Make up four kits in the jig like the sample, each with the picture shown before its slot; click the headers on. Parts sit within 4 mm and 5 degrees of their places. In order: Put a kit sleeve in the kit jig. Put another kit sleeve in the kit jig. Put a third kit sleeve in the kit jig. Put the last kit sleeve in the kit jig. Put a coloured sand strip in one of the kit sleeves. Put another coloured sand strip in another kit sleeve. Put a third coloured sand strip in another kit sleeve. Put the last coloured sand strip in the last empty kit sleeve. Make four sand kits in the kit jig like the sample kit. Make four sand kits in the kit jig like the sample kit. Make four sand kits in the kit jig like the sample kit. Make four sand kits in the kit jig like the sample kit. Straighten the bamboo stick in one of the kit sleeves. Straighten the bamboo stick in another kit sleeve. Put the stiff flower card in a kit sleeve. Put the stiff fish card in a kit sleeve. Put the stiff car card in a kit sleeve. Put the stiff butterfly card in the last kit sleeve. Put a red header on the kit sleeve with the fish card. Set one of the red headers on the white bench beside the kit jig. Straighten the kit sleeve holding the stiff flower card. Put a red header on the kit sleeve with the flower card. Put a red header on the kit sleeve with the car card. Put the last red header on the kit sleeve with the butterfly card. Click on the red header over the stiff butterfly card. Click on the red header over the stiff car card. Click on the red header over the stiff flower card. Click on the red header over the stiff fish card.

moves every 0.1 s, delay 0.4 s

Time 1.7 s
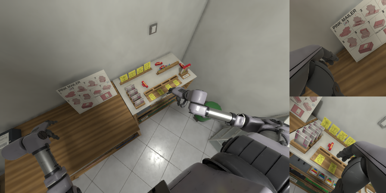C564 R559669328500600500447500585096t515488623i526605624m505606625r484606622l460602603e641612262 L357671271500600500553500415096t515512623i526395624m505394625r484394622l460398603e426641195 E468564

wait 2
Rr501490501l500498501
Rr504458494l505476507
Rr505437467l511447495
Rr504449447l512440467
Rr501477457l507461453
Rr500496479l502489465
Rr500499493l499501485
Rr500500495l500501494
L506501493500500501500
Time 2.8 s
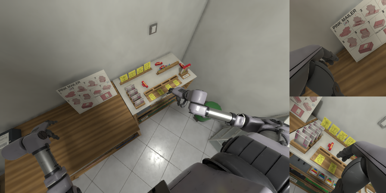C564 R559669328500600500447500585096t515488623i526605624m505606625r489543591l471549598e641612262 L357671271500600500553500415096t515512623i526395624m505394625r484394622l460398603e426641195 E468564

Rr500501498 L514504481499499502500
L523507468498498503500
L528508461498498503500
L531509457498498504500
L532509457498498504500
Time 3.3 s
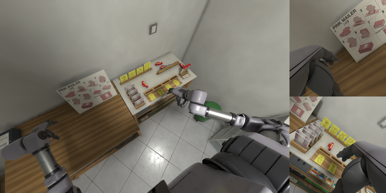C564 R559669328500600500447500585096t515488623i526605624m505606625r489540567l473538560e641612262 L358671271499600500553500415096t515512623i526395624m505394625r484394622l460398603e426641194 E468564

L533509456497498504500
L531509457497498503500
L531509457498498503500
L532510456498498504500
L529509461498499504500
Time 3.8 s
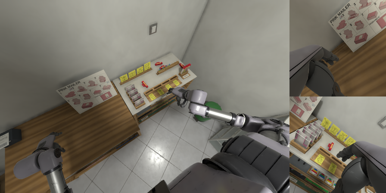C564 R559669328500600500447500585096t515488623i526605624m505606625r489540566l473537560e641612262 L372675251492600497556502417096t515512623i526395624m505394625r484394622l460398603e435646168 E468564

L525508466498499503500
L516504478498499502500
L508502489
hold
hold
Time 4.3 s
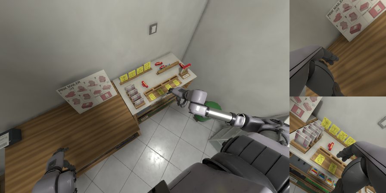C564 R560669328500600500447500585096t515488623i526605624m505606625r489540566l473537560e641612262 L388680229485599492559503419096t515512623i526395624m505394625r484394622l460398603e445640140 E468564

hold
B503500506
B510499520
B518499538
B526499554
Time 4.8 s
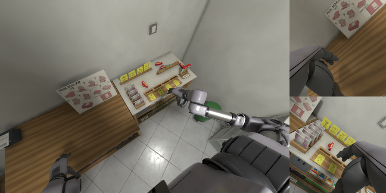C564 R559669328500600500447500585096t515488623i526605624m505606625r489540566l473537560e641612262 L392681223484598491560503420096t515512623i526395624m505394625r484394622l460398603e448637133 E468564

B530499562
B530499562
B526499553
B518499537
B508500518
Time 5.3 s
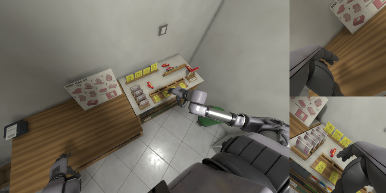C565 R549668327500600500444500583096t515488623i526605624m505606625r489540566l473537560e632610263 L385679217484598490562502422096t515512623i526395624m505394625r484394622l460398603e443636129 E468564

hold
hold
hold
hold
hold
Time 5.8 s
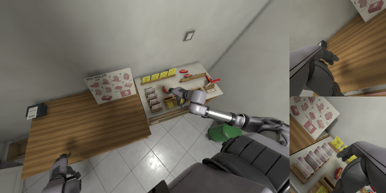C564 R557663329500600500446500584096t515488623i526605624m505606625r489540566l473537560e638605263 L390674224484598491560503420096t515512623i526395624m505394625r484394622l460398603e445631134 E468564

R496505501500501500500t500501500i500499500m500499500
R492510502500503500500t500504501i500496501m500495500
R486516500500504500500t500508501i499493501m500492500
R484519501500505500500t500510501i499490501m500490500
R480524502500506500500t500511500i499489500m500489500
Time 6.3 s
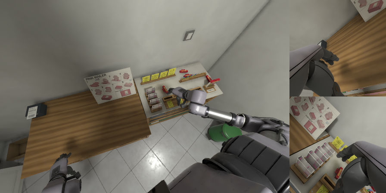C564 R557663329500600500447500585096t515488623i526605624m505606625r489540566l473537560e639605263 L390674224484598491560502420096t515512623i526395624m505394625r484394622l460398603e445631134 E468564

R476529503500507500500t500511500i499490500m500489500
R472536503500508500500t500511500i499490500m500489500
R471539504500508499500t500511500i499490500m500489500
R470542504501509499500t500511500i499490500m500489500
R471543503501508500500t500511500i499490500m500489500
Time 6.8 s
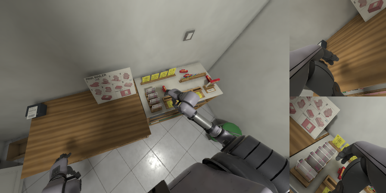C564 R551671330500600500453500588080t515499624i525594626m505595625r489540566l473537560e614636246 L390674224484598491560502420096t515512623i526395624m505394625r484394622l460398603e446631134 E468564

R478540501500506500500t500510500i499489500m500489500
R487534501500504500500t500510500i499494500m500495500
R494521501t500502500i499494500m500495500
R498508500501501500500t500503500m500496500
Rt500503499i500496499m500497499
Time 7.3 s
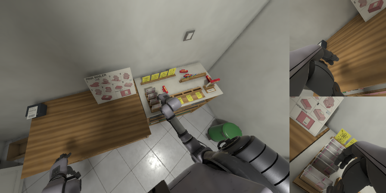C564 R535692332500600500466500594047t515516624i523578626m505578625r489540566l473537560e578649236 L390674224483598491560502420096t515512623i526395624m505394625r484394622l460398603e446631134 E468564

Rt501519495i499490497m500491497r500500498l500500498
Rt500501500i500499500m500499500r500499500l500500499
Rt500505500i500497500m500497500r500500499
Rt499492502i500505501m500504501r500500501l500500501
R501499501m500502501
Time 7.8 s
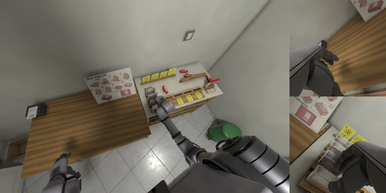C564 R532701332500600500470500595030t515524624i522568626m505569625r489540566l473537560e571650235 L390674224484598491560502420096t515512623i526395624m505394625r484394622l460398603e445631134 E468564

hold
hold
hold
R499509499
R498517499500501500500
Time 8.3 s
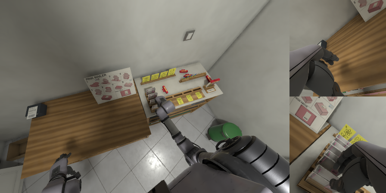C564 R532701332500600500470500595024t515528624i522567625m505567625r489540566l473537559e572650235 L390674224484598491560502420096t515512623i526395624m505394625r484394622l460398603e445631134 E468564

R498522498
R499520499
R500513500
R501505500
hold
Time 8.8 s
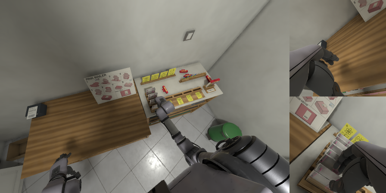C564 R532704332500600500470500596027t515526624i522568625m505568625r489540566l473537559e571650235 L390674224484598491560502420096t515512623i526395624m505394625r484394622l460398603e445631134 E468564

hold
R500500500
hold
Rt500503500i500497500m500496500
Rt500504500i500496500m500495500
Ri500496500m500495499
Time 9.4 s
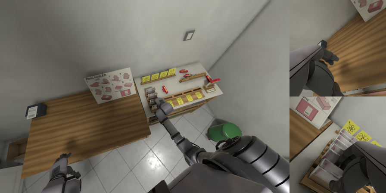C564 R531710332500600500471500596027t515526624i522568625m505568625r489540566l473537559e571650235 L390674224484598491560502420096t515512623i526395624m505394625r484394622l460398603e445631134 E468564

Rt500503500i500496500m500494499
Rt500503500i500496500m500495500
Ri500496500
Rt500498500i500496500m500501500
Ri500496500
Ri500495500
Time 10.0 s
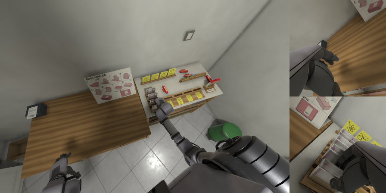C564 R531710332500600500471500596017t515530624i522563625m505561625r489540566l473537559e571650235 L390674224484598491560502420096t515512623i526395624m505394625r484394622l460398603e445631134 E468564

Ri500495500
Rt501504500i500499500m500499500
Rt501511498i500498499m500496499r500500498l500500498
Rt502516496i500495497m500494497r500500497
Ri499493497m500494498l500500497
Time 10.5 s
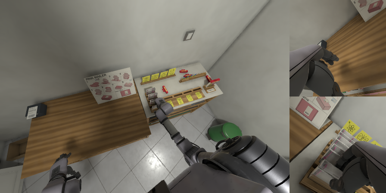C564 R531710332500600500471500596016t515528624i521557626m505561625r489540566l473537559e571650235 L390674224484598491560502420096t515512623i526395624m505394625r484394622l460398603e445631134 E468564

R500493500t501513496i499490496m500493497r500500497
R500480500i499490497m500494498r500500497l500500498
R507470504l500500498
R519468510i499491497r500500497l500500498
R532473517
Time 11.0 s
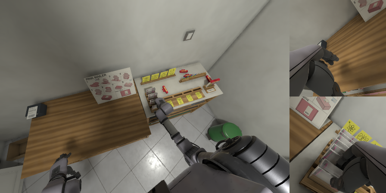C564 R532710332500600500471500596012t515532624i521558625m505559624r489540563l473537557e571650235 L390674224484598491560502420096t515512623i526395624m505394625r484394622l460398603e445631134 E468564

R543480523r500501497l500501498
R548488525
R551492526
R550494526r500501498l500501498
R550496526
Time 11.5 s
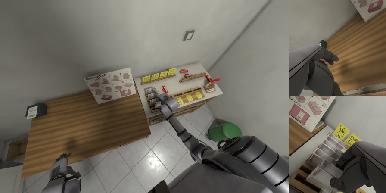C564 R541696336500600500471500596012t514532624i521557625m505558625r489540559l473537554e580649238 L390674224484598491560502420096t515512623i526395624m505394625r484394622l460398603e445631134 E468564

R551497527
R550498526
R549499526
R550500526
R551501527
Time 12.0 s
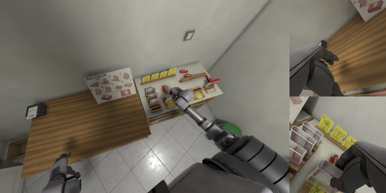C564 R567692350500600500471500596012t514532624i521557625m505558625r488542556l472539551e610637254 L390674224484598491560502420096t515512623i526395624m505394625r484394622l460398603e445631134 E468564

R550502526
R550504526
R548504525
R544506524
R540507521500499499500
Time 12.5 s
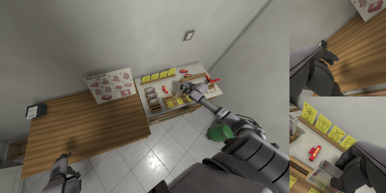C564 R593693364500600500471500596012t514532624i521557625m505558625r488542556l472539551e626620266 L390674224484598491560502420096t515512623i526395624m505394625r484394622l460398603e445631134 E468564

R531512516
R522518511
R511518506
R503510502
hold
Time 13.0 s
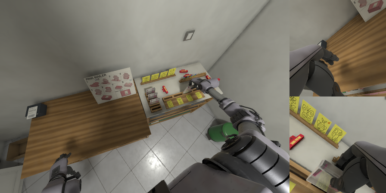C564 R616696376500600500470500595012t514532624i521557625m505558625r488542556l472539551e626615277 L390674224484598491560502420096t515512623i526395624m505394625r484394622l460398603e445631134 E468564

hold
R500500500
R500501501501501500500
R499503502501502500500
R498505502501503500500
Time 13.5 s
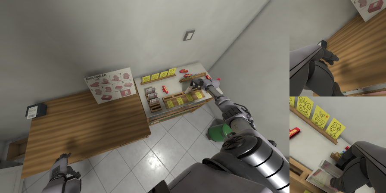C564 R620701378500600500470500595012t514532624i521557625m505558625r488542556l472539551e619619282 L390674224484598491560502420096t515512623i526395624m505394625r484394622l460398603e445631134 E468564

R499505501
R500506500
R501507500
R500511501
R500516500
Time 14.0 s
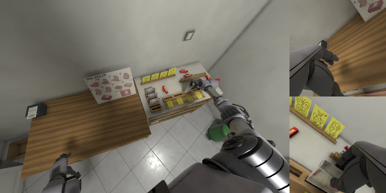C564 R619703379500600501473499596012t514532624i521557625m505558625r488542556l472539551e618620282 L390674224484598491560502420096t515512623i526395624m505394625r484394622l460398603e445631134 E468564

R500515500
R500508500
hold
hold
hold
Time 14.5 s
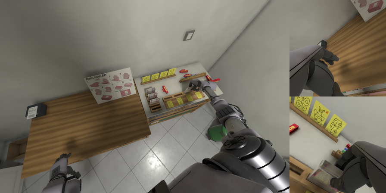C564 R620708378500600501473499596012t514532624i521557625m505558625r488542556l472539551e613622284 L390674224484598491560502420096t515512623i526395624m505394625r484394622l460398603e445631134 E468564

R500500500t501507498i500495498m500497499l500501500
Rt499500500i500499500m500499500l500500499
Rt500499500i500501500m500501500l500499500
Ri500501500l500499500
Rt501500500i500501500m500501500
Rt500499500i500501500m500502500
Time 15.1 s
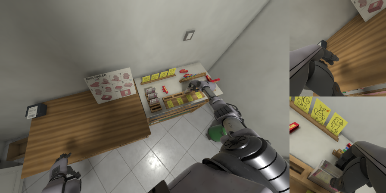C564 R620710378500600501473499596012t514531624i521558625m505559625r488542556l472540551e611623286 L390674224484598491560502420096t515512623i526395624m505394625r484394622l460398603e445631134 E468564

Rt500495500i500505500m500505500r500500501l500500501
Rt500494500i501509500m500507500r500499505l500499504
Rt501496500r500498506l500499505
Rt501499500r500498506l500499505
Rt500502500r500499505l500500505
Rm500501500r500500504
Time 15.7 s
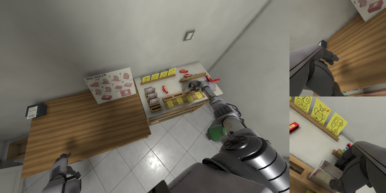C564 R620710378500600501473499596021t514527624i522562626m505563625r488542556l473539551e611623286 L390674224484598491560502420096t515512623i526395624m505394625r484394622l460398603e445631134 E468564

R500495500t500501500
R500487500
R499479500
R495474498
R485475495
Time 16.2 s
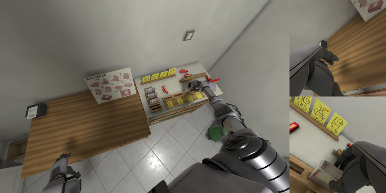C564 R620709378500600501473499596027t515526624i522568626m505568625r489540565l473538559e611623286 L390674224484598491560502420096t515512623i526395624m505394625r484394622l460398603e445631134 E468564

R472480490
R460485486
R452487483500499501500
R448489482
R446491481
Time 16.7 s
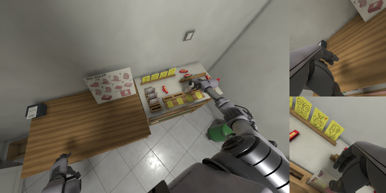C564 R616698377501600501473499596027t515526624i522568626m505568625r489540566l473538559e621619279 L390674224484598491560502420096t515512623i526395624m505394625r484394622l460398603e445631134 E468564

R446492481499499500500
R444493481
R446494482
R445496481
R445498481
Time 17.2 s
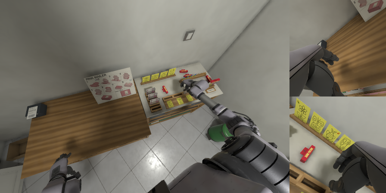C564 R590692368501600501472499596028t515526624i522568626m505568625r489540566l473538559e623622270 L390674224484598491560502420096t515512623i526395624m505394625r484394622l460398603e445631134 E468564

R445499481
R444500481499499501500
R446503481
R446507481
R446512481
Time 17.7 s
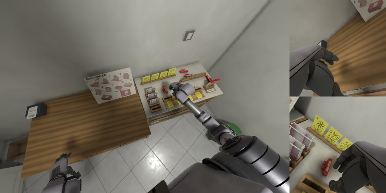C564 R562690358501600501471500596028t515526624i522568626m505568625r489540566l473538559e608637262 L390674224484598491560502420096t515512623i526395624m505394625r484394622l460398603e446631134 E468564

R454522484500499500500
R465533488
R479540493
R492537497
R499527499
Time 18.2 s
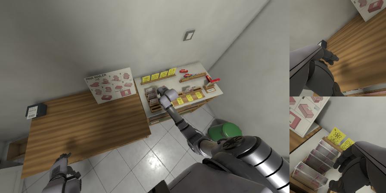C564 R534693349500600500470500596028t515526624i522568626m505568625r489540566l473538559e578649253 L390674224483598490560502420096t515512623i526395624m505394625r484394622l460398603e446631134 E468564

R501512500
hold
R500500500
hold
Rt500503500i500495499m500497500
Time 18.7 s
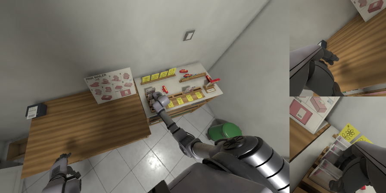C564 R527710346500600500470500595028t515526624i522568626m505568625r489540566l473538559e566650249 L390674224484598491560502420096t515512623i526395624m505394625r484394622l460398603e445631134 E468564

Rt500505500i499493499m500495500
hold
Rt500504500i500496500m500495500
Rt500504500i500497500m500495500
Rt500504500i500496500m500495500
Rt500499500i500496500m500495500
Rt500504499i500499500m500499499
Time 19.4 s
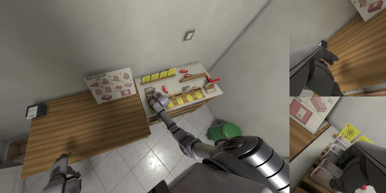C564 R527710346500600500470500595018t515530624i522562625m505564625r489540566l473538559e566650249 L390674224484598491560502420096t515512623i526395624m505394625r484394622l460398603e445631134 E468564

Rt501510497i500498499m500497498r500500498l500500498
Rt502517495i500496498m500496497r500500497
R500493500t502515495m500494497l500500497
R500480500t501514496i499493498m500493497r500500497
R507469503t501513496r500500497l500500498
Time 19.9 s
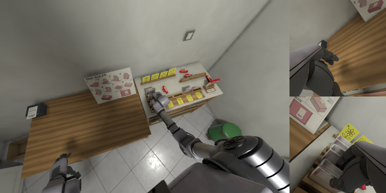C564 R527710346500600500470500595014t515530625i521559625m505559626r489540566l473538559e566650249 L390674224484598491560502420096t515512623i526395624m505394625r484394622l460398603e445631134 E468564

R519465507l500500498
R534470512r500500497l500500498
R544479516
R551487519r500501497l500501498
R553492519
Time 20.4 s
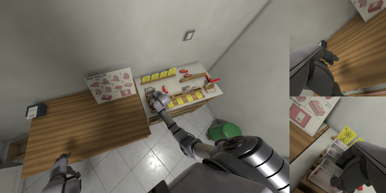C564 R528703346500600500470500595012t515534624i522560625m505560625r489540561l473538556e567650249 L390674224484598491560502420096t515512623i526395624m505394625r484394622l460398603e445631134 E468564

R554495519500501500500
R555498520r500501499l500501498
R554501520
R553502519
R552505518r500501499l500501499
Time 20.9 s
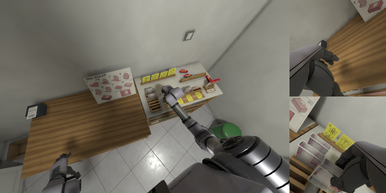C564 R549693354500600500470500595011t515534624i522560625m505560625r488541557l473539553e592645257 L390674224484598491560502420096t515512623i526395624m505394625r484394622l460398603e445631134 E468564

R554507519
R546514517
R532521512
R517521506
R507512502
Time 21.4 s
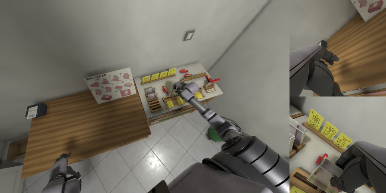C564 R577693364500600500470500596011t515534624i522560625m505560625r488542556l472540551e615631267 L390674224484598491560502420096t515512623i526395624m505394625r484394622l460398603e445631134 E468564

hold
R500500500
hold
R500501499501500500500
R501503499502498501500
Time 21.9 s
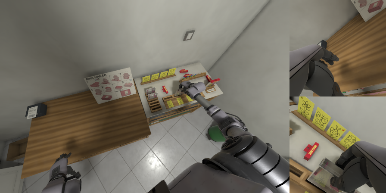C564 R592701370500600500470500596011t515534624i522560625m505560625r488543555l472540550e616628271 L390674224484598491560502420096t515512623i526395624m505394625r484394622l460398603e445631134 E468564

R502504499502497501500
R501505499501498501500
R500506500
R499509500
R500512500
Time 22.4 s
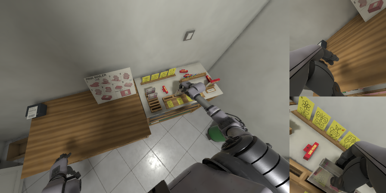C564 R592702369500600501470499595011t515534624i522560625m505560625r488543555l472540550e616628270 L390674224484598491560502420096t515512623i526395624m505394625r484394622l460398603e445631134 E468564

R500516500
R500514500
hold
R500502500
hold
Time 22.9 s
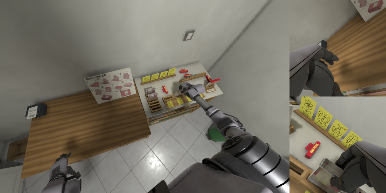C564 R593706369498600502468498595011t515534624i522560625m505560625r488543555l472540550e614630270 L390674224484598491560502420096t515512623i526395624m505394625r484394622l460398603e445631134 E468564

hold
Rt501506499i500496499m500497499
Rt501500500i500499500m500499500
Rt500499500i500501500m500501500
hold
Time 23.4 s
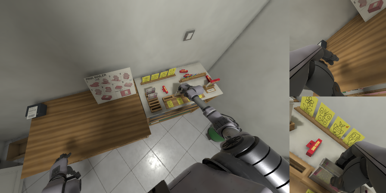C564 R592710369499600502468498595011t515534624i522560625m505560625r488543555l472540550e611631271 L390674224484598491560502420096t515512623i526395624m505394625r484394622l460398603e445631134 E468564

Rt500500499i500501500m500501500
Rt500499500i500502500m500502500
Rt500495500i501505500m500505500r500500501
Rt500494500i501506500m500506500r500498505l500499504
Rt500496500r500497506l500499505
Rr500498507l500499505
Rr500499506l500499504
Rr500500504l500499504
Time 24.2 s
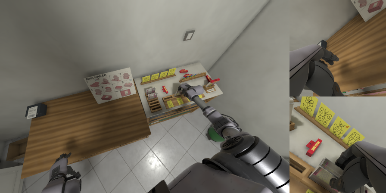C564 R592710369499600502468498595021t515529624i522564626m505564625r488543556l472540550e611631271 L390674224484598491560502420096t515512623i526395624m505394625r484394622l460398603e445631134 E468564

R500495500l500499503
R500487500l500499502
R499478500
R495474499
R483473498
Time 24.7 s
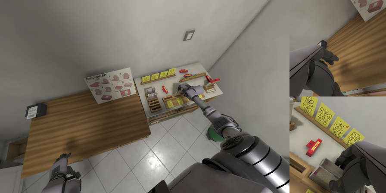C564 R592710369499600502468498595027t515526624i522568626m505568625r489540565l473538558e611631271 L390674224484598491560502420096t515512623i526395624m505394625r484394622l460398603e445631134 E468564

R467476496r500500501
R454481494499501500500
R447484493
R447488494
R447490494
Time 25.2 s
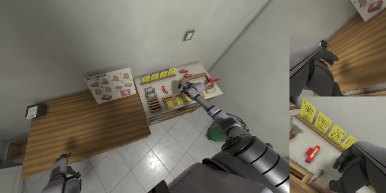C564 R588698369499600502468497595027t515526624i522568626m505568625r489540565l473538559e617627269 L390674224484598491560502420096t515512623i526395624m505394625r484394622l460398603e445631134 E468564

R445492493499500500500
R444494493
R444497493
R445501493
R447507493499501499500
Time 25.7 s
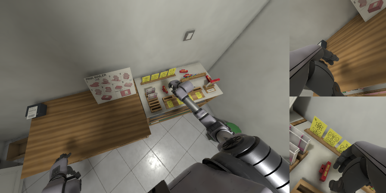C564 R562691365499600501469498595027t515526624i522568626m505568625r489540566l473538559e604637267 L390674224484598491560502420096t515512623i526395624m505394625r484394622l460398603e446631134 E468564

R447513493
R456523494
R471535496
R486540498
R495536499
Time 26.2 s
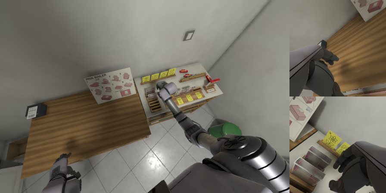C564 R533691362500600500470500595027t515526624i522568626m505568625r489540566l473538559e575647264 L390674224483598491560502420096t515512623i526395624m505394625r484394622l460398603e446631134 E468564

R499526500
hold
hold
hold
hold
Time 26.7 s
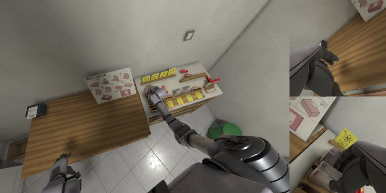C564 R522708360500600500470500595027t515526624i522568626m505568625r489540566l473538559e560648263 L390674224484598491560502420096t515512623i526395624m505394625r484394622l460398603e446631134 E468564

Rt500503500i500496500m500496500
Rt500504500i499494500m500495500
Rt500504500i499494500m500495500
Rt500504500i499494500m500494500
R500501500t500503500i499494500m500495500
Rt500503501i499494500m500494500
Rt500501500i500498499m500499499
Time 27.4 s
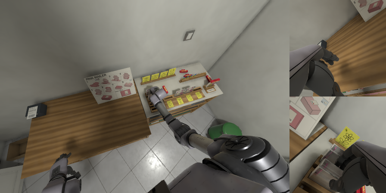C564 R522710360500600500470500595022t515528624i522565626m505565626r489540566l473538559e560647263 L390674224484598491560502420096t515512623i526395624m505394625r484394622l460398603e445631134 E468564

Rt501507498i500497498m500498498r500500499l500500499
Rt501513495i500495497m500496497r500500497l500500497
Rt501515495i499493498m500494498
R500492500m500494498r500500497
R500480500i499492498r500500497l500500498
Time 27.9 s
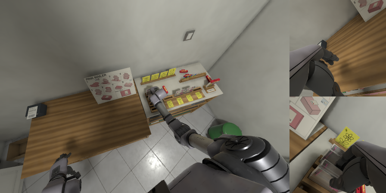C564 R522710360500600500470500595014t515530625i521558626m505558626r489540566l473538559e559647263 L390674224484598491560502420096t515512623i526395624m505394625r484394622l460398603e445631134 E468564

R506469501r500500497l500500498
R516463501m500494497r500500497l500500498
R530468501r500500497l500501498
R543477500
R551488500r500501497l500501498
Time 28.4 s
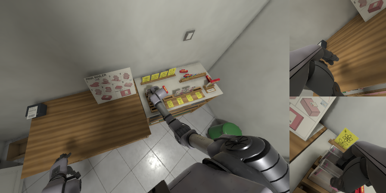C564 R522706360500600500470500595012t515532624i521558626m505559625r489540562l473538556e560648263 L390674224484598491560502420096t515512623i526395624m505394625r484394622l460398603e445631134 E468564

R555494500
R556501501
R555507501t502514496r500502499l500501499
R546515501501500501500
R531523501
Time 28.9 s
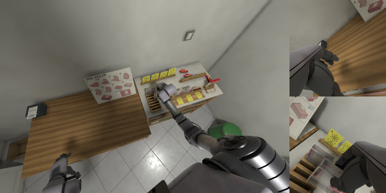C564 R539693360500600500470500595011t515532624i521558626m505559625r489540558l473539553e578647262 L390674224484598491560502420096t515512623i526395624m505394625r484394622l460398603e445631134 E468564

R516523500500500500500
R506513499
hold
hold
hold
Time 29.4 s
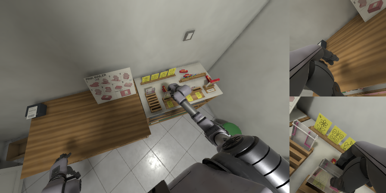C564 R563698361499600501470499595011t515532624i521558626m505559625r488543556l472540552e601640262 L390674224484598491560502420096t515512623i526395624m505394625r484394622l460398603e445631134 E468564

hold
hold
R499500500
hold
R499500500
hold
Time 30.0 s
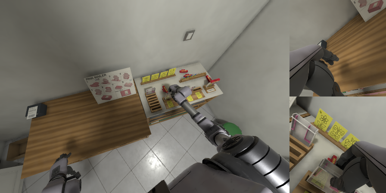C564 R565701361500600501470499595011t515532624i521558626m505559625r488543556l472540552e601640262 L390674224484598491560502420096t515512623i526395624m505394625r484394622l460398603e445631134 E468564

hold
R500501500501500502500
R501503500502500503500
R501505500502500502500
R500506501
R499508501
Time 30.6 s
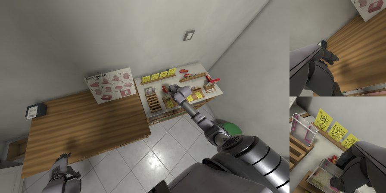C564 R565701361499600501470499595011t515532624i521558626m505559625r488543556l472540552e601640262 L390674224484598491560502420096t515512623i526395624m505394625r484394622l460398603e445631134 E468564

R500509500
R501514499
R500517500
R499511500
R500504500
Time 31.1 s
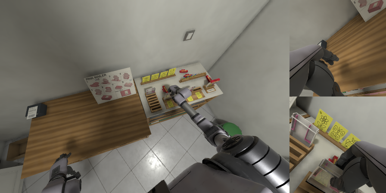C564 R564705361497600503470496595011t515532624i521558626m505559625r488543556l472540552e601641261 L390674224484598491560502420096t515512623i526395624m505394625r484394622l460398603e445631134 E468564

Ri499491497m500495499l500501499
R500500500
Rt502510497i499494498m500496499
Rt501503499i500498499m500499499l500499500
Rt500499500i500501500m500500499l500499501
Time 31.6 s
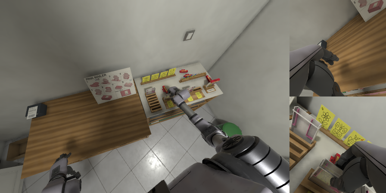C564 R565710361497600503470496595011t515532624i521558626m505559625r488543556l472540552e598642261 L390674224484598491560502420096t515512623i526395624m505394625r484394622l460398603e445631134 E468564

Rm500501499
Ri500501500m500501500
Rt500499500i500501500m500501500
Rt500497500i500503500m500503500
Rt500493500i501508500m500507500r500499503l500499502
Rt500495500r500498506l500499504
Rt500498500r500497507l500499505
Rm500502500r500499506l500499505
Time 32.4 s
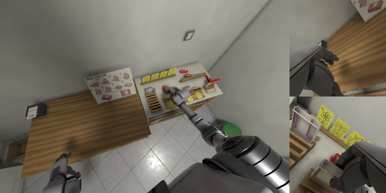C564 R565710361497600503470496595015t515530624i522560626m505560625r488543556l472540552e598642261 L390674224484598491560502420096t515512623i526395624m505394625r484394622l460398603e445631134 E468564

Rt500501500r500500504l500499504
R500499500
R500491500
R500482500r500500501
R498475501
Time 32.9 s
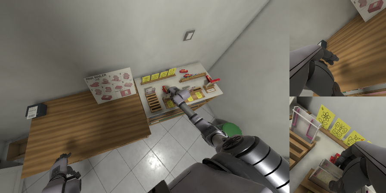C564 R565710361497600503470496595028t515525624i522568626m505567625r489540563l473538557e598642261 L390674224484598491560502420096t515512623i526395624m505394625r484394622l460398603e445631134 E468564

R492471503
R476471507
R460474512499500499500
R449479515
R447484516499500499500
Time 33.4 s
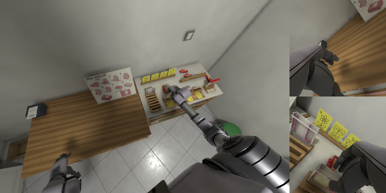C564 R564703361497600503470496595028t515526624i522568626m505568625r489540566l473538559e601641261 L390674224484598491560502420096t515512623i526395624m505394625r484394622l460398603e445631134 E468564

R447490516499500499500
R447496516499500499500
R447505515499500499500
R450515514499500499500
R464529510
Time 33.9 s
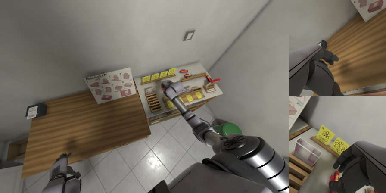C564 R545691367498600502470498595028t515526624i522568626m505568625r489540566l473538559e584645267 L390674224484598491560502420096t515512623i526395624m505394625r484394622l460398603e446631134 E468564

R479540506500500499500
R492541502
R498533501
R501520500
hold
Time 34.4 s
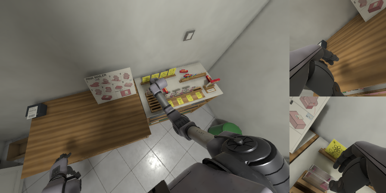C564 R520696374499600500470500595028t515526624i522568626m505568625r489540566l473538559e556643276 L390674224483598491560502420096t515512623i526395624m505394625r484394622l460398603e446631134 E468564

hold
hold
hold
hold
R501501500
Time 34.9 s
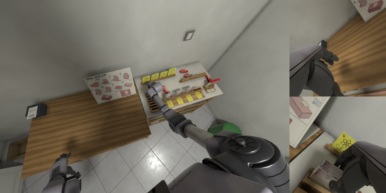C564 R517710375500600500470500595028t515526624i522568626m505568625r489540566l473538559e552641278 L390674224484598491560502420096t515512623i526395624m505394625r484394622l460398603e445631134 E468564

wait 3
Rt500503500i499494499m500497500
Rt500504500i499493499m500495500
Rt500504500
Rt500504500i500495500m500495500
Rt500504500i500496500m500495500
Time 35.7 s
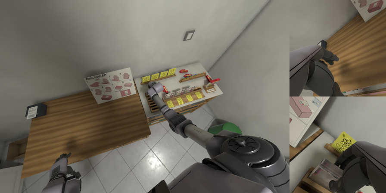C564 R518710375500600500470500595028t515526624i522568626m505568625r489540566l473538559e552641278 L390674224484598491560502420096t515512623i526395624m505394625r484394622l460398603e445631134 E468564

Ri500496500m500495500
Rt500499500i500501500m500495500
Rt500503499i500499499m500499499
Rt501509497i500496498m500498498r500500498l500500499
Rt502515495i499493498m500496497r500500497l500500497
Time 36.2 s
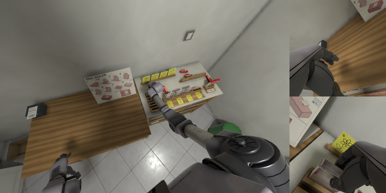C564 R518710375500600500470500595014t515531624i522560625m505560625r489540566l473538559e552641278 L390674224484598491560502420096t515512623i526395624m505394625r484394622l460398603e445631134 E468564

R500492500t502515496m500494498
R500480500t501513496r500500497
R505468499500502500500m500494498r500500497l500500498
R514461497500504500500m500494497l500500498
R525460493500507500500i499493498r500500497l500500498
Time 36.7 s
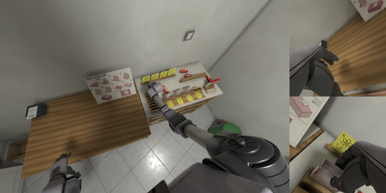C564 R518710375500600500470500595012t515533624i522559625m505559625r489540564l473538557e552641278 L390674224484598491560502420096t515512623i526395624m505394625r484394622l460398603e445631134 E468564

R533459491500509500500l500501498
R537460490500510500500
R539460490500511500500r500501498l500501498
R540462490500512500500
R540463490500512500500
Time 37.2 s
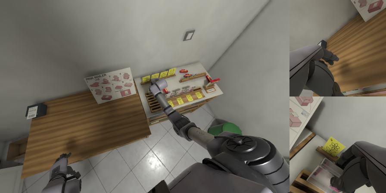C564 R525692373500600500477500597012t515533624i522559625m505559625r489540560l473538554e558644274 L390674224484598491560502420096t515512623i526395624m505394625r484394622l460398603e445631134 E468564

R541462489500512500500r500501498l500501499
R541463490500511500500
R541463490500511500500
R542463489500512500500
R539466490500512500500
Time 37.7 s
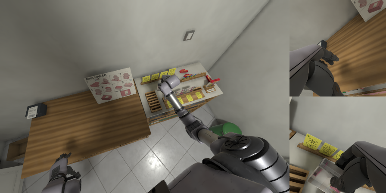C564 R545672367500600501497499600012t515533624i522559625m505559625r488541557l473539552e577645270 L390674224484598491560502420096t515512623i526395624m505394625r484394622l460398603e445631134 E468564

R535470491499510500500
R524478494499507500500
R511490497
R502498499
hold
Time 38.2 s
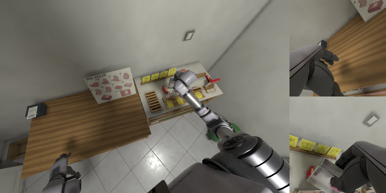C564 R565654362499600502517498598012t515533624i522559625m505559625r488542556l472540551e604635273 L390674224484598491560502420096t515512623i526395624m505394625r484394622l460398603e445631134 E468564

hold
Rt501512497i499492497r500501500l500501499 B499499500
B496495502
B492490506
B487484510
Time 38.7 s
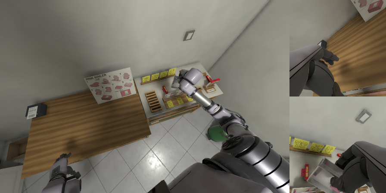C564 R570650360500600501521499598011t515533624i522559625m505559625r488542556l472540551e616626275 L390674224484598491560502420096t515512623i526395624m505394625r484394622l460398603e445631134 E468564

B483478513
B479473515
B475468518
B472463520
B469458523
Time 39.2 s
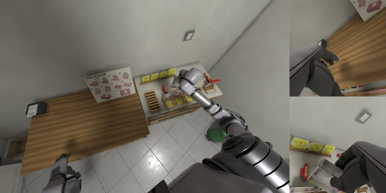C564 R568652358500600501521499598012t515532624i521558625m505559625r488543556l472541550e614628272 L389676220484598491560502420096t515512623i526395624m505394625r484394622l460398603e443633131 E468564

B465454525
B462450528
B460447530
B459445531
B457442533
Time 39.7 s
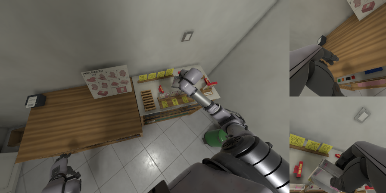C564 R569653359500600501520499598012t515532624i521558625m505559625r488543556l472541550e614629274 L391677220484598491561502420096t515512623i526395624m505394625r484394622l460398603e444634132 E468564

B456441533
B455440533
B454439534
B454438534
B455439534
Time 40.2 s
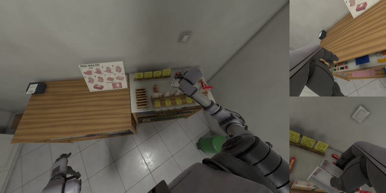C564 R570654358500600501520499598012t515532624i521558625m505559625r488543556l472541550e614630273 L392678219484598490561502421096t515512623i526395624m505394625r484394622l460398603e444634132 E468564

B456440533
B457442532
B457443532
B460447530
Rt502513496m500495498 B462450529
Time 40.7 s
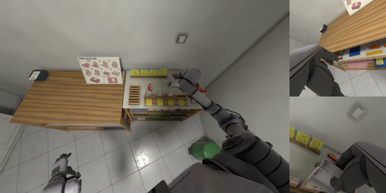C564 R570654359500600501520499598012t515532624i521558625m505559625r488543556l472541550e614630273 L392678220484598491561502421096t515512623i526395624m505394625r484394622l460398603e444635132 E468564

B465454526
B468458524
B471461521
B474466519
B478472516
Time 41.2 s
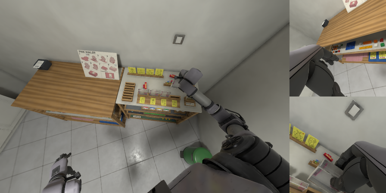C564 R568652359500600501520499598012t515532624i521558625m505559625r488543556l472541550e613628273 L390676220484598491561502420096t515512623i526395624m505394625r484394622l460398603e442633132 E468564

B482477513
B487483510
B491488507
B495494503
hold
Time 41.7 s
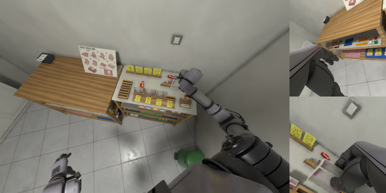C564 R569653360500600501521499598012t515532624i521558625m505559625r488543556l472541550e614628274 L389677223484598491560502420096t515512623i526395624m505394625r484394622l460398603e443634134 E468564

hold
hold
hold
hold
R500502500 L500502500
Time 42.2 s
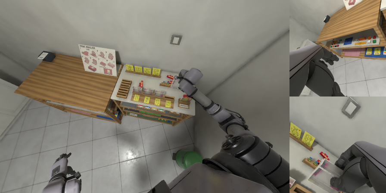C565 R565655354500600501521499598012t515532624i521558625m505559625r488543556l472541550e612631269 L386679216484598491560502420096t515512623i526395624m505394625r484394622l460398603e442636127 E468564

R500508500e500508500 L500508500e500508500
R500517500e500517500 L500517500e500517500
R500524500e499523499 L500524500e501523501
R500526500e498524498 L500526500e504524502
R500523500e499522499 L500524500e502523501
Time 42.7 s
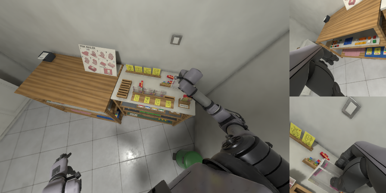C565 R565656354499600501521499598012t515532624i521558625m505559625r488543556l472541550e612631269 L386680216484598491560502420096t515512623i526395624m505394625r484394622l460398603e443636127 E468564

R500522500e500522500 L500522500e501522500
R500520500e500521500 L500520500e500521500
R500520500e500521500 L500520500e500521500
R500520500e500521501 L500521500e500521500
R500518500e501519502 L500518500e498520499
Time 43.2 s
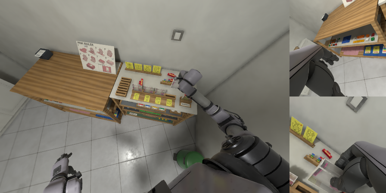C564 R566656358500600501521499598012t515532624i521558625m505559625r488543556l472541550e612630272 L387680220484598490560502420096t515512623i526395624m505394625r484394622l460398603e444635131 E468564

R500513500e503515504 L500513501e495516498
hold
L500501500
hold
R500501500
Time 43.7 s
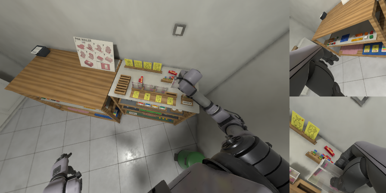C564 R565655356500600501521499598012t515532624i521558625m505559625r488543556l472541550e610630270 L385680219484598491560502420096t515512623i526395624m505394625r484394622l460398603e441635130 E468564

hold
R499505500
R498519501
R497534501
R496547501
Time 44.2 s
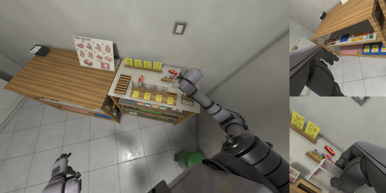C565 R566656356500600501522499598012t515532624i521558625m505559625r488543556l472541550e613632270 L386681219484598491559502420096t515512623i526395624m505394625r484394622l460398603e441637130 E468564

R497551501
R498547500
R499537500
R500520500501499500500
R500507500
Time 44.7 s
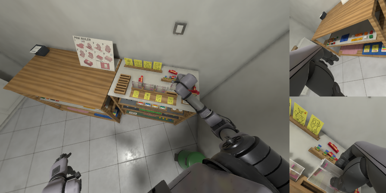C565 R565671356499600501522499598012t515532624i521558625m505559625r488543556l472541550e605640265 L386681219484598491559502420096t515512623i526395624m505394625r484394622l460398603e442637130 E468564

hold
hold
hold
hold
hold
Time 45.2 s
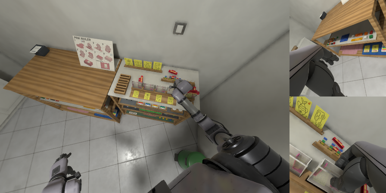C565 R565684356500600502521498598012t515532624i521558625m505559625r488543556l472541550e598645259 L386681219484598491559502420096t515512623i526395624m505394625r484394622l460398603e442637130 E468564

R499500501
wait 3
R501504500500501501500
R502508500499502501500
R501511500
R500511501
R500514500
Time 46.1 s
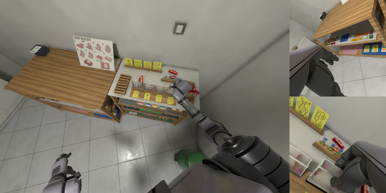C565 R564684356500600502521498598012t515532624i521558625m505559625r488543556l472541550e598646259 L386681219484598491559502420096t515512623i526395624m505394625r484394622l460398603e442637130 E468564

R500516500t503513496i499492497m500496498
R500512500
hold
hold
hold
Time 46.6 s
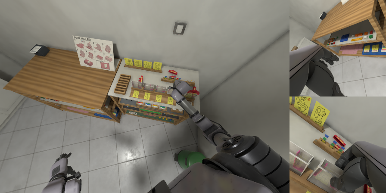C565 R565689357499600501522499597012t515532624i521558625m505559625r488543556l472541550e596647258 L386681219484598491559502420096t515512623i526395624m505394625r484394622l460398603e442637130 E468564

Rt502509497i499494498m500497499
Rt501503499i500498499m500499499
Rt500499500i500501500m500501500
hold
Ri500501500m500501500
Rt500499500i500501500m500501500
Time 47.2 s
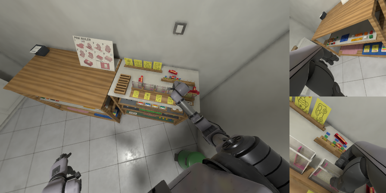C565 R565692357499600501522499597013t515531624i522559625m505560625r488543556l472541550e595648257 L386681219484598491559502420096t515512623i526395624m505394625r484394622l460398603e442637130 E468564

Rt500497500i500503500m500503500
Rt500494500i501507500m500506500r500499503l500499502
Rt500495500m500506500r500497506l500499504
Rt500498500r500497507l500499504
R500499500r500498506l500499505
R500491500r500500504l500499504
R500482500r500500503l500499504
R501473502l500499503
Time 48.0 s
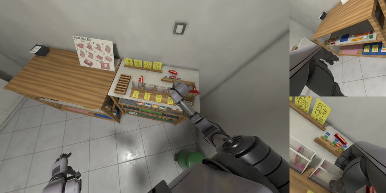C565 R565692357499600501522499597027t515525624i522567625m505567625r488541560l472540553e595648257 L386681219484598491559502420096t515512623i526395624m505394625r484394622l460398603e442637130 E468564

R504470506
R514476522
R523487538
R529499547
R529509547500499499500
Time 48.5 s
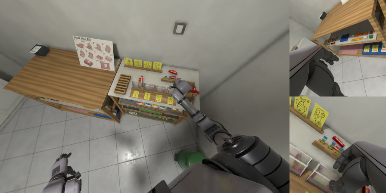C565 R565684357499600501522499597027t515526624i522568625m505567625r489540566l473538559e597646259 L386681219484598491559502420096t515512623i526395624m505394625r484394622l460398603e442637130 E468564

R529518546
R527521544500500499500
R525525540
R520527533
R512531520
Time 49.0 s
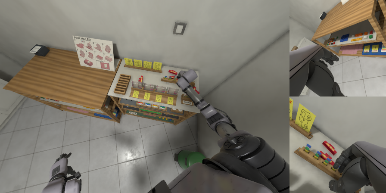C565 R577682377499600500522500598027t515526624i522568625m505568625r489540566l473538560e601638273 L386681219484598491559502420096t515512623i526395624m505394625r484394622l460398603e441637130 E468564

R505533509
R501523502
hold
hold
R500501500
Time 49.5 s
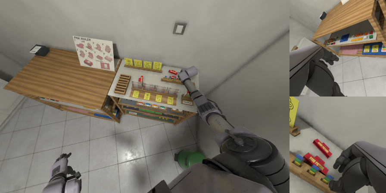C565 R588695393499600500522501598027t515526624i522568625m505568625r489540566l473538560e588635288 L386681220484598491559502420096t515512623i526395624m505394625r484394622l460398603e442637130 E468564

hold
hold
R498500500500499500500t500501500i500499500m500499500
R497500499500498500500t500505500i500496500m500496500
hold
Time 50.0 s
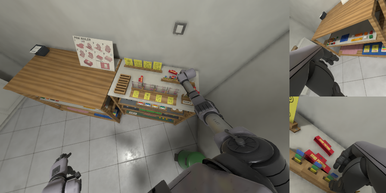C565 R588700393500600500522500598027t515526624i522568625m505568625r489540566l473538560e584635289 L386681219484598491559502420096t515512623i526395624m505394625r484394622l460398603e442637130 E468564

Rt500504500i500496500m500496500
Rt500504500i500496500m500496500
Rt500504500i500496500m500496500
Rt500504500i500495500m500496500
Rt500504500i500495500m500496500
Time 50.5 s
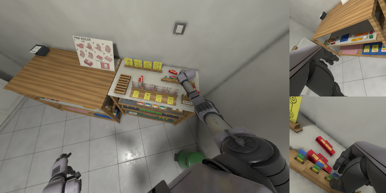C565 R587700393500600500520500598019t515530624i522564625m505564625r489540566l473538560e584635289 L386681219484598491559502420096t515512623i526395624m505394625r484394622l460398603e442637130 E468564

Rt500504500i500495500m500496500
R500498500t500504500i500495500m500495500
R500488500t500504500i500495500m500495500
R500476500t500501500i500495500m500495500
R498468495t500503499i500498499m500499499
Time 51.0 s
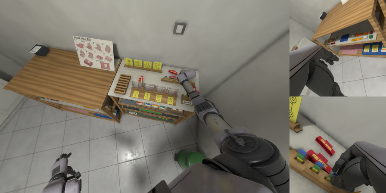C565 R587700393500600500520500598007t515536624i521558625m505558625r489540566l473538560e584635289 L386681219484598491559502420096t515512623i526395624m505394625r484394622l460398603e442637130 E468564

R495466488t501509497i500496498m500498498r500500499l500500499
R492468478500499500500t501515494i500495497m500496497r500500497l500500497
R489469471t501516494i499493497m500495497
R487472466501499500500t501514495i499492497m500494497r500500497
R485471462501499500500r500500497l500500498
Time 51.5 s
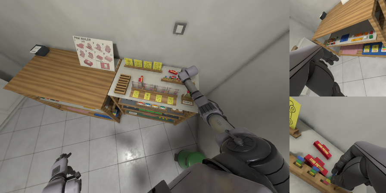C565 R587690392500600501520499598002t515537625i521554626m505554625r489540566l473538560e589635287 L386681220484598491559502420096t515512623i526395624m505394625r484394622l460398603e441637130 E468564

R484473459501498501500l500500498
R483473457r500500497l500500498
R483476456501499501500r500501497l500500498
R483480457501499500500
R487496467r500501498l500501498
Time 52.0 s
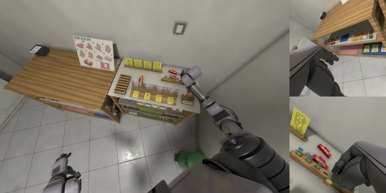C565 R580674376501600503519497598000t515539624i521555625m505554625r489540561l473538556e606633276 L386681219484598491559502420096t515512623i526395624m505394625r484394622l460398603e441637130 E468564

R491509478500499501500
R495511489
R499505496t501508498i499493498m500496499r500501499l500501498
hold
Rt502509497r500501499l500501499
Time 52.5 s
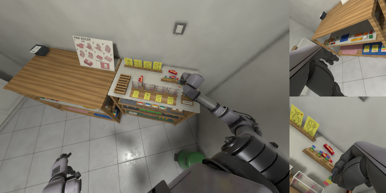C565 R572666356500600505517495598000t515539624i521554625m505554625r488541557l473538553e621627266 L386681219484598491559502420096t515512623i526395624m505394625r484394622l460398603e441637130 E468564

R500501500i500494498m500497498r500501499
R500502501501499501500
R500503501502497502500
R500503500
R500504500
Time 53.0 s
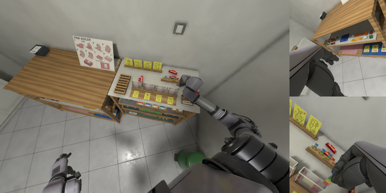C565 R572668354499600505516495599001t515538624i521554626m505554625r488542556l472540551e620628263 L386681219484598491559502420096t515512623i526395624m505394625r484394622l460398603e442637130 E468564

R499505500
R500505500
R500506500
R500507500
R499505500
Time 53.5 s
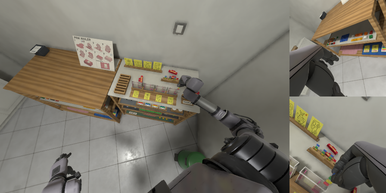C565 R571670354498600507514494599001t515538624i521554626m505554625r488543556l472540551e622627262 L386681219484598491559502420096t515512623i526395624m505394625r484394622l460398603e441637130 E468564

hold
hold
hold
R500511499
R500523499501500501500
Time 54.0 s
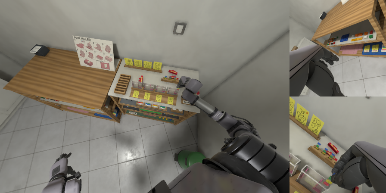C565 R571673354498600507514494599001t515538624i521554626m505554625r488543556l472540551e619630261 L386681219484598491559502420096t515512623i526395624m505394625r484394622l460398603e442637130 E468564

R499530499
R499528499501500501500
R500517500
hold
hold
hold
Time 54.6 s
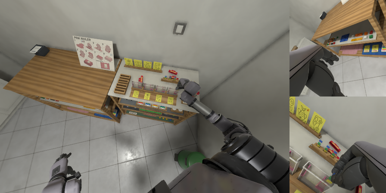C565 R571680354497600507514493599001t515538624i521554626m505554625r488543556l472540551e615635257 L386681219484598491559502420096t515512623i526395624m505394625r484394622l460398603e442637130 E468564

Rt500507498i500495498m500498499
Rt500502499i500498499m500499499
Rt500499500i500501500m500501500
hold
Ri500501500m500501500
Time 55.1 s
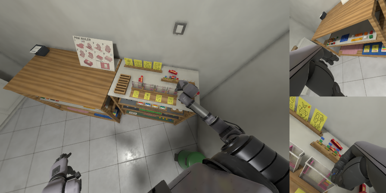C565 R571684354496600508514493599001t515538624i521554626m505554625r488543556l472540551e613638255 L386681219484598491559502420096t515512623i526395624m505394625r484394622l460398603e442637130 E468564

Rt500499500i500501500m500501500
Rt500497500i500503500m500503500
Rt500493500i501508500m500507500r500499503l500499502
Rt500494500r500499505l500499504
Rt500497500i500505499r500499505l500499504
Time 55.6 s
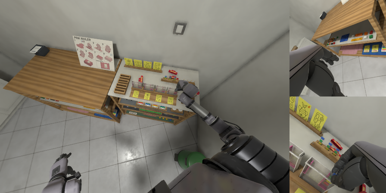C565 R571684354496600508514493599004t515537624i521556626m505555625r488543556l472540551e613638255 L386681219484598491559502420096t515512623i526395624m505394625r484394622l460398603e442637130 E468564

Rr500499505l500499505
Rr500499505l500499504
R500499500r500499504l500499504
R500491500i500499500r500499503
R500483502
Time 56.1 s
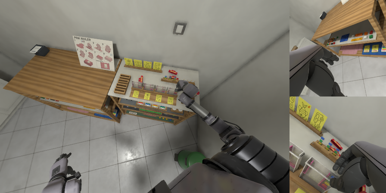C565 R571684354496600508514493599017t515531624i522563625m505562625r488542560l473539555e613638255 L386681219484598491559502420096t515512623i526395624m505394625r484394622l460398603e442637130 E468564

R502479511500501500500
R503481523499501500500
R504490539498502499500
R505501550497502498500
R505511554497503498500
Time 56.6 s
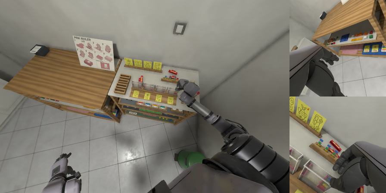C565 R571680355496600508514493599017t515531624i522563625m505562625r489540566l473538560e615636257 L386681219484598491559502420096t515512623i526395624m505394625r484394622l460398603e442637130 E468564

R505516552497503499500
R504520548498502499500
R504522543498502498500
R503526535
R502530528499501499500
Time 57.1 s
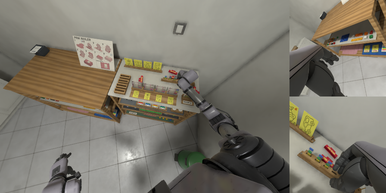C565 R574679377498600503518497598017t515531624i522563625m505562625r489540566l473538560e603637272 L386681219483598491559502420096t515512623i526395624m505394625r484394622l460398603e442637130 E468564

R501534516500501499500
R501535507
R500524501
hold
R500501500
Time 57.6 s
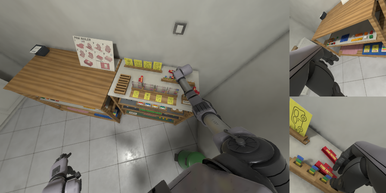C565 R576692395499600499520501598017t515531624i522563625m505562625r489540566l473538560e582636289 L386681219484598491559502420096t515512623i526395624m505394625r484394622l460398603e442637130 E468564

hold
hold
hold
R499500500t500503500i500498500m500497500
Rt500505500i500497500m500496500
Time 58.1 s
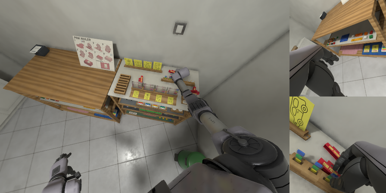C565 R576699396500600500521500598017t515531624i522563625m505562625r489540566l473538560e575635292 L386681219484598491559502420096t515512623i526395624m505394625r484394622l460398603e442637130 E468564

R499501500i500496500m500496500
Rt500504500i500496500m500496500
Rt500504500i500496500m500496500
Rt500504500i500496500m500496500
Rt500504500i500496500m500496500
R500498500t500499500i500496500m500495500
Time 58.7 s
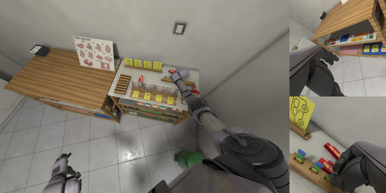C565 R576700396500600500521500598010t515535624i522560625m505559625r489540566l473538560e575635292 L386681219484598491559502420096t515512623i526395624m505394625r484394622l460398603e442637130 E468564

R500487499t500505498i500499499m500499499l500500499
R499475498t501512496i500497499m500497498r500500497l500500498
R495466494t502517494i500496498m500496497l500500497
R488465487t502514495i500494498r500500497
R480466478500499500500i499492497m500493497r500500497l500500498
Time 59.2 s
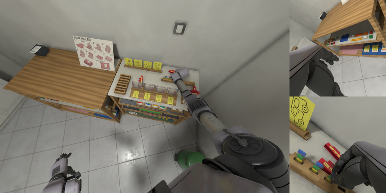C565 R576700396500600500521500598003t515537625i521555626m505554626r489540566l473538560e575635292 L386681219484598491559502420096t515512623i526395624m505394625r484394622l460398603e442637130 E468564

R474469471501498501500l500500498
R470470466501498501500r500500497l500500498
R468472465501498501500r500501497l500500498
R467474464501498501500
R467476463501498501500m500494497r500501497l500501498
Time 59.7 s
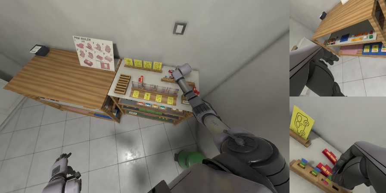C565 R571684391500600501521499598000t515540624i521556625m505554625r489540562l473538557e583638286 L386681219484598491559502420096t515512623i526395624m505394625r484394622l460398603e442637130 E468564

R466478462501498500500
R466482463501498500500
R473497471501498501500r500501499l500501498
R481510480
R491512490
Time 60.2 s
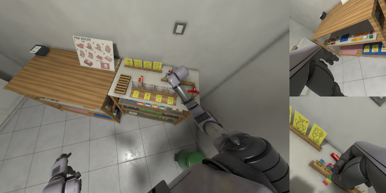C565 R556670373499600504517496598000t515540624i521556625m505554625r488541558l473538554e584645275 L386681219484598491559502420096t515512623i526395624m505394625r484394622l460398603e442637130 E468564

R497505497
hold
hold
R500501500501495499500
R500502499502491498500
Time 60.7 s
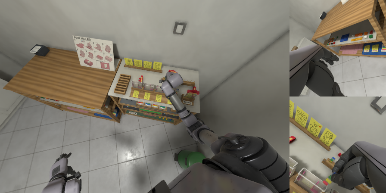C565 R544668360499600506515494599000t515540624i521556625m505554625r488542556l472539551e575651265 L386681219484598491559502420096t515512623i526395624m505394625r484394622l460398603e442637130 E468564

R501504499
R500505499500497500500
R499504500
R500505500
R500507500
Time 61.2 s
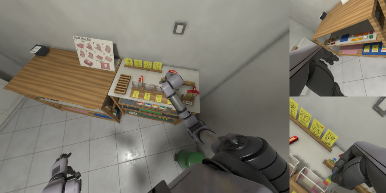C565 R544669360500600507509493599000t515540624i521556625m505554625r488542556l472539551e576651264 L386681219484598491559502420096t515512623i526395624m505394625r484394622l460398603e442637130 E468564

R500507500
hold
R500502500
hold
hold
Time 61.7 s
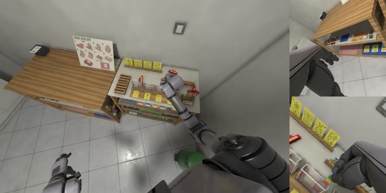C565 R544671360499600507506493600000t515540624i521556625m505554625r488542556l472539551e577651263 L386681219484598491559502420096t515512623i526395624m505394625r484394622l460398603e442637130 E468564

R500511500
R500523500501501500500
R500530499
R499528499
R499517499t500512496i499491497r500501500l500501500
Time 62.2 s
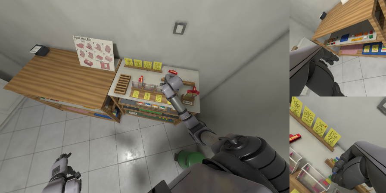C565 R544673360499600507506493600000t515540624i521556625m505554625r488542556l472539551e577651262 L386681219484598491559502420096t515512623i526395624m505394625r484394622l460398603e442637130 E468564

hold
R501500500
hold
Rt501510497i500494498m500495498
Rt500503499i500498499m500498499
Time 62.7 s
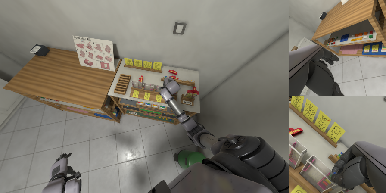C565 R543685360499600508507492599000t515540624i521556625m505554625r488542556l472539551e575653258 L386681219484598491559502420096t515512623i526395624m505394625r484394622l460398603e442637130 E468564

R500500500500500499500t500499500i500501500m500501500
hold
Ri500501500m500501500
Rt500499500i500501500m500501500
Rt500497500i500503500m500503500
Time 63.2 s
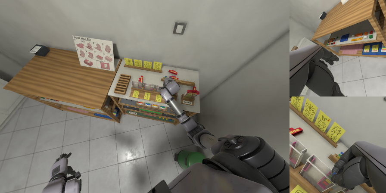C565 R544685360499600508507492599001t515539624i521555625m505554625r488543556l472540551e576653258 L386681219484598491559502420096t515512623i526395624m505394625r484394622l460398603e442637130 E468564

Rt500493500i501506500m500507500r500499503l500499502
Rr500498506l500499504
Rr500497507l500499504
Rr500498506l500499505
Rr500499504l500499504
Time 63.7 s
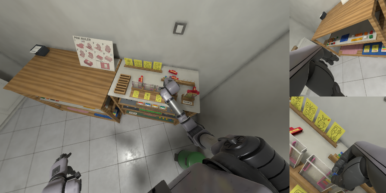C565 R544685360500600508507492599006t515537624i521558625m505556625r488543556l472540551e575653258 L386681219484598491559502420096t515512623i526395624m505394625r484394622l460398603e442637130 E468564

R500499500l500499504
R500491500
R501483502r500500501
R505479510500501500500
R511481521499502500500
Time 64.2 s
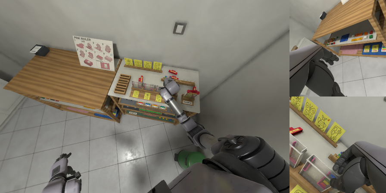C565 R544685360500600508507492599017t514531624i522563625m505563625r489540564l473538557e575653258 L386681219484598491559502420096t515512623i526395624m505394625r484394622l460398603e442637130 E468564

R518490535498503500500
R524501545497504500500
R526509548497504501500
R526514548497504501500
R524519544498504500500
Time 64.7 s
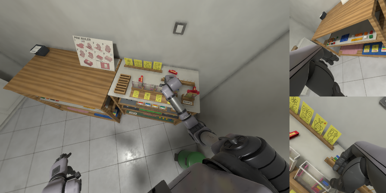C565 R546677363500600508508492599018t514530624i522563625m505563625r489540566l473538560e577651263 L386681219484598491559502420096t515512623i526395624m505394625r484394622l460398603e442637130 E468564

R521522541498504499500
R518527535498504500500
R515530528
R509534515500501499500
R503535506
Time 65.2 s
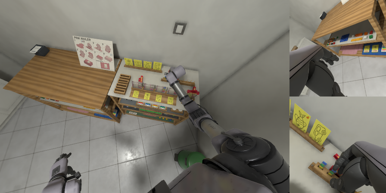C565 R558682387500600502515498599018t514530624i522563625m505563625r489540566l473538560e577642283 L386681219484598491559502420096t515512623i526395624m505394625r484394622l460398603e441637130 E468564

R498523500
R499509499501500500500
hold
hold
Rt501502500i500498500m500498500
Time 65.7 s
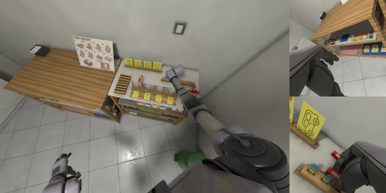C565 R565697399500600499519501598018t514530624i522563625m505563625r489540566l473538560e567634295 L386681219484598491559502420096t515512623i526395624m505394625r484394622l460398603e442637130 E468564

Rt501505500i499494500m500495500
Rt500505500m500495500
Rt500505500i499494500m500494500
Rt500505500i499494500m500494500
Rt500505500i499494500m500494500
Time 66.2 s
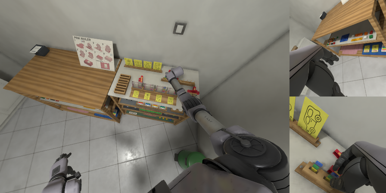C565 R565700398500600500519500598016t515531624i522562626m505562626r489540566l473538560e567634295 L386681219484598491559502420096t515512623i526395624m505394625r484394622l460398603e442637130 E468564

R500498500t500503500m500495500
R500488500t501506498i500497498m500498498
R499476500t501512495i500495497m500496496r500500497l500500497
R493467496t502516494i499493497m500495496
R484466490r500500497
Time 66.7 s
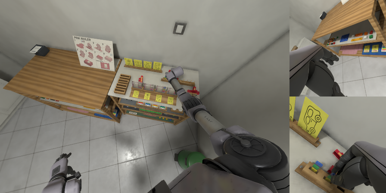C565 R565699398500600500519500598002t515537625i521554626m505554626r489540566l473538560e567634295 L386681219484598491559502420096t515512623i526395624m505394625r484394622l460398603e442637130 E468564

R473469482501499500500i499491497m500493497r500500497l500500498
R466472477501498500500l500500498
R461473474501498500500r500500497l500500498
R461476474501498501500
R459477474m500494497r500501497l500501498
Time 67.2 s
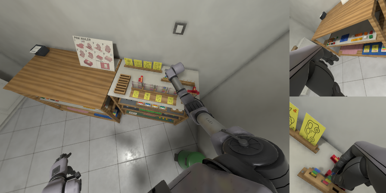C565 R560686396500600501519499598000t515539624i521554626m505554625r489540563l473538557e571637291 L386681219484598491559502420096t515512623i526395624m505394625r484394622l460398603e441637130 E468564

R460479473501499500500
R459479474501498500500
R459482473501498500500r500501498l500501498
R457483472501498501500
R459488473501498500500
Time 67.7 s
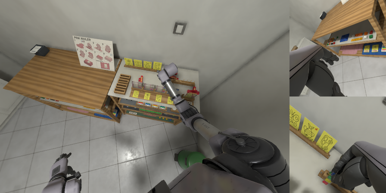C565 R541673383500600503516497599000t515539624i521554626m505553625r488541558l473538554e565644282 L386681219484598491559502420096t515512623i526395624m505394625r484394622l460398603e442637130 E468564

R468500479501498500500r500501499l500501499
R479511487
R491513494
R497506498
hold
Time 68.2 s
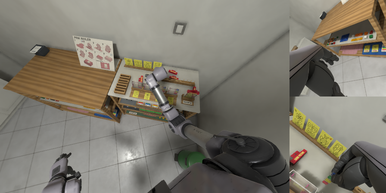C565 R520664369499600506512494599000t515539624i521554626m505553625r488542556l472540551e548648273 L386681219484598491559502420096t515512623i526395624m505394625r484394622l460398603e442637130 E468564

R500500500
hold
R500501500500503501500
R500502499500505502500
R500503499500504501500
R501504499
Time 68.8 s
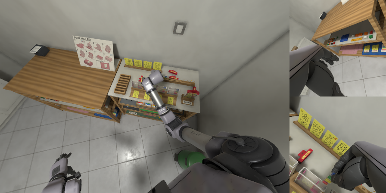C565 R516668366499600507512494599000t515539624i521554626m505553625r488543556l472540551e543648268 L386681219484598491559502420096t515512623i526395624m505394625r484394622l460398603e442637130 E468564

R500505500
R500506500
R500507500
R500507500
hold
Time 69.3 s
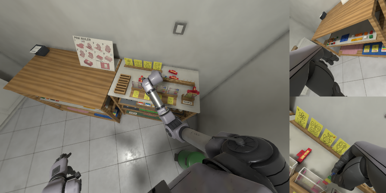C565 R516669366498600507517494598000t515539624i521554626m505553625r488543556l472540551e543649268 L386681219484598491559502420096t515512623i526395624m505394625r484394622l460398603e442637130 E468564

hold
hold
R500512500
R500525500499501500500
R500531500
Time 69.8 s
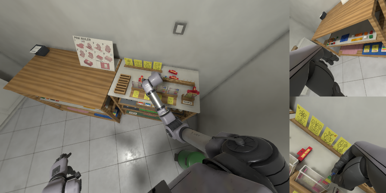C565 R516672366498600507517494598000t515539624i521554626m505553625r488543556l472540551e543649267 L386681219484598491559502420096t515512623i526395624m505394625r484394622l460398603e442637130 E468564

R500528500
R500519500
Rt501509497i499493497m500496499
hold
Rt501510496
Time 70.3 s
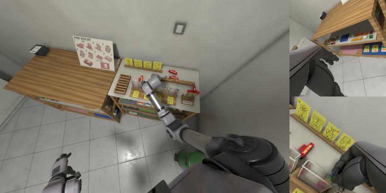C565 R516682366498600506517495598000t515539624i521554626m505553625r488543556l472540551e544649266 L386681219484598491559502420096t515512623i526395624m505394625r484394622l460398603e442637130 E468564

Rt501508497i500494498m500497498
Rt500503499i500498499m500499499
Rt500500501i500501500m500501500
Rt500499500
Ri500501500m500501500
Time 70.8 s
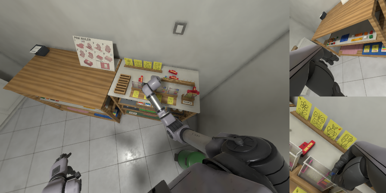C565 R516685366498600506518495598000t515538624i521554625m505553626r488543556l472540551e544650265 L386681219484598491559502420096t515512623i526395624m505394625r484394622l460398603e442637130 E468564

Rt500499499i500501500m500501500
Rt500497500i500504500m500504500
Rt500493500i501509500m500508500r500499503l500499502
Rt500494500i501509500r500498506l501498505
Rt500497500i500505500r500498508l501497506
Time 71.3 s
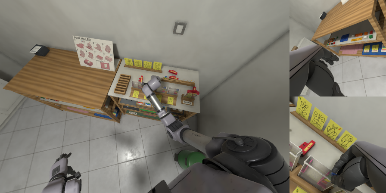C565 R516685366498600506518495598004t515536624i521555626m505555626r488543556l472540551e544650265 L386681219484598491559502420096t515512623i526395624m505394625r484394622l460398603e442637130 E468564

Ri500501500l500498505
Rr500500504l500500504
R500498500r500500503
R500491500
R502483501l500500501
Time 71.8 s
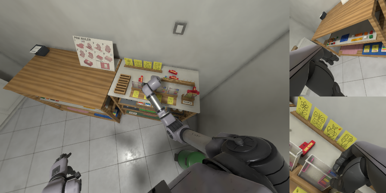C565 R516685366498600506518495598018t515530624i522564625m505563625r489540562l473538556e544650265 L386681219484598491559502420096t515512623i526395624m505394625r484394622l460398603e442637130 E468564

R509480509
R519481518499500500500
R531489529498500500500
R539499537498501499500
R543508540498501499500
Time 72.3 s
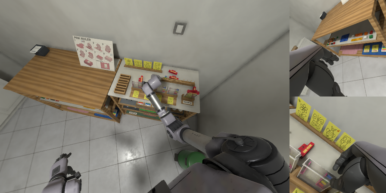C565 R516680366498600506517495598018t515531624i522563625m505563626r489540566l473538559e544650265 L386681219484598491559502420096t515512623i526395624m505394625r484394622l460398603e442637130 E468564

R542512540
R541517539499501500500
R540521537499501499500
R535527533499501499500
R529531528
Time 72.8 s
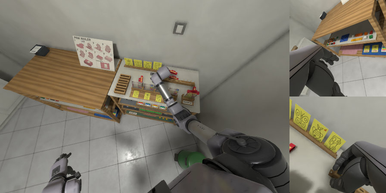C565 R534679383499600502518498598018t515531624i522563625m505563626r489540566l473538560e555645280 L386681219484598491559502420096t515512623i526395624m505394625r484394622l460398603e441637130 E468564

R519536518
R508535508500500500500
R501526501
R498510499
hold
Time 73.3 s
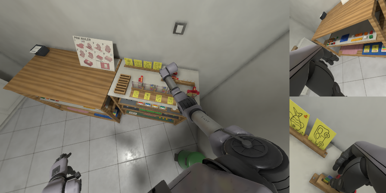C565 R552691400500600500520500598018t515531624i522563625m505563626r489540566l473538560e560634295 L386681219484598491559502420096t515512623i526395624m505394625r484394622l460398603e442637130 E468564

hold
hold
hold
hold
R499501500
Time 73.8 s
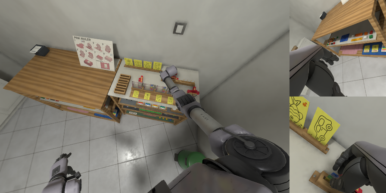C565 R553700401500600500520500598018t515531624i522563625m505563626r489540566l473538560e557630299 L386681219484598491559502420096t515512623i526395624m505394625r484394622l460398603e442637130 E468564

hold
hold
hold
hold
hold
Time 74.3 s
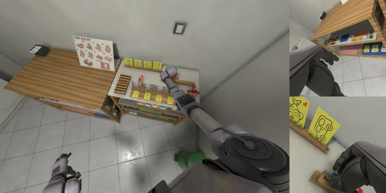C565 R553700401500600500519500598018t515531624i522563625m505563626r489540566l473538560e557630299 L386681219484598491559502420096t515512623i526395624m505394625r484394622l460398603e442637130 E468564

R500499500t500502500i500498500m500497500
R500498500t500505500i500495500m500494500
Ri499495500
Rt500504500i499494500m500494500
Rt500504500i499494500m500494500
Rt500504500i499494500m500494500
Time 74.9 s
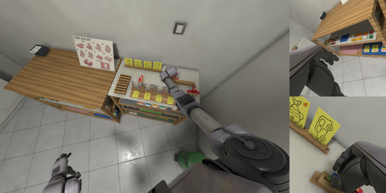C565 R553700401500600500519500598016t515531624i522562625m505561626r489540566l473538560e557630299 L386681219484598491559502420096t515512623i526395624m505394625r484394622l460398603e442637130 E468564

Rt500504500i499494499
R500498500t501504499i500498499m500498499
R500488500t501509497i500496498m500496497r500500498l500500498
R498476499t502515494i500494497m500494496r500500497
R490468496m500493496l500500497
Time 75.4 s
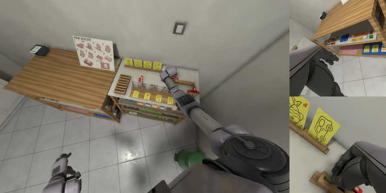C565 R553699401500600500519500598003t515536625i521554626m505553626r489540566l473538560e557631298 L386681219484598491559502420096t515512623i526395624m505394625r484394622l460398603e442637130 E468564

R480467491501499500500t501514495i499492497m500492496r500500497
R468471486i499491497r500500497l500500498
R460474482501499500500l500500498
R456478481501499500500r500500497l500500498
R455479480501498500500
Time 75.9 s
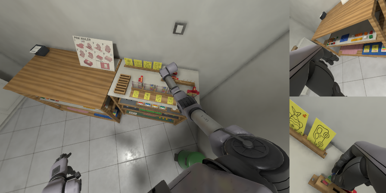C565 R550689400500600500519500598000t515538624i521554625m505553625r489540563l473538557e559633296 L386681219484598491559502420096t515512623i526395624m505394625r484394622l460398603e441637130 E468564

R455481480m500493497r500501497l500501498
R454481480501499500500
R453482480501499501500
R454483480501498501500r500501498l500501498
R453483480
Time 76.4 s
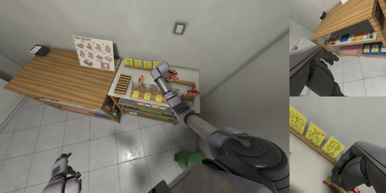C565 R530677391500600503517497599000t515538624i521554626m505552625r489540559l473538554e552639289 L386681219484598491559502420096t515512623i526395624m505394625r484394622l460398603e442637130 E468564

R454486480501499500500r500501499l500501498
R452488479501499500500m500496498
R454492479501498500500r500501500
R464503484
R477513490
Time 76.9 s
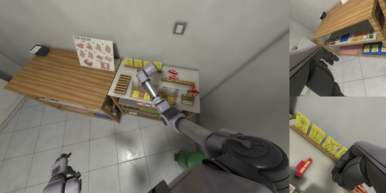C565 R506668380499600505515495599000t515542623i521551625m505549624r488542556l472540552e536639281 L386681219484598491559502420096t515512623i526395624m505394625r484394622l460398603e442637130 E468564

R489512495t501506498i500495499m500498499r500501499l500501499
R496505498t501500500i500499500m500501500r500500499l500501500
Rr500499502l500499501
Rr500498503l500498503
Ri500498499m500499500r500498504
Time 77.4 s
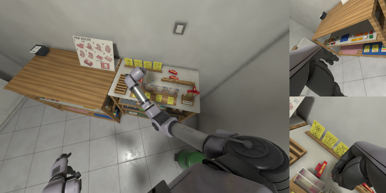C565 R488668372499600506513494599000t515542623i521551625m505549624r488543556l472540551e522637275 L386681219484598491559502420096t515512623i526395624m505394625r484394622l460398603e442637130 E468564

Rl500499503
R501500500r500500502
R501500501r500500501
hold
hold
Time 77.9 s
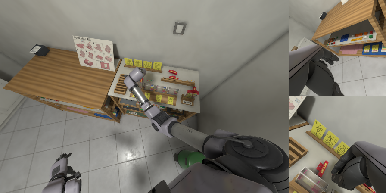C565 R487668372499600506513494599000t515541623i521552625m505550624r488541559l473539553e522637274 L386681219484598491559502420096t515512623i526395624m505394625r484394622l460398603e442637130 E468564

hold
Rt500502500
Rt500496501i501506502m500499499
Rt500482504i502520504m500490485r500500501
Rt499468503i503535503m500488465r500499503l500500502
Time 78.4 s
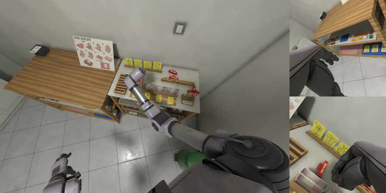C565 R487668372499600506513494599000t515541623i521552625m505549625r488541560l473539555e522637274 L386681219484598491559502420096t515512623i526395624m505394625r484394622l460398603e442637130 E468564

Rt500456499i504545498m500495457r500499505l500499503
Rt500466497m500504467r500499505l500499504
Ri502519496l500499503
Rt500490497l500500502
Rm500501499
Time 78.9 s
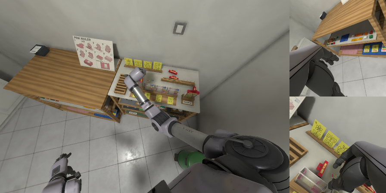C565 R487668372499600506513494599025t515518627i523578629m505537599r489541562l473538556e522637274 L386681219484598491559502420096t515512623i526395624m505394625r484394622l460398603e442637130 E468564

Rt500497499
B501501500
B503503497
R500500500 B507508492
B513514486
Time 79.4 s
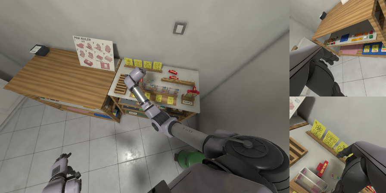C565 R487668372499600506513494599070t515489623i526605625m505543575r489540566l473538559e522637274 L386681219484598491559502420096t515512623i526395624m505394625r484394622l460398603e442637130 E468564

B519520480
B523525475
R499500501501500500500 B528530470
R500500500 B533535464
B537539461
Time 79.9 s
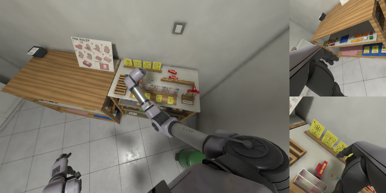C565 R487665373499600506513494599072t515488623i526605625m505543575r489540566l473538559e522634275 L386677220484598491559502420096t515512623i526395624m505394625r484394622l460398603e443634130 E468564

B541543456
B544545454
B548548450
B550551448
B551552446
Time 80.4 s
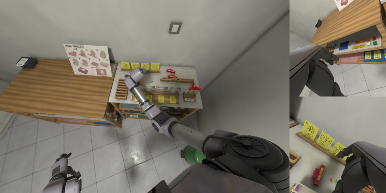C564 R487666376499600507515493599072t515488623i526605625m505543575r489540566l473538559e522634277 L384678225483598491558502419096t515512623i526395624m505394625r484394622l460398603e442634133 E468564

B554554444
B554554443
B554554444
R500500500 B552552446
B552552446
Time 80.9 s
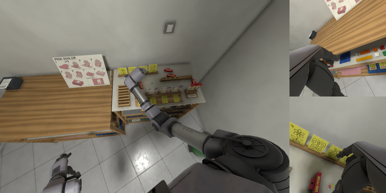C564 R489663376499600507515493599072t515488623i526605625m505543575r489540566l473538559e524632276 L386675225483598491558502419096t515512623i526395624m505394625r484394622l460398603e445632132 E468564

B550551447
B547549450
B545546453
B542543456
B537538460
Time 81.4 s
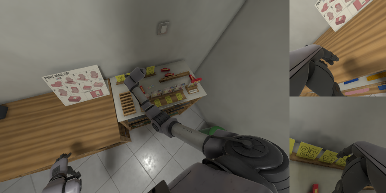C564 R489665377499600507515493599072t515488623i526605625m505543575r489540566l473538559e524633277 L384677226483598491558502418096t515512623i526395624m505394625r484394622l460398603e443633133 E468564

B533534465
B528530470
B524526474
B519521479
B514515485
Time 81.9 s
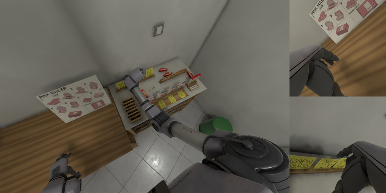C564 R488664374499600507513493599072t515488623i526605625m505543575r489540566l473538559e525633275 L388676220484598490560502420096t515512623i526395624m505394625r484394622l460398603e447633130 E468564

B508509491
hold
hold
hold
hold
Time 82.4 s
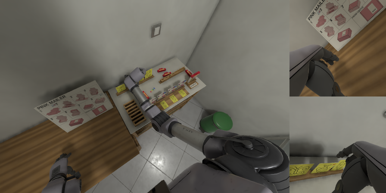C565 R488666374499600507513493599072t515488623i526605625m505543575r489540566l473538559e523634276 L387678221484598491560502420096t515512623i526395624m505394625r484394622l460398603e444634131 E468564

hold
hold
R502501500500499500500t500503501
R510508501500494500500t500509502i499496501
R520517502499487499500t500512501i499493501
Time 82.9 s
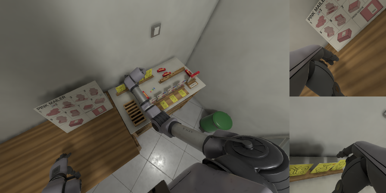C564 R486669374499600507513493599072t515488623i526605625m505543575r489540566l473538559e521638276 L386681221484598491560502420096t515512623i526395624m505394625r484394622l460398603e441638131 E468564

R527523503499483499500t500513501i499491501
R529524503499482499500t500511496i499490500
R528525503499482500500t500510491i499490497
R528526503498481500500t500510487i499490493
R529526503498481499500t500509487i499490488
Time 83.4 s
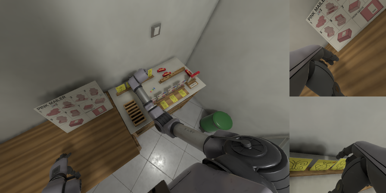C564 R492674375499600506501494600058t515498625i525599626m505543575r489540566l473538559e526640275 L386681221484598491560502420096t515512623i526395624m505394625r484394622l460398603e441638131 E468564

R528526503499482499500t500510492i499491487
R528527503499482499500t500504496i499491491
R529529503499482499500t500503499i500496496
R529530504499482500500t501503500i500497499
R526531503498483500500t500502500
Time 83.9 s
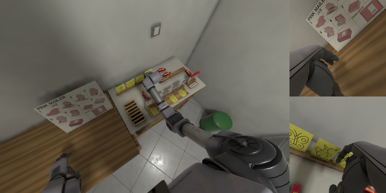C564 R506687376499600503468497595032t515515611i524581616m505543575r489540566l473538559e543646277 L386681221484598491560502420096t515512623i526395624m505394625r484394622l460398603e441638131 E468564

R522531502499486500500t500503499i500497499m500500499r500500499
R516529502499489500500t500500499i500498500r500501500
R508519500i500498500r500501500
R502507500t500503500i499496499m500500498r500500499l500500499
Rt500500501i500499500m500500501r500499500l500499500
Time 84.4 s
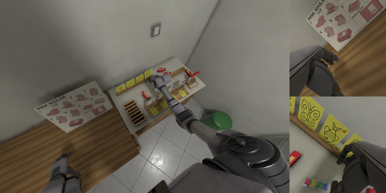C564 R520702377500600500440500580023t516521609i523574610m505543575r489540566l473538559e558646281 L386681221484598491560502420096t515512623i526395624m505394625r484394622l460398603e441638131 E468564

R500500500m500500501l500500501
R500501500r500500501l500500501
R499508501500499500500
R498516501
R498520501
R498521500
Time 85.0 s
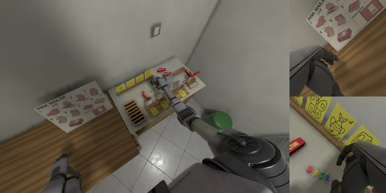C564 R524709378500600500435500576020t515522608i523571609m505543574r489540566l473537559e560644284 L386681221484598491560502420096t515512623i526395624m505394625r484394622l460398603e441638131 E468564

R498520500
R499519500
R500512500
hold
hold
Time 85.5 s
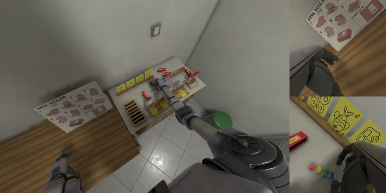C564 R523717378500600500434500575021t515521609i523571610m505543574r489540566l473537560e557643287 L386681221484598491560502420096t515512623i526395624m505394625r484394622l460398603e441638131 E468564

Rt500502500i500499500
Rt500505500i500496500
hold
Ri500496501
Ri500496501
R500502499i500496501
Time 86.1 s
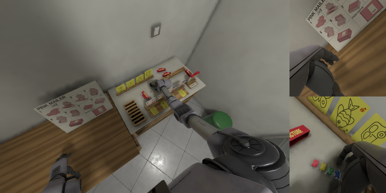C564 R523721378500600500434500575021t516521608i523571609m505543574r489540566l473537560e555641289 L386681221484598491560502420096t515512623i526395624m505394625r484394622l460398603e441638131 E468564

Rt500502500i500495500
Rt500503500i500495500
Ri500496500
Rt500499500i500500501
Rt500501499i500498499m500500499r500500499l500500499
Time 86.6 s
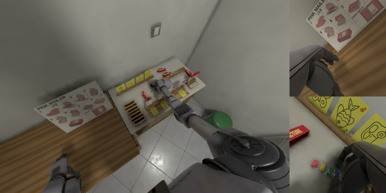C564 R522721379499600500434500575013t516526608i523565609m505543574r489540566l473537560e554641289 L386681221484598491560502420096t515512623i526395624m505394625r484394622l460398603e441638131 E468564

Rt500503499i500497498m500500497r500500497l500500497
Ri500497499
Rt500504500i500496499m500500497r500500497l500500497
Rm500500497r500500497l500500498
Rm500500497l500500498
Rm500500497r500500497l500501498
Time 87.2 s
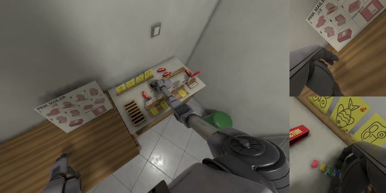C564 R522721378500600500434500575010t516527607i522561609m505543573r489540565l473537559e554641289 L386681221484598491560502420096t515512623i526395624m505394625r484394622l460398603e441638131 E468564

hold
R501499498m500500497r500501498l500501498
R501496498
R501493499
R500490501t501505499i500496499m500501500r500501499l500501500
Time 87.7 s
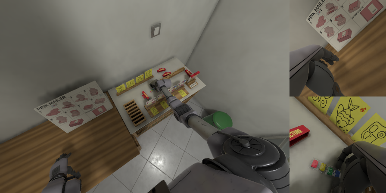C564 R522721378500600500434500575010t516528608i522561609m505544568r489540561l473538555e554641289 L386681221484598491560502420096t515512623i526395624m505394625r484394622l460398603e441638131 E468564

R500484500
R502479499501499499500
R508473498506499495500t501505498i500495498
R515471496511498492500
R519471494514498490500
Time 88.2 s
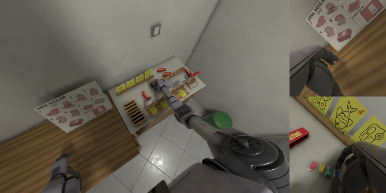C564 R523719378500600500434500575009t515528608i522560609m505544565r488541559l473539553e556642288 L386681221484598491560502420096t515512623i526395624m505394625r484394622l460398603e441638131 E468564

R521472495516498489500
R521473495517498489500
R520475495516497489500
R521476495516497489500
R521477496517498489500
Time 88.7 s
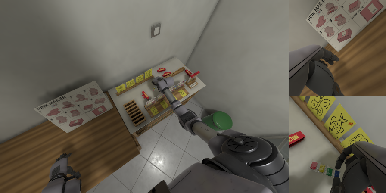C564 R528705377509599513432497574009t515529609i522561610m505545566r488542558l472539553e564648278 L386681221484598491560502420096t515512623i526395624m505394625r484394622l460398603e441638131 E468564

R521477495517498489500
R521478495517498488500
R522478496516498488500
R522479496516498489500
R521479496516497489500
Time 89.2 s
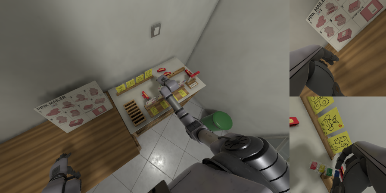C564 R539692376526587541428489569009t515529609i522561610m505545566r488542558l472539553e574652265 L386681221484598491560502420096t515512623i526395624m505394625r484394622l460398603e441638131 E468564

R521480495517497489500
R520481496516498489500
R520483497515498490500
R518484497513498491500
R517485497513498491500
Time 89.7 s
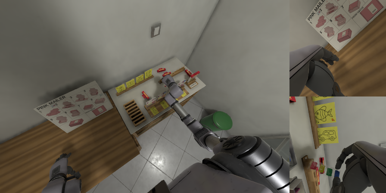C564 R551679374540565565423485562009t515529609i522561610m505545566r488542558l472539553e585652256 L386681221484598491560502420096t515512623i526395624m505394625r484394622l460398603e441638131 E468564

R516485498513498492500
R516486498512498492500
R518484498513498491500
R520483497515498490500
R522482497516498489500
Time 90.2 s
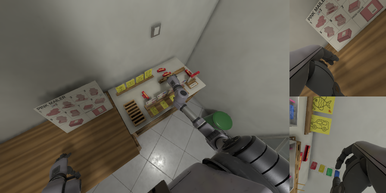C564 R561669373546539580418484555009t515529609i522561610m505545566r488542558l472539553e599647253 L386681221484598491560502420096t515512623i526395624m505394625r484394622l460398603e441638131 E468564

R520483498515498490500
R512488499510498494500
hold
hold
hold
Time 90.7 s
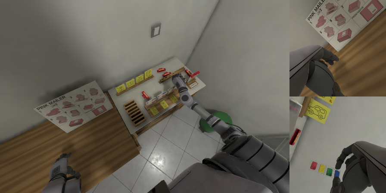C564 R571660372547510588414486548009t515529609i522561610m505545566r488542558l472539553e615637255 L386681221484598491560502420096t515512623i526395624m505394625r484394622l460398603e441638131 E468564

hold
B496498505
B490494513
B483490524
B476486533
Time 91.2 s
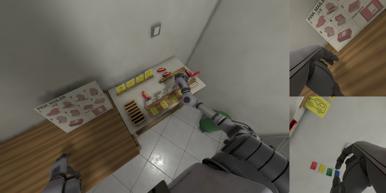C564 R573656372546500589412486545009t515529609i522561610m505545566r488542558l472539553e619633257 L386681221484598491560502420096t515512623i526395624m505394625r484394622l460398603e441638131 E468564

B469482543
R501500499 B463478551
B457474559
B453471566
B449468572
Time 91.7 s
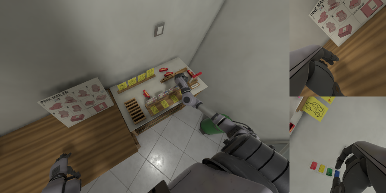C565 R569652371545500589412486545009t515529609i522561610m505545566r488542558l472539553e616629256 L383677218484598491560502420096t515512623i526395624m505394625r484394622l460398603e439634129 E468564

B446466576
B444464579
B441462584
B439461587
B440462585
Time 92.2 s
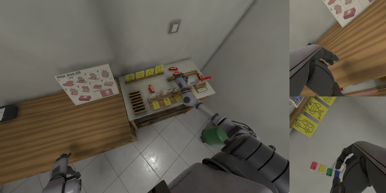C565 R572654365545500589412486545009t515529609i522561610m505545566r488542558l472539553e619630251 L386679212484598491561502421096t515512623i526395624m505394625r484394622l460398603e443635123 E468564

B440461585
B441462584
B445465578
R499499502500500500500t502506498 B447467575
B451469569
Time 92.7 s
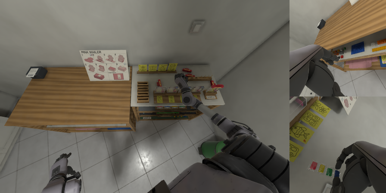C564 R573653372544500590411486544009t515529609i522561610m505545566r488542558l472540553e621630258 L388678217484598490561502421096t515512623i526395624m505394625r484394622l460398603e446634129 E468564

B455472564
B461476555
B466479548
B472483539
B478488530
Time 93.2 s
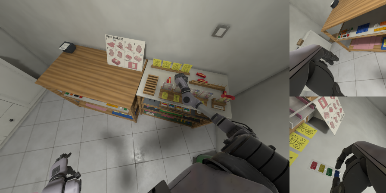C564 R574653371545500590411486544009t516529609i522561610m505545566r488542558l472540553e622630258 L390678216484598491562502421096t515512623i526395624m505394625r484394622l460398603e447634128 E468564

B486492520
B493496510
hold
hold
hold
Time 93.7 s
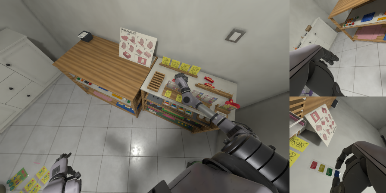C564 R576651369546500589412487546009t516529609i522561610m505545566r488542558l472540553e620628255 L388676218484598491560502420096t515512623i526395624m505394625r484394622l460398603e443632129 E468564

hold
R500514502
R499529504
R498537504
R499535503499499500500
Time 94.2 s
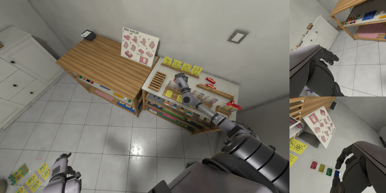C564 R575653372546500589412486545009t516529609i522561610m505545566r488542558l472540553e621630257 L388678220484598491560502420096t515512623i526395624m505394625r484394622l460398603e444635131 E468564

R500522501
hold
R500501500
hold
R500500500500500501500
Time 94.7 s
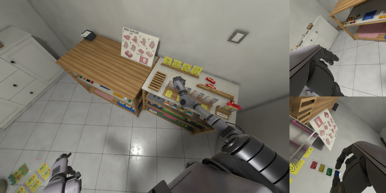C564 R575666373546500589412487545009t516529609i522561610m505545566r488542558l472540553e614635257 L388678220484598491560502420096t515512623i526395624m505394625r484394622l460398603e444635131 E468564

R499499499498501504500
R499498498496501507500
R499499498497500506500
hold
hold
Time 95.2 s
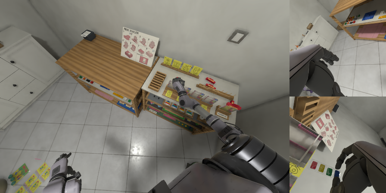C564 R575668373545501589412486545009t516529609i522561610m505545566r488542558l472539553e613636258 L388678220484598491560502420096t515512623i526395624m505394625r484394622l460398603e444635131 E468564

hold
R500502500
R500504500
R500505500
R500505500
R500506500
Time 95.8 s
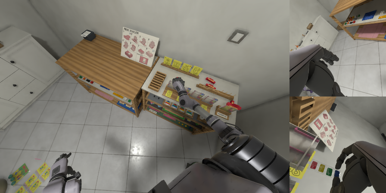C564 R575668373545507589413482546009t516529609i522561610m505545566r488542558l472540553e614636257 L388678220484598491560502420096t515512623i526395624m505394625r484394622l460398603e444635131 E468564

R500507500
hold
R500502500
hold
hold
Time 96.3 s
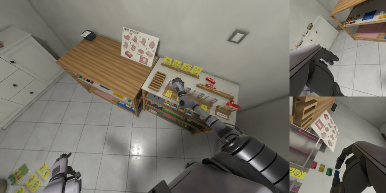C564 R574671373545507589413482546009t516529609i522561610m505545566r488542558l472539553e613637257 L388678220484598491560502420096t515512623i526395624m505394625r484394622l460398603e444635131 E468564

R499510500
R499520500
R499525500
R500523500499500500500
R500515500
R500506500
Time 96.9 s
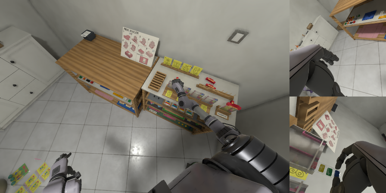C564 R574674373545507589413482546009t516529609i522561610m505545566r488542558l472540553e612637257 L388678220484598491560502420096t515512623i526395624m505394625r484394622l460398603e444635131 E468564

hold
hold
Rt501504498i499496498
Rt500501499i500499499
Rt500499500i500501500
hold
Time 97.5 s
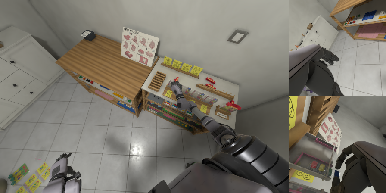C564 R574682373545507589413482546009t516529609i522561610m505545566r488542558l472539553e607640258 L388678220484598491560502420096t515512623i526395624m505394625r484394622l460398603e444635131 E468564

Rt500499500i500501500
Rt500498500i500504500m500500502r500499502l500499501
Rt500495500i501507500m500499505r500499505l500499503
Rt500497500m500500505r500499505l500499504
Rm500499505r500499505l500499504
Ri500501500m500500504l500499503
Rr500500503
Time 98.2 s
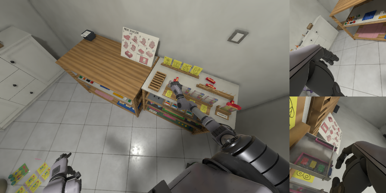C564 R574682373545507589413482546011t516527609i522562610m505545566r488542558l472539553e607640258 L388678220484598491560502420096t515512623i526395624m505394625r484394622l460398603e444635131 E468564

Rl500500501
Rr500500501
hold
hold
hold
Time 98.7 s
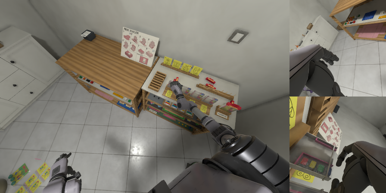C564 R574682373545507589413482546017t516524609i523568610m505544574r489540565l473538559e607640258 L388678220484598491560502420096t515512623i526395624m505394625r484394622l460398603e444635131 E468564

hold
hold
R501494500
R501488500
R500480500
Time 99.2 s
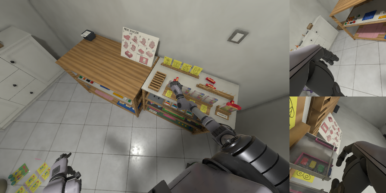C564 R574682373545507589413482546017t516524609i523568610m505544574r489540566l473538559e607640258 L388678220484598491560502420096t515512623i526395624m505394625r484394622l460398603e444635131 E468564

R500476500
R500471500
R500472500
R500481500
hold
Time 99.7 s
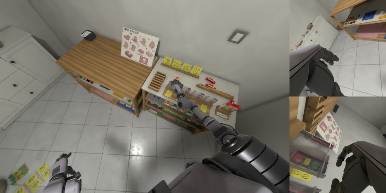C564 R574678373546507589413482546017t516524609i523568610m505544574r489540566l473538559e609639257 L388678220484598491560502420096t515512623i526395624m505394625r484394622l460398603e444635131 E468564

hold
hold
hold
Rt499498503i500504505m500500504
Rt499489512i501515514m500505523
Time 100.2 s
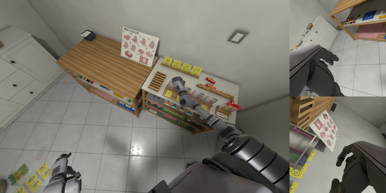C564 R574667373545508589413482546017t516524609i523568610m505544574r489540566l473538559e615635257 L388678220484598491560502420096t515512623i526395624m505394625r484394622l460398603e444635131 E468564

Rt499475516i502528515m500525543
Rt500469511i502528509m500549544
Rt501476503i502521500m500551528
Rt500487498m500537508
Rm500520500
hold
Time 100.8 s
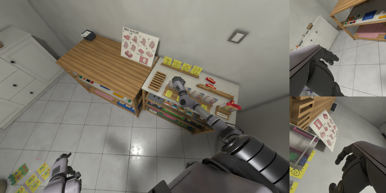C564 R574667373546507589413482546039t515513621i524585624m505548598r489540566l473538559e614635257 L388678220484598491560502420096t515512623i526395624m505394625r484394622l460398603e444635131 E468564

hold
B500499499
B495492491
B487480478
B478467464
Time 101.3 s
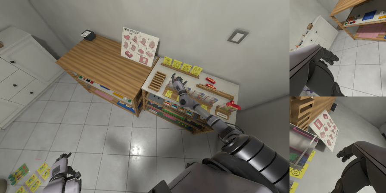C564 R574667373546507589413482546096t515488623i526606624m505605625r489540566l473538559e614635257 L388678220484598491560502420096t515512623i526395624m505394625r484394622l460398603e444635131 E468564

B471458454
B467452447
B467452447
B469455450
B475463460
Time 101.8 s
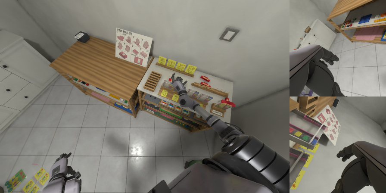C564 R578668371548508588414482548096t515488623i526606624m505606625r489540566l473538559e616636254 L388679222483598491558502419096t515512623i526395624m505394625r484394622l460398603e443635132 E468564

B483475472
B493489487
hold
hold
hold
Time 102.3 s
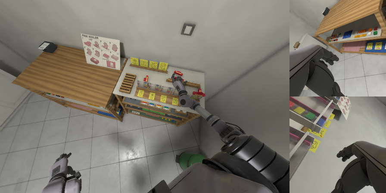C564 R576668369547507588414482548096t515488623i526606624m505606625r489540566l473538559e613636252 L387680220484598491558502419096t515512623i526395624m505394625r484394622l460398603e440636130 E468564

hold
hold
hold
hold
hold
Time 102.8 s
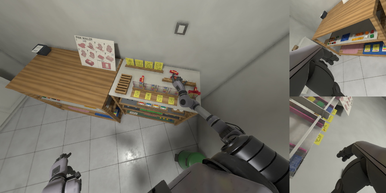C565 R573670371546507588413482547096t515488623i526606624m505606625r489540566l473538559e613638254 L386681219484598491559502420096t515512623i526395624m505394625r484394622l460398603e442637130 E468564

R508501502497504506500t500503501i499493501m500496500
R515503505493508512500t500506501i499490501m500493500
R519503506491510515500t500509501i499488501m500490500
R520503506491510515500t500510500i499489500m500489500
R520504506491510515500t500510500i499489500m500489500
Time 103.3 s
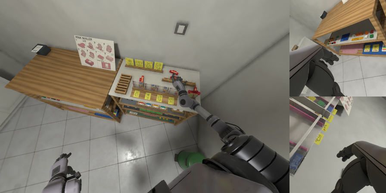C565 R574670371546507588413482547096t515488623i526606624m505606625r489540566l473538559e613638254 L386681219484598491559502420096t515512623i526395624m505394625r484394622l460398603e442637130 E468564

R520504506492510515500t500511500i499489500m500489500
R519503506492510515500t500511500i499490500m500489500
R520503506492510514500t500511500i499489500m500489500
R520504507491510514500t500511500i499489500m500489500
R520504507491510514500t500511500i499489500m500489500
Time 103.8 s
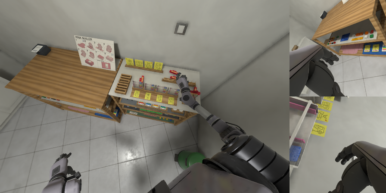C565 R583672373554532578428471563075t515500624i524588625m505592625r489540566l473538559e613637255 L386681219484598491559502420096t515512623i526395624m505394625r484394622l460398603e442637130 E468564

R520504507492511514500t500510500i499489500m500489500
R520504506492511514500t500510500i499495500m500489500
R521505506491510515500t500510500i499494500m500493500
R521505507491510515500t500509500m500495500
R522505507492510515500t500504500m500496500
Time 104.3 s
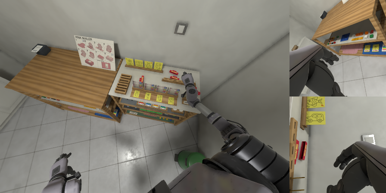C565 R594675376555557561449465579041t515517624i523571625m505575625r489540566l473538559e615636257 L386681219484598491559502420096t515512623i526395624m505394625r484394622l460398603e441637130 E468564

R521505507492510514500t500500499m500499500
R521506506491510514500t501508497i500495498m500495498r500500499l500500499
R522505507491510515500t500501500i500499500m500499500r500499500l500500501
R522506507492510515500t500504499i500497499m500498499r500500499l500499500
R522507507492510514500t501512497i500494498m500494498r500500498l500500498
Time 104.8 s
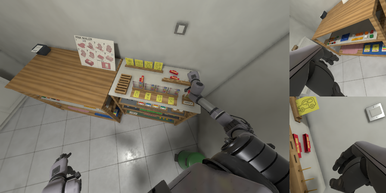C565 R604679378546579541474468591018t515530624i522562626m505563625r489540566l473538559e618631263 L386681219484598491559502420096t515512623i526395624m505394625r484394622l460398603e441637130 E468564

R522508506491510514500t502523491i499489496m500489495r500500497
R521508506491510515500t502517493i499492497m500492496r500500497l500500497
R523509507491510515500t499488504i501507502m500507503r500500502l500500502
R522511507492510514500
R520515506492509513500
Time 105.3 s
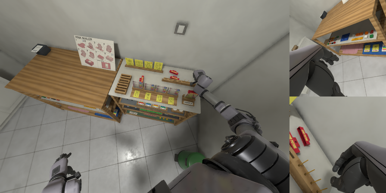C565 R615683381529593521498478598007t515536623i521558624m505559624r489540565l473537559e621625269 L386681219484598491559502420096t515512623i526395624m505394625r484394622l460398603e441637130 E468564

R516517504494508511500
R509513502496505506500
hold
R500501500500500500500
hold
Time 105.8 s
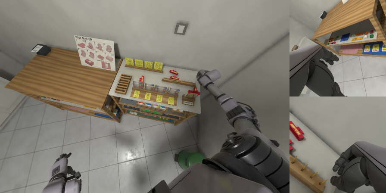C565 R625689384506600504518495598013t515533624i522561625m505561625r489540566l473538559e618622278 L386681219484598491559502420096t515512623i526395624m505394625r484394622l460398603e442637130 E468564

hold
Rt507501500i500499500
hold
hold
hold
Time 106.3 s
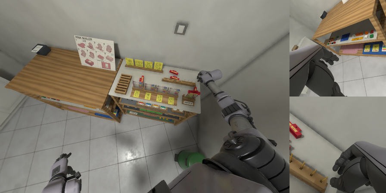C565 R627692384500600500522500598015t515532624i522561625m505562625r489540566l473538559e614623281 L386681219484598491559502420096t515512623i526395624m505394625r484394622l460398603e442637130 E468564

hold
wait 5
R500508500
R499516500
R498520500
R499519500
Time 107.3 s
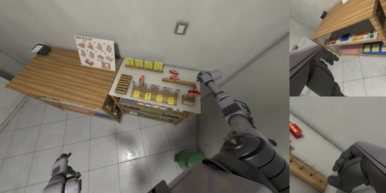C565 R627692384500600500522500598014t522533624i522561625m505562625r489540566l473538559e614623281 L386681219484598491559502420096t515512623i526395624m505394625r484394622l460398603e442637130 E468564

R500511500
R500504500
hold
R501500500499500500500
hold
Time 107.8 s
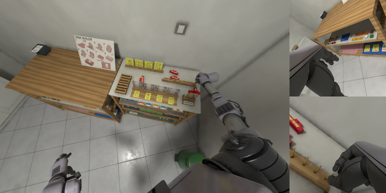C565 R627700384500600500522500598014t522533624i522561625m505562625r489540566l473538559e609626283 L386681219484598491559502420096t515512623i526395624m505394625r484394622l460398603e442637130 E468564

hold
Rt500505500i499492499
hold
Ri499494500
Ri500500501
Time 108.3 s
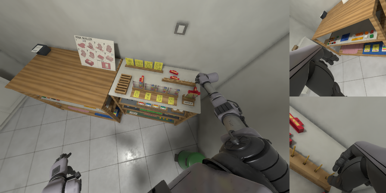C565 R627700384500600499522501598014t522533624i522561625m505562625r489540566l473538559e607626284 L386681219484598491559502420096t515512623i526395624m505394625r484394622l460398603e442637130 E468564

Rt500502500
Ri500501501
hold
Ri500499500
hold
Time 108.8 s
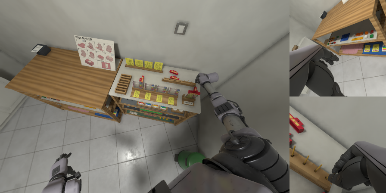C565 R627700384500600499522501598006t522537624i521554625m505562625r489540566l473538559e607626284 L386681219484598491559502420096t515512623i526395624m505394625r484394622l460398603e442637130 E468564

hold
R500498500i500499499
R500494500t500500501
R500484500
R499474499i500499499
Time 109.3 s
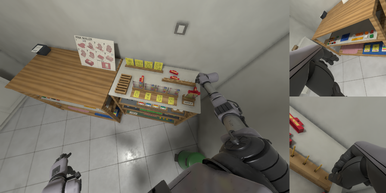C565 R627700384500600499522501598005t522538625i521555626m505562625r489540566l473538559e607626284 L386681219484598491559502420096t515512623i526395624m505394625r484394622l460398603e442637130 E468564

R489469496
R476469491500500500500t500500499i500501500
R463473486i500501501
R457476483
R453477482
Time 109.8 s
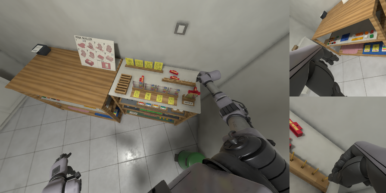C565 R627692384500600500522500598005t522538626i521554624m505562625r489540566l473538559e613624282 L386681219484598491559502420096t515512623i526395624m505394625r484394622l460398603e442637130 E468564

R454479482
R452480481
R453482481
R452483481
R452483482
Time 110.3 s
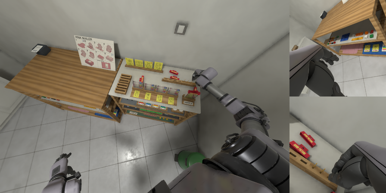C565 R607679376501600500522500597005t522538625i521555625m505562625r489540566l473538559e624617274 L386681219484598491559502420096t515512623i526395624m505394625r484394622l460398603e442637130 E468564

R451484482500501500500
R451486482
R450488481
R451491481
R462502485
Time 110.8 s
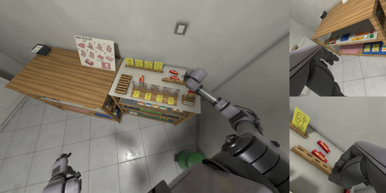C565 R582669367500600500522500597005t522538625i521555625m505562625r489540566l473538559e621623272 L386681219484598491559502420096t515512623i526395624m505394625r484394622l460398603e442637130 E468564

R475513490
R488513495
hold
hold
hold
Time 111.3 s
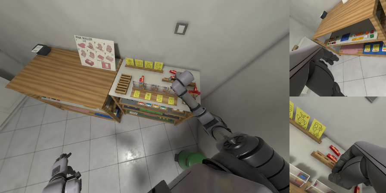C565 R560666358500600500523500597005t522538625i521555625m505562625r489540566l473538559e596643268 L386681219483598491559502420096t515512623i526395624m505394625r484394622l460398603e442637130 E468564

R513503506t493497500i500504500m500497500
R527506511t493494500i501507500m500500501
R541508515m500501500
R546510517500500501500
R548511519
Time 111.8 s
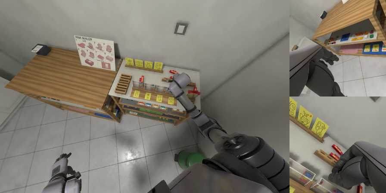C565 R558669357500600500523500597005t522538625i521555625m505562625r489540566l473538559e590647265 L386681219484598491559502420096t515512623i526395624m505394625r484394622l460398603e442637130 E468564

R549511519
R547511518
R547512518
R547513519
R546513518
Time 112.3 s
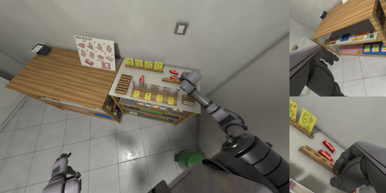C565 R579674366500600500523500597015t515532625i522561625m505562625r489540566l473538559e612633269 L386681219484598491559502420096t515512623i526395624m505394625r484394622l460398603e441637130 E468564

R547514518
R547514518501499500500
R546516518
R544517517
R535520514
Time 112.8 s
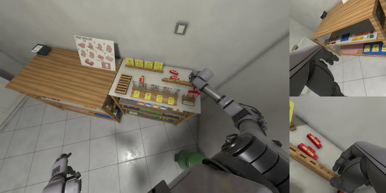C565 R604680375499600500523501597015t515532625i522562625m505562625r489540566l473538559e623620273 L386681219484598491559502420096t515512623i526395624m505394625r484394622l460398603e441637130 E468564

R525522510500500499500
R511515505
hold
R500501500
hold
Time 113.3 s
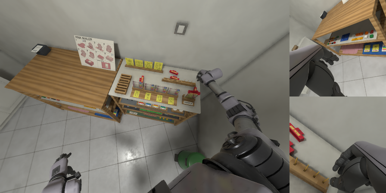C565 R626689384499600500522500598015t515532625i522562625m505562625r489540566l473538559e618620279 L386681219484598491559502420096t515512623i526395624m505394625r484394622l460398603e442637130 E468564

hold
hold
R499500500
R498500500
hold
hold
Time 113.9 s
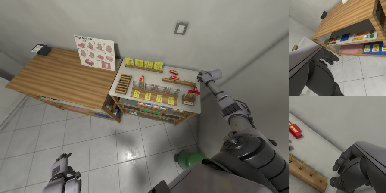C565 R627692384500600500522500598015t515532625i522562625m505562625r489540566l473538559e614623281 L386681219484598491559502420096t515512623i526395624m505394625r484394622l460398603e442637130 E468564

hold
Rt507501500i500499500
hold
hold
hold
hold
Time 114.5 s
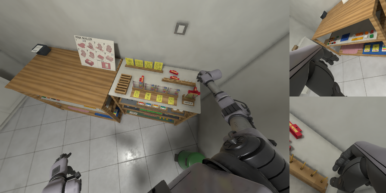C565 R627692384500600500522500598015t515532625i522562625m505562625r489540566l473538559e614623281 L386681219484598491559502420096t515512623i526395624m505394625r484394622l460398603e442637130 E468564

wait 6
R501500500
hold
hold
hold
R499508500
R499516500
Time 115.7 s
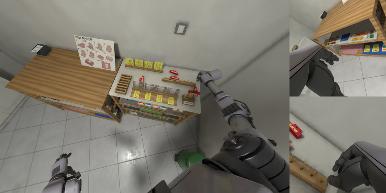C565 R627692384500600500522500598014t522533625i522561625m505562625r489540566l473538559e614623281 L386681219484598491559502420096t515512623i526395624m505394625r484394622l460398603e442637130 E468564

R498520500
R499518500
R500512500
hold
hold
R500500500
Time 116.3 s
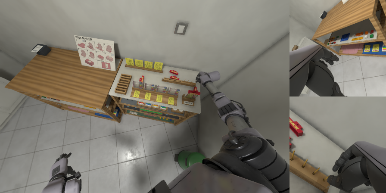C565 R627697384499600500522500598014t522533625i522561625m505562625r489540566l473538559e610625283 L386681219484598491559502420096t515512623i526395624m505394625r484394622l460398603e442637130 E468564

Rt500505500i499493500
hold
Ri500495500
hold
hold
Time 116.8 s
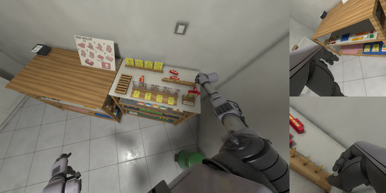C565 R627700384500600500522500598014t522533625i522561625m505562625r489540566l473538559e608627284 L386681219484598491559502420096t515512623i526395624m505394625r484394622l460398603e442637130 E468564

hold
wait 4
R500498500
R500494500
R501484500
R499474499
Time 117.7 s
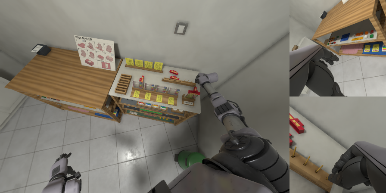C565 R626700384500600500522500598006t522538625i521555626m505562625r489540566l473538559e608627284 L386681219484598491559502420096t515512623i526395624m505394625r484394622l460398603e442637130 E468564

R489468496
R476470491
R464473486
R457475483
R454477481
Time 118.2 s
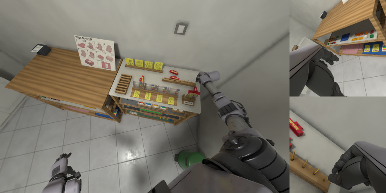C565 R626694384500600500522500598006t522538625i521555626m505562625r489540566l473538559e613624282 L386681219484598491559502420096t515512623i526395624m505394625r484394622l460398603e442637130 E468564

R453479481
R453481482
R452481482
R452482482499501501500
R452482481
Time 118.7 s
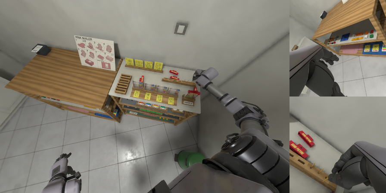C565 R609680377500600501522499598006t522538625i521555626m505562625r489540566l473538559e624617274 L386681219484598491559502420096t515512623i526395624m505394625r484394622l460398603e442637130 E468564

R452484481
R452486481
R451488481
R452492482
R462503486500500500500
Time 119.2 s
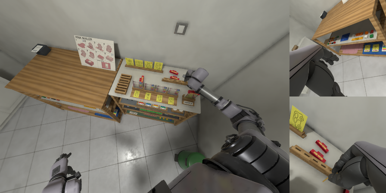C565 R584670368500600500523500597006t522538625i521555626m505562625r489540566l473538559e621623272 L386681219484598491559502420096t515512623i526395624m505394625r484394622l460398603e442637130 E468564

R475513490
R488512495
hold
hold
hold
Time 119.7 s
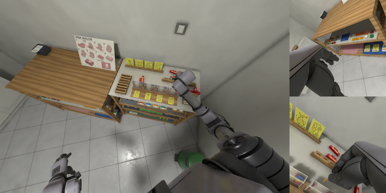C565 R561666359499600500523500597006t522538625i521555626m505562625r489540566l473538559e597643268 L386681219483598491559502420096t515512623i526395624m505394625r484394622l460398603e442637130 E468564

hold
hold
hold
R501502499501500502500
R502504499503500503500
R502505499
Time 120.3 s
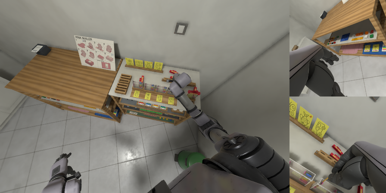C565 R558669357499600500523500597006t522538625i521555626m505562625r489540566l473538559e591646265 L386681219484598491559502420096t515512623i526395624m505394625r484394622l460398603e442637130 E468564

R500504499
R499506500
R500510500
R501518500
R500524500
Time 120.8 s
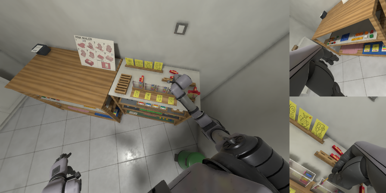C565 R558670357497600503523498597006t522538625i521555626m505562625r489540566l473538559e594646264 L386681219484598491559502420096t515512623i526395624m505394625r484394622l460398603e441637130 E468564

R500528499
R499526499
R500516500
hold
hold
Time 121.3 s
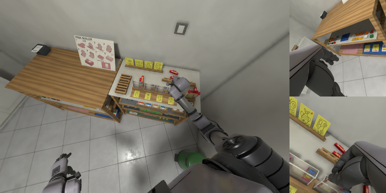C565 R558678357497600503523498597006t522538625i521555626m505562625r489540566l473538559e592647261 L386681219484598491559502420096t515512623i526395624m505394625r484394622l460398603e442637130 E468564

R500500500
hold
Rt500499500i500501500
hold
hold
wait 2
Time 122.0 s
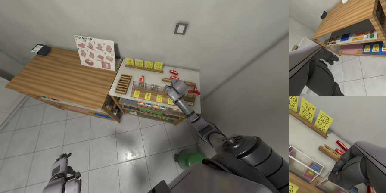C565 R558684357497600503523498597006t522538625i521555626m505562625r489540566l473538559e590649259 L386681219484598491559502420096t515512623i526395624m505394625r484394622l460398603e442637130 E468564

hold
hold
hold
hold
hold
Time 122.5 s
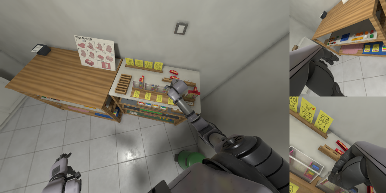C565 R558684357497600503523498597007t522537625i521556626m505562625r489540566l473538559e590649259 L386681219484598491559502420096t515512623i526395624m505394625r484394622l460398603e442637130 E468564

Rt499498500i500502500
Rt500496500i501506500
Ri500505500
hold
hold
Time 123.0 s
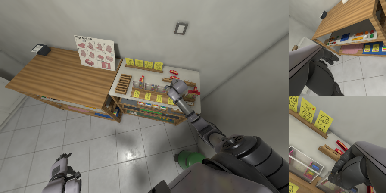C565 R558684357497600503523498597007t522537625i521556626m505562625r489540566l473538559e590649259 L386681219484598491559502420096t515512623i526395624m505394625r484394622l460398603e442637130 E468564

hold
hold
hold
hold
hold
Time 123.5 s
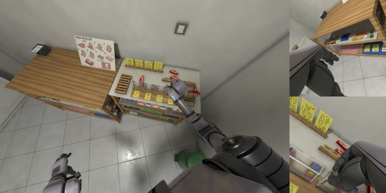C565 R558684357497600503523498597014t522533625i522561626m505562625r489540566l473538559e590649259 L386681219484598491559502420096t515512623i526395624m505394625r484394622l460398603e442637130 E468564

R500491500
R502483501
R509479505
R519482509
R532490515
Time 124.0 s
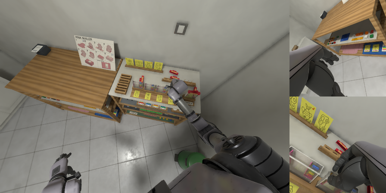C565 R558684357497600503523498597014t522533625i522561626m505562625r489540566l473538559e590649259 L386681219484598491559502420096t515512623i526395624m505394625r484394622l460398603e442637130 E468564

R542498520499500500500
R547503523499500499500
R547506523
R547509523
R547510522500499499500
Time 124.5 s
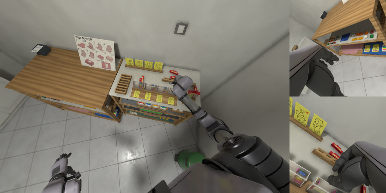C565 R565676360497600503523498597014t522533625i522561626m505562625r489540566l473538559e601642264 L386681219484598491559502420096t515512623i526395624m505394625r484394622l460398603e441637130 E468564

R547512522
R546514522500500499500
R545517522
R544519521499500499500
R540523520
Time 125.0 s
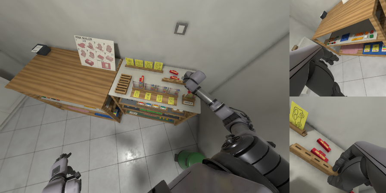C565 R589680372498600501523499597014t522533625i522561626m505562625r489540566l473538559e617627271 L386681219484598491559502420096t515512623i526395624m505394625r484394622l460398603e441637130 E468564

R535527517
R521531511
R511532505
R501522501
hold
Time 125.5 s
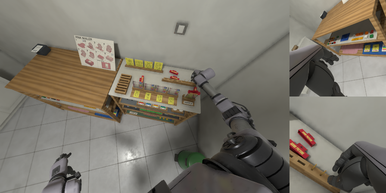C565 R613688383499600500522501597014t522533625i522561626m505562625r489540566l473538559e614625279 L386681219484598491559502420096t515512623i526395624m505394625r484394622l460398603e441637130 E468564

R499502500
hold
hold
R499500500500500499500
hold
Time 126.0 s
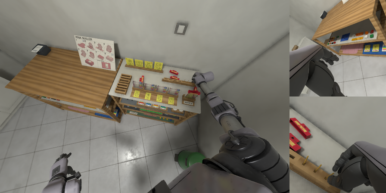C565 R619700386499600500522500597014t522533625i522561626m505562625r489540566l473538559e604629284 L386681219484598491559502420096t515512623i526395624m505394625r484394622l460398603e442637130 E468564

hold
hold
Rt500505500i499494500
hold
hold
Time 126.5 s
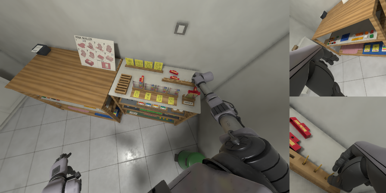C565 R619700386500600500522500597014t522533625i522561626m505562625r489540566l473538559e604629284 L386681219484598491559502420096t515512623i526395624m505394625r484394622l460398603e442637130 E468564

Rt500502500
hold
hold
hold
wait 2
R500498501
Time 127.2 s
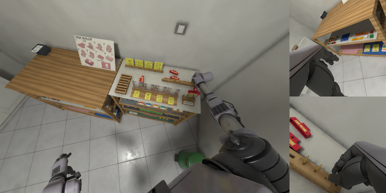C565 R619700386500600500522500597006t522538625i521555626m505562625r489540566l473538559e604629284 L386681219484598491559502420096t515512623i526395624m505394625r484394622l460398603e442637130 E468564

R500494501
R500483500
R498472499
R490462497
R478459495
R465463491
R456469488
R449475486
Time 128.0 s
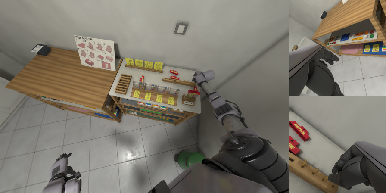C565 R618694386500600500522500597006t522538625i521555626m505562625r489540566l473538559e609627282 L386681219484598491559502420096t515512623i526395624m505394625r484394622l460398603e442637130 E468564

R447478486
R446482487
R446484487
R444486486
R445488486
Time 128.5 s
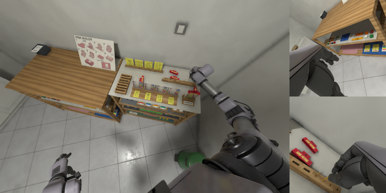C565 R600676381501600501522499597006t522538625i521555626m505562625r489540566l473538559e617623277 L386681219484598491559502420096t515512623i526395624m505394625r484394622l460398603e442637130 E468564

R444489486
R444491485
R444492485
R443494485
R443497486
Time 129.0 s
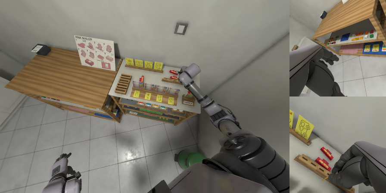C565 R572668374500600501522499597006t522538625i521555626m505562625r489540566l473538559e602636277 L386681219484598491559502420096t515512623i526395624m505394625r484394622l460398603e442637130 E468564

R447501486
R458510489
R472517493
R487514496500500501500
R496506499
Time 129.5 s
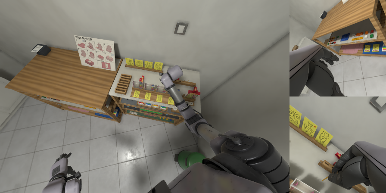C565 R543664367500600500522500597006t522538625i521555626m505562625r489540566l473538559e569648274 L386681219483598491559502420096t515512623i526395624m505394625r484394622l460398603e442637130 E468564

R500501500
hold
hold
hold
R501501500500499499500
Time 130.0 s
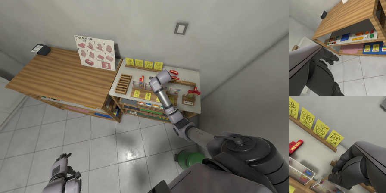C565 R530669363499600500522500597006t522538625i521555626m505562625r489540566l473538559e554650269 L386681219484598491559502420096t515512623i526395624m505394625r484394622l460398603e442637130 E468564

R501502500
R500504500
R500505500
R500507500
R500510500
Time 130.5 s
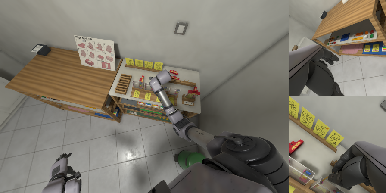C565 R530669363500600500522500598006t522538625i521555626m505562625r489540566l473538559e554650269 L386681219484598491559502420096t515512623i526395624m505394625r484394622l460398603e442637130 E468564

R500517500
R500524500
R500528499
R500526499
R500517500
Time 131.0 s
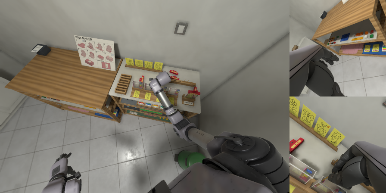C565 R530673363500600500522500598006t522538625i521555626m505562625r489540566l473538559e555650268 L386681219484598491559502420096t515512623i526395624m505394625r484394622l460398603e442637130 E468564

hold
hold
hold
hold
Rt500499500i500501500
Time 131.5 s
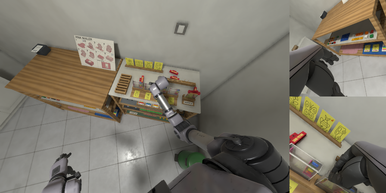C565 R530684363500600500522500598006t522538625i521555626m505562625r489540566l473538559e556652265 L386681219484598491559502420096t515512623i526395624m505394625r484394622l460398603e442637130 E468564

hold
hold
hold
hold
hold
hold
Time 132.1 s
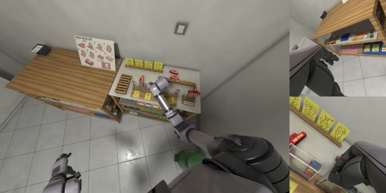C565 R530684363500600500522500598007t522537625i521556626m505562625r489540566l473538559e556652265 L386681219484598491559502420096t515512623i526395624m505394625r484394622l460398603e442637130 E468564

hold
hold
Rt499498500i500502500
Rt500496500i501505500
hold
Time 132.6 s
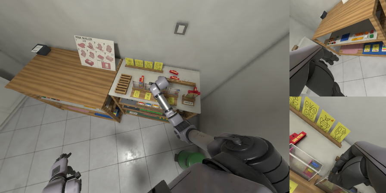C565 R530684363500600500522500598007t522537625i521556626m505562625r489540566l473538559e556652265 L386681219484598491559502420096t515512623i526395624m505394625r484394622l460398603e442637130 E468564

hold
hold
hold
hold
hold
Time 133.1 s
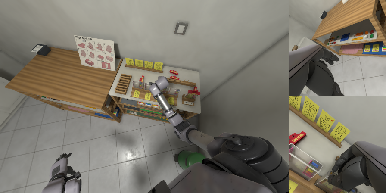C565 R530684363500600500522500598013t522533625i522560626m505562625r489540566l473538559e556652265 L386681219484598491559502420096t515512623i526395624m505394625r484394622l460398603e442637130 E468564

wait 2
R500491500
R502483500
R511478505
R523480509
R538486515
R550493519
R555499520
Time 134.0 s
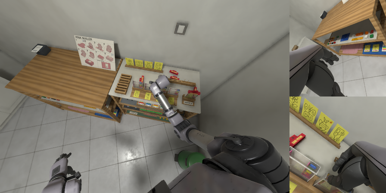C565 R531680363500600500522500598014t522533625i522561626m505562625r489540566l473538559e556651265 L386681219484598491559502420096t515512623i526395624m505394625r484394622l460398603e442637130 E468564

R555502520
R554505520
R554507521
R554509520
R553512520
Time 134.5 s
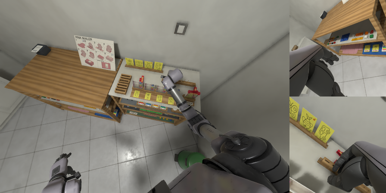C565 R553675372500600500521500598014t522533625i522561626m505562625r489540566l473538559e576647273 L386681219484598491559502420096t515512623i526395624m505394625r484394622l460398603e441637130 E468564

R552516520
R551520519
R547526517
R542534515500501500500
R526539510
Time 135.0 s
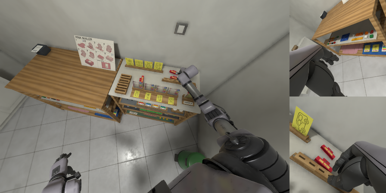C565 R581680382500600500521500598014t522533625i522561626m505562625r489540566l473538559e598637279 L386681219484598491559502420096t515512623i526395624m505394625r484394622l460398603e441637130 E468564

R512539505
R501526501
R499511500
hold
hold
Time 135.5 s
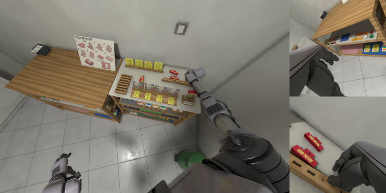C565 R601696390499600499522501597014t522533625i522561626m505562625r489540566l473538559e598632285 L386681220484598491559502420096t515512623i526395624m505394625r484394622l460398603e441637130 E468564

hold
hold
hold
R499500500
hold
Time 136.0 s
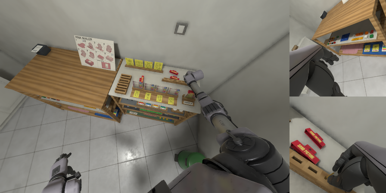C565 R602700390500600500522500597014t522533625i522561626m505562625r489540566l473538559e594633286 L386681219484598491559502420096t515512623i526395624m505394625r484394622l460398603e442637130 E468564

hold
hold
Rt500505500i499493500
hold
hold
Ri500498499
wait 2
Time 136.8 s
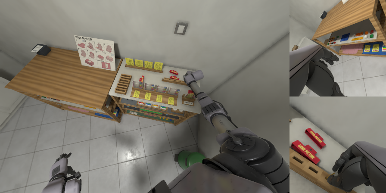C565 R601700390500600500522500597013t522534625i522560626m505562625r489540566l473538559e594633286 L386681219484598491559502420096t515512623i526395624m505394625r484394622l460398603e442637130 E468564

hold
hold
hold
hold
hold
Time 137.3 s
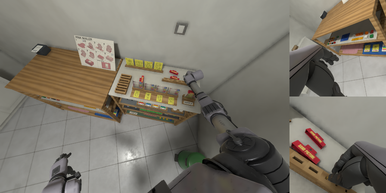C565 R601700390500600500522500597006t522537625i521555625m505562625r489540566l473538559e594633286 L386681219484598491559502420096t515512623i526395624m505394625r484394622l460398603e442637130 E468564

R501500500
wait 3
R500498500
R500494500
R500484500
R498474500
R485469497
R469471494
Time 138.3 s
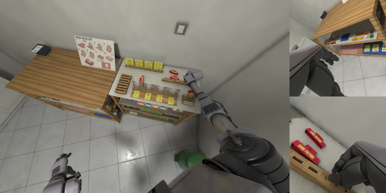C565 R602700390500600500522500597006t522537625i521555625m505562625r489540566l473538559e594633286 L386681219484598491559502420096t515512623i526395624m505394625r484394622l460398603e442637130 E468564

R456477491
R450479489
R450482489
R448482490
R447484490
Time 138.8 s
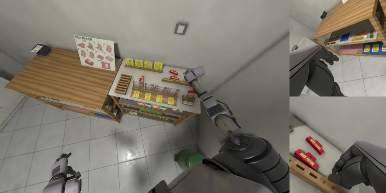C565 R596688389500600500522500597006t522538625i521555625m505562625r489540566l473538559e600633283 L386681219484598491559502420096t515512623i526395624m505394625r484394622l460398603e441637130 E468564

R448485490
R447485489
R447486489
R447487489
R448487489
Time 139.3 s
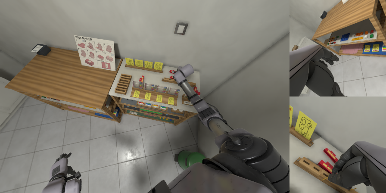C565 R570678383500600500522500597006t522538625i521555625m505562625r489540566l473538559e588640281 L386681219484598491559502420096t515512623i526395624m505394625r484394622l460398603e442637130 E468564

R448488490
R447488490
R447490489
R446490488
R447492489
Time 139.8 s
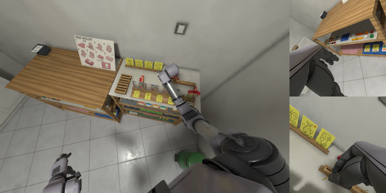C565 R542671378500600500522500597006t522538625i521555625m505562625r489540566l473538559e565645280 L386681219483598491559502420096t515512623i526395624m505394625r484394622l460398603e442637130 E468564

R449495490
R460505492
R472514494
R486513496
R496505499
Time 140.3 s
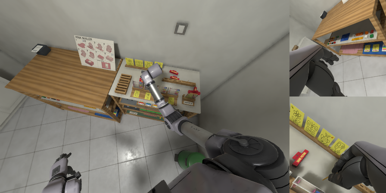C565 R515665372500600500522500597006t522538625i521555625m505562625r489540566l473538559e539643277 L386681219483598491559502420096t515512623i526395624m505394625r484394622l460398603e442637130 E468564

hold
hold
hold
R500502501498500501500
R500503501497499501500
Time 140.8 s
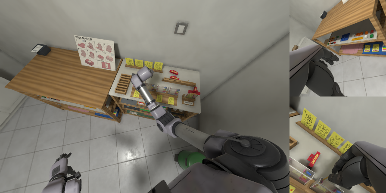C565 R502669369500600500522500597006t522538625i521555625m505562625r489540566l473538559e529641274 L386681219484598491559502420096t515512623i526395624m505394625r484394622l460398603e442637130 E468564

R500503501497499501500
R500504501
R500507501
R500510500
R500517499
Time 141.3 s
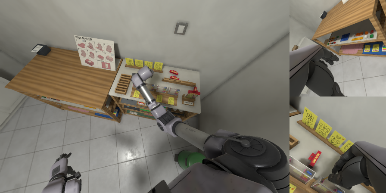C565 R502670370499600497521503598006t522538625i521555625m505562625r489540566l473538559e530641275 L386681220484598491559502420096t515512623i526395624m505394625r484394622l460398603e442637130 E468564

R500524500
R500528500
R501527500
R500518499
hold
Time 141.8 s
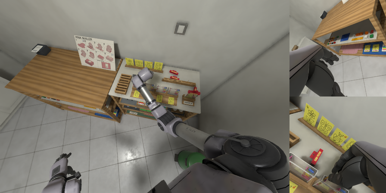C565 R502675370499600496521504598006t522538625i521555625m505562625r489540566l473538559e531641275 L386681219484598491559502420096t515512623i526395624m505394625r484394622l460398603e442637130 E468564

hold
hold
hold
Rt500499500i500501500
hold
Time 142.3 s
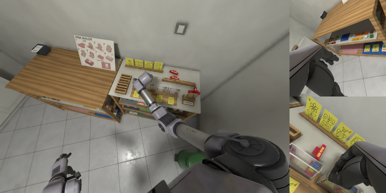C565 R502684370499600496521504598006t522538625i521555625m505562625r489540566l473538559e532642274 L386681219484598491559502420096t515512623i526395624m505394625r484394622l460398603e442637130 E468564

hold
hold
hold
hold
hold
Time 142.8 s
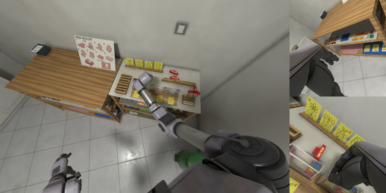C565 R502684370499600496521504598007t522537625i521555625m505562625r489540566l473538559e532642274 L386681219484598491559502420096t515512623i526395624m505394625r484394622l460398603e442637130 E468564

hold
hold
Rt499499500i500501500
Rt500496500i501505500
hold
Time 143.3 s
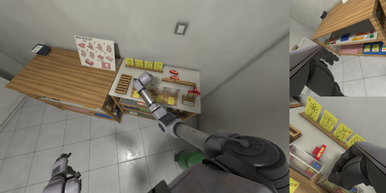C565 R502684370499600496521504598007t522537625i521556625m505562625r489540566l473538559e532642274 L386681219484598491559502420096t515512623i526395624m505394625r484394622l460398603e442637130 E468564

hold
hold
hold
hold
hold
hold
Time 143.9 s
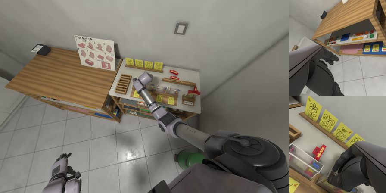C565 R502684370499600496521504598014t522533625i522561625m505562625r489540566l473538559e532642274 L386681219484598491559502420096t515512623i526395624m505394625r484394622l460398603e442637130 E468564

hold
R500491500
R502483501
R511479503
R524483504
R540489506
R551496508501501499500
R555501510
R554503509
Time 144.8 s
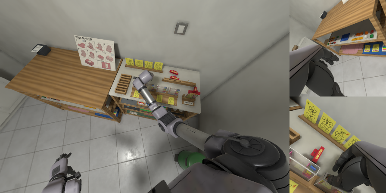C565 R503679370498600496521504598014t522533625i522561625m505562625r489540566l473538559e532642274 L386681219484598491559502420096t515512623i526395624m505394625r484394622l460398603e442637130 E468564

R554503509
R555504509
R555505510501500500500
R554506510
R555507509
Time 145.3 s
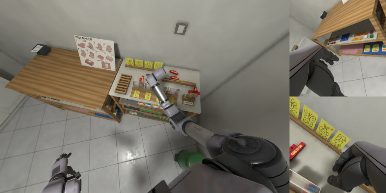C565 R528677374499600497522503597014t522533625i522561625m505562625r489540566l473538559e551646277 L386681219484598491559502420096t515512623i526395624m505394625r484394622l460398603e441637130 E468564

R555507509
R555508509501500500500
R554509510
R553510509
R554511509
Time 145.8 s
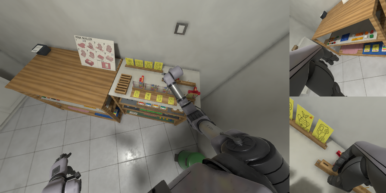C565 R556679379499600498522502598014t522533625i522561625m505562625r489540566l473538559e578644279 L386681219484598491559502420096t515512623i526395624m505394625r484394622l460398603e441637130 E468564

R553513509501500500500
R553515509
R551518508501500499500
R549522508
R533528506
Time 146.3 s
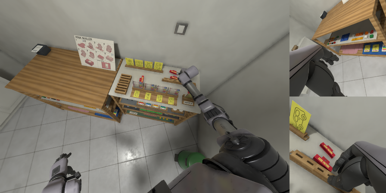C565 R584684384499600499522502598014t522533625i522561625m505562625r489540566l473538559e598635280 L386681219484598491559502420096t515512623i526395624m505394625r484394622l460398603e441637130 E468564

R517530503
R504522500
R500510500
hold
R500499501
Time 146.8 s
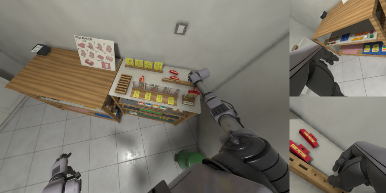C565 R609695388499600499522501598014t522533625i522561625m505562625r489540566l473538559e603630284 L386681219484598491559502420096t515512623i526395624m505394625r484394622l460398603e441637130 E468564

hold
hold
hold
R499499500501500500500
hold
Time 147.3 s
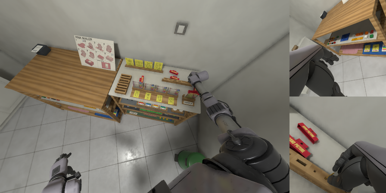C565 R610700388500600500522500598014t522533625i522561625m505562625r489540566l473538559e599631285 L386681219484598491559502420096t515512623i526395624m505394625r484394622l460398603e442637130 E468564

R499500500
hold
hold
Rt500505500i499493500
hold
Ri500495500
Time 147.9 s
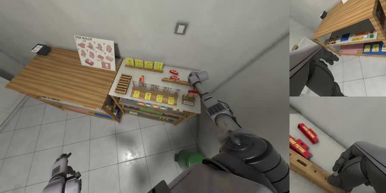C565 R610700388500600501522499598014t522533625i522561625m505562625r489540566l473538559e600631285 L386681219484598491559502420096t515512623i526395624m505394625r484394622l460398603e442637130 E468564

Rt500502500
hold
hold
hold
hold
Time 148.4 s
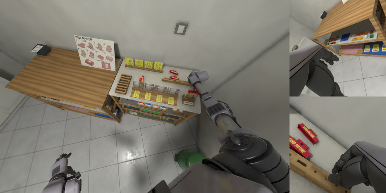C565 R610700388500600501522499598006t522537625i521555625m505562625r489540566l473538559e600631285 L386681219484598491559502420096t515512623i526395624m505394625r484394622l460398603e442637130 E468564

hold
R500498500
R500494500
R501483500
R500472499
R493465491498499499500
R483464482496497497500
R474467471495496496500
R469471465495496496500
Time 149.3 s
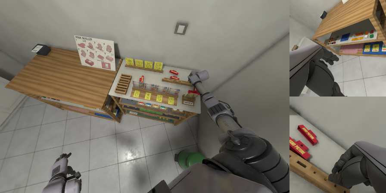C565 R610697388500600501522499598006t522538625i521555625m505562625r489540566l473538559e602631284 L386681219484598491559502420096t515512623i526395624m505394625r484394622l460398603e442637130 E468564

R465474461496497496500
R465477461497499496500
R464478459499502497500
R464478458500504497500
R464480459501506498500
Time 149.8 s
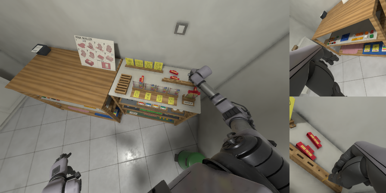C565 R601680377505600496518503598006t522538625i521555625m505562625r489540566l473538559e617624276 L386681219484598491559502420096t515512623i526395624m505394625r484394622l460398603e441637130 E468564

R463481458502508499500
R463482458503511500500
R464482458503514501500
R465483459503516502500
R466485461503517503500
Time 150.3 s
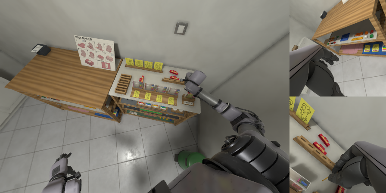C565 R583668357511599495522502598006t522538625i521555625m505562625r489540566l473538559e621624268 L386681219484598491559502420096t515512623i526395624m505394625r484394622l460398603e442637130 E468564

R469486464502518504500
R471487466501519505500
R473488469501518505500
R477491474500515505500
R486495484499510503500
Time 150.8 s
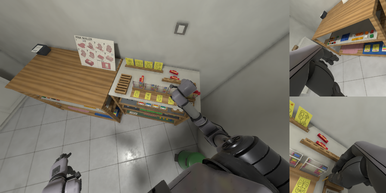C565 R565659336508600500545497589006t522538625i521555625m505562625r489540566l473538559e592649255 L386681219483598491559502420096t515512623i526395624m505394625r484394622l460398603e442637130 E468564

hold
hold
hold
hold
B501500501
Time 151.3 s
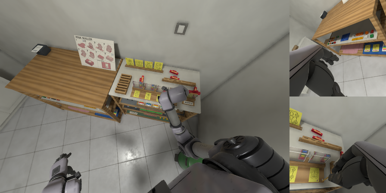C565 R553654322499600501568500574006t522538625i521555625m505562625r489540566l473538559e559656245 L386681219483598491559502420096t515512623i526395624m505394625r484394622l460398603e442637130 E468564

B506497509
B514491522
B525485538
B534480552
R499499502 B541476562
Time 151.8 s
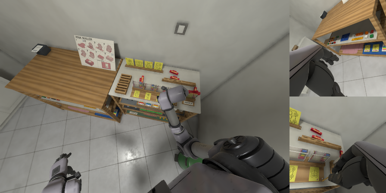C565 R552654322500600500568500573006t522538625i521555625m505562625r489540566l473538559e559656245 L386681219484598491560502420096t515512623i526395624m505394625r484394622l460398603e442637130 E468564

B546473570
B551471576
B551471576
B550472574
B545475568
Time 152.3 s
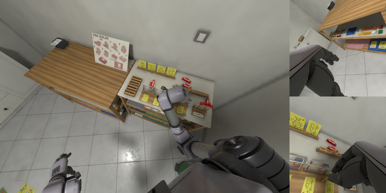C565 R551651326500600500566500575006t522538625i521555625m505562625r489540566l473538559e560654246 L387678220484598490561502421096t515512623i526395624m505394625r484394622l460398603e443635131 E468564

B539478559
B531482548
B522486534
B512492519
hold
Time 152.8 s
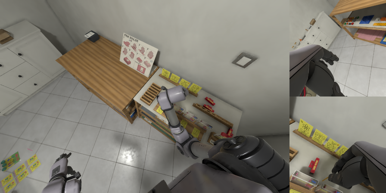C564 R548653329500600500566500575006t522538625i521555625m505562625r489540566l473538559e557655248 L385680222484598491561502421096t515512623i526395624m505394625r484394622l460398603e440636133 E468564

hold
hold
hold
hold
hold
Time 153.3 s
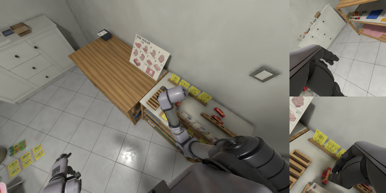C564 R552650324500600500568500573006t522538625i521555625m505562625r489540566l473538559e558652247 L386677222484598491559502420096t515512623i526395624m505394625r484394622l460398603e441633132 E468564

R499515500
R499529500
R499538499
R500535499500499500500
R500522500
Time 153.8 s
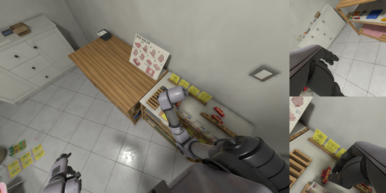C564 R552650324500600500568500573006t522538625i521555625m505562625r489540566l473538559e558652247 L386677222484598491559502420096t515512623i526395624m505394625r484394622l460398603e441633132 E468564

hold
hold
hold
hold
hold
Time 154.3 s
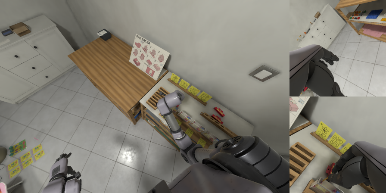C564 R552665324500600500567500574006t522538625i521555625m505562625r489540566l473538559e562653238 L386677222484598491559502420096t515512623i526395624m505394625r484394622l460398603e441633132 E468564

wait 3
R500501500
R500502500501501500500
R500503500
R500504499
R500506500
R500510500
R500518500
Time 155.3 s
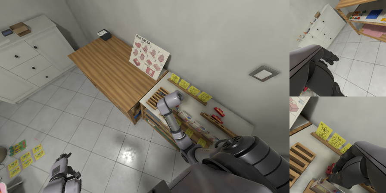C564 R552665324500600500568500574006t522538625i521555625m505562625r489540566l473538559e562653238 L386677222484598491559502420096t515512623i526395624m505394625r484394622l460398603e441633132 E468564

R501525499
R500528499
R500527500
R500518500
hold
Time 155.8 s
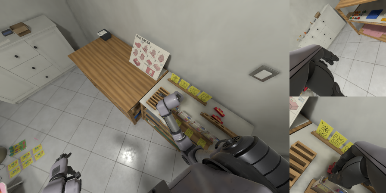C564 R551670324500600501568500573006t522538625i521555625m505562625r489540566l473538559e563652235 L386677222484598491559502420096t515512623i526395624m505394625r484394622l460398603e441633132 E468564

hold
hold
Rt500499500i500501500
hold
hold
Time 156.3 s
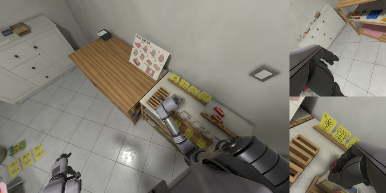C564 R552680324500600501568500573006t522538625i521555625m505562625r489540566l473538559e565652232 L386677222484598491559502420096t515512623i526395624m505394625r484394622l460398603e441633132 E468564

hold
hold
hold
hold
hold
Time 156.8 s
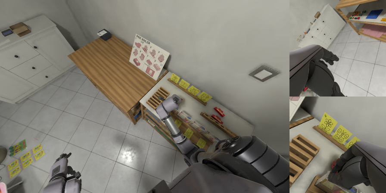C564 R552680324500600501568500573007t522537625i521556625m505562625r489540566l473538559e565652232 L386677222484598491559502420096t515512623i526395624m505394625r484394622l460398603e441633132 E468564

hold
R500493500
R500487500
R500489501
hold
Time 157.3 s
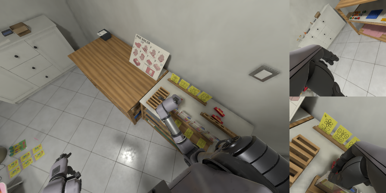C564 R552680324500600501568500573007t522537625i521556625m505562625r489540566l473538559e565652232 L386677222484598491559502420096t515512623i526395624m505394625r484394622l460398603e441633132 E468564

hold
hold
Rt500499500i500503501m500499500
Rt498489502i501515503m500492494
Rt496471502i503532503m500482476
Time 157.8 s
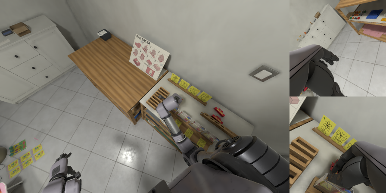C564 R552676324500600501568500573007t522537625i521556625m505562625r489540566l473538559e565652233 L386677222484598491559502420096t515512623i526395624m505394625r484394622l460398603e441633132 E468564

Rt495459499i504541499m500481459
Rt495462496i503534496m500491460
Rm500499478
Rm500500492
Rm500501495
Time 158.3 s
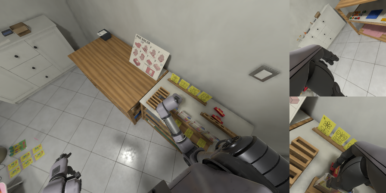C564 R552676324500600501568500573030t519519627i523579629m505548609r489540566l473538559e565652233 L386677222484598491559502420096t515512623i526395624m505394625r484394622l460398603e441633132 E468564

hold
Rt500503501i500497501
Rt500506501i499493501
Rt500509501i499490501
Rt500511501i499490500
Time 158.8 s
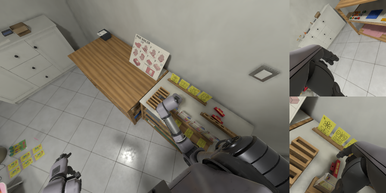C564 R552676324500600501568500573071t515488623i526605625m505543576r489540566l473538559e565652233 L386677222484598491559502420096t515512623i526395624m505394625r484394622l460398603e441633132 E468564

Rt500511498i499490497
Rt500511493i499490493
Rt500511489i499490489
Rt500510486i499491487
Rt500510490i499491491
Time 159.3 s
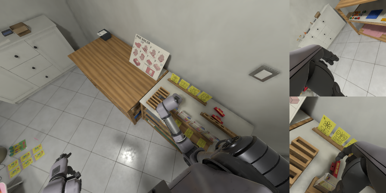C564 R552676324500600501568500573054t515499625i525593626m505544574r489540566l473538559e565652233 L386677222484598491559502420096t515512623i526395624m505394625r484394622l460398603e441633132 E468564

Rt500510494i499491495
Rt500510498i499490498
Rt500510499i499490499
Rt500510500i499490500
Ri500495500
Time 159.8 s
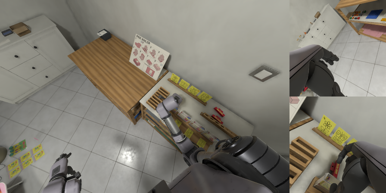C564 R552676324500600501568500573028t515517609i524576610m505544574r489540566l473538559e565652233 L386677222484598491559502420096t515512623i526395624m505394625r484394622l460398603e441633132 E468564

Ri500495500
Rt500498500i500499500
Rt500495499i500496499m500500499r500500499l500500499
Rt500497500i500499500m500499500r500500501l500500501
Rt500503500l500500501
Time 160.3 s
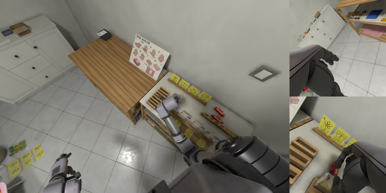C564 R552676324500600501568500573008t516531608i522562609m505544574r489540566l473538559e565652233 L386677222484598491559502420096t515512623i526395624m505394625r484394622l460398603e441633132 E468564

Rm500500501r500500501l500500501
Rt500502500i500499500
Rt501504498i500496498m500500498r500500498l500500498
Rt500502500i500500501m500500499r500500499l500500499
Rt500503499i500498499
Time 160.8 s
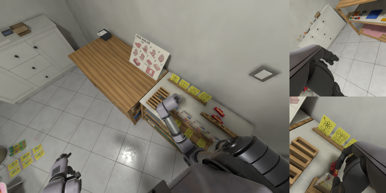C564 R552676324500600501568500573007t516530608i522560609m505543574r489540566l473538560e565652233 L386677222484598491559502420096t515512623i526395624m505394625r484394622l460398603e441633132 E468564

Rt499500501i500502501m500500501r500500501l500500501
Rt500500501
Ri500502501
hold
hold
hold
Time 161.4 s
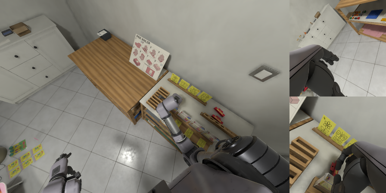C564 R552676324500600501568500573002t515534608i522558609m505543574r489540566l473538559e565652233 L386677222484598491559502420096t515512623i526395624m505394625r484394622l460398603e441633132 E468564

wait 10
R499501500
R499502501
R499504502
R499505503
R499505503
R499504502
R499503502499500500500
R499502501
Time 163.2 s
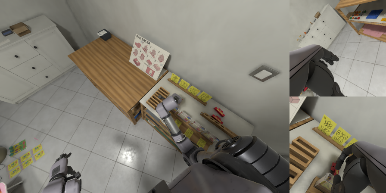C564 R551678325500600501568500573003t516533609i522560610m505543574r489540566l473538560e565652233 L386677222484598491559502420096t515512623i526395624m505394625r484394622l460398603e441633132 E468564

hold
hold
hold
R500506499
R499511499
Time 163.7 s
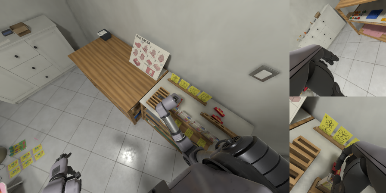C564 R551679326500600500568500573003t516533609i522560610m505543574r489540566l473538560e564652234 L386677222484598491559502420096t515512623i526395624m505394625r484394622l460398603e441633132 E468564

R499513499
R499510500
R500506500
hold
hold
hold
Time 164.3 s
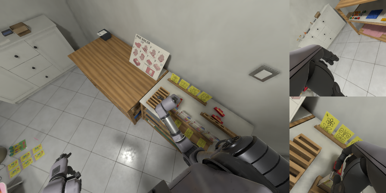C564 R550683325500600500568500573003t516533609i522560610m505543574r489540566l473538560e564652233 L386677222484598491559502420096t515512623i526395624m505394625r484394622l460398603e441633132 E468564

R500501500t500504500i500496500
Rt500506500i500495500
R500501500i500495500
Rt500504500i500495500
Rt500503500i500495500
Rt500503500
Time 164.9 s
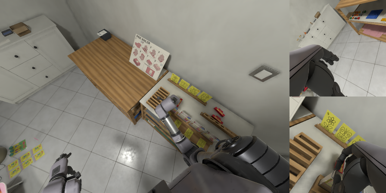C564 R550685325500600500568500573000t516535609i522558610m505543574r489540566l473538560e565652233 L386677222484598491559502420096t515512623i526395624m505394625r484394622l460398603e441633132 E468564

Rt500500499i500499499
Rt501504497i500496497m500500499r500500498l500500499
Rt501507496i499493495m500500497r500500497l500500497
Rt501508496i499492495
Rm500500497r500500497
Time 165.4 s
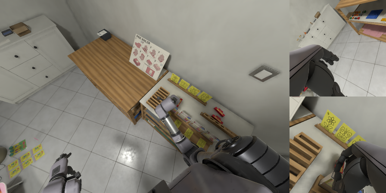C564 R550685325500600500568500573000t515540609i521552611m505543574r489540566l473538560e565652233 L386677222484598491559502420096t515512623i526395624m505394625r484394622l460398603e441633132 E468564

Rm500500497r500500497l500500498
R500499500m500500497l500500498
R500498500m500500497r500500497l500500498
R500497500m500500497l500500498
R500496500
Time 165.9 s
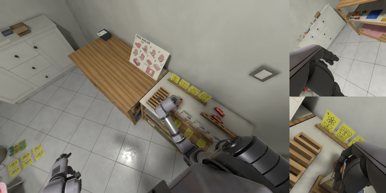C564 R550685325500600500568500573000t515540608i521552610m505543570r489540562l473538557e565652233 L386677222484598491559502420096t515512623i526395624m505394625r484394622l460398603e441633132 E468564

Rm500500497r500501498l500501498
hold
R500500500500499500500
Rt503508496m500501498r500501498l500501498
hold
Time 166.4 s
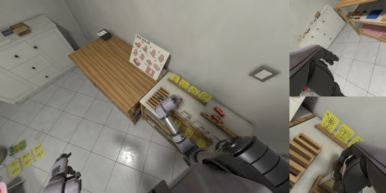C564 R550683325500600500568500573000t515540608i521552610m505543566r489540559l473538554e565652233 L386677222484598491559502420096t515512623i526395624m505394625r484394622l460398603e441633132 E468564

hold
R500500500502500501500
R501500499503500501500
R501501498504500501500
R501501499503500501500
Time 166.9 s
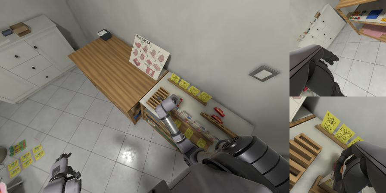C564 R550683325500600500567500574000t515540608i521552610m505544563r488542556l472539551e565652233 L386677222484598491559502420096t515512623i526395624m505394625r484394622l460398603e441633132 E468564

R501501499503500502500
R501500500503500502500
R501500499503500501500
hold
hold
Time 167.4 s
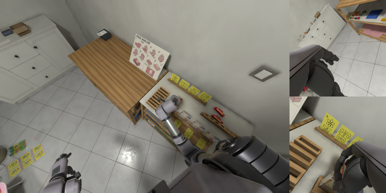C564 R551684325498600505567498574000t515540608i521552610m505544563r488542556l472539551e566652230 L386677222484598491559502420096t515512623i526395624m505394625r484394622l460398603e441633132 E468564

hold
hold
R500501500
R501502501
R501503501
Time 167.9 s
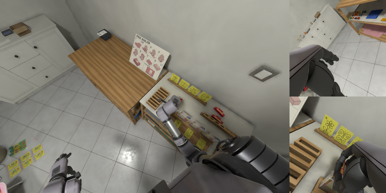C564 R551684325497600508567496574000t515540608i521552610m505544563r488542556l472539551e567652228 L386677222484598491559502420096t515512623i526395624m505394625r484394622l460398603e441633132 E468564

R501503500
hold
hold
hold
Rt502504498i500496497
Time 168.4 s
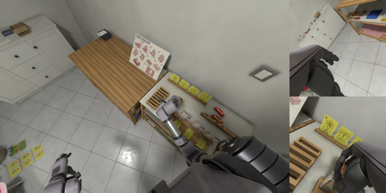C564 R551684325497600508567496574000t515540608i521552610m505544563r488542556l472539551e567652228 L386677222484598491559502420096t515512623i526395624m505394625r484394622l460398603e441633132 E468564

Rt499500500i500499500
Rt500499500i500501500
Rt500499500
Rt500498500i500502500
Rt500498500i500502500
Rt500495500i500506500m500500502r500499502l500500501
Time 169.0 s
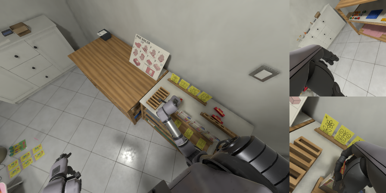C564 R551685325497600508567496574000t515540608i521552610m505544563r488542556l472539551e568652228 L386677222484598491559502420096t515512623i526395624m505394625r484394622l460398603e441633132 E468564

Rt501495500i501506500m500499506r500499505l500499504
Rr500498506l501498505
Rm500500506r500499506l500498505
Rm500500506r500500505l500499505
Rm500500505r500500504
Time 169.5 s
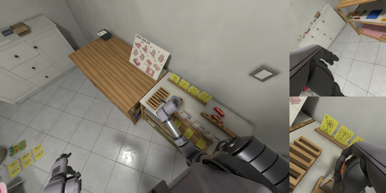C564 R551685325497600508567496574000t515536608i522556610m505544564r488541557l472539551e568652228 L386677222484598491559502420096t515512623i526395624m505394625r484394622l460398603e441633132 E468564

hold
hold
Rt500504500i500496500m500500501
Rt500505500i499495500
R500500499t500505500i500495500
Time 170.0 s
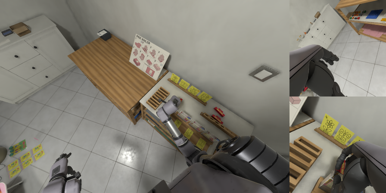C564 R551685325497600508567496574004t515533608i522559610m505543573r489540566l473537559e568652228 L386677222484598491559502420096t515512623i526395624m505394625r484394622l460398603e441633132 E468564

Rt500504500i500495500
Rt500503500i500495500
Rt500503500
Rt500504500i500499500
Rt501502498i500497497m500500499
Rt501504496i500494495m500500497r500500497l500501498
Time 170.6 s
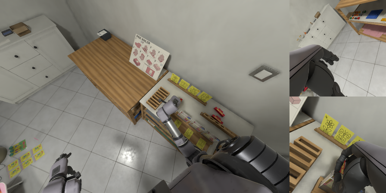C564 R551685325497600508567496574000t515538608i521554610m505543574r489540566l473537559e567652228 L386677222484598491559502420096t515512623i526395624m505394625r484394622l460398603e441633132 E468564

Rt501507495i499491493l500500497
Ri499491495m500500497r500500497
Ri499492495m500500497r500500497l500500498
R500499500m500500497l500500498
R500498500m500500497r500500497l500500498
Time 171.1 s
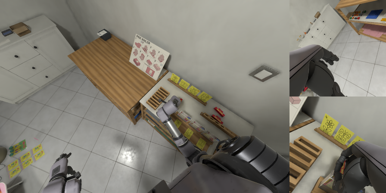C564 R551685325497600508567496574000t515540608i521552610m505544573r489540565l473537559e567652228 L386677222484598491559502420096t515512623i526395624m505394625r484394622l460398603e441633132 E468564

R500497500
R500497500m500500497r500501497l500501498
hold
Rt502508496m500500497r500501498l500501498
hold
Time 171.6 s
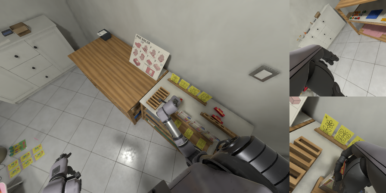C564 R551684325497600508567496574000t515539608i521551610m505544568r489540560l473537555e567652228 L386677222484598491559502420096t515512623i526395624m505394625r484394622l460398603e441633132 E468564

Rm500501498r500501499l500501498
hold
R499500500500500498500
R499500501500500497500m500501499r500501499l500501500
R498501501500500497500
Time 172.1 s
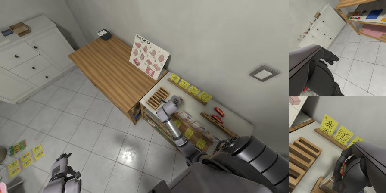C564 R551684325497600508567496574000t515539608i521551610m505544564r488541557l473539552e567652228 L386677222484598491559502420096t515512623i526395624m505394625r484394622l460398603e441633132 E468564

R499501500500500497500
R499501499500500496500
R499501500
R499501500500500498500
hold
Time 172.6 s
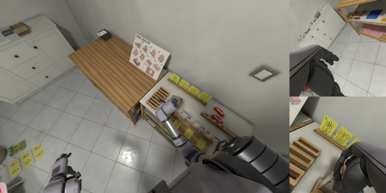C564 R551684325500600508567494574000t515539608i521551610m505545563r488543556l472540551e566652228 L386677222484598491559502420096t515512623i526395624m505394625r484394622l460398603e441633132 E468564

R500500500
hold
hold
hold
R500500500501500499500
R501500500501500498500
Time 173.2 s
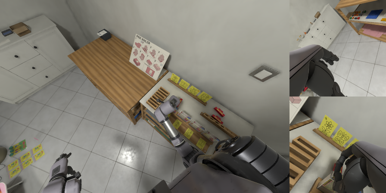C564 R551684325504600508567491574000t515539608i521551610m505545563r488543556l472540551e563652228 L386677222484598491559502420096t515512623i526395624m505394625r484394622l460398603e441633132 E468564

R501501500501500498500
hold
hold
hold
Rt501504498i500496497
Rt500501500i500499500
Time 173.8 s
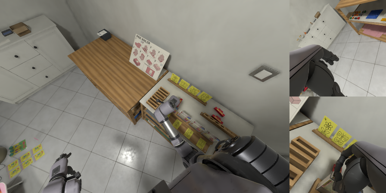C564 R551684325507599509567489574000t515539608i521551610m505545563r488543556l472540551e563652228 L386677222484598491559502420096t515512623i526395624m505394625r484394622l460398603e441633132 E468564

Rt500499500i500501500
hold
Rt500497500i500504500m500499502r500499502l500499502
Rt501494500i501507500m500498506r500499505l500499504
Rt501494500i501507500m500498507r500499505l501498505
Rt500496500m500499507r500499505l500498505
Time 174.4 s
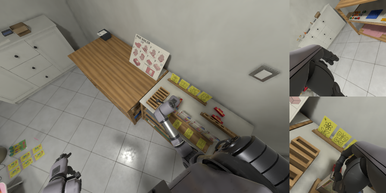C564 R551684325507599509567489574000t515539608i521551610m505545563r488543556l472540551e563652228 L386677222484598491559502420096t515512623i526395624m505394625r484394622l460398603e441633132 E468564

Rt500499500m500500506r500499505l500499504
Rr500499505
Rl500500502
hold
hold
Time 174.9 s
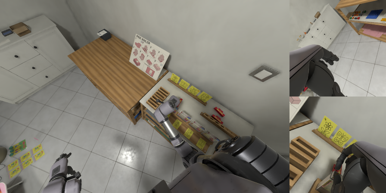C564 R551684325507599509567489574004t516533608i522559610m505543571r489541562l473538557e563652228 L386677222484598491559502420096t515512623i526395624m505394625r484394622l460398603e441633132 E468564

R501500499497501505500
R502501499494501508500
R502500500495500506500
R501501500
hold
hold
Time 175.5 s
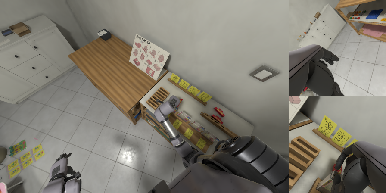C564 R551684325504600508567491573004t516533608i522560610m505543574r489540566l473538560e564652228 L386677222484598491559502420096t515512623i526395624m505394625r484394622l460398603e441633132 E468564

R500500500
hold
hold
hold
Rt500503500i500496499
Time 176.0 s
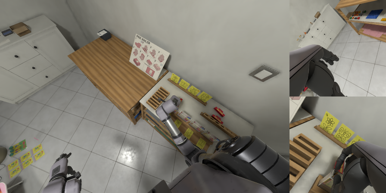C564 R551685324499600504568498574004t516533608i522560610m505543574r489540566l473538560e567652230 L386677222484598491559502420096t515512623i526395624m505394625r484394622l460398603e441633132 E468564

Rt500505500i500495499
Ri500495500
Rt500503500i500496500
Rt500503500i500496500
Rt500503500i500496500
Rt500503500
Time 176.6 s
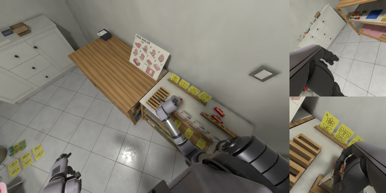C564 R551685324499600504568498574000t516536608i522556609m505543574r489540566l473538560e566652230 L386677222484598491559502420096t515512623i526395624m505394625r484394622l460398603e441633132 E468564

Rt500499500i500499500
Rt501503498i500497497m500500499r500500499l500500499
Rt501506496i500494495m500500497r500500497l500500497
Rt501508496i499493495
Rm500500497r500500497
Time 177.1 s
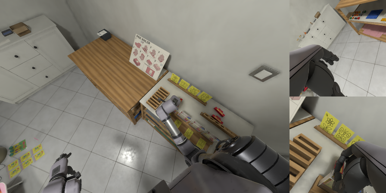C564 R551685324499600504568498574000t515540609i521552610m505543574r489540566l473538560e566652230 L386677222484598491559502420096t515512623i526395624m505394625r484394622l460398603e441633132 E468564

Rm500500497r500500497l500500498
Rm500500497l500500498
Rm500500497r500500497l500500498
R500501500m500500497l500500498
Rm500500497r500501497l500501498
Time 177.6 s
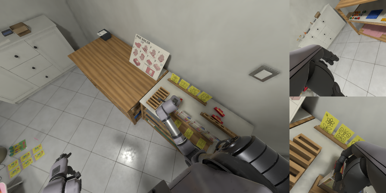C564 R551685324499600504568498574000t515540608i521551609m505543570r489540563l473538557e566652230 L386677222484598491559502420096t515512623i526395624m505394625r484394622l460398603e441633132 E468564

R500500500
R500499500m500501497r500501498l500501498
R500498500
R499498500r500501498l500501498
R499498500500500498500
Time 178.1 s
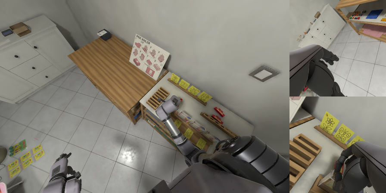C564 R551685324499600504568498574000t515540608i521551609m505543565r488541558l473538553e566652230 L386677222484598491559502420096t515512623i526395624m505394625r484394622l460398603e441633132 E468564

R498499500501500496500
R498500500501500495500
R498501500501500495500
R499501500500500495500
R499500500500500496500
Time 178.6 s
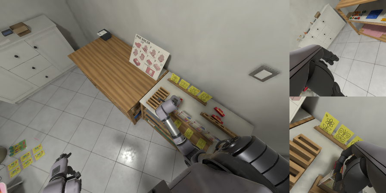C564 R551684324501600504567497574000t515540608i521551609m505544563r488542556l472539551e565652230 L386677222484598491559502420096t515512623i526395624m505394625r484394622l460398603e441633132 E468564

hold
hold
hold
hold
R501500500499500501500
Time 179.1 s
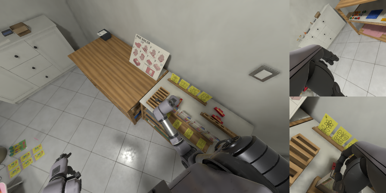C564 R551684324509600505567491574000t515540608i521551609m505544563r488542556l472539551e561652230 L386677222484598491559502420096t515512623i526395624m505394625r484394622l460398603e441633132 E468564

R501500501498500502500
R502500501497500502500
R502500501497500503500
R502500501497500503500
R502500501497500502500
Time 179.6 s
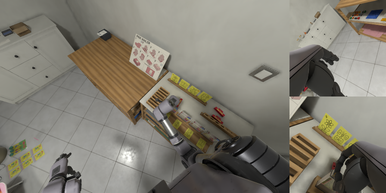C564 R551684324508600504567492574000t515540608i521551609m505544563r488542556l472539551e561652230 L386677222484598491559502420096t515512623i526395624m505394625r484394622l460398603e441633132 E468564

R501500500498500501500t503508496r500501500l500501500
R500500500499500501500
hold
hold
R500499501498500500500
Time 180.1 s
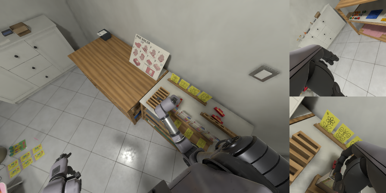C564 R552684325504600499567499574000t515540608i521551609m505544563r488542556l472539551e564652233 L386677222484598491559502420096t515512623i526395624m505394625r484394622l460398603e441633132 E468564

R500500501496500500500
R500500501496500500500
R500500500496500500500
hold
hold
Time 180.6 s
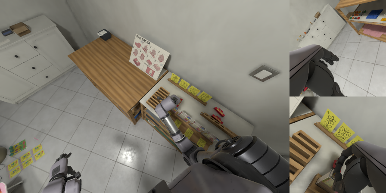C564 R552684325503600496567501574000t515540608i521551609m505544563r488543556l472540551e565652234 L386677222484598491559502420096t515512623i526395624m505394625r484394622l460398603e441633132 E468564

hold
hold
R500500500500500501500
hold
R500501499500500501500
R500501499500500501500
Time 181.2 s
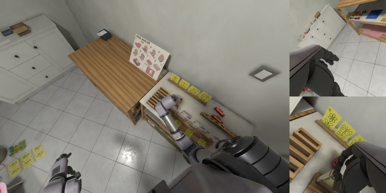C564 R551684325503600492567504574000t515540608i521551609m505544563r488543556l472540551e565652236 L386677222484598491559502420096t515512623i526395624m505394625r484394622l460398603e441633132 E468564

R500500500500500501500
R500500500
hold
hold
R500500500
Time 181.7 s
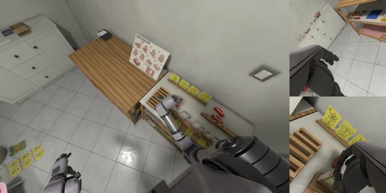C564 R551684324501600492567505574000t515540608i521551609m505544563r488543556l472540551e565652236 L386677222484598491559502420096t515512623i526395624m505394625r484394622l460398603e441633132 E468564

hold
R500500500500499500500
R500500500500493500500
R500500501500487500500
R501500501500484500500
R500499501500484500500
R500499500500490500500
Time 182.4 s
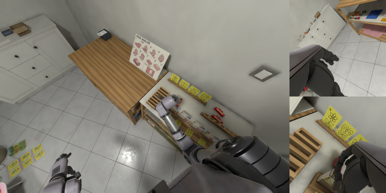C564 R551684324501600492567506574000t515540608i521551609m505544563r488543556l472540551e565652236 L386677222484598491559502420096t515512623i526395624m505394625r484394622l460398603e441633132 E468564

R500500500
hold
hold
hold
R500500500502500498500
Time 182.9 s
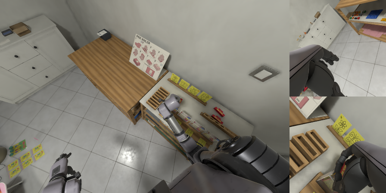C564 R551684325503600492548506588000t515540608i521551609m505544563r488543556l472540551e571652234 L386677222484598491559502420096t515512623i526395624m505394625r484394622l460398603e441633132 E468564

R501500501504499497500
R500501500503500497500
R501501500t503509495i499493496
R500502501
hold
hold
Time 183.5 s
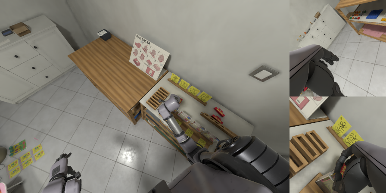C564 R552684325505600495547502588000t515540608i521551609m505544563r488543556l472540551e570652232 L386677222484598491559502420096t515512623i526395624m505394625r484394622l460398603e441633132 E468564

R500502499
hold
hold
Rt502504497i500496498
Rt500500501i500499500
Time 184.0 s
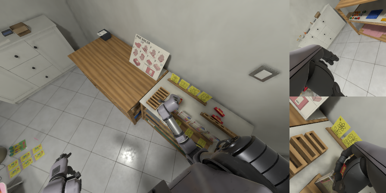C564 R552684325506600496548501588000t515540608i521551609m505544563r488543556l472540551e569652232 L386677222484598491559502420096t515512623i526395624m505394625r484394622l460398603e441633132 E468564

Rt500499500i500501500
hold
Rt500499500i500502500
Rt500498500i500502500
Rt500494500i501506500m500500501
Rt500492500i501507500m500499505r500498504l500499504
Rt500495500m500498507r500499505l501497505
Rm500499507r500499505l501498506
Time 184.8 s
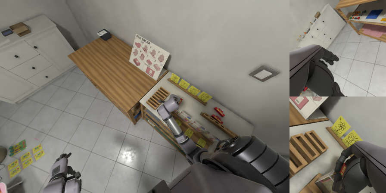C564 R552685325506600496548501588000t515538608i521552609m505544563r488543556l472540551e569652232 L386677222484598491559502420096t515512623i526395624m505394625r484394622l460398603e441633132 E468564

Rm500500506r500499506l500499504
Rm500501504l500500503
Rr500499504l500500502
Rm500500501r500499502
Rm500500501
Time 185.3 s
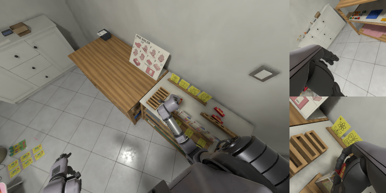C564 R552685325506600496548501588005t515532608i522560609m505543570r488542561l473538557e569652232 L386677222484598491559502420096t515512623i526395624m505394625r484394622l460398603e441633132 E468564

R500499500
R500497500
R500496500t500501500
hold
hold
hold
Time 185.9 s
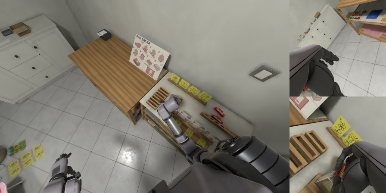C564 R552685325506600496548501588005t515532608i522560609m505543574r489540566l473538559e569652232 L386677222484598491559502420096t515512623i526395624m505394625r484394622l460398603e441633132 E468564

hold
hold
hold
hold
hold
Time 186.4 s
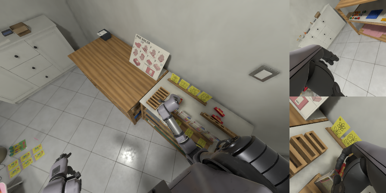C564 R552684325506600496548501588004t515533608i522560609m505543574r489540566l473538559e569652232 L386677222484598491559502420096t515512623i526395624m505394625r484394622l460398603e441633132 E468564

hold
R498500500
R496500501
R497501501
R499502501
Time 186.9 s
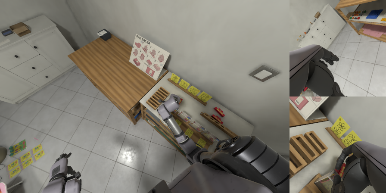C564 R552684325506600496548501588004t515533608i522560609m505543574r489540566l473538559e569652232 L386677222484598491559502420096t515512623i526395624m505394625r484394622l460398603e441633132 E468564

R500502500
hold
hold
hold
Rt500501500i500499500
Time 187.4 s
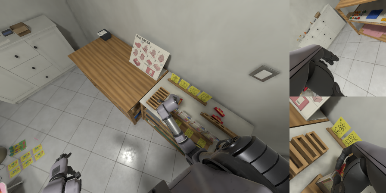C564 R551684325506600496548501588004t515533608i522560609m505543574r489540566l473538559e568652232 L386677222484598491559502420096t515512623i526395624m505394625r484394622l460398603e441633132 E468564

Rt500505500i499496500
hold
Ri499496500
Rt500503500i499496500
Rt500503500i499496500
Rt500503500i499496500
Rt500504500i499497500
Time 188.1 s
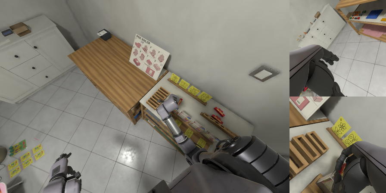C564 R551684325506600496548501588000t515537608i522556609m505543574r489540566l473538559e568652232 L386677222484598491559502420096t515512623i526395624m505394625r484394622l460398603e441633132 E468564

Rt500499500i500499500
Rt501502498i500497498m500500499r500500499
Rt502505497i500494496m500500497r500500497l500500498
Rt502508496i500493495
Rm500500497r500500497l500500497
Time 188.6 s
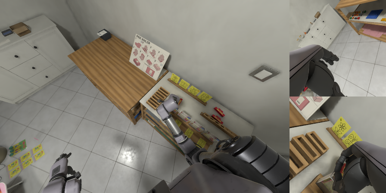C564 R551684325506600496548501588000t515540609i521552610m505543574r489540566l473538559e568652232 L386677222484598491559502420096t515512623i526395624m505394625r484394622l460398603e441633132 E468564

Ri499492495m500500497r500500497
Rm500500497l500500498
R500501500t501508496m500500497r500500497l500500498
Rm500500497r500501497l500500498
R500499500
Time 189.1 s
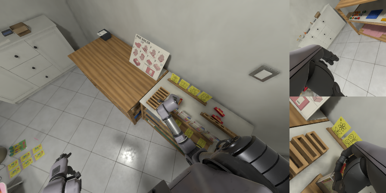C564 R551684325506600496548501588000t515540608i521551609m505544571r489540562l473538556e568652232 L386677222484598491559502420096t515512623i526395624m505394625r484394622l460398603e441633132 E468564

R500497499m500500497r500501498l500501498
hold
hold
Rm500501498r500501499l500501498
hold
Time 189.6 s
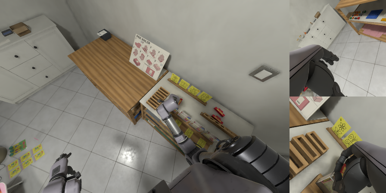C564 R551684325506600496548501588000t515540608i521551609m505544566r488541558l473538554e568652232 L386677222484598491559502420096t515512623i526395624m505394625r484394622l460398603e441633132 E468564

hold
R501500500501500502500
R501500500502500503500
R502500499503500503500
R501501499503500503500
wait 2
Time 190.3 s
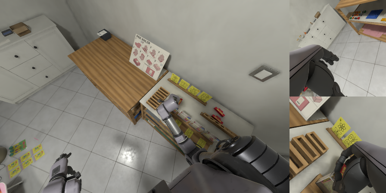C564 R551684325505600496548501588000t515540608i521551609m505545563r488542556l472540551e569652232 L386677222484598491559502420096t515512623i526395624m505394625r484394622l460398603e441633132 E468564

hold
R500501500501500500500
R500502500501500501500
R500503499
hold
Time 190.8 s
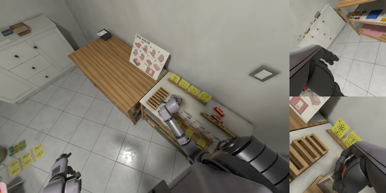C564 R551684325501600500548500588000t515540608i521551610m505545563r488542556l472540551e571652230 L386677222484598491559502420096t515512623i526395624m505394625r484394622l460398603e441633132 E468564

R500502500
hold
hold
R501502499
Rt501506497i499494496r500501499l500501500
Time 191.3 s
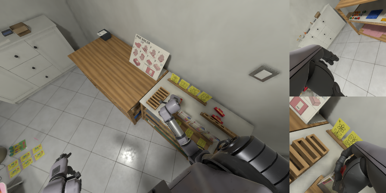C564 R551684325501600501548499588000t515540608i521551609m505545563r488542556l472540551e572651229 L386677222484598491559502420096t515512623i526395624m505394625r484394622l460398603e441633132 E468564

Rt500502499i500498499r500501500l500501500
R500502499t500499500i500501500r500499500l500499500
Rr500499501l500499500
Rt500498500
Ri500502500
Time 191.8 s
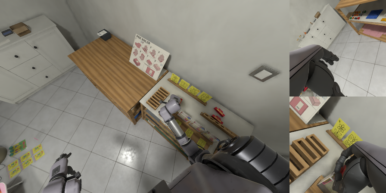C564 R551684325500600501548499588000t515540608i521551609m505545563r488542556l472540551e572651229 L386677222484598491559502420096t515512623i526395624m505394625r484394622l460398603e441633132 E468564

Rt500497500i500503500
Rt501495500i501507500m500499503r500499502l500499502
Rm500499507r500499505l500499504
Rm500498507r500499505l500499506
Rm500500506r500499506l500499505
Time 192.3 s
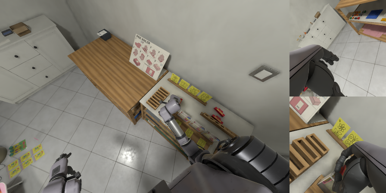C564 R551685325500600501548499588000t515538608i521553609m505545563r488542557l472539551e572651229 L386677222484598491559502420096t515512623i526395624m505394625r484394622l460398603e441633132 E468564

Rm500500505r500499505l500499504
Rl500500503
Rl500500502
R500499500
R500498500
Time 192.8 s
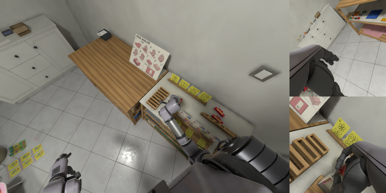C564 R551685325501600501548499588003t516533608i522560609m505543570r489541562l473538556e572651229 L386677222484598491559502420096t515512623i526395624m505394625r484394622l460398603e441633132 E468564

R500496500
R500495500
R500495500
R500496500
hold
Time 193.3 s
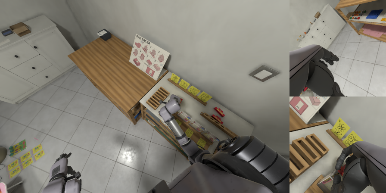C564 R551684325501600501548499588004t516533608i522560609m505543574r489540566l473538559e572651229 L386677222484598491559502420096t515512623i526395624m505394625r484394622l460398603e441633132 E468564

hold
hold
R505495495i500501500
R512490489
R521491481
R526496477
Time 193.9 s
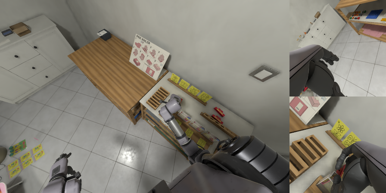C564 R551682325500600501548499588004t516533608i522560609m505543574r489540566l473538559e572651230 L386677222484598491559502420096t515512623i526395624m505394625r484394622l460398603e441633132 E468564

R529500474
R529501474
R529501474
R527501476499499501500
R519506482
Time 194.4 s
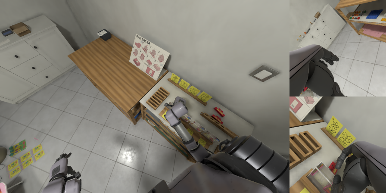C564 R560680317501600501548499588004t516533608i522561609m505543574r489540566l473538559e581649224 L386677222484598491559502420096t515512623i526395624m505394625r484394622l460398603e441633132 E468564

R511510490500500500500
R504509496
hold
R501500500
hold
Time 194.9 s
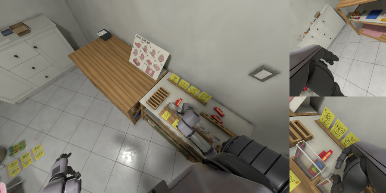C564 R573681306500600500547500588004t516533608i522561609m505543574r489540566l473538559e604637214 L386677222484598491559502420096t515512623i526395624m505394625r484394622l460398603e441633132 E468564

hold
R500502501
R500504501
R500505501
R500504500
hold
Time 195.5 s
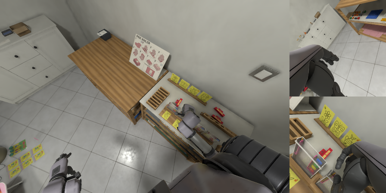C564 R573683305500600500547500588004t516533608i522561609m505543574r489540566l473538559e605636213 L386677222484598491559502420096t515512623i526395624m505394625r484394622l460398603e441633132 E468564

hold
hold
R499500500t500503500i500497500
Rt500505500i500495500
R499500499
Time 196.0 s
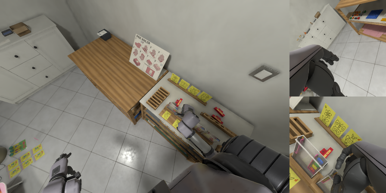C564 R573685305500600500547500588004t516533608i522561609m505543574r489540566l473538559e605636213 L386677222484598491559502420096t515512623i526395624m505394625r484394622l460398603e441633132 E468564

Rt500503500i500495500
Rt500502500i500495500
Rt500502500i500495500
Rt500503500i500496500
Rt500503500
R500501500t500500499i500498499
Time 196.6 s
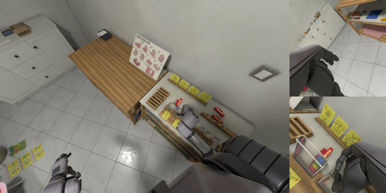C564 R573685305500600500547500588000t516538608i522554610m505543574r489540566l473538559e604636212 L386677222484598491559502420096t515512623i526395624m505394625r484394622l460398603e441633132 E468564

R500501500t501503498i500495497m500500498r500500498l500500499
R500499500t501504497i500495496m500500497r500500497l500500497
R500496500t501506497i500494496m500500497
Rt501507497m500500497r500500497
Rt501508496i499493495m500500497r500500497l500500498
Ri499492495m500500497l500500498
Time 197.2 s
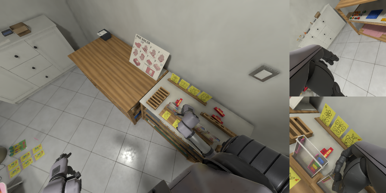C564 R573685305500600500547500588000t516538608i521551610m505543573r489540565l473538559e604637212 L386677222484598491559502420096t515512623i526395624m505394625r484394622l460398603e441633132 E468564

Rm500500497r500500497l500500498
Rm500500497l500501498
Rm500500497r500501497l500501498
R499500501499500499500
R499501502499500498500t502509496m500501498l500501498
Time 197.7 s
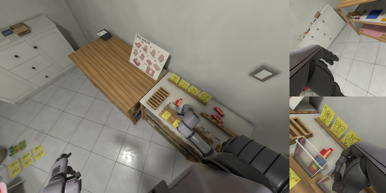C564 R573684305500600500547500588000t515539608i521551610m505543568r489540561l473538555e604636213 L386677222484598491559502420096t515512623i526395624m505394625r484394622l460398603e441633132 E468564

R499501502499500497500r500501499
R500501501499500497500
hold
Rm500501499r500501499l500501499
R500500500
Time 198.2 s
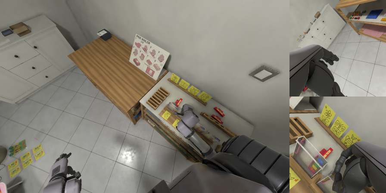C564 R573684305501600499547500588000t515539608i521550610m505544564r488541557l473539553e603637213 L386677222484598491559502420096t515512623i526395624m505394625r484394622l460398603e441633132 E468564

hold
hold
hold
R500501499
R500502499
R500503500
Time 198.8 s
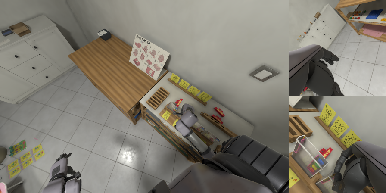C564 R573684306504600499547499588000t515539608i521551610m505545563r488542556l472540551e601639213 L386677222484598491559502420096t515512623i526395624m505394625r484394622l460398603e441633132 E468564

R500502500
hold
hold
Rt502506497i500494496
Rt501502499i500498499
Rt500499500i500501500
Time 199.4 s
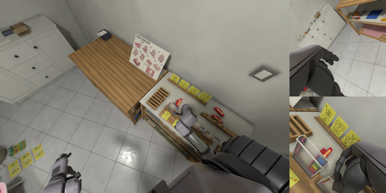C564 R573685306504600499547499588000t515539608i521551610m505545563r488542556l472540551e601639213 L386677222484598491559502420096t515512623i526395624m505394625r484394622l460398603e441633132 E468564

hold
Rt500498500i500502500
hold
Rt500496500i500504500
Rt500494500i501508500m500499504r500499503l500499503
Rm500499506r500499505l501498505
Rm500500506r500500506l501498506
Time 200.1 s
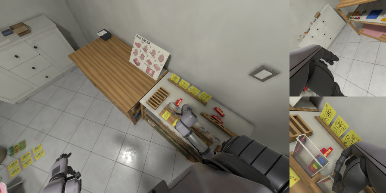C564 R573685305504600499547499588000t515538608i521552610m505545563r488542556l472540551e601639213 L386677222484598491559502420096t515512623i526395624m505394625r484394622l460398603e441633132 E468564

Rm500500506r500499506l500499505
Rt501500500m500499505r500499505l500500504
Rt500502500m500499504l500500502
Rt500502500r500499502
R500499500m500500501l500500501
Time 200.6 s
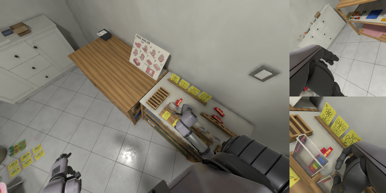C564 R573685305504600499547499588006t515532608i522560610m505544568r488542560l473538555e601639213 L386677222484598491559502420096t515512623i526395624m505394625r484394622l460398603e441633132 E468564

R500498500m500500501
R500496500
R500495500
R500495500
R500496500
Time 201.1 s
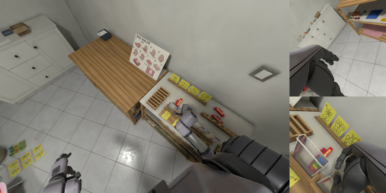C564 R573685305504600499547499588004t515533608i522560610m505543574r489540566l473538559e601639213 L386677222484598491559502420096t515512623i526395624m505394625r484394622l460398603e441633132 E468564

hold
R500500500
hold
hold
hold
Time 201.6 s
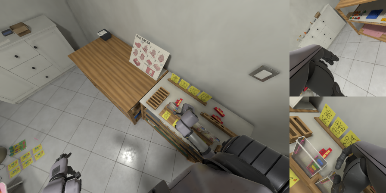C564 R573683305504600499547499588004t515533608i522560610m505543574r489540566l473538560e601638213 L386677222484598491559502420096t515512623i526395624m505394625r484394622l460398603e441633132 E468564

R498502501
R497503501
R498505500
R499505500
hold
R500501500
hold
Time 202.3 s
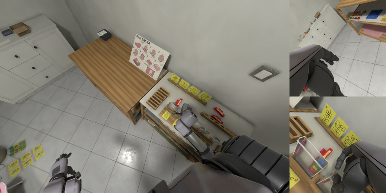C564 R572683306504600499547499588004t515533608i522560610m505543574r489540566l473538560e600639213 L386677222484598491559502420096t515512623i526395624m505394625r484394622l460398603e441633132 E468564

hold
Rt500501500i500498500
Rt500504500i499495500
hold
Rt500504500i499495500
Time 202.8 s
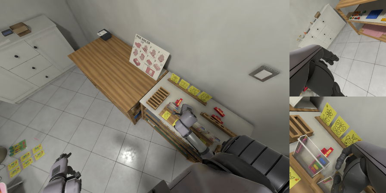C564 R572685305504600499547499588004t515533608i522560610m505543574r489540566l473538560e599639213 L386677222484598491559502420096t515512623i526395624m505394625r484394622l460398603e441633132 E468564

Rt500503500i499495500
Rt500503500i499495500
Rt500503500
Rt500501500i500499500
Rt501502498i500497497m500500499l500500499
Rt501506497i499493496m500500497r500500497l500500497
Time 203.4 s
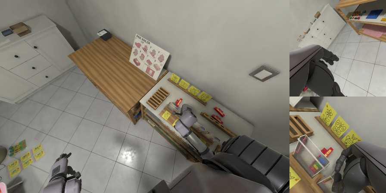C564 R572685306504600499547499588000t515538608i521553610m505543574r489540566l473538560e599639213 L386677222484598491559502420096t515512623i526395624m505394625r484394622l460398603e441633132 E468564

Rt501508496i499491495
Rm500500497r500500497
Rt502508496m500500497r500500497l500500498
Rm500500497r500500497l500500498
Rm500500497r500500497l500500498
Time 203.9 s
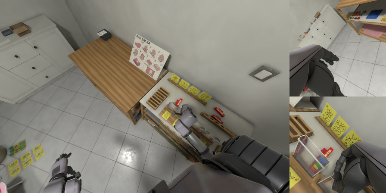C564 R572685306504600499547499588000t515540608i521550609m505543573r489540565l473538559e599639213 L386677222484598491559502420096t515512623i526395624m505394625r484394622l460398603e441633132 E468564

R500498501t501504499i500497498m500500497r500501497l500500498
R500496501t501502499i500498498m500500497l500501498
Ri500499499m500501498r500501499
Rm500501500r500501501
R500500499m500500501l500500501
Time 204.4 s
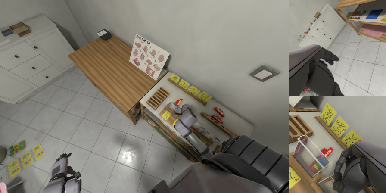C564 R572685306504600499547499588000t515540608i521549609m505544568r489540560l473538555e599639213 L386677222484598491559502420096t515512623i526395624m505394625r484394622l460398603e441633132 E468564

Rm500500502
Rr500500501
Rm500500501
Rt500501499i500500499m500500501r500499501l500500501
Rt500497500i500504500m500499503r500499503l500499503
Rt500493500i501510500m500500505r500499505l500499504
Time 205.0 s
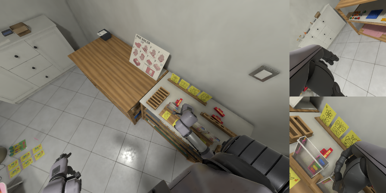C564 R572684306504600499547499588000t515540608i521550609m505544567r488542559l473539554e600639213 L386677222484598491559502420096t515512623i526395624m505394625r484394622l460398603e441633132 E468564

Rt500492500i501510500m500500506r500499505l500499504
Rm500500504
hold
Rt500500501
hold
R501500499500500501500
R503500498501500504500
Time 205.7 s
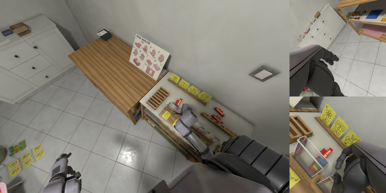C564 R572684306504600499547499588005t515532608i522560609m505544574r489540565l473538559e600639213 L386677222484598491559502420096t515512623i526395624m505394625r484394622l460398603e441633132 E468564

R504501497501500504500
R503502498
R500503499500501501500
hold
hold
hold
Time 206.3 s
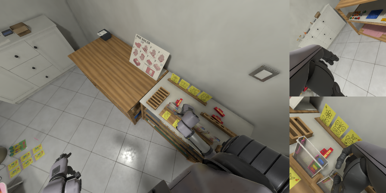C564 R573684305500600500547500588005t515532609i522561609m505543574r489540566l473538559e604637213 L386677222484598491559502420096t515512623i526395624m505394625r484394622l460398603e441633132 E468564

R501500501t501504499i500497500
Rt501505499i500495500
hold
Rt500503500i500495500
Rt500502500i500495500
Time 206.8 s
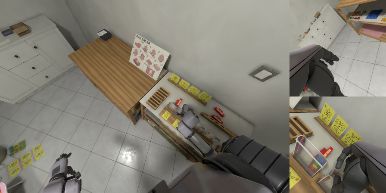C564 R573684305499600500548501588005t515532609i522561609m505543574r489540566l473538559e604636213 L386677222484598491559502420096t515512623i526395624m505394625r484394622l460398603e441633132 E468564

Rt500502500i500495500
Rt500503500i500496500
Rt500503500i500497500
R500501500t500499500i500499500
R500501500t501502498i500497498m500500499
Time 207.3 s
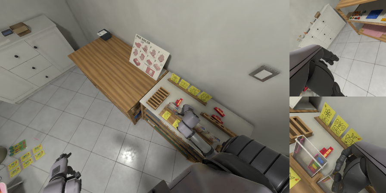C564 R573684305499600499548501588000t516538608i522554609m505543574r489540566l473538559e605636213 L386677222484598491559502420096t515512623i526395624m505394625r484394622l460398603e441633132 E468564

R500499500t501504497i500495496m500500497r500500498l500500498
R500497500i500496497r500500497
R500497500t501506497i500495497m500500497l500500497
Rt501506497m500500497r500500497
Rt501506498i500495498m500500497r500500497l500500498
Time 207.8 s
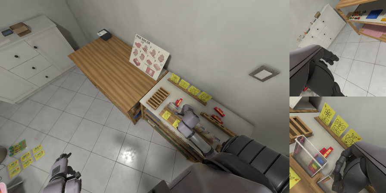C564 R573685305499600500548501588000t516539608i521551609m505543574r489540566l473538559e605636213 L386677222484598491559502420096t515512623i526395624m505394625r484394622l460398603e441633132 E468564

Rt501506497i499494497m500500497l500500498
R500499500t501507497m500500497r500500497l500500498
R500497500i499493496m500500497l500501498
R500495500t502507497m500500497r500501497l500501498
R500493500t502506498i500495497m500500497l500501498
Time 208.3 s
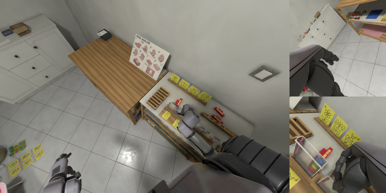C564 R573684305499600500548501588000t515540607i521549608m505544569r489540561l473538556e605636213 L386677222484598491559502420096t515512623i526395624m505394625r484394622l460398603e441633132 E468564

R500491500t501501500i500499500r500501498l500501498
R500493500m500501500r500502500l500501499
Ri500500499m500501502r500501502l500500501
Rm500500503l500500502
Rm500500503r500499502
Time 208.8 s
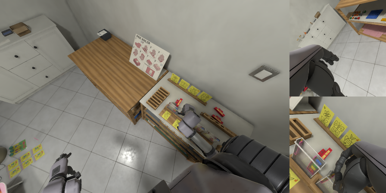C564 R573681305499600500548501588000t515541608i521549609m505544564r488541557l473539552e606636214 L386677222484598491559502420096t515512623i526395624m505394625r484394622l460398603e441633132 E468564

R500498500r500499502l500500502
R500489500
R500478500r500500501
R500471501
R500471501m500499501
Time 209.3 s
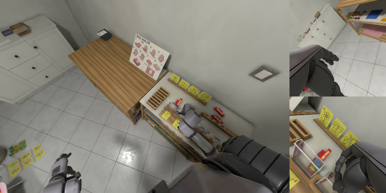C564 R573680305500600499548501588000t515540608i521550609m505544567r488541559l473539553e606636214 L386677222484598491559502420096t515512623i526395624m505394625r484394622l460398603e441633132 E468564

R500481500i500498499
hold
hold
hold
Ri500499500
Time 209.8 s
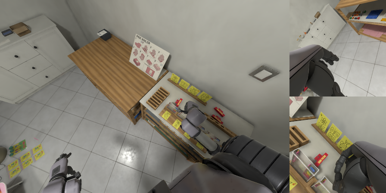C564 R573668305499600500548500588000t515540608i521550609m505544568r488541560l473539555e611634218 L386677222484598491559502420096t515512623i526395624m505394625r484394622l460398603e441633132 E468564

Rt500498502i500502503m500500504
Rt499486512i502522516m500502524r500500501
Rt497466517i504543518m500521547r500499503l500499502
Rt500455512i504549509m500555550r500499505l500499503
Rt501463503i503531499m500554532l500499504
Rt502479498i501514496m500537510r500500503
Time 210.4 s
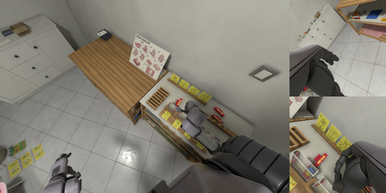C564 R573668305500600500548501588000t515539609i521552611m505543571r488541560l473539555e612634219 L386677222484598491559502420096t515512623i526395624m505394625r484394622l460398603e441633132 E468564

Rm500518500
Rt501497499m500510499l500500501
hold
R500500501t500505501i500501500m500498500
R500500507t500509501i500498499m500492500
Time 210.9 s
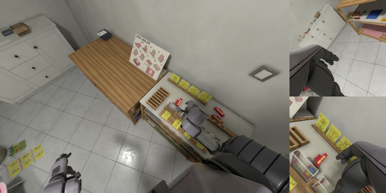C564 R573668305499600500548501588095t515490623i525600626m505598626r489540566l473538559e612634219 L386677222484598491559502420096t515512623i526395624m505394625r484394622l460398603e441633132 E468564

R500500514501501500500t500511501i499494499m500489500
R500500522t500511500i499491499m500489500
R500501526501502499500t500511500i499491500m500489500
R500501529500502499500t500511500i499490500m500489500
R499501530500503500500t500511500i499490500m500489500
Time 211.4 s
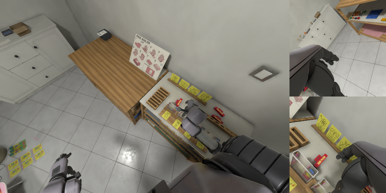C564 R573668307499600500548501588090t515495624i525599626m505600625r489540566l473538560e612634221 L386677222484598491559502420096t515512623i526395624m505394625r484394622l460398603e441633132 E468564

R500501531t500511500i499489500m500489500
R500502530501502499500t500511500i499489500m500489500
R500502531501503499500t500510500i499489500m500489500
R499502530501503500500t500509500i499489500m500489500
R500501530501502500500t500509500i499489500m500489500
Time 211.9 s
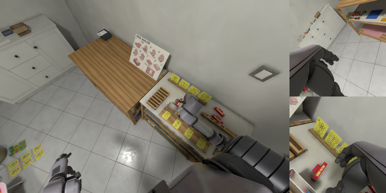C564 R573668321500600500551500586057t515512624i524584625m505583625r489540566l473538560e613635236 L386677222484598491559502420096t515512623i526395624m505394625r484394622l460398603e441633132 E468564

R501501530501502499500t500509500i499490500m500495500
R500502531501502499500t500503500i500495500m500495500
R499502531501502500500t500503500i500497500m500497500
R500502530501503500500m500499500
R500502530501503499500t500506498i500496499m500497499r500500498l500500499
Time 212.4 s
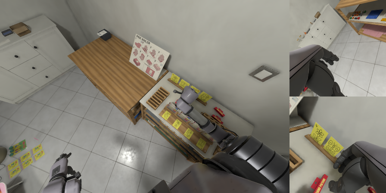C564 R573669336501600501555499584025t515526624i522567625m505566625r489540566l473538560e609638249 L386677222484598491559502420096t515512623i526395624m505394625r484394622l460398603e441633132 E468564

R499503531t500502500i500499500m500499500r500499500l500499500
R499503531501502499500t500503500i500499500m500498500r500500499
R500503530501503499500t500506499i500497499m500497499r500500498l500500498
R500503530t500499500i500501500m500501500r500500501l500501500
R500503530501502500500
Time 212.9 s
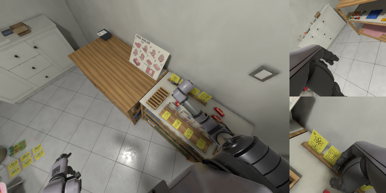C564 R573670353502600502559497581014t515532624i522561625m505562625r489540565l473538559e600640261 L386677222484598491559502420096t515512623i526395624m505394625r484394622l460398603e441633132 E468564

R500503530501503500500m500502501r500500502
R500503530t500498501l500500501
R500503530501502499500
R500504530501503499500
R500504528
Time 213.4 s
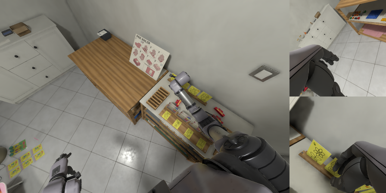C564 R573672368502600503562496579014t515533624i522561625m505562625r489540566l473538559e590641272 L386677222484598491559502420096t515512623i526395624m505394625r484394622l460398603e441633132 E468564

R500505526501502500500
R500505525501502499500
R500506524501502499500
R500507522
R500511517501501500500
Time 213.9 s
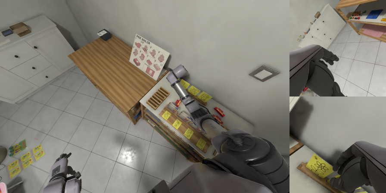C564 R573674384503600503565496576016t515532625i522562625m505562625r489540566l473538560e579638283 L386677222484598491559502420096t515512623i526395624m505394625r484394622l460398603e441633132 E468564

R500515511501501500500
R500517506
R501515502
R501510500
hold
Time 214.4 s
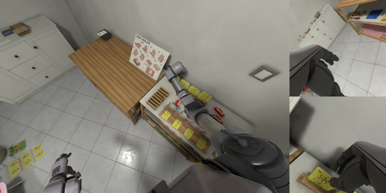C564 R573679395504600504567495574016t515532625i522562625m505562625r489540566l473538560e570633293 L386677222484598491559502420096t515512623i526395624m505394625r484394622l460398603e441633132 E468564

R500501500
hold
Rt500503500i500499500m500498500
Rt500506500i500496500m500495500
Rm500495500
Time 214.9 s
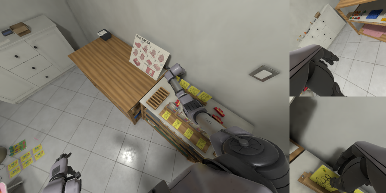C564 R574684396504600504567494574016t515532625i522562625m505562625r489540566l473538560e568633294 L386677222484598491559502420096t515512623i526395624m505394625r484394622l460398603e441633132 E468564

Rt500506500i500495500m500495500
Rt500505500i500495500m500495500
Rt500505500i500495500m500495500
R500498500t500504500i500495500m500495500
R500488500t500504499i500499500m500498499
R500476499t501510496i500497498m500496497r500501498l500500498
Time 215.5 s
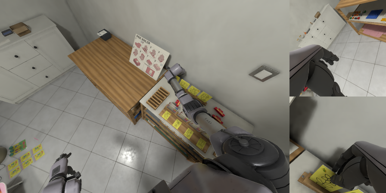C564 R574684396504600504567494574003t515538625i521557625m505556626r489540566l473538560e568633294 L386677222484598491559502420096t515512623i526395624m505394625r484394622l460398603e441633132 E468564

R500468500t502515494i500495497m500494496r500500497
R500469500t502515494i500494497r500500497l500500497
R499479500i499492497m500494497r500500497
R499492500r500500497l500500498
Rt501513495r500500497l500500498
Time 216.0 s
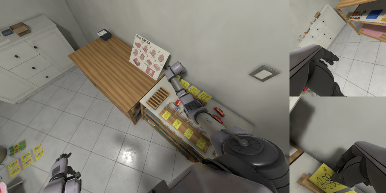C564 R574678395504600505567494574000t515542624i521554625m505553625r489540565l473538559e569633294 L386677222484598491559502420096t515512623i526395624m505394625r484394622l460398603e441633132 E468564

Rr500500497l500500498
hold
Rr500501497l500501498
R500499500 L500499500
R500494500e499494500 L500494500e500494500
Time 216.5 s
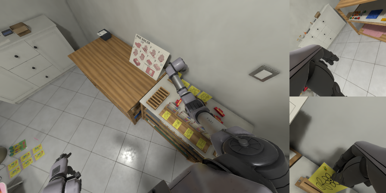C564 R573671395504600504567494574000t515542624i521554625m505553625r489540560l473538555e571632294 L386677222484598491559502420096t515512623i526395624m505394625r484394622l460398603e441633132 E468564

R500488500r500501499l500501498e499487500 L500488500e500488500
R500481500e499481500 L500482500e501481500
R500477500e500478500 L500477500e499478499
R500472500r500501499l500501499e501476501 L500472500e495474498
R500473500e500477501 L500472500e495475498
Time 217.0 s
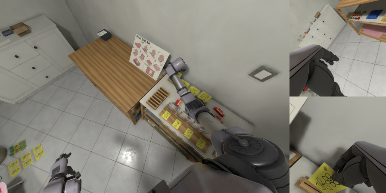C564 R573669395504600504567494574000t515542624i521554625m505553625r488541557l473539553e571632294 L386675222484598491559502420096t515512623i526395624m505394625r484394622l460398603e441633132 E468564

R500478500e500478500 L500478500e499478500
R501478500e500478500 L500479500e500478500
R500478500e500478500 L500478500e500478500
R500479500e499478500 L500478500e501479500
R500480500e499478500 L500480500e501479501
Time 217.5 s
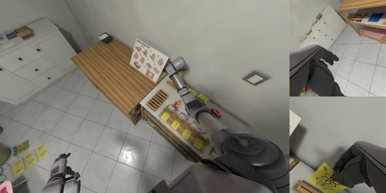C565 R572669396504600504567494574000t515542624i521554625m505553625r488543556l472540551e570633295 L385675222484598491560502420096t515512623i526395624m505394625r484394622l460398603e439634131 E468564

R500479500e499478500 L500479500e501479500
R500477500e500478501 L500477500e499478500
R500478500e500478500 L500478500e500478500
R500478500e500478500 L500479500e501478500
R500479500e499478500 L500479500e501479500
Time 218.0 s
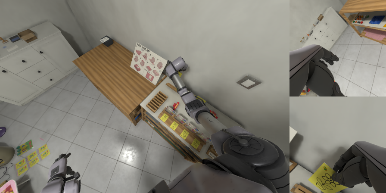C564 R573668393504600504567494574000t515542624i521554625m505553625r488543556l472540551e571631292 L385674219484598491559502420096t515512623i526395624m505394625r484394622l460398603e439632129 E468564

R500478500e499478500 L500478500e500478500
R500479500e499478500 L500479500e501479501
R500485500e499479500 L500485500e505483503
R500491500e499486499 L500491500e505489502
hold
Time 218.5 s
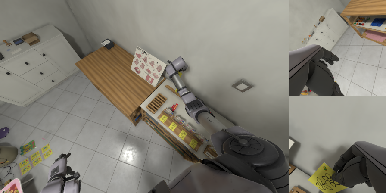C564 R573668394504600504567494574000t515542624i521554625m505553625r488543556l472540551e571632294 L386674219484598491560502420096t515512623i526395624m505394625r484394622l460398603e441633130 E468564

hold
hold
hold
hold
B497499503
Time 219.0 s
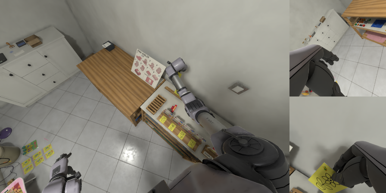C564 R576673397504600504567494574000t515542624i521554625m505553625r488543556l472540551e574634296 L390679222484598491560502420096t515512623i526395624m505394625r484394622l460398603e446635133 E468564

B488494512
B474487527
B461480541
B452475551
B448472555
B448472555
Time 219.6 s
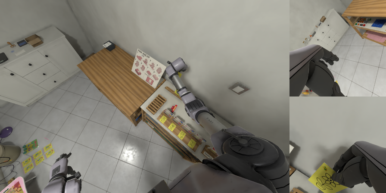C564 R576672397504600505566494575000t515542624i521554625m505553625r488543556l472540551e575634296 L390678221484598491560502420096t515512623i526395624m505394625r484394622l460398603e447635132 E468564

B455475549
B464481539
B477488525
hold
hold
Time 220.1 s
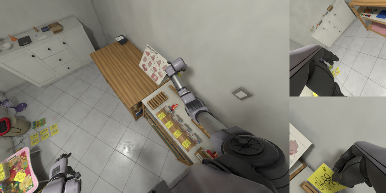C564 R568672392504600504565494576000t515542624i521554625m505553625r488543556l472540551e568633292 L385678213484598490562502421096t515512623i526395624m505394625r484394622l460398603e443634125 E468564

hold
hold
hold
hold
R500502485500501500500
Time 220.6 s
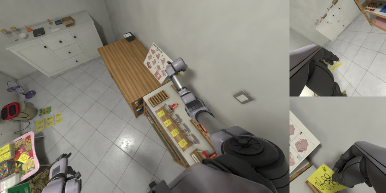C564 R572671396504600505566494575000t515542624i521554625m505553625r488543556l472540551e570633295 L386678220484598491560503420096t515512623i526395624m505394625r484394622l460398603e442634131 E468564

R500504469499502499500
R500508454499503499500
R499508450499503499500
R499508447499503499500
R499509446498503499500
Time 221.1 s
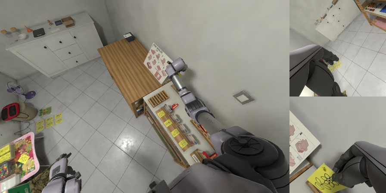C565 R576672392504600505568494573000t515542624i521554625m505553625r488543556l472540551e574635291 L387679220484598491559502419096t515512623i526395624m505394625r484394622l460398603e443635130 E468564

R499509447498503499500
R499509446498504499500
R499510446498504499500
R499511445498503499500
R500511446498503499500
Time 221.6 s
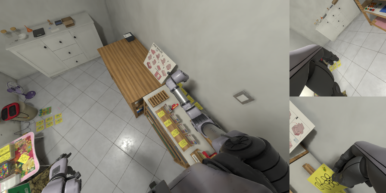C564 R572675369506600503570493571000t515542624i521554625m505553625r488543556l472540551e582644275 L386678220484598490560502420096t515512623i526395624m505394625r484394622l460398603e442634131 E468564

R500511446498504499500
R499512446498504499500
R499513448498503498500
R500514448498503498500
R500516451499503499500
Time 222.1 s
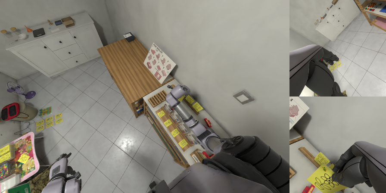C564 R572680341508600501574493567000t515542624i521554625m505553625r488543556l472540551e587649252 L386678220484598490560502420096t515512623i526395624m505394625r484394622l460398603e442634131 E468564

R499522462
R499525475499501500500
R500517489499501500500
hold
R500501501
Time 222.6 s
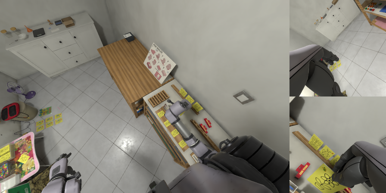C564 R572687314511599498578493563000t515542624i521554625m505553625r488543556l472540551e584650227 L386678220484598490560502420096t515512623i526395624m505394625r484394622l460398603e442634131 E468564

hold
hold
R499500500497498499500
R499500501495496499500
R499501501496497499500
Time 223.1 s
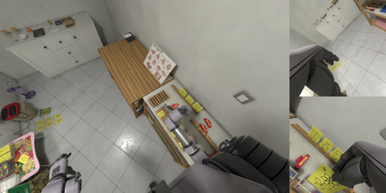C564 R572694307511599497578493562000t515542624i521554625m505553625r488543556l472540551e582649219 L386678220484598491560502420096t515512623i526395624m505394625r484394622l460398603e442634131 E468564

R500503501
R499505500
R500505500
R500504500
R500504500
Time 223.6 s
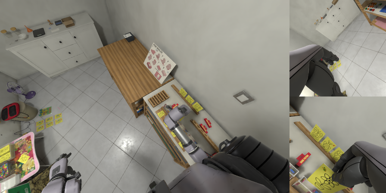C564 R572694308512599493576495565000t515542624i521554625m505553625r488543556l472540551e581649221 L386678220484598491560502420096t515512623i526395624m505394625r484394622l460398603e442634131 E468564

R500503500
hold
hold
hold
R501500501
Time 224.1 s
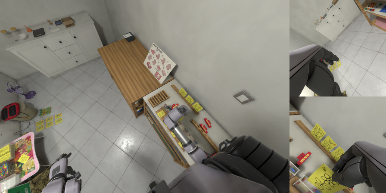C564 R571696308513599492576495565000t515542624i521554625m505553625r488543556l472540551e581649221 L386678220484598491560502420096t515512623i526395624m505394625r484394622l460398603e442634131 E468564

R502500502500501500500
R500500503
R498500504
R497501504501500501500
R497501504502500501500
R499503501503500502500
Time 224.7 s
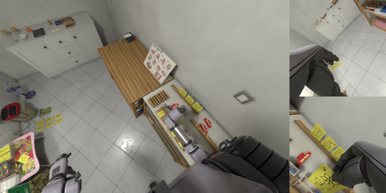C564 R572697308513599492577495564000t515542624i521554625m505553625r488543556l472540551e581649221 L386678220484598491560502420096t515512623i526395624m505394625r484394622l460398603e442634131 E468564

R501505498503500502500
R504508494504500503500
R504510494505500503500
R504513493505500503500
R503517495504500502500
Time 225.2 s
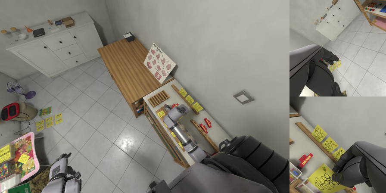C564 R571698310510599495577495564000t515542624i521554625m505553625r488543556l472540551e581650222 L386678220484598491560502420096t515512623i526395624m505394625r484394622l460398603e442634131 E468564

R501522497
R500526499
R499532500
R500534500t502512496i499491497
R500533500
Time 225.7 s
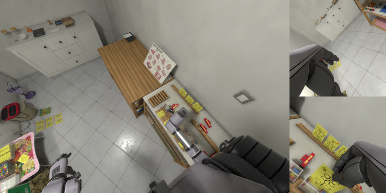C564 R572705307506600502577494563000t515542624i521554625m505553625r488543556l472540551e584647216 L386678220484598490560502420096t515512623i526395624m505394625r484394622l460398603e442634131 E468564

R500528500
R500517500
R499506500
hold
hold
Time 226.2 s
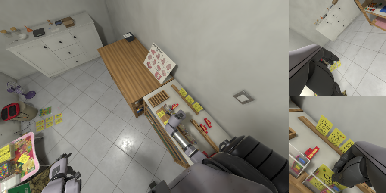C564 R572721307506600502577494563000t515542624i521554625m505553625r488543556l472540551e582649218 L386678220484598491560502420096t515512623i526395624m505394625r484394622l460398603e442634131 E468564

hold
hold
hold
R500500501
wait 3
Rt501510496i500494497m500496498
Rt500503499i500498499m500499499
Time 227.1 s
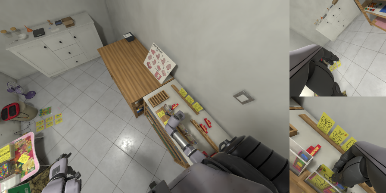C564 R572724307506600503577494563000t515542624i521554625m505553625r488543556l472540551e581649219 L386678220484598491560502420096t515512623i526395624m505394625r484394622l460398603e442634131 E468564

Rt500499500i500501500m500501500
hold
Rt500499500i500501500m500501500
Rt500499500i500501500m500501500
Rt500497500i500503500m500503500
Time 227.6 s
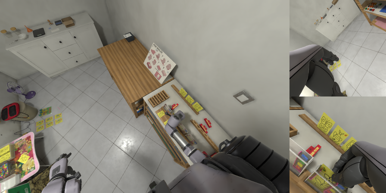C564 R572724307506600503577494563000t515541624i521554625m505553625r488543556l472540551e581649220 L386678220484598491560502420096t515512623i526395624m505394625r484394622l460398603e442634131 E468564

Rt500492500i501506500m500506500r500499503l500499502
Ri501506500m500506500r500499505l501498505
Rm500505500r500499505l501497506
Ri500501500r500499506l500498505
Rm500501500r500499505l500499504
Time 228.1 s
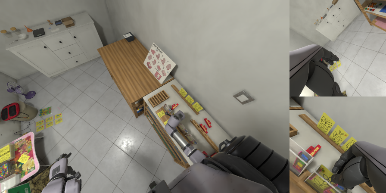C564 R572724307506600503577494563003t515538625i521557625m505556625r488543556l472540551e581649220 L386678220484598491560502420096t515512623i526395624m505394625r484394622l460398603e442634131 E468564

R500499500r500499504
R500491500
R501483501
R507478507r500500501
R514479515500501500500
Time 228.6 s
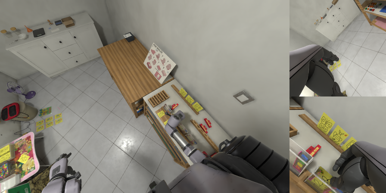C564 R572724307506600503577494563014t515533624i522562625m505562625r489541564l473537559e581649220 L386678220484598491560502420096t515512623i526395624m505394625r484394622l460398603e442634131 E468564

R524482526500502500500
R532487535500502501500
R536492539500502501500
R537495540500502500500
R536498538501503500500
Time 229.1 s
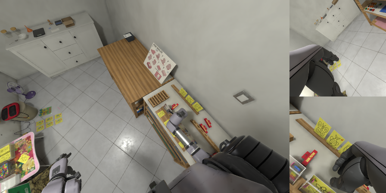C564 R576715311506600503578494563015t515532625i522562625m505562625r489540566l473537559e585648221 L386678220484598491560502420096t515512623i526395624m505394625r484394622l460398603e442634131 E468564

R537500539501503500500
R538502539500503500500
R537503539500502500500
R535506538501502500500
R535510538501502500500
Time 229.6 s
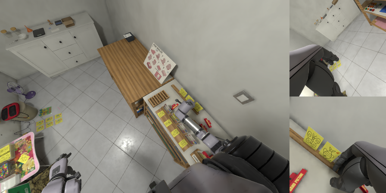C564 R594712331505600503580494559015t515532625i522562625m505562625r489540566l473537559e601644239 L386678220484598491560502420096t515512623i526395624m505394625r484394622l460398603e442634131 E468564

R532516534501502500500
R526522527501502499500
R516529516
R506530507
R500521500500500500500
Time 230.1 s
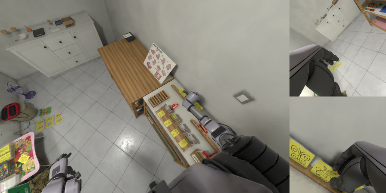C564 R613716351504600503583495556015t515532625i522562625m505562625r489540566l473537559e604640258 L386678220484598491560502420096t515512623i526395624m505394625r484394622l460398603e442634131 E468564

hold
hold
hold
hold
hold
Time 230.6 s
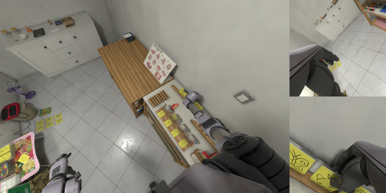C564 R619727357505600503584495554015t515532625i522562625m505562625r489540566l473537559e594642270 L386678220484598491560502420096t515512623i526395624m505394625r484394622l460398603e442634131 E468564

hold
hold
hold
hold
hold
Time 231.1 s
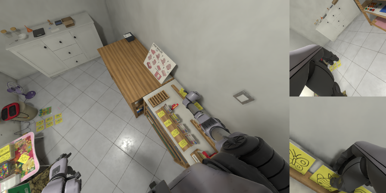C564 R619727357505600503584494554015t515532625i522562625m505562625r489540566l473537559e593642270 L386678220484598491560502420096t515512623i526395624m505394625r484394622l460398603e442634131 E468564

hold
Rt500504500i500497500m500497500
Rt500506500i500495500m500495500
Rm500495500
Rt500506500i500495500m500495500
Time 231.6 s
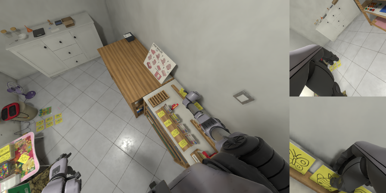C564 R619727357505600503584494554015t515532625i522562625m505562625r489540566l473537559e593642270 L386678220484598491560502420096t515512623i526395624m505394625r484394622l460398603e442634131 E468564

Rt500505500i500495500m500495500
Rt500505500i500495500m500495500
R500494500t500504499i500498499m500498499
R498481499t501509497i500497499m500497498r500500498l500500499
R491471496t502514494i500495497m500495496r500500497l500500497
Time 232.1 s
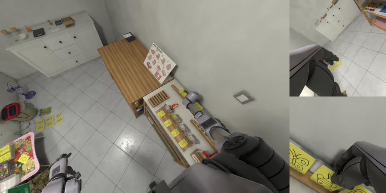C564 R619727357505600503584494554002t515539625i521556625m505556625r489540566l473537559e593642270 L386678220484598491560502420096t515512623i526395624m505394625r484394622l460398603e442634131 E468564

R476467491499499499500t502515494i499493497m500494496
R463468486498498499500i499492497m500493497r500500497
R456471483497498499500r500500497l500500498
R454472482497498499500l500500498
R452474482498498499500m500494497r500500497l500500498
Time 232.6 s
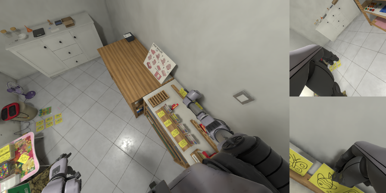C564 R616719356505600503584494554000t515542624i521554625m505553625r489540564l473537557e599641266 L386678220484598491560502420096t515512623i526395624m505394625r484394622l460398603e442634131 E468564

R452476482498497499500l500501498
R450477481497497498500
R450478482497498498500i499492497r500501497l500501498
R449478482497498499500
R449480481497498499500
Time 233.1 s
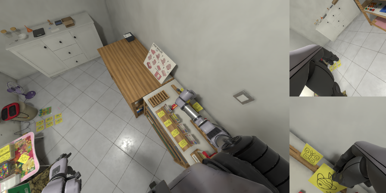C564 R594704347508600501581494558000t515542624i521554625m505553625r489540560l473537554e599643257 L386678220484598490560502420096t515512623i526395624m505394625r484394622l460398603e442634131 E468564

R449482481497497498500t501513495r500501499l500501499
R453491483
R464504487498498499500
R479512492
hold
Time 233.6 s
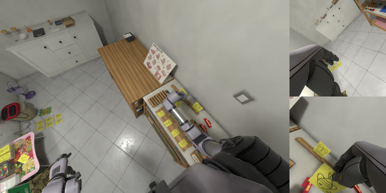C564 R569693337511599496579494561000t515542624i521554625m505553625r488541556l473538552e581651250 L386678220484598490560502420096t515512623i526395624m505394625r484394622l460398603e442634131 E468564

R498503499
hold
R500501500
hold
hold
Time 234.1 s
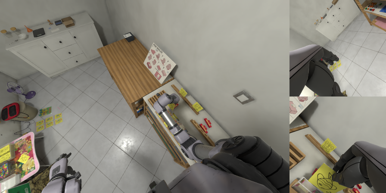C564 R556694332512599494577494563000t515542624i521554625m505553625r488542556l472539552e564653244 L386678220484598490560502420096t515512623i526395624m505394625r484394622l460398603e442634131 E468564

hold
hold
R500502500501500501500
R500505499502500502500
R500507499
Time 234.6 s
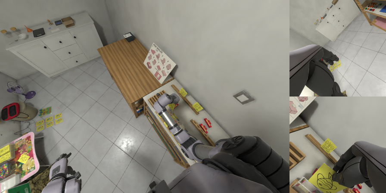C564 R556694332512599495577494563000t515542624i521554625m505553625r488542556l472539552e564653244 L386678220484598491560502420096t515512623i526395624m505394625r484394622l460398603e442634131 E468564

R500507499
R500506500
R500505500
R500503500
hold
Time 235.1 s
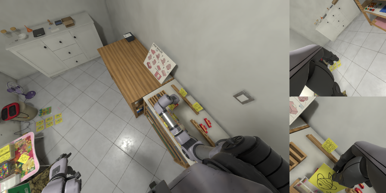C564 R556696332510599496577494563000t515542624i521554625m505553625r488542556l472539552e564653243 L386678220484598490560502420096t515512623i526395624m505394625r484394622l460398603e442634131 E468564

hold
R501501501500501500500
R502501502500502500500
R501501504501502500500
R498500505
R497501505501500500500
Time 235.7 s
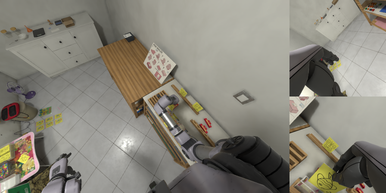C564 R556698332510599496577494563000t515542624i521554625m505553625r488542556l472539552e564653243 L386678220484598491560502420096t515512623i526395624m505394625r484394622l460398603e442634131 E468564

R497501504501500501500
R499503501502500502500
R501504497504500502500
R503508494505500502500
R504511493505500503500i499491496r500501500l500501499
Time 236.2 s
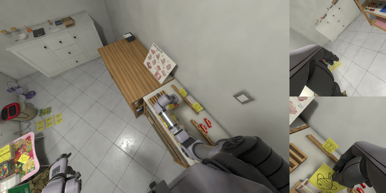C564 R555698334510599497579494562000t515542624i521554625m505553625r488542556l472539552e564653245 L386678220484598491560502420096t515512623i526395624m505394625r484394622l460398603e442634131 E468564

R504514494504500503500
R503516496503500502500
R501521497502500501500
R500525499
R500530500
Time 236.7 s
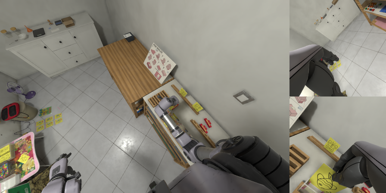C564 R556702332506600504579493561000t515542624i521554625m505553625r488543556l472540551e566653241 L386678220484598490560502420096t515512623i526395624m505394625r484394622l460398603e442634131 E468564

R500532500
R500531500
R500527499
R500515500
hold
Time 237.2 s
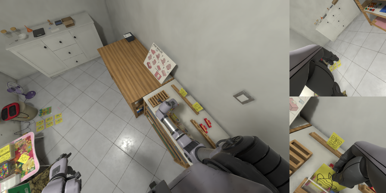C564 R556715332505600506579492561000t515542624i521554625m505553625r488543556l472540551e567653239 L386678220484598491560502420096t515512623i526395624m505394625r484394622l460398603e442634131 E468564

hold
R500500500
Rt501510497i499494498m500496499
Rt500503499i500498499m500499499
Rt500499500i500501500m500501500
hold
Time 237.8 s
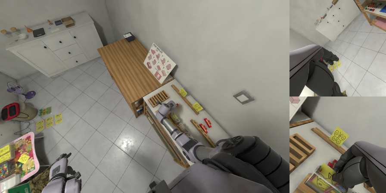C564 R556724331504600507579492561000t515542624i521554625m505553625r488543556l472540551e565654241 L386678220484598491560502420096t515512623i526395624m505394625r484394622l460398603e442634131 E468564

Ri500501500m500501500
Rt500499500i500501500m500501500
Rt500497500i500503500m500503500
Rt500492500i501506500m500506500r500499503l500499502
Rm500506500r500499505l500499504
Rr500499505l500499504
Rr500499505l500499505
Rr500499504l500499504
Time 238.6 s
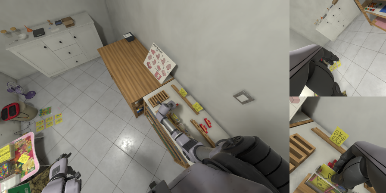C564 R556724331504600507579492561002t515539624i521556625m505556625r488543556l472540551e565653241 L386678220484598491560502420096t515512623i526395624m505394625r484394622l460398603e442634131 E468564

R500499500r500498504l500499504
R500491500
R502483500
R510478501500500501500
R521477502499501501500
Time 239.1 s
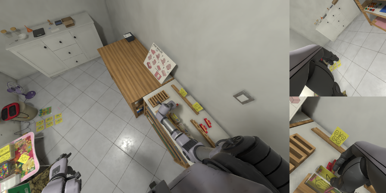C564 R556724331504600507579492561015t515532624i522562625m505561625r489541563l473538557e565653241 L386678220484598491560502420096t515512623i526395624m505394625r484394622l460398603e442634131 E468564

R536480503498501501500
R546485504498501501500
R553489504498501501500
R554491504498502502500
R554493504
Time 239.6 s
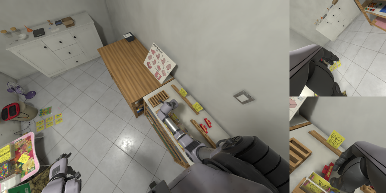C564 R561716332504600506579493560015t515532624i522562625m505561625r489540566l473538559e570653239 L386678220484598491560502420096t515512623i526395624m505394625r484394622l460398603e442634131 E468564

R554495504498502501500
R556497504498502501500
R555499505498502502500
R555501503498501502500
R555503503498501502500
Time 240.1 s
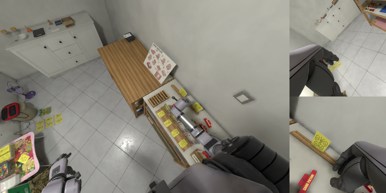C564 R586710334501600503581498559015t515532624i522562625m505561625r489540566l473538559e597646243 L386678220484598491560502420096t515512623i526395624m505394625r484394622l460398603e442634131 E468564

R554507504499502501500
R553512504499502501500
R547522503498501501500
R540529501498501501500
R522534500
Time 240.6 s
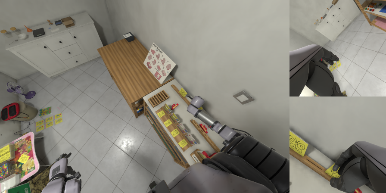C564 R614710336497600499582502557015t515532624i522562625m505561625r489540566l473538559e620630250 L386678220484598491560502420096t515512623i526395624m505394625r484394622l460398603e442634131 E468564

R507533499
R498523499
R497510500
hold
R500500500
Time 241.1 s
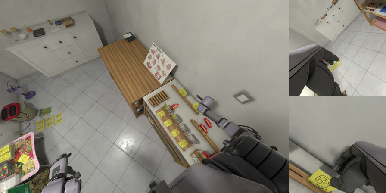C564 R636721337495600497584506554015t515532624i522562625m505561625r489540566l473538559e620629255 L386678220484598491560502420096t515512623i526395624m505394625r484394622l460398603e442634131 E468564

Rt500502500i500499500m500498500
Rt500505500i500495500m500495500
hold
Rt500505500i500495500m500495500
Rt500505500i500495500m500495500
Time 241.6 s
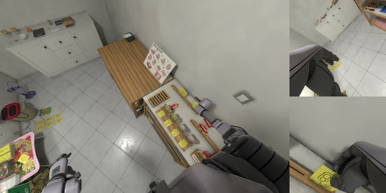C564 R636727337496600497584505555015t515532624i522562625m505561625r489540566l473538559e615633255 L386678220484598491560502420096t515512623i526395624m505394625r484394622l460398603e442634131 E468564

Ri500495500m500495500
R500498500t500505500i500495500m500495500
R500487500t501504499i500498499m500499499
R499476498t501509496i500497498m500497497r500501498l500500498
R491470489500499499500t502514494i500495497m500495496r500500497
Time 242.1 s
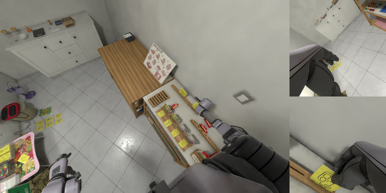C564 R636727337496600497584505555001t515539625i521555626m505554625r489540566l473538559e615633255 L386678220484598491560502420096t515512623i526395624m505394625r484394622l460398603e442634131 E468564

R480470479m500494497r500500497l500500497
R472472470499498498500i499493497r500500497
R469474467499498497500r500500497l500500498
R467476465499498497500m500494497l500500498
R466477464499498498500r500501497l500500498
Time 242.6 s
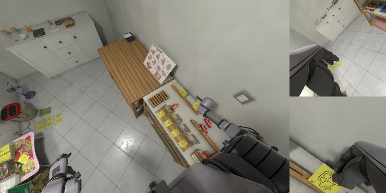C564 R634718334497600497583504555000t515542624i521554625m505553625r489540563l473538557e622627253 L386678220484598491560502420096t515512623i526395624m505394625r484394622l460398603e442634131 E468564

R466478464499498498500
R466479464499498497500r500501497l500501498
R465480463499498497500
R465481463499498497500
R465482463499498497500r500501499l500501498
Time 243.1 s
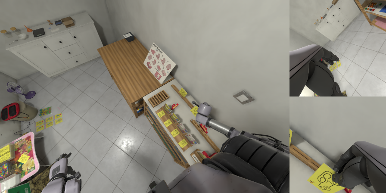C564 R618704317502600496581501558000t515541624i521553625m505553625r488541559l473538554e632617242 L386678220484598490560502420096t515512623i526395624m505394625r484394622l460398603e442634131 E468564

R465484463499498497500
R464486462499498497500
R466490463499498497500
R474502473
R483512482500499498500
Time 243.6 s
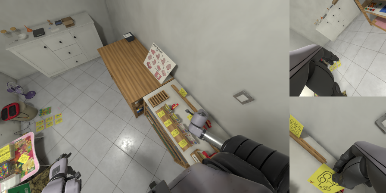C564 R601694298507600496579497561000t515541624i521553625m505553625r488542556l472539552e626623223 L386678220484598490560502420096t515512623i526395624m505394625r484394622l460398603e442634131 E468564

R491512492
hold
hold
hold
R500503499499501501500
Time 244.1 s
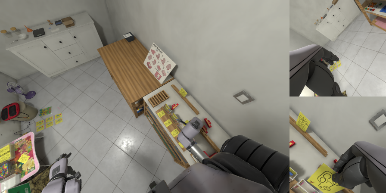C564 R588694284512599495577494563000t515541624i521553625m505553625r488542556l472540551e600633199 L386678220484598490560502420096t515512623i526395624m505394625r484394622l460398603e442634131 E468564

R501505499
R501506500499501500500
R500506500
R499506500
R500505500
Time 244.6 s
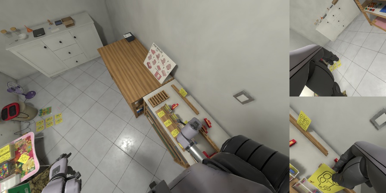C564 R587695283511599495578495562000t515541624i521553625m505553625r488542556l472540551e598634198 L386678220484598491560502420096t515512623i526395624m505394625r484394622l460398603e442634131 E468564

hold
hold
hold
R501501501500501500500
R501501502501502499500
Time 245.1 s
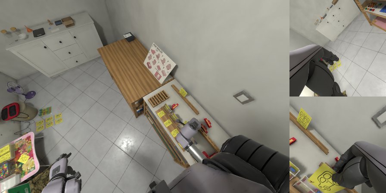C564 R588698283512599494578495562000t515541624i521553625m505553625r488542556l472540551e597634198 L386678220484598491560502420096t515512623i526395624m505394625r484394622l460398603e442634131 E468564

R500501504
R498501504501500500500
R497501505501500501500
R497501504501500501500
R499503501502500502500
R502505497503500502500
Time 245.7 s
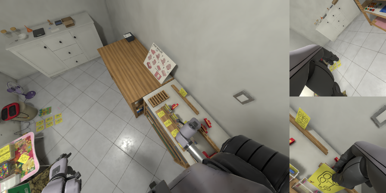C564 R588698284512599495579493561000t515541624i521553625m505553625r488542556l472540551e597635199 L386678220484598491560502420096t515512623i526395624m505394625r484394622l460398603e442634131 E468564

R504508494504500503500
R503510494505500503500
R503513494505500503500
R502517495504500502500
R502521497
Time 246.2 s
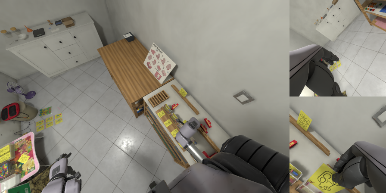C565 R589700282510599497580494559000t515541624i521553625m505553625r488542556l472540551e599636196 L387679220484598491559502419096t515512623i526395624m505394625r484394622l460398603e443635130 E468564

R500525499
R500529500
R500532500
R500531500
R500527500t500512496r500501499l500501500
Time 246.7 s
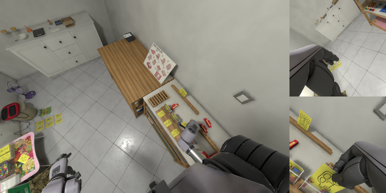C564 R588707283506600504580493560000t515541624i521553625m505553625r488542556l472540551e598633196 L386678220484598490560502420096t515512623i526395624m505394625r484394622l460398603e442634131 E468564

R500516500
hold
R500500500
hold
Rt501509497i500495498m500496498
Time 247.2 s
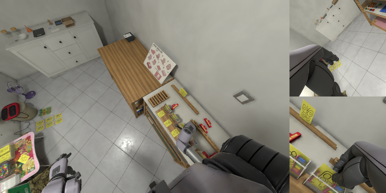C564 R588723283506600505580493560000t515541624i521553625m505553625r488542556l472540551e594637200 L386678220484598491560502420096t515512623i526395624m505394625r484394622l460398603e442634131 E468564

Rt500503499i500498499m500499499
Rt500499500i500501500m500501500
hold
Rt500499500i500501500m500501500
Rt500499500i500501500
Rt500497500i500503500m500503500
Rt500493500i501506500m500506500r500499503l500499502
Rm500506500r500497506l501498505
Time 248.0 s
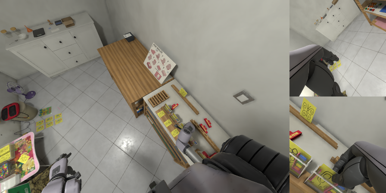C564 R588724283506600504580493560000t514540624i521555625m505554625r488543555l472541551e594637201 L386678220484598491560502420096t515512623i526395624m505394625r484394622l460398603e442634131 E468564

Rt501495500r500498507l501497505
Rm500502500r500498506l500498506
Ri500501500r500499505
R500498500
R500491500r500500502l500500501
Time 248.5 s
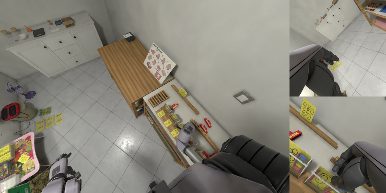C564 R588724283506600505580493560011t514534624i522560625m505559625r488542558l472539553e594637201 L386678220484598491560502420096t515512623i526395624m505394625r484394622l460398603e442634131 E468564

R500483502
R502476509
R504472519
R506471534500501500500
R507471544
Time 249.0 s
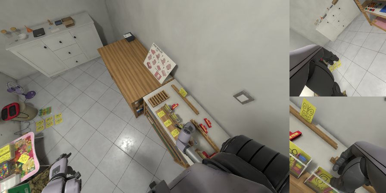C564 R588723283506600504580493560015t515532624i522562625m505561625r489540566l473537559e594637200 L386678220484598491560502420096t515512623i526395624m505394625r484394622l460398603e442634131 E468564

R508472549500501500500
R509473550
R509475550499501500500
R509475550
R510475551500501500500
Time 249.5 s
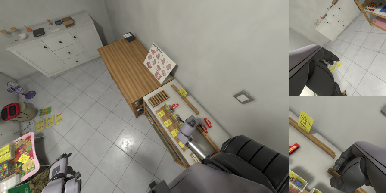C564 R590709295506600505580493559015t515532624i522562625m505561625r489540566l473537559e602637209 L386678220484598491560502420096t515512623i526395624m505394625r484394622l460398603e442634131 E468564

R510476549500502500500
R509477550
R508476551
R509476551500501500500
R510477550
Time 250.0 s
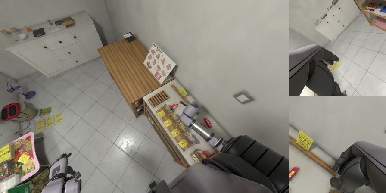C564 R595696321505600504581494558015t515532624i522562625m505561625r489540566l473537559e614636235 L386678220484598491560502420096t515512623i526395624m505394625r484394622l460398603e442634131 E468564

R509477550500501500500
R509477551
R509477552501501500500
R509478550
R508480545500501500500
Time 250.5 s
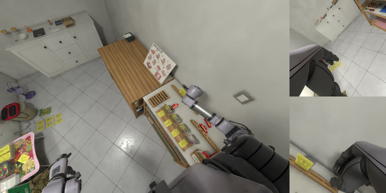C564 R600684347505600503582494556015t515532624i522562625m505561625r489540566l473537559e617630260 L386678220484598491560502420096t515512623i526395624m505394625r484394622l460398603e442634131 E468564

R507484537500501499500
R504491522
R501497508
hold
hold
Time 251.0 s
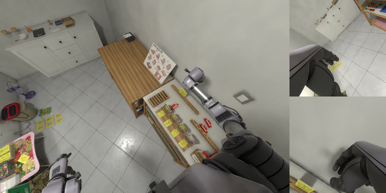C564 R604672373504600502583495555015t515532624i522562625m505561625r489540566l473537559e608629279 L386678220484598491560502420096t515512623i526395624m505394625r484394622l460398603e442634131 E468564

hold
R500504499e501503499 L500503500e500503500
R500509499e501509499 L500509500e500509500
R500516500e501515500 L500516500e500516500
R500520500e500520500 L500521500e500520500
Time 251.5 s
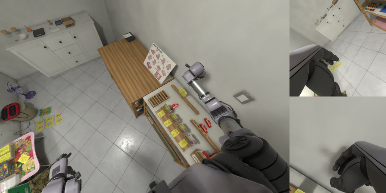C564 R605670379505600503584494555015t515532624i522562625m505561625r489540566l473537559e603629284 L386678220484598491560502420096t515512623i526395624m505394625r484394622l460398603e442634131 E468564

R500525500e499523500 L500525500e503524501
R500527500e498524499 L500527500e504525502
R500525500e499523500 L500524500e502523501
R499521500e500521500 L500521500e500522500
R500521500e501521500 L500521500e500522500
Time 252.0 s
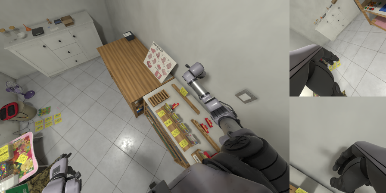C564 R609668382505600503584494554015t515532624i522562625m505561625r489540566l473537559e607627287 L390676224484598491560502420096t515512623i526395624m505394625r484394622l460398603e446632135 E468564

R500521500e500521500 L500521500e500522500
R500523500e500522500 L500522500e500522500
R500522500e500522500 L500522500e500522500
R500521500e501521500 L500522500e500522500
R500521500e501521500 L500521500e500522500
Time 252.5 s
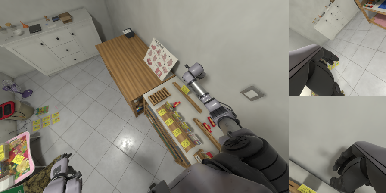C564 R607671378505600503584494554015t515532624i522562625m505561625r489540566l473537559e604629283 L387679222484598491560502420096t515512623i526395624m505394625r484394622l460398603e444635133 E468564

R500519500e501520500 L500519500e499520500
R500521500e500521500 L500520500e500521500
R500521500e500521500 L500521500e500521500
R500520501e500520500 L500520500e500521500
R500519501e501520501 L500519500e499520499
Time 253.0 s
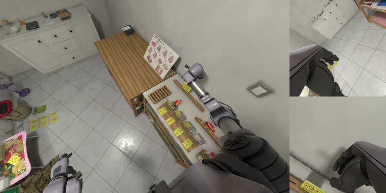C564 R607674379505600503584494554015t515532624i522562625m505561625r489540566l473537559e604631284 L386682223484598491559502420096t515512623i526395624m505394625r484394622l460398603e443637134 E468564

R500515500e503518501 L500515500e495518498
R500509500e503512500 L500509500e496512498
hold
hold
hold
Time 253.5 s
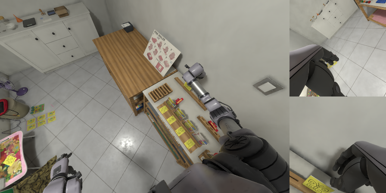C564 R606670377505600503584494554015t515532624i522562625m505561625r489540566l473537559e603628282 L386678219484598491560502420096t515512623i526395624m505394625r484394622l460398603e444634130 E468564

hold
hold
R498515500
R497530501500500501500
R497538500
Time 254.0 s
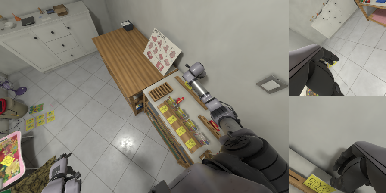C564 R606670382505600503584494554015t515532624i522562625m505561625r489540566l473537559e604628287 L386678225484598491560502420096t515512623i526395624m505394625r484394622l460398603e441634136 E468564

R500534501
R501522500
hold
hold
hold
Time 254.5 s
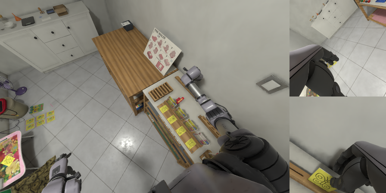C564 R605681382504600503584495554015t515532624i522562625m505561625r489540566l473537559e599632287 L385678225484598491560502420096t515512623i526395624m505394625r484394622l460398603e441634136 E468564

Rt500503500i500498500m500497500
Rt500504500i500496500m500496500
Rt500504500m500496500
Rt500504500i500496500m500496500
Rt500504500i500496500m500496500
Ri500496500m500496500
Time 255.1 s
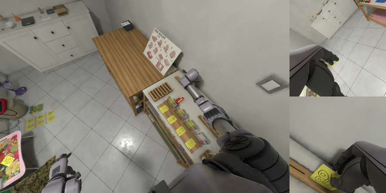C564 R605685383504600503584495554014t515533624i522562625m505561625r489540566l473537559e596634286 L385678225484598491560502420096t515512623i526395624m505394625r484394622l460398603e441634136 E468564

Rt500504500i500496500m500496500
Rt500504500i500496500m500496500
Rt500501500i500500499m500499500
Rt501506497i500498499m500497498r500500499l500500499
R500501500t501512495i500496498m500495497r500500497l500500497
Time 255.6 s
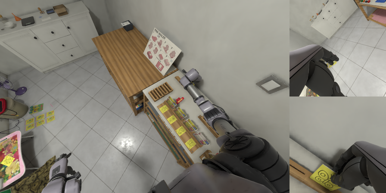C564 R605685383504600503584495554001t515539624i521555625m505554625r489540566l473537559e596634286 L385678225484598491560502420096t515512623i526395624m505394625r484394622l460398603e441634136 E468564

Rt502514494i500495498m500494496
R500494500t501512496i500494498r500500497
R499484500m500494497r500500497l500500498
R499472500l500500498
R500463500r500500497l500500498
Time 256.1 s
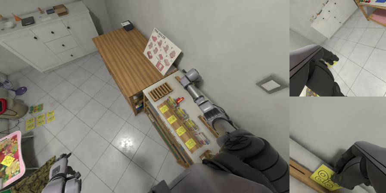C564 R605685383504600503584495554000t515540624i521553625m505553625r489540565l473537558e596634286 L385678225484598491560502420096t515512623i526395624m505394625r484394622l460398603e441634136 E468564

R501462500r500501497l500501498
R501465500
R499475500
Rr500501498l500501498
R500498500
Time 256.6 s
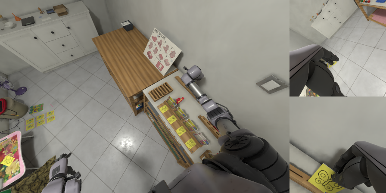C564 R605675383504600503584495554000t515541624i521553625m505552625r489540560l473537554e601631287 L385678225484598491560502420096t515512623i526395624m505394625r484394622l460398603e441634136 E468564

hold
Rr500501499l500501499
B500501498
B499504491
B498508482
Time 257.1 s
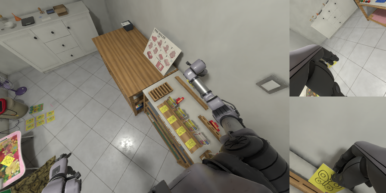C564 R605664382504600503584495554000t515541624i521553625m505552625r488542557l473539552e605626288 L385678225484598491560502420096t515512623i526395624m505394625r484394622l460398603e441634136 E468564

B497512472
B495516462
B494520453
B493523445
B493527438
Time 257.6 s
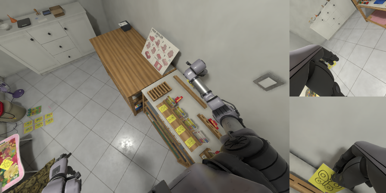C564 R606664381504600503585495553000t515541624i521553625m505552625r488543556l472540551e605626288 L385678226484598491559502419096t515512623i526395624m505394625r484394622l460398603e441634136 E468564

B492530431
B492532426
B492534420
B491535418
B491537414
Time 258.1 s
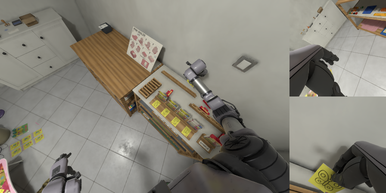C564 R609665375504600503585495552000t515541624i521553625m505552625r488543556l472540551e605627284 L385678224483598491557502418096t515512623i526395624m505394625r484394622l460398603e441635132 E468564

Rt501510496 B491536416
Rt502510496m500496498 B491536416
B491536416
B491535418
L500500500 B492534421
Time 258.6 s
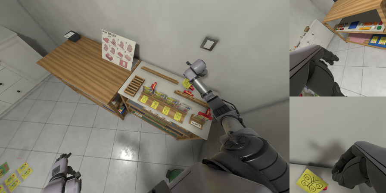C564 R610666374504600503585495553000t515544623i521552625m505550624r488543556l472540551e608628284 L388680221483598491558502419096t515512623i526395624m505394625r484394622l460398603e445636130 E468564

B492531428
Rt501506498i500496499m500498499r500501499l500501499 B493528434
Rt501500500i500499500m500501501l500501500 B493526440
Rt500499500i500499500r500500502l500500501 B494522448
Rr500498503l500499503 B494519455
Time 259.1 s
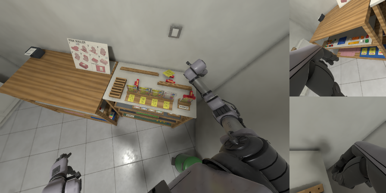C564 R613662373504600503585495553000t515544623i521553625m505550624r488543556l472540551e611624282 L391676219483598491559502419096t515512623i526395624m505394625r484394622l460398603e449632129 E468564

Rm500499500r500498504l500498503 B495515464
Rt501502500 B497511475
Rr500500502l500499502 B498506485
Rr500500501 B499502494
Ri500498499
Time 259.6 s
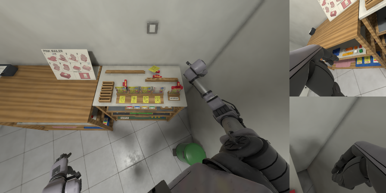C564 R609665377504600503585495553000t515542623i521553625m505551625r488542558l472540552e607627285 L387678223483598491558502419096t515512623i526395624m505394625r484394622l460398603e443635133 E468564

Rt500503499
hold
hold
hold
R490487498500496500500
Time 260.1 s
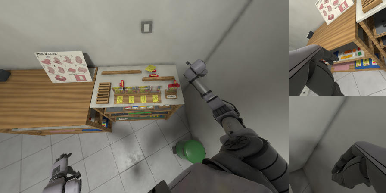C564 R605665383504600503584495554000t515542624i521553625m505551625r488541560l473539555e605627289 L385678227484598491559502419096t515512623i526395624m505394625r484394622l460398603e440635138 E468564

R478474496500491499500
R464469494499486498500
R454471493499483498500
R447475492499480498500
R447478491499479498500
R448482491499479498500
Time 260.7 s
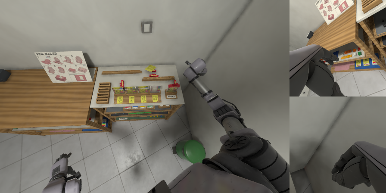C564 R601660382505600503581494558000t515542624i521553625m505551625r488541560l473539555e606626289 L385678227484598491559502419096t515512623i526395624m505394625r484394622l460398603e440635138 E468564

R448484492499480499500
R448487492499480499500
R448488492499480498500
R448490491499480498500
R448492491499480498500
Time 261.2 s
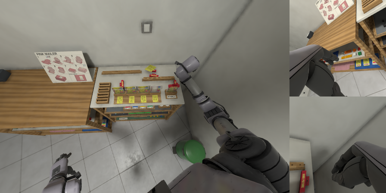C564 R576647378508600504556492582000t515542624i521553625m505551625r488541560l473539555e594634289 L385678227484598491559502419096t515512623i526395624m505394625r484394622l460398603e441635138 E468564

R448495491499480498500
R448499492499479498500
R448507492499479498500
R451515492499481498500
R465526493499486499500
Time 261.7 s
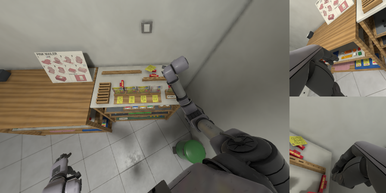C564 R549641374509599505523492597000t515542624i521553625m505551625r488541560l473539555e569641288 L385678227483598491559502419096t515512623i526395624m505394625r484394622l460398603e441635138 E468564

R481532496500492500500
R494523498
hold
hold
R500500501
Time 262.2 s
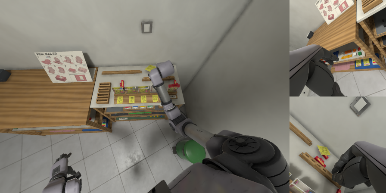C564 R524646370511599507490494599000t515542624i521553625m505551625r488541560l473539555e547644281 L385678227483598491559502419096t515512623i526395624m505394625r484394622l460398603e441635138 E468564

hold
B501496504
B504488511
B508479520
B511471528
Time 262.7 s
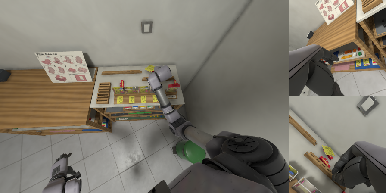C564 R522652370510599508487493599000t515542624i521553625m505551625r488541560l473539555e547646278 L385678227484598491559502419096t515512623i526395624m505394625r484394622l460398603e440635138 E468564

R501499501 B514464536
B517456544
B519451549
B522446554
B525440561
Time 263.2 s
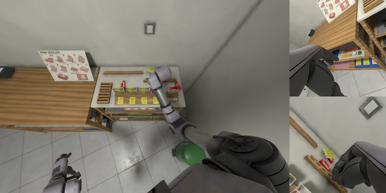C564 R522651368510599508486493599000t515542624i521553625m505551625r488541560l473539555e548645276 L387677222484598491561502421096t515512623i526395624m505394625r484394622l460398603e444634133 E468564

B527436565
B527434566
B528432567
B529431570
B529432569
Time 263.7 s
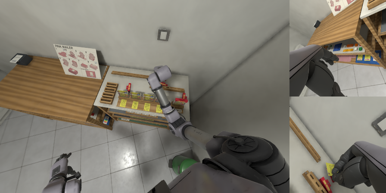C564 R523652370510599508485494599000t515542624i521553625m505551625r488541560l473539555e550646279 L389678224484598490561502421096t515512623i526395624m505394625r484394622l460398603e447634136 E468564

B527434566
B526435565
B525439562
B523445555
B520451549
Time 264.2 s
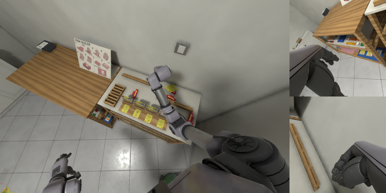C564 R524652367511599508485493599000t515542624i521553625m505551625r488541560l473539555e551646275 L390678220484598491561502421096t515512623i526395624m505394625r484394622l460398603e447634132 E468564

B517456544
B514463537
B511471529
B508479522
B505487513
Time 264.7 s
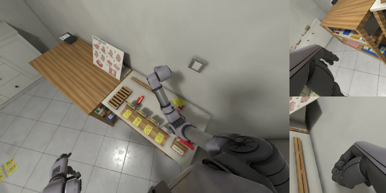C564 R522653366510599508484494599000t515542624i521553625m505551625r488541560l473539555e550647275 L389679219484598490562502421096t515512623i526395624m505394625r484394622l460398603e447635131 E468564

hold
hold
hold
hold
hold
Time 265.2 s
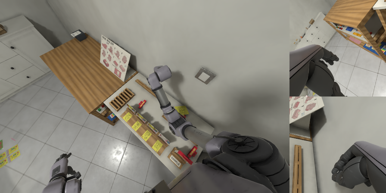C565 R524651363511599508487494599000t515542624i521553625m505551625r488541560l473539555e549645271 L387677220484598491560502420096t515512623i526395624m505394625r484394622l460398603e443634130 E468564

R509509489498501502500t501500500i500499500m500501500r500500501
R518519476496501504500t500485504i501515504m500517504r500499502l500500502
R528526466496501505500t500461503i503538503m500536504r500499505l500499504
R533527464498501505500t500451499i504546499m500545500r500499505l500499504
R538526464t500462496i503535496m500536497l500499503
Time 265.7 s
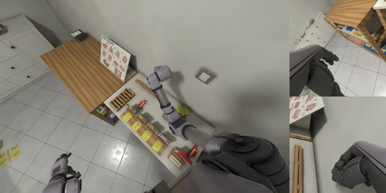C565 R524651363510599508487493599000t515542624i521553625m505551625r488541560l473539555e549645271 L387677220484598491559502420096t515512623i526395624m505394625r484394622l460398603e443634130 E468564

R541525463501499502500m500521496
R541523463503497501500
R540523463504496501500
R538526463503494501500
R536529465500494502500
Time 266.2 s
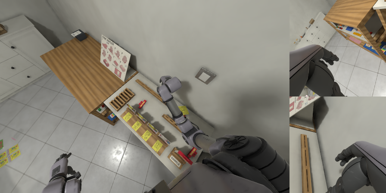C565 R538663347504600504489497599085t515497625i525598627m505596627r489540565l473538559e572651256 L387677220484598491559502420096t515512623i526395624m505394625r484394622l460398603e443634130 E468564

R535534468496495502500
R535536473492498503500
R538538479490502502500
R540537485490506501500
R537534490491508500500
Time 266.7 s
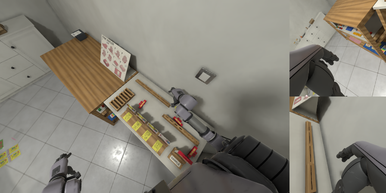C565 R558676328501600509482492598096t515490623i526604625m505605625r489540566l473537560e612638236 L387677220484598491559502420096t515512623i526395624m505394625r484394622l460398603e442634130 E468564

R531528494492508499500
R519516497
R507506499
hold
hold
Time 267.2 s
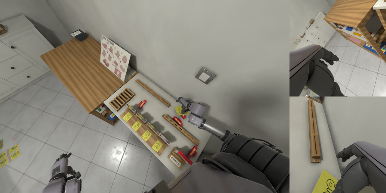C565 R576694318498600493486506599096t515490623i526604625m505605625r489540566l473537560e631620236 L387677220484598491559502420096t515512623i526395624m505394625r484394622l460398603e443634130 E468564

hold
R500510499500501500500
R500521498
R499527496
R499524496
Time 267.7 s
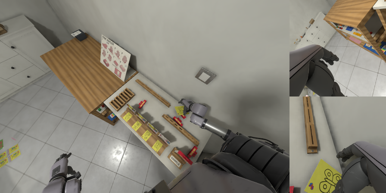C565 R581699317498599489490510599096t515490623i526604625m505605625r489540566l473537560e632619236 L387677220484598491559502420096t515512623i526395624m505394625r484394622l460398603e443634130 E468564

R500515498
hold
hold
hold
hold
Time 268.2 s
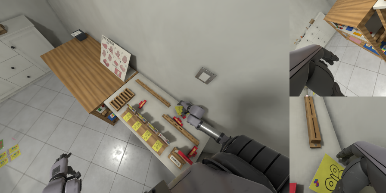C565 R581708315498599489491511599096t515490623i526604625m505605625r489540566l473537560e624628231 L387677220484598491559502420096t515512623i526395624m505394625r484394622l460398603e443634130 E468564

hold
R500500500t500507501i500497500m500496500
Rt500508501i500495500m500495500
Rt500507501i500495500m500494500
Rt500505500i500495500m500494500
Rt500504500i499494500m500495500
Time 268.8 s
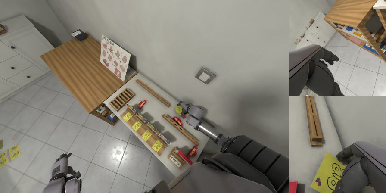C565 R581709315498599489491510599096t515490623i526604625m505605625r489540566l473537560e623629230 L387677220484598491559502420096t515512623i526395624m505394625r484394622l460398603e443634130 E468564

Rt500504500i499494500m500495500
Rt500504501i500498501m500498501
Rt500513501i500496501m500495500r500500498l500501498
Rt501522501i499492501m500492500r500500497l500500497
Rt501523501i499490501m500490500
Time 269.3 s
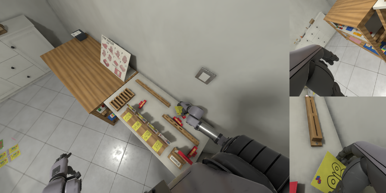C565 R581709315498599489491510599083t515498624i525596625m505597625r489540566l473537560e623629230 L387677220484598491559502420096t515512623i526395624m505394625r484394622l460398603e443634130 E468564

Rt501522500i499488501m500490500r500500497l500500498
Rt501520499i499489500m500491499r500500497l500500498
Rt501515498i499492499m500493499l500500498
Rt501509498i499492499m500493499r500500497l500500498
Rt501503499m500495500r500501498l500501498
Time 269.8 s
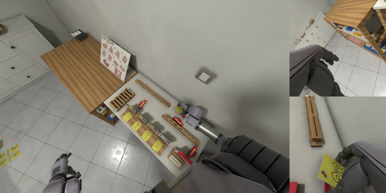C565 R581709315498599489491511599066t514509625i524589626m505589625r489540563l473537557e623629230 L387677220484598491559502420096t515512623i526395624m505394625r484394622l460398603e443634130 E468564

Rt501502499i499493499m500496500r500501499l500501499
R500500499m500497501r500501501l500501500
R500500499t500503500m500497500r500500502l500500501
Rt500504500i500495500m500497500
Rt500505500i500496500m500496500l500500501
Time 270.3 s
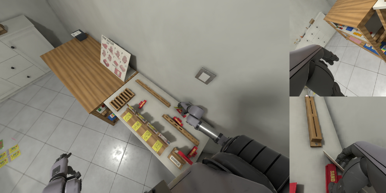C565 R581708316498599489491511599045t515521624i524581625m505579624r488541559l473538554e623628231 L387677220484598491560502420096t515512623i526395624m505394625r484394622l460398603e443634130 E468564

Rt500506500i500496500m500496500
Rt500503500m500498500
R500498500504502500500t500501500r500500501l500500501
R500495499510504499500t500496500i500500501m500501500r500499503l500499503
R499494498515505499500t500493501i500502501m500502501r500499505l500499504
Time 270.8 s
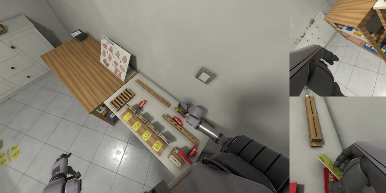C565 R581708316498599489491511599035t515524624i523574625m505574625r488541561l473539555e623628231 L387677220484598491559502420096t515512623i526395624m505394625r484394622l460398603e443634130 E468564

R499495499516506499500m500502501
R499495500516506499500i500502500l500500502
R499494500516506499500m500501500r500500501
R499494499516505499500
R499494499516505499500
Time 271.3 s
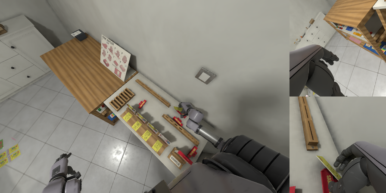C565 R581706316499600504497496600037t515522624i523573626m505574625r489540564l473538558e622629226 L387677220484598491560502420096t515512623i526395624m505394625r484394622l460398603e443634130 E468564

R499495500516505500500
R498495500515506500500
R499496500511504500500
hold
R500499501502500500500
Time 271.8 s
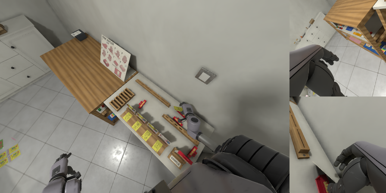C565 R581703317503595531506468595041t515519625i523575626m505575625r489540566l473538559e618630217 L387677220484598491559502420096t515512623i526395624m505394625r484394622l460398603e443634130 E468564

hold
hold
Rt500502500i500498500m500499500
Rt500505500i500495500m500496500
Rt500506500i499494500m500495500
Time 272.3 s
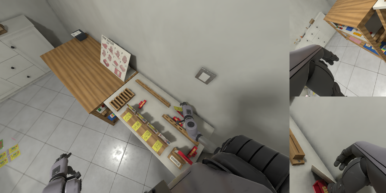C565 R580702317505590544511456589041t515519625i523575626m505575625r489540566l473538559e616631216 L387677220484598491559502420096t515512623i526395624m505394625r484394622l460398603e443634130 E468564

Rt500506500i499494500m500495500
Rt500505500i499494500m500495500
Rt500505500i499494500m500495500
Rt500505500i499494500m500495500
Rt500505500i499494500m500495500
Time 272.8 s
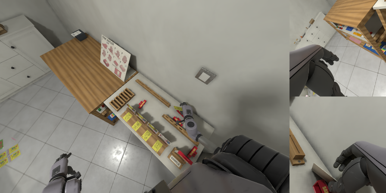C565 R580702317505590544511456589032t515524625i523570626m505571625r489540566l473538559e616631216 L387677220484598491559502420096t515512623i526395624m505394625r484394622l460398603e443634130 E468564

Rt500505500i499493500m500495500
Rt500505500i499493500m500495500
Rt500505500i499493500m500495500
Rt500505500i499493500m500495500
Rt500506500m500494500
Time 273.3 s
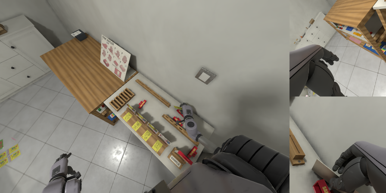C565 R580702317505590544511456589016t515531625i522561626m505563625r489540566l473538559e616631216 L387677220484598491559502420096t515512623i526395624m505394625r484394622l460398603e443634130 E468564

Rt500506500m500494500
Rt500501499m500494499
Rt500506497i500495498m500499498
Rt501512496i499492497m500498498r500500498l500500498
Rt502517494i499491496m500497497r500500497
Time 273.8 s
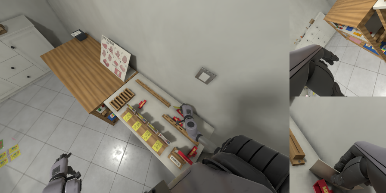C565 R580702317505590544511456589000t515538625i521552626m505555626r489540566l473538559e616631216 L387677220484598491559502420096t515512623i526395624m505394625r484394622l460398603e443634130 E468564

Rm500495498l500500497
R500497500r500500497
R499493499t502514495i499490496r500500497l500500498
R497486496l500500498
R494480493r500500497l500500498
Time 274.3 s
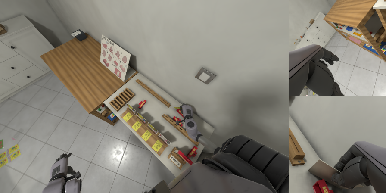C565 R580702317505590544511456589000t515540624i521551626m505553624r489540564l473538558e616631216 L387677220484598491559502420096t515512623i526395624m505394625r484394622l460398603e443634130 E468564

R495483494
R497492497r500501497l500501498
hold
hold
R500486500499500500500r500501499l500501498
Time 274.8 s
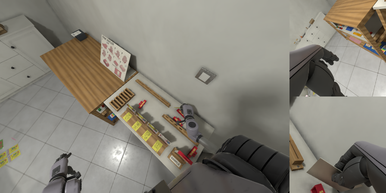C565 R579695315505590544511456589000t515541624i521551626m505553625r489540560l473538554e617630213 L387677220484598491559502420096t515512623i526395624m505394625r484394622l460398603e443634130 E468564

R499474501498500499500
R496472502496499498500
R493479502493499497500t503514495r500501499l500501499
R490486502491498496500
R489490503490498496500
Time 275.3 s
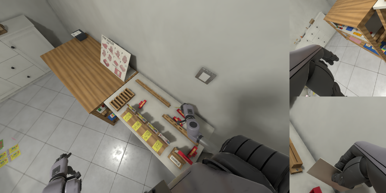C565 R578690315505590543511457590000t515541624i521551626m505553625r488541557l472539552e618628212 L387677220484598491559502420096t515512623i526395624m505394625r484394622l460398603e443634130 E468564

R487493504488497496500
R486494504486495496500
R484496504484492496500
R483497504484490497500
R481498504484488499500
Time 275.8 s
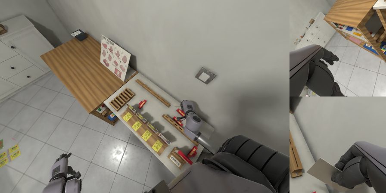C565 R574682316509595530506470595000t515540624i521551626m505553625r488543556l472540551e617629213 L387677220484598491559502420096t515512623i526395624m505394625r484394622l460398603e443634130 E468564

R482499504484487500500
R483501504485486502500
R483501505487486504500
R483502504489485505500
R482503503490484506500
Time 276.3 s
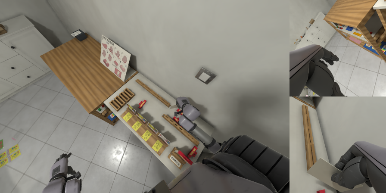C565 R566681317511599504489497599000t515540624i521551626m505553625r488543556l472540551e612636223 L387677220484598491559502420096t515512623i526395624m505394625r484394622l460398603e443634130 E468564

R482504503492484508500
R483504503494484510500
R483505503496484511500
R483505503498484512500
R482506503500484513500
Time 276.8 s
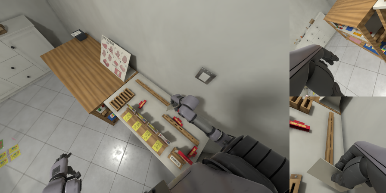C565 R556682318505599486462515591000t515540624i521551626m505553625r488543556l472540551e615635238 L387677220484598491559502420096t515512623i526395624m505394625r484394622l460398603e443634130 E468564

R484506502502485513500
R484507502504486514500
R484507501506487515500
R484508501507489515500
R485508501509490514500
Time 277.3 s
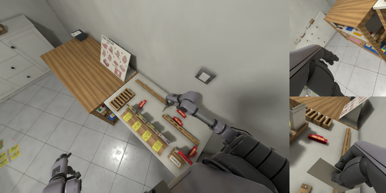C565 R547685319491598481435509575000t515541624i521551626m505553625r488543556l472540551e620631247 L387677220484598491559502420096t515512623i526395624m505394625r484394622l460398603e443634130 E468564

R485508501510491514500
R485508501511493514500
R486508501511495513500
R487508500511496512500
R488507500511498510500i499489496m500497498
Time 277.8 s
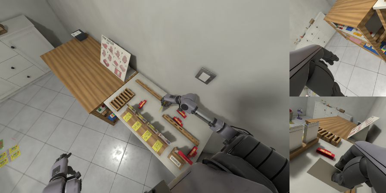C565 R538688320470595489421482559000t515541624i521551626m505553625r488543556l472540551e620631249 L387677220484598491559502420096t515512623i526395624m505394625r484394622l460398603e443634130 E468564

R489507500511499509500
R490508500510499509500
R490508500510500508500
R491507500509501507500
R490507499509501506500
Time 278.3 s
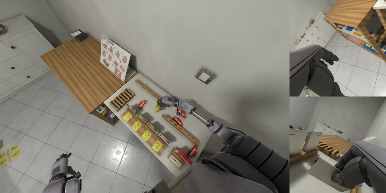C565 R530692321451587504424456547000t515540624i521551626m505553625r488543556l472540551e617634247 L387677220484598491559502420096t515512623i526395624m505394625r484394622l460398603e443634130 E468564

R491507500509501506500
R491508500509501506500
R492509500508502505500
R491511499508503505500
R494516499506502504500
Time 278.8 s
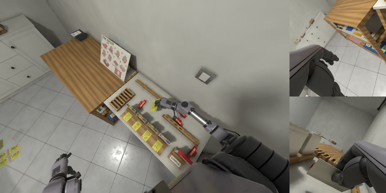C565 R525695322441578519431439539000t515540624i521551626m505553624r488543556l472540551e613637246 L387677220484598491559502420096t515512623i526395624m505394625r484394622l460398603e443634130 E468564

R496520500504501502500
R498514501
hold
R501501500500500500500
R501500499
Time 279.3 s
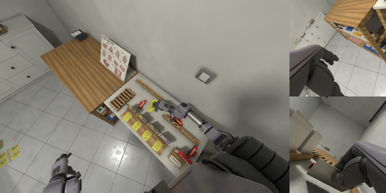C565 R521702322435570531438428533000t515540624i521551626m505553624r488543556l472540551e606641245 L387677220484598491560502420096t515512623i526395624m505394625r484394622l460398603e443634130 E468564

hold
Rt502511496i499492497m500498499
Rt501504499i500497499m500499500
Rt500499500i500501500m500501500
hold
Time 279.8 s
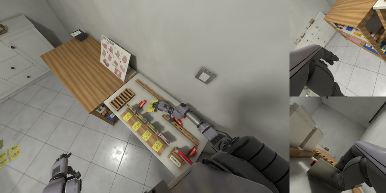C565 R520704322435569531439428532000t515540624i521551626m505553624r488543556l472540551e603642246 L387677220484598491559502420096t515512623i526395624m505394625r484394622l460398603e443634130 E468564

Rt500499500i500501500m500501500
Ri500501500m500501500
Rt500497500i500503500m500503500
Rt500494500i501507500m500507500r500499503l500499502
Rt500491500i501511500m500510501r500498506l501498505
Rt500489500i501513500m500512501r500497507l501498506
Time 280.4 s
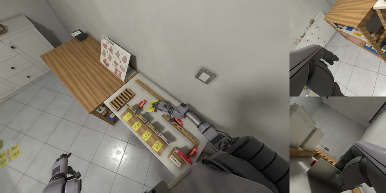C565 R520704322435569531438428532000t515538625i521553626m505555625r488543556l472540551e604642246 L387677220484598491559502420096t515512623i526395624m505394625r484394622l460398603e443634130 E468564

Rt500488499i501512499m500512500r500499506l500498505
Rt500488500i501511500m500512500r500500504l500499504
Rt500488500i501511500m500512500r500500503
Rt500489500i501511500m500511500
Rt500489500i501511500m500511500r500500501
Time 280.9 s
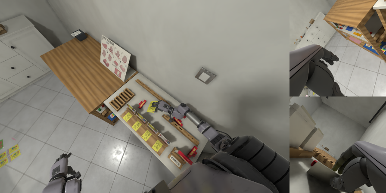C565 R520704322435569531438428532020t515530625i522564626m505565625r489540561l473538555e604642246 L387677220484598491559502420096t515512623i526395624m505394625r484394622l460398603e443634130 E468564

Rt500489500i501511500m500511500
Rt500488500i501511500m500511500
Rt500488500i501511500m500511500
Rt500488500i501511500m500511500
Rt500489499i501511499m500511499
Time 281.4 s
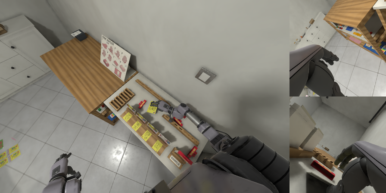C565 R520704322435569531438428532055t515512624i524581626m505583625r489540566l473537559e604642246 L387677220484598491559502420096t515512623i526395624m505394625r484394622l460398603e443634130 E468564

Rt500491499i501508499m500509500
Rt500490498m500504500
Rt500490497
Rt500489496m500499500
Rt500488496
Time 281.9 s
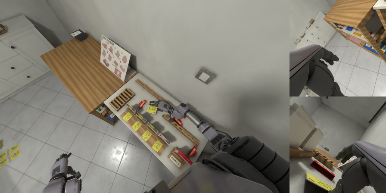C565 R520704322435569531439428532089t515497625i525599626m505601625r489540566l473537559e604642246 L387677220484598491559502420096t515512623i526395624m505394625r484394622l460398603e443634130 E468564

Rt500488496
Rt500487496
R503504498
R506505497
R512503495498500496500t500489496
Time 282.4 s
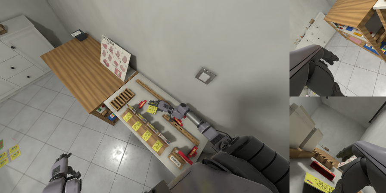C565 R520703322435569531439428532096t515494624i526604625m505605625r489540566l473537559e604642246 L387677220484598491559502420096t515512623i526395624m505394625r484394622l460398603e443634130 E468564

R517499492497500492500t500488496
R521492490495500488500t500489496
R521485491495500487500t500494498
R514484496497501491500t500503502
Rt500506503
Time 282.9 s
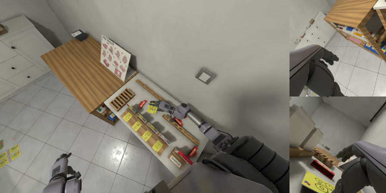C565 R523703321437572530436430533096t516491623i526604625m505605625r489540566l473537559e606641245 L387677220484598491559502420096t515512623i526395624m505394625r484394622l460398603e443634130 E468564

Rt500506503
hold
R499500500500499500500
R497500504499496498500
R495500509498492496500
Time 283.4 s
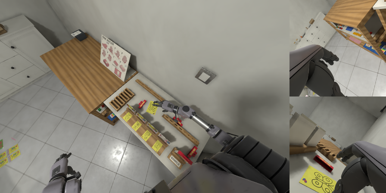C565 R530699318449582526427443537096t516487623i526604625m505605625r489540566l473537559e615635241 L387677220484598491559502420096t515512623i526395624m505394625r484394622l460398603e443634130 E468564

R493499513497491493500
R493500514496492490500
R493500513495494488500
R493501512495497488500
R493501512495499487500
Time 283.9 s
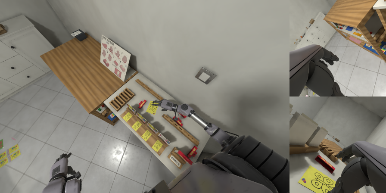C565 R529699320450584521423446533096t516489623i526604625m505605625r489540566l473537559e613636243 L387677220484598491559502420096t515512623i526395624m505394625r484394622l460398603e443634130 E468564

R493501512494501486500
R492501512494503485500
R493502512495505485500
R493503511495507485500
R494504510495508486500
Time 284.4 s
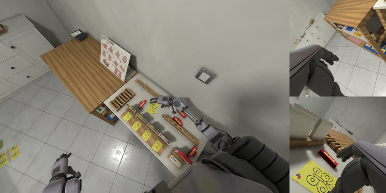C565 R526700326468594509411467531096t516489623i526604625m505605625r489540566l473537559e603642248 L387677220484598491560502420096t515512623i526395624m505394625r484394622l460398603e443634130 E468564

R494507508496508488500
R495511506498507490500
R497509503499505494500
hold
R501500500500500499500
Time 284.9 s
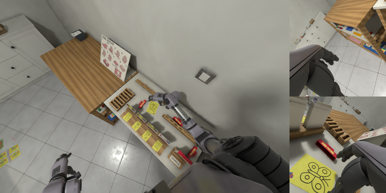C565 R523701332493600501410493543096t516489623i526604625m505605625r489540566l473537559e585649250 L387677220484598491560502420096t515512623i526395624m505394625r484394622l460398603e443634130 E468564

hold
R499500500
R499501500
R500509500
R500518500
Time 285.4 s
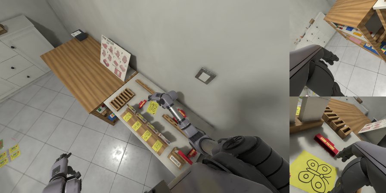C565 R523704333501600500412501548096t516489623i526604625m505605625r489540566l473537559e577651250 L387677220484598491560502420096t515512623i526395624m505394625r484394622l460398603e443634130 E468564

R500523499501500501500
R500523500
R501515499
R500505500
hold
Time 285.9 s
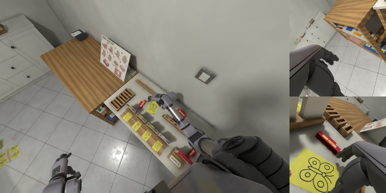C565 R522709333500600500412501547096t516489623i526604625m505605625r489540566l473537559e576651250 L387677220484598491559502420096t515512623i526395624m505394625r484394622l460398603e443634130 E468564

Rt499501500
Rt499503501i500497501m500498501
Rt499507501i499494500m500494500
hold
Ri500496500
Rt500507501i500495500m500493501
Rt500507501i499494500m500493501
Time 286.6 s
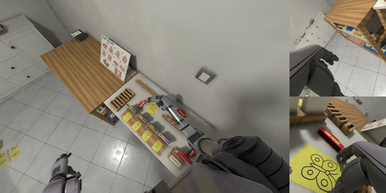C565 R522713333498600501412498547096t515489623i526603625m505604625r489540566l473537559e576651249 L387677220484598491560502420096t515512623i526395624m505394625r484394622l460398603e443634130 E468564

Rt500507501
R502504498t501507501i499495500m500493501
Ri499494500
Rt500507500i499494500
Ri499494500
Rt500507500i499494500m500494500
Rt500508500i499494500
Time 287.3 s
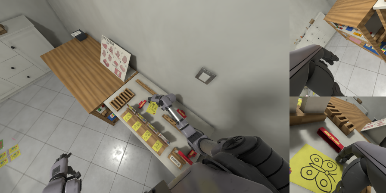C565 R522713333499600501412499547085t515495624i525591625m505599625r489540566l473537559e575651250 L387677220484598491559502420096t515512623i526395624m505394625r484394622l460398603e443634130 E468564

Rt500508500i499494500m500494500
Rt500508501m500494501
Rt500508501i499494501m500494501
hold
Ri500500501m500495500
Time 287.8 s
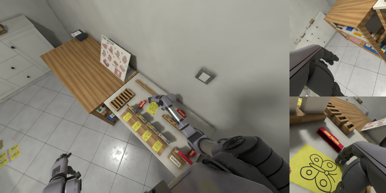C565 R522713333499600501412499547076t515500624i524586625m505594625r489540566l473537559e575651250 L387677220484598491559502420096t515512623i526395624m505394625r484394622l460398603e443634130 E468564

Ri500501500m500495500
Rm500495500
Rt501505500i500501499m500499500
hold
hold
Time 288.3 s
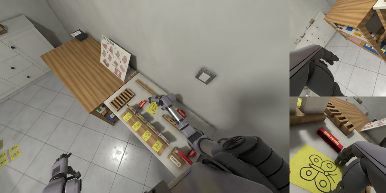C565 R522713333499600501412499547068t514503624i524584626m505589625r489540566l473537559e575651250 L387677220484598491559502420096t515512623i526395624m505394625r484394622l460398603e443634130 E468564

Rt501506500m500499500
Rt501507500
hold
Rm500500501
Rt501507500
hold
Rt500507500
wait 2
Ri500497500m500498500
Rt501514500i499493500m500494500r500500498l500501499
Rt501522499i499489500m500490499r500500497l500500497
Rt502525498m500489499
Rr500500497l500500498
Ri499489499r500500497l500500498
Rl500500498
Rr500500497l500500498
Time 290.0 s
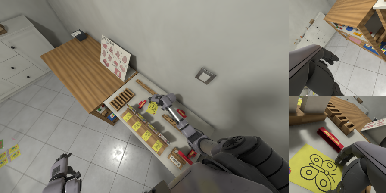C565 R522713333500600501412499547067t514505624i524584625m505589625r489540564l473538558e575651250 L387677220484598491559502420096t515512623i526395624m505394625r484394622l460398603e443634130 E468564

hold
Rr500501497l500501498
R501502498
R501499498
R501496498r500501498l500501499
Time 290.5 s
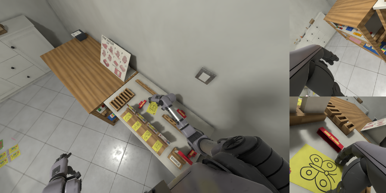C565 R522713333500600501412499548067t514505624i524584625m505589625r489540560l473538554e575651250 L387677220484598491559502420096t515512623i526395624m505394625r484394622l460398603e443634130 E468564

R500492499
R500486501
R500483501r500501500l500501499
R501488500
hold
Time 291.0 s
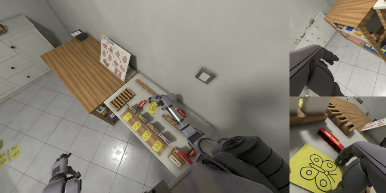C565 R523712333500600501412499547067t514505624i524585625m505589625r488542556l473539552e576651250 L387677220484598491560502420096t515512623i526395624m505394625r484394622l460398603e443634130 E468564

hold
hold
R499484500
R500468500
R500453501
R500446500
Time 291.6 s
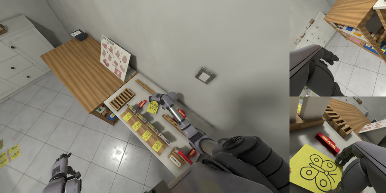C565 R523707333500600501412499547067t514505624i524585625m505589625r488543556l472540551e577651249 L387677220484598491559502420096t515512623i526395624m505394625r484394622l460398603e443634130 E468564

R500442501
R500443500
R500448500
R500457500
R500475500
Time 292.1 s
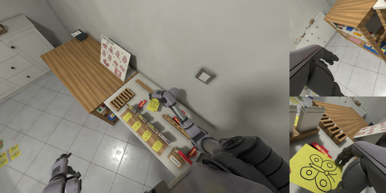C565 R523689333500600501412499548067t514505624i524585625m505589625r488543556l472540551e581650251 L387677220484598491559502420096t515512623i526395624m505394625r484394622l460398603e443634130 E468564

R500491500
hold
hold
hold
B496504505
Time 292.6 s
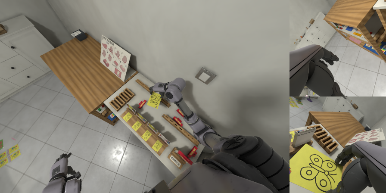C565 R523666333500600501412499548067t514505624i524585625m505589625r488543556l472540551e585647259 L387677220484598491559502420096t515512623i526395624m505394625r484394622l460398603e443634130 E468564

B490512515
B482522526
B474530536
B468537544
B462544553
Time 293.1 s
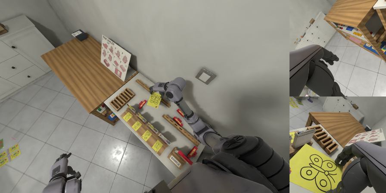C565 R522665333500600501412499547067t514505624i524585625m505589625r488543556l472540551e585647259 L387677219484598491560502420096t515512623i526395624m505394625r484394622l460398603e443634130 E468564

B457548558
B455550561
B453551563
B454550562
B455550561
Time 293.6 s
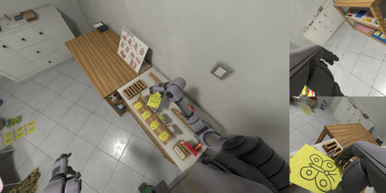C564 R518662329500600501411500545067t514505624i524585625m505589625r488543556l472540551e584644260 L385674212484598490562502421096t515512623i526395624m505394625r484394622l460398603e443631129 E468564

B459546557
B463542551
B469535543
B475529535
B483520525
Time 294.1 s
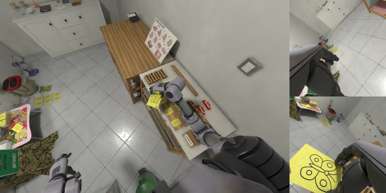C565 R517667331500600500411500545067t514505624i524585625m505589625r488543556l472540551e584649261 L385679214484598490562502421096t515512623i526395624m505394625r484394622l460398603e442635131 E468564

B490512514
hold
hold
hold
hold
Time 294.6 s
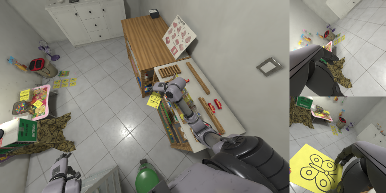C565 R518670335500600500412500547067t514505624i524585625m505589625r488543556l472540551e581651263 L383681221484598491560502420096t515512623i526395624m505394625r484394622l460398603e439638134 E468564

hold
hold
hold
R511497496504502495500
R522494491508505490500
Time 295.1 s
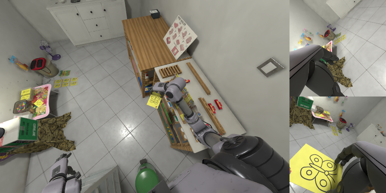C565 R519670336500600501412499548067t514505624i524585625m505589625r488543556l472540551e581651263 L383681223484598491559502420096t515512623i526395624m505394625r484394622l460398603e439638133 E468564

R528493488511507487500
R529494488511507486500
R529493488512506485500
R529494488511506485500
R530494489511507485500
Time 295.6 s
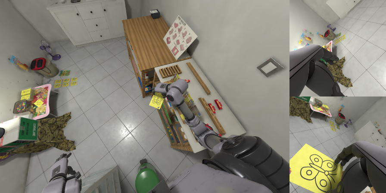C565 R525668334508599508414503552067t514505624i524585625m505589625r488543556l472540551e582652259 L384682223484598491559502420096t515512623i526395624m505394625r484394622l460398603e439638133 E468564

R530494489511507485500
R530494489512507485500
R529495489512506485500
R530495489511506485500
R530495489511507485500
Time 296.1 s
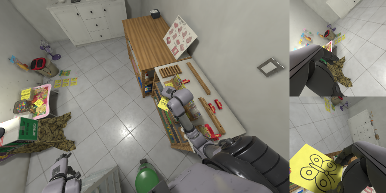C565 R541664329534591524423512563067t514505624i524585625m505589625r488543556l472540551e579655244 L383681223484598491559502420096t515512623i526395624m505394625r484394622l460398603e439638134 E468564

R530495489512507485500
R529496489512507485500
R530497490511506486500
R531497490511506486500
R531497490511507485500
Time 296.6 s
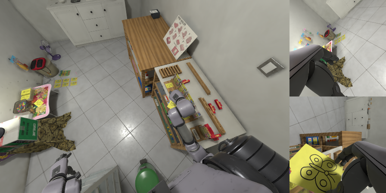C565 R558661323559572536435516574067t514505624i524585625m505589625r488543556l472540551e575655226 L383682223484598491559502420096t515512623i526395624m505394625r484394622l460398603e439638133 E468564

R529497490512507486500
R529498491512506486500
R530498491511506486500
R531498490511507485500
R530499491512507486500
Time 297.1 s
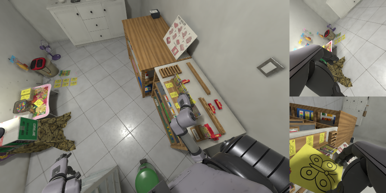C565 R574658318579547539449515585067t514505624i524585625m505589625r488543556l472540551e583649212 L383682223484598491559502420096t515512623i526395624m505394625r484394622l460398603e439638134 E468564

R531500491512506486500
R531503491511506486500
R525511493508506489500
R517517495506504492500
R508514497503502496500
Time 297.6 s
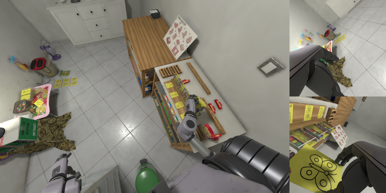C565 R590656313591518536462508592067t514505624i524585625m505589625r488543556l472540551e601640209 L383681223484598491559502420096t515512623i526395624m505394625r484394622l460398603e439638133 E468564

R503505499
R500501500500501500500
hold
hold
R500502500
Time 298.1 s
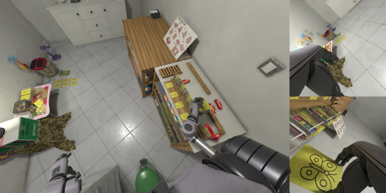C565 R599660310595500532468502595067t514505624i524585625m505589625r488543556l472540551e609635212 L384681223484598491559502420096t515512623i526395624m505394625r484394622l460398603e439638134 E468564

R501505501
R501507501500500499500
R500506501
R500506500
R500505500
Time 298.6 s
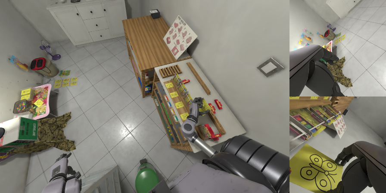C565 R599661310595500531469502595067t514505624i524585625m505589625r488543556l472540551e608636212 L383682223484598491559502420096t515512623i526395624m505394625r484394622l460398603e439638134 E468564

R500503500
hold
hold
R501500501
R502500502500500501500
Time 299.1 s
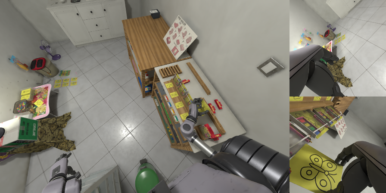C565 R600664310595499531469502595067t514505624i524585625m505589625r488543556l472540551e607637212 L383681223484598491559502420096t515512623i526395624m505394625r484394622l460398603e439638134 E468564

R501501504
R499501505
R498501506501500500500
R498501505502500500500
R499503502503500501500
R500505498504500502500
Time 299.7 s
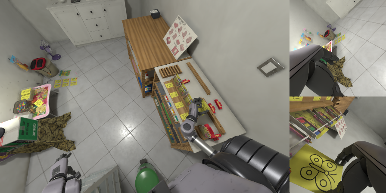C565 R600664311595500531469502595067t514505624i524585625m505589625r488543556l472540551e608637213 L384682223484598491559502420096t515512623i526395624m505394625r484394622l460398603e439638134 E468564

R501508495505500502500
R501510495505500501500
R501514495505500501500
R501517496504500501500
R501522497
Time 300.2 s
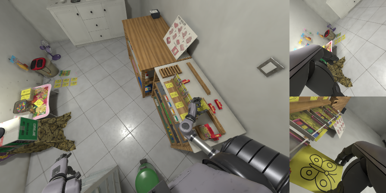C565 R599666312595500531469497595067t514505624i524584625m505589625r488543556l472540551e606638214 L383681223484598491559502420096t515512623i526395624m505394625r484394622l460398603e439638134 E468564

R500525499
R500527500
R500525500
R500517500
R500506500500500501500
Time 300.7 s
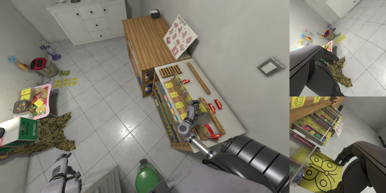C565 R600675310595499531469490595067t514505624i524585625m505589625r488543556l472540551e603640214 L383681223484598491559502420096t515512623i526395624m505394625r484394622l460398603e439638134 E468564

hold
hold
R500500500
hold
Rt502521499i499492500m500492499
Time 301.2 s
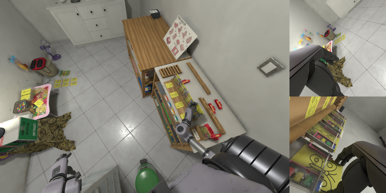C565 R600683310595499531469490595067t514505624i524585625m505589625r488543556l472540551e599643215 L383681223484598491559502420096t515512623i526395624m505394625r484394622l460398603e439638134 E468564

Rt501506502i500503502m500501501r500499504l500499503
Rt501490501i501511502m500511501r500499505l501498507
Rt501483499i501515500m500514500r500497507l500499506
Rt501482497i502515497r500498507l500499505
Rt500491498i501509498l500499503
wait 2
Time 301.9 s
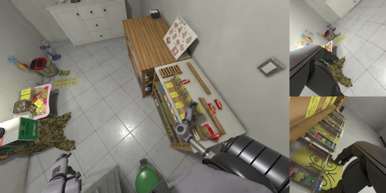C565 R600683310595499531469490595069t514507626i524589627m505593626r488542559l473539554e599643215 L383681223484598491559502420096t515512623i526395624m505394625r484394622l460398603e439638134 E468564

hold
hold
hold
hold
R500491500
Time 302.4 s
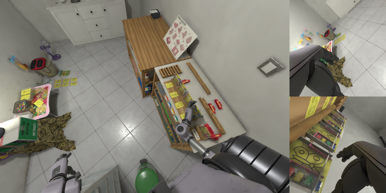C565 R600683310595499531469490595096t515489623i526604625m505604625r489540566l473537559e599643215 L383681223484598491559502420096t515512623i526395624m505394625r484394622l460398603e439638134 E468564

R500481500
R500471500
R500464500
R500454500
R500446500
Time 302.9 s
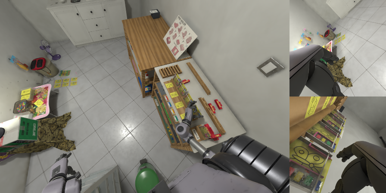C565 R600682310595499531470490595096t515489623i526604625m505604625r489540566l473537560e600643215 L383681223484598491559502420096t515512623i526395624m505394625r484394622l460398603e439638134 E468564

R500443500
R500444500
R500448500
R500458500
R499474500
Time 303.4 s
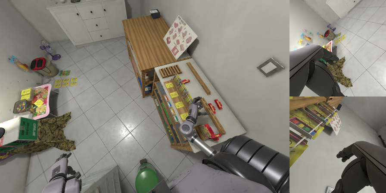C565 R600661310595500531469490595096t515489623i526604625m505604625r489540566l473537560e608636213 L383681223484598491559502420096t515512623i526395624m505394625r484394622l460398603e439638133 E468564

hold
hold
hold
hold
hold
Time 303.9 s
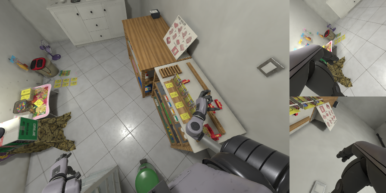C565 R600638310595500531469490595096t515489623i526604625m505604625r489540566l473537560e618630217 L384682223484598491559502420096t515512623i526395624m505394625r484394622l460398603e439638133 E468564

Rm500499500
Rm500485499
Rt500499500m500460487
Rm500446464
Rt500499500m500457453
Rt500499500m500480464
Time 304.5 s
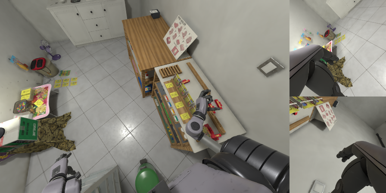C565 R600638310595499531469490595096t515489623i526604625m505604625r489540566l473537560e618630217 L383681223484598491559502420096t515512623i526395624m505394625r484394622l460398603e439638134 E468564

hold
Rm500499495
hold
Rm500500499 B501497496
B505490486
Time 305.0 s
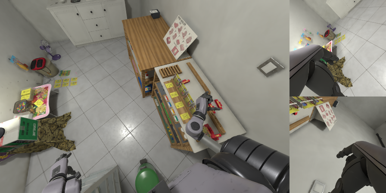C565 R600638310595499531469490595072t515488623i526604625m505544577r489540566l473537560e618630217 L383681223484598491559502420096t515512623i526395624m505394625r484394622l460398603e439638134 E468564

B510480472
B514470457
B518460444
B521453433
R502499502 B522449427
B522447424
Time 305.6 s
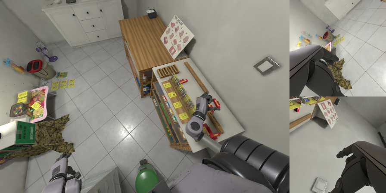C565 R608636308595499530470490595072t515487623i526604625m505544575r489540566l473537560e627628216 L392679221484598491559502419096t515512623i526395624m505394625r484394622l460398603e447635132 E468564

B522447425
B521450429
B520454436
B517460444
B514470457
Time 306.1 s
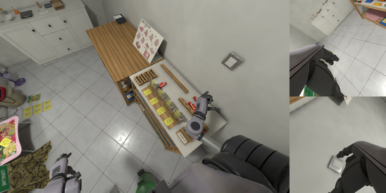C564 R606632309596499529471490595072t515488623i526604625m505544575r489540566l473537560e623623216 L388675227483598491558502418096t515512623i526395624m505394625r484394622l460398603e442632136 E468564

B509481471
B504492487
hold
hold
hold
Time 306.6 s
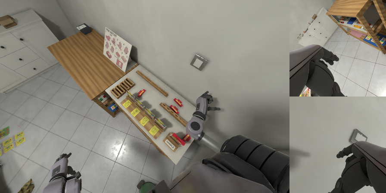C564 R604633312595499530470490595072t515488623i526604625m505544575r489540566l473537560e621625218 L387677226484598491559502419096t515512623i526395624m505394625r484394622l460398603e442634135 E468564

hold
hold
hold
R494509502497499506500t500503501i499496501
R489517504493497513500t500507502i499493501
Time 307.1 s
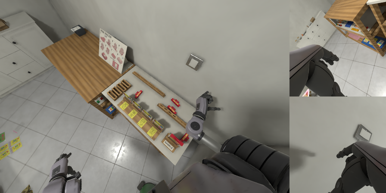C564 R604634311595499531469490595072t515488623i526604625m505544575r489540566l473537560e622625218 L388677223484598491560502420096t515512623i526395624m505394625r484394622l460398603e443634134 E468564

R484522505491496517500t500510501i499490500
R485523505491496518500t500511501i499490500
R485523506492497518500t500510500i499490500
R486523506492497517500t500510500i499490500
R485523506491496517500t500510500i500495500
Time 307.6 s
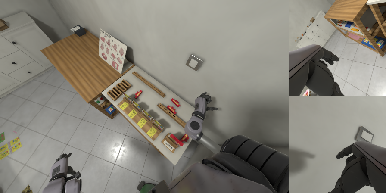C564 R602638312594508532469492595067t515491624i525600626m505544575r489540566l473537560e619628216 L388677223484598491559502420096t515512623i526395624m505394625r484394622l460398603e443634134 E468564

R486523506491496517500t500503500i500495500
R487523506491496517500t500502500i500497500
R487524506492496517500t500502500
R487523506492497517500t500501500
R486525506491497518500t500501500i500499500
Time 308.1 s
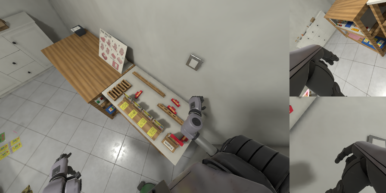C564 R594651315585541534465496593042t515507625i524585626m505544575r489540566l473537560e613632214 L388677223484598491559502420096t515512623i526395624m505394625r484394622l460398603e443634134 E468564

R486525507491496518500t500502500
R487525507491496518500i499495500m500500499r500500499
R488525506491497517500t500498500i500499500m500500499r500501500
R488525506491497517500t500500499i500501500m500499500
R487526507492496517500m500500501
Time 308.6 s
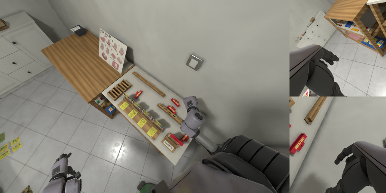C564 R586664318566569530460499592038t515510625i524582626m505544575r489540566l473537560e615632219 L388677223484598491559502420096t515512623i526395624m505394625r484394622l460398603e443634134 E468564

R487527507492496517500
R487528507491497518500t500501500r500499500
R487528507491497518500
R488528507492496517500
R488531507492496517500
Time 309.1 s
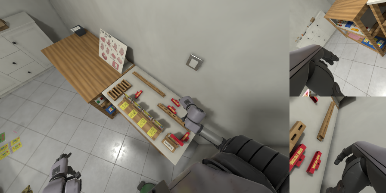C564 R578678321540589521454500589037t515511624i524581626m505543574r489541566l473537560e625626230 L388677223484598491559502420096t515512623i526395624m505394625r484394622l460398603e443634134 E468564

R489532506493497515500
R491531505494498512500
R495519502497499507500
R498508501
hold
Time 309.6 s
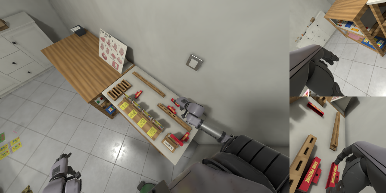C564 R571694324510599508449498586036t515511624i524581626m505544575r489540566l473537560e627625237 L388677223484598491559502420096t515512623i526395624m505394625r484394622l460398603e443634134 E468564

hold
hold
hold
R500500499
hold
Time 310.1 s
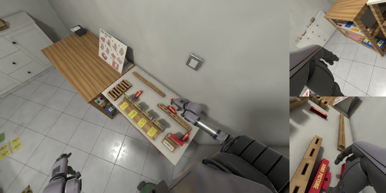C564 R568703325498600502448497585036t515511624i524581626m505544575r489540566l473537560e623629238 L388677223484598491559502420096t515512623i526395624m505394625r484394622l460398603e443634134 E468564

R500500499
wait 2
R500510500499500500500
R500519500
R499524499
R500522499
R500514499
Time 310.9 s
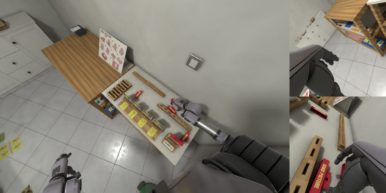C564 R568703325498600502448497585036t515511624i524581626m505544575r489540566l473537560e623629238 L388677223484598491559502420096t515512623i526395624m505394625r484394622l460398603e443634134 E468564

R500505500
hold
hold
Rt500501500i500498500
Rt500505500i500495500
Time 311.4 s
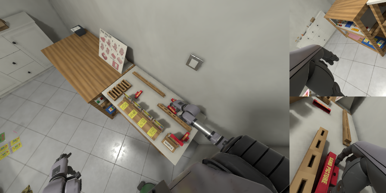C564 R568712325498600501448498585036t515511624i524581626m505544575r489540566l473537560e616635236 L388677223484598491559502420096t515512623i526395624m505394625r484394622l460398603e443634134 E468564

hold
Ri500495500
Rt500503500i500495500
Rt500503500i500495500
Rt500504500i500495500
Rt499500500i500499500
Rt500510499i499490498m500500498r500501499l500500499
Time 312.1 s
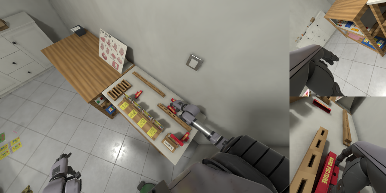C564 R568712325498600502448498585029t515516624i523576626m505544575r489540566l473537560e616635236 L388677223484598491559502420096t515512623i526395624m505394625r484394622l460398603e443634134 E468564

Rt502519496i499481494m500500497r500500497l500500497
R500498500500500499500t503526494i498475492m500500497
R500486500502499497500m500500497r500500497
R500473500504498494500t504527493i498475492m500500497r500500497l500500498
R501466500506497490500m500500497r500500497l500500498
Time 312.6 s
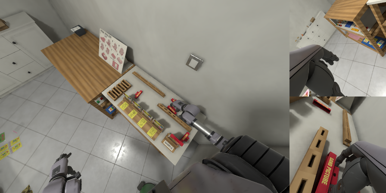C564 R568712325498600502448498585026t515517624i523572626m505544574r489540566l473537559e616635236 L388677223484598491559502420096t515512623i526395624m505394625r484394622l460398603e443634134 E468564

R501467499509497487500m500500497r500500497l500500498
R501468499511497485500m500500497r500501497l500500498
R501470499511498484500
R501472500511498484500t506525494m500500497r500501498l500501498
R501473500511498484500
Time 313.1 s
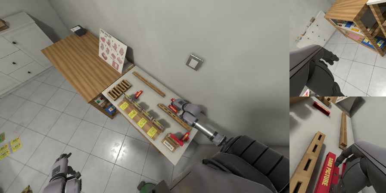C564 R568703325507600507445498584023t513519624i523571625m505544569r489540561l473537555e619632235 L388677223484598491559502420096t515512623i526395624m505394625r484394622l460398603e443634134 E468564

R501474499512499484500m500500497r500501498
R501476499511499485500m500501498l500501499
R500484499507500490500
hold
hold
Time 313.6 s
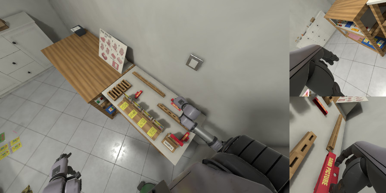C564 R570687325532591526441498581024t514519624i523571625m505544565r488541557l473538553e616634228 L388677223484598491559502420096t515512623i526395624m505394625r484394622l460398603e443634134 E468564

Rr500501500l500501499
hold
hold
hold
R500501501
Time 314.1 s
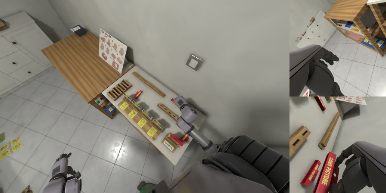C564 R571680325545582535441498580024t514519624i523571625m505545563r488542556l473539552e609638223 L388677223484598491559502420096t515512623i526395624m505394625r484394622l460398603e443634134 E468564

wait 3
R500490500505500494500
R501480499510500488500
R500476499512500485500
R502476499512501484500
R502476500513501484500t506526493
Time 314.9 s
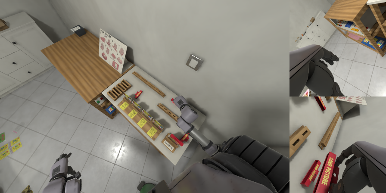C564 R571681326545582535441498580024t514519624i523571625m505545563r488543556l472540551e609638223 L388677223484598491559502420096t515512623i526395624m505394625r484394622l460398603e443634134 E468564

R502476500513502485500
R502478500513502485500
R502478501514502485500
R502478501514502485500
R503478501514503486500
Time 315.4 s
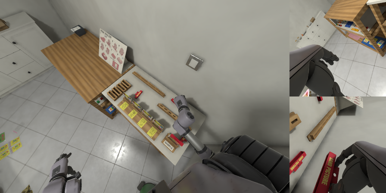C564 R572668326563560549441497580024t515519624i523571625m505545563r488543556l472540551e598641215 L388677224484598491559502420096t515512623i526395624m505394625r484394622l460398603e443634134 E468564

R503478501513503486500
R503478501514503486500
R502480501513503487500t503526493
R502482501512503489500
R501489501508501493500
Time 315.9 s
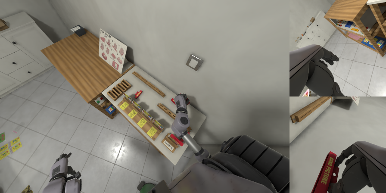C564 R574655326577529557443492582024t516519624i523571625m505545563r488543556l472540551e595642213 L388677223484598491559502420096t515512623i526395624m505394625r484394622l460398603e443634134 E468564

hold
R501499500
hold
R500500500
B504505503
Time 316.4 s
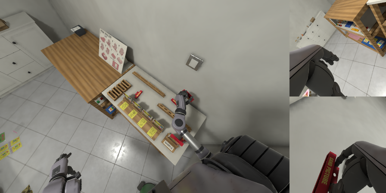C564 R575645327583501556444487582024t515519624i523571625m505545563r488543556l472540551e597642216 L388677223484598491559502420096t515512623i526395624m505394625r484394622l460398603e443634134 E468564

B511512508
B520521513
B528529518
R498500501500501500500 B534536523
B539542527
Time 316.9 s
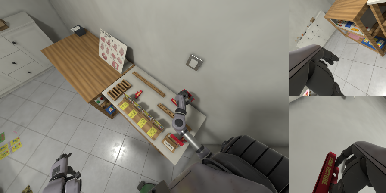C564 R575645327582500557444487582024t515519624i523571625m505545563r488543556l472540551e597642216 L388677223484598491560502420096t515512623i526395624m505394625r484394622l460398603e443634134 E468564

B542547529
B546551531
B547552532
B546550532
B544548531
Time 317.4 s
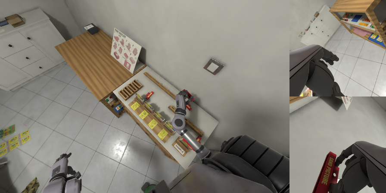C564 R569642324582500557443487581024t515519624i523571625m505545563r488543556l472540551e593639214 L384674218484598490561502421096t515512623i526395624m505394625r484394622l460398603e441630129 E468564

B541545529
B537540525
B531534521
B524525516
B516517511
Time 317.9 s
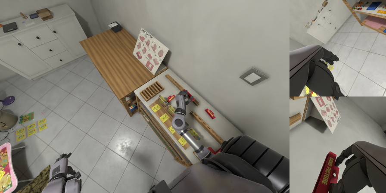C564 R571646325582500557444487582024t515519624i523571625m505545563r488543556l472540551e594644215 L385679219484598491560502420096t515512623i526395624m505394625r484394622l460398603e442635130 E468564

R502500500500499500500 B508508506
hold
hold
hold
hold
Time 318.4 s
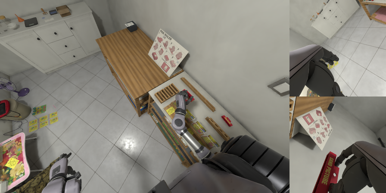C563 R574643327582500557444487582024t515519624i523571625m505545563r488543556l472540551e598640216 L388675221484598491560502420096t515512623i526395624m505394625r484394622l460398603e445632132 E468564

hold
hold
R500515500
R499532499
R499546499
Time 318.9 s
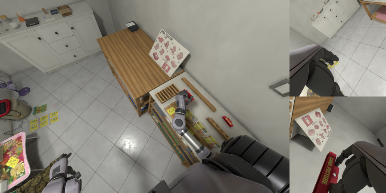C564 R576643328582500557444487582024t515519624i523571625m505545563r488543556l472540551e598640218 L388675225484598491560502420096t515512623i526395624m505394625r484394622l460398603e444632135 E468564

R499551499
R500549499
R500538499
R500524500
hold
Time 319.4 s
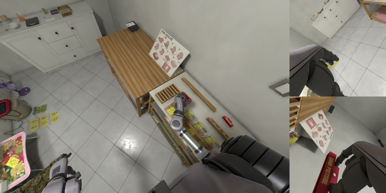C564 R575654328583500556444487582024t515519624i523571625m505545563r488543556l472540551e597641218 L388675225484598491560502420096t515512623i526395624m505394625r484394622l460398603e444632135 E468564

R500501500499501500500
hold
hold
hold
hold
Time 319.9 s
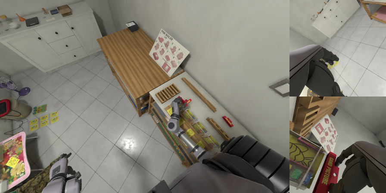C564 R575670328583500557444487582024t515519624i523571625m505545563r488543556l472540551e594643220 L388675225484598491560502420096t515512623i526395624m505394625r484394622l460398603e444632135 E468564

R501499501
R502499501
hold
hold
hold
R499502500501500501500
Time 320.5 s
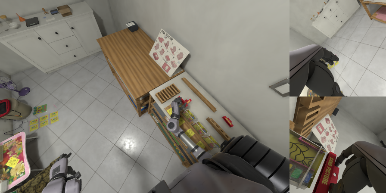C564 R575670328583500556445487582024t515519624i523571625m505545563r488543556l472540551e593643220 L388675225484598491560502420096t515512623i526395624m505394625r484394622l460398603e444632135 E468564

R498504500502500502500
R498508500
R499510500
R500511500
R501511500
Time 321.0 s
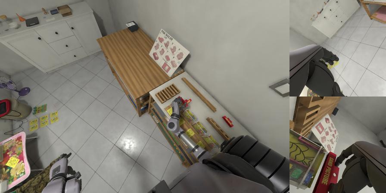C564 R576671328583500556445486582024t515519624i523571625m505545563r488543556l472540551e594643220 L388675225484598491560502420096t515512623i526395624m505394625r484394622l460398603e444632135 E468564

R500510500502500501500
R500509500504500503500
R501508499504500503500
R501508499504500503500t508526493
R500508498503500503500
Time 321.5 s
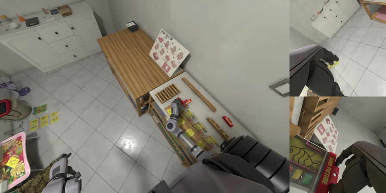C564 R575676328583501556445485582024t515519624i523571625m505545563r488543556l472540551e592644222 L388675225484598491560502420096t515512623i526395624m505394625r484394622l460398603e444632135 E468564

R500507498
Rt513525494
R501504499498500500500
R500500499495500498500t508524494
R499496499492500496500
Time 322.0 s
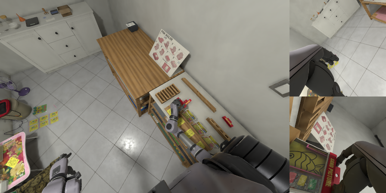C564 R575678328583500556446476580023t509520624i523571625m505545563r488543556l472540551e591645223 L388676225484598491560502420096t515512623i526395624m505394625r484394622l460398603e444632135 E468564

R499494500494500496500
R500493500
Rt504525494
R500498500
hold
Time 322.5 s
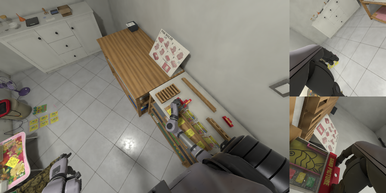C564 R575677328583501556445484582023t512520624i523571625m505545563r488543556l472540551e591644222 L388675225484598491560502420096t515512623i526395624m505394625r484394622l460398603e444632135 E468564

R500499500
R500500500t505523495i498477493
R501503499503500501500t504520496i498479494
R501505499505500503500t504518496i498481495
R501505499t504517497i499483496
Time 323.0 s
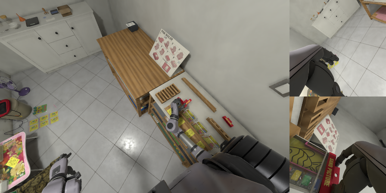C564 R575675328583500556445485582023t510520624i523571625m505545563r488543556l472540551e592644222 L388675225484598491560502420096t515512623i526395624m505394625r484394622l460398603e444632135 E468564

Rt504516497
Rt504515497i499484496
hold
Rt503514498i499485496
hold
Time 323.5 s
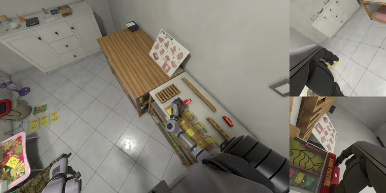C564 R576677328583500556445480581024t510520624i523572626m505545563r488543556l472540551e592644223 L388675225484598491560502420096t515512623i526395624m505394625r484394622l460398603e444632135 E468564

hold
hold
Rt502510499i500490498
Rt501503500i500497500
Rt500499500i500501500
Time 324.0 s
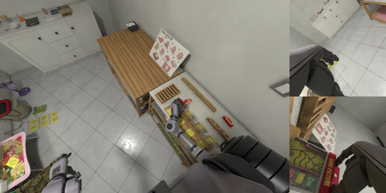C564 R576677328583500556445480581024t510519624i523571625m505545563r488543556l472540551e592644223 L388675225484598491560502420096t515512623i526395624m505394625r484394622l460398603e444632135 E468564

hold
Rt500499500i500501500
hold
Rt500497500i500503500
Rt502494500i501507500m500499504r500499503l500499503
Rt503494500i501507500m500500506r500499505l500499504
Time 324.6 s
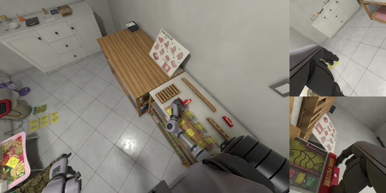C564 R576677328583500556445480581027t510517624i523573626m505545563r488543556l472540551e592644223 L388675225484598491560502420096t515512623i526395624m505394625r484394622l460398603e444632135 E468564

Rt503497500m500500506r500499505l500499504
Rt503498500m500500506r500499505l500499505
R500501500t503499500m500499505r500499505l500499504
R498501499t504499500m500499504r500499504l500499504
R491501494
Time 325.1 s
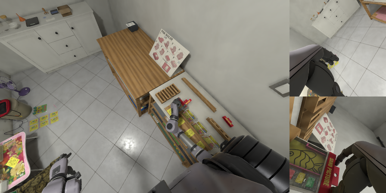C564 R576677328583500556445480581034t512513624i523579626m505544566r488542559l473539553e592644223 L388675225484598491560502420096t515512623i526395624m505394625r484394622l460398603e444632135 E468564

R482498491500499501500t504499501
R474489494498499503500t504499501
R472482501496499505500
R481485503t501500500
R493494502t498501500
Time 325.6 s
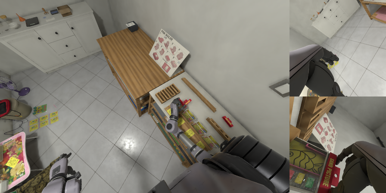C564 R574677327583500556445480581036t513512624i524581626m505543574r489540565l473538559e590644222 L388676225484598491560502420096t515512623i526395624m505394625r484394622l460398603e444632135 E468564

hold
hold
R500500500
R499498502499499501500t500498500i500503500
R491488512494498504500t500494500i501506500
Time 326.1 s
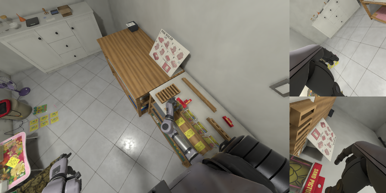C564 R564672326582506557445481581037t517511625i524581626m505543574r489540566l473538560e583645218 L388675225484598491560502420096t515512623i526395624m505394625r484394622l460398603e444632135 E468564

R483479524489496506500t500491500i501509500
R482480533487495507500t500489500i501510500
R488488537487493506500t500489500i501511500
R493496538487491505500t500489499i501511500
R496502537488490504500t500489498i501510499
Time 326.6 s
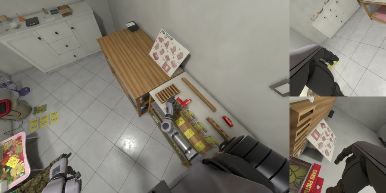C564 R563670328581510557445482581039t515509625i524584626m505543574r489540566l473538560e583645218 L389676224484598491560502420096t515512623i526395624m505394625r484394622l460398603e444632135 E468564

R497506536488490503500i500507498
R499509536488490502500
R501510536489489502500
R502512535489489502500
R504512534489490501500
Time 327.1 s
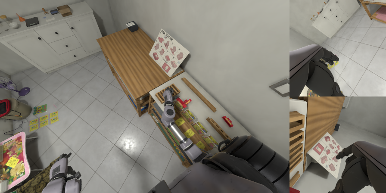C564 R557666346572531563436494576065t515493624i526602626m505543574r489540566l473538560e579649229 L388675225484598491560502420096t515512623i526395624m505394625r484394622l460398603e444632135 E468564

R506513534489490500500
R509513532489490500500
R511513531488490500500
R513512529488491500500
R515512528488491500500
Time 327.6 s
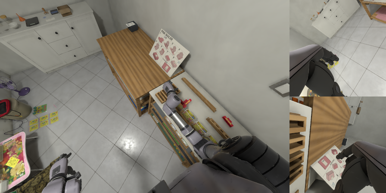C564 R557672365558546567423507563069t515488623i525601626m505543574r489540566l473538560e584649248 L388675225484598491560502420096t515512623i526395624m505394625r484394622l460398603e444632135 E468564

R518511524488491500500
R521510522488491500500
R523509519488491500500
R524508516487491501500
R526507512486491501500
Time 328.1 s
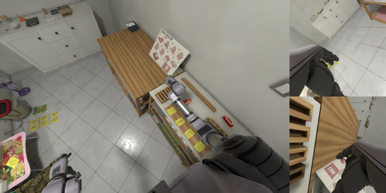C564 R563679381548559566413519546069t515488623i525601626m505543574r489540566l473538560e591644266 L388675225484598491560502420096t515512623i526395624m505394625r484394622l460398603e444632135 E468564

R527505508486490502500
R527504502486489503500
R527503496486489503500
R526503489486488504500
R525504483485487505500
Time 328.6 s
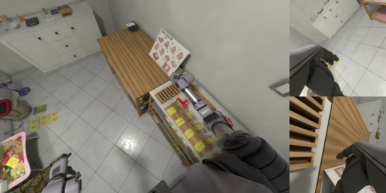C564 R575684390537572558407527526069t515488623i525601626m505543574r489540566l473538560e600634281 L388675225484598491560502420096t515512623i526395624m505394625r484394622l460398603e444632135 E468564

R523505477485486505500
R519506472485486505500
R517509466486486505500
R516511461485486505500
R514513458485486504500
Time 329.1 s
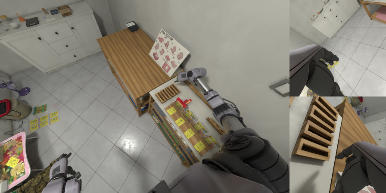C564 R588687387522587544403525500069t515488623i525601626m505543574r489540566l473538560e609622290 L388675225484598491560502420096t515512623i526395624m505394625r484394622l460398603e444632135 E468564

R512514454485486504500
R512516450484486503500
R512517449484487502500
R510517454486488501500
R509516460488490501500
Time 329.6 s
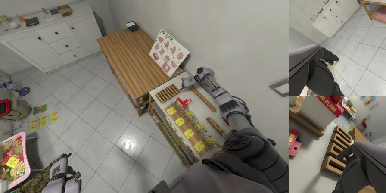C564 R596691369505597525405513470069t515488623i525601626m505543574r489540566l473538560e614616291 L388675225484598491560502420096t515512623i526395624m505394625r484394622l460398603e444632135 E468564

R506511476492494501500
R502504491
hold
hold
hold
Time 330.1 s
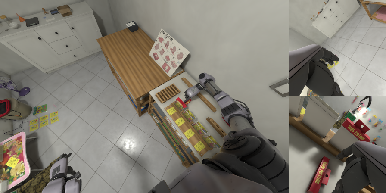C564 R601699344498600502414499449069t515488623i525601626m505543574r489540566l473538560e616618287 L388675225484598491560502420096t515512623i526395624m505394625r484394622l460398603e444632135 E468564

hold
hold
hold
hold
Ri500503499
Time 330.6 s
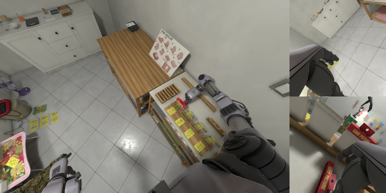C564 R602700342498600498415497447069t515488623i525601626m505543574r489540566l473538560e615619287 L388675225484598491560502420096t515512623i526395624m505394625r484394622l460398603e444632135 E468564

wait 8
R499511499500500499500
R498520498
R497525498
R499523499
R500514500
Ri500503499
Ri500503499
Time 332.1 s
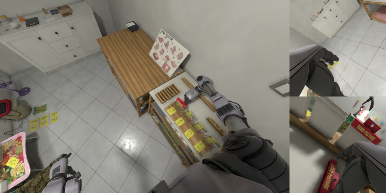C564 R601705341498600498415498447069t515488623i525601626m505543574r489540566l473538560e612621288 L388675225484598491560502420096t515512623i526395624m505394625r484394622l460398603e444632135 E468564

hold
Rt500509503i499495502
Rt501520504i499484504m500500498r500500498l500500498
Rt501529504i498474504m500500497r500500497
Rt501531503i498471504m500500497l500500497
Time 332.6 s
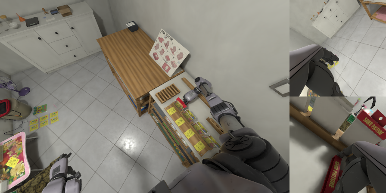C564 R601710341498600498415498447072t515487623i526605625m505543574r489540566l473538560e606623290 L388675225484598491560502420096t515512623i526395624m505394625r484394622l460398603e444632135 E468564

R500498499i498470504m500500497r500500497
R501486499500501499500i498472504m500500497r500500497l500500498
R504474497499501496500t504528503i498472504m500500497l500500498
R512471491497502490500i498471504m500500497r500500497l500500498
R517478486495504485500
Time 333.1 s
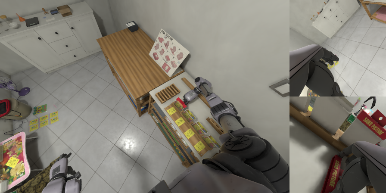C564 R601710341499600498415498447066t513492624i526602625m505543571r489540563l473538557e606623290 L388675225484598491560502420096t515512623i526395624m505394625r484394622l460398603e444632135 E468564

R518487484495505483500m500500497r500501497l500501498
R519493484495505482500
R520496485496505481500
R521498485497505481500t504528503m500501498r500501499l500501498
R520498487499505481500
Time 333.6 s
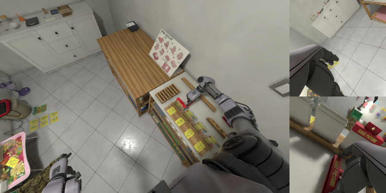C564 R607699337515599494414510451066t513493624i526603625m505543567r488541559l473538554e619618283 L388675225484598491560502420096t515512623i526395624m505394625r484394622l460398603e444632135 E468564

R520498488500506481500
R518498488501506481500
R518498489502505481500
R517497489503505481500
R516496490504505481500
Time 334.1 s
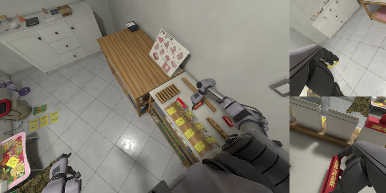C564 R619697329546588486417537458066t514493624i526603625m505544563r488542556l472539552e626614277 L388675225484598491560502420096t515512623i526395624m505394625r484394622l460398603e444632135 E468564

R515496491505505481500
R515496492506505481500
R513495493508505482500
R512494493509504483500
R510493494511504483500
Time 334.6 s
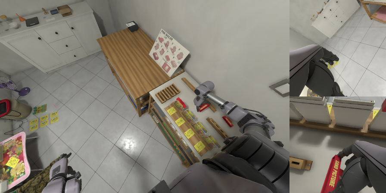C564 R629695324571568484431565468066t514493624i526603625m505544563r488542556l472539551e629613272 L388675225484598491560502420096t515512623i526395624m505394625r484394622l460398603e444632135 E468564

R509493495512503484500
R507493495512503485500
R506492496513503485500
R504492496514502486500
R501492496515502487500
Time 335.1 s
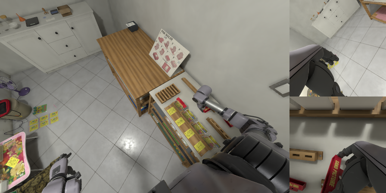C564 R636691320588546487453587486066t514493624i526603625m505544563r488542556l472539551e630615266 L388675225484598491560502420096t515512623i526395624m505394625r484394622l460398603e444632135 E468564

R500491496516501488500
R498490498517501489500t505528503i497471504m500501499r500501499l500501499
R497490498517500490500
R496491498517499491500
R497494498511499494500
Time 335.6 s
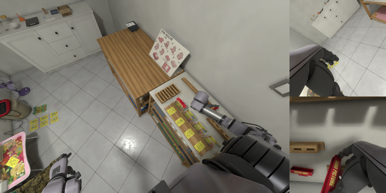C564 R638686318596525491476596511066t514493624i526603625m505544563r488542556l472539551e630619257 L388675225484598491560502420096t515512623i526395624m505394625r484394622l460398603e444632135 E468564

hold
hold
Rt502528503
R500500499501500500500
R497496498508499497500
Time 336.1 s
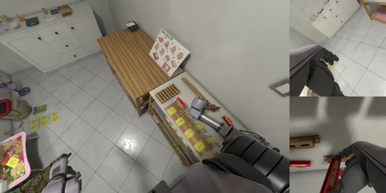C564 R637681317599513496489593535067t516492624i526603625m505545562r488543555l472540550e628623249 L388675224484598491560502420096t515512623i526395624m505394625r484394622l460398603e444632135 E468564

R493492498515498495500
R490490497518498495500
R488489497519497496500
R487489497520496496500
R486490496520496497500
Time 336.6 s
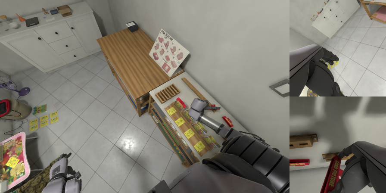C564 R636680317599511498491591541067t515492624i526603625m505545562r488543555l472540550e627624247 L388676225484598491560502420096t515512623i526395624m505394625r484394622l460398603e444632135 E468564

R484490495520495498500
R483489495519494499500
R482489494519493500500
R480490494518493501500
R479490493518492502500
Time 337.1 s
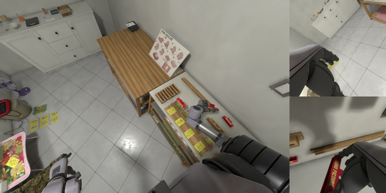C564 R629674316600504506493571570067t515492624i526602625m505545562r488543555l472540550e624627236 L388675225484598491560502420096t515512623i526395624m505394625r484394622l460398603e444632135 E468564

R477490493518492502500
R477491492518491503500
R475492491518490504500
R474492490517489505500
R474494489516489505500
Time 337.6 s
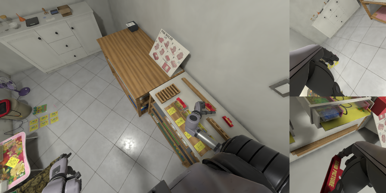C564 R619669313598502519482544588067t515492624i526602625m505545562r488543555l472540550e619629224 L388675225484598491560502420096t515512623i526395624m505394625r484394622l460398603e444632135 E468564

R472496488515489505500
R471499487514488506500
R471504487514487507500
R473510487513487506500
R479522489509490504500t502528503i498471504
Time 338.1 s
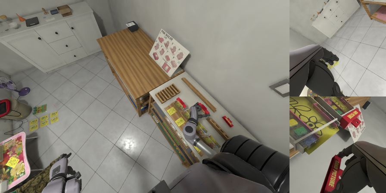C564 R605665309593501537463514592067t515492624i526602625m505545562r488543555l472540550e614628212 L388675225484598491560502420096t515512623i526395624m505394625r484394622l460398603e444632135 E468564

R487530493505494503500
R494522498
R499508500
hold
hold
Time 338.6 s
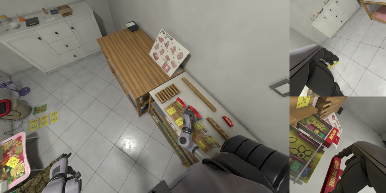C564 R591671303584500555445491583067t514492624i526602625m505545562r488543555l472540550e608628203 L388675225484598491560502420096t515512623i526395624m505394625r484394622l460398603e444632135 E468564

R501502500501499500500t503532503i497467503
R502505500t503534503i497465503
R502509500501499500500t503535503i497464503
R501511500
R500512500
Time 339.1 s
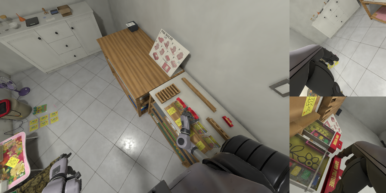C564 R590674303583500556444490583067t514492624i526602625m505545562r488543555l472540550e606630204 L388675225484598491560502420096t515512623i526395624m505394625r484394622l460398603e444632135 E468564

R500511500
R500510500501500501500t505536503
R500512499501500501500t508536503
R500512499501500502500t512536503
R500512499501501502500t508536503i498467503
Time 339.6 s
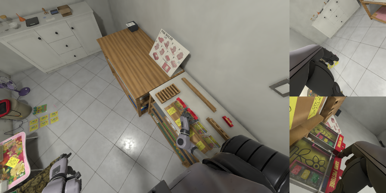C564 R591679303582499557443488582067t512491624i525601626m505545562r488543555l472540550e605631205 L388675225484598491560502420096t515512623i526395624m505394625r484394622l460398603e444632135 E468564

R501510499
R500509500500500501500
R501506500
R501502500499501500500t510532502
R501497500497501498500
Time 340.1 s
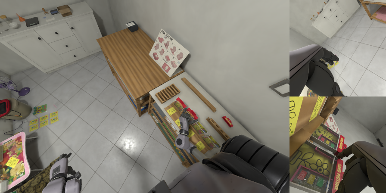C564 R591682303582499557444484581065t505493623i525600626m505545562r488543555l472540550e603633207 L388676225484598491560502420096t515512623i526395624m505394625r484394622l460398603e444632135 E468564

R500493499495501497500
R501491500t507532502i498470502
R501494499t507522499i498476499
R502497497t505516495i498473495
R503498496t505520490i498467488
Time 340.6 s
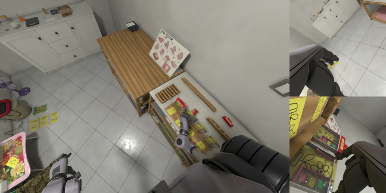C564 R591682303582499557443486581060t507497624i525597627m505545562r488543555l472540550e603633207 L388675225484598491560502420096t515512623i526395624m505394625r484394622l460398603e444632135 E468564

Rt503515492
Rt502508495i498470490
Rt501500500i498473492
Rt500489504i499482496m500499503r500499503l500499502
Rt499471507i500500501m500499506r500499505l501498505
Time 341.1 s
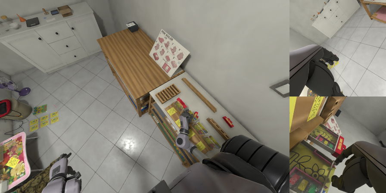C564 R590680304582500557443488582007t516540620i523579627m505545562r488543555l472540550e604632206 L388675225484598491560503420096t515512623i526395624m505394625r484394622l460398603e444632135 E468564

Rt499460506i501512500m500499510r500497509
Rt499464503i501513500m500501507l500499505
Rt500473499i501509499m500500506r500499505l500499505
Rt501482497m500499503
Ri500500499m500499502
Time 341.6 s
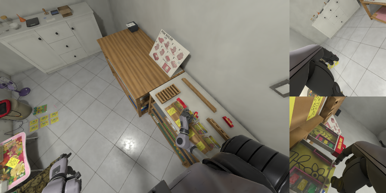C564 R590680304582499557444488582022t515527623i524583626m505544567r488542559l473539554e604632206 L388675225484598491560502420096t515512623i526395624m505394625r484394622l460398603e444632135 E468564

Ri500498500
Rt501499500
Rt501502501
Rt501504501
Rt501506501
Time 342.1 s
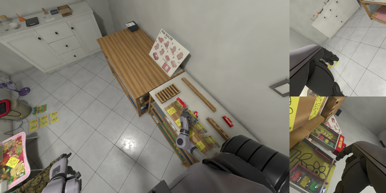C564 R591680303582500557444489582063t515491622i525594625m505544574r489541565l473537559e604632206 L388675225484598491560502420096t515512623i526395624m505394625r484394622l460398603e444632135 E468564

Rt501506501
Rt501506501
Rt501505501
R500497500t501505501
R500494500
R497490498
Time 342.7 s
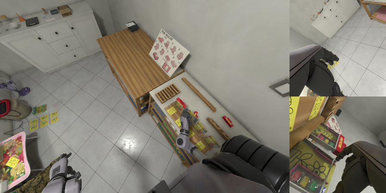C564 R591680303582500557444489582057t515496624i525593626m505544574r489541566l473537559e604632206 L388675225484598491560502420096t515512623i526395624m505394625r484394622l460398603e444632135 E468564

R494488497t500499500
R495492497
Rt499499500
R500499500
hold
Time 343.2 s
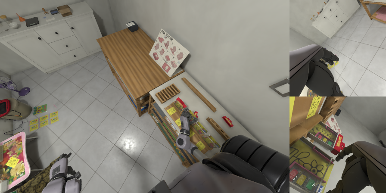C564 R591677303582500557444489582052t516502625i525593626m505544574r489541566l473537559e605631205 L388675225484598491560502420096t515512623i526395624m505394625r484394622l460398603e444632135 E468564

R499498500i500498500
R496490497t500504500i499494500
R493483495t500507500i499491500
R495487496t500510500i499490500
Rt500510500i499489500
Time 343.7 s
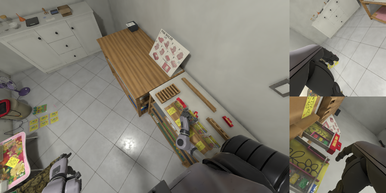C564 R589675302582500557444489582053t515501625i525593626m505544574r489541566l473537559e604630203 L388675225484598491560502420096t515512623i526395624m505394625r484394622l460398603e444632135 E468564

R500499500t500510500i499489500
Rt500509500i499489500
Rt500508500i499495500
Rt500507500i500496500 B499500499
Rt500501499i499495499 B492503490
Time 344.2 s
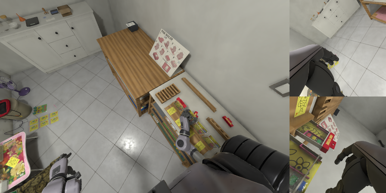C564 R587670301583500556444489582037t515510625i524580626m505544574r489541566l473537559e604629200 L388675225484598491560502420096t515512623i526395624m505394625r484394622l460398603e444632135 E468564

Rt501511497i499485496m500500497r500500498l500501498 B481507473
Rt500502500i500501500m500499500r500500501l500501500 B468513455
Rt501508499i500496499m500500499r500499500l500500499 B459517442
Rt500497501i501508502m500500502r500500501l500500501 B455520437
B458519440
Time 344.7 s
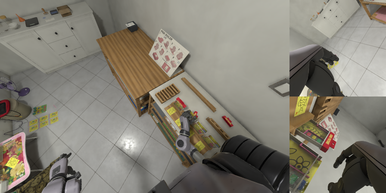C564 R588670300583499556444488582020t515521625i522569625m505544574r489541566l473537559e604629199 L389675225484598491559502419096t515512623i526395624m505394625r484394622l460398603e444632135 E468564

Rm500500501l500500501 B466515451
B478509468
B491503487
R499500503500500500500
hold
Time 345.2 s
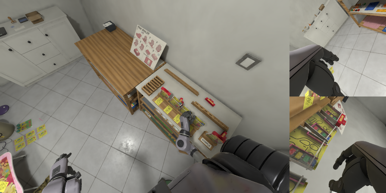C564 R587672295584500554446489583016t515525624i522568625m505543574r489540566l473538559e601630194 L386677225483598491557502418096t515512623i526395624m505394625r484394622l460398603e439634134 E468564

hold
hold
hold
hold
R496499507499503507500
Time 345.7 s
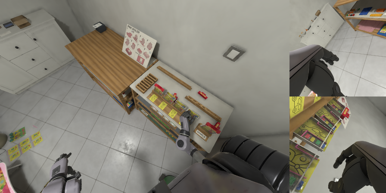C564 R588675297582500557444489582018t515523624i522569625m505543574r489540566l473538559e605634196 L389680221484598491559502420096t515512623i526395624m505394625r484394622l460398603e445637131 E468564

R492498513499506514500
R488496517499508518500
R489496517498509518500
R489497516498508518500
R490497516498508517500
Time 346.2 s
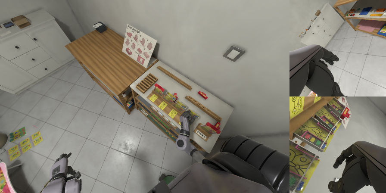C564 R588675297583503555445488583018t515523624i522569625m505543574r489540566l473538559e604634196 L389681221484598491559502420096t515512623i526395624m505394625r484394622l460398603e445637131 E468564

R491497516498508517500
R491497517499508517500
R491497517499508518500
R491498516499508517500
R491497516498508518500
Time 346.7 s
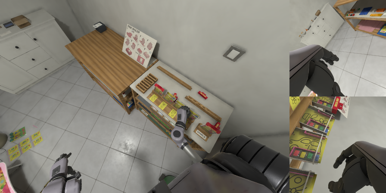C564 R583675305585531542464475590018t515523624i522569625m505543574r489540566l473538559e593641199 L389680221484598491559502420096t515512623i526395624m505394625r484394622l460398603e445637131 E468564

R491498516498508518500
R491498517498508518500
R491498516498508517500
R492498516499508517500
R492499516499508517500
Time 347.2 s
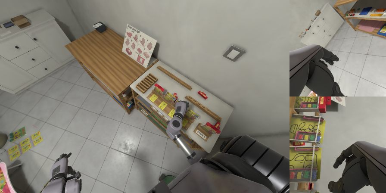C564 R578675313576558529486470594018t515523624i522569625m505543574r489540566l473538559e584648206 L389680221484598491559502420096t515512623i526395624m505394625r484394622l460398603e445637131 E468564

R492499516498508518500
R492498516498508518500
R492499517498509517500
R492500516498508517500
R492501516498508517500
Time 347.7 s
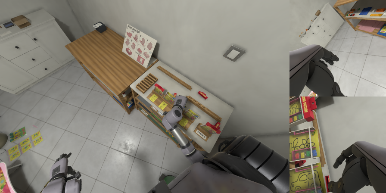C564 R573675321558580518509472596018t515523624i522569625m505543574r489540566l473538559e580652218 L389680221484598491559502420096t515512623i526395624m505394625r484394622l460398603e445637131 E468564

R493501515499508517500
R493501516499509518500
R493502516498508518500
R493503516498508518500
R493505515498508517500
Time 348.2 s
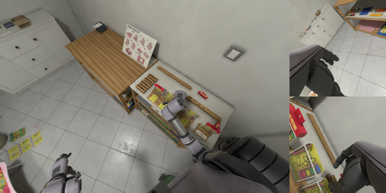C564 R568676329532594508530482593018t515523624i522569625m505543574r489540566l473538559e581655232 L389680221484598491559502420096t515512623i526395624m505394625r484394622l460398603e445637131 E468564

R493510514499507515500
R493513512499506513500
R495510507499504508500
hold
hold
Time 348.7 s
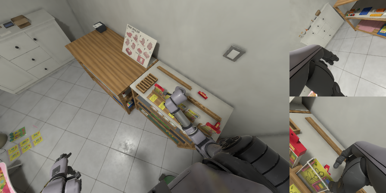C564 R563678337501600503548497588018t515523624i522569625m505543574r489540566l473538559e588653244 L389680221484598491559502420096t515512623i526395624m505394625r484394622l460398603e445637131 E468564

hold
hold
hold
R499501500
hold
hold
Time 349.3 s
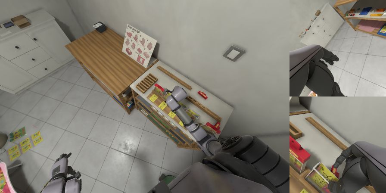C564 R560681340490599502553504585018t515523624i522569625m505543574r489540566l473538559e590652248 L389680221484598491559502420096t515512623i526395624m505394625r484394622l460398603e445637131 E468564

hold
R500508501
R499517501
R498522501500499501500
R498521500
R499513500
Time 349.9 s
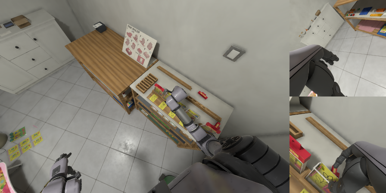C564 R560681340490599502553504585018t515523624i522569625m505543574r489540566l473538559e589652248 L389680221484598491559502420096t515512623i526395624m505394625r484394622l460398603e445637131 E468564

hold
hold
hold
hold
hold
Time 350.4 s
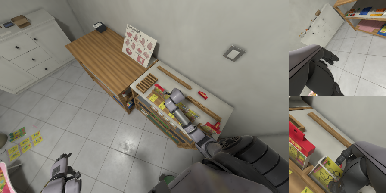C564 R559690340489599502552505585018t515523624i522569625m505543574r489540566l473538559e588653245 L389680221484598491559502420096t515512623i526395624m505394625r484394622l460398603e445637131 E468564

Rt500503500i500497500
Rt500505500i500496500
Ri500496500
Rt500504500i500496500
Rt500503500i500496500
Rt500503500i500496500
Rt500503500i500495500
Rt500499500i500495500
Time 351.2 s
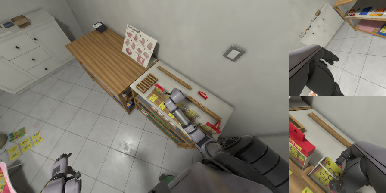C564 R559690341489599502552504585012t515527624i522566625m505543574r489540566l473538559e588653245 L389680221484598491559502420096t515512623i526395624m505394625r484394622l460398603e445637131 E468564

Rt500501499i500498499
Rt500508498i499494498m500500498r500500499l500500499
Rt501514496i499490496m500500497r500500497l500500497
Rt501515496i499488495m500500497
R500500500i499487495m500500497r500500497
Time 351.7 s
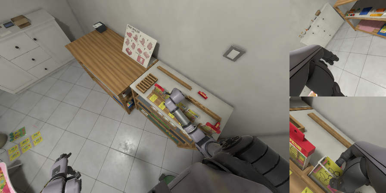C564 R559690341489599502552504585008t516530624i522561626m505543574r489540566l473538559e588653245 L389680221484598491559502420096t515512623i526395624m505394625r484394622l460398603e445637131 E468564

R499500501500500498500m500500497r500500497l500500498
R497500501499500497500m500500497l500500498
R495501500499500496500m500500497r500500497l500500498
R495501500499500496500m500500497l500500498
R496501500500500495500m500500497r500501497l500501498
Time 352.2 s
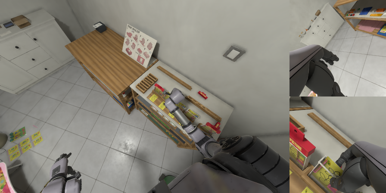C564 R559690341489599502552504585005t516532624i522560625m505543571r489540563l473538557e588653245 L389680221484598491559502420096t515512623i526395624m505394625r484394622l460398603e445637131 E468564

R496501501500500495500
R496502500499500496500m500500497r500501498l500501498
hold
R499501500
Rm500501499r500501499l500501499
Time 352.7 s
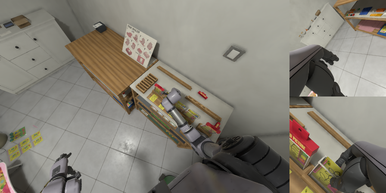C564 R558691341496600501553502585005t515532624i522560625m505544566r488541558l473538554e581654246 L389680221484598491559502420096t515512623i526395624m505394625r484394622l460398603e445637131 E468564

hold
hold
R500498498503500499500
R500496496505499499500
R499496494506499499500
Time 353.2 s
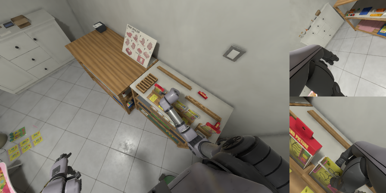C564 R557691341499600500553500585005t515532624i522560625m505544563r488542556l472539551e578655246 L389681221484598491559502420096t515512623i526395624m505394625r484394622l460398603e445637131 E468564

R499496494506500499500
R499498496
hold
R499500501499499499500
R498501502498499498500
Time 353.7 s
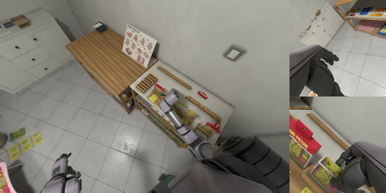C564 R557690340501600506552495585005t515532624i522560625m505544563r488543556l472540551e578655242 L389680221484598491559502420096t515512623i526395624m505394625r484394622l460398603e445637131 E468564

R497502502497500498500
R498502503497500499500
R500502503497500500500
R502502502497500501500
R502502502498500502500
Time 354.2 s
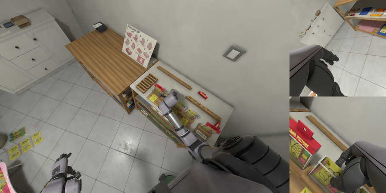C564 R556690339503600508552492585005t515532624i522560625m505544563r488543556l472540551e576655241 L389681221484598491559502420096t515512623i526395624m505394625r484394622l460398603e445637131 E468564

R501502502498499502500
R501501502
R501501501499500501500
R501500500499500501500
hold
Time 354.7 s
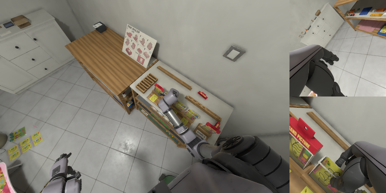C564 R556691340502600503553496585005t515532624i522560625m505544563r488543556l472540551e576655244 L389681221484598491559502420096t515512623i526395624m505394625r484394622l460398603e445637131 E468564

R500500500
hold
Rt500510497i499491497
Rt500503499i500497499
Rt500499500i500501500
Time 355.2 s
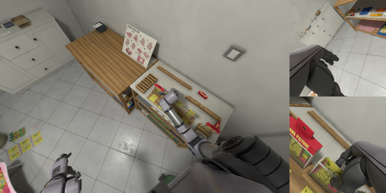C564 R557691341501600501552499585005t515532624i522560625m505544563r488543556l472540551e577655245 L389680221484598491559502420096t515512623i526395624m505394625r484394622l460398603e445637131 E468564

hold
Rt500499500i500501500
hold
Rt500497500i500503500
Rt500493500i501507500m500499503r500499503l500499502
Rm500499507r500498506l500498505
Rt500496500m500498507r500497507l501498506
R500499500m500500506r500499506l500499505
R500494500i500501500m500500505r500500504l500500504
R500488500m500501504r500500503
R500480500
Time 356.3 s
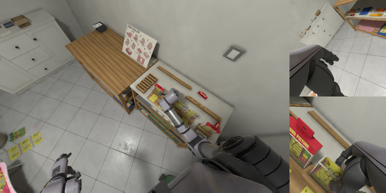C564 R557691341501600501552499585016t515525624i522567625m505543566r488541559l473539553e577655245 L389680221484598491559502420096t515512623i526395624m505394625r484394622l460398603e445637131 E468564

R500473500
R500469501
R500469501
R500480500
hold
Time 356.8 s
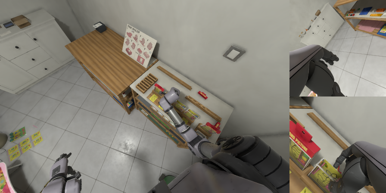C564 R557687341500600501552499585018t515523624i522569625m505543574r489540566l473538559e577655246 L389680221484598491559502420096t515512623i526395624m505394625r484394622l460398603e445637131 E468564

hold
hold
hold
Rt500496501i501505501
Rt500486502i502517502
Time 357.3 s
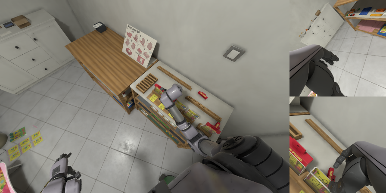C564 R557675341500600501552499585019t515523624i522569625m505544574r489540566l473538559e578655249 L389681221484598491559502420096t515512623i526395624m505394625r484394622l460398603e445637131 E468564

Rt500474501i503528501
Rt500470498i503528498
Rt500478497i502519497
hold
hold
hold
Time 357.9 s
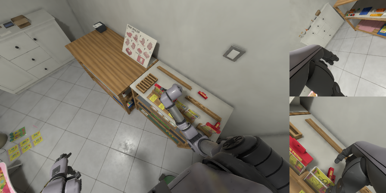C564 R557675341501600501552499585049t515505626i525592627m505544574r489540566l473538559e578655249 L389680221484598491559502420096t515512623i526395624m505394625r484394622l460398603e445637131 E468564

R499500501t500506502i500498501
R498501502500499500500t500510501i499495501
R497501503500498500500t500512501i499492501
R497501503500497500500t500511498i499490500
R497501503500497500500t500510494i499490500
R497501503500497500500t500510490i499490496
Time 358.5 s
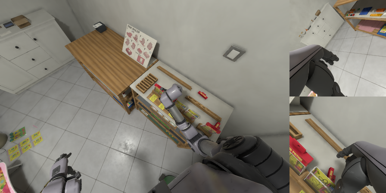C564 R556675341501600501552499585068t515491624i526604625m505544574r489540566l473538559e577655250 L389680221484598491559502420096t515512623i526395624m505394625r484394622l460398603e445637131 E468564

R496501502t500510486i499490491
R496502502500498501500t500510489i499490487
R496502503500497501500t500510494i499491488
R497501503500497500500t500510498i499491493
R497501503500497500500t500510499i499490497
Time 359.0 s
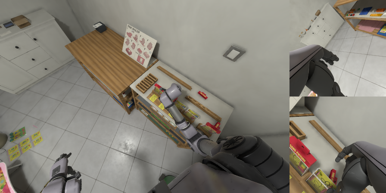C564 R555676342501600501548499588041t515510617i524587624m505544574r489540566l473538559e577655250 L389680221484598491559502420096t515512623i526395624m505394625r484394622l460398603e445637131 E468564

R496502503499497500500t500511499i499490499
R497502503499497500500t500508500i499490500
R497502503500497500500i499495500
R497502502i499495500
R496502502500498500500t500493500i500498499
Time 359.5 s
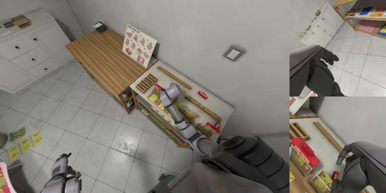C564 R553677344500600501544499590017t515525608i523571610m505544574r489540566l473538559e576655251 L389680221484598491559502420096t515512623i526395624m505394625r484394622l460398603e445637131 E468564

R496502503500497500500t501497499i500494498m500500498r500500498l500500499
R496502503500497501500t500498500i500498500m500500501r500500501l500499500
R497502503500497501500t500504500m500500501r500500501
R497502503500497500500t500501500i500500501m500500501r500500501
R496503503500497500500t501505498i500496498m500500498r500500498l500500499
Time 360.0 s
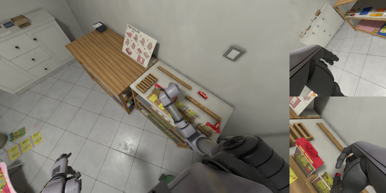C564 R551678345500600500540500592009t515529609i522562609m505544574r489540566l473538559e575655252 L389680221484598491559502420096t515512623i526395624m505394625r484394622l460398603e445637131 E468564

R496503503500497500500t500502500i500501500m500500499r500501500l500501500
R497503502m500500501r500500501
R497503503500498500500m500500501r500500501l500500501
R497505502500498500500
R497506502500498500500
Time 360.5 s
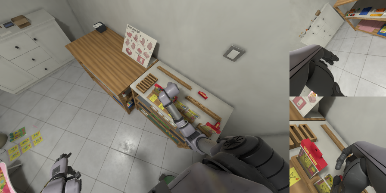C564 R549679347499600500534500594004t516532607i522558608m505544573r489540565l473537559e575655252 L389680221484598491559502420096t515512623i526395624m505394625r484394622l460398603e445637131 E468564

R499506500
R500505500
R500505500
R500505500
R500505500
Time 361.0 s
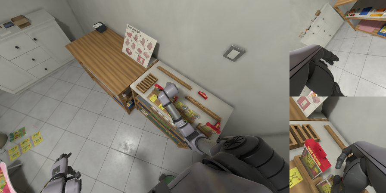C564 R548682348500600500531500595005t516532608i522561609m505544574r489540566l473537560e574655253 L389680221484598491559502420096t515512623i526395624m505394625r484394622l460398603e445637131 E468564

R500504500
R500503500
R500503500
R500503500
R500502500
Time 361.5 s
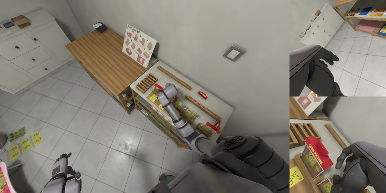C564 R548684348500600500531500595005t516532608i522561609m505544574r489540566l473537560e574655252 L389680221484598491559502420096t515512623i526395624m505394625r484394622l460398603e445637131 E468564

R500501500
hold
hold
hold
R500503500
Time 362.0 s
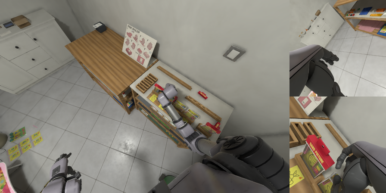C564 R548685348500600500531500595005t516532608i522561609m505544574r489540566l473537560e574655251 L389680221484598491559502420096t515512623i526395624m505394625r484394622l460398603e445637131 E468564

R500506499
R500507499
R500506499
hold
R500501500
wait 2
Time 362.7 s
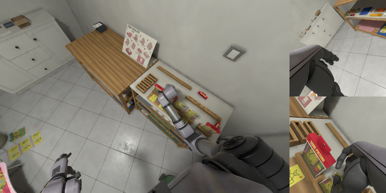C564 R548687347500600500531500595005t516532608i522561609m505544574r489540566l473537560e574655251 L389680221484598491559502420096t515512623i526395624m505394625r484394622l460398603e445637131 E468564

Rt500504500i500497500
Rt500505500i500495500
R500499500t500505500
Rt500503500i500495500
Rt500503500i500495500
Ri500495500
Rt500503500i500496500
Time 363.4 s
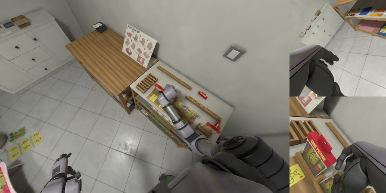C564 R548688347500600500531500595001t516535608i522559609m505544574r489540566l473537560e574655251 L389680221484598491559502420096t515512623i526395624m505394625r484394622l460398603e445637131 E468564

Rt500504500
Rt500500499i500499499
Rt501503498i500496497m500500498r500500498l500500499
Rt501506496i499493495m500500497r500500497l500500497
Rt501508496i499492495m500500497r500500497
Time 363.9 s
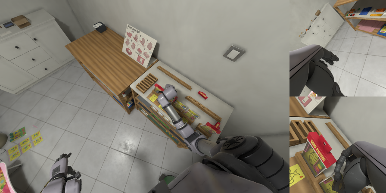C564 R548688347500600500531500595000t516539609i521552610m505544574r489540566l473537560e574655251 L389680221484598491559502420096t515512623i526395624m505394625r484394622l460398603e445637131 E468564

Rm500500497r500500497l500500497
Rm500500497r500500497l500500498
R500501500m500500497r500500497l500500498
Rm500500497r500500497l500500498
R500500500
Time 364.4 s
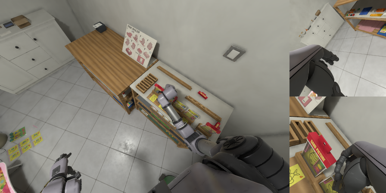C564 R548688347500600500531500595000t515540608i521551609m505544572r489540564l473538557e574655251 L389680221484598491559502420096t515512623i526395624m505394625r484394622l460398603e445637131 E468564

R500498500m500500497r500501497l500501498
R500497500
Rm500500497l500501498
R500499500m500501498r500501499
hold
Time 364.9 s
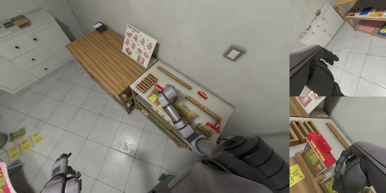C564 R548688347499600500531500595000t515539608i521551609m505544567r489540559l473538554e574655251 L389681221484598491559502420096t515512623i526395624m505394625r484394622l460398603e445637131 E468564

Rm500501499r500501499l500501499
R500500500500500501500
R501500500501499502500
R502500500502499503500
R502500500502500503500
hold
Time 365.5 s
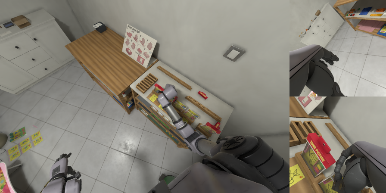C564 R548687347500600500531500595000t515539608i521551610m505545563r488542556l473539552e574655251 L389680221484598491559502420096t515512623i526395624m505394625r484394622l460398603e445637131 E468564

R500500500
R500500500500500501500
hold
hold
hold
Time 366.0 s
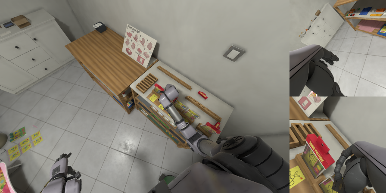C564 R548687348496600502531499595000t515539608i521551610m505545563r488542556l472540551e577655250 L389680221484598491559502420096t515512623i526395624m505394625r484394622l460398603e445637131 E468564

R500501500
R500502500
R500504500
R500504500
hold
hold
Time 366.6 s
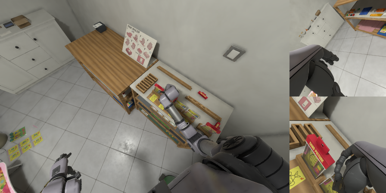C564 R548687348495600502531500595000t515539608i521551610m505545563r488542556l472540551e577655250 L389680221484598491559502420096t515512623i526395624m505394625r484394622l460398603e445637131 E468564

hold
Rt501504498i500496498
Rt500500501i500499500
Rt500499500i500501500
hold
Rt500498500i500502500
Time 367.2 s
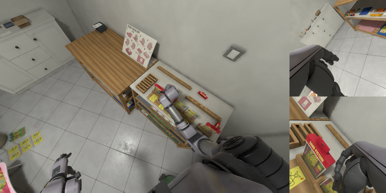C564 R548688348495600502531500595000t515539608i521551609m505545563r488542556l472540551e577655250 L389681221484598491559502420096t515512623i526395624m505394625r484394622l460398603e445637131 E468564

Rt500498500i500502500
Rt500495500i500505500m500500501
Rt500495500i501507500m500499505r500499505l500499504
Rt500497500m500498507
Rm500498508r500500506l500499505
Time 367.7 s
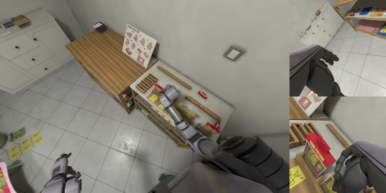C564 R548688348495600502531500595000t515538608i521553610m505545563r488542556l472540551e577655250 L389680221484598491559502420096t515512623i526395624m505394625r484394622l460398603e445637131 E468564

Rm500500506r500499505l500499505
Rr500499505
Rm500501502
Rl500500501
R500499500m500500501
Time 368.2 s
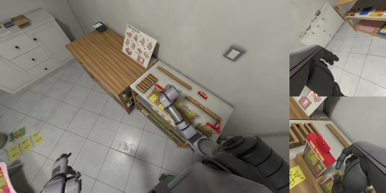C564 R548688348495600502531500595003t515533608i522560610m505543571r488541562l473538556e577655250 L389680221484598491559502420096t515512623i526395624m505394625r484394622l460398603e445637131 E468564

R500497500
R500496500
R500495500
R500495500
hold
hold
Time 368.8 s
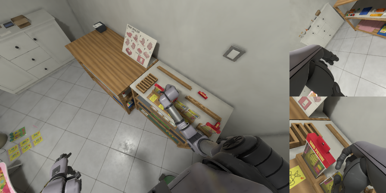C564 R548688348495600502531500595004t515533608i522560610m505544574r489540566l473538559e577655250 L389680221484598491559502420096t515512623i526395624m505394625r484394622l460398603e445637131 E468564

hold
R500489500
R500477500
R500469501
R500470501
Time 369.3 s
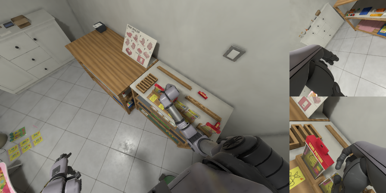C564 R548686348495600502531500595004t515533608i522560610m505544574r489540566l473538559e577655250 L389680221484598491559502420096t515512623i526395624m505394625r484394622l460398603e445637131 E468564

R500481500
hold
hold
R500500500
hold
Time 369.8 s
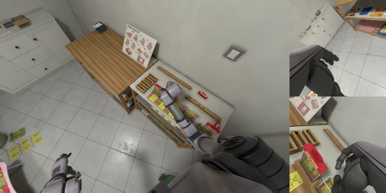C564 R548675348495600502531499595004t515533608i522560610m505544574r489540566l473538559e578654253 L389680221484598491559502420096t515512623i526395624m505394625r484394622l460398603e445637131 E468564

Rt500496504i500505506
Rt499485513i501518515
Rt500469516i503534516
Rt500463510i503535508
Rt501470502i502524500
Rt500483498i501512498
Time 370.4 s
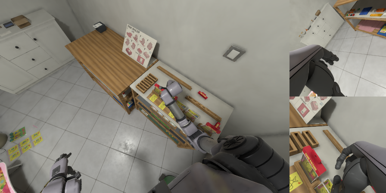C564 R548674348495600502531500595007t515531611i522563614m505544574r489540566l473538559e578654254 L389680221484598491559502420096t515512623i526395624m505394625r484394622l460398603e445637131 E468564

hold
hold
hold
B501499499
B501490491
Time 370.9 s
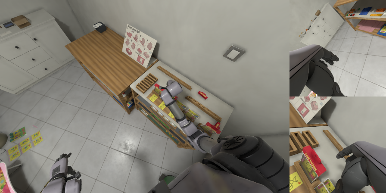C564 R548674348495600502531500595071t515488623i526605625m505544574r489540566l473538559e578654254 L389680221484598491559502420096t515512623i526395624m505394625r484394622l460398603e445637131 E468564

B501476477
B501460462
B501448450
B501442445
B501441443
B501447448
B501457458
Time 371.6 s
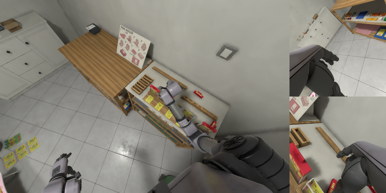C565 R552668349495600502532500595072t515488623i526605625m505544574r489540566l473538559e581647256 L392674224483598491558502419096t515512623i526395624m505394625r484394622l460398603e447630135 E468564

B501471472
hold
hold
hold
hold
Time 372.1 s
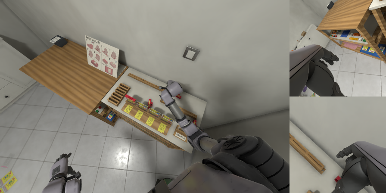C564 R554668348495600502530500595072t515488623i526605625m505544574r489540566l473538559e583649254 L396676221484598491560502420096t515512623i526395624m505394625r484394622l460398603e451632131 E468564

hold
hold
hold
hold
hold
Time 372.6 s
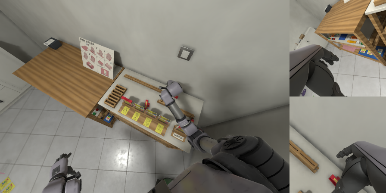C564 R545667347495600502530500595072t515488623i526605625m505544574r489540566l473538559e575647253 L387674218484598490560502420096t515512623i526395624m505394625r484394622l460398603e443630129 E468564

R506505502501492499500
R511511504501485497500
R516514505502481496500
R515514505502480496500
R514514505502481497500
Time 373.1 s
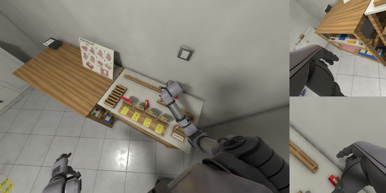C564 R545667347495600502530500595072t515488623i526605625m505544574r489540566l473538559e575647253 L387674218484598491560502420096t515512623i526395624m505394625r484394622l460398603e443631129 E468564

R514515505502481497500
R515514505502481497500
R515515505502481496500
R515515505502481496500
R514515505502481497500
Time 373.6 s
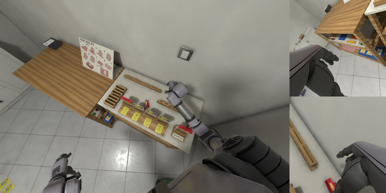C564 R551674349500600504499496600072t515488623i526605625m505544574r489540566l473538559e592643253 L387674218484598491560502420096t515512623i526395624m505394625r484394622l460398603e443630129 E468564

R514516505502480497500
R514516505502481497500
R514517504502481497500
R515518504501481496500
R514519505501481496500
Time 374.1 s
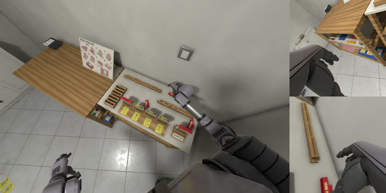C564 R559682352505600508465494593072t515488623i526605625m505544574r489540566l473538559e607635255 L387674218484598491560502420096t515512623i526395624m505394625r484394622l460398603e443630129 E468564

R513519505502483497500
R510521504502486498500
R509523502501489498500
R504515501
R501505500500498499500
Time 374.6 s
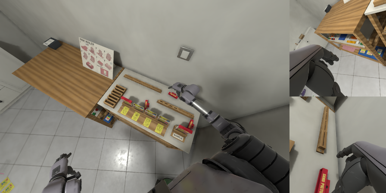C564 R567691355508599513435495576072t515488623i526605625m505544574r489540566l473538559e614629259 L387674218484598491560502420096t515512623i526395624m505394625r484394622l460398603e443630129 E468564

R500500500
hold
hold
hold
hold
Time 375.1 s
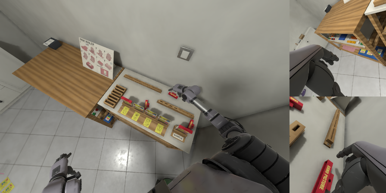C564 R570699356508598516424496565072t515488623i526605625m505544574r489540566l473538559e613630261 L387674218484598491560502420096t515512623i526395624m505394625r484394622l460398603e443631129 E468564

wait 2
R499510500
R499519501
R499524500
R500522501
R500515500500500500500
hold
Rt501500500
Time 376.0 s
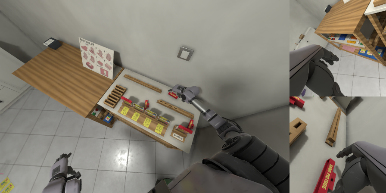C564 R570703356508598515424496565072t515488623i526605625m505544574r489540566l473538559e610632261 L387674218484598491560502420096t515512623i526395624m505394625r484394622l460398603e443631129 E468564

R501500500
hold
hold
hold
hold
hold
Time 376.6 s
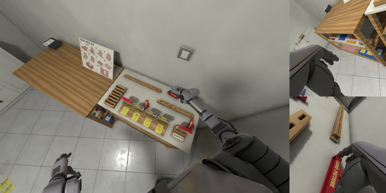C564 R570709356508598515424496565072t515487623i526605625m505544574r489540566l473538559e606634261 L387674218484598491560502420096t515512623i526395624m505394625r484394622l460398603e443631129 E468564

hold
Rt500507502i500496501
Rt499510502i499493501
Rt500508502i500495502
Rt500516503i499485503m500500498r500500498l500500499
Rt501525503i498474504m500500497r500500497l500500497
Rt502529503i498469504m500500497
R500500500t503529503m500500497r500500497
R500492500i498471503m500500497r500500497l500500498
R501482500m500500497l500500498
R501471500t504530503m500500497r500500497l500500498
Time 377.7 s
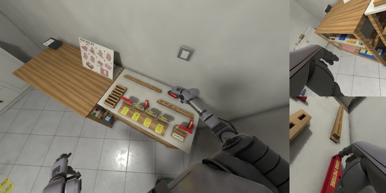C564 R570709356508598516424496565066t514492624i526602625m505544572r489540564l473538558e606634261 L387674218484598491560502420096t515512623i526395624m505394625r484394622l460398603e443631129 E468564

R500465500m500500497l500501498
R499468500
R499473500t504530503m500500497r500501498l500501498
R500484500
hold
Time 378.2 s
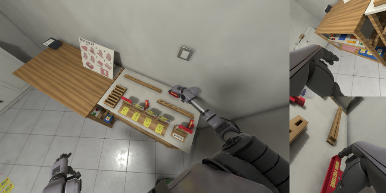C564 R570702356508598516424496565066t513492624i525601626m505544568r489540560l473538555e611631261 L387674218484598491560502420096t515512623i526395624m505394625r484394622l460398603e443630129 E468564

Rt504530503m500501498r500501499l500501499
hold
hold
B502504495
B506511486
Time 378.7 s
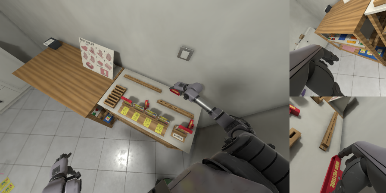C564 R570691356508598515424496565066t514492624i525601626m505544564r488541557l473539552e618625262 L387674218484598491560502420096t515512623i526395624m505394625r484394622l460398603e443630129 E468564

R498500500 B512520475
B518528464
B524536453
B528543445
B532549437
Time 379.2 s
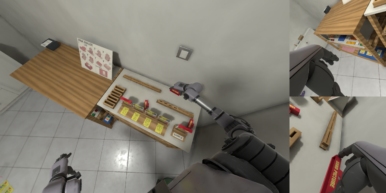C565 R571697352508598515424496565066t514492624i525601626m505545562r488542557l472540552e619631259 L388680215484598491560502420096t515512623i526395624m505394625r484394622l460398603e445636125 E468564

B535552431
B538555426
B540558423
B541560421
B541560420
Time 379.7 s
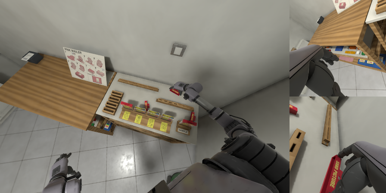C564 R572694356508599515426496567066t514492624i525601626m505545562r488542557l472540552e619628263 L385678224483598491558502418096t515512623i526395624m505394625r484394622l460398603e443634131 E468564

Rt505530503r500501499l500501499 B540558423
B538556426
B536552431
B532546438
B528541444
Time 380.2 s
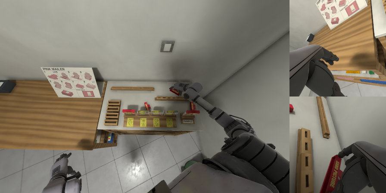C564 R567694356508599515426496567066t514492624i525601626m505545562r488542556l472540552e614628264 L380677225483598491557502418096t515512623i526395624m505394625r484394622l460398603e439634132 E468564

B523536452
Rt502531503 B517528464
B512520475
B507511486
hold
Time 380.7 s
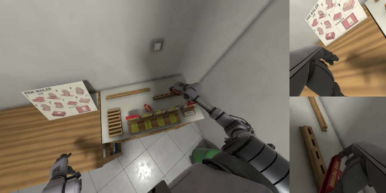C564 R569695358508598515425496566067t516491624i525601626m505545562r488543556l472541551e617629265 L384678224483598491559502419096t515512623i526395624m505394625r484394622l460398603e442634132 E468564

hold
hold
hold
hold
hold
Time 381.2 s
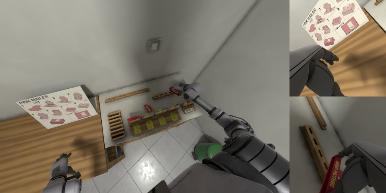C565 R571696354508598515424496565067t515491624i525601626m505545562r488543556l472541551e618631260 L387680218484598491560502420096t515512623i526395624m505394625r484394622l460398603e442636128 E468564

hold
R498486498497502503500
R496473496494505507500
R495469495491508511500
R493476494489509513500
R492481493488510513500
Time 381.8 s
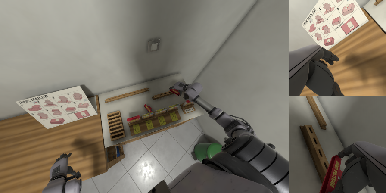C565 R571696354508598515424496565067t515492624i525601626m505545562r488543556l472541551e618631260 L387680218484598491559502420096t515512623i526395624m505394625r484394622l460398603e442636128 E468564

R492484493488510513500
R492486493488510513500
R493488493488510513500
R493489493488510513500
R492490492487510513500
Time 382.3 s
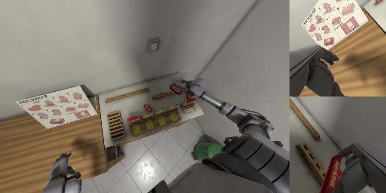C565 R567684351491600500435494575067t515492624i525601626m505545562r488543556l472541551e628617265 L387680218484598491559502420096t515512623i526395624m505394625r484394622l460398603e442636128 E468564

R492491492487510513500
R492492492487510513500
R493492493487510512500
R493493493486509511500
R492494492486509512500
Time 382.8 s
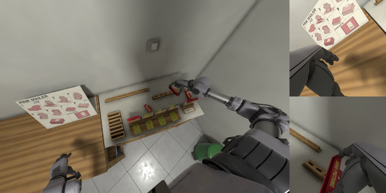C565 R562678347467593483450499587067t515492624i525601626m505545562r488543556l472541551e633606270 L387680218484598491559502420096t515512623i526395624m505394625r484394622l460398603e442636128 E468564

R492494492486509512500
R492495492486509511500
R492495492485510511500
R492496491485510512500
R492496491486509511500
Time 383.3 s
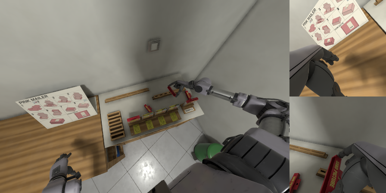C565 R557673342444577470466511593067t515492624i525601626m505545562r488543556l472541551e635598273 L387680218484598491559502420096t515512623i526395624m505394625r484394622l460398603e442636128 E468564

R492496492486508511500
R491496492485508511500
R491496491485509511500
R491497491485509510500
R492498491485508510500
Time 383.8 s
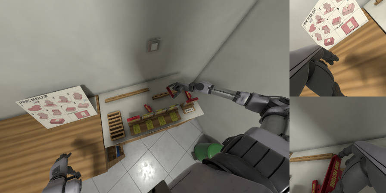C565 R552670337425555464478529593067t515492624i525601626m505545562r488543556l472541551e635595274 L387680218484598491559502420096t515512623i526395624m505394625r484394622l460398603e442636128 E468564

R491498491485508511500
R491498490485508511500
R491498490484507510500
R491498491484507510500
R491498491484507510500
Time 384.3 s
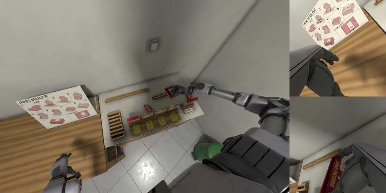C565 R547667333411530466484550585067t515492624i525601626m505545562r488543556l472541551e635597273 L387680218484598491559502420096t515512623i526395624m505394625r484394622l460398603e442636128 E468564

R491498490484507510500
R491499490484507510500
R490499490484507510500
R490499490484507510500
R490499490484507510500
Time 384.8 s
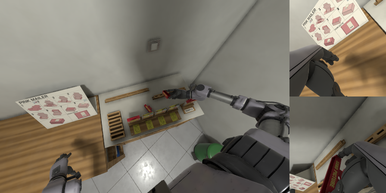C565 R542665328403503474484569571067t515492624i525601626m505545562r488543556l472541551e635601270 L387680218484598491559502420096t515512623i526395624m505394625r484394622l460398603e442636128 E468564

R491499490484507510500
R490499489484506510500
R490499489483506510500
R490500489483506510500
R490500490483506510500
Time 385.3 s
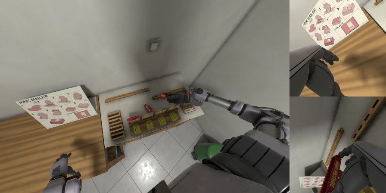C565 R537663324403480489477583551067t515492624i525601626m505545562r488543556l472541551e635607265 L387680218484598491559502420096t515512623i526395624m505394625r484394622l460398603e442636128 E468564

R490500490484505510500
R489499490484505511500
R489499489483505511500
R489499489483505510500
R489500489483505510500
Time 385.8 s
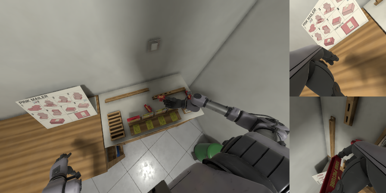C565 R532662319408462509466590528067t515492624i525601626m505545562r488543556l472541551e633613258 L387680218484598491559502420096t515512623i526395624m505394625r484394622l460398603e442636128 E468564

R489500489484505510500
R490500489484504511500
R490500489483504511500
R489501490483504511500
R489501490483504511500
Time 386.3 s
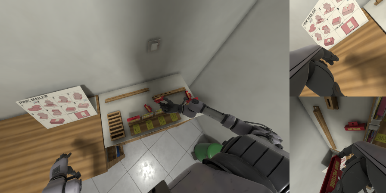C565 R527662315418452530450587505067t515492624i525601626m505545562r488543556l472541551e630621250 L387680218484598491559502420096t515512623i526395624m505394625r484394622l460398603e442636128 E468564

R489500490484503511500
R489500490484503510500
R489501490484503511500
R489502490484503511500
R489502490483503511500
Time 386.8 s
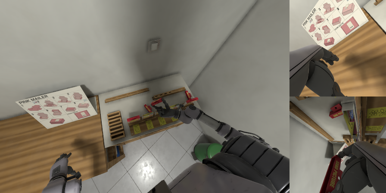C565 R521662310432449552434573485067t515492624i525601626m505545562r488543556l472541551e625629240 L387680218484598491559502420096t515512623i526395624m505394625r484394622l460398603e442636128 E468564

R489502489483503512500
R490502489484503512500
R489503490484502512500
R489504490484502512500t505531503
R489505490484502512500
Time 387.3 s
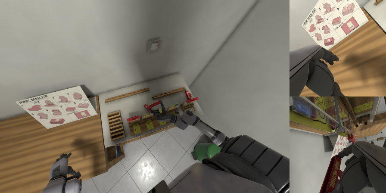C565 R516663305445454570420552470067t515492624i525601626m505545562r488543556l472541551e618635229 L387680218484598491559502420096t515512623i526395624m505394625r484394622l460398603e442636128 E468564

R490507490484502512500
R490508491484502513500
R489512491485502513500t502531503
R489516491486501512500
R492525493489501509500
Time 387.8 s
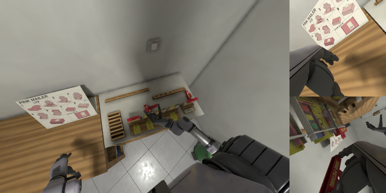C565 R511665301457466584410523463067t516491624i525601626m505545562r488543556l472541551e609640217 L387680218484598491559502420096t515512623i526395624m505394625r484394622l460398603e442636128 E468564

R496531496492501506500
R498522498496500503500
R499508500
R500501500500500500500
hold
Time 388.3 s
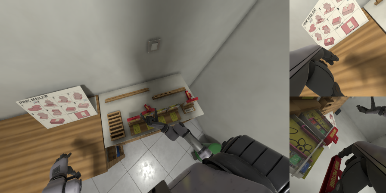C565 R506673296466481592407494464067t515491624i525601626m505545562r488543556l472541551e597644209 L387680218484598491559502420096t515512623i526395624m505394625r484394622l460398603e442636129 E468564

hold
hold
hold
R501500500
hold
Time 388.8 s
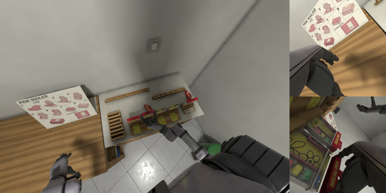C565 R506679296467483593407490465067t515491624i525601626m505545562r488543556l472541551e594645210 L387680218484598491559502420096t515512623i526395624m505394625r484394622l460398603e442636128 E468564

R501500500
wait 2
R500503500502500500500t503529503i498474503
R500505499504499501500t503526503i498477503
R500508499t502523503i498479503
R500510500t502522503i498481503
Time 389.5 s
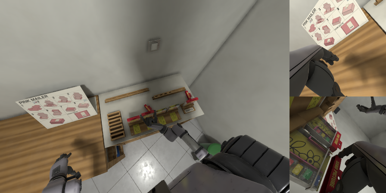C565 R506679296467483593407490465067t515491624i525601626m505545562r488543556l472541551e595645210 L387680218484598491559502420096t515512623i526395624m505394625r484394622l460398603e442636128 E468564

R500511501t502520503i498482503
R500510500t502519503i498482503
R500507500i498483503
R500505500t502518503
Ri498483503
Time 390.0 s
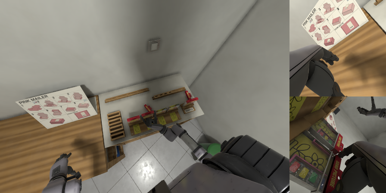C565 R506682296466479592407491464067t515492624i526602626m505545562r488543556l472541551e593646212 L387680218484598491559502420096t515512623i526395624m505394625r484394622l460398603e442636128 E468564

Rt502517503
hold
hold
hold
hold
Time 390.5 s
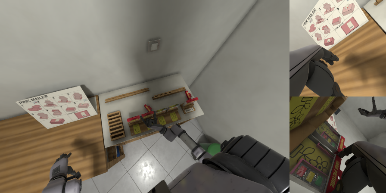C565 R506685296466479592407491464067t515492624i526602625m505545562r488543556l472541551e592647213 L387680218484598491559502420096t515512623i526395624m505394625r484394622l460398603e442636128 E468564

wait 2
Rt501509502i499492502
Rt501500500i500499500
Rt500499500i500501500
hold
Rt501500500
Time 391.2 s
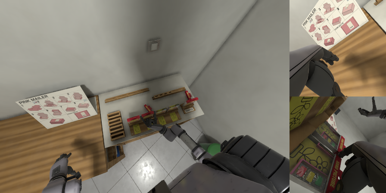C565 R506685296466479592407491464067t515491624i526602625m505545562r488543556l472541551e592647213 L387680218484598491559502420096t515512623i526395624m505394625r484394622l460398603e442636128 E468564

Ri500499500
R501500496t500498499i500501499
R504500488
R505498479501501500500t500498500
R504492474501502501500i500504499
R502483476501503503500i500504499m500499503r500499502l500499502
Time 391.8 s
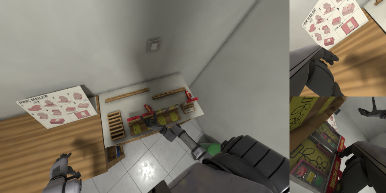C565 R506685296466479592407491464071t515488623i526603625m505545562r488543556l472541551e592647213 L387680218484598491559502420096t515512623i526395624m505394625r484394622l460398603e442636128 E468564

R501471482502503505500t500502501i500503499m500499507r500499505l501498505
R501470494503502504500t501502501m500498507r500499505l501497505
R500478508502499502500m500499507r500499505l501498506
R499494516500497499500m500500505r500499505
R500511517498497496500r500499504l500500503
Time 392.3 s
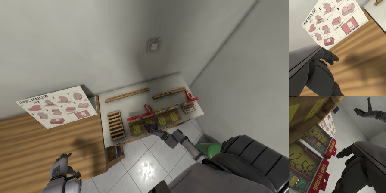C565 R508680285470478593406489467074t514486622i526605625m505544564r488542557l472540552e593643204 L387680218484598491559502420096t515512623i526395624m505394625r484394622l460398603e442636128 E468564

R500517512497498495500m500501502r500499503
R500511505r500499502
hold
hold
R500500500
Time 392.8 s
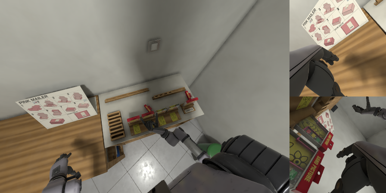C565 R508676289467478592407490464072t515488623i526605625m505543573r489541565l473538559e596643204 L387680218484598491559502420096t515512623i526395624m505394625r484394622l460398603e442636128 E468564

B496498500
B486492500
B473484500
B460477500
B452472500
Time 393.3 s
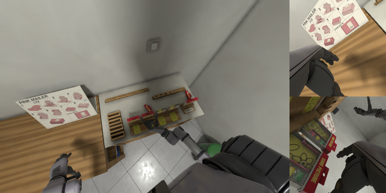C565 R508678290466479592407491464072t515488623i526605625m505544574r489540566l473538559e596643206 L387680218484598491559502420096t515512623i526395624m505394625r484394622l460398603e442636128 E468564

B450471500
B454474501
B463480501
B476487500
hold
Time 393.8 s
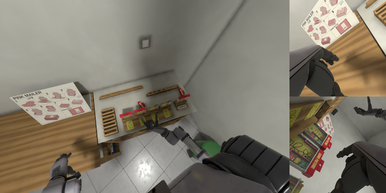C564 R508678293467479592407491465072t515488623i526605625m505544574r489540566l473538559e593643210 L386680221484598491559502419096t515512623i526395624m505394625r484394622l460398603e439636133 E468564

hold
hold
hold
hold
hold
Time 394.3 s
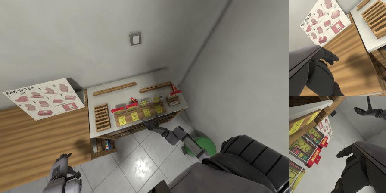C563 R508675296466479592407491464072t515488623i526605625m505544574r489540566l473538559e595640212 L387677223484598491560502420096t515512623i526395624m505394625r484394622l460398603e442633134 E468564

hold
hold
R498484507506499500500t500501500i500496501
R495467513511498500500t499504501i499493501
R494458517516497499500t500507501i499490501
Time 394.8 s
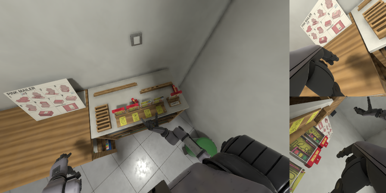C564 R507675294466479592408491463072t515488623i526605625m505544574r489540566l473538559e596641211 L387677221484598491560502420096t515512623i526395624m505394625r484394622l460398603e443634132 E468564

R494457516518496497500t500509501i499490500
R494462513519497496500t500511501i499490500
R494466511520497496500t500511500i499490500
R495473509520497495500t500511500i500495500
R497477508519498495500t500510500i500496500
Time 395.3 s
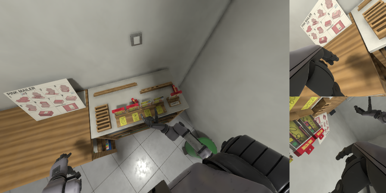C564 R505662299462465586409498459062t515493624i525596626m505544574r489540566l473538559e599641215 L387677221484598491560502420096t515512623i526395624m505394625r484394622l460398603e443634132 E468564

R498481508519498494500t500504500i500496500
R497485507519499494500t500499500i500500499
R497488507519499494500t500503500i500496500r500500499
R498490507518499494500t500499500i500499500r500501500
R499492508518499493500t500503500r500500501
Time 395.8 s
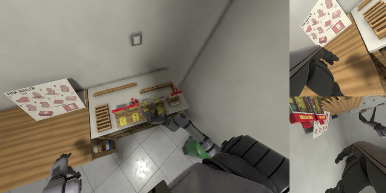C564 R503645303454441567412521458040t515509625i524585626m505544574r489540566l473538559e604641226 L387677221484598491560502420096t515512623i526395624m505394625r484394622l460398603e443634132 E468564

R500495509518500493500t500503500i500494500r500500499
R500497509519500493500t500499500i500499500r500499500
R501499510519500493500t499500500i500499500
R502500510518500492500i500503500r500500501
R502502511518500492500t500501500
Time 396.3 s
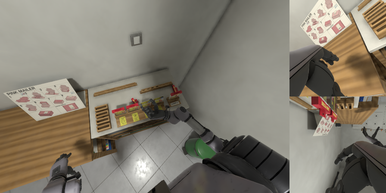C564 R501639306445428544416544467038t515510625i524581626m505544574r489540566l473538559e606641237 L387677221484598491560502420096t515512623i526395624m505394625r484394622l460398603e443634132 E468564

R502503511518500492500
R503504512519500493500
R504505513519500492500
R505506514518500492500
R505507514518500492500
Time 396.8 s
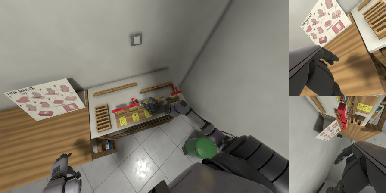C564 R501639311436426519424563485037t515511625i524581626m505544574r489540566l473538559e608640246 L387677221484598491560502420096t515512623i526395624m505394625r484394622l460398603e443634132 E468564

R506508515518500492500
R507508516518500492500
R508509517518500492500
R509510518518500491500
R510511519517500491500
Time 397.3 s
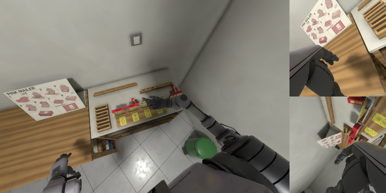C564 R503643317426433494433574508036t515511625i524581626m505544574r489540566l473538559e610637255 L387677221484598491560502420096t515512623i526395624m505394625r484394622l460398603e443634132 E468564

R511510520517500491500
R512511520518500491500
R514511521518499490500
R515512521517499490500
R517512523517499490500
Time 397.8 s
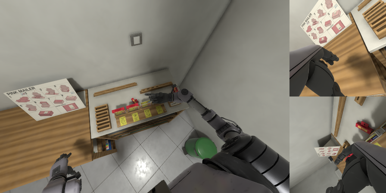C564 R508648325417451475445577532036t515511625i524581626m505544574r489540566l473538559e610635263 L387677221484598491560502420096t515512623i526395624m505394625r484394622l460398603e443634132 E468564

R518513523517500490500
R519512524517499490500
R520513524517499489500
R522512524516499489500
R524513524516499488500
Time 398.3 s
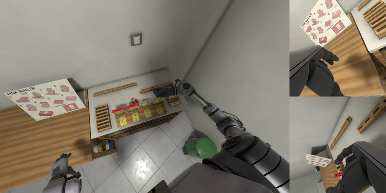C564 R515655336411476461457571555036t515511625i524581626m505544574r489540566l473538559e611631270 L387677221484598491560502420096t515512623i526395624m505394625r484394622l460398603e443634132 E468564

R526513525516499488500
R527513525516499488500
R529513524515498488500
R531513524515498487500
R533514525515499486500
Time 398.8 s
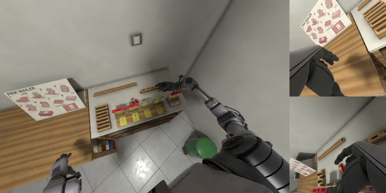C564 R527663348410506457468559574036t515511625i524581626m505544574r489540566l473538559e612627277 L387677221484598491560502420096t515512623i526395624m505394625r484394622l460398603e443634132 E468564

R534514524514499486500
R536515522514498486500
R538516522514498485500
R539517520513498485500
R540518519513499485500
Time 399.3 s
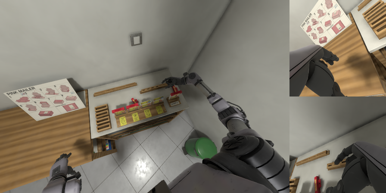C564 R543672361417538460477543587036t515511625i524581626m505544574r489540566l473538559e612624282 L387677221484598491560502420096t515512623i526395624m505394625r484394622l460398603e443634132 E468564

R541521517513499484500
R541525514513499484500
R538529509513500485500
R534534505513501486500
R526539499512502489500
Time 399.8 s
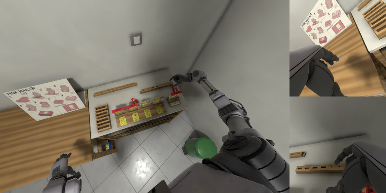C564 R563681373431566470483526595036t515511625i524581626m505544574r489540566l473538559e612621285 L387677221484598491560502420096t515512623i526395624m505394625r484394622l460398603e443634132 E468564

R514538495510503493500
R506525495506503496500
R501510497
hold
hold
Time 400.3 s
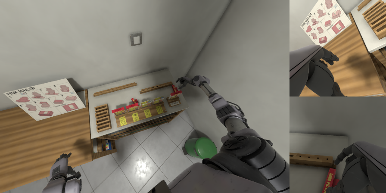C564 R581698376449585487488508599036t515511625i524581626m505544574r489540566l473538559e610624284 L387677221484598491560502420096t515512623i526395624m505394625r484394622l460398603e443634132 E468564

hold
hold
hold
R499500500
hold
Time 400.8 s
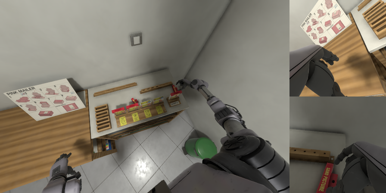C564 R582703375451586491490505599036t515511625i524581626m505544574r489540566l473538559e609627281 L387677221484598491560502420096t515512623i526395624m505394625r484394622l460398603e443634132 E468564

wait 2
R500510500501500500500
R499519500
R498524500500501500500
R499522501
R500515500
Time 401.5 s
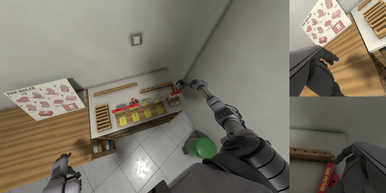C564 R581703375451587491490504599036t515511625i524581626m505544574r489540566l473538559e609627281 L387677221484598491560502420096t515512623i526395624m505394625r484394622l460398603e443634132 E468564

hold
hold
hold
hold
hold
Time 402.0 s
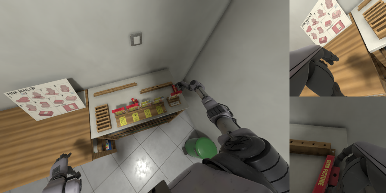C564 R581713376450586492491504599036t515511625i524581626m505544574r489540566l473538559e600629286 L387677221484598491560502420096t515512623i526395624m505394625r484394622l460398603e443634132 E468564

hold
R501500501
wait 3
Rt500501500i500498500
Rt500504500i500495500
hold
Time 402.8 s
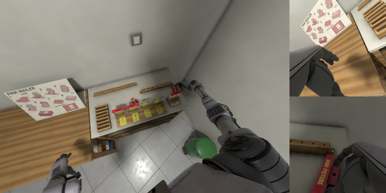C564 R581713376451587492491504600036t515511625i524581626m505544574r489540566l473538559e600629286 L387677221484598491560502420096t515512623i526395624m505394625r484394622l460398603e443634132 E468564

Rt500504500i500495500
Rt500504500i500495500
Ri500495500
Rt500504500i500495500
Rt500501500i500499500
Rt500511498i499490498m500500499r500500498l500500499
Rt501521496i498481495m500500497r500500497l500500497
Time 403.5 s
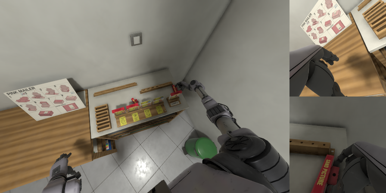C564 R581713376451587492491504600029t515516625i523575626m505544574r489540566l473538559e600629286 L387677221484598491560502420096t515512623i526395624m505394625r484394622l460398603e443634132 E468564

R500498500t502526494i498475492r500500497
R500484500501500500500m500500497r500500497
R500468499t504527493i498474491m500500497r500500497l500500498
R497454497502498499500m500500497r500500497l500500498
R493449496504497498500t506527493m500500497r500500497l500500498
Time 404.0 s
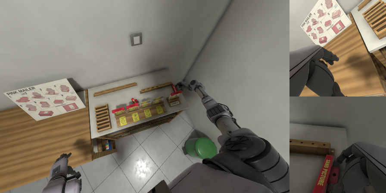C564 R581713376451587492491504600024t514519624i523571626m505544572r489540564l473538557e600629286 L387677221484598491560502420096t515512623i526395624m505394625r484394622l460398603e443634132 E468564

R486446492507494496500m500500497r500501497l500501498
R481446488509492495500
R476452485511490494500m500500497r500501498l500501498
R474458485512489494500
R482476489508492496500
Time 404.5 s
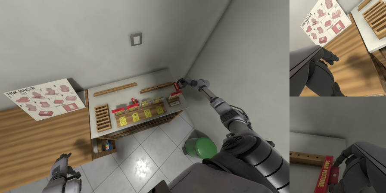C564 R579693375453588495488500599023t513519624i523571625m505544567r489540560l473538554e614624278 L387677221484598491560502420096t515512623i526395624m505394625r484394622l460398603e443634132 E468564

Rt506527493m500501498r500501499l500501499
R499499500
R500500501
R499499500501499500500
R490491493506495497500
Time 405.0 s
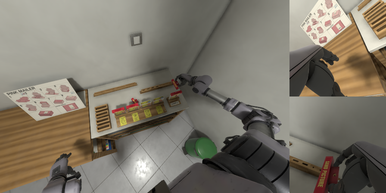C564 R570674368463593503473486595023t513519624i523571625m505544564r488541557l473539552e629610273 L387677221484598491560502420096t515512623i526395624m505394625r484394622l460398603e443634132 E468564

R479481487511491494500
R473479482514488492500
R472482482514488492500
R472485482514488492500
R473487483514488492500
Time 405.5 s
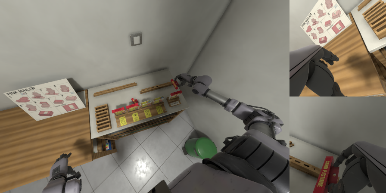C564 R567671367465593507468481593024t514519624i523571625m505545563r488542556l472540551e630609273 L387677221484598491560502420096t515512623i526395624m505394625r484394622l460398603e443634132 E468564

R473489482514487492500
R473491483514487493500
R472493483514487492500
R473495483513488492500
R473496482513488492500
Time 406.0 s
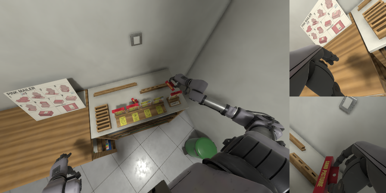C564 R553663359476594524446466577024t514519624i523571626m505545563r488542556l472540551e631612268 L387677221484598490560502420096t515512623i526395624m505394625r484394622l460398603e443634132 E468564

R475498483513488493500
R475499483513488493500
R476500484513489493500
R476500485513489492500
R476501485512489492500t507527493r500501499
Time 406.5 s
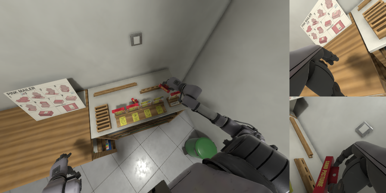C564 R540660350481589542426459553024t514519624i523571625m505545563r488542556l472540551e623626258 L387677221484598490560502420096t515512623i526395624m505394625r484394622l460398603e443634132 E468564

R477502485512489493500
R477503485512489493500
R478504485512489493500
R477504485512489493500t503527493
R478505485512489493500
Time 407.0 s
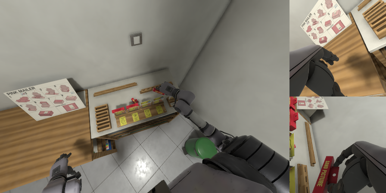C564 R527659343483580558412461528024t516519624i523571626m505545563r488543556l472540551e607640247 L387677221484598490560502420096t515512623i526395624m505394625r484394622l460398603e443634132 E468564

R478505486512489493500
R477507486512489493500
R476508485513489493500
R476510484513489492500
R478513485513489492500
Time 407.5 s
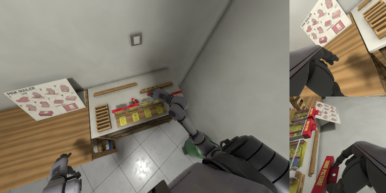C564 R516661335479567571405469502024t516519624i523571625m505545563r488543556l472540551e591648235 L387677221484598490560502420096t515512623i526395624m505394625r484394622l460398603e443634132 E468564

R482518489510491494500
R487523492507493496500
R493517495504496498500
hold
hold
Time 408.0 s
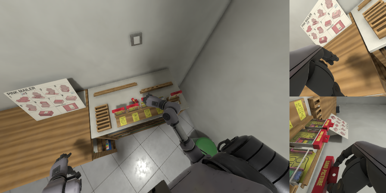C564 R504666328473553580404483479024t516519624i523571625m505545563r488543556l472540551e575651224 L387677221484598490560502420096t515512623i526395624m505394625r484394622l460398603e444634132 E468564

hold
R500499501495500498500
R500499501490500496500
R499499502488500495500
R499499502489500496500
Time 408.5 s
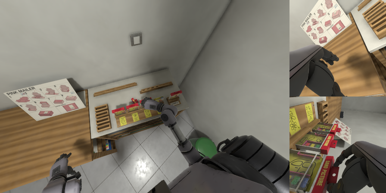C564 R501671326471550582404487473024t516519624i523571625m505545563r488543556l472540551e572651222 L387677221484598491560502420096t515512623i526395624m505394625r484394622l460398603e443634132 E468564

R500500501492500497500
R500501500
R500502500
R500501500
Rt503527493
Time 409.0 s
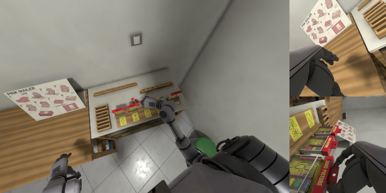C564 R501671326474564572404489475024t516519624i523571625m505545563r488543556l472540551e569652227 L387677221484598491560502420096t515512623i526395624m505394625r484394622l460398603e443634132 E468564

hold
R500501500t503525494i498475492l500501499
R500506500t504522495i498478493
R500510500t504521496i498480494
R500512499t504519496i498481495
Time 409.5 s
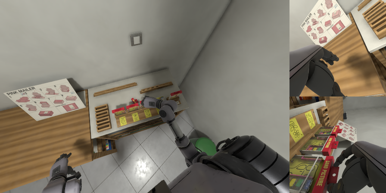C564 R501672327475565571404490475024t515519624i523571625m505545563r488543556l472540551e568652228 L387677221484598491560502420096t515512623i526395624m505394625r484394622l460398603e443634132 E468564

R500511500t504518496i499482495
R500508500
R500504500t503517497i498483496
hold
Ri498484496
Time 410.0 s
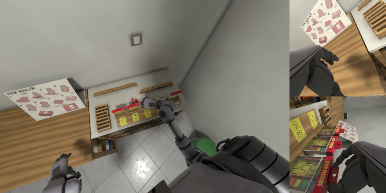C564 R501676326475565571404489475025t515519624i523571626m505545563r488543556l472541550e569652227 L387677221484598491560502420096t515512623i526395624m505394625r484394622l460398603e443634132 E468564

Rt502516497
hold
hold
hold
hold
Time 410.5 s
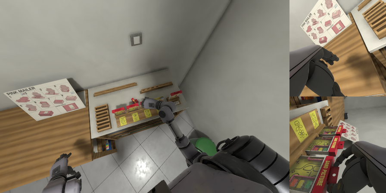C564 R501677326475565571404489475025t515518624i523571626m505545563r488543556l472541550e569652227 L387677221484598491560502420096t515512623i526395624m505394625r484394622l460398603e443634132 E468564

hold
hold
hold
hold
hold
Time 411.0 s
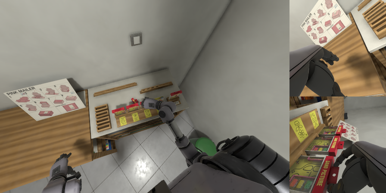C564 R501677326475565571404489475025t515518624i523571626m505545563r488543556l472541550e569652227 L387677221484598491560502420096t515512623i526395624m505394625r484394622l460398603e443634132 E468564

hold
hold
Lm500507500r500502500
Lm500533494r502520501l502508504
Lm500555473r504552487l508536505
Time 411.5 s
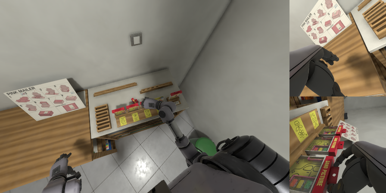C564 R501677326475565571404489475025t515518624i523571626m505545563r488543556l472541550e569652227 L387677221484598491560502420096t515512623i526395624m505394625r484394622l460398603e443634132 E468564

Li500501500m500551457r505562457l512560485
Lm500528460r503542447l510553458
Lm500509478r500514460l505527455
Lm500503492l501505473
Lm500501495r500500495l500499490
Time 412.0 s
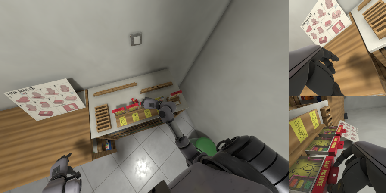C564 R501677326475565571404489475025t515518624i523571626m505545563r488543556l472541550e569652227 L387677221484598491560502420080t515512623i526395624m505440610r487432617l465422610e443634132 E468564

Lm500500496r500500498l500500496
Rt502512498i499488497 Lt500498500i499506501
Rt501504499i500496499 Lt500495501i499509501l500500498
Rt500499500i500501500 Lt500492501i499511501
Lt500491501i499511500
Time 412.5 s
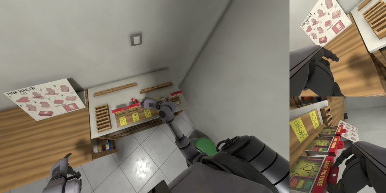C564 R501677326475565571404489475025t515518624i523571626m505545563r488543556l472541550e569652227 L387677221484598491560502420071t515512623i526396624m505457576r489460567l473463562e443634132 E468564

Rt500499500i500501500 Lt500490500i499511500
Lt500489500i499511500
Rt500497500i500503500 Lt500489500i500505500
Rt500494500i501507500m500499503r500499503l500499502 Lt500494500i500503500
Rt500494500i501508500m500499506r500498506l500499504 Lt500495500i500501500
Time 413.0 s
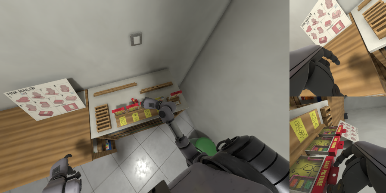C564 R501677326475565571404489475028t515516624i523573626m505545563r488543556l472541550e569652227 L387677221484598491560502420054t515503624i524410626m505457575r489460566l473463559e443634132 E468564

Rt500497500r500497507l500499504 Lt500496500i500505500
Ri500502500m500500506r500498506l500499505 Lt501484499i499517498m500500497r500500497l500499498
Rt500501500m500500506r500499504l500499504 Lt500499500i500499500m500499500r500500499l500500501
R501500498r500500503l500499504 L500498500i500495500r500500501l500500501
R503500491m500500503l500499503 L500486500m500500501r500500502
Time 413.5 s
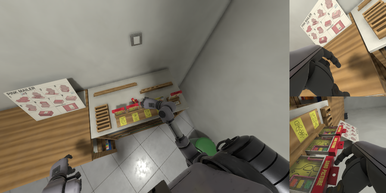C564 R501677326475565571404490475037t515511624i524581626m505544567r488541560l472540553e569652227 L387677221484598491560502420038t515491624i524418626m505457575r489460566l473463559e443634132 E468564

R506500484500500501500 L500472500r500500501
R512495486497505502500 L499463499
R518490495495510502500 L500466499
R522491502492514502500 L500479501
R525494505491517502500
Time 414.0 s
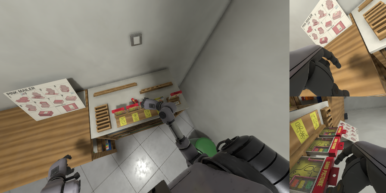C564 R502677324475565571404489475036t515511624i524581626m505544574r489540566l473538559e569651226 L387674221484598491560502420036t515488624i524419625m505456574r489460566l473462560e442632131 E468564

R528497506490518503500
R527498506490518503500
R527499506491517503500 L500500500
R527499506491518503500
R527500506490518502500
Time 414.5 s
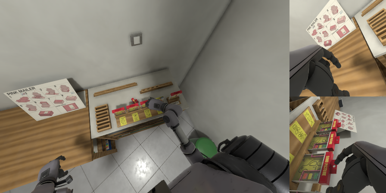C564 R513674323487573567401484498036t515511624i524581626m505544574r489540566l473538560e575650220 L387662221484598491560502420036t515489624i524419625m505456574r489460566l473462560e426618125 E468564

R527500506490518502500
R527501506490518503500
R528501506490518503500
R527502506490517503500
R527501507490518503500
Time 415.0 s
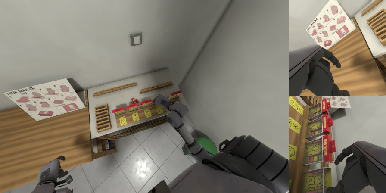C564 R527674326502584554407482532036t515511624i524581626m505544574r489540566l473538560e584648222 L387662221484598491560502420036t515489624i524419625m505456574r489460566l473462560e426618125 E468564

R528502506490518502500
R529502506490518502500
R528502507491518503500
R528502507491518503500
R528503507490518503500
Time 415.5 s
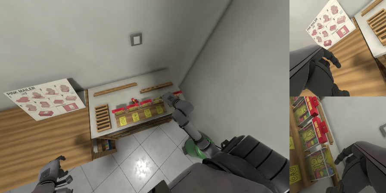C564 R542675328512593536423485562036t515511624i524581626m505544574r489540566l473538560e597645229 L387662221484598491560502420036t515489624i524419625m505456574r489460566l473462560e426618125 E468564

R526503506491517503500
R517501504494511501500
hold
hold
hold
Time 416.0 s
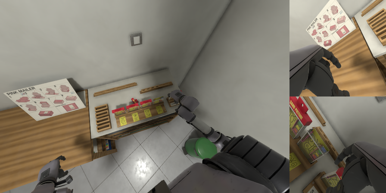C564 R557677331515598515447495585036t515511624i524581626m505544574r489540566l473538560e613637240 L387662221484598491560502420036t515489624i524419625m505456574r489460566l473462560e426618125 E468564

hold
hold
B500500498
B500501493
B500501485
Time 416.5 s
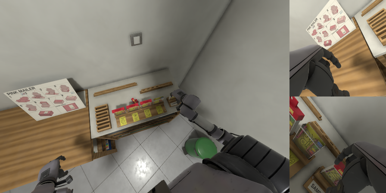C564 R560677331516598510453498588036t515511624i524581626m505544574r489540566l473538560e618633244 L387662221484598491560502420036t515489624i524419625m505456574r489460566l473462560e426618125 E468564

B500502476
B499502467
B499503459
B499503452
B499504446
B498504440
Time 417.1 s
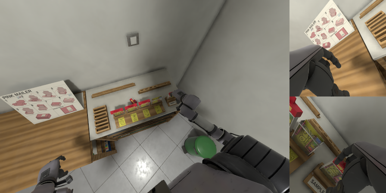C565 R558678328516598510456498590036t515511624i524581626m505544574r489540566l473538560e613634239 L382663223483598491558502418036t515489624i524419625m505456574r489460566l473462560e419619127 E468564

B498504433
B498505428
B499505423
B499506419
B498506417
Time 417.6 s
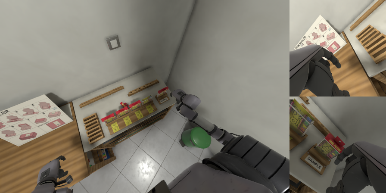C565 R560677329516598510455498589036t515511624i524581626m505544574r489540566l473538560e616633239 L385663223483598491558502419036t515489624i524419625m505456574r489460566l473462560e422619126 E468564

R500500500500500500500 B498506413
B498506412
B498506411
B498506411
B498506413
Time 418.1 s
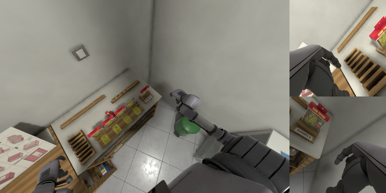C564 R564677326516598510456498590036t515511624i524581626m505544574r489540566l473538560e619633236 L387663222483598491557502418036t515489624i524419625m505456574r489460566l473462560e423619125 E468564

B499506415
B499505419
B498505422
B498505426
B498505430
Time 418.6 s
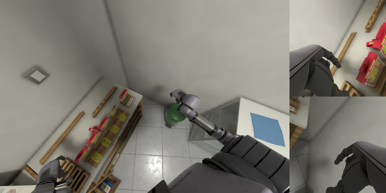C564 R565678328515598510456498590036t515511624i524581626m505544574r489540566l473538560e620634238 L388663224483598491557502418036t515489624i524419625m505456574r489460566l473462560e424620127 E468564

B499504437
R500500501 B499504443
B499504450
B499503457
B499502466
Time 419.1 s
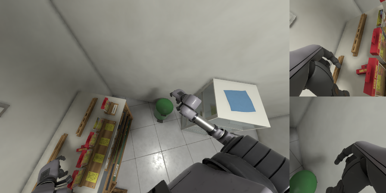C564 R563678329515598510455498589036t515511624i524581626m505544574r489540566l473538560e619634240 L388664222484598491558502419036t515489624i524419625m505456574r489460566l473462560e425620126 E468564

B499501473
B499501481
B500501490
hold
hold
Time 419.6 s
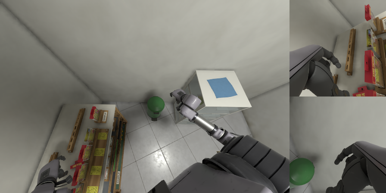C564 R567675328515598510455498589036t515511624i524581626m505544574r489540566l473538560e623631239 L391660221484598491559502419036t515489624i524419625m505456574r489460566l473462560e429617125 E468564

hold
hold
E506500
E525500
E553501
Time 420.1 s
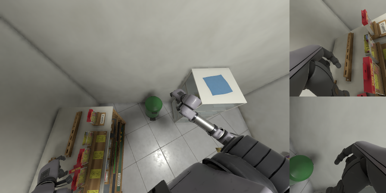C565 R560681331515598510453498588036t515511624i524581626m505544574r489540566l473538560e617637243 L386666222484598491560502420036t515489624i524419625m505456574r489460566l473462560e425622126 E468564

E586501
E616502
E640502
E656502
E663502
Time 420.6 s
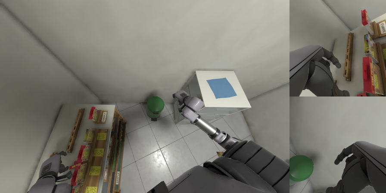C564 R570675325516598510458498591036t515511624i524581626m505544574r489540566l473538560e623631234 L391660225483598491555502417036t515489624i524419625m505456574r489460566l473462560e425617128 E472564

E662502
E651502
E628502
E600501
E565501
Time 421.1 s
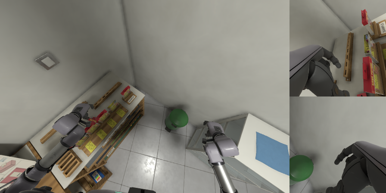C565 R608678270518598498520498598036t515511624i524581626m505544574r489540566l473538560e597634165 L404664294481598503496502400036t515489624i524419625m505456574r489460566l473462560e374620196 E512565

hold
hold
hold
hold
hold
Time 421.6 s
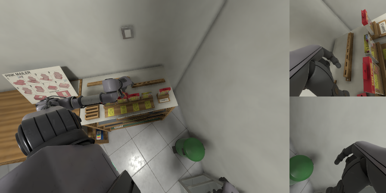C566 R603680194513598487579498562036t515511624i524581626m505544574r489540566l473538560e527636122 L464665346488598514432502427036t515489624i524419625m505456574r489460566l473462560e377622290 E549565

hold
L500501500500500501500
L500504502499503506500
L500507503498507511500
L500509504497510514500
L499511504496511515500
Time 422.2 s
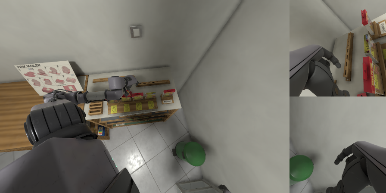C566 R603678183512598486584498555036t515511624i524581626m505544574r489540566l473538560e521634118 L478664346489598515426502433036t515489624i524419625m505456574r489460566l473462560e386620298 E552565

L499512503495512515500
L499511503495513514500
L499511504494513513500
L498512505493514512500
L498513505492515511500
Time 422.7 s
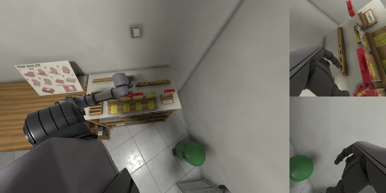C566 R603678183512598486584498555036t515511624i524581626m505544574r489540566l473538560e521634118 L477668348471595514418483445036t515489624i524419625m505456574r489460566l473462560e397631295 E552565

L498513504491515510500
L498512504490515508500
L497512504490516506500
L496512505490516505500
L497512504490516503500
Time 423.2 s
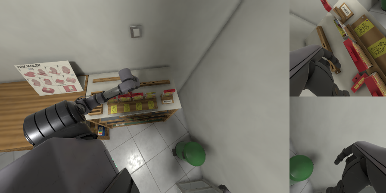C566 R603678183512598486584498555036t515511624i524581626m505544574r489540566l473538560e521634118 L475674350454588512414459470036t515489624i524419625m505456574r489460566l473462560e409639296 E552565

L497512504490516501500
L497512504490517500500
L496512505490517499500
L497511504490516497500
L496511504490516495500
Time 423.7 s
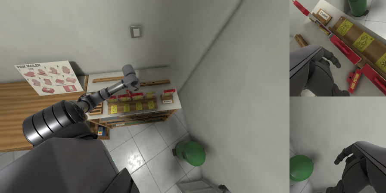C566 R603678183512598486584498555036t515511624i524581626m505544574r489540566l473538560e521634118 L474680352449586511414449504036t515489624i524419625m505456574r489460566l473462560e415638301 E552565

L496511504490516494500
L496512505491516493500
L496512504491515491500
L495512504492515490500
L495511504492515489500
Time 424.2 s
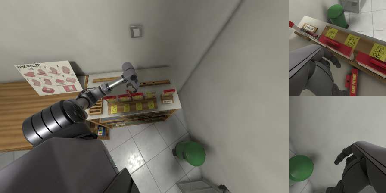C566 R603678183512598486584498555036t515511624i524581626m505544574r489540566l473538560e521634118 L472687354456590509418456538036t515489624i524419625m505456574r489460566l473462560e415635307 E552565

L496512504493514488500
L496512504494514488500
L495514504494513487500
L495514504495513486500
L495517504496511487500
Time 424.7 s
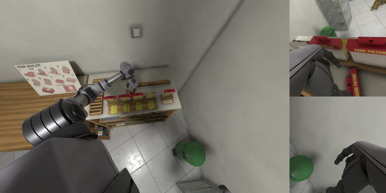C566 R603678183512598486584498555036t515511624i524581626m505544574r489540566l473538560e521634118 L471693356474597505427477565036t515489624i524419625m505456574r489460566l473462560e415632311 E552565

L496519503497509489500
L499514501
hold
L500501500500500500500
hold
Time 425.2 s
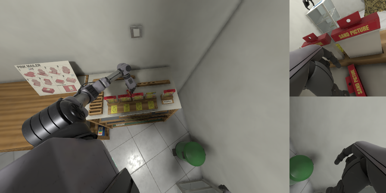C566 R603678183512598486584498555036t515511624i524581626m505544574r489540566l473538560e521634118 L469701357497600499440499580036t515489624i524419625m505456574r489460566l473462560e418630314 E552565

hold
L500509500
L499519501500501500500
L500525501
L500523501
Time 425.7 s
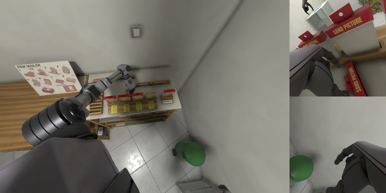C566 R603678183512598486584498555036t515511624i524581626m505544574r489540566l473538560e521634118 L469704358501600498443503582036t515489624i524419625m505456574r489460566l473462560e421631315 E552565

L500515500
hold
hold
hold
Lt500497500i500502500
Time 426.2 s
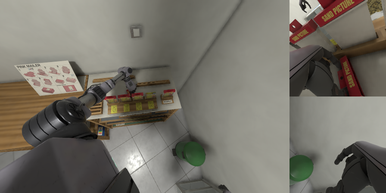C566 R603678183512598486584498555036t515511624i524581626m505544574r489540566l473538560e521634118 L469713358501600497443503582036t515489624i524419625m505456574r489460566l473462560e428634314 E552565

Lt500494500i500505500
hold
Lt500496500i500505500
Lt500497500i500505500
Lt500497500
Lt500497500i500504500
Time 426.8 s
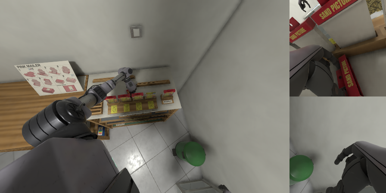C566 R603678183512598486584498555036t515511624i524581626m505544574r489540566l473538560e521634118 L469714358501600498444503583031t515485624i523422625m505456574r489460566l473462560e429634314 E552565

Lt500495499i500505499r500500499
Lt501486498i499514497m500500498r500500497l500500498
Lt502476494i498522493m500500497
L499498501t502475494i498523493m500500497r500500497l500500497
L497489502502499503500t503474493i498525492m500500497r500500497
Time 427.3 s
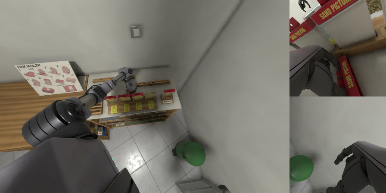C566 R603678183512598486584498555036t515511624i524581626m505544574r489540566l473538560e521634118 L469714358501600498444503583026t515482624i523426626m505456574r489460566l473462560e429634314 E552565

L494480503503497506500m500500497l500500498
L490482504505494510500t506475493m500500497r500500497l500500498
L487491506507492514500m500500497r500500497l500500498
L486498507508490515500
L486500508509490515500m500500497r500499497l500499498
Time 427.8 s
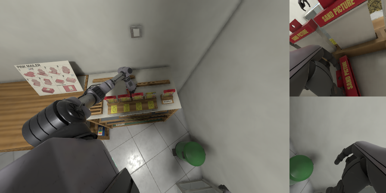C566 R603678183512598486584498555036t515511624i524581626m505544574r489540566l473538560e521634118 L468711358499600500443500582023t512480624i523428625m505456570r489460562l473462556e427634314 E552565

L486500508510490514500
L487499509511490514500
L488499509512490513500t505475494m500499498r500499499l500499498
L488498510513490512500
L488496511514490511500
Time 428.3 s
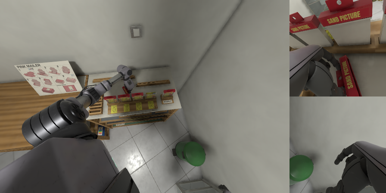C566 R603678183512598486584498555036t515511624i524581626m505544574r489540566l473538560e521634118 L460707362474596511434474571023t514480624i523428625m505456565r488459557l473462554e419633311 E552565

L490495511514490511500
L492494511514490510500
L493494510515491509500
L493492510516491508500
L495491510517491507500
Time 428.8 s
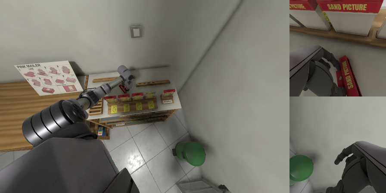C566 R603678183512598486584498555036t515511624i524581626m505544574r489540566l473538560e521634118 L453705368451584524431446549023t514480624i523428625m505455563r488458556l472461551e417636307 E552565

L498489511518492505500t506474493r500499500l500499499
L499487510518492504500
L500486509519493504500
L502485509519493503500
L505484508520494501500
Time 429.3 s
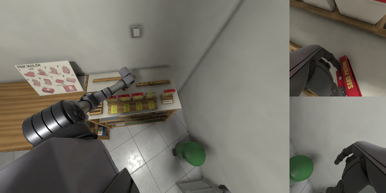C566 R603678183512598486584498555036t515511624i524581626m505544574r489540566l473538560e521634118 L449701374435567535435427519023t514480624i523428625m505455563r488458556l472461551e418639303 E552565

L506483508520495500500
L508482506520496499500
L510481505520497499500
L513480503520498498500
L513481502519499497500
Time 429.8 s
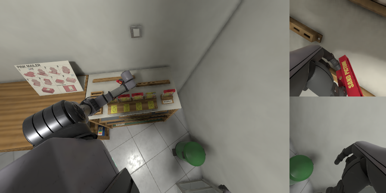C566 R603678183512598486584498555036t515511624i524581626m505544574r489540566l473538560e521634118 L450692379427551546437424485024t515480624i523428625m505455563r488457556l472460550e418642297 E552565

L509488501512499497500
hold
hold
hold
L507491499508501498500
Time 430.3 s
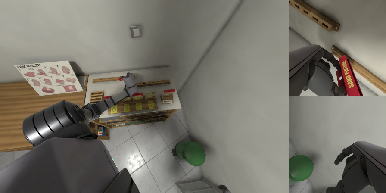C566 R603678183512598486584498555036t515511624i524581626m505544574r489540566l473538560e521634118 L456682382427536558435436458024t515480624i523428625m505455563r488457556l472460550e420646290 E552565

L516482498515501496500
L522478495519502494500
L524478493519504493500
L525478491519505492500
L527479489518506491500
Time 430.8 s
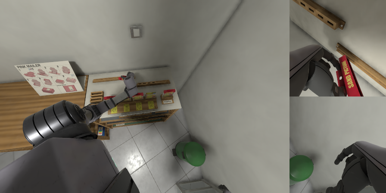C566 R603678183512598486584498555036t515511624i524581626m505544574r489540566l473538560e521634118 L458679382428533561434442453024t515480624i523428625m505455563r488457556l472460550e421647288 E552565

L529480486516508491500
L531481483516509491500
L532483480515510491500
L535484477514512491500
L536487474513513491500
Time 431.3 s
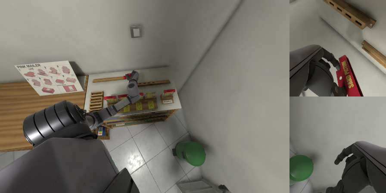C566 R603678183512598486584498555036t515511624i524581626m505544574r489540566l473538560e521634118 L471667378437521575423469444024t515480624i523428625m505455563r488457556l472460550e424650278 E552565

L536490471512514492500
L537495467510515492500
L537499465508516493500
L535506464506516494500
L531511466505515495500
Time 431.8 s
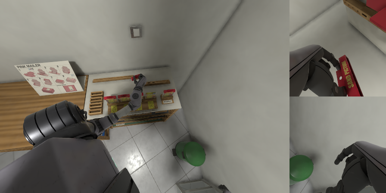C566 R603678183512598486584498555036t515511624i524581626m505544574r489540566l473538560e521634118 L490659366455509589410496456024t515480624i523428625m505455563r488457556l472460550e427652266 E552565

L527519468504514496500
L523525472502512498500
L515532481501508499500
L509535489500505499500
L503524496
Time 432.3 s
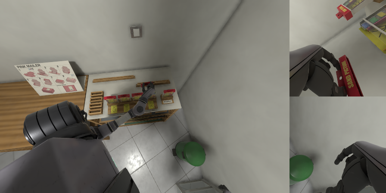C566 R603678183512598486584498555036t515511624i524581626m505544574r489540566l473538560e521634118 L509660349481501598402511481024t515480624i523428625m505455563r488457556l472460550e427652254 E552565

hold
L500501500500501500500
hold
hold
L500501501498500500500t503476494i498523493
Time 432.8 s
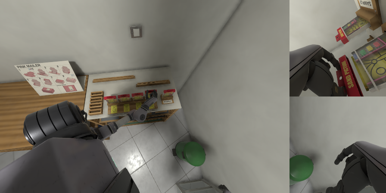C566 R603678183512598486584498555036t515511624i524581626m505544574r489540566l473538560e521634118 L515673341491500600401513491024t515480624i523428625m505455563r488457556l472460550e428652253 E552565

L501504502497500500500t503478495i498521494
L501507501t503480496i499519495
L500510500t503482497i498518496
L500511500t503483497i498517496
L500510501i498516496
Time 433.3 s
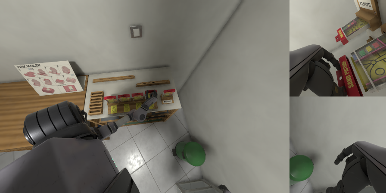C566 R603678183512598486584498555036t515511624i524581626m505544574r489540566l473538560e521634118 L515674341492502600401512491024t515480624i523428625m505455563r488457556l472460550e427652254 E552565

L500507501t503484497
L500505500i499515496
Lt504484497
hold
hold
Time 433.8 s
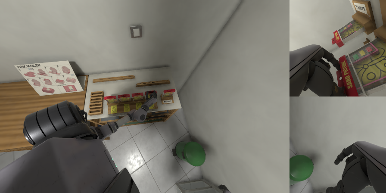C566 R603678183512598486584498555036t515511624i524581626m505544574r489540566l473538560e521634118 L515679342492502600401513491024t514481624i523428625m505455563r488457556l472460550e428653255 E552565

hold
L499502498503500501500t505478495i498520494
L499501498507500502500t506476494i498522493
L500502498511500502500
L500502498514500501500
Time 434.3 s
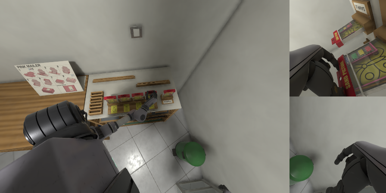C566 R603678183512598486584498555036t515511624i524581626m505544574r489540566l473538560e521634118 L515679342491502600401513491024t514481624i523428625m505455563r488457556l472460550e429653255 E552565

L500503498514501501500
L500502499513501501500
L500501500508500501500
hold
L500500500501500500500t503477494
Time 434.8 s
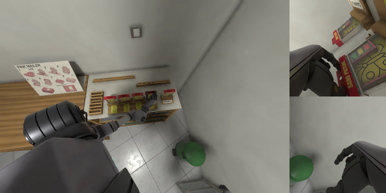C566 R603678183512598486584498555036t515511624i524581626m505544574r489540566l473538560e521634118 L515679341491486599401513493024t516481624i523428625m505455563r488457556l472460550e430653257 E552565

hold
hold
L500499500495500500500
L500499500491500499500
L500498499489500499500
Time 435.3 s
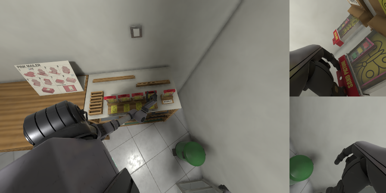C566 R603678183512598486584498555036t515511624i524581626m505544574r489540566l473538560e521634118 L515679341492476597401512495024t515481624i523428625m505455563r488457556l472460550e431653259 E552565

L500498499490500499500
L500499499494500499500
hold
hold
L500499500495500499500
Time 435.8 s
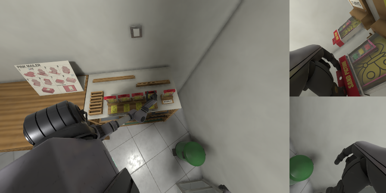C566 R603678183512598486584498555036t515511624i524581626m505544574r489540566l473538560e521634118 L515678341492487599401513493024t515480624i523428625m505455563r488457556l472460550e430653257 E552565

L500499500492500499500t504479495i498520494
L500501499494500500500t504480496i498519495
L500503500t504481496
L500504500499500500500i498518495
L500503500
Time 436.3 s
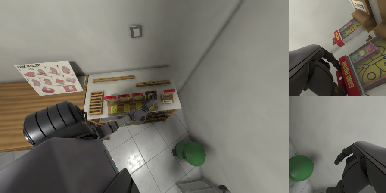C566 R603678183512598486584498555036t515511624i524581626m505544574r489540566l473538560e521634118 L515678341492495600401514492024t515480624i523428625m505455563r488457556l472460550e429653256 E552565

L500503500t504482496
hold
Li498518495
hold
hold
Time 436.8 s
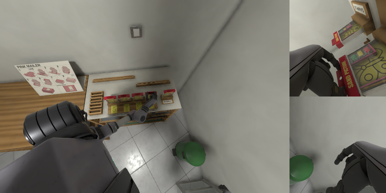C566 R603678183512598486584498555036t515511624i524581626m505544574r489540566l473538560e521634118 L515680341492499600401513492024t515481624i523428625m505455563r488457556l472460550e429653255 E552565

Rt500497500i500504500m500500504
Rt500490501i501512501m500505523
Rt500482500i502519500m500525543
Rt500481498i502518498m500549543
Rt500486498i501512498m500551528
Rm500537508
Rm500520501
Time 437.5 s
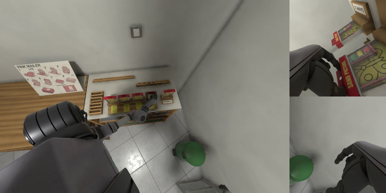C566 R603678183512598486584498555042t515508625i524586626m505543581r489540566l473538560e521634118 L515680341492499600401513492024t515481624i523428625m505455563r488457556l472460550e429653255 E552565

hold
hold
hold
Lt502488498i499512497
Lt501496500i500504500
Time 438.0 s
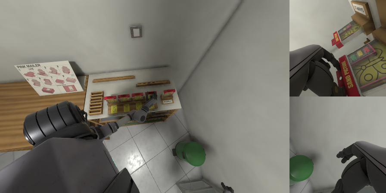C566 R603678183512598486584498555096t515488623i526605625m505602625r489540566l473538560e521634118 L515680341492499600401513492024t515481624i523428625m505455563r488457556l472460550e429653255 E552565

Lt500501500i500499500
hold
Lt500501500i500499500
hold
Lt500503500i500497500
Lt501506500i501494500m500501504r500501503l500501503
Lt500506500i500494500m500500506r500502506l501502505
Lt500504500m500500506r500503507l501502506
Li500498500m500500506r500502506l500501505
Lm500501505l500501504
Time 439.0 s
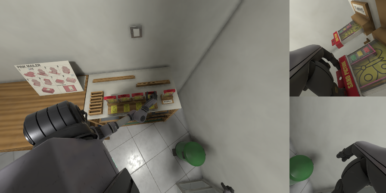C566 R603678183512598486584498555096t515488623i526604625m505606626r489540566l473538560e521634118 L515680341492499600401513492029t515484624i523424626m505455563r488457556l472460550e429653255 E552565

L500500498r500500502
L501500491m500500502
L501499483r500500501l500500501
L499497480
L495493480
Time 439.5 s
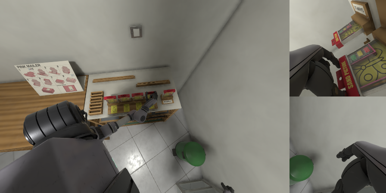C566 R603678183512598486584498555096t515488623i526604625m505606626r489540566l473538560e521634118 L515680341492499600401513492036t515489624i524419626m505457573r489460565l473462558e429653255 E552565

L486484482
L478476482
L472471482
L471470482
L472470481
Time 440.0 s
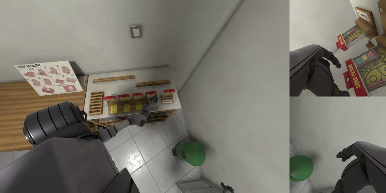C566 R603678183512598486584498555096t515488623i526604625m505606626r489540566l473538560e521634118 L514678332492499600401513492037t515489624i524419626m505456574r489460566l473463560e428652248 E552565

L473471482
L474472483
L477476486
L487486492
hold
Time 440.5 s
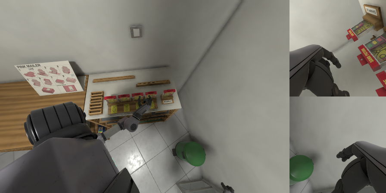C566 R603678183512598486584498555096t515488623i526604625m505606626r489540566l473538560e521634118 L501663323492500600401513492037t515489624i524419626m505456574r489460566l473463560e414645236 E552565

hold
hold
hold
B498503505
B495509514
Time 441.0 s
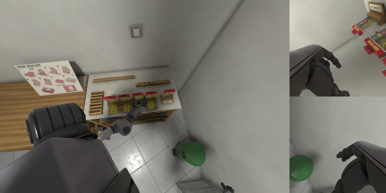C566 R603678183512598486584498555096t515488623i526604625m505606626r489540566l473538560e521634118 L493655318492499600401513492037t515489624i524419626m505456574r489460566l473463560e404638230 E552565

B491515525
B487521535
B483527544
B480532553
B477535559
L499500500 B474539566
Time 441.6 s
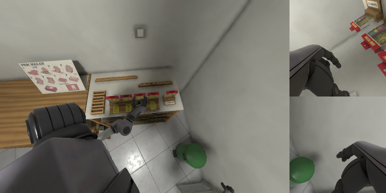C566 R602681188512598486583498555096t515488623i526604625m505606626r489540566l473538560e519637122 L491658322491499600401513491037t515489624i524419626m505456574r489460566l473463560e402641233 E552565

B471543573
B470545577
B468547581
B467549583
B466550585
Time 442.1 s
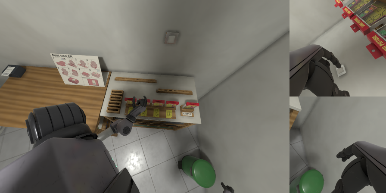C564 R599675190512598486582498557096t515488623i526604625m505606626r489540566l473538560e518632123 L485652322489499599402514489037t515489624i524419626m505456574r489460566l473463560e398636231 E552565

B465550587
B466549585
B467548582
B469546579
B471543573
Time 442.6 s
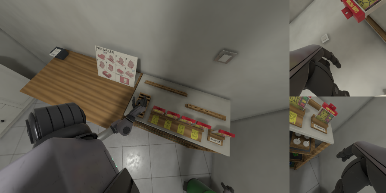C566 R599677188512598486581498558096t515488623i526604625m505606626r489540566l473538560e520634119 L483654318488499599402513488037t515489624i524419626m505456574r489460566l473463560e398637226 E552565

B474540568
B476537562
B480532553
B483527545
B486522537
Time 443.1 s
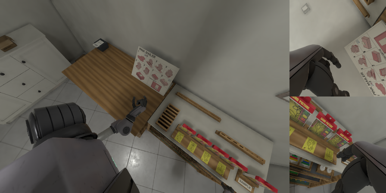C566 R596680182512598486582498557096t515488623i526604625m505606626r489540566l473538560e516636114 L482656313489499599401513489037t515489624i524419626m505456574r489460566l473463560e396640223 E552565

B490516527
B494510517
hold
hold
hold
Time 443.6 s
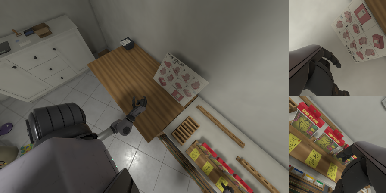C565 R600676187512598486583498556096t515488623i526604625m505606626r489540566l473538560e519632120 L488652320491499600401513491037t515489624i524419626m505456574r489460566l473463560e401636231 E552565

B500500501 E494499
E477497
E449495
E417491
E386488
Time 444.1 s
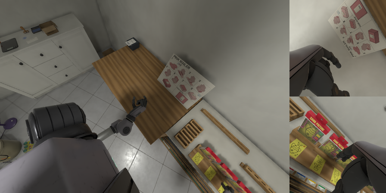C565 R599675184512598486583498556096t515488623i526604625m505606626r489540566l473538560e517632118 L487652318491499600401513491037t515489624i524419626m505456574r489460566l473463560e399635229 E552565

E361485
E344484
E332483
E331482
E338483
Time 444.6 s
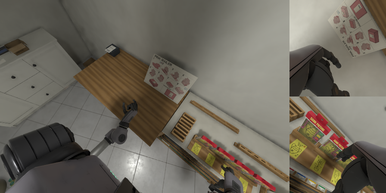C564 R610677207514598488571498571096t515488623i526604625m505606626r489540566l473538560e543633126 L474653316471499596405513472037t515489624i524419626m505456574r489460566l473463560e406637212 E536564

E354484
E377487
E407490
E440494
hold
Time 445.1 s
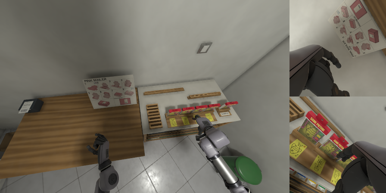C559 R596679294518598503494498600096t515488623i526604625m505606626r489540566l473538560e612635190 L424655265409499542458513410037t515489624i524419626m505456574r489460566l473463560e457638144 E488559

hold
hold
hold
hold
hold
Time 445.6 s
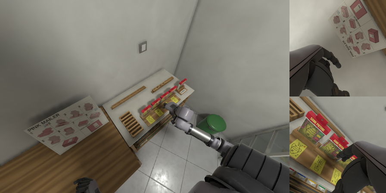C556 R549677334514598512443498582096t515488623i526604625m505606626r489540566l473538560e616634253 L417654220401499489511513401037t515489624i524419626m505456574r489460566l473463560e508637134 E460556

R504496515499500501500t500505501i500499500 L490495493505497497500
R509493532498499502500t500509502i500496501m500496500 L479491485511495495500
R514490548498498502500t500511501i499493500m500492499 L473489482514493493500
R515490552497498503500t500511500i499493499m500490499 L472491480515492492500
R515489553497498503500t500511500i499494499m500489500 L472494479514491490500
R516489555497498503500t500510500i499494499m500489500 L472497479514491489500
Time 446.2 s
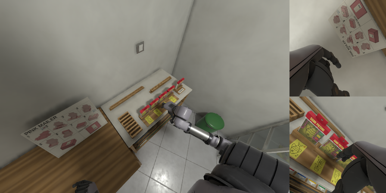C555 R546677336513598512441498581096t515489623i526603625m505606626r489540566l473538560e617632259 L416654216401501485515515402037t515489624i524419626m505456574r489460566l473463560e510638134 E459556

R515489555498499503500t500511500i499492500m500489501 L473500481514492488500
R515491552498499504500t500511500i499490500m500489500 L474502482513492488500
R515493551498499503500t500511500i499489500m500489500 L474505482512493487500
R514494549498499503500t500510500i499489500m500489500 L476508485511493486500
R512496546497498502500t500509500i499489500m500489500 L478510487511494485500
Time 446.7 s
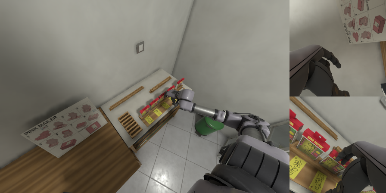C555 R554672363508599507438500578071t515506625i525592626m505592625r489540566l473538560e625610286 L402651206406521475531535412037t515489624i524419626m505456574r489460566l473463560e499639130 E459556

R512499544498498502500t500509500i499489500m500489500 L481512490510495484500
R511505538498499502500t500509500i499489500m500489500 L484515492509495483500
R508511528499499501500t500500499i500498500m500499500 L486516495508496483500
R504509516t500506498i500496499m500496499r500500499l500500499 L489516497507498482500
R501504505500500500500t500501500i500497500m500497500r500500501l500499500 L491517498506499482500
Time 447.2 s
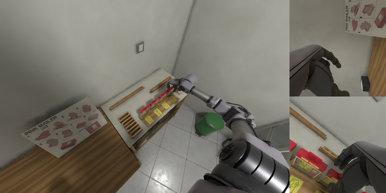C555 R561668389502600502436500577038t515522625i523575626m505575625r489540566l473538560e613613297 L390655198417548472550543425037t515489624i524419626m505456574r489460566l473463560e488639126 E459556

R500501500 L495517501506499482500
Rt500499501i500500501m500501500r500500501 L498518503505500481500
Rt500505499i500497499m500497499r500500499l500500499 L501517505504501481500
Rt500501500i500499500m500499500r500500499l500501500 L502516506504502481500
Rt500503499i500497499 L506515507503503482500
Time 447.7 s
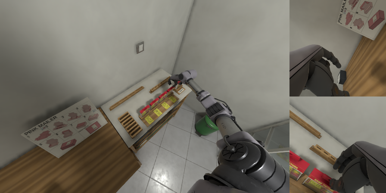C555 R564671401499600500435500576020t515530623i522565625m505565625r489540565l473538559e599617305 L384664195438575477566534433037t515489624i524419626m505456574r489460566l473463560e476639124 E459556

Rt501507498i500496499m500497499r500500498l500501499 L509513508503504482500
Rt500499500i500501500m500501500r500500501l500499500 L511511509503505482500
Rm500501500r500500501l500499500 L511509508502505484500
Ri500503501l500500501 L508506505501503490500
Rt500498501
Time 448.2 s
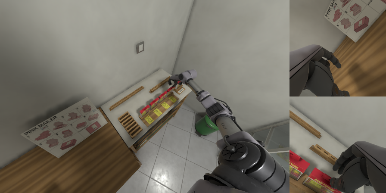C555 R564671401500600500435500576016t515532624i522563625m505563625r489540566l473538559e599617305 L386674198466593484573516434037t515489624i524419626m505456574r489460566l473463560e466637122 E459556

L501500500500500499500
hold
hold
hold
hold
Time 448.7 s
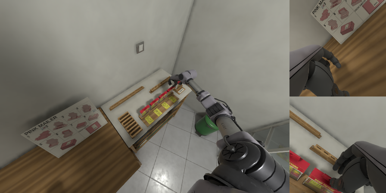C555 R564671401500600500435500576018t515531624i522563626m505563625r489540566l473538560e599617305 L391678202485598489571503430037t515489624i524419626m505456574r489460566l473463560e459635121 E459556

R501500500
R501500499
hold
hold
hold
R500507500
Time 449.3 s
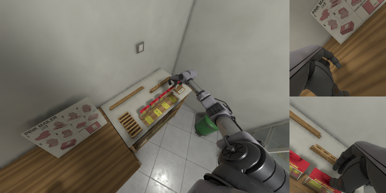C555 R564671401500600500435500576018t515531624i522563626m505563625r489540566l473538560e599617305 L391678201485598489571502430037t515489624i524419626m505456574r489460566l473463560e459634121 E459556

R500515500
R499520500
R499518500
R500511500
hold
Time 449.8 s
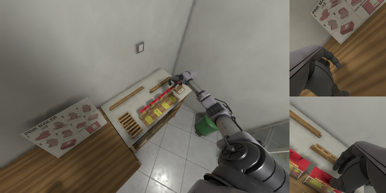C555 R565673401500600500435500576018t515531624i522563626m505563625r489540566l473538560e599617304 L391678201485598489571502430037t515489624i524419626m505456574r489460566l473463560e459634121 E459556

hold
hold
R499501500t500502500i500497500m500499500
Rt500505500i499494500m500496500
R500504500t500505500
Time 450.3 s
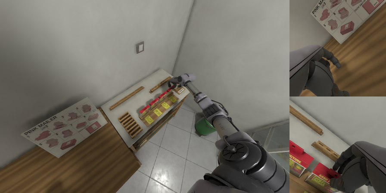C555 R565679401500600500435500576018t515531624i522563626m505563625r489540566l473538560e596620304 L391678201485598489571502430037t515489624i524419626m505456574r489460566l473463560e459634121 E459556

R501507499t500505500i499494499m500496500
R501510498t500505500i499494499m500496500
R502513497500500499500i499494500m500495501
R503515496t500506500i499494500m500495500
R503516495t500508499m500494499
Rt500509499m500493499
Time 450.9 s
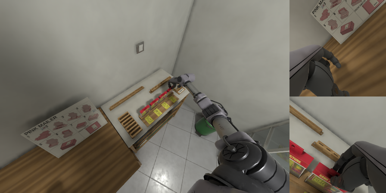C555 R564679401499600500435499576009t515535625i521558626m505560625r489540566l473538560e595620304 L391678202485598489571502430037t515489624i524419626m505456574r489460566l473463560e459634121 E459556

R503515493t500510497i500495498m500495498 L500500498
R502510494t500517495i499492497m500492497r500500498l500500498
R502505495t501523492i499488496m500489495r500500497
R501500497t502523492l500500497
R500495498r500500497
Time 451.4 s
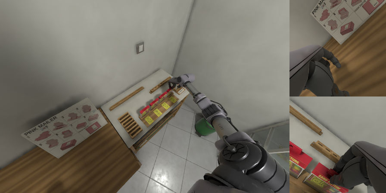C555 R564680402500600501435499576006t516535626i521553626m505557626r489540566l473538560e595621304 L391678202485598489571502430037t515489624i524419626m505456574r489460566l473463560e459634121 E459556

Rr500500497l500500498
R500496500l500500498
R500499500r500500497l500500498
hold
Rr500501497l500501498
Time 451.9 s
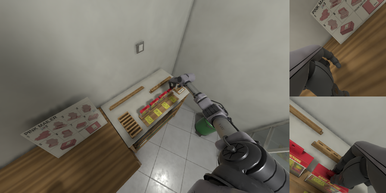C555 R564679401500600500435500576003t515536626i521551626m505556626r489540563l473538557e596620304 L391678201485598489571502430037t515489624i524419626m505456574r489460566l473463560e459634121 E459556

R500502500
R500505500t502521492r500501498l500501498
Ri499491496r500501499l500501498
Rm500491496r500501499
Rt502521493r500501499
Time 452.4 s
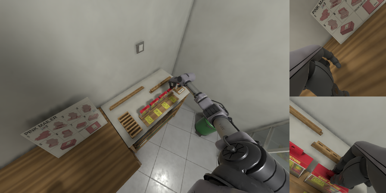C555 R565678401500600501435500576003t515535626i521551626m505556626r489540558l473538554e596620304 L391678202485598489571502430037t515489624i524419626m505456574r489460566l473463560e459634121 E459556

Rr500501499l500501499
hold
hold
hold
R499500501
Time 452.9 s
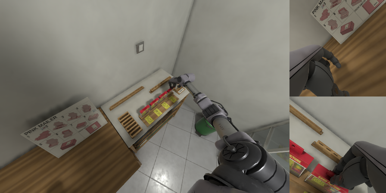C555 R564679401500600500435500576002t515535626i520548625m505555626r488542556l472540551e595621304 L391678202485598489571502430037t515489624i524419626m505456574r489460566l473463560e459634121 E459556

hold
hold
hold
R499500500
hold
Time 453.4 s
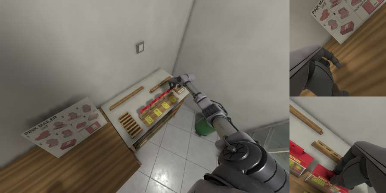C555 R564679401500600500435500576002t515534626i520548625m505555626r488543556l472540551e595621304 L391678202485598489571502430037t515489624i524419626m505456574r489460566l473463560e459634121 E459556

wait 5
R499501500
hold
hold
hold
R500491499t503526491i499492497m500490495
R500481499t503527490
R500475501i499491496m500489494
R500476501
R500485500
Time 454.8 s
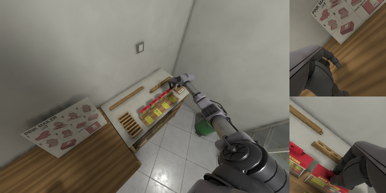C555 R564679401501600500435500576002t515534626i520548625m505555626r488543556l472540551e594621305 L391678202485598489571502430037t515489624i524419626m505456574r489460566l473463560e459634121 E459556

hold
hold
hold
hold
hold
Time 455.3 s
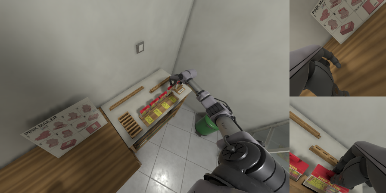C555 R564669401501600501435500576002t515535626i521549625m505556626r488543556l472540551e599617305 L391678202485598489571502430037t515489624i524419626m505456574r489460566l473463560e459634121 E459556

R499498498499497495500
R499497496498493489500
R498496495498491486500
R498496494498492486500
R498497493498492486500
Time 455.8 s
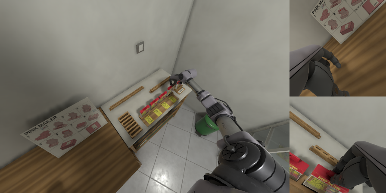C555 R564669401501600500435500576002t515535626i521549625m505556626r488543556l472540551e599617305 L391678202485598489571502430037t515489624i524419626m505456574r489460566l473463560e459634121 E459556

R499497494499491486500
R498497494500491486500
R499496494500491486500
R499497493500491486500
R499497493501492486500
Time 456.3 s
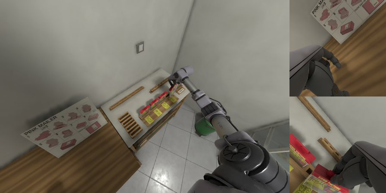C555 R564668398525597499427519565002t515535626i521549625m505556626r488543556l472540551e593619306 L391678202485598489571502430037t515489624i524419626m505456574r489460566l473463560e459634121 E459556

R498498493501492486500
R498498493501491486500
R499497493502491486500
R499498493503492487500
R500499495502495491500
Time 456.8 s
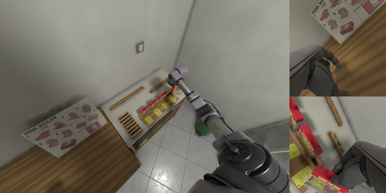C555 R564666395547588505424537554002t515535626i521549625m505556626r488543556l472540551e587623306 L391678202485598489571502430037t515489624i524419626m505456574r489460566l473463560e459634121 E459556

hold
hold
hold
hold
R500499504499505506500
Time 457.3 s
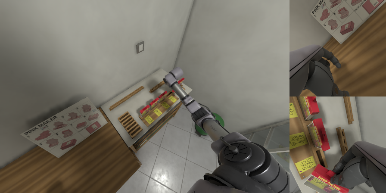C555 R565664392563576515427551546002t515535626i521549625m505556626r488543556l472540551e582628303 L390678201485598489571502430037t515489624i524419626m505456574r489460566l473463560e459634121 E459556

R501498508499510511500
R502496511499512514500
R502497511498512515500
R502497510498511515500
R502497510499510514500
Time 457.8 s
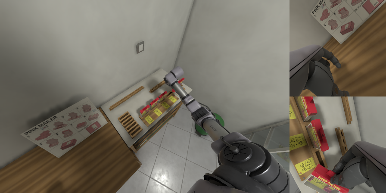C555 R564664393559580512427547549002t515535626i521549625m505556626r488543556l472540551e582628304 L390678201485598489571502430037t515489624i524419626m505456574r489460566l473463560e459634121 E459556

R502497510501510514500
R502498510501511514500
R502498510501511515500
R502498510502510515500
R502498509502510514500
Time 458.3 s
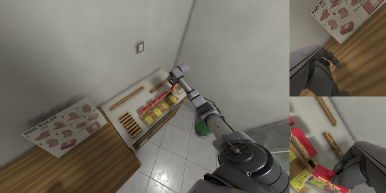C555 R565663398538592500428530562002t515535626i521549625m505556626r488543556l472540551e587621308 L391678202486598489571502430037t515489624i524419626m505456574r489460566l473463560e459634121 E459556

R503499508503510514500
R502498509503510514500
R503499509502511514500
R502498509501511514500
R502499509500510514500
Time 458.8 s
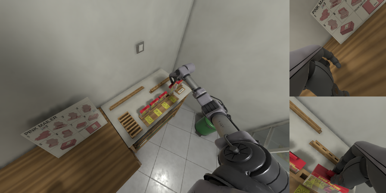C555 R565663403513599497436511576002t515535626i521549625m505556626r488543556l472540551e593617308 L391678201486598489571502430037t515489624i524419626m505456574r489460566l473463560e459634121 E459556

R502499509499510514500
R502499509499511515500
R502499509500511515500
R503500508501510514500
R502500506501508514500
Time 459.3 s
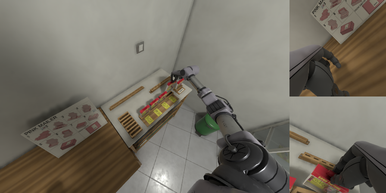C555 R565662407487599499451494587002t515535626i521549625m505556626r488543556l472540551e599614307 L391678201485598489571502430037t515489624i524419626m505456574r489460566l473463560e459634121 E459556

R502500504501506513500
R502500502501503509500
hold
hold
hold
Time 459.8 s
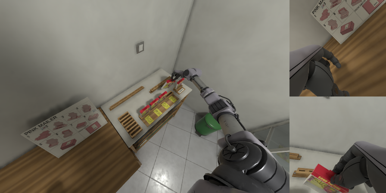C555 R565662411462592503469484594002t515535626i521549625m505556626r488543556l472540551e601613307 L391678202485598489571502430037t515489624i524419626m505456574r489460566l473463560e459634121 E459556

hold
R500500500501499505500
R500500500501499509500
R501500500501500507500
hold
hold
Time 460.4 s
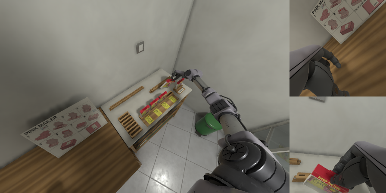C555 R565662412457590505471482594002t515535626i521549625m505556626r488543556l472540551e602612307 L391678202485598489571502430037t515489624i524419626m505456574r489460566l473463560e459634121 E459556

hold
hold
hold
hold
R501499501
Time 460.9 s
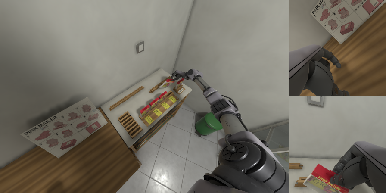C555 R565662412450586505473478594002t515535626i521549625m505556626r488543556l472540551e603611307 L391678202485598489571502430037t515489624i524419626m505456574r489460566l473463560e459634121 E459556

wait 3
R500500499500500502500
R500501499500500505500
R501501499500500506500
R501500500500500506500
hold
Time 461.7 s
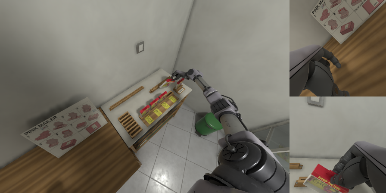C555 R565662412450586505473478594002t515535626i521549625m505556626r488543556l472540551e603611307 L391678202485598489571502430037t515489624i524419626m505456574r489460566l473463560e459634121 E459556

hold
hold
R500501500501500503500
R501501500501501506500
R501501500501501507500
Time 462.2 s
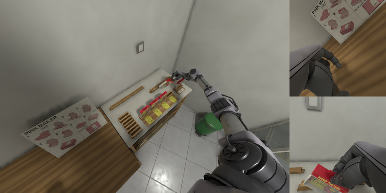C555 R565662412443582505475476594002t515535626i521549625m505556626r488543556l472540551e603610308 L391678202485598489571502430037t515489624i524419626m505456574r489460566l473463560e459634121 E459556

R502500500501500506500
hold
hold
hold
R499500498500498496500
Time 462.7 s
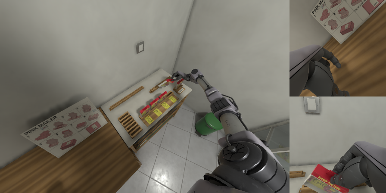C555 R565662412437577507477473594002t515535626i521549625m505556626r488543556l472540551e603610308 L391678201485598489571502430037t515489624i524419626m505456574r489460566l473463560e459634121 E459556

R499499496501496492500
R498499495501495489500
R498500494501494487500
R497500493501493485500
R498501492501493485500
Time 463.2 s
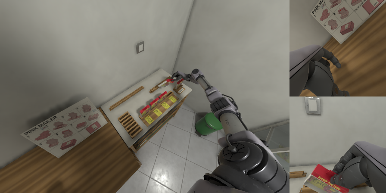C555 R565662411438578506475473593002t515535626i521549625m505556626r488543556l472540551e602610308 L391678202485598489571502430037t515489624i524419626m505456574r489460566l473463560e459634121 E459556

R498503492501493485500
R497505493501492485500
R497506493501492485500
R497507493501493486500
R498508493501494487500
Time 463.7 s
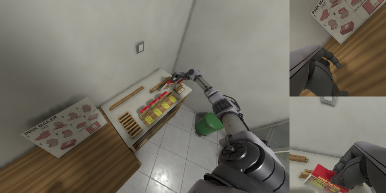C555 R565663407459591502459479589002t515535626i521549625m505556626r488543556l472540551e605610306 L391678202485598489571502430037t515489624i524419626m505456574r489460566l473463560e459634121 E459556

R498508493501494488500
R498508494501495489500
R498508495501495491500
R498507496500496493500
R499505498500497494500
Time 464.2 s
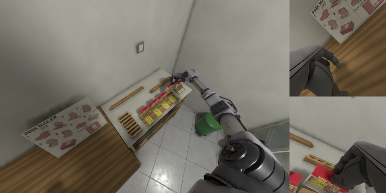C555 R564667404483598500444490582002t515535626i521549625m505556626r488543556l472540551e603613305 L391678202485598489571502430037t515489624i524419626m505456574r489460566l473463560e459634121 E459556

R499503499
R499502499501499498500
hold
R500500500500500499500
R500500500
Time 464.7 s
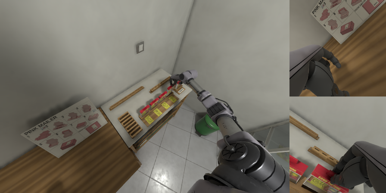C555 R564670402497600500437498578002t515535626i521549625m505556626r488543556l472540551e600617305 L391678202485598489571502430037t515489624i524419626m505456574r489460566l473463560e459634121 E459556

R500500500
hold
hold
hold
R500501501
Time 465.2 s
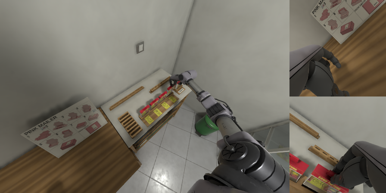C555 R564671401498600501437498578002t515535626i521549625m505556626r488543556l472540551e600617304 L391678202485598489571502430037t515489624i524419626m505456574r489460566l473463560e459634121 E459556

R500504501500500499500
R500506500
R499508500
R500510500
R500511500
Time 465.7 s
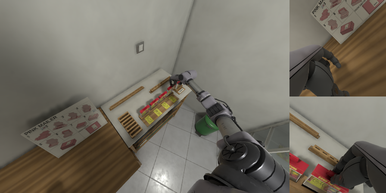C555 R564671401498600501437499578002t515535626i521549625m505556626r488543556l472540551e599617304 L391678202485598489571502430037t515489624i524419626m505456574r489460566l473463560e459634121 E459556

R500511500
R500509500
R500507500
R500505500
R500503500
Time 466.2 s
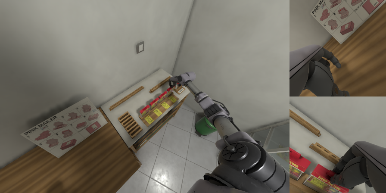C555 R564676401499600500437499578002t515535626i521549625m505556626r488543556l472540551e597619304 L391678202485598489571502430037t515489624i524419626m505456574r489460566l473463560e459634121 E459556

R500502500
hold
hold
hold
hold
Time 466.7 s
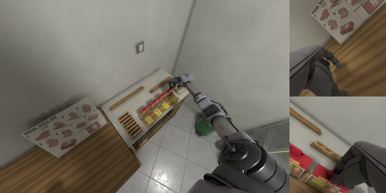C555 R564679401499600501437499578002t514535626i521549625m505556626r488543556l472540551e595621304 L391678202485598489571502430037t515489624i524419626m505456574r489460566l473463560e459634121 E459556

R500501500t503523491i499492497m500490495r500500501l500500501
Rt502512495i500501499m500497497r500498504l500498504
Rt501500498i501510500m500504499r500497507l501497507
Rt500495499i501514501m500506499r500499506l500499506
Rt500494500i501513500m500506500r500499506l500499505
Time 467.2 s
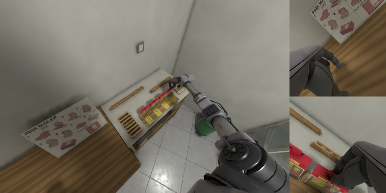C555 R564679401499600501437499578002t514535626i521549625m505556626r488543556l472540551e595621304 L391678202485598489571502430037t515489624i524419626m505456574r489460566l473463560e459634121 E459556

Ri501512500m500504499r500500504
Rt500498500i501509500
Ri500501500
Ri500497501m500499501
Rm500499501
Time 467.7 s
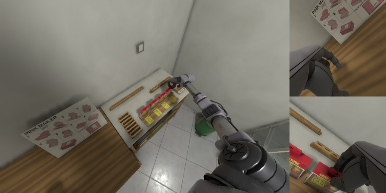C555 R564679401499600501437499578016t515532624i522562625m505563626r489540564l473538559e595621304 L391678202485598489571502430037t515489624i524419626m505456574r489460566l473463560e459634121 E459556

hold
hold
hold
R503498497
R505496495
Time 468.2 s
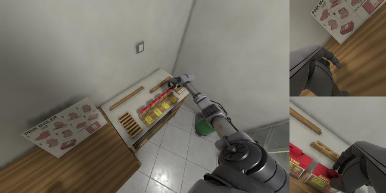C555 R564679401499600501437499578018t515531624i522564626m505563625r489540566l473537559e595621304 L391678202485598489571502430037t515489624i524419626m505456574r489460566l473463560e459634121 E459556

R506496494
R504498496
R503500497
R502500497
R502500497
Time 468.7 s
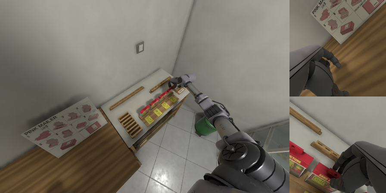C555 R565678400499600501437499578018t515531624i522563626m505563625r489540566l473537559e597620303 L391678202486598489571502430037t515489624i524419626m505456574r489460566l473463560e459634121 E459556

R502500497
hold
R501500499
hold
hold
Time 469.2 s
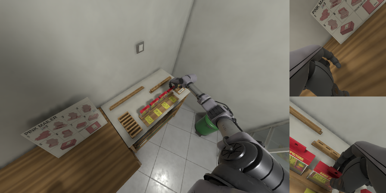C555 R567678398499600501437499578018t515531624i522563626m505563626r489540566l473537559e601619302 L391678202485598489571502430037t515489624i524419626m505456574r489460566l473463560e459634121 E459556

hold
R499500501
R499500502
R498500502
R498500502
R498500502
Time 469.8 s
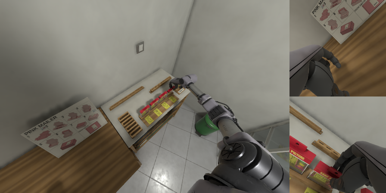C555 R567678398499600501437499578018t515531624i522563626m505563626r489540566l473537559e602619301 L391678202485598489571502430037t515489624i524419626m505456574r489460566l473463560e459634121 E459556

hold
R499500501
R499500502
R498500502
R498500502
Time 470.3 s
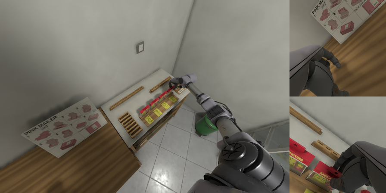C555 R566678399499600501437499578018t515531624i522563626m505563626r489540566l473537559e600619302 L391678202485598489571502430037t515489624i524419626m505456574r489460566l473463560e459634121 E459556

R498500501
R498500502
R498500503
R497500504
hold
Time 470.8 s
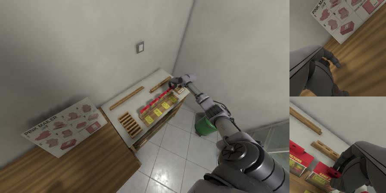C555 R566678400499600500437499578018t515531624i522563626m505563626r489540566l473537559e599620303 L391678202485598489571502430037t515489624i524419626m505456574r489460566l473463560e459634121 E459556

hold
hold
R500488500
R498476498
R489471490500499500500
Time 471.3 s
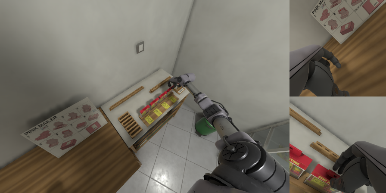C555 R564678401499600501437499578018t515531624i522563626m505563626r489540566l473537559e596620304 L391678202485598489571502430037t515489624i524419626m505456574r489460566l473463560e459634121 E459556

R477477480
R466487470499498500500
R461498466499498500500
R462509466
R466518470500499500500
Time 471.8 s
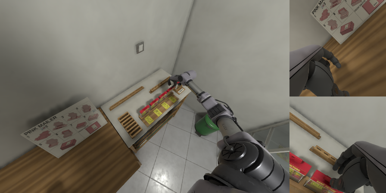C555 R562669399499600501436499577018t515531624i522563626m505563626r489540566l473537559e601618303 L391678202486598489571502430037t515489624i524419626m505456574r489460566l473463560e459634121 E459556

R479526481
R491529493
R499521499
R500507501500499500500
R501500501
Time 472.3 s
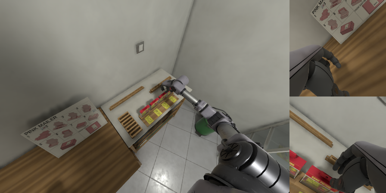C555 R544672383500600501435499576018t515531624i522563626m505563626r489540566l473537559e602625295 L391678201485598488571502430037t515489624i524419626m505456574r489460566l473463560e459634121 E459556

hold
Rt500501500i500497500m500498500
R500500500499500500500t500504500i499493500m500495500
R501499501m500494500
Rt500504500i499493499m500494500
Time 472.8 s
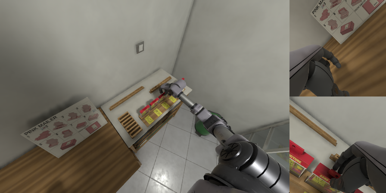C555 R543679382500600500434500575018t515531624i522563626m505563626r489540566l473537559e597630292 L391678202485598489571502430037t515489624i524419626m505456574r489460566l473463560e459634121 E459556

Rt500504500i499493499m500494499
Rt500504500m500494500
R500501500t500502499i500499499m500498499
R500504500t501508497i500498498m500496497r500500499l500500499
R501508499t502515494i500496497m500493495r500500497l500500497
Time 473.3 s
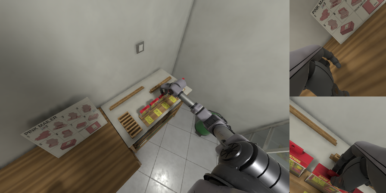C555 R543679382500600499434500575006t515535624i521555625m505557626r489540566l473537559e597630293 L391678202485598489571502430037t515489624i524419626m505456574r489460566l473463560e459634121 E459556

R502511498t502517494i500494498m500492496
R503514496499500499500r500500497
R503515496t502514496i500496499r500500497l500500498
R504517496t502515495i500496498l500500498
R504516495i500495498r500500497l500500498
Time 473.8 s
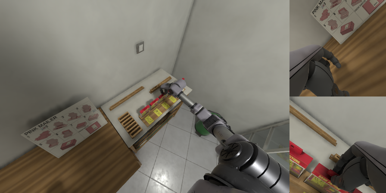C555 R543679383500600500434500575003t515536624i521551623m505557625r489540564l473538558e597630293 L391678202485598489571502430037t515489624i524419626m505456574r489460566l473463560e459634121 E459556

R504515495r500501497l500500498
R503511496
R502505497r500501498l500501498
R501500498
R501495499r500501498
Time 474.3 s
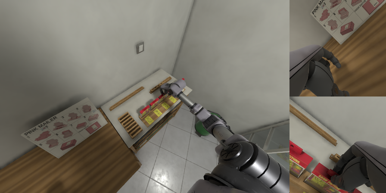C555 R543679383500600500434500575002t515537624i521551624m505557625r489540560l473537555e597630292 L391678202485598489571502430037t515489624i524419626m505456574r489460566l473463560e459635121 E459556

R500495499m500490495l500501499
hold
hold
hold
Rr500501500l500501499
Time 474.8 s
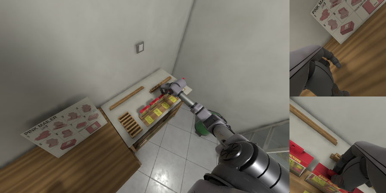C555 R543678382501600499434501575001t515538624i521551624m505557626r488542556l473538552e597630293 L391678201485598489571502430037t515489624i524419626m505456574r489460566l473463560e459634121 E459556

R500497501
R500491500
R499490503499500499500
R496495506496500496500
R492499510493500495500
R490500510493500494500
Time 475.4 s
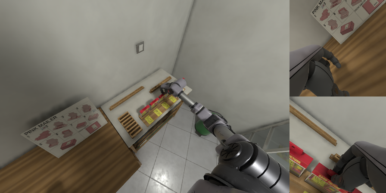C555 R543677382500600499434501575001t515538624i521551624m505557626r488543556l472540551e598629293 L391678201485598489571502430037t515489624i524419626m505456574r489460566l473463560e459634121 E459556

R493500507494500495500
R497500503
R501500500500500500500
R504500496503500502500
R505500494504500503500
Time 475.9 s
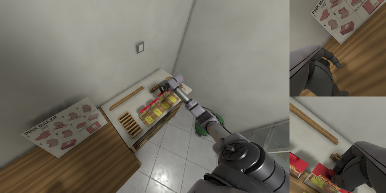C555 R540675386507599491434512574001t515538624i521551624m505557626r488543556l472540551e588630298 L391678202485598489571502430037t515489624i524419626m505456574r489460566l473463560e459634121 E459556

R505500494504500503500
R504502495503500503500
R503505497503500502500
R502507497502500502500
R501508498
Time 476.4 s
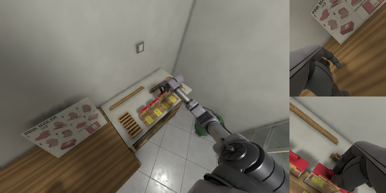C555 R541675384506600493434509575001t515538624i521551624m505557626r488543556l472540551e589630298 L391678201486598489571502430037t515489624i524419626m505456574r489460566l473463560e459634121 E459556

R501506499501500501500
R501505500
hold
hold
hold
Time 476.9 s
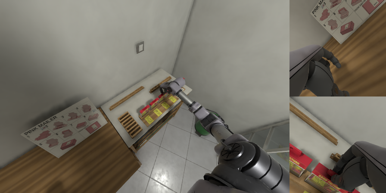C555 R542678383502600496434504575001t515538624i521551624m505557626r488543556l472540551e594630295 L391678202485598489571502430037t515489624i524419626m505456574r489460566l473463560e459634121 E459556

R500501499
Rt502512496
hold
R500502499500500501500i500496498
Rt502512496
Rm500491496
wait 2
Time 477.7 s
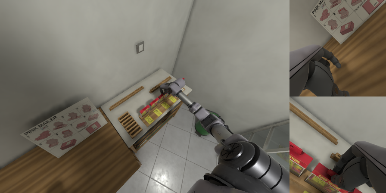C555 R542679383502600497434503575001t515538624i521551624m505557626r488543556l472540551e594631294 L391678202485598489571502430037t515489624i524419626m505456574r489460566l473463560e459634121 E459556

R500502499500500500500t501506498i500498499m500495498
Rt500499500i500499500m500500499
Ri500501500m500501500
Rt500499500
Rt500499500i500501500m500502500
R500501500i500502500m500502500
Rt500494500i501506500m500506500
Rt500493501i501508501m500505500r500498504l500499504
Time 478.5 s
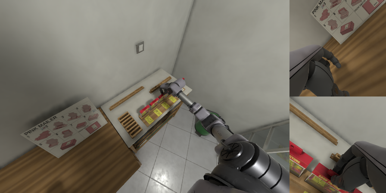C555 R542679383501600498434502575003t515536624i521552624m505557625r488543556l472540551e595630294 L391678202485598489571502430037t515489624i524419626m505456574r489460566l473463560e459634121 E459556

Ri501510502m500503500r500499505l501497505
Rt500499501i501509502r500499505l501498506
Rt500501500i501508501r500499505l500499505
Ri501507501r500499505
Rr500499504l500500502
R500500500i500498500
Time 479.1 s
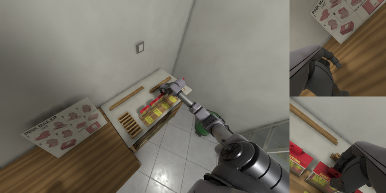C555 R543679383501600498434502575016t515530624i522559624m505563626r488542559l473539554e595630294 L391678202485598489571502430037t515489624i524419626m505456574r489460566l473463560e459634121 E459556

hold
Ri500497500
R500492500i500498500
R500480500
R493472494
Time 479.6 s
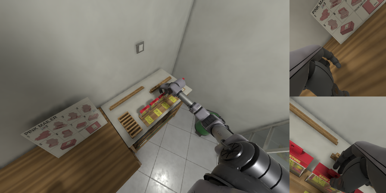C555 R543679383501600498434503575019t515531624i522566626m505563626r489541565l473538559e595630294 L391678202485598489571502430037t515489624i524419626m505456574r489460566l473463560e459634121 E459556

R483473484501500500500
R471481473
R464491466501500501500
R462502465501499501500
R463513465501499501500
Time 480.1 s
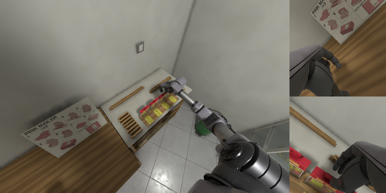C555 R542673382501600498434502575017t515531624i522563625m505563626r489540566l473538559e598628295 L391678202486598489571502430037t515489624i524419626m505456574r489460566l473463560e459634121 E459556

R473523475
R486530487
R497525497
R500513500
hold
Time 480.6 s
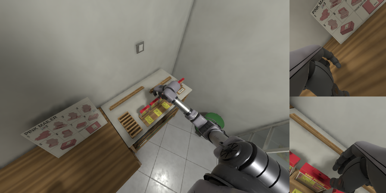C555 R525670366500600500433500574017t515531624i522563625m505563626r489540566l473538559e589639285 L391678202485598488571502430037t515489624i524419626m505456574r489460566l473463560e459634121 E459556

hold
hold
hold
R501499501500501500500t500502500i500498500m500497500
R501499501499501500500t500504500i499495500m500494500
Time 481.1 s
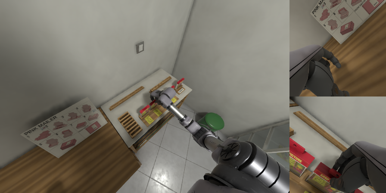C555 R521679363500600500433500574017t515531624i522563625m505563626r489540566l473538559e583644279 L391678202485598489571502430037t515489624i524419626m505456574r489460566l473463560e459634121 E459556

R500499501499501500500t500504500i499495500
Rt500504500i499494500m500494500
Rt500504500i499494500m500494500
R501501500t500504500i499494500m500494500
R501504499t500503499i500498499m500497498
R502509498t501510497i500497498m500495497r500500499l500500499
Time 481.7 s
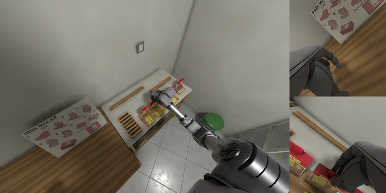C555 R521679363500600499434500575008t515535624i521558626m505558626r489540566l473538559e583643280 L391678202485598489571502430037t515489624i524419626m505456574r489460566l473463560e459634121 E459556

R502511497t502516494i500495497m500492495r500500497l500500497
R503514497t502517494i499493497m500490495
R503516496r500500497
R503517496r500500497l500500498
Rl500500498
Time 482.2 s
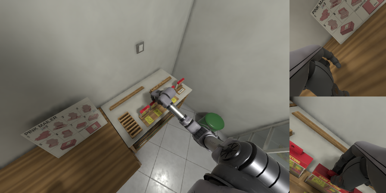C555 R521679363499600500434500575004t515536624i521554625m505556626r489540565l473538559e583643280 L391678202485598489571502430037t515489624i524419626m505456574r489460566l473463560e459634121 E459556

R504515495r500500497l500500498
R504511496l500501498
R503505497r500501497l500501498
R502500498
R501496499r500501498l500501498
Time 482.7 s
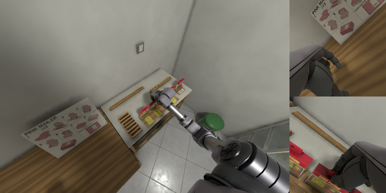C555 R521679363499600500434499575004t515537624i521554625m505557626r489541560l473538555e583644279 L391678202485598489571502430037t515489624i524419626m505456574r489460566l473463560e459635121 E459556

R500495500
hold
Rr500501499l500501499
hold
R500500500
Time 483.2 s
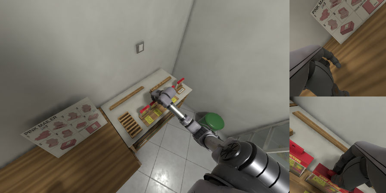C555 R521678363500600499434501575001t515538624i521551624m505557626r488542557l473539552e584643280 L391678201485598489571502430037t515489624i524419626m505456574r489460566l473463560e459634121 E459556

R499502501499500499500t502514495i500496498m500490495
R498505502498500499500
R497504502498500499500t502513495
hold
Rt502512495
Rt502512496m500491495
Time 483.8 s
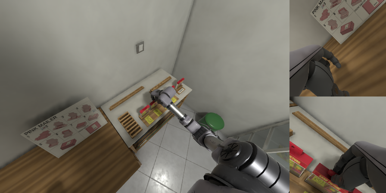C555 R521678363501600499434501575001t515538624i521551624m505557626r488543556l472540551e583643280 L391678202485598489571502430037t515489624i524419626m505456574r489460566l473463560e459634121 E459556

hold
Rt501509497i500498499m500494497
Rt500503499i500499500m500498499
Rt500499500i500501500m500501500
hold
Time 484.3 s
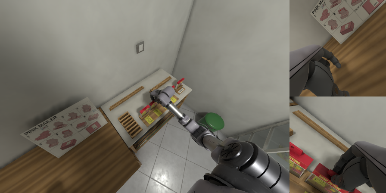C555 R520679364501600497434503575001t515538624i521551624m505557626r488543556l472540551e581643281 L391678202485598489571502430037t515489624i524419626m505456574r489460566l473463560e459634121 E459556

Rt500499500i500501500m500501500
Rt500499500i500501500m500502500
Rt500496500i500503500m500504500
Rt500495500i501507500m500506500r500499503l500499503
Ri501508501m500504500r500499505l501498505
Rm500502499r500499505l501498506
R501498500i500503501r500499506l500499505
R501487500i500502500r500499505l500500504
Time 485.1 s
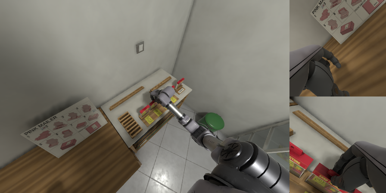C555 R520679364501600497434503575007t515535624i521554624m505560626r488543556l472540551e581643281 L391678202485598489571502430037t515489624i524419626m505456574r489460566l473463560e459634121 E459556

R498476498i500501500r500499504
R488471490501500500500
R477476479
R467487469501500501500m500499500
R463497466
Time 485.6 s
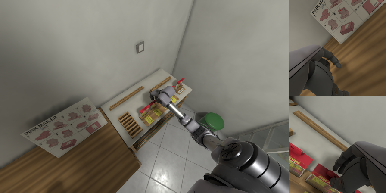C555 R521677364501600497434503575017t515531624i522562625m505563625r489541564l473538558e582643282 L391678201485598489571502430037t515489624i524419626m505456574r489460566l473463560e459634121 E459556

R463508466501500500500
R466517469501500500500
R480527481
R493530492
R501520500
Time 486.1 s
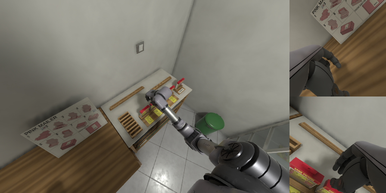C555 R509668353500600499434501575017t515531624i522563625m505563625r489540566l473538559e569648274 L391678201485598488571502430037t515489624i524419626m505456574r489460566l473463560e459635121 E459556

hold
hold
hold
R500500500500500501500i500499500m500498500
Rt500503500i500496500m500495500
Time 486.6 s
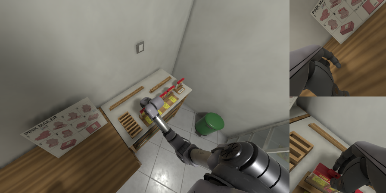C555 R500679344500600500434500575017t515531624i522563625m505562625r489540566l473538559e557652261 L391678202485598489571502430037t515489624i524419626m505456574r489460566l473463560e459634121 E459556

R500503499
R500507499t500503500i500496500m500495500
R501510498t500503500i500496500m500495500
R502512497i500496500m500501500
R503514496t500504500i500495500
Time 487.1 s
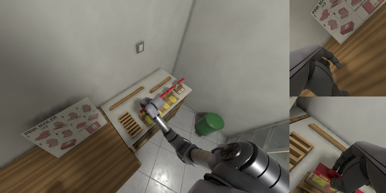C555 R500679344499600500434500575015t515531624i522562625m505561625r489540566l473538559e558652261 L391678202485598489571502430037t515489624i524419626m505456574r489460566l473463560e459634121 E459556

R503516495t500505500i500495500
R503515496i499494500m500501501
R503513496t500504500m500501501
R503509496t500505500
R502504497t500506500
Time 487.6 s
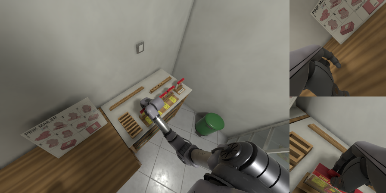C555 R499680344499600501434498575009t515534624i521557626m505558625r489540566l473538559e558652260 L391678202485598489571502430037t515489624i524419626m505456574r489460566l473463560e459635121 E459556

R501499498t500507500
R500494499i500496498
R500494500t501508497i499492497m500496498
Rt502514494i499488496m500493497r500500497l500500498
Rt503519492i499486495m500492496
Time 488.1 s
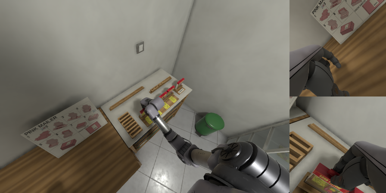C555 R499679344499600500434499575006t515536625i521554627m505559625r489540566l473538559e558652260 L391678202485598489571502430037t515489624i524419626m505456574r489460566l473463560e459635121 E459556

Rm500495498r500500497l500500497
Rr500500497
Rt503515494l500500498
R499503501m500497499r500500497l500500498
R499505501499500499500t502514495r500501497l500500498
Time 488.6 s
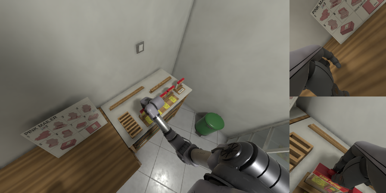C555 R500678344499600500434500575000t514540624i521554627m505554623r489540563l473538558e558652261 L391678202485598489571502430037t515489624i524419626m505456574r489460566l473463560e459634121 E459556

R499504501l500501498
Rm500498499r500501498l500501498
Ri499487495r500501498l500501498
Rt503513495l500501498
Rt502510496i499490496
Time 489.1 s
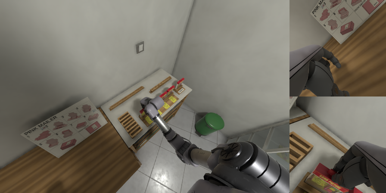C555 R499679344500600500434500575000t514540624i521554627m505554623r489541559l473538554e557652261 L391678202485598489571502430037t515489624i524419626m505456574r489460566l473463560e459634121 E459556

Rt501503499i500496499m500499500r500500501l500500501
Rt500499500i500501500m500501500
hold
Ri500502500m500501500
Rt500500499m500502500
Rt500498499i501507500m500504500
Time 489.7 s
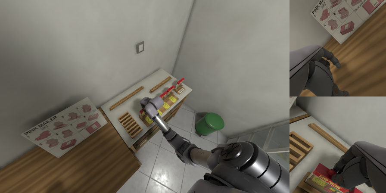C555 R499679344500600499434501575000t514539624i521554627m505554623r488542556l472540552e557652262 L391678202485598489571502430037t515489624i524419626m505456574r489460566l473463560e459634121 E459556

Rt500494500i501515500m500508501r500499503l500499502
Rt501492500i502518498m500508501r500499505l500499504
Rt501495501i501511498r500499506l500499504
Ri500500499m500502501r500499505l500499504
Ri499495500m500499500
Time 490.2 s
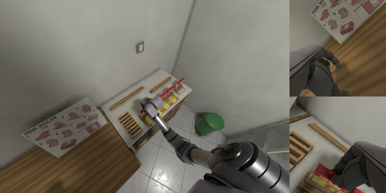C555 R499679344500600499434501575004t514537624i521554627m505556623r488542557l472539553e557652262 L391678202485598489571502430037t515489624i524419626m505456574r489460566l473463560e459634121 E459556

Rt500501500i499495501m500499501r500500502
Rr500500501l500500501
R500498500r500500501
R500487500
R502474498
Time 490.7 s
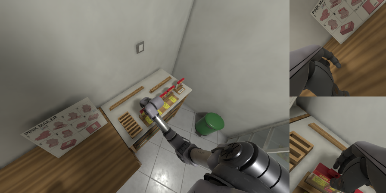C555 R499679345500600499434501575020t515530625i522566625m505564625r489540565l473538558e557652262 L391678202485598489571502430037t515489624i524419626m505456574r489460566l473463560e459634121 E459556

R509466489
R518464479
R524471473
R523477474
R515488483
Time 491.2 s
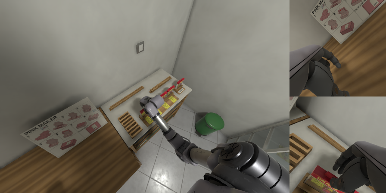C555 R499674344500600499434500575018t515531625i522563626m505563626r489540566l473538559e557652263 L391678202485598489571502430037t515489624i524419626m505456574r489460566l473463560e459634121 E459556

hold
hold
hold
R500500500
R501499498t500499500i500501500m500501500
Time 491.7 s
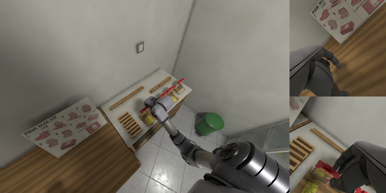C555 R509660333500600500434500575018t515531625i522563626m505563626r489540566l473538559e565652259 L391678201486598489571502430037t515489624i524419626m505456574r489460566l473463560e459634121 E459556

R509491490t500495500i500504500m500504500
R517484480t500492500i501508500m500508500
R523479474t500490500i501510500m500510500
R525477472
R521480477
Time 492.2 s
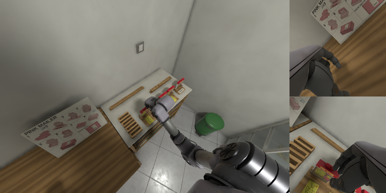C555 R509660333500600499434501575018t515531625i522563626m505563626r489540566l473538559e565652259 L391678202485598489571502430037t515489624i524419626m505456574r489460566l473463560e459634121 E459556

R512488486t500498500
hold
hold
hold
R501500500
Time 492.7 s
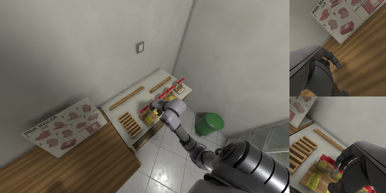C555 R520650321500600500434500575039t515520625i523574626m505574626r489540566l473538559e578652255 L391678202486598489571502430037t515489624i524419626m505456574r489460566l473463560e459634121 E459556

hold
hold
hold
hold
hold
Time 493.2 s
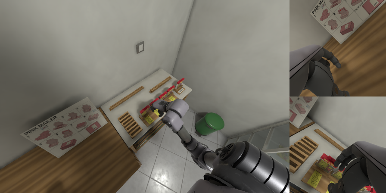C555 R521649320500600499434501575040t515519625i523574626m505574626r489540566l473538559e579651255 L391678202485598489571502430037t515489624i524419626m505456574r489460566l473463560e459634121 E459556

hold
hold
hold
hold
hold
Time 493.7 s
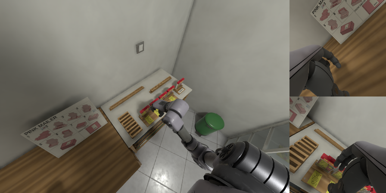C555 R521649320500600499434501575040t515519625i523574626m505574626r489540566l473538559e579651255 L391678202485598489571502430037t515489624i524419626m505456574r489460566l473463560e459634121 E459556

hold
hold
hold
hold
hold
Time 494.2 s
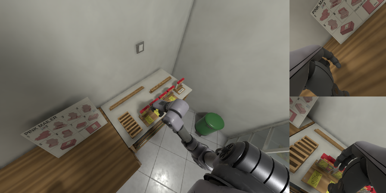C555 R521649320500600499434501575040t515519625i523574626m505574626r489540566l473538559e579651255 L391678202485598489571502430037t515489624i524419626m505456574r489460566l473463560e459634121 E459556

done
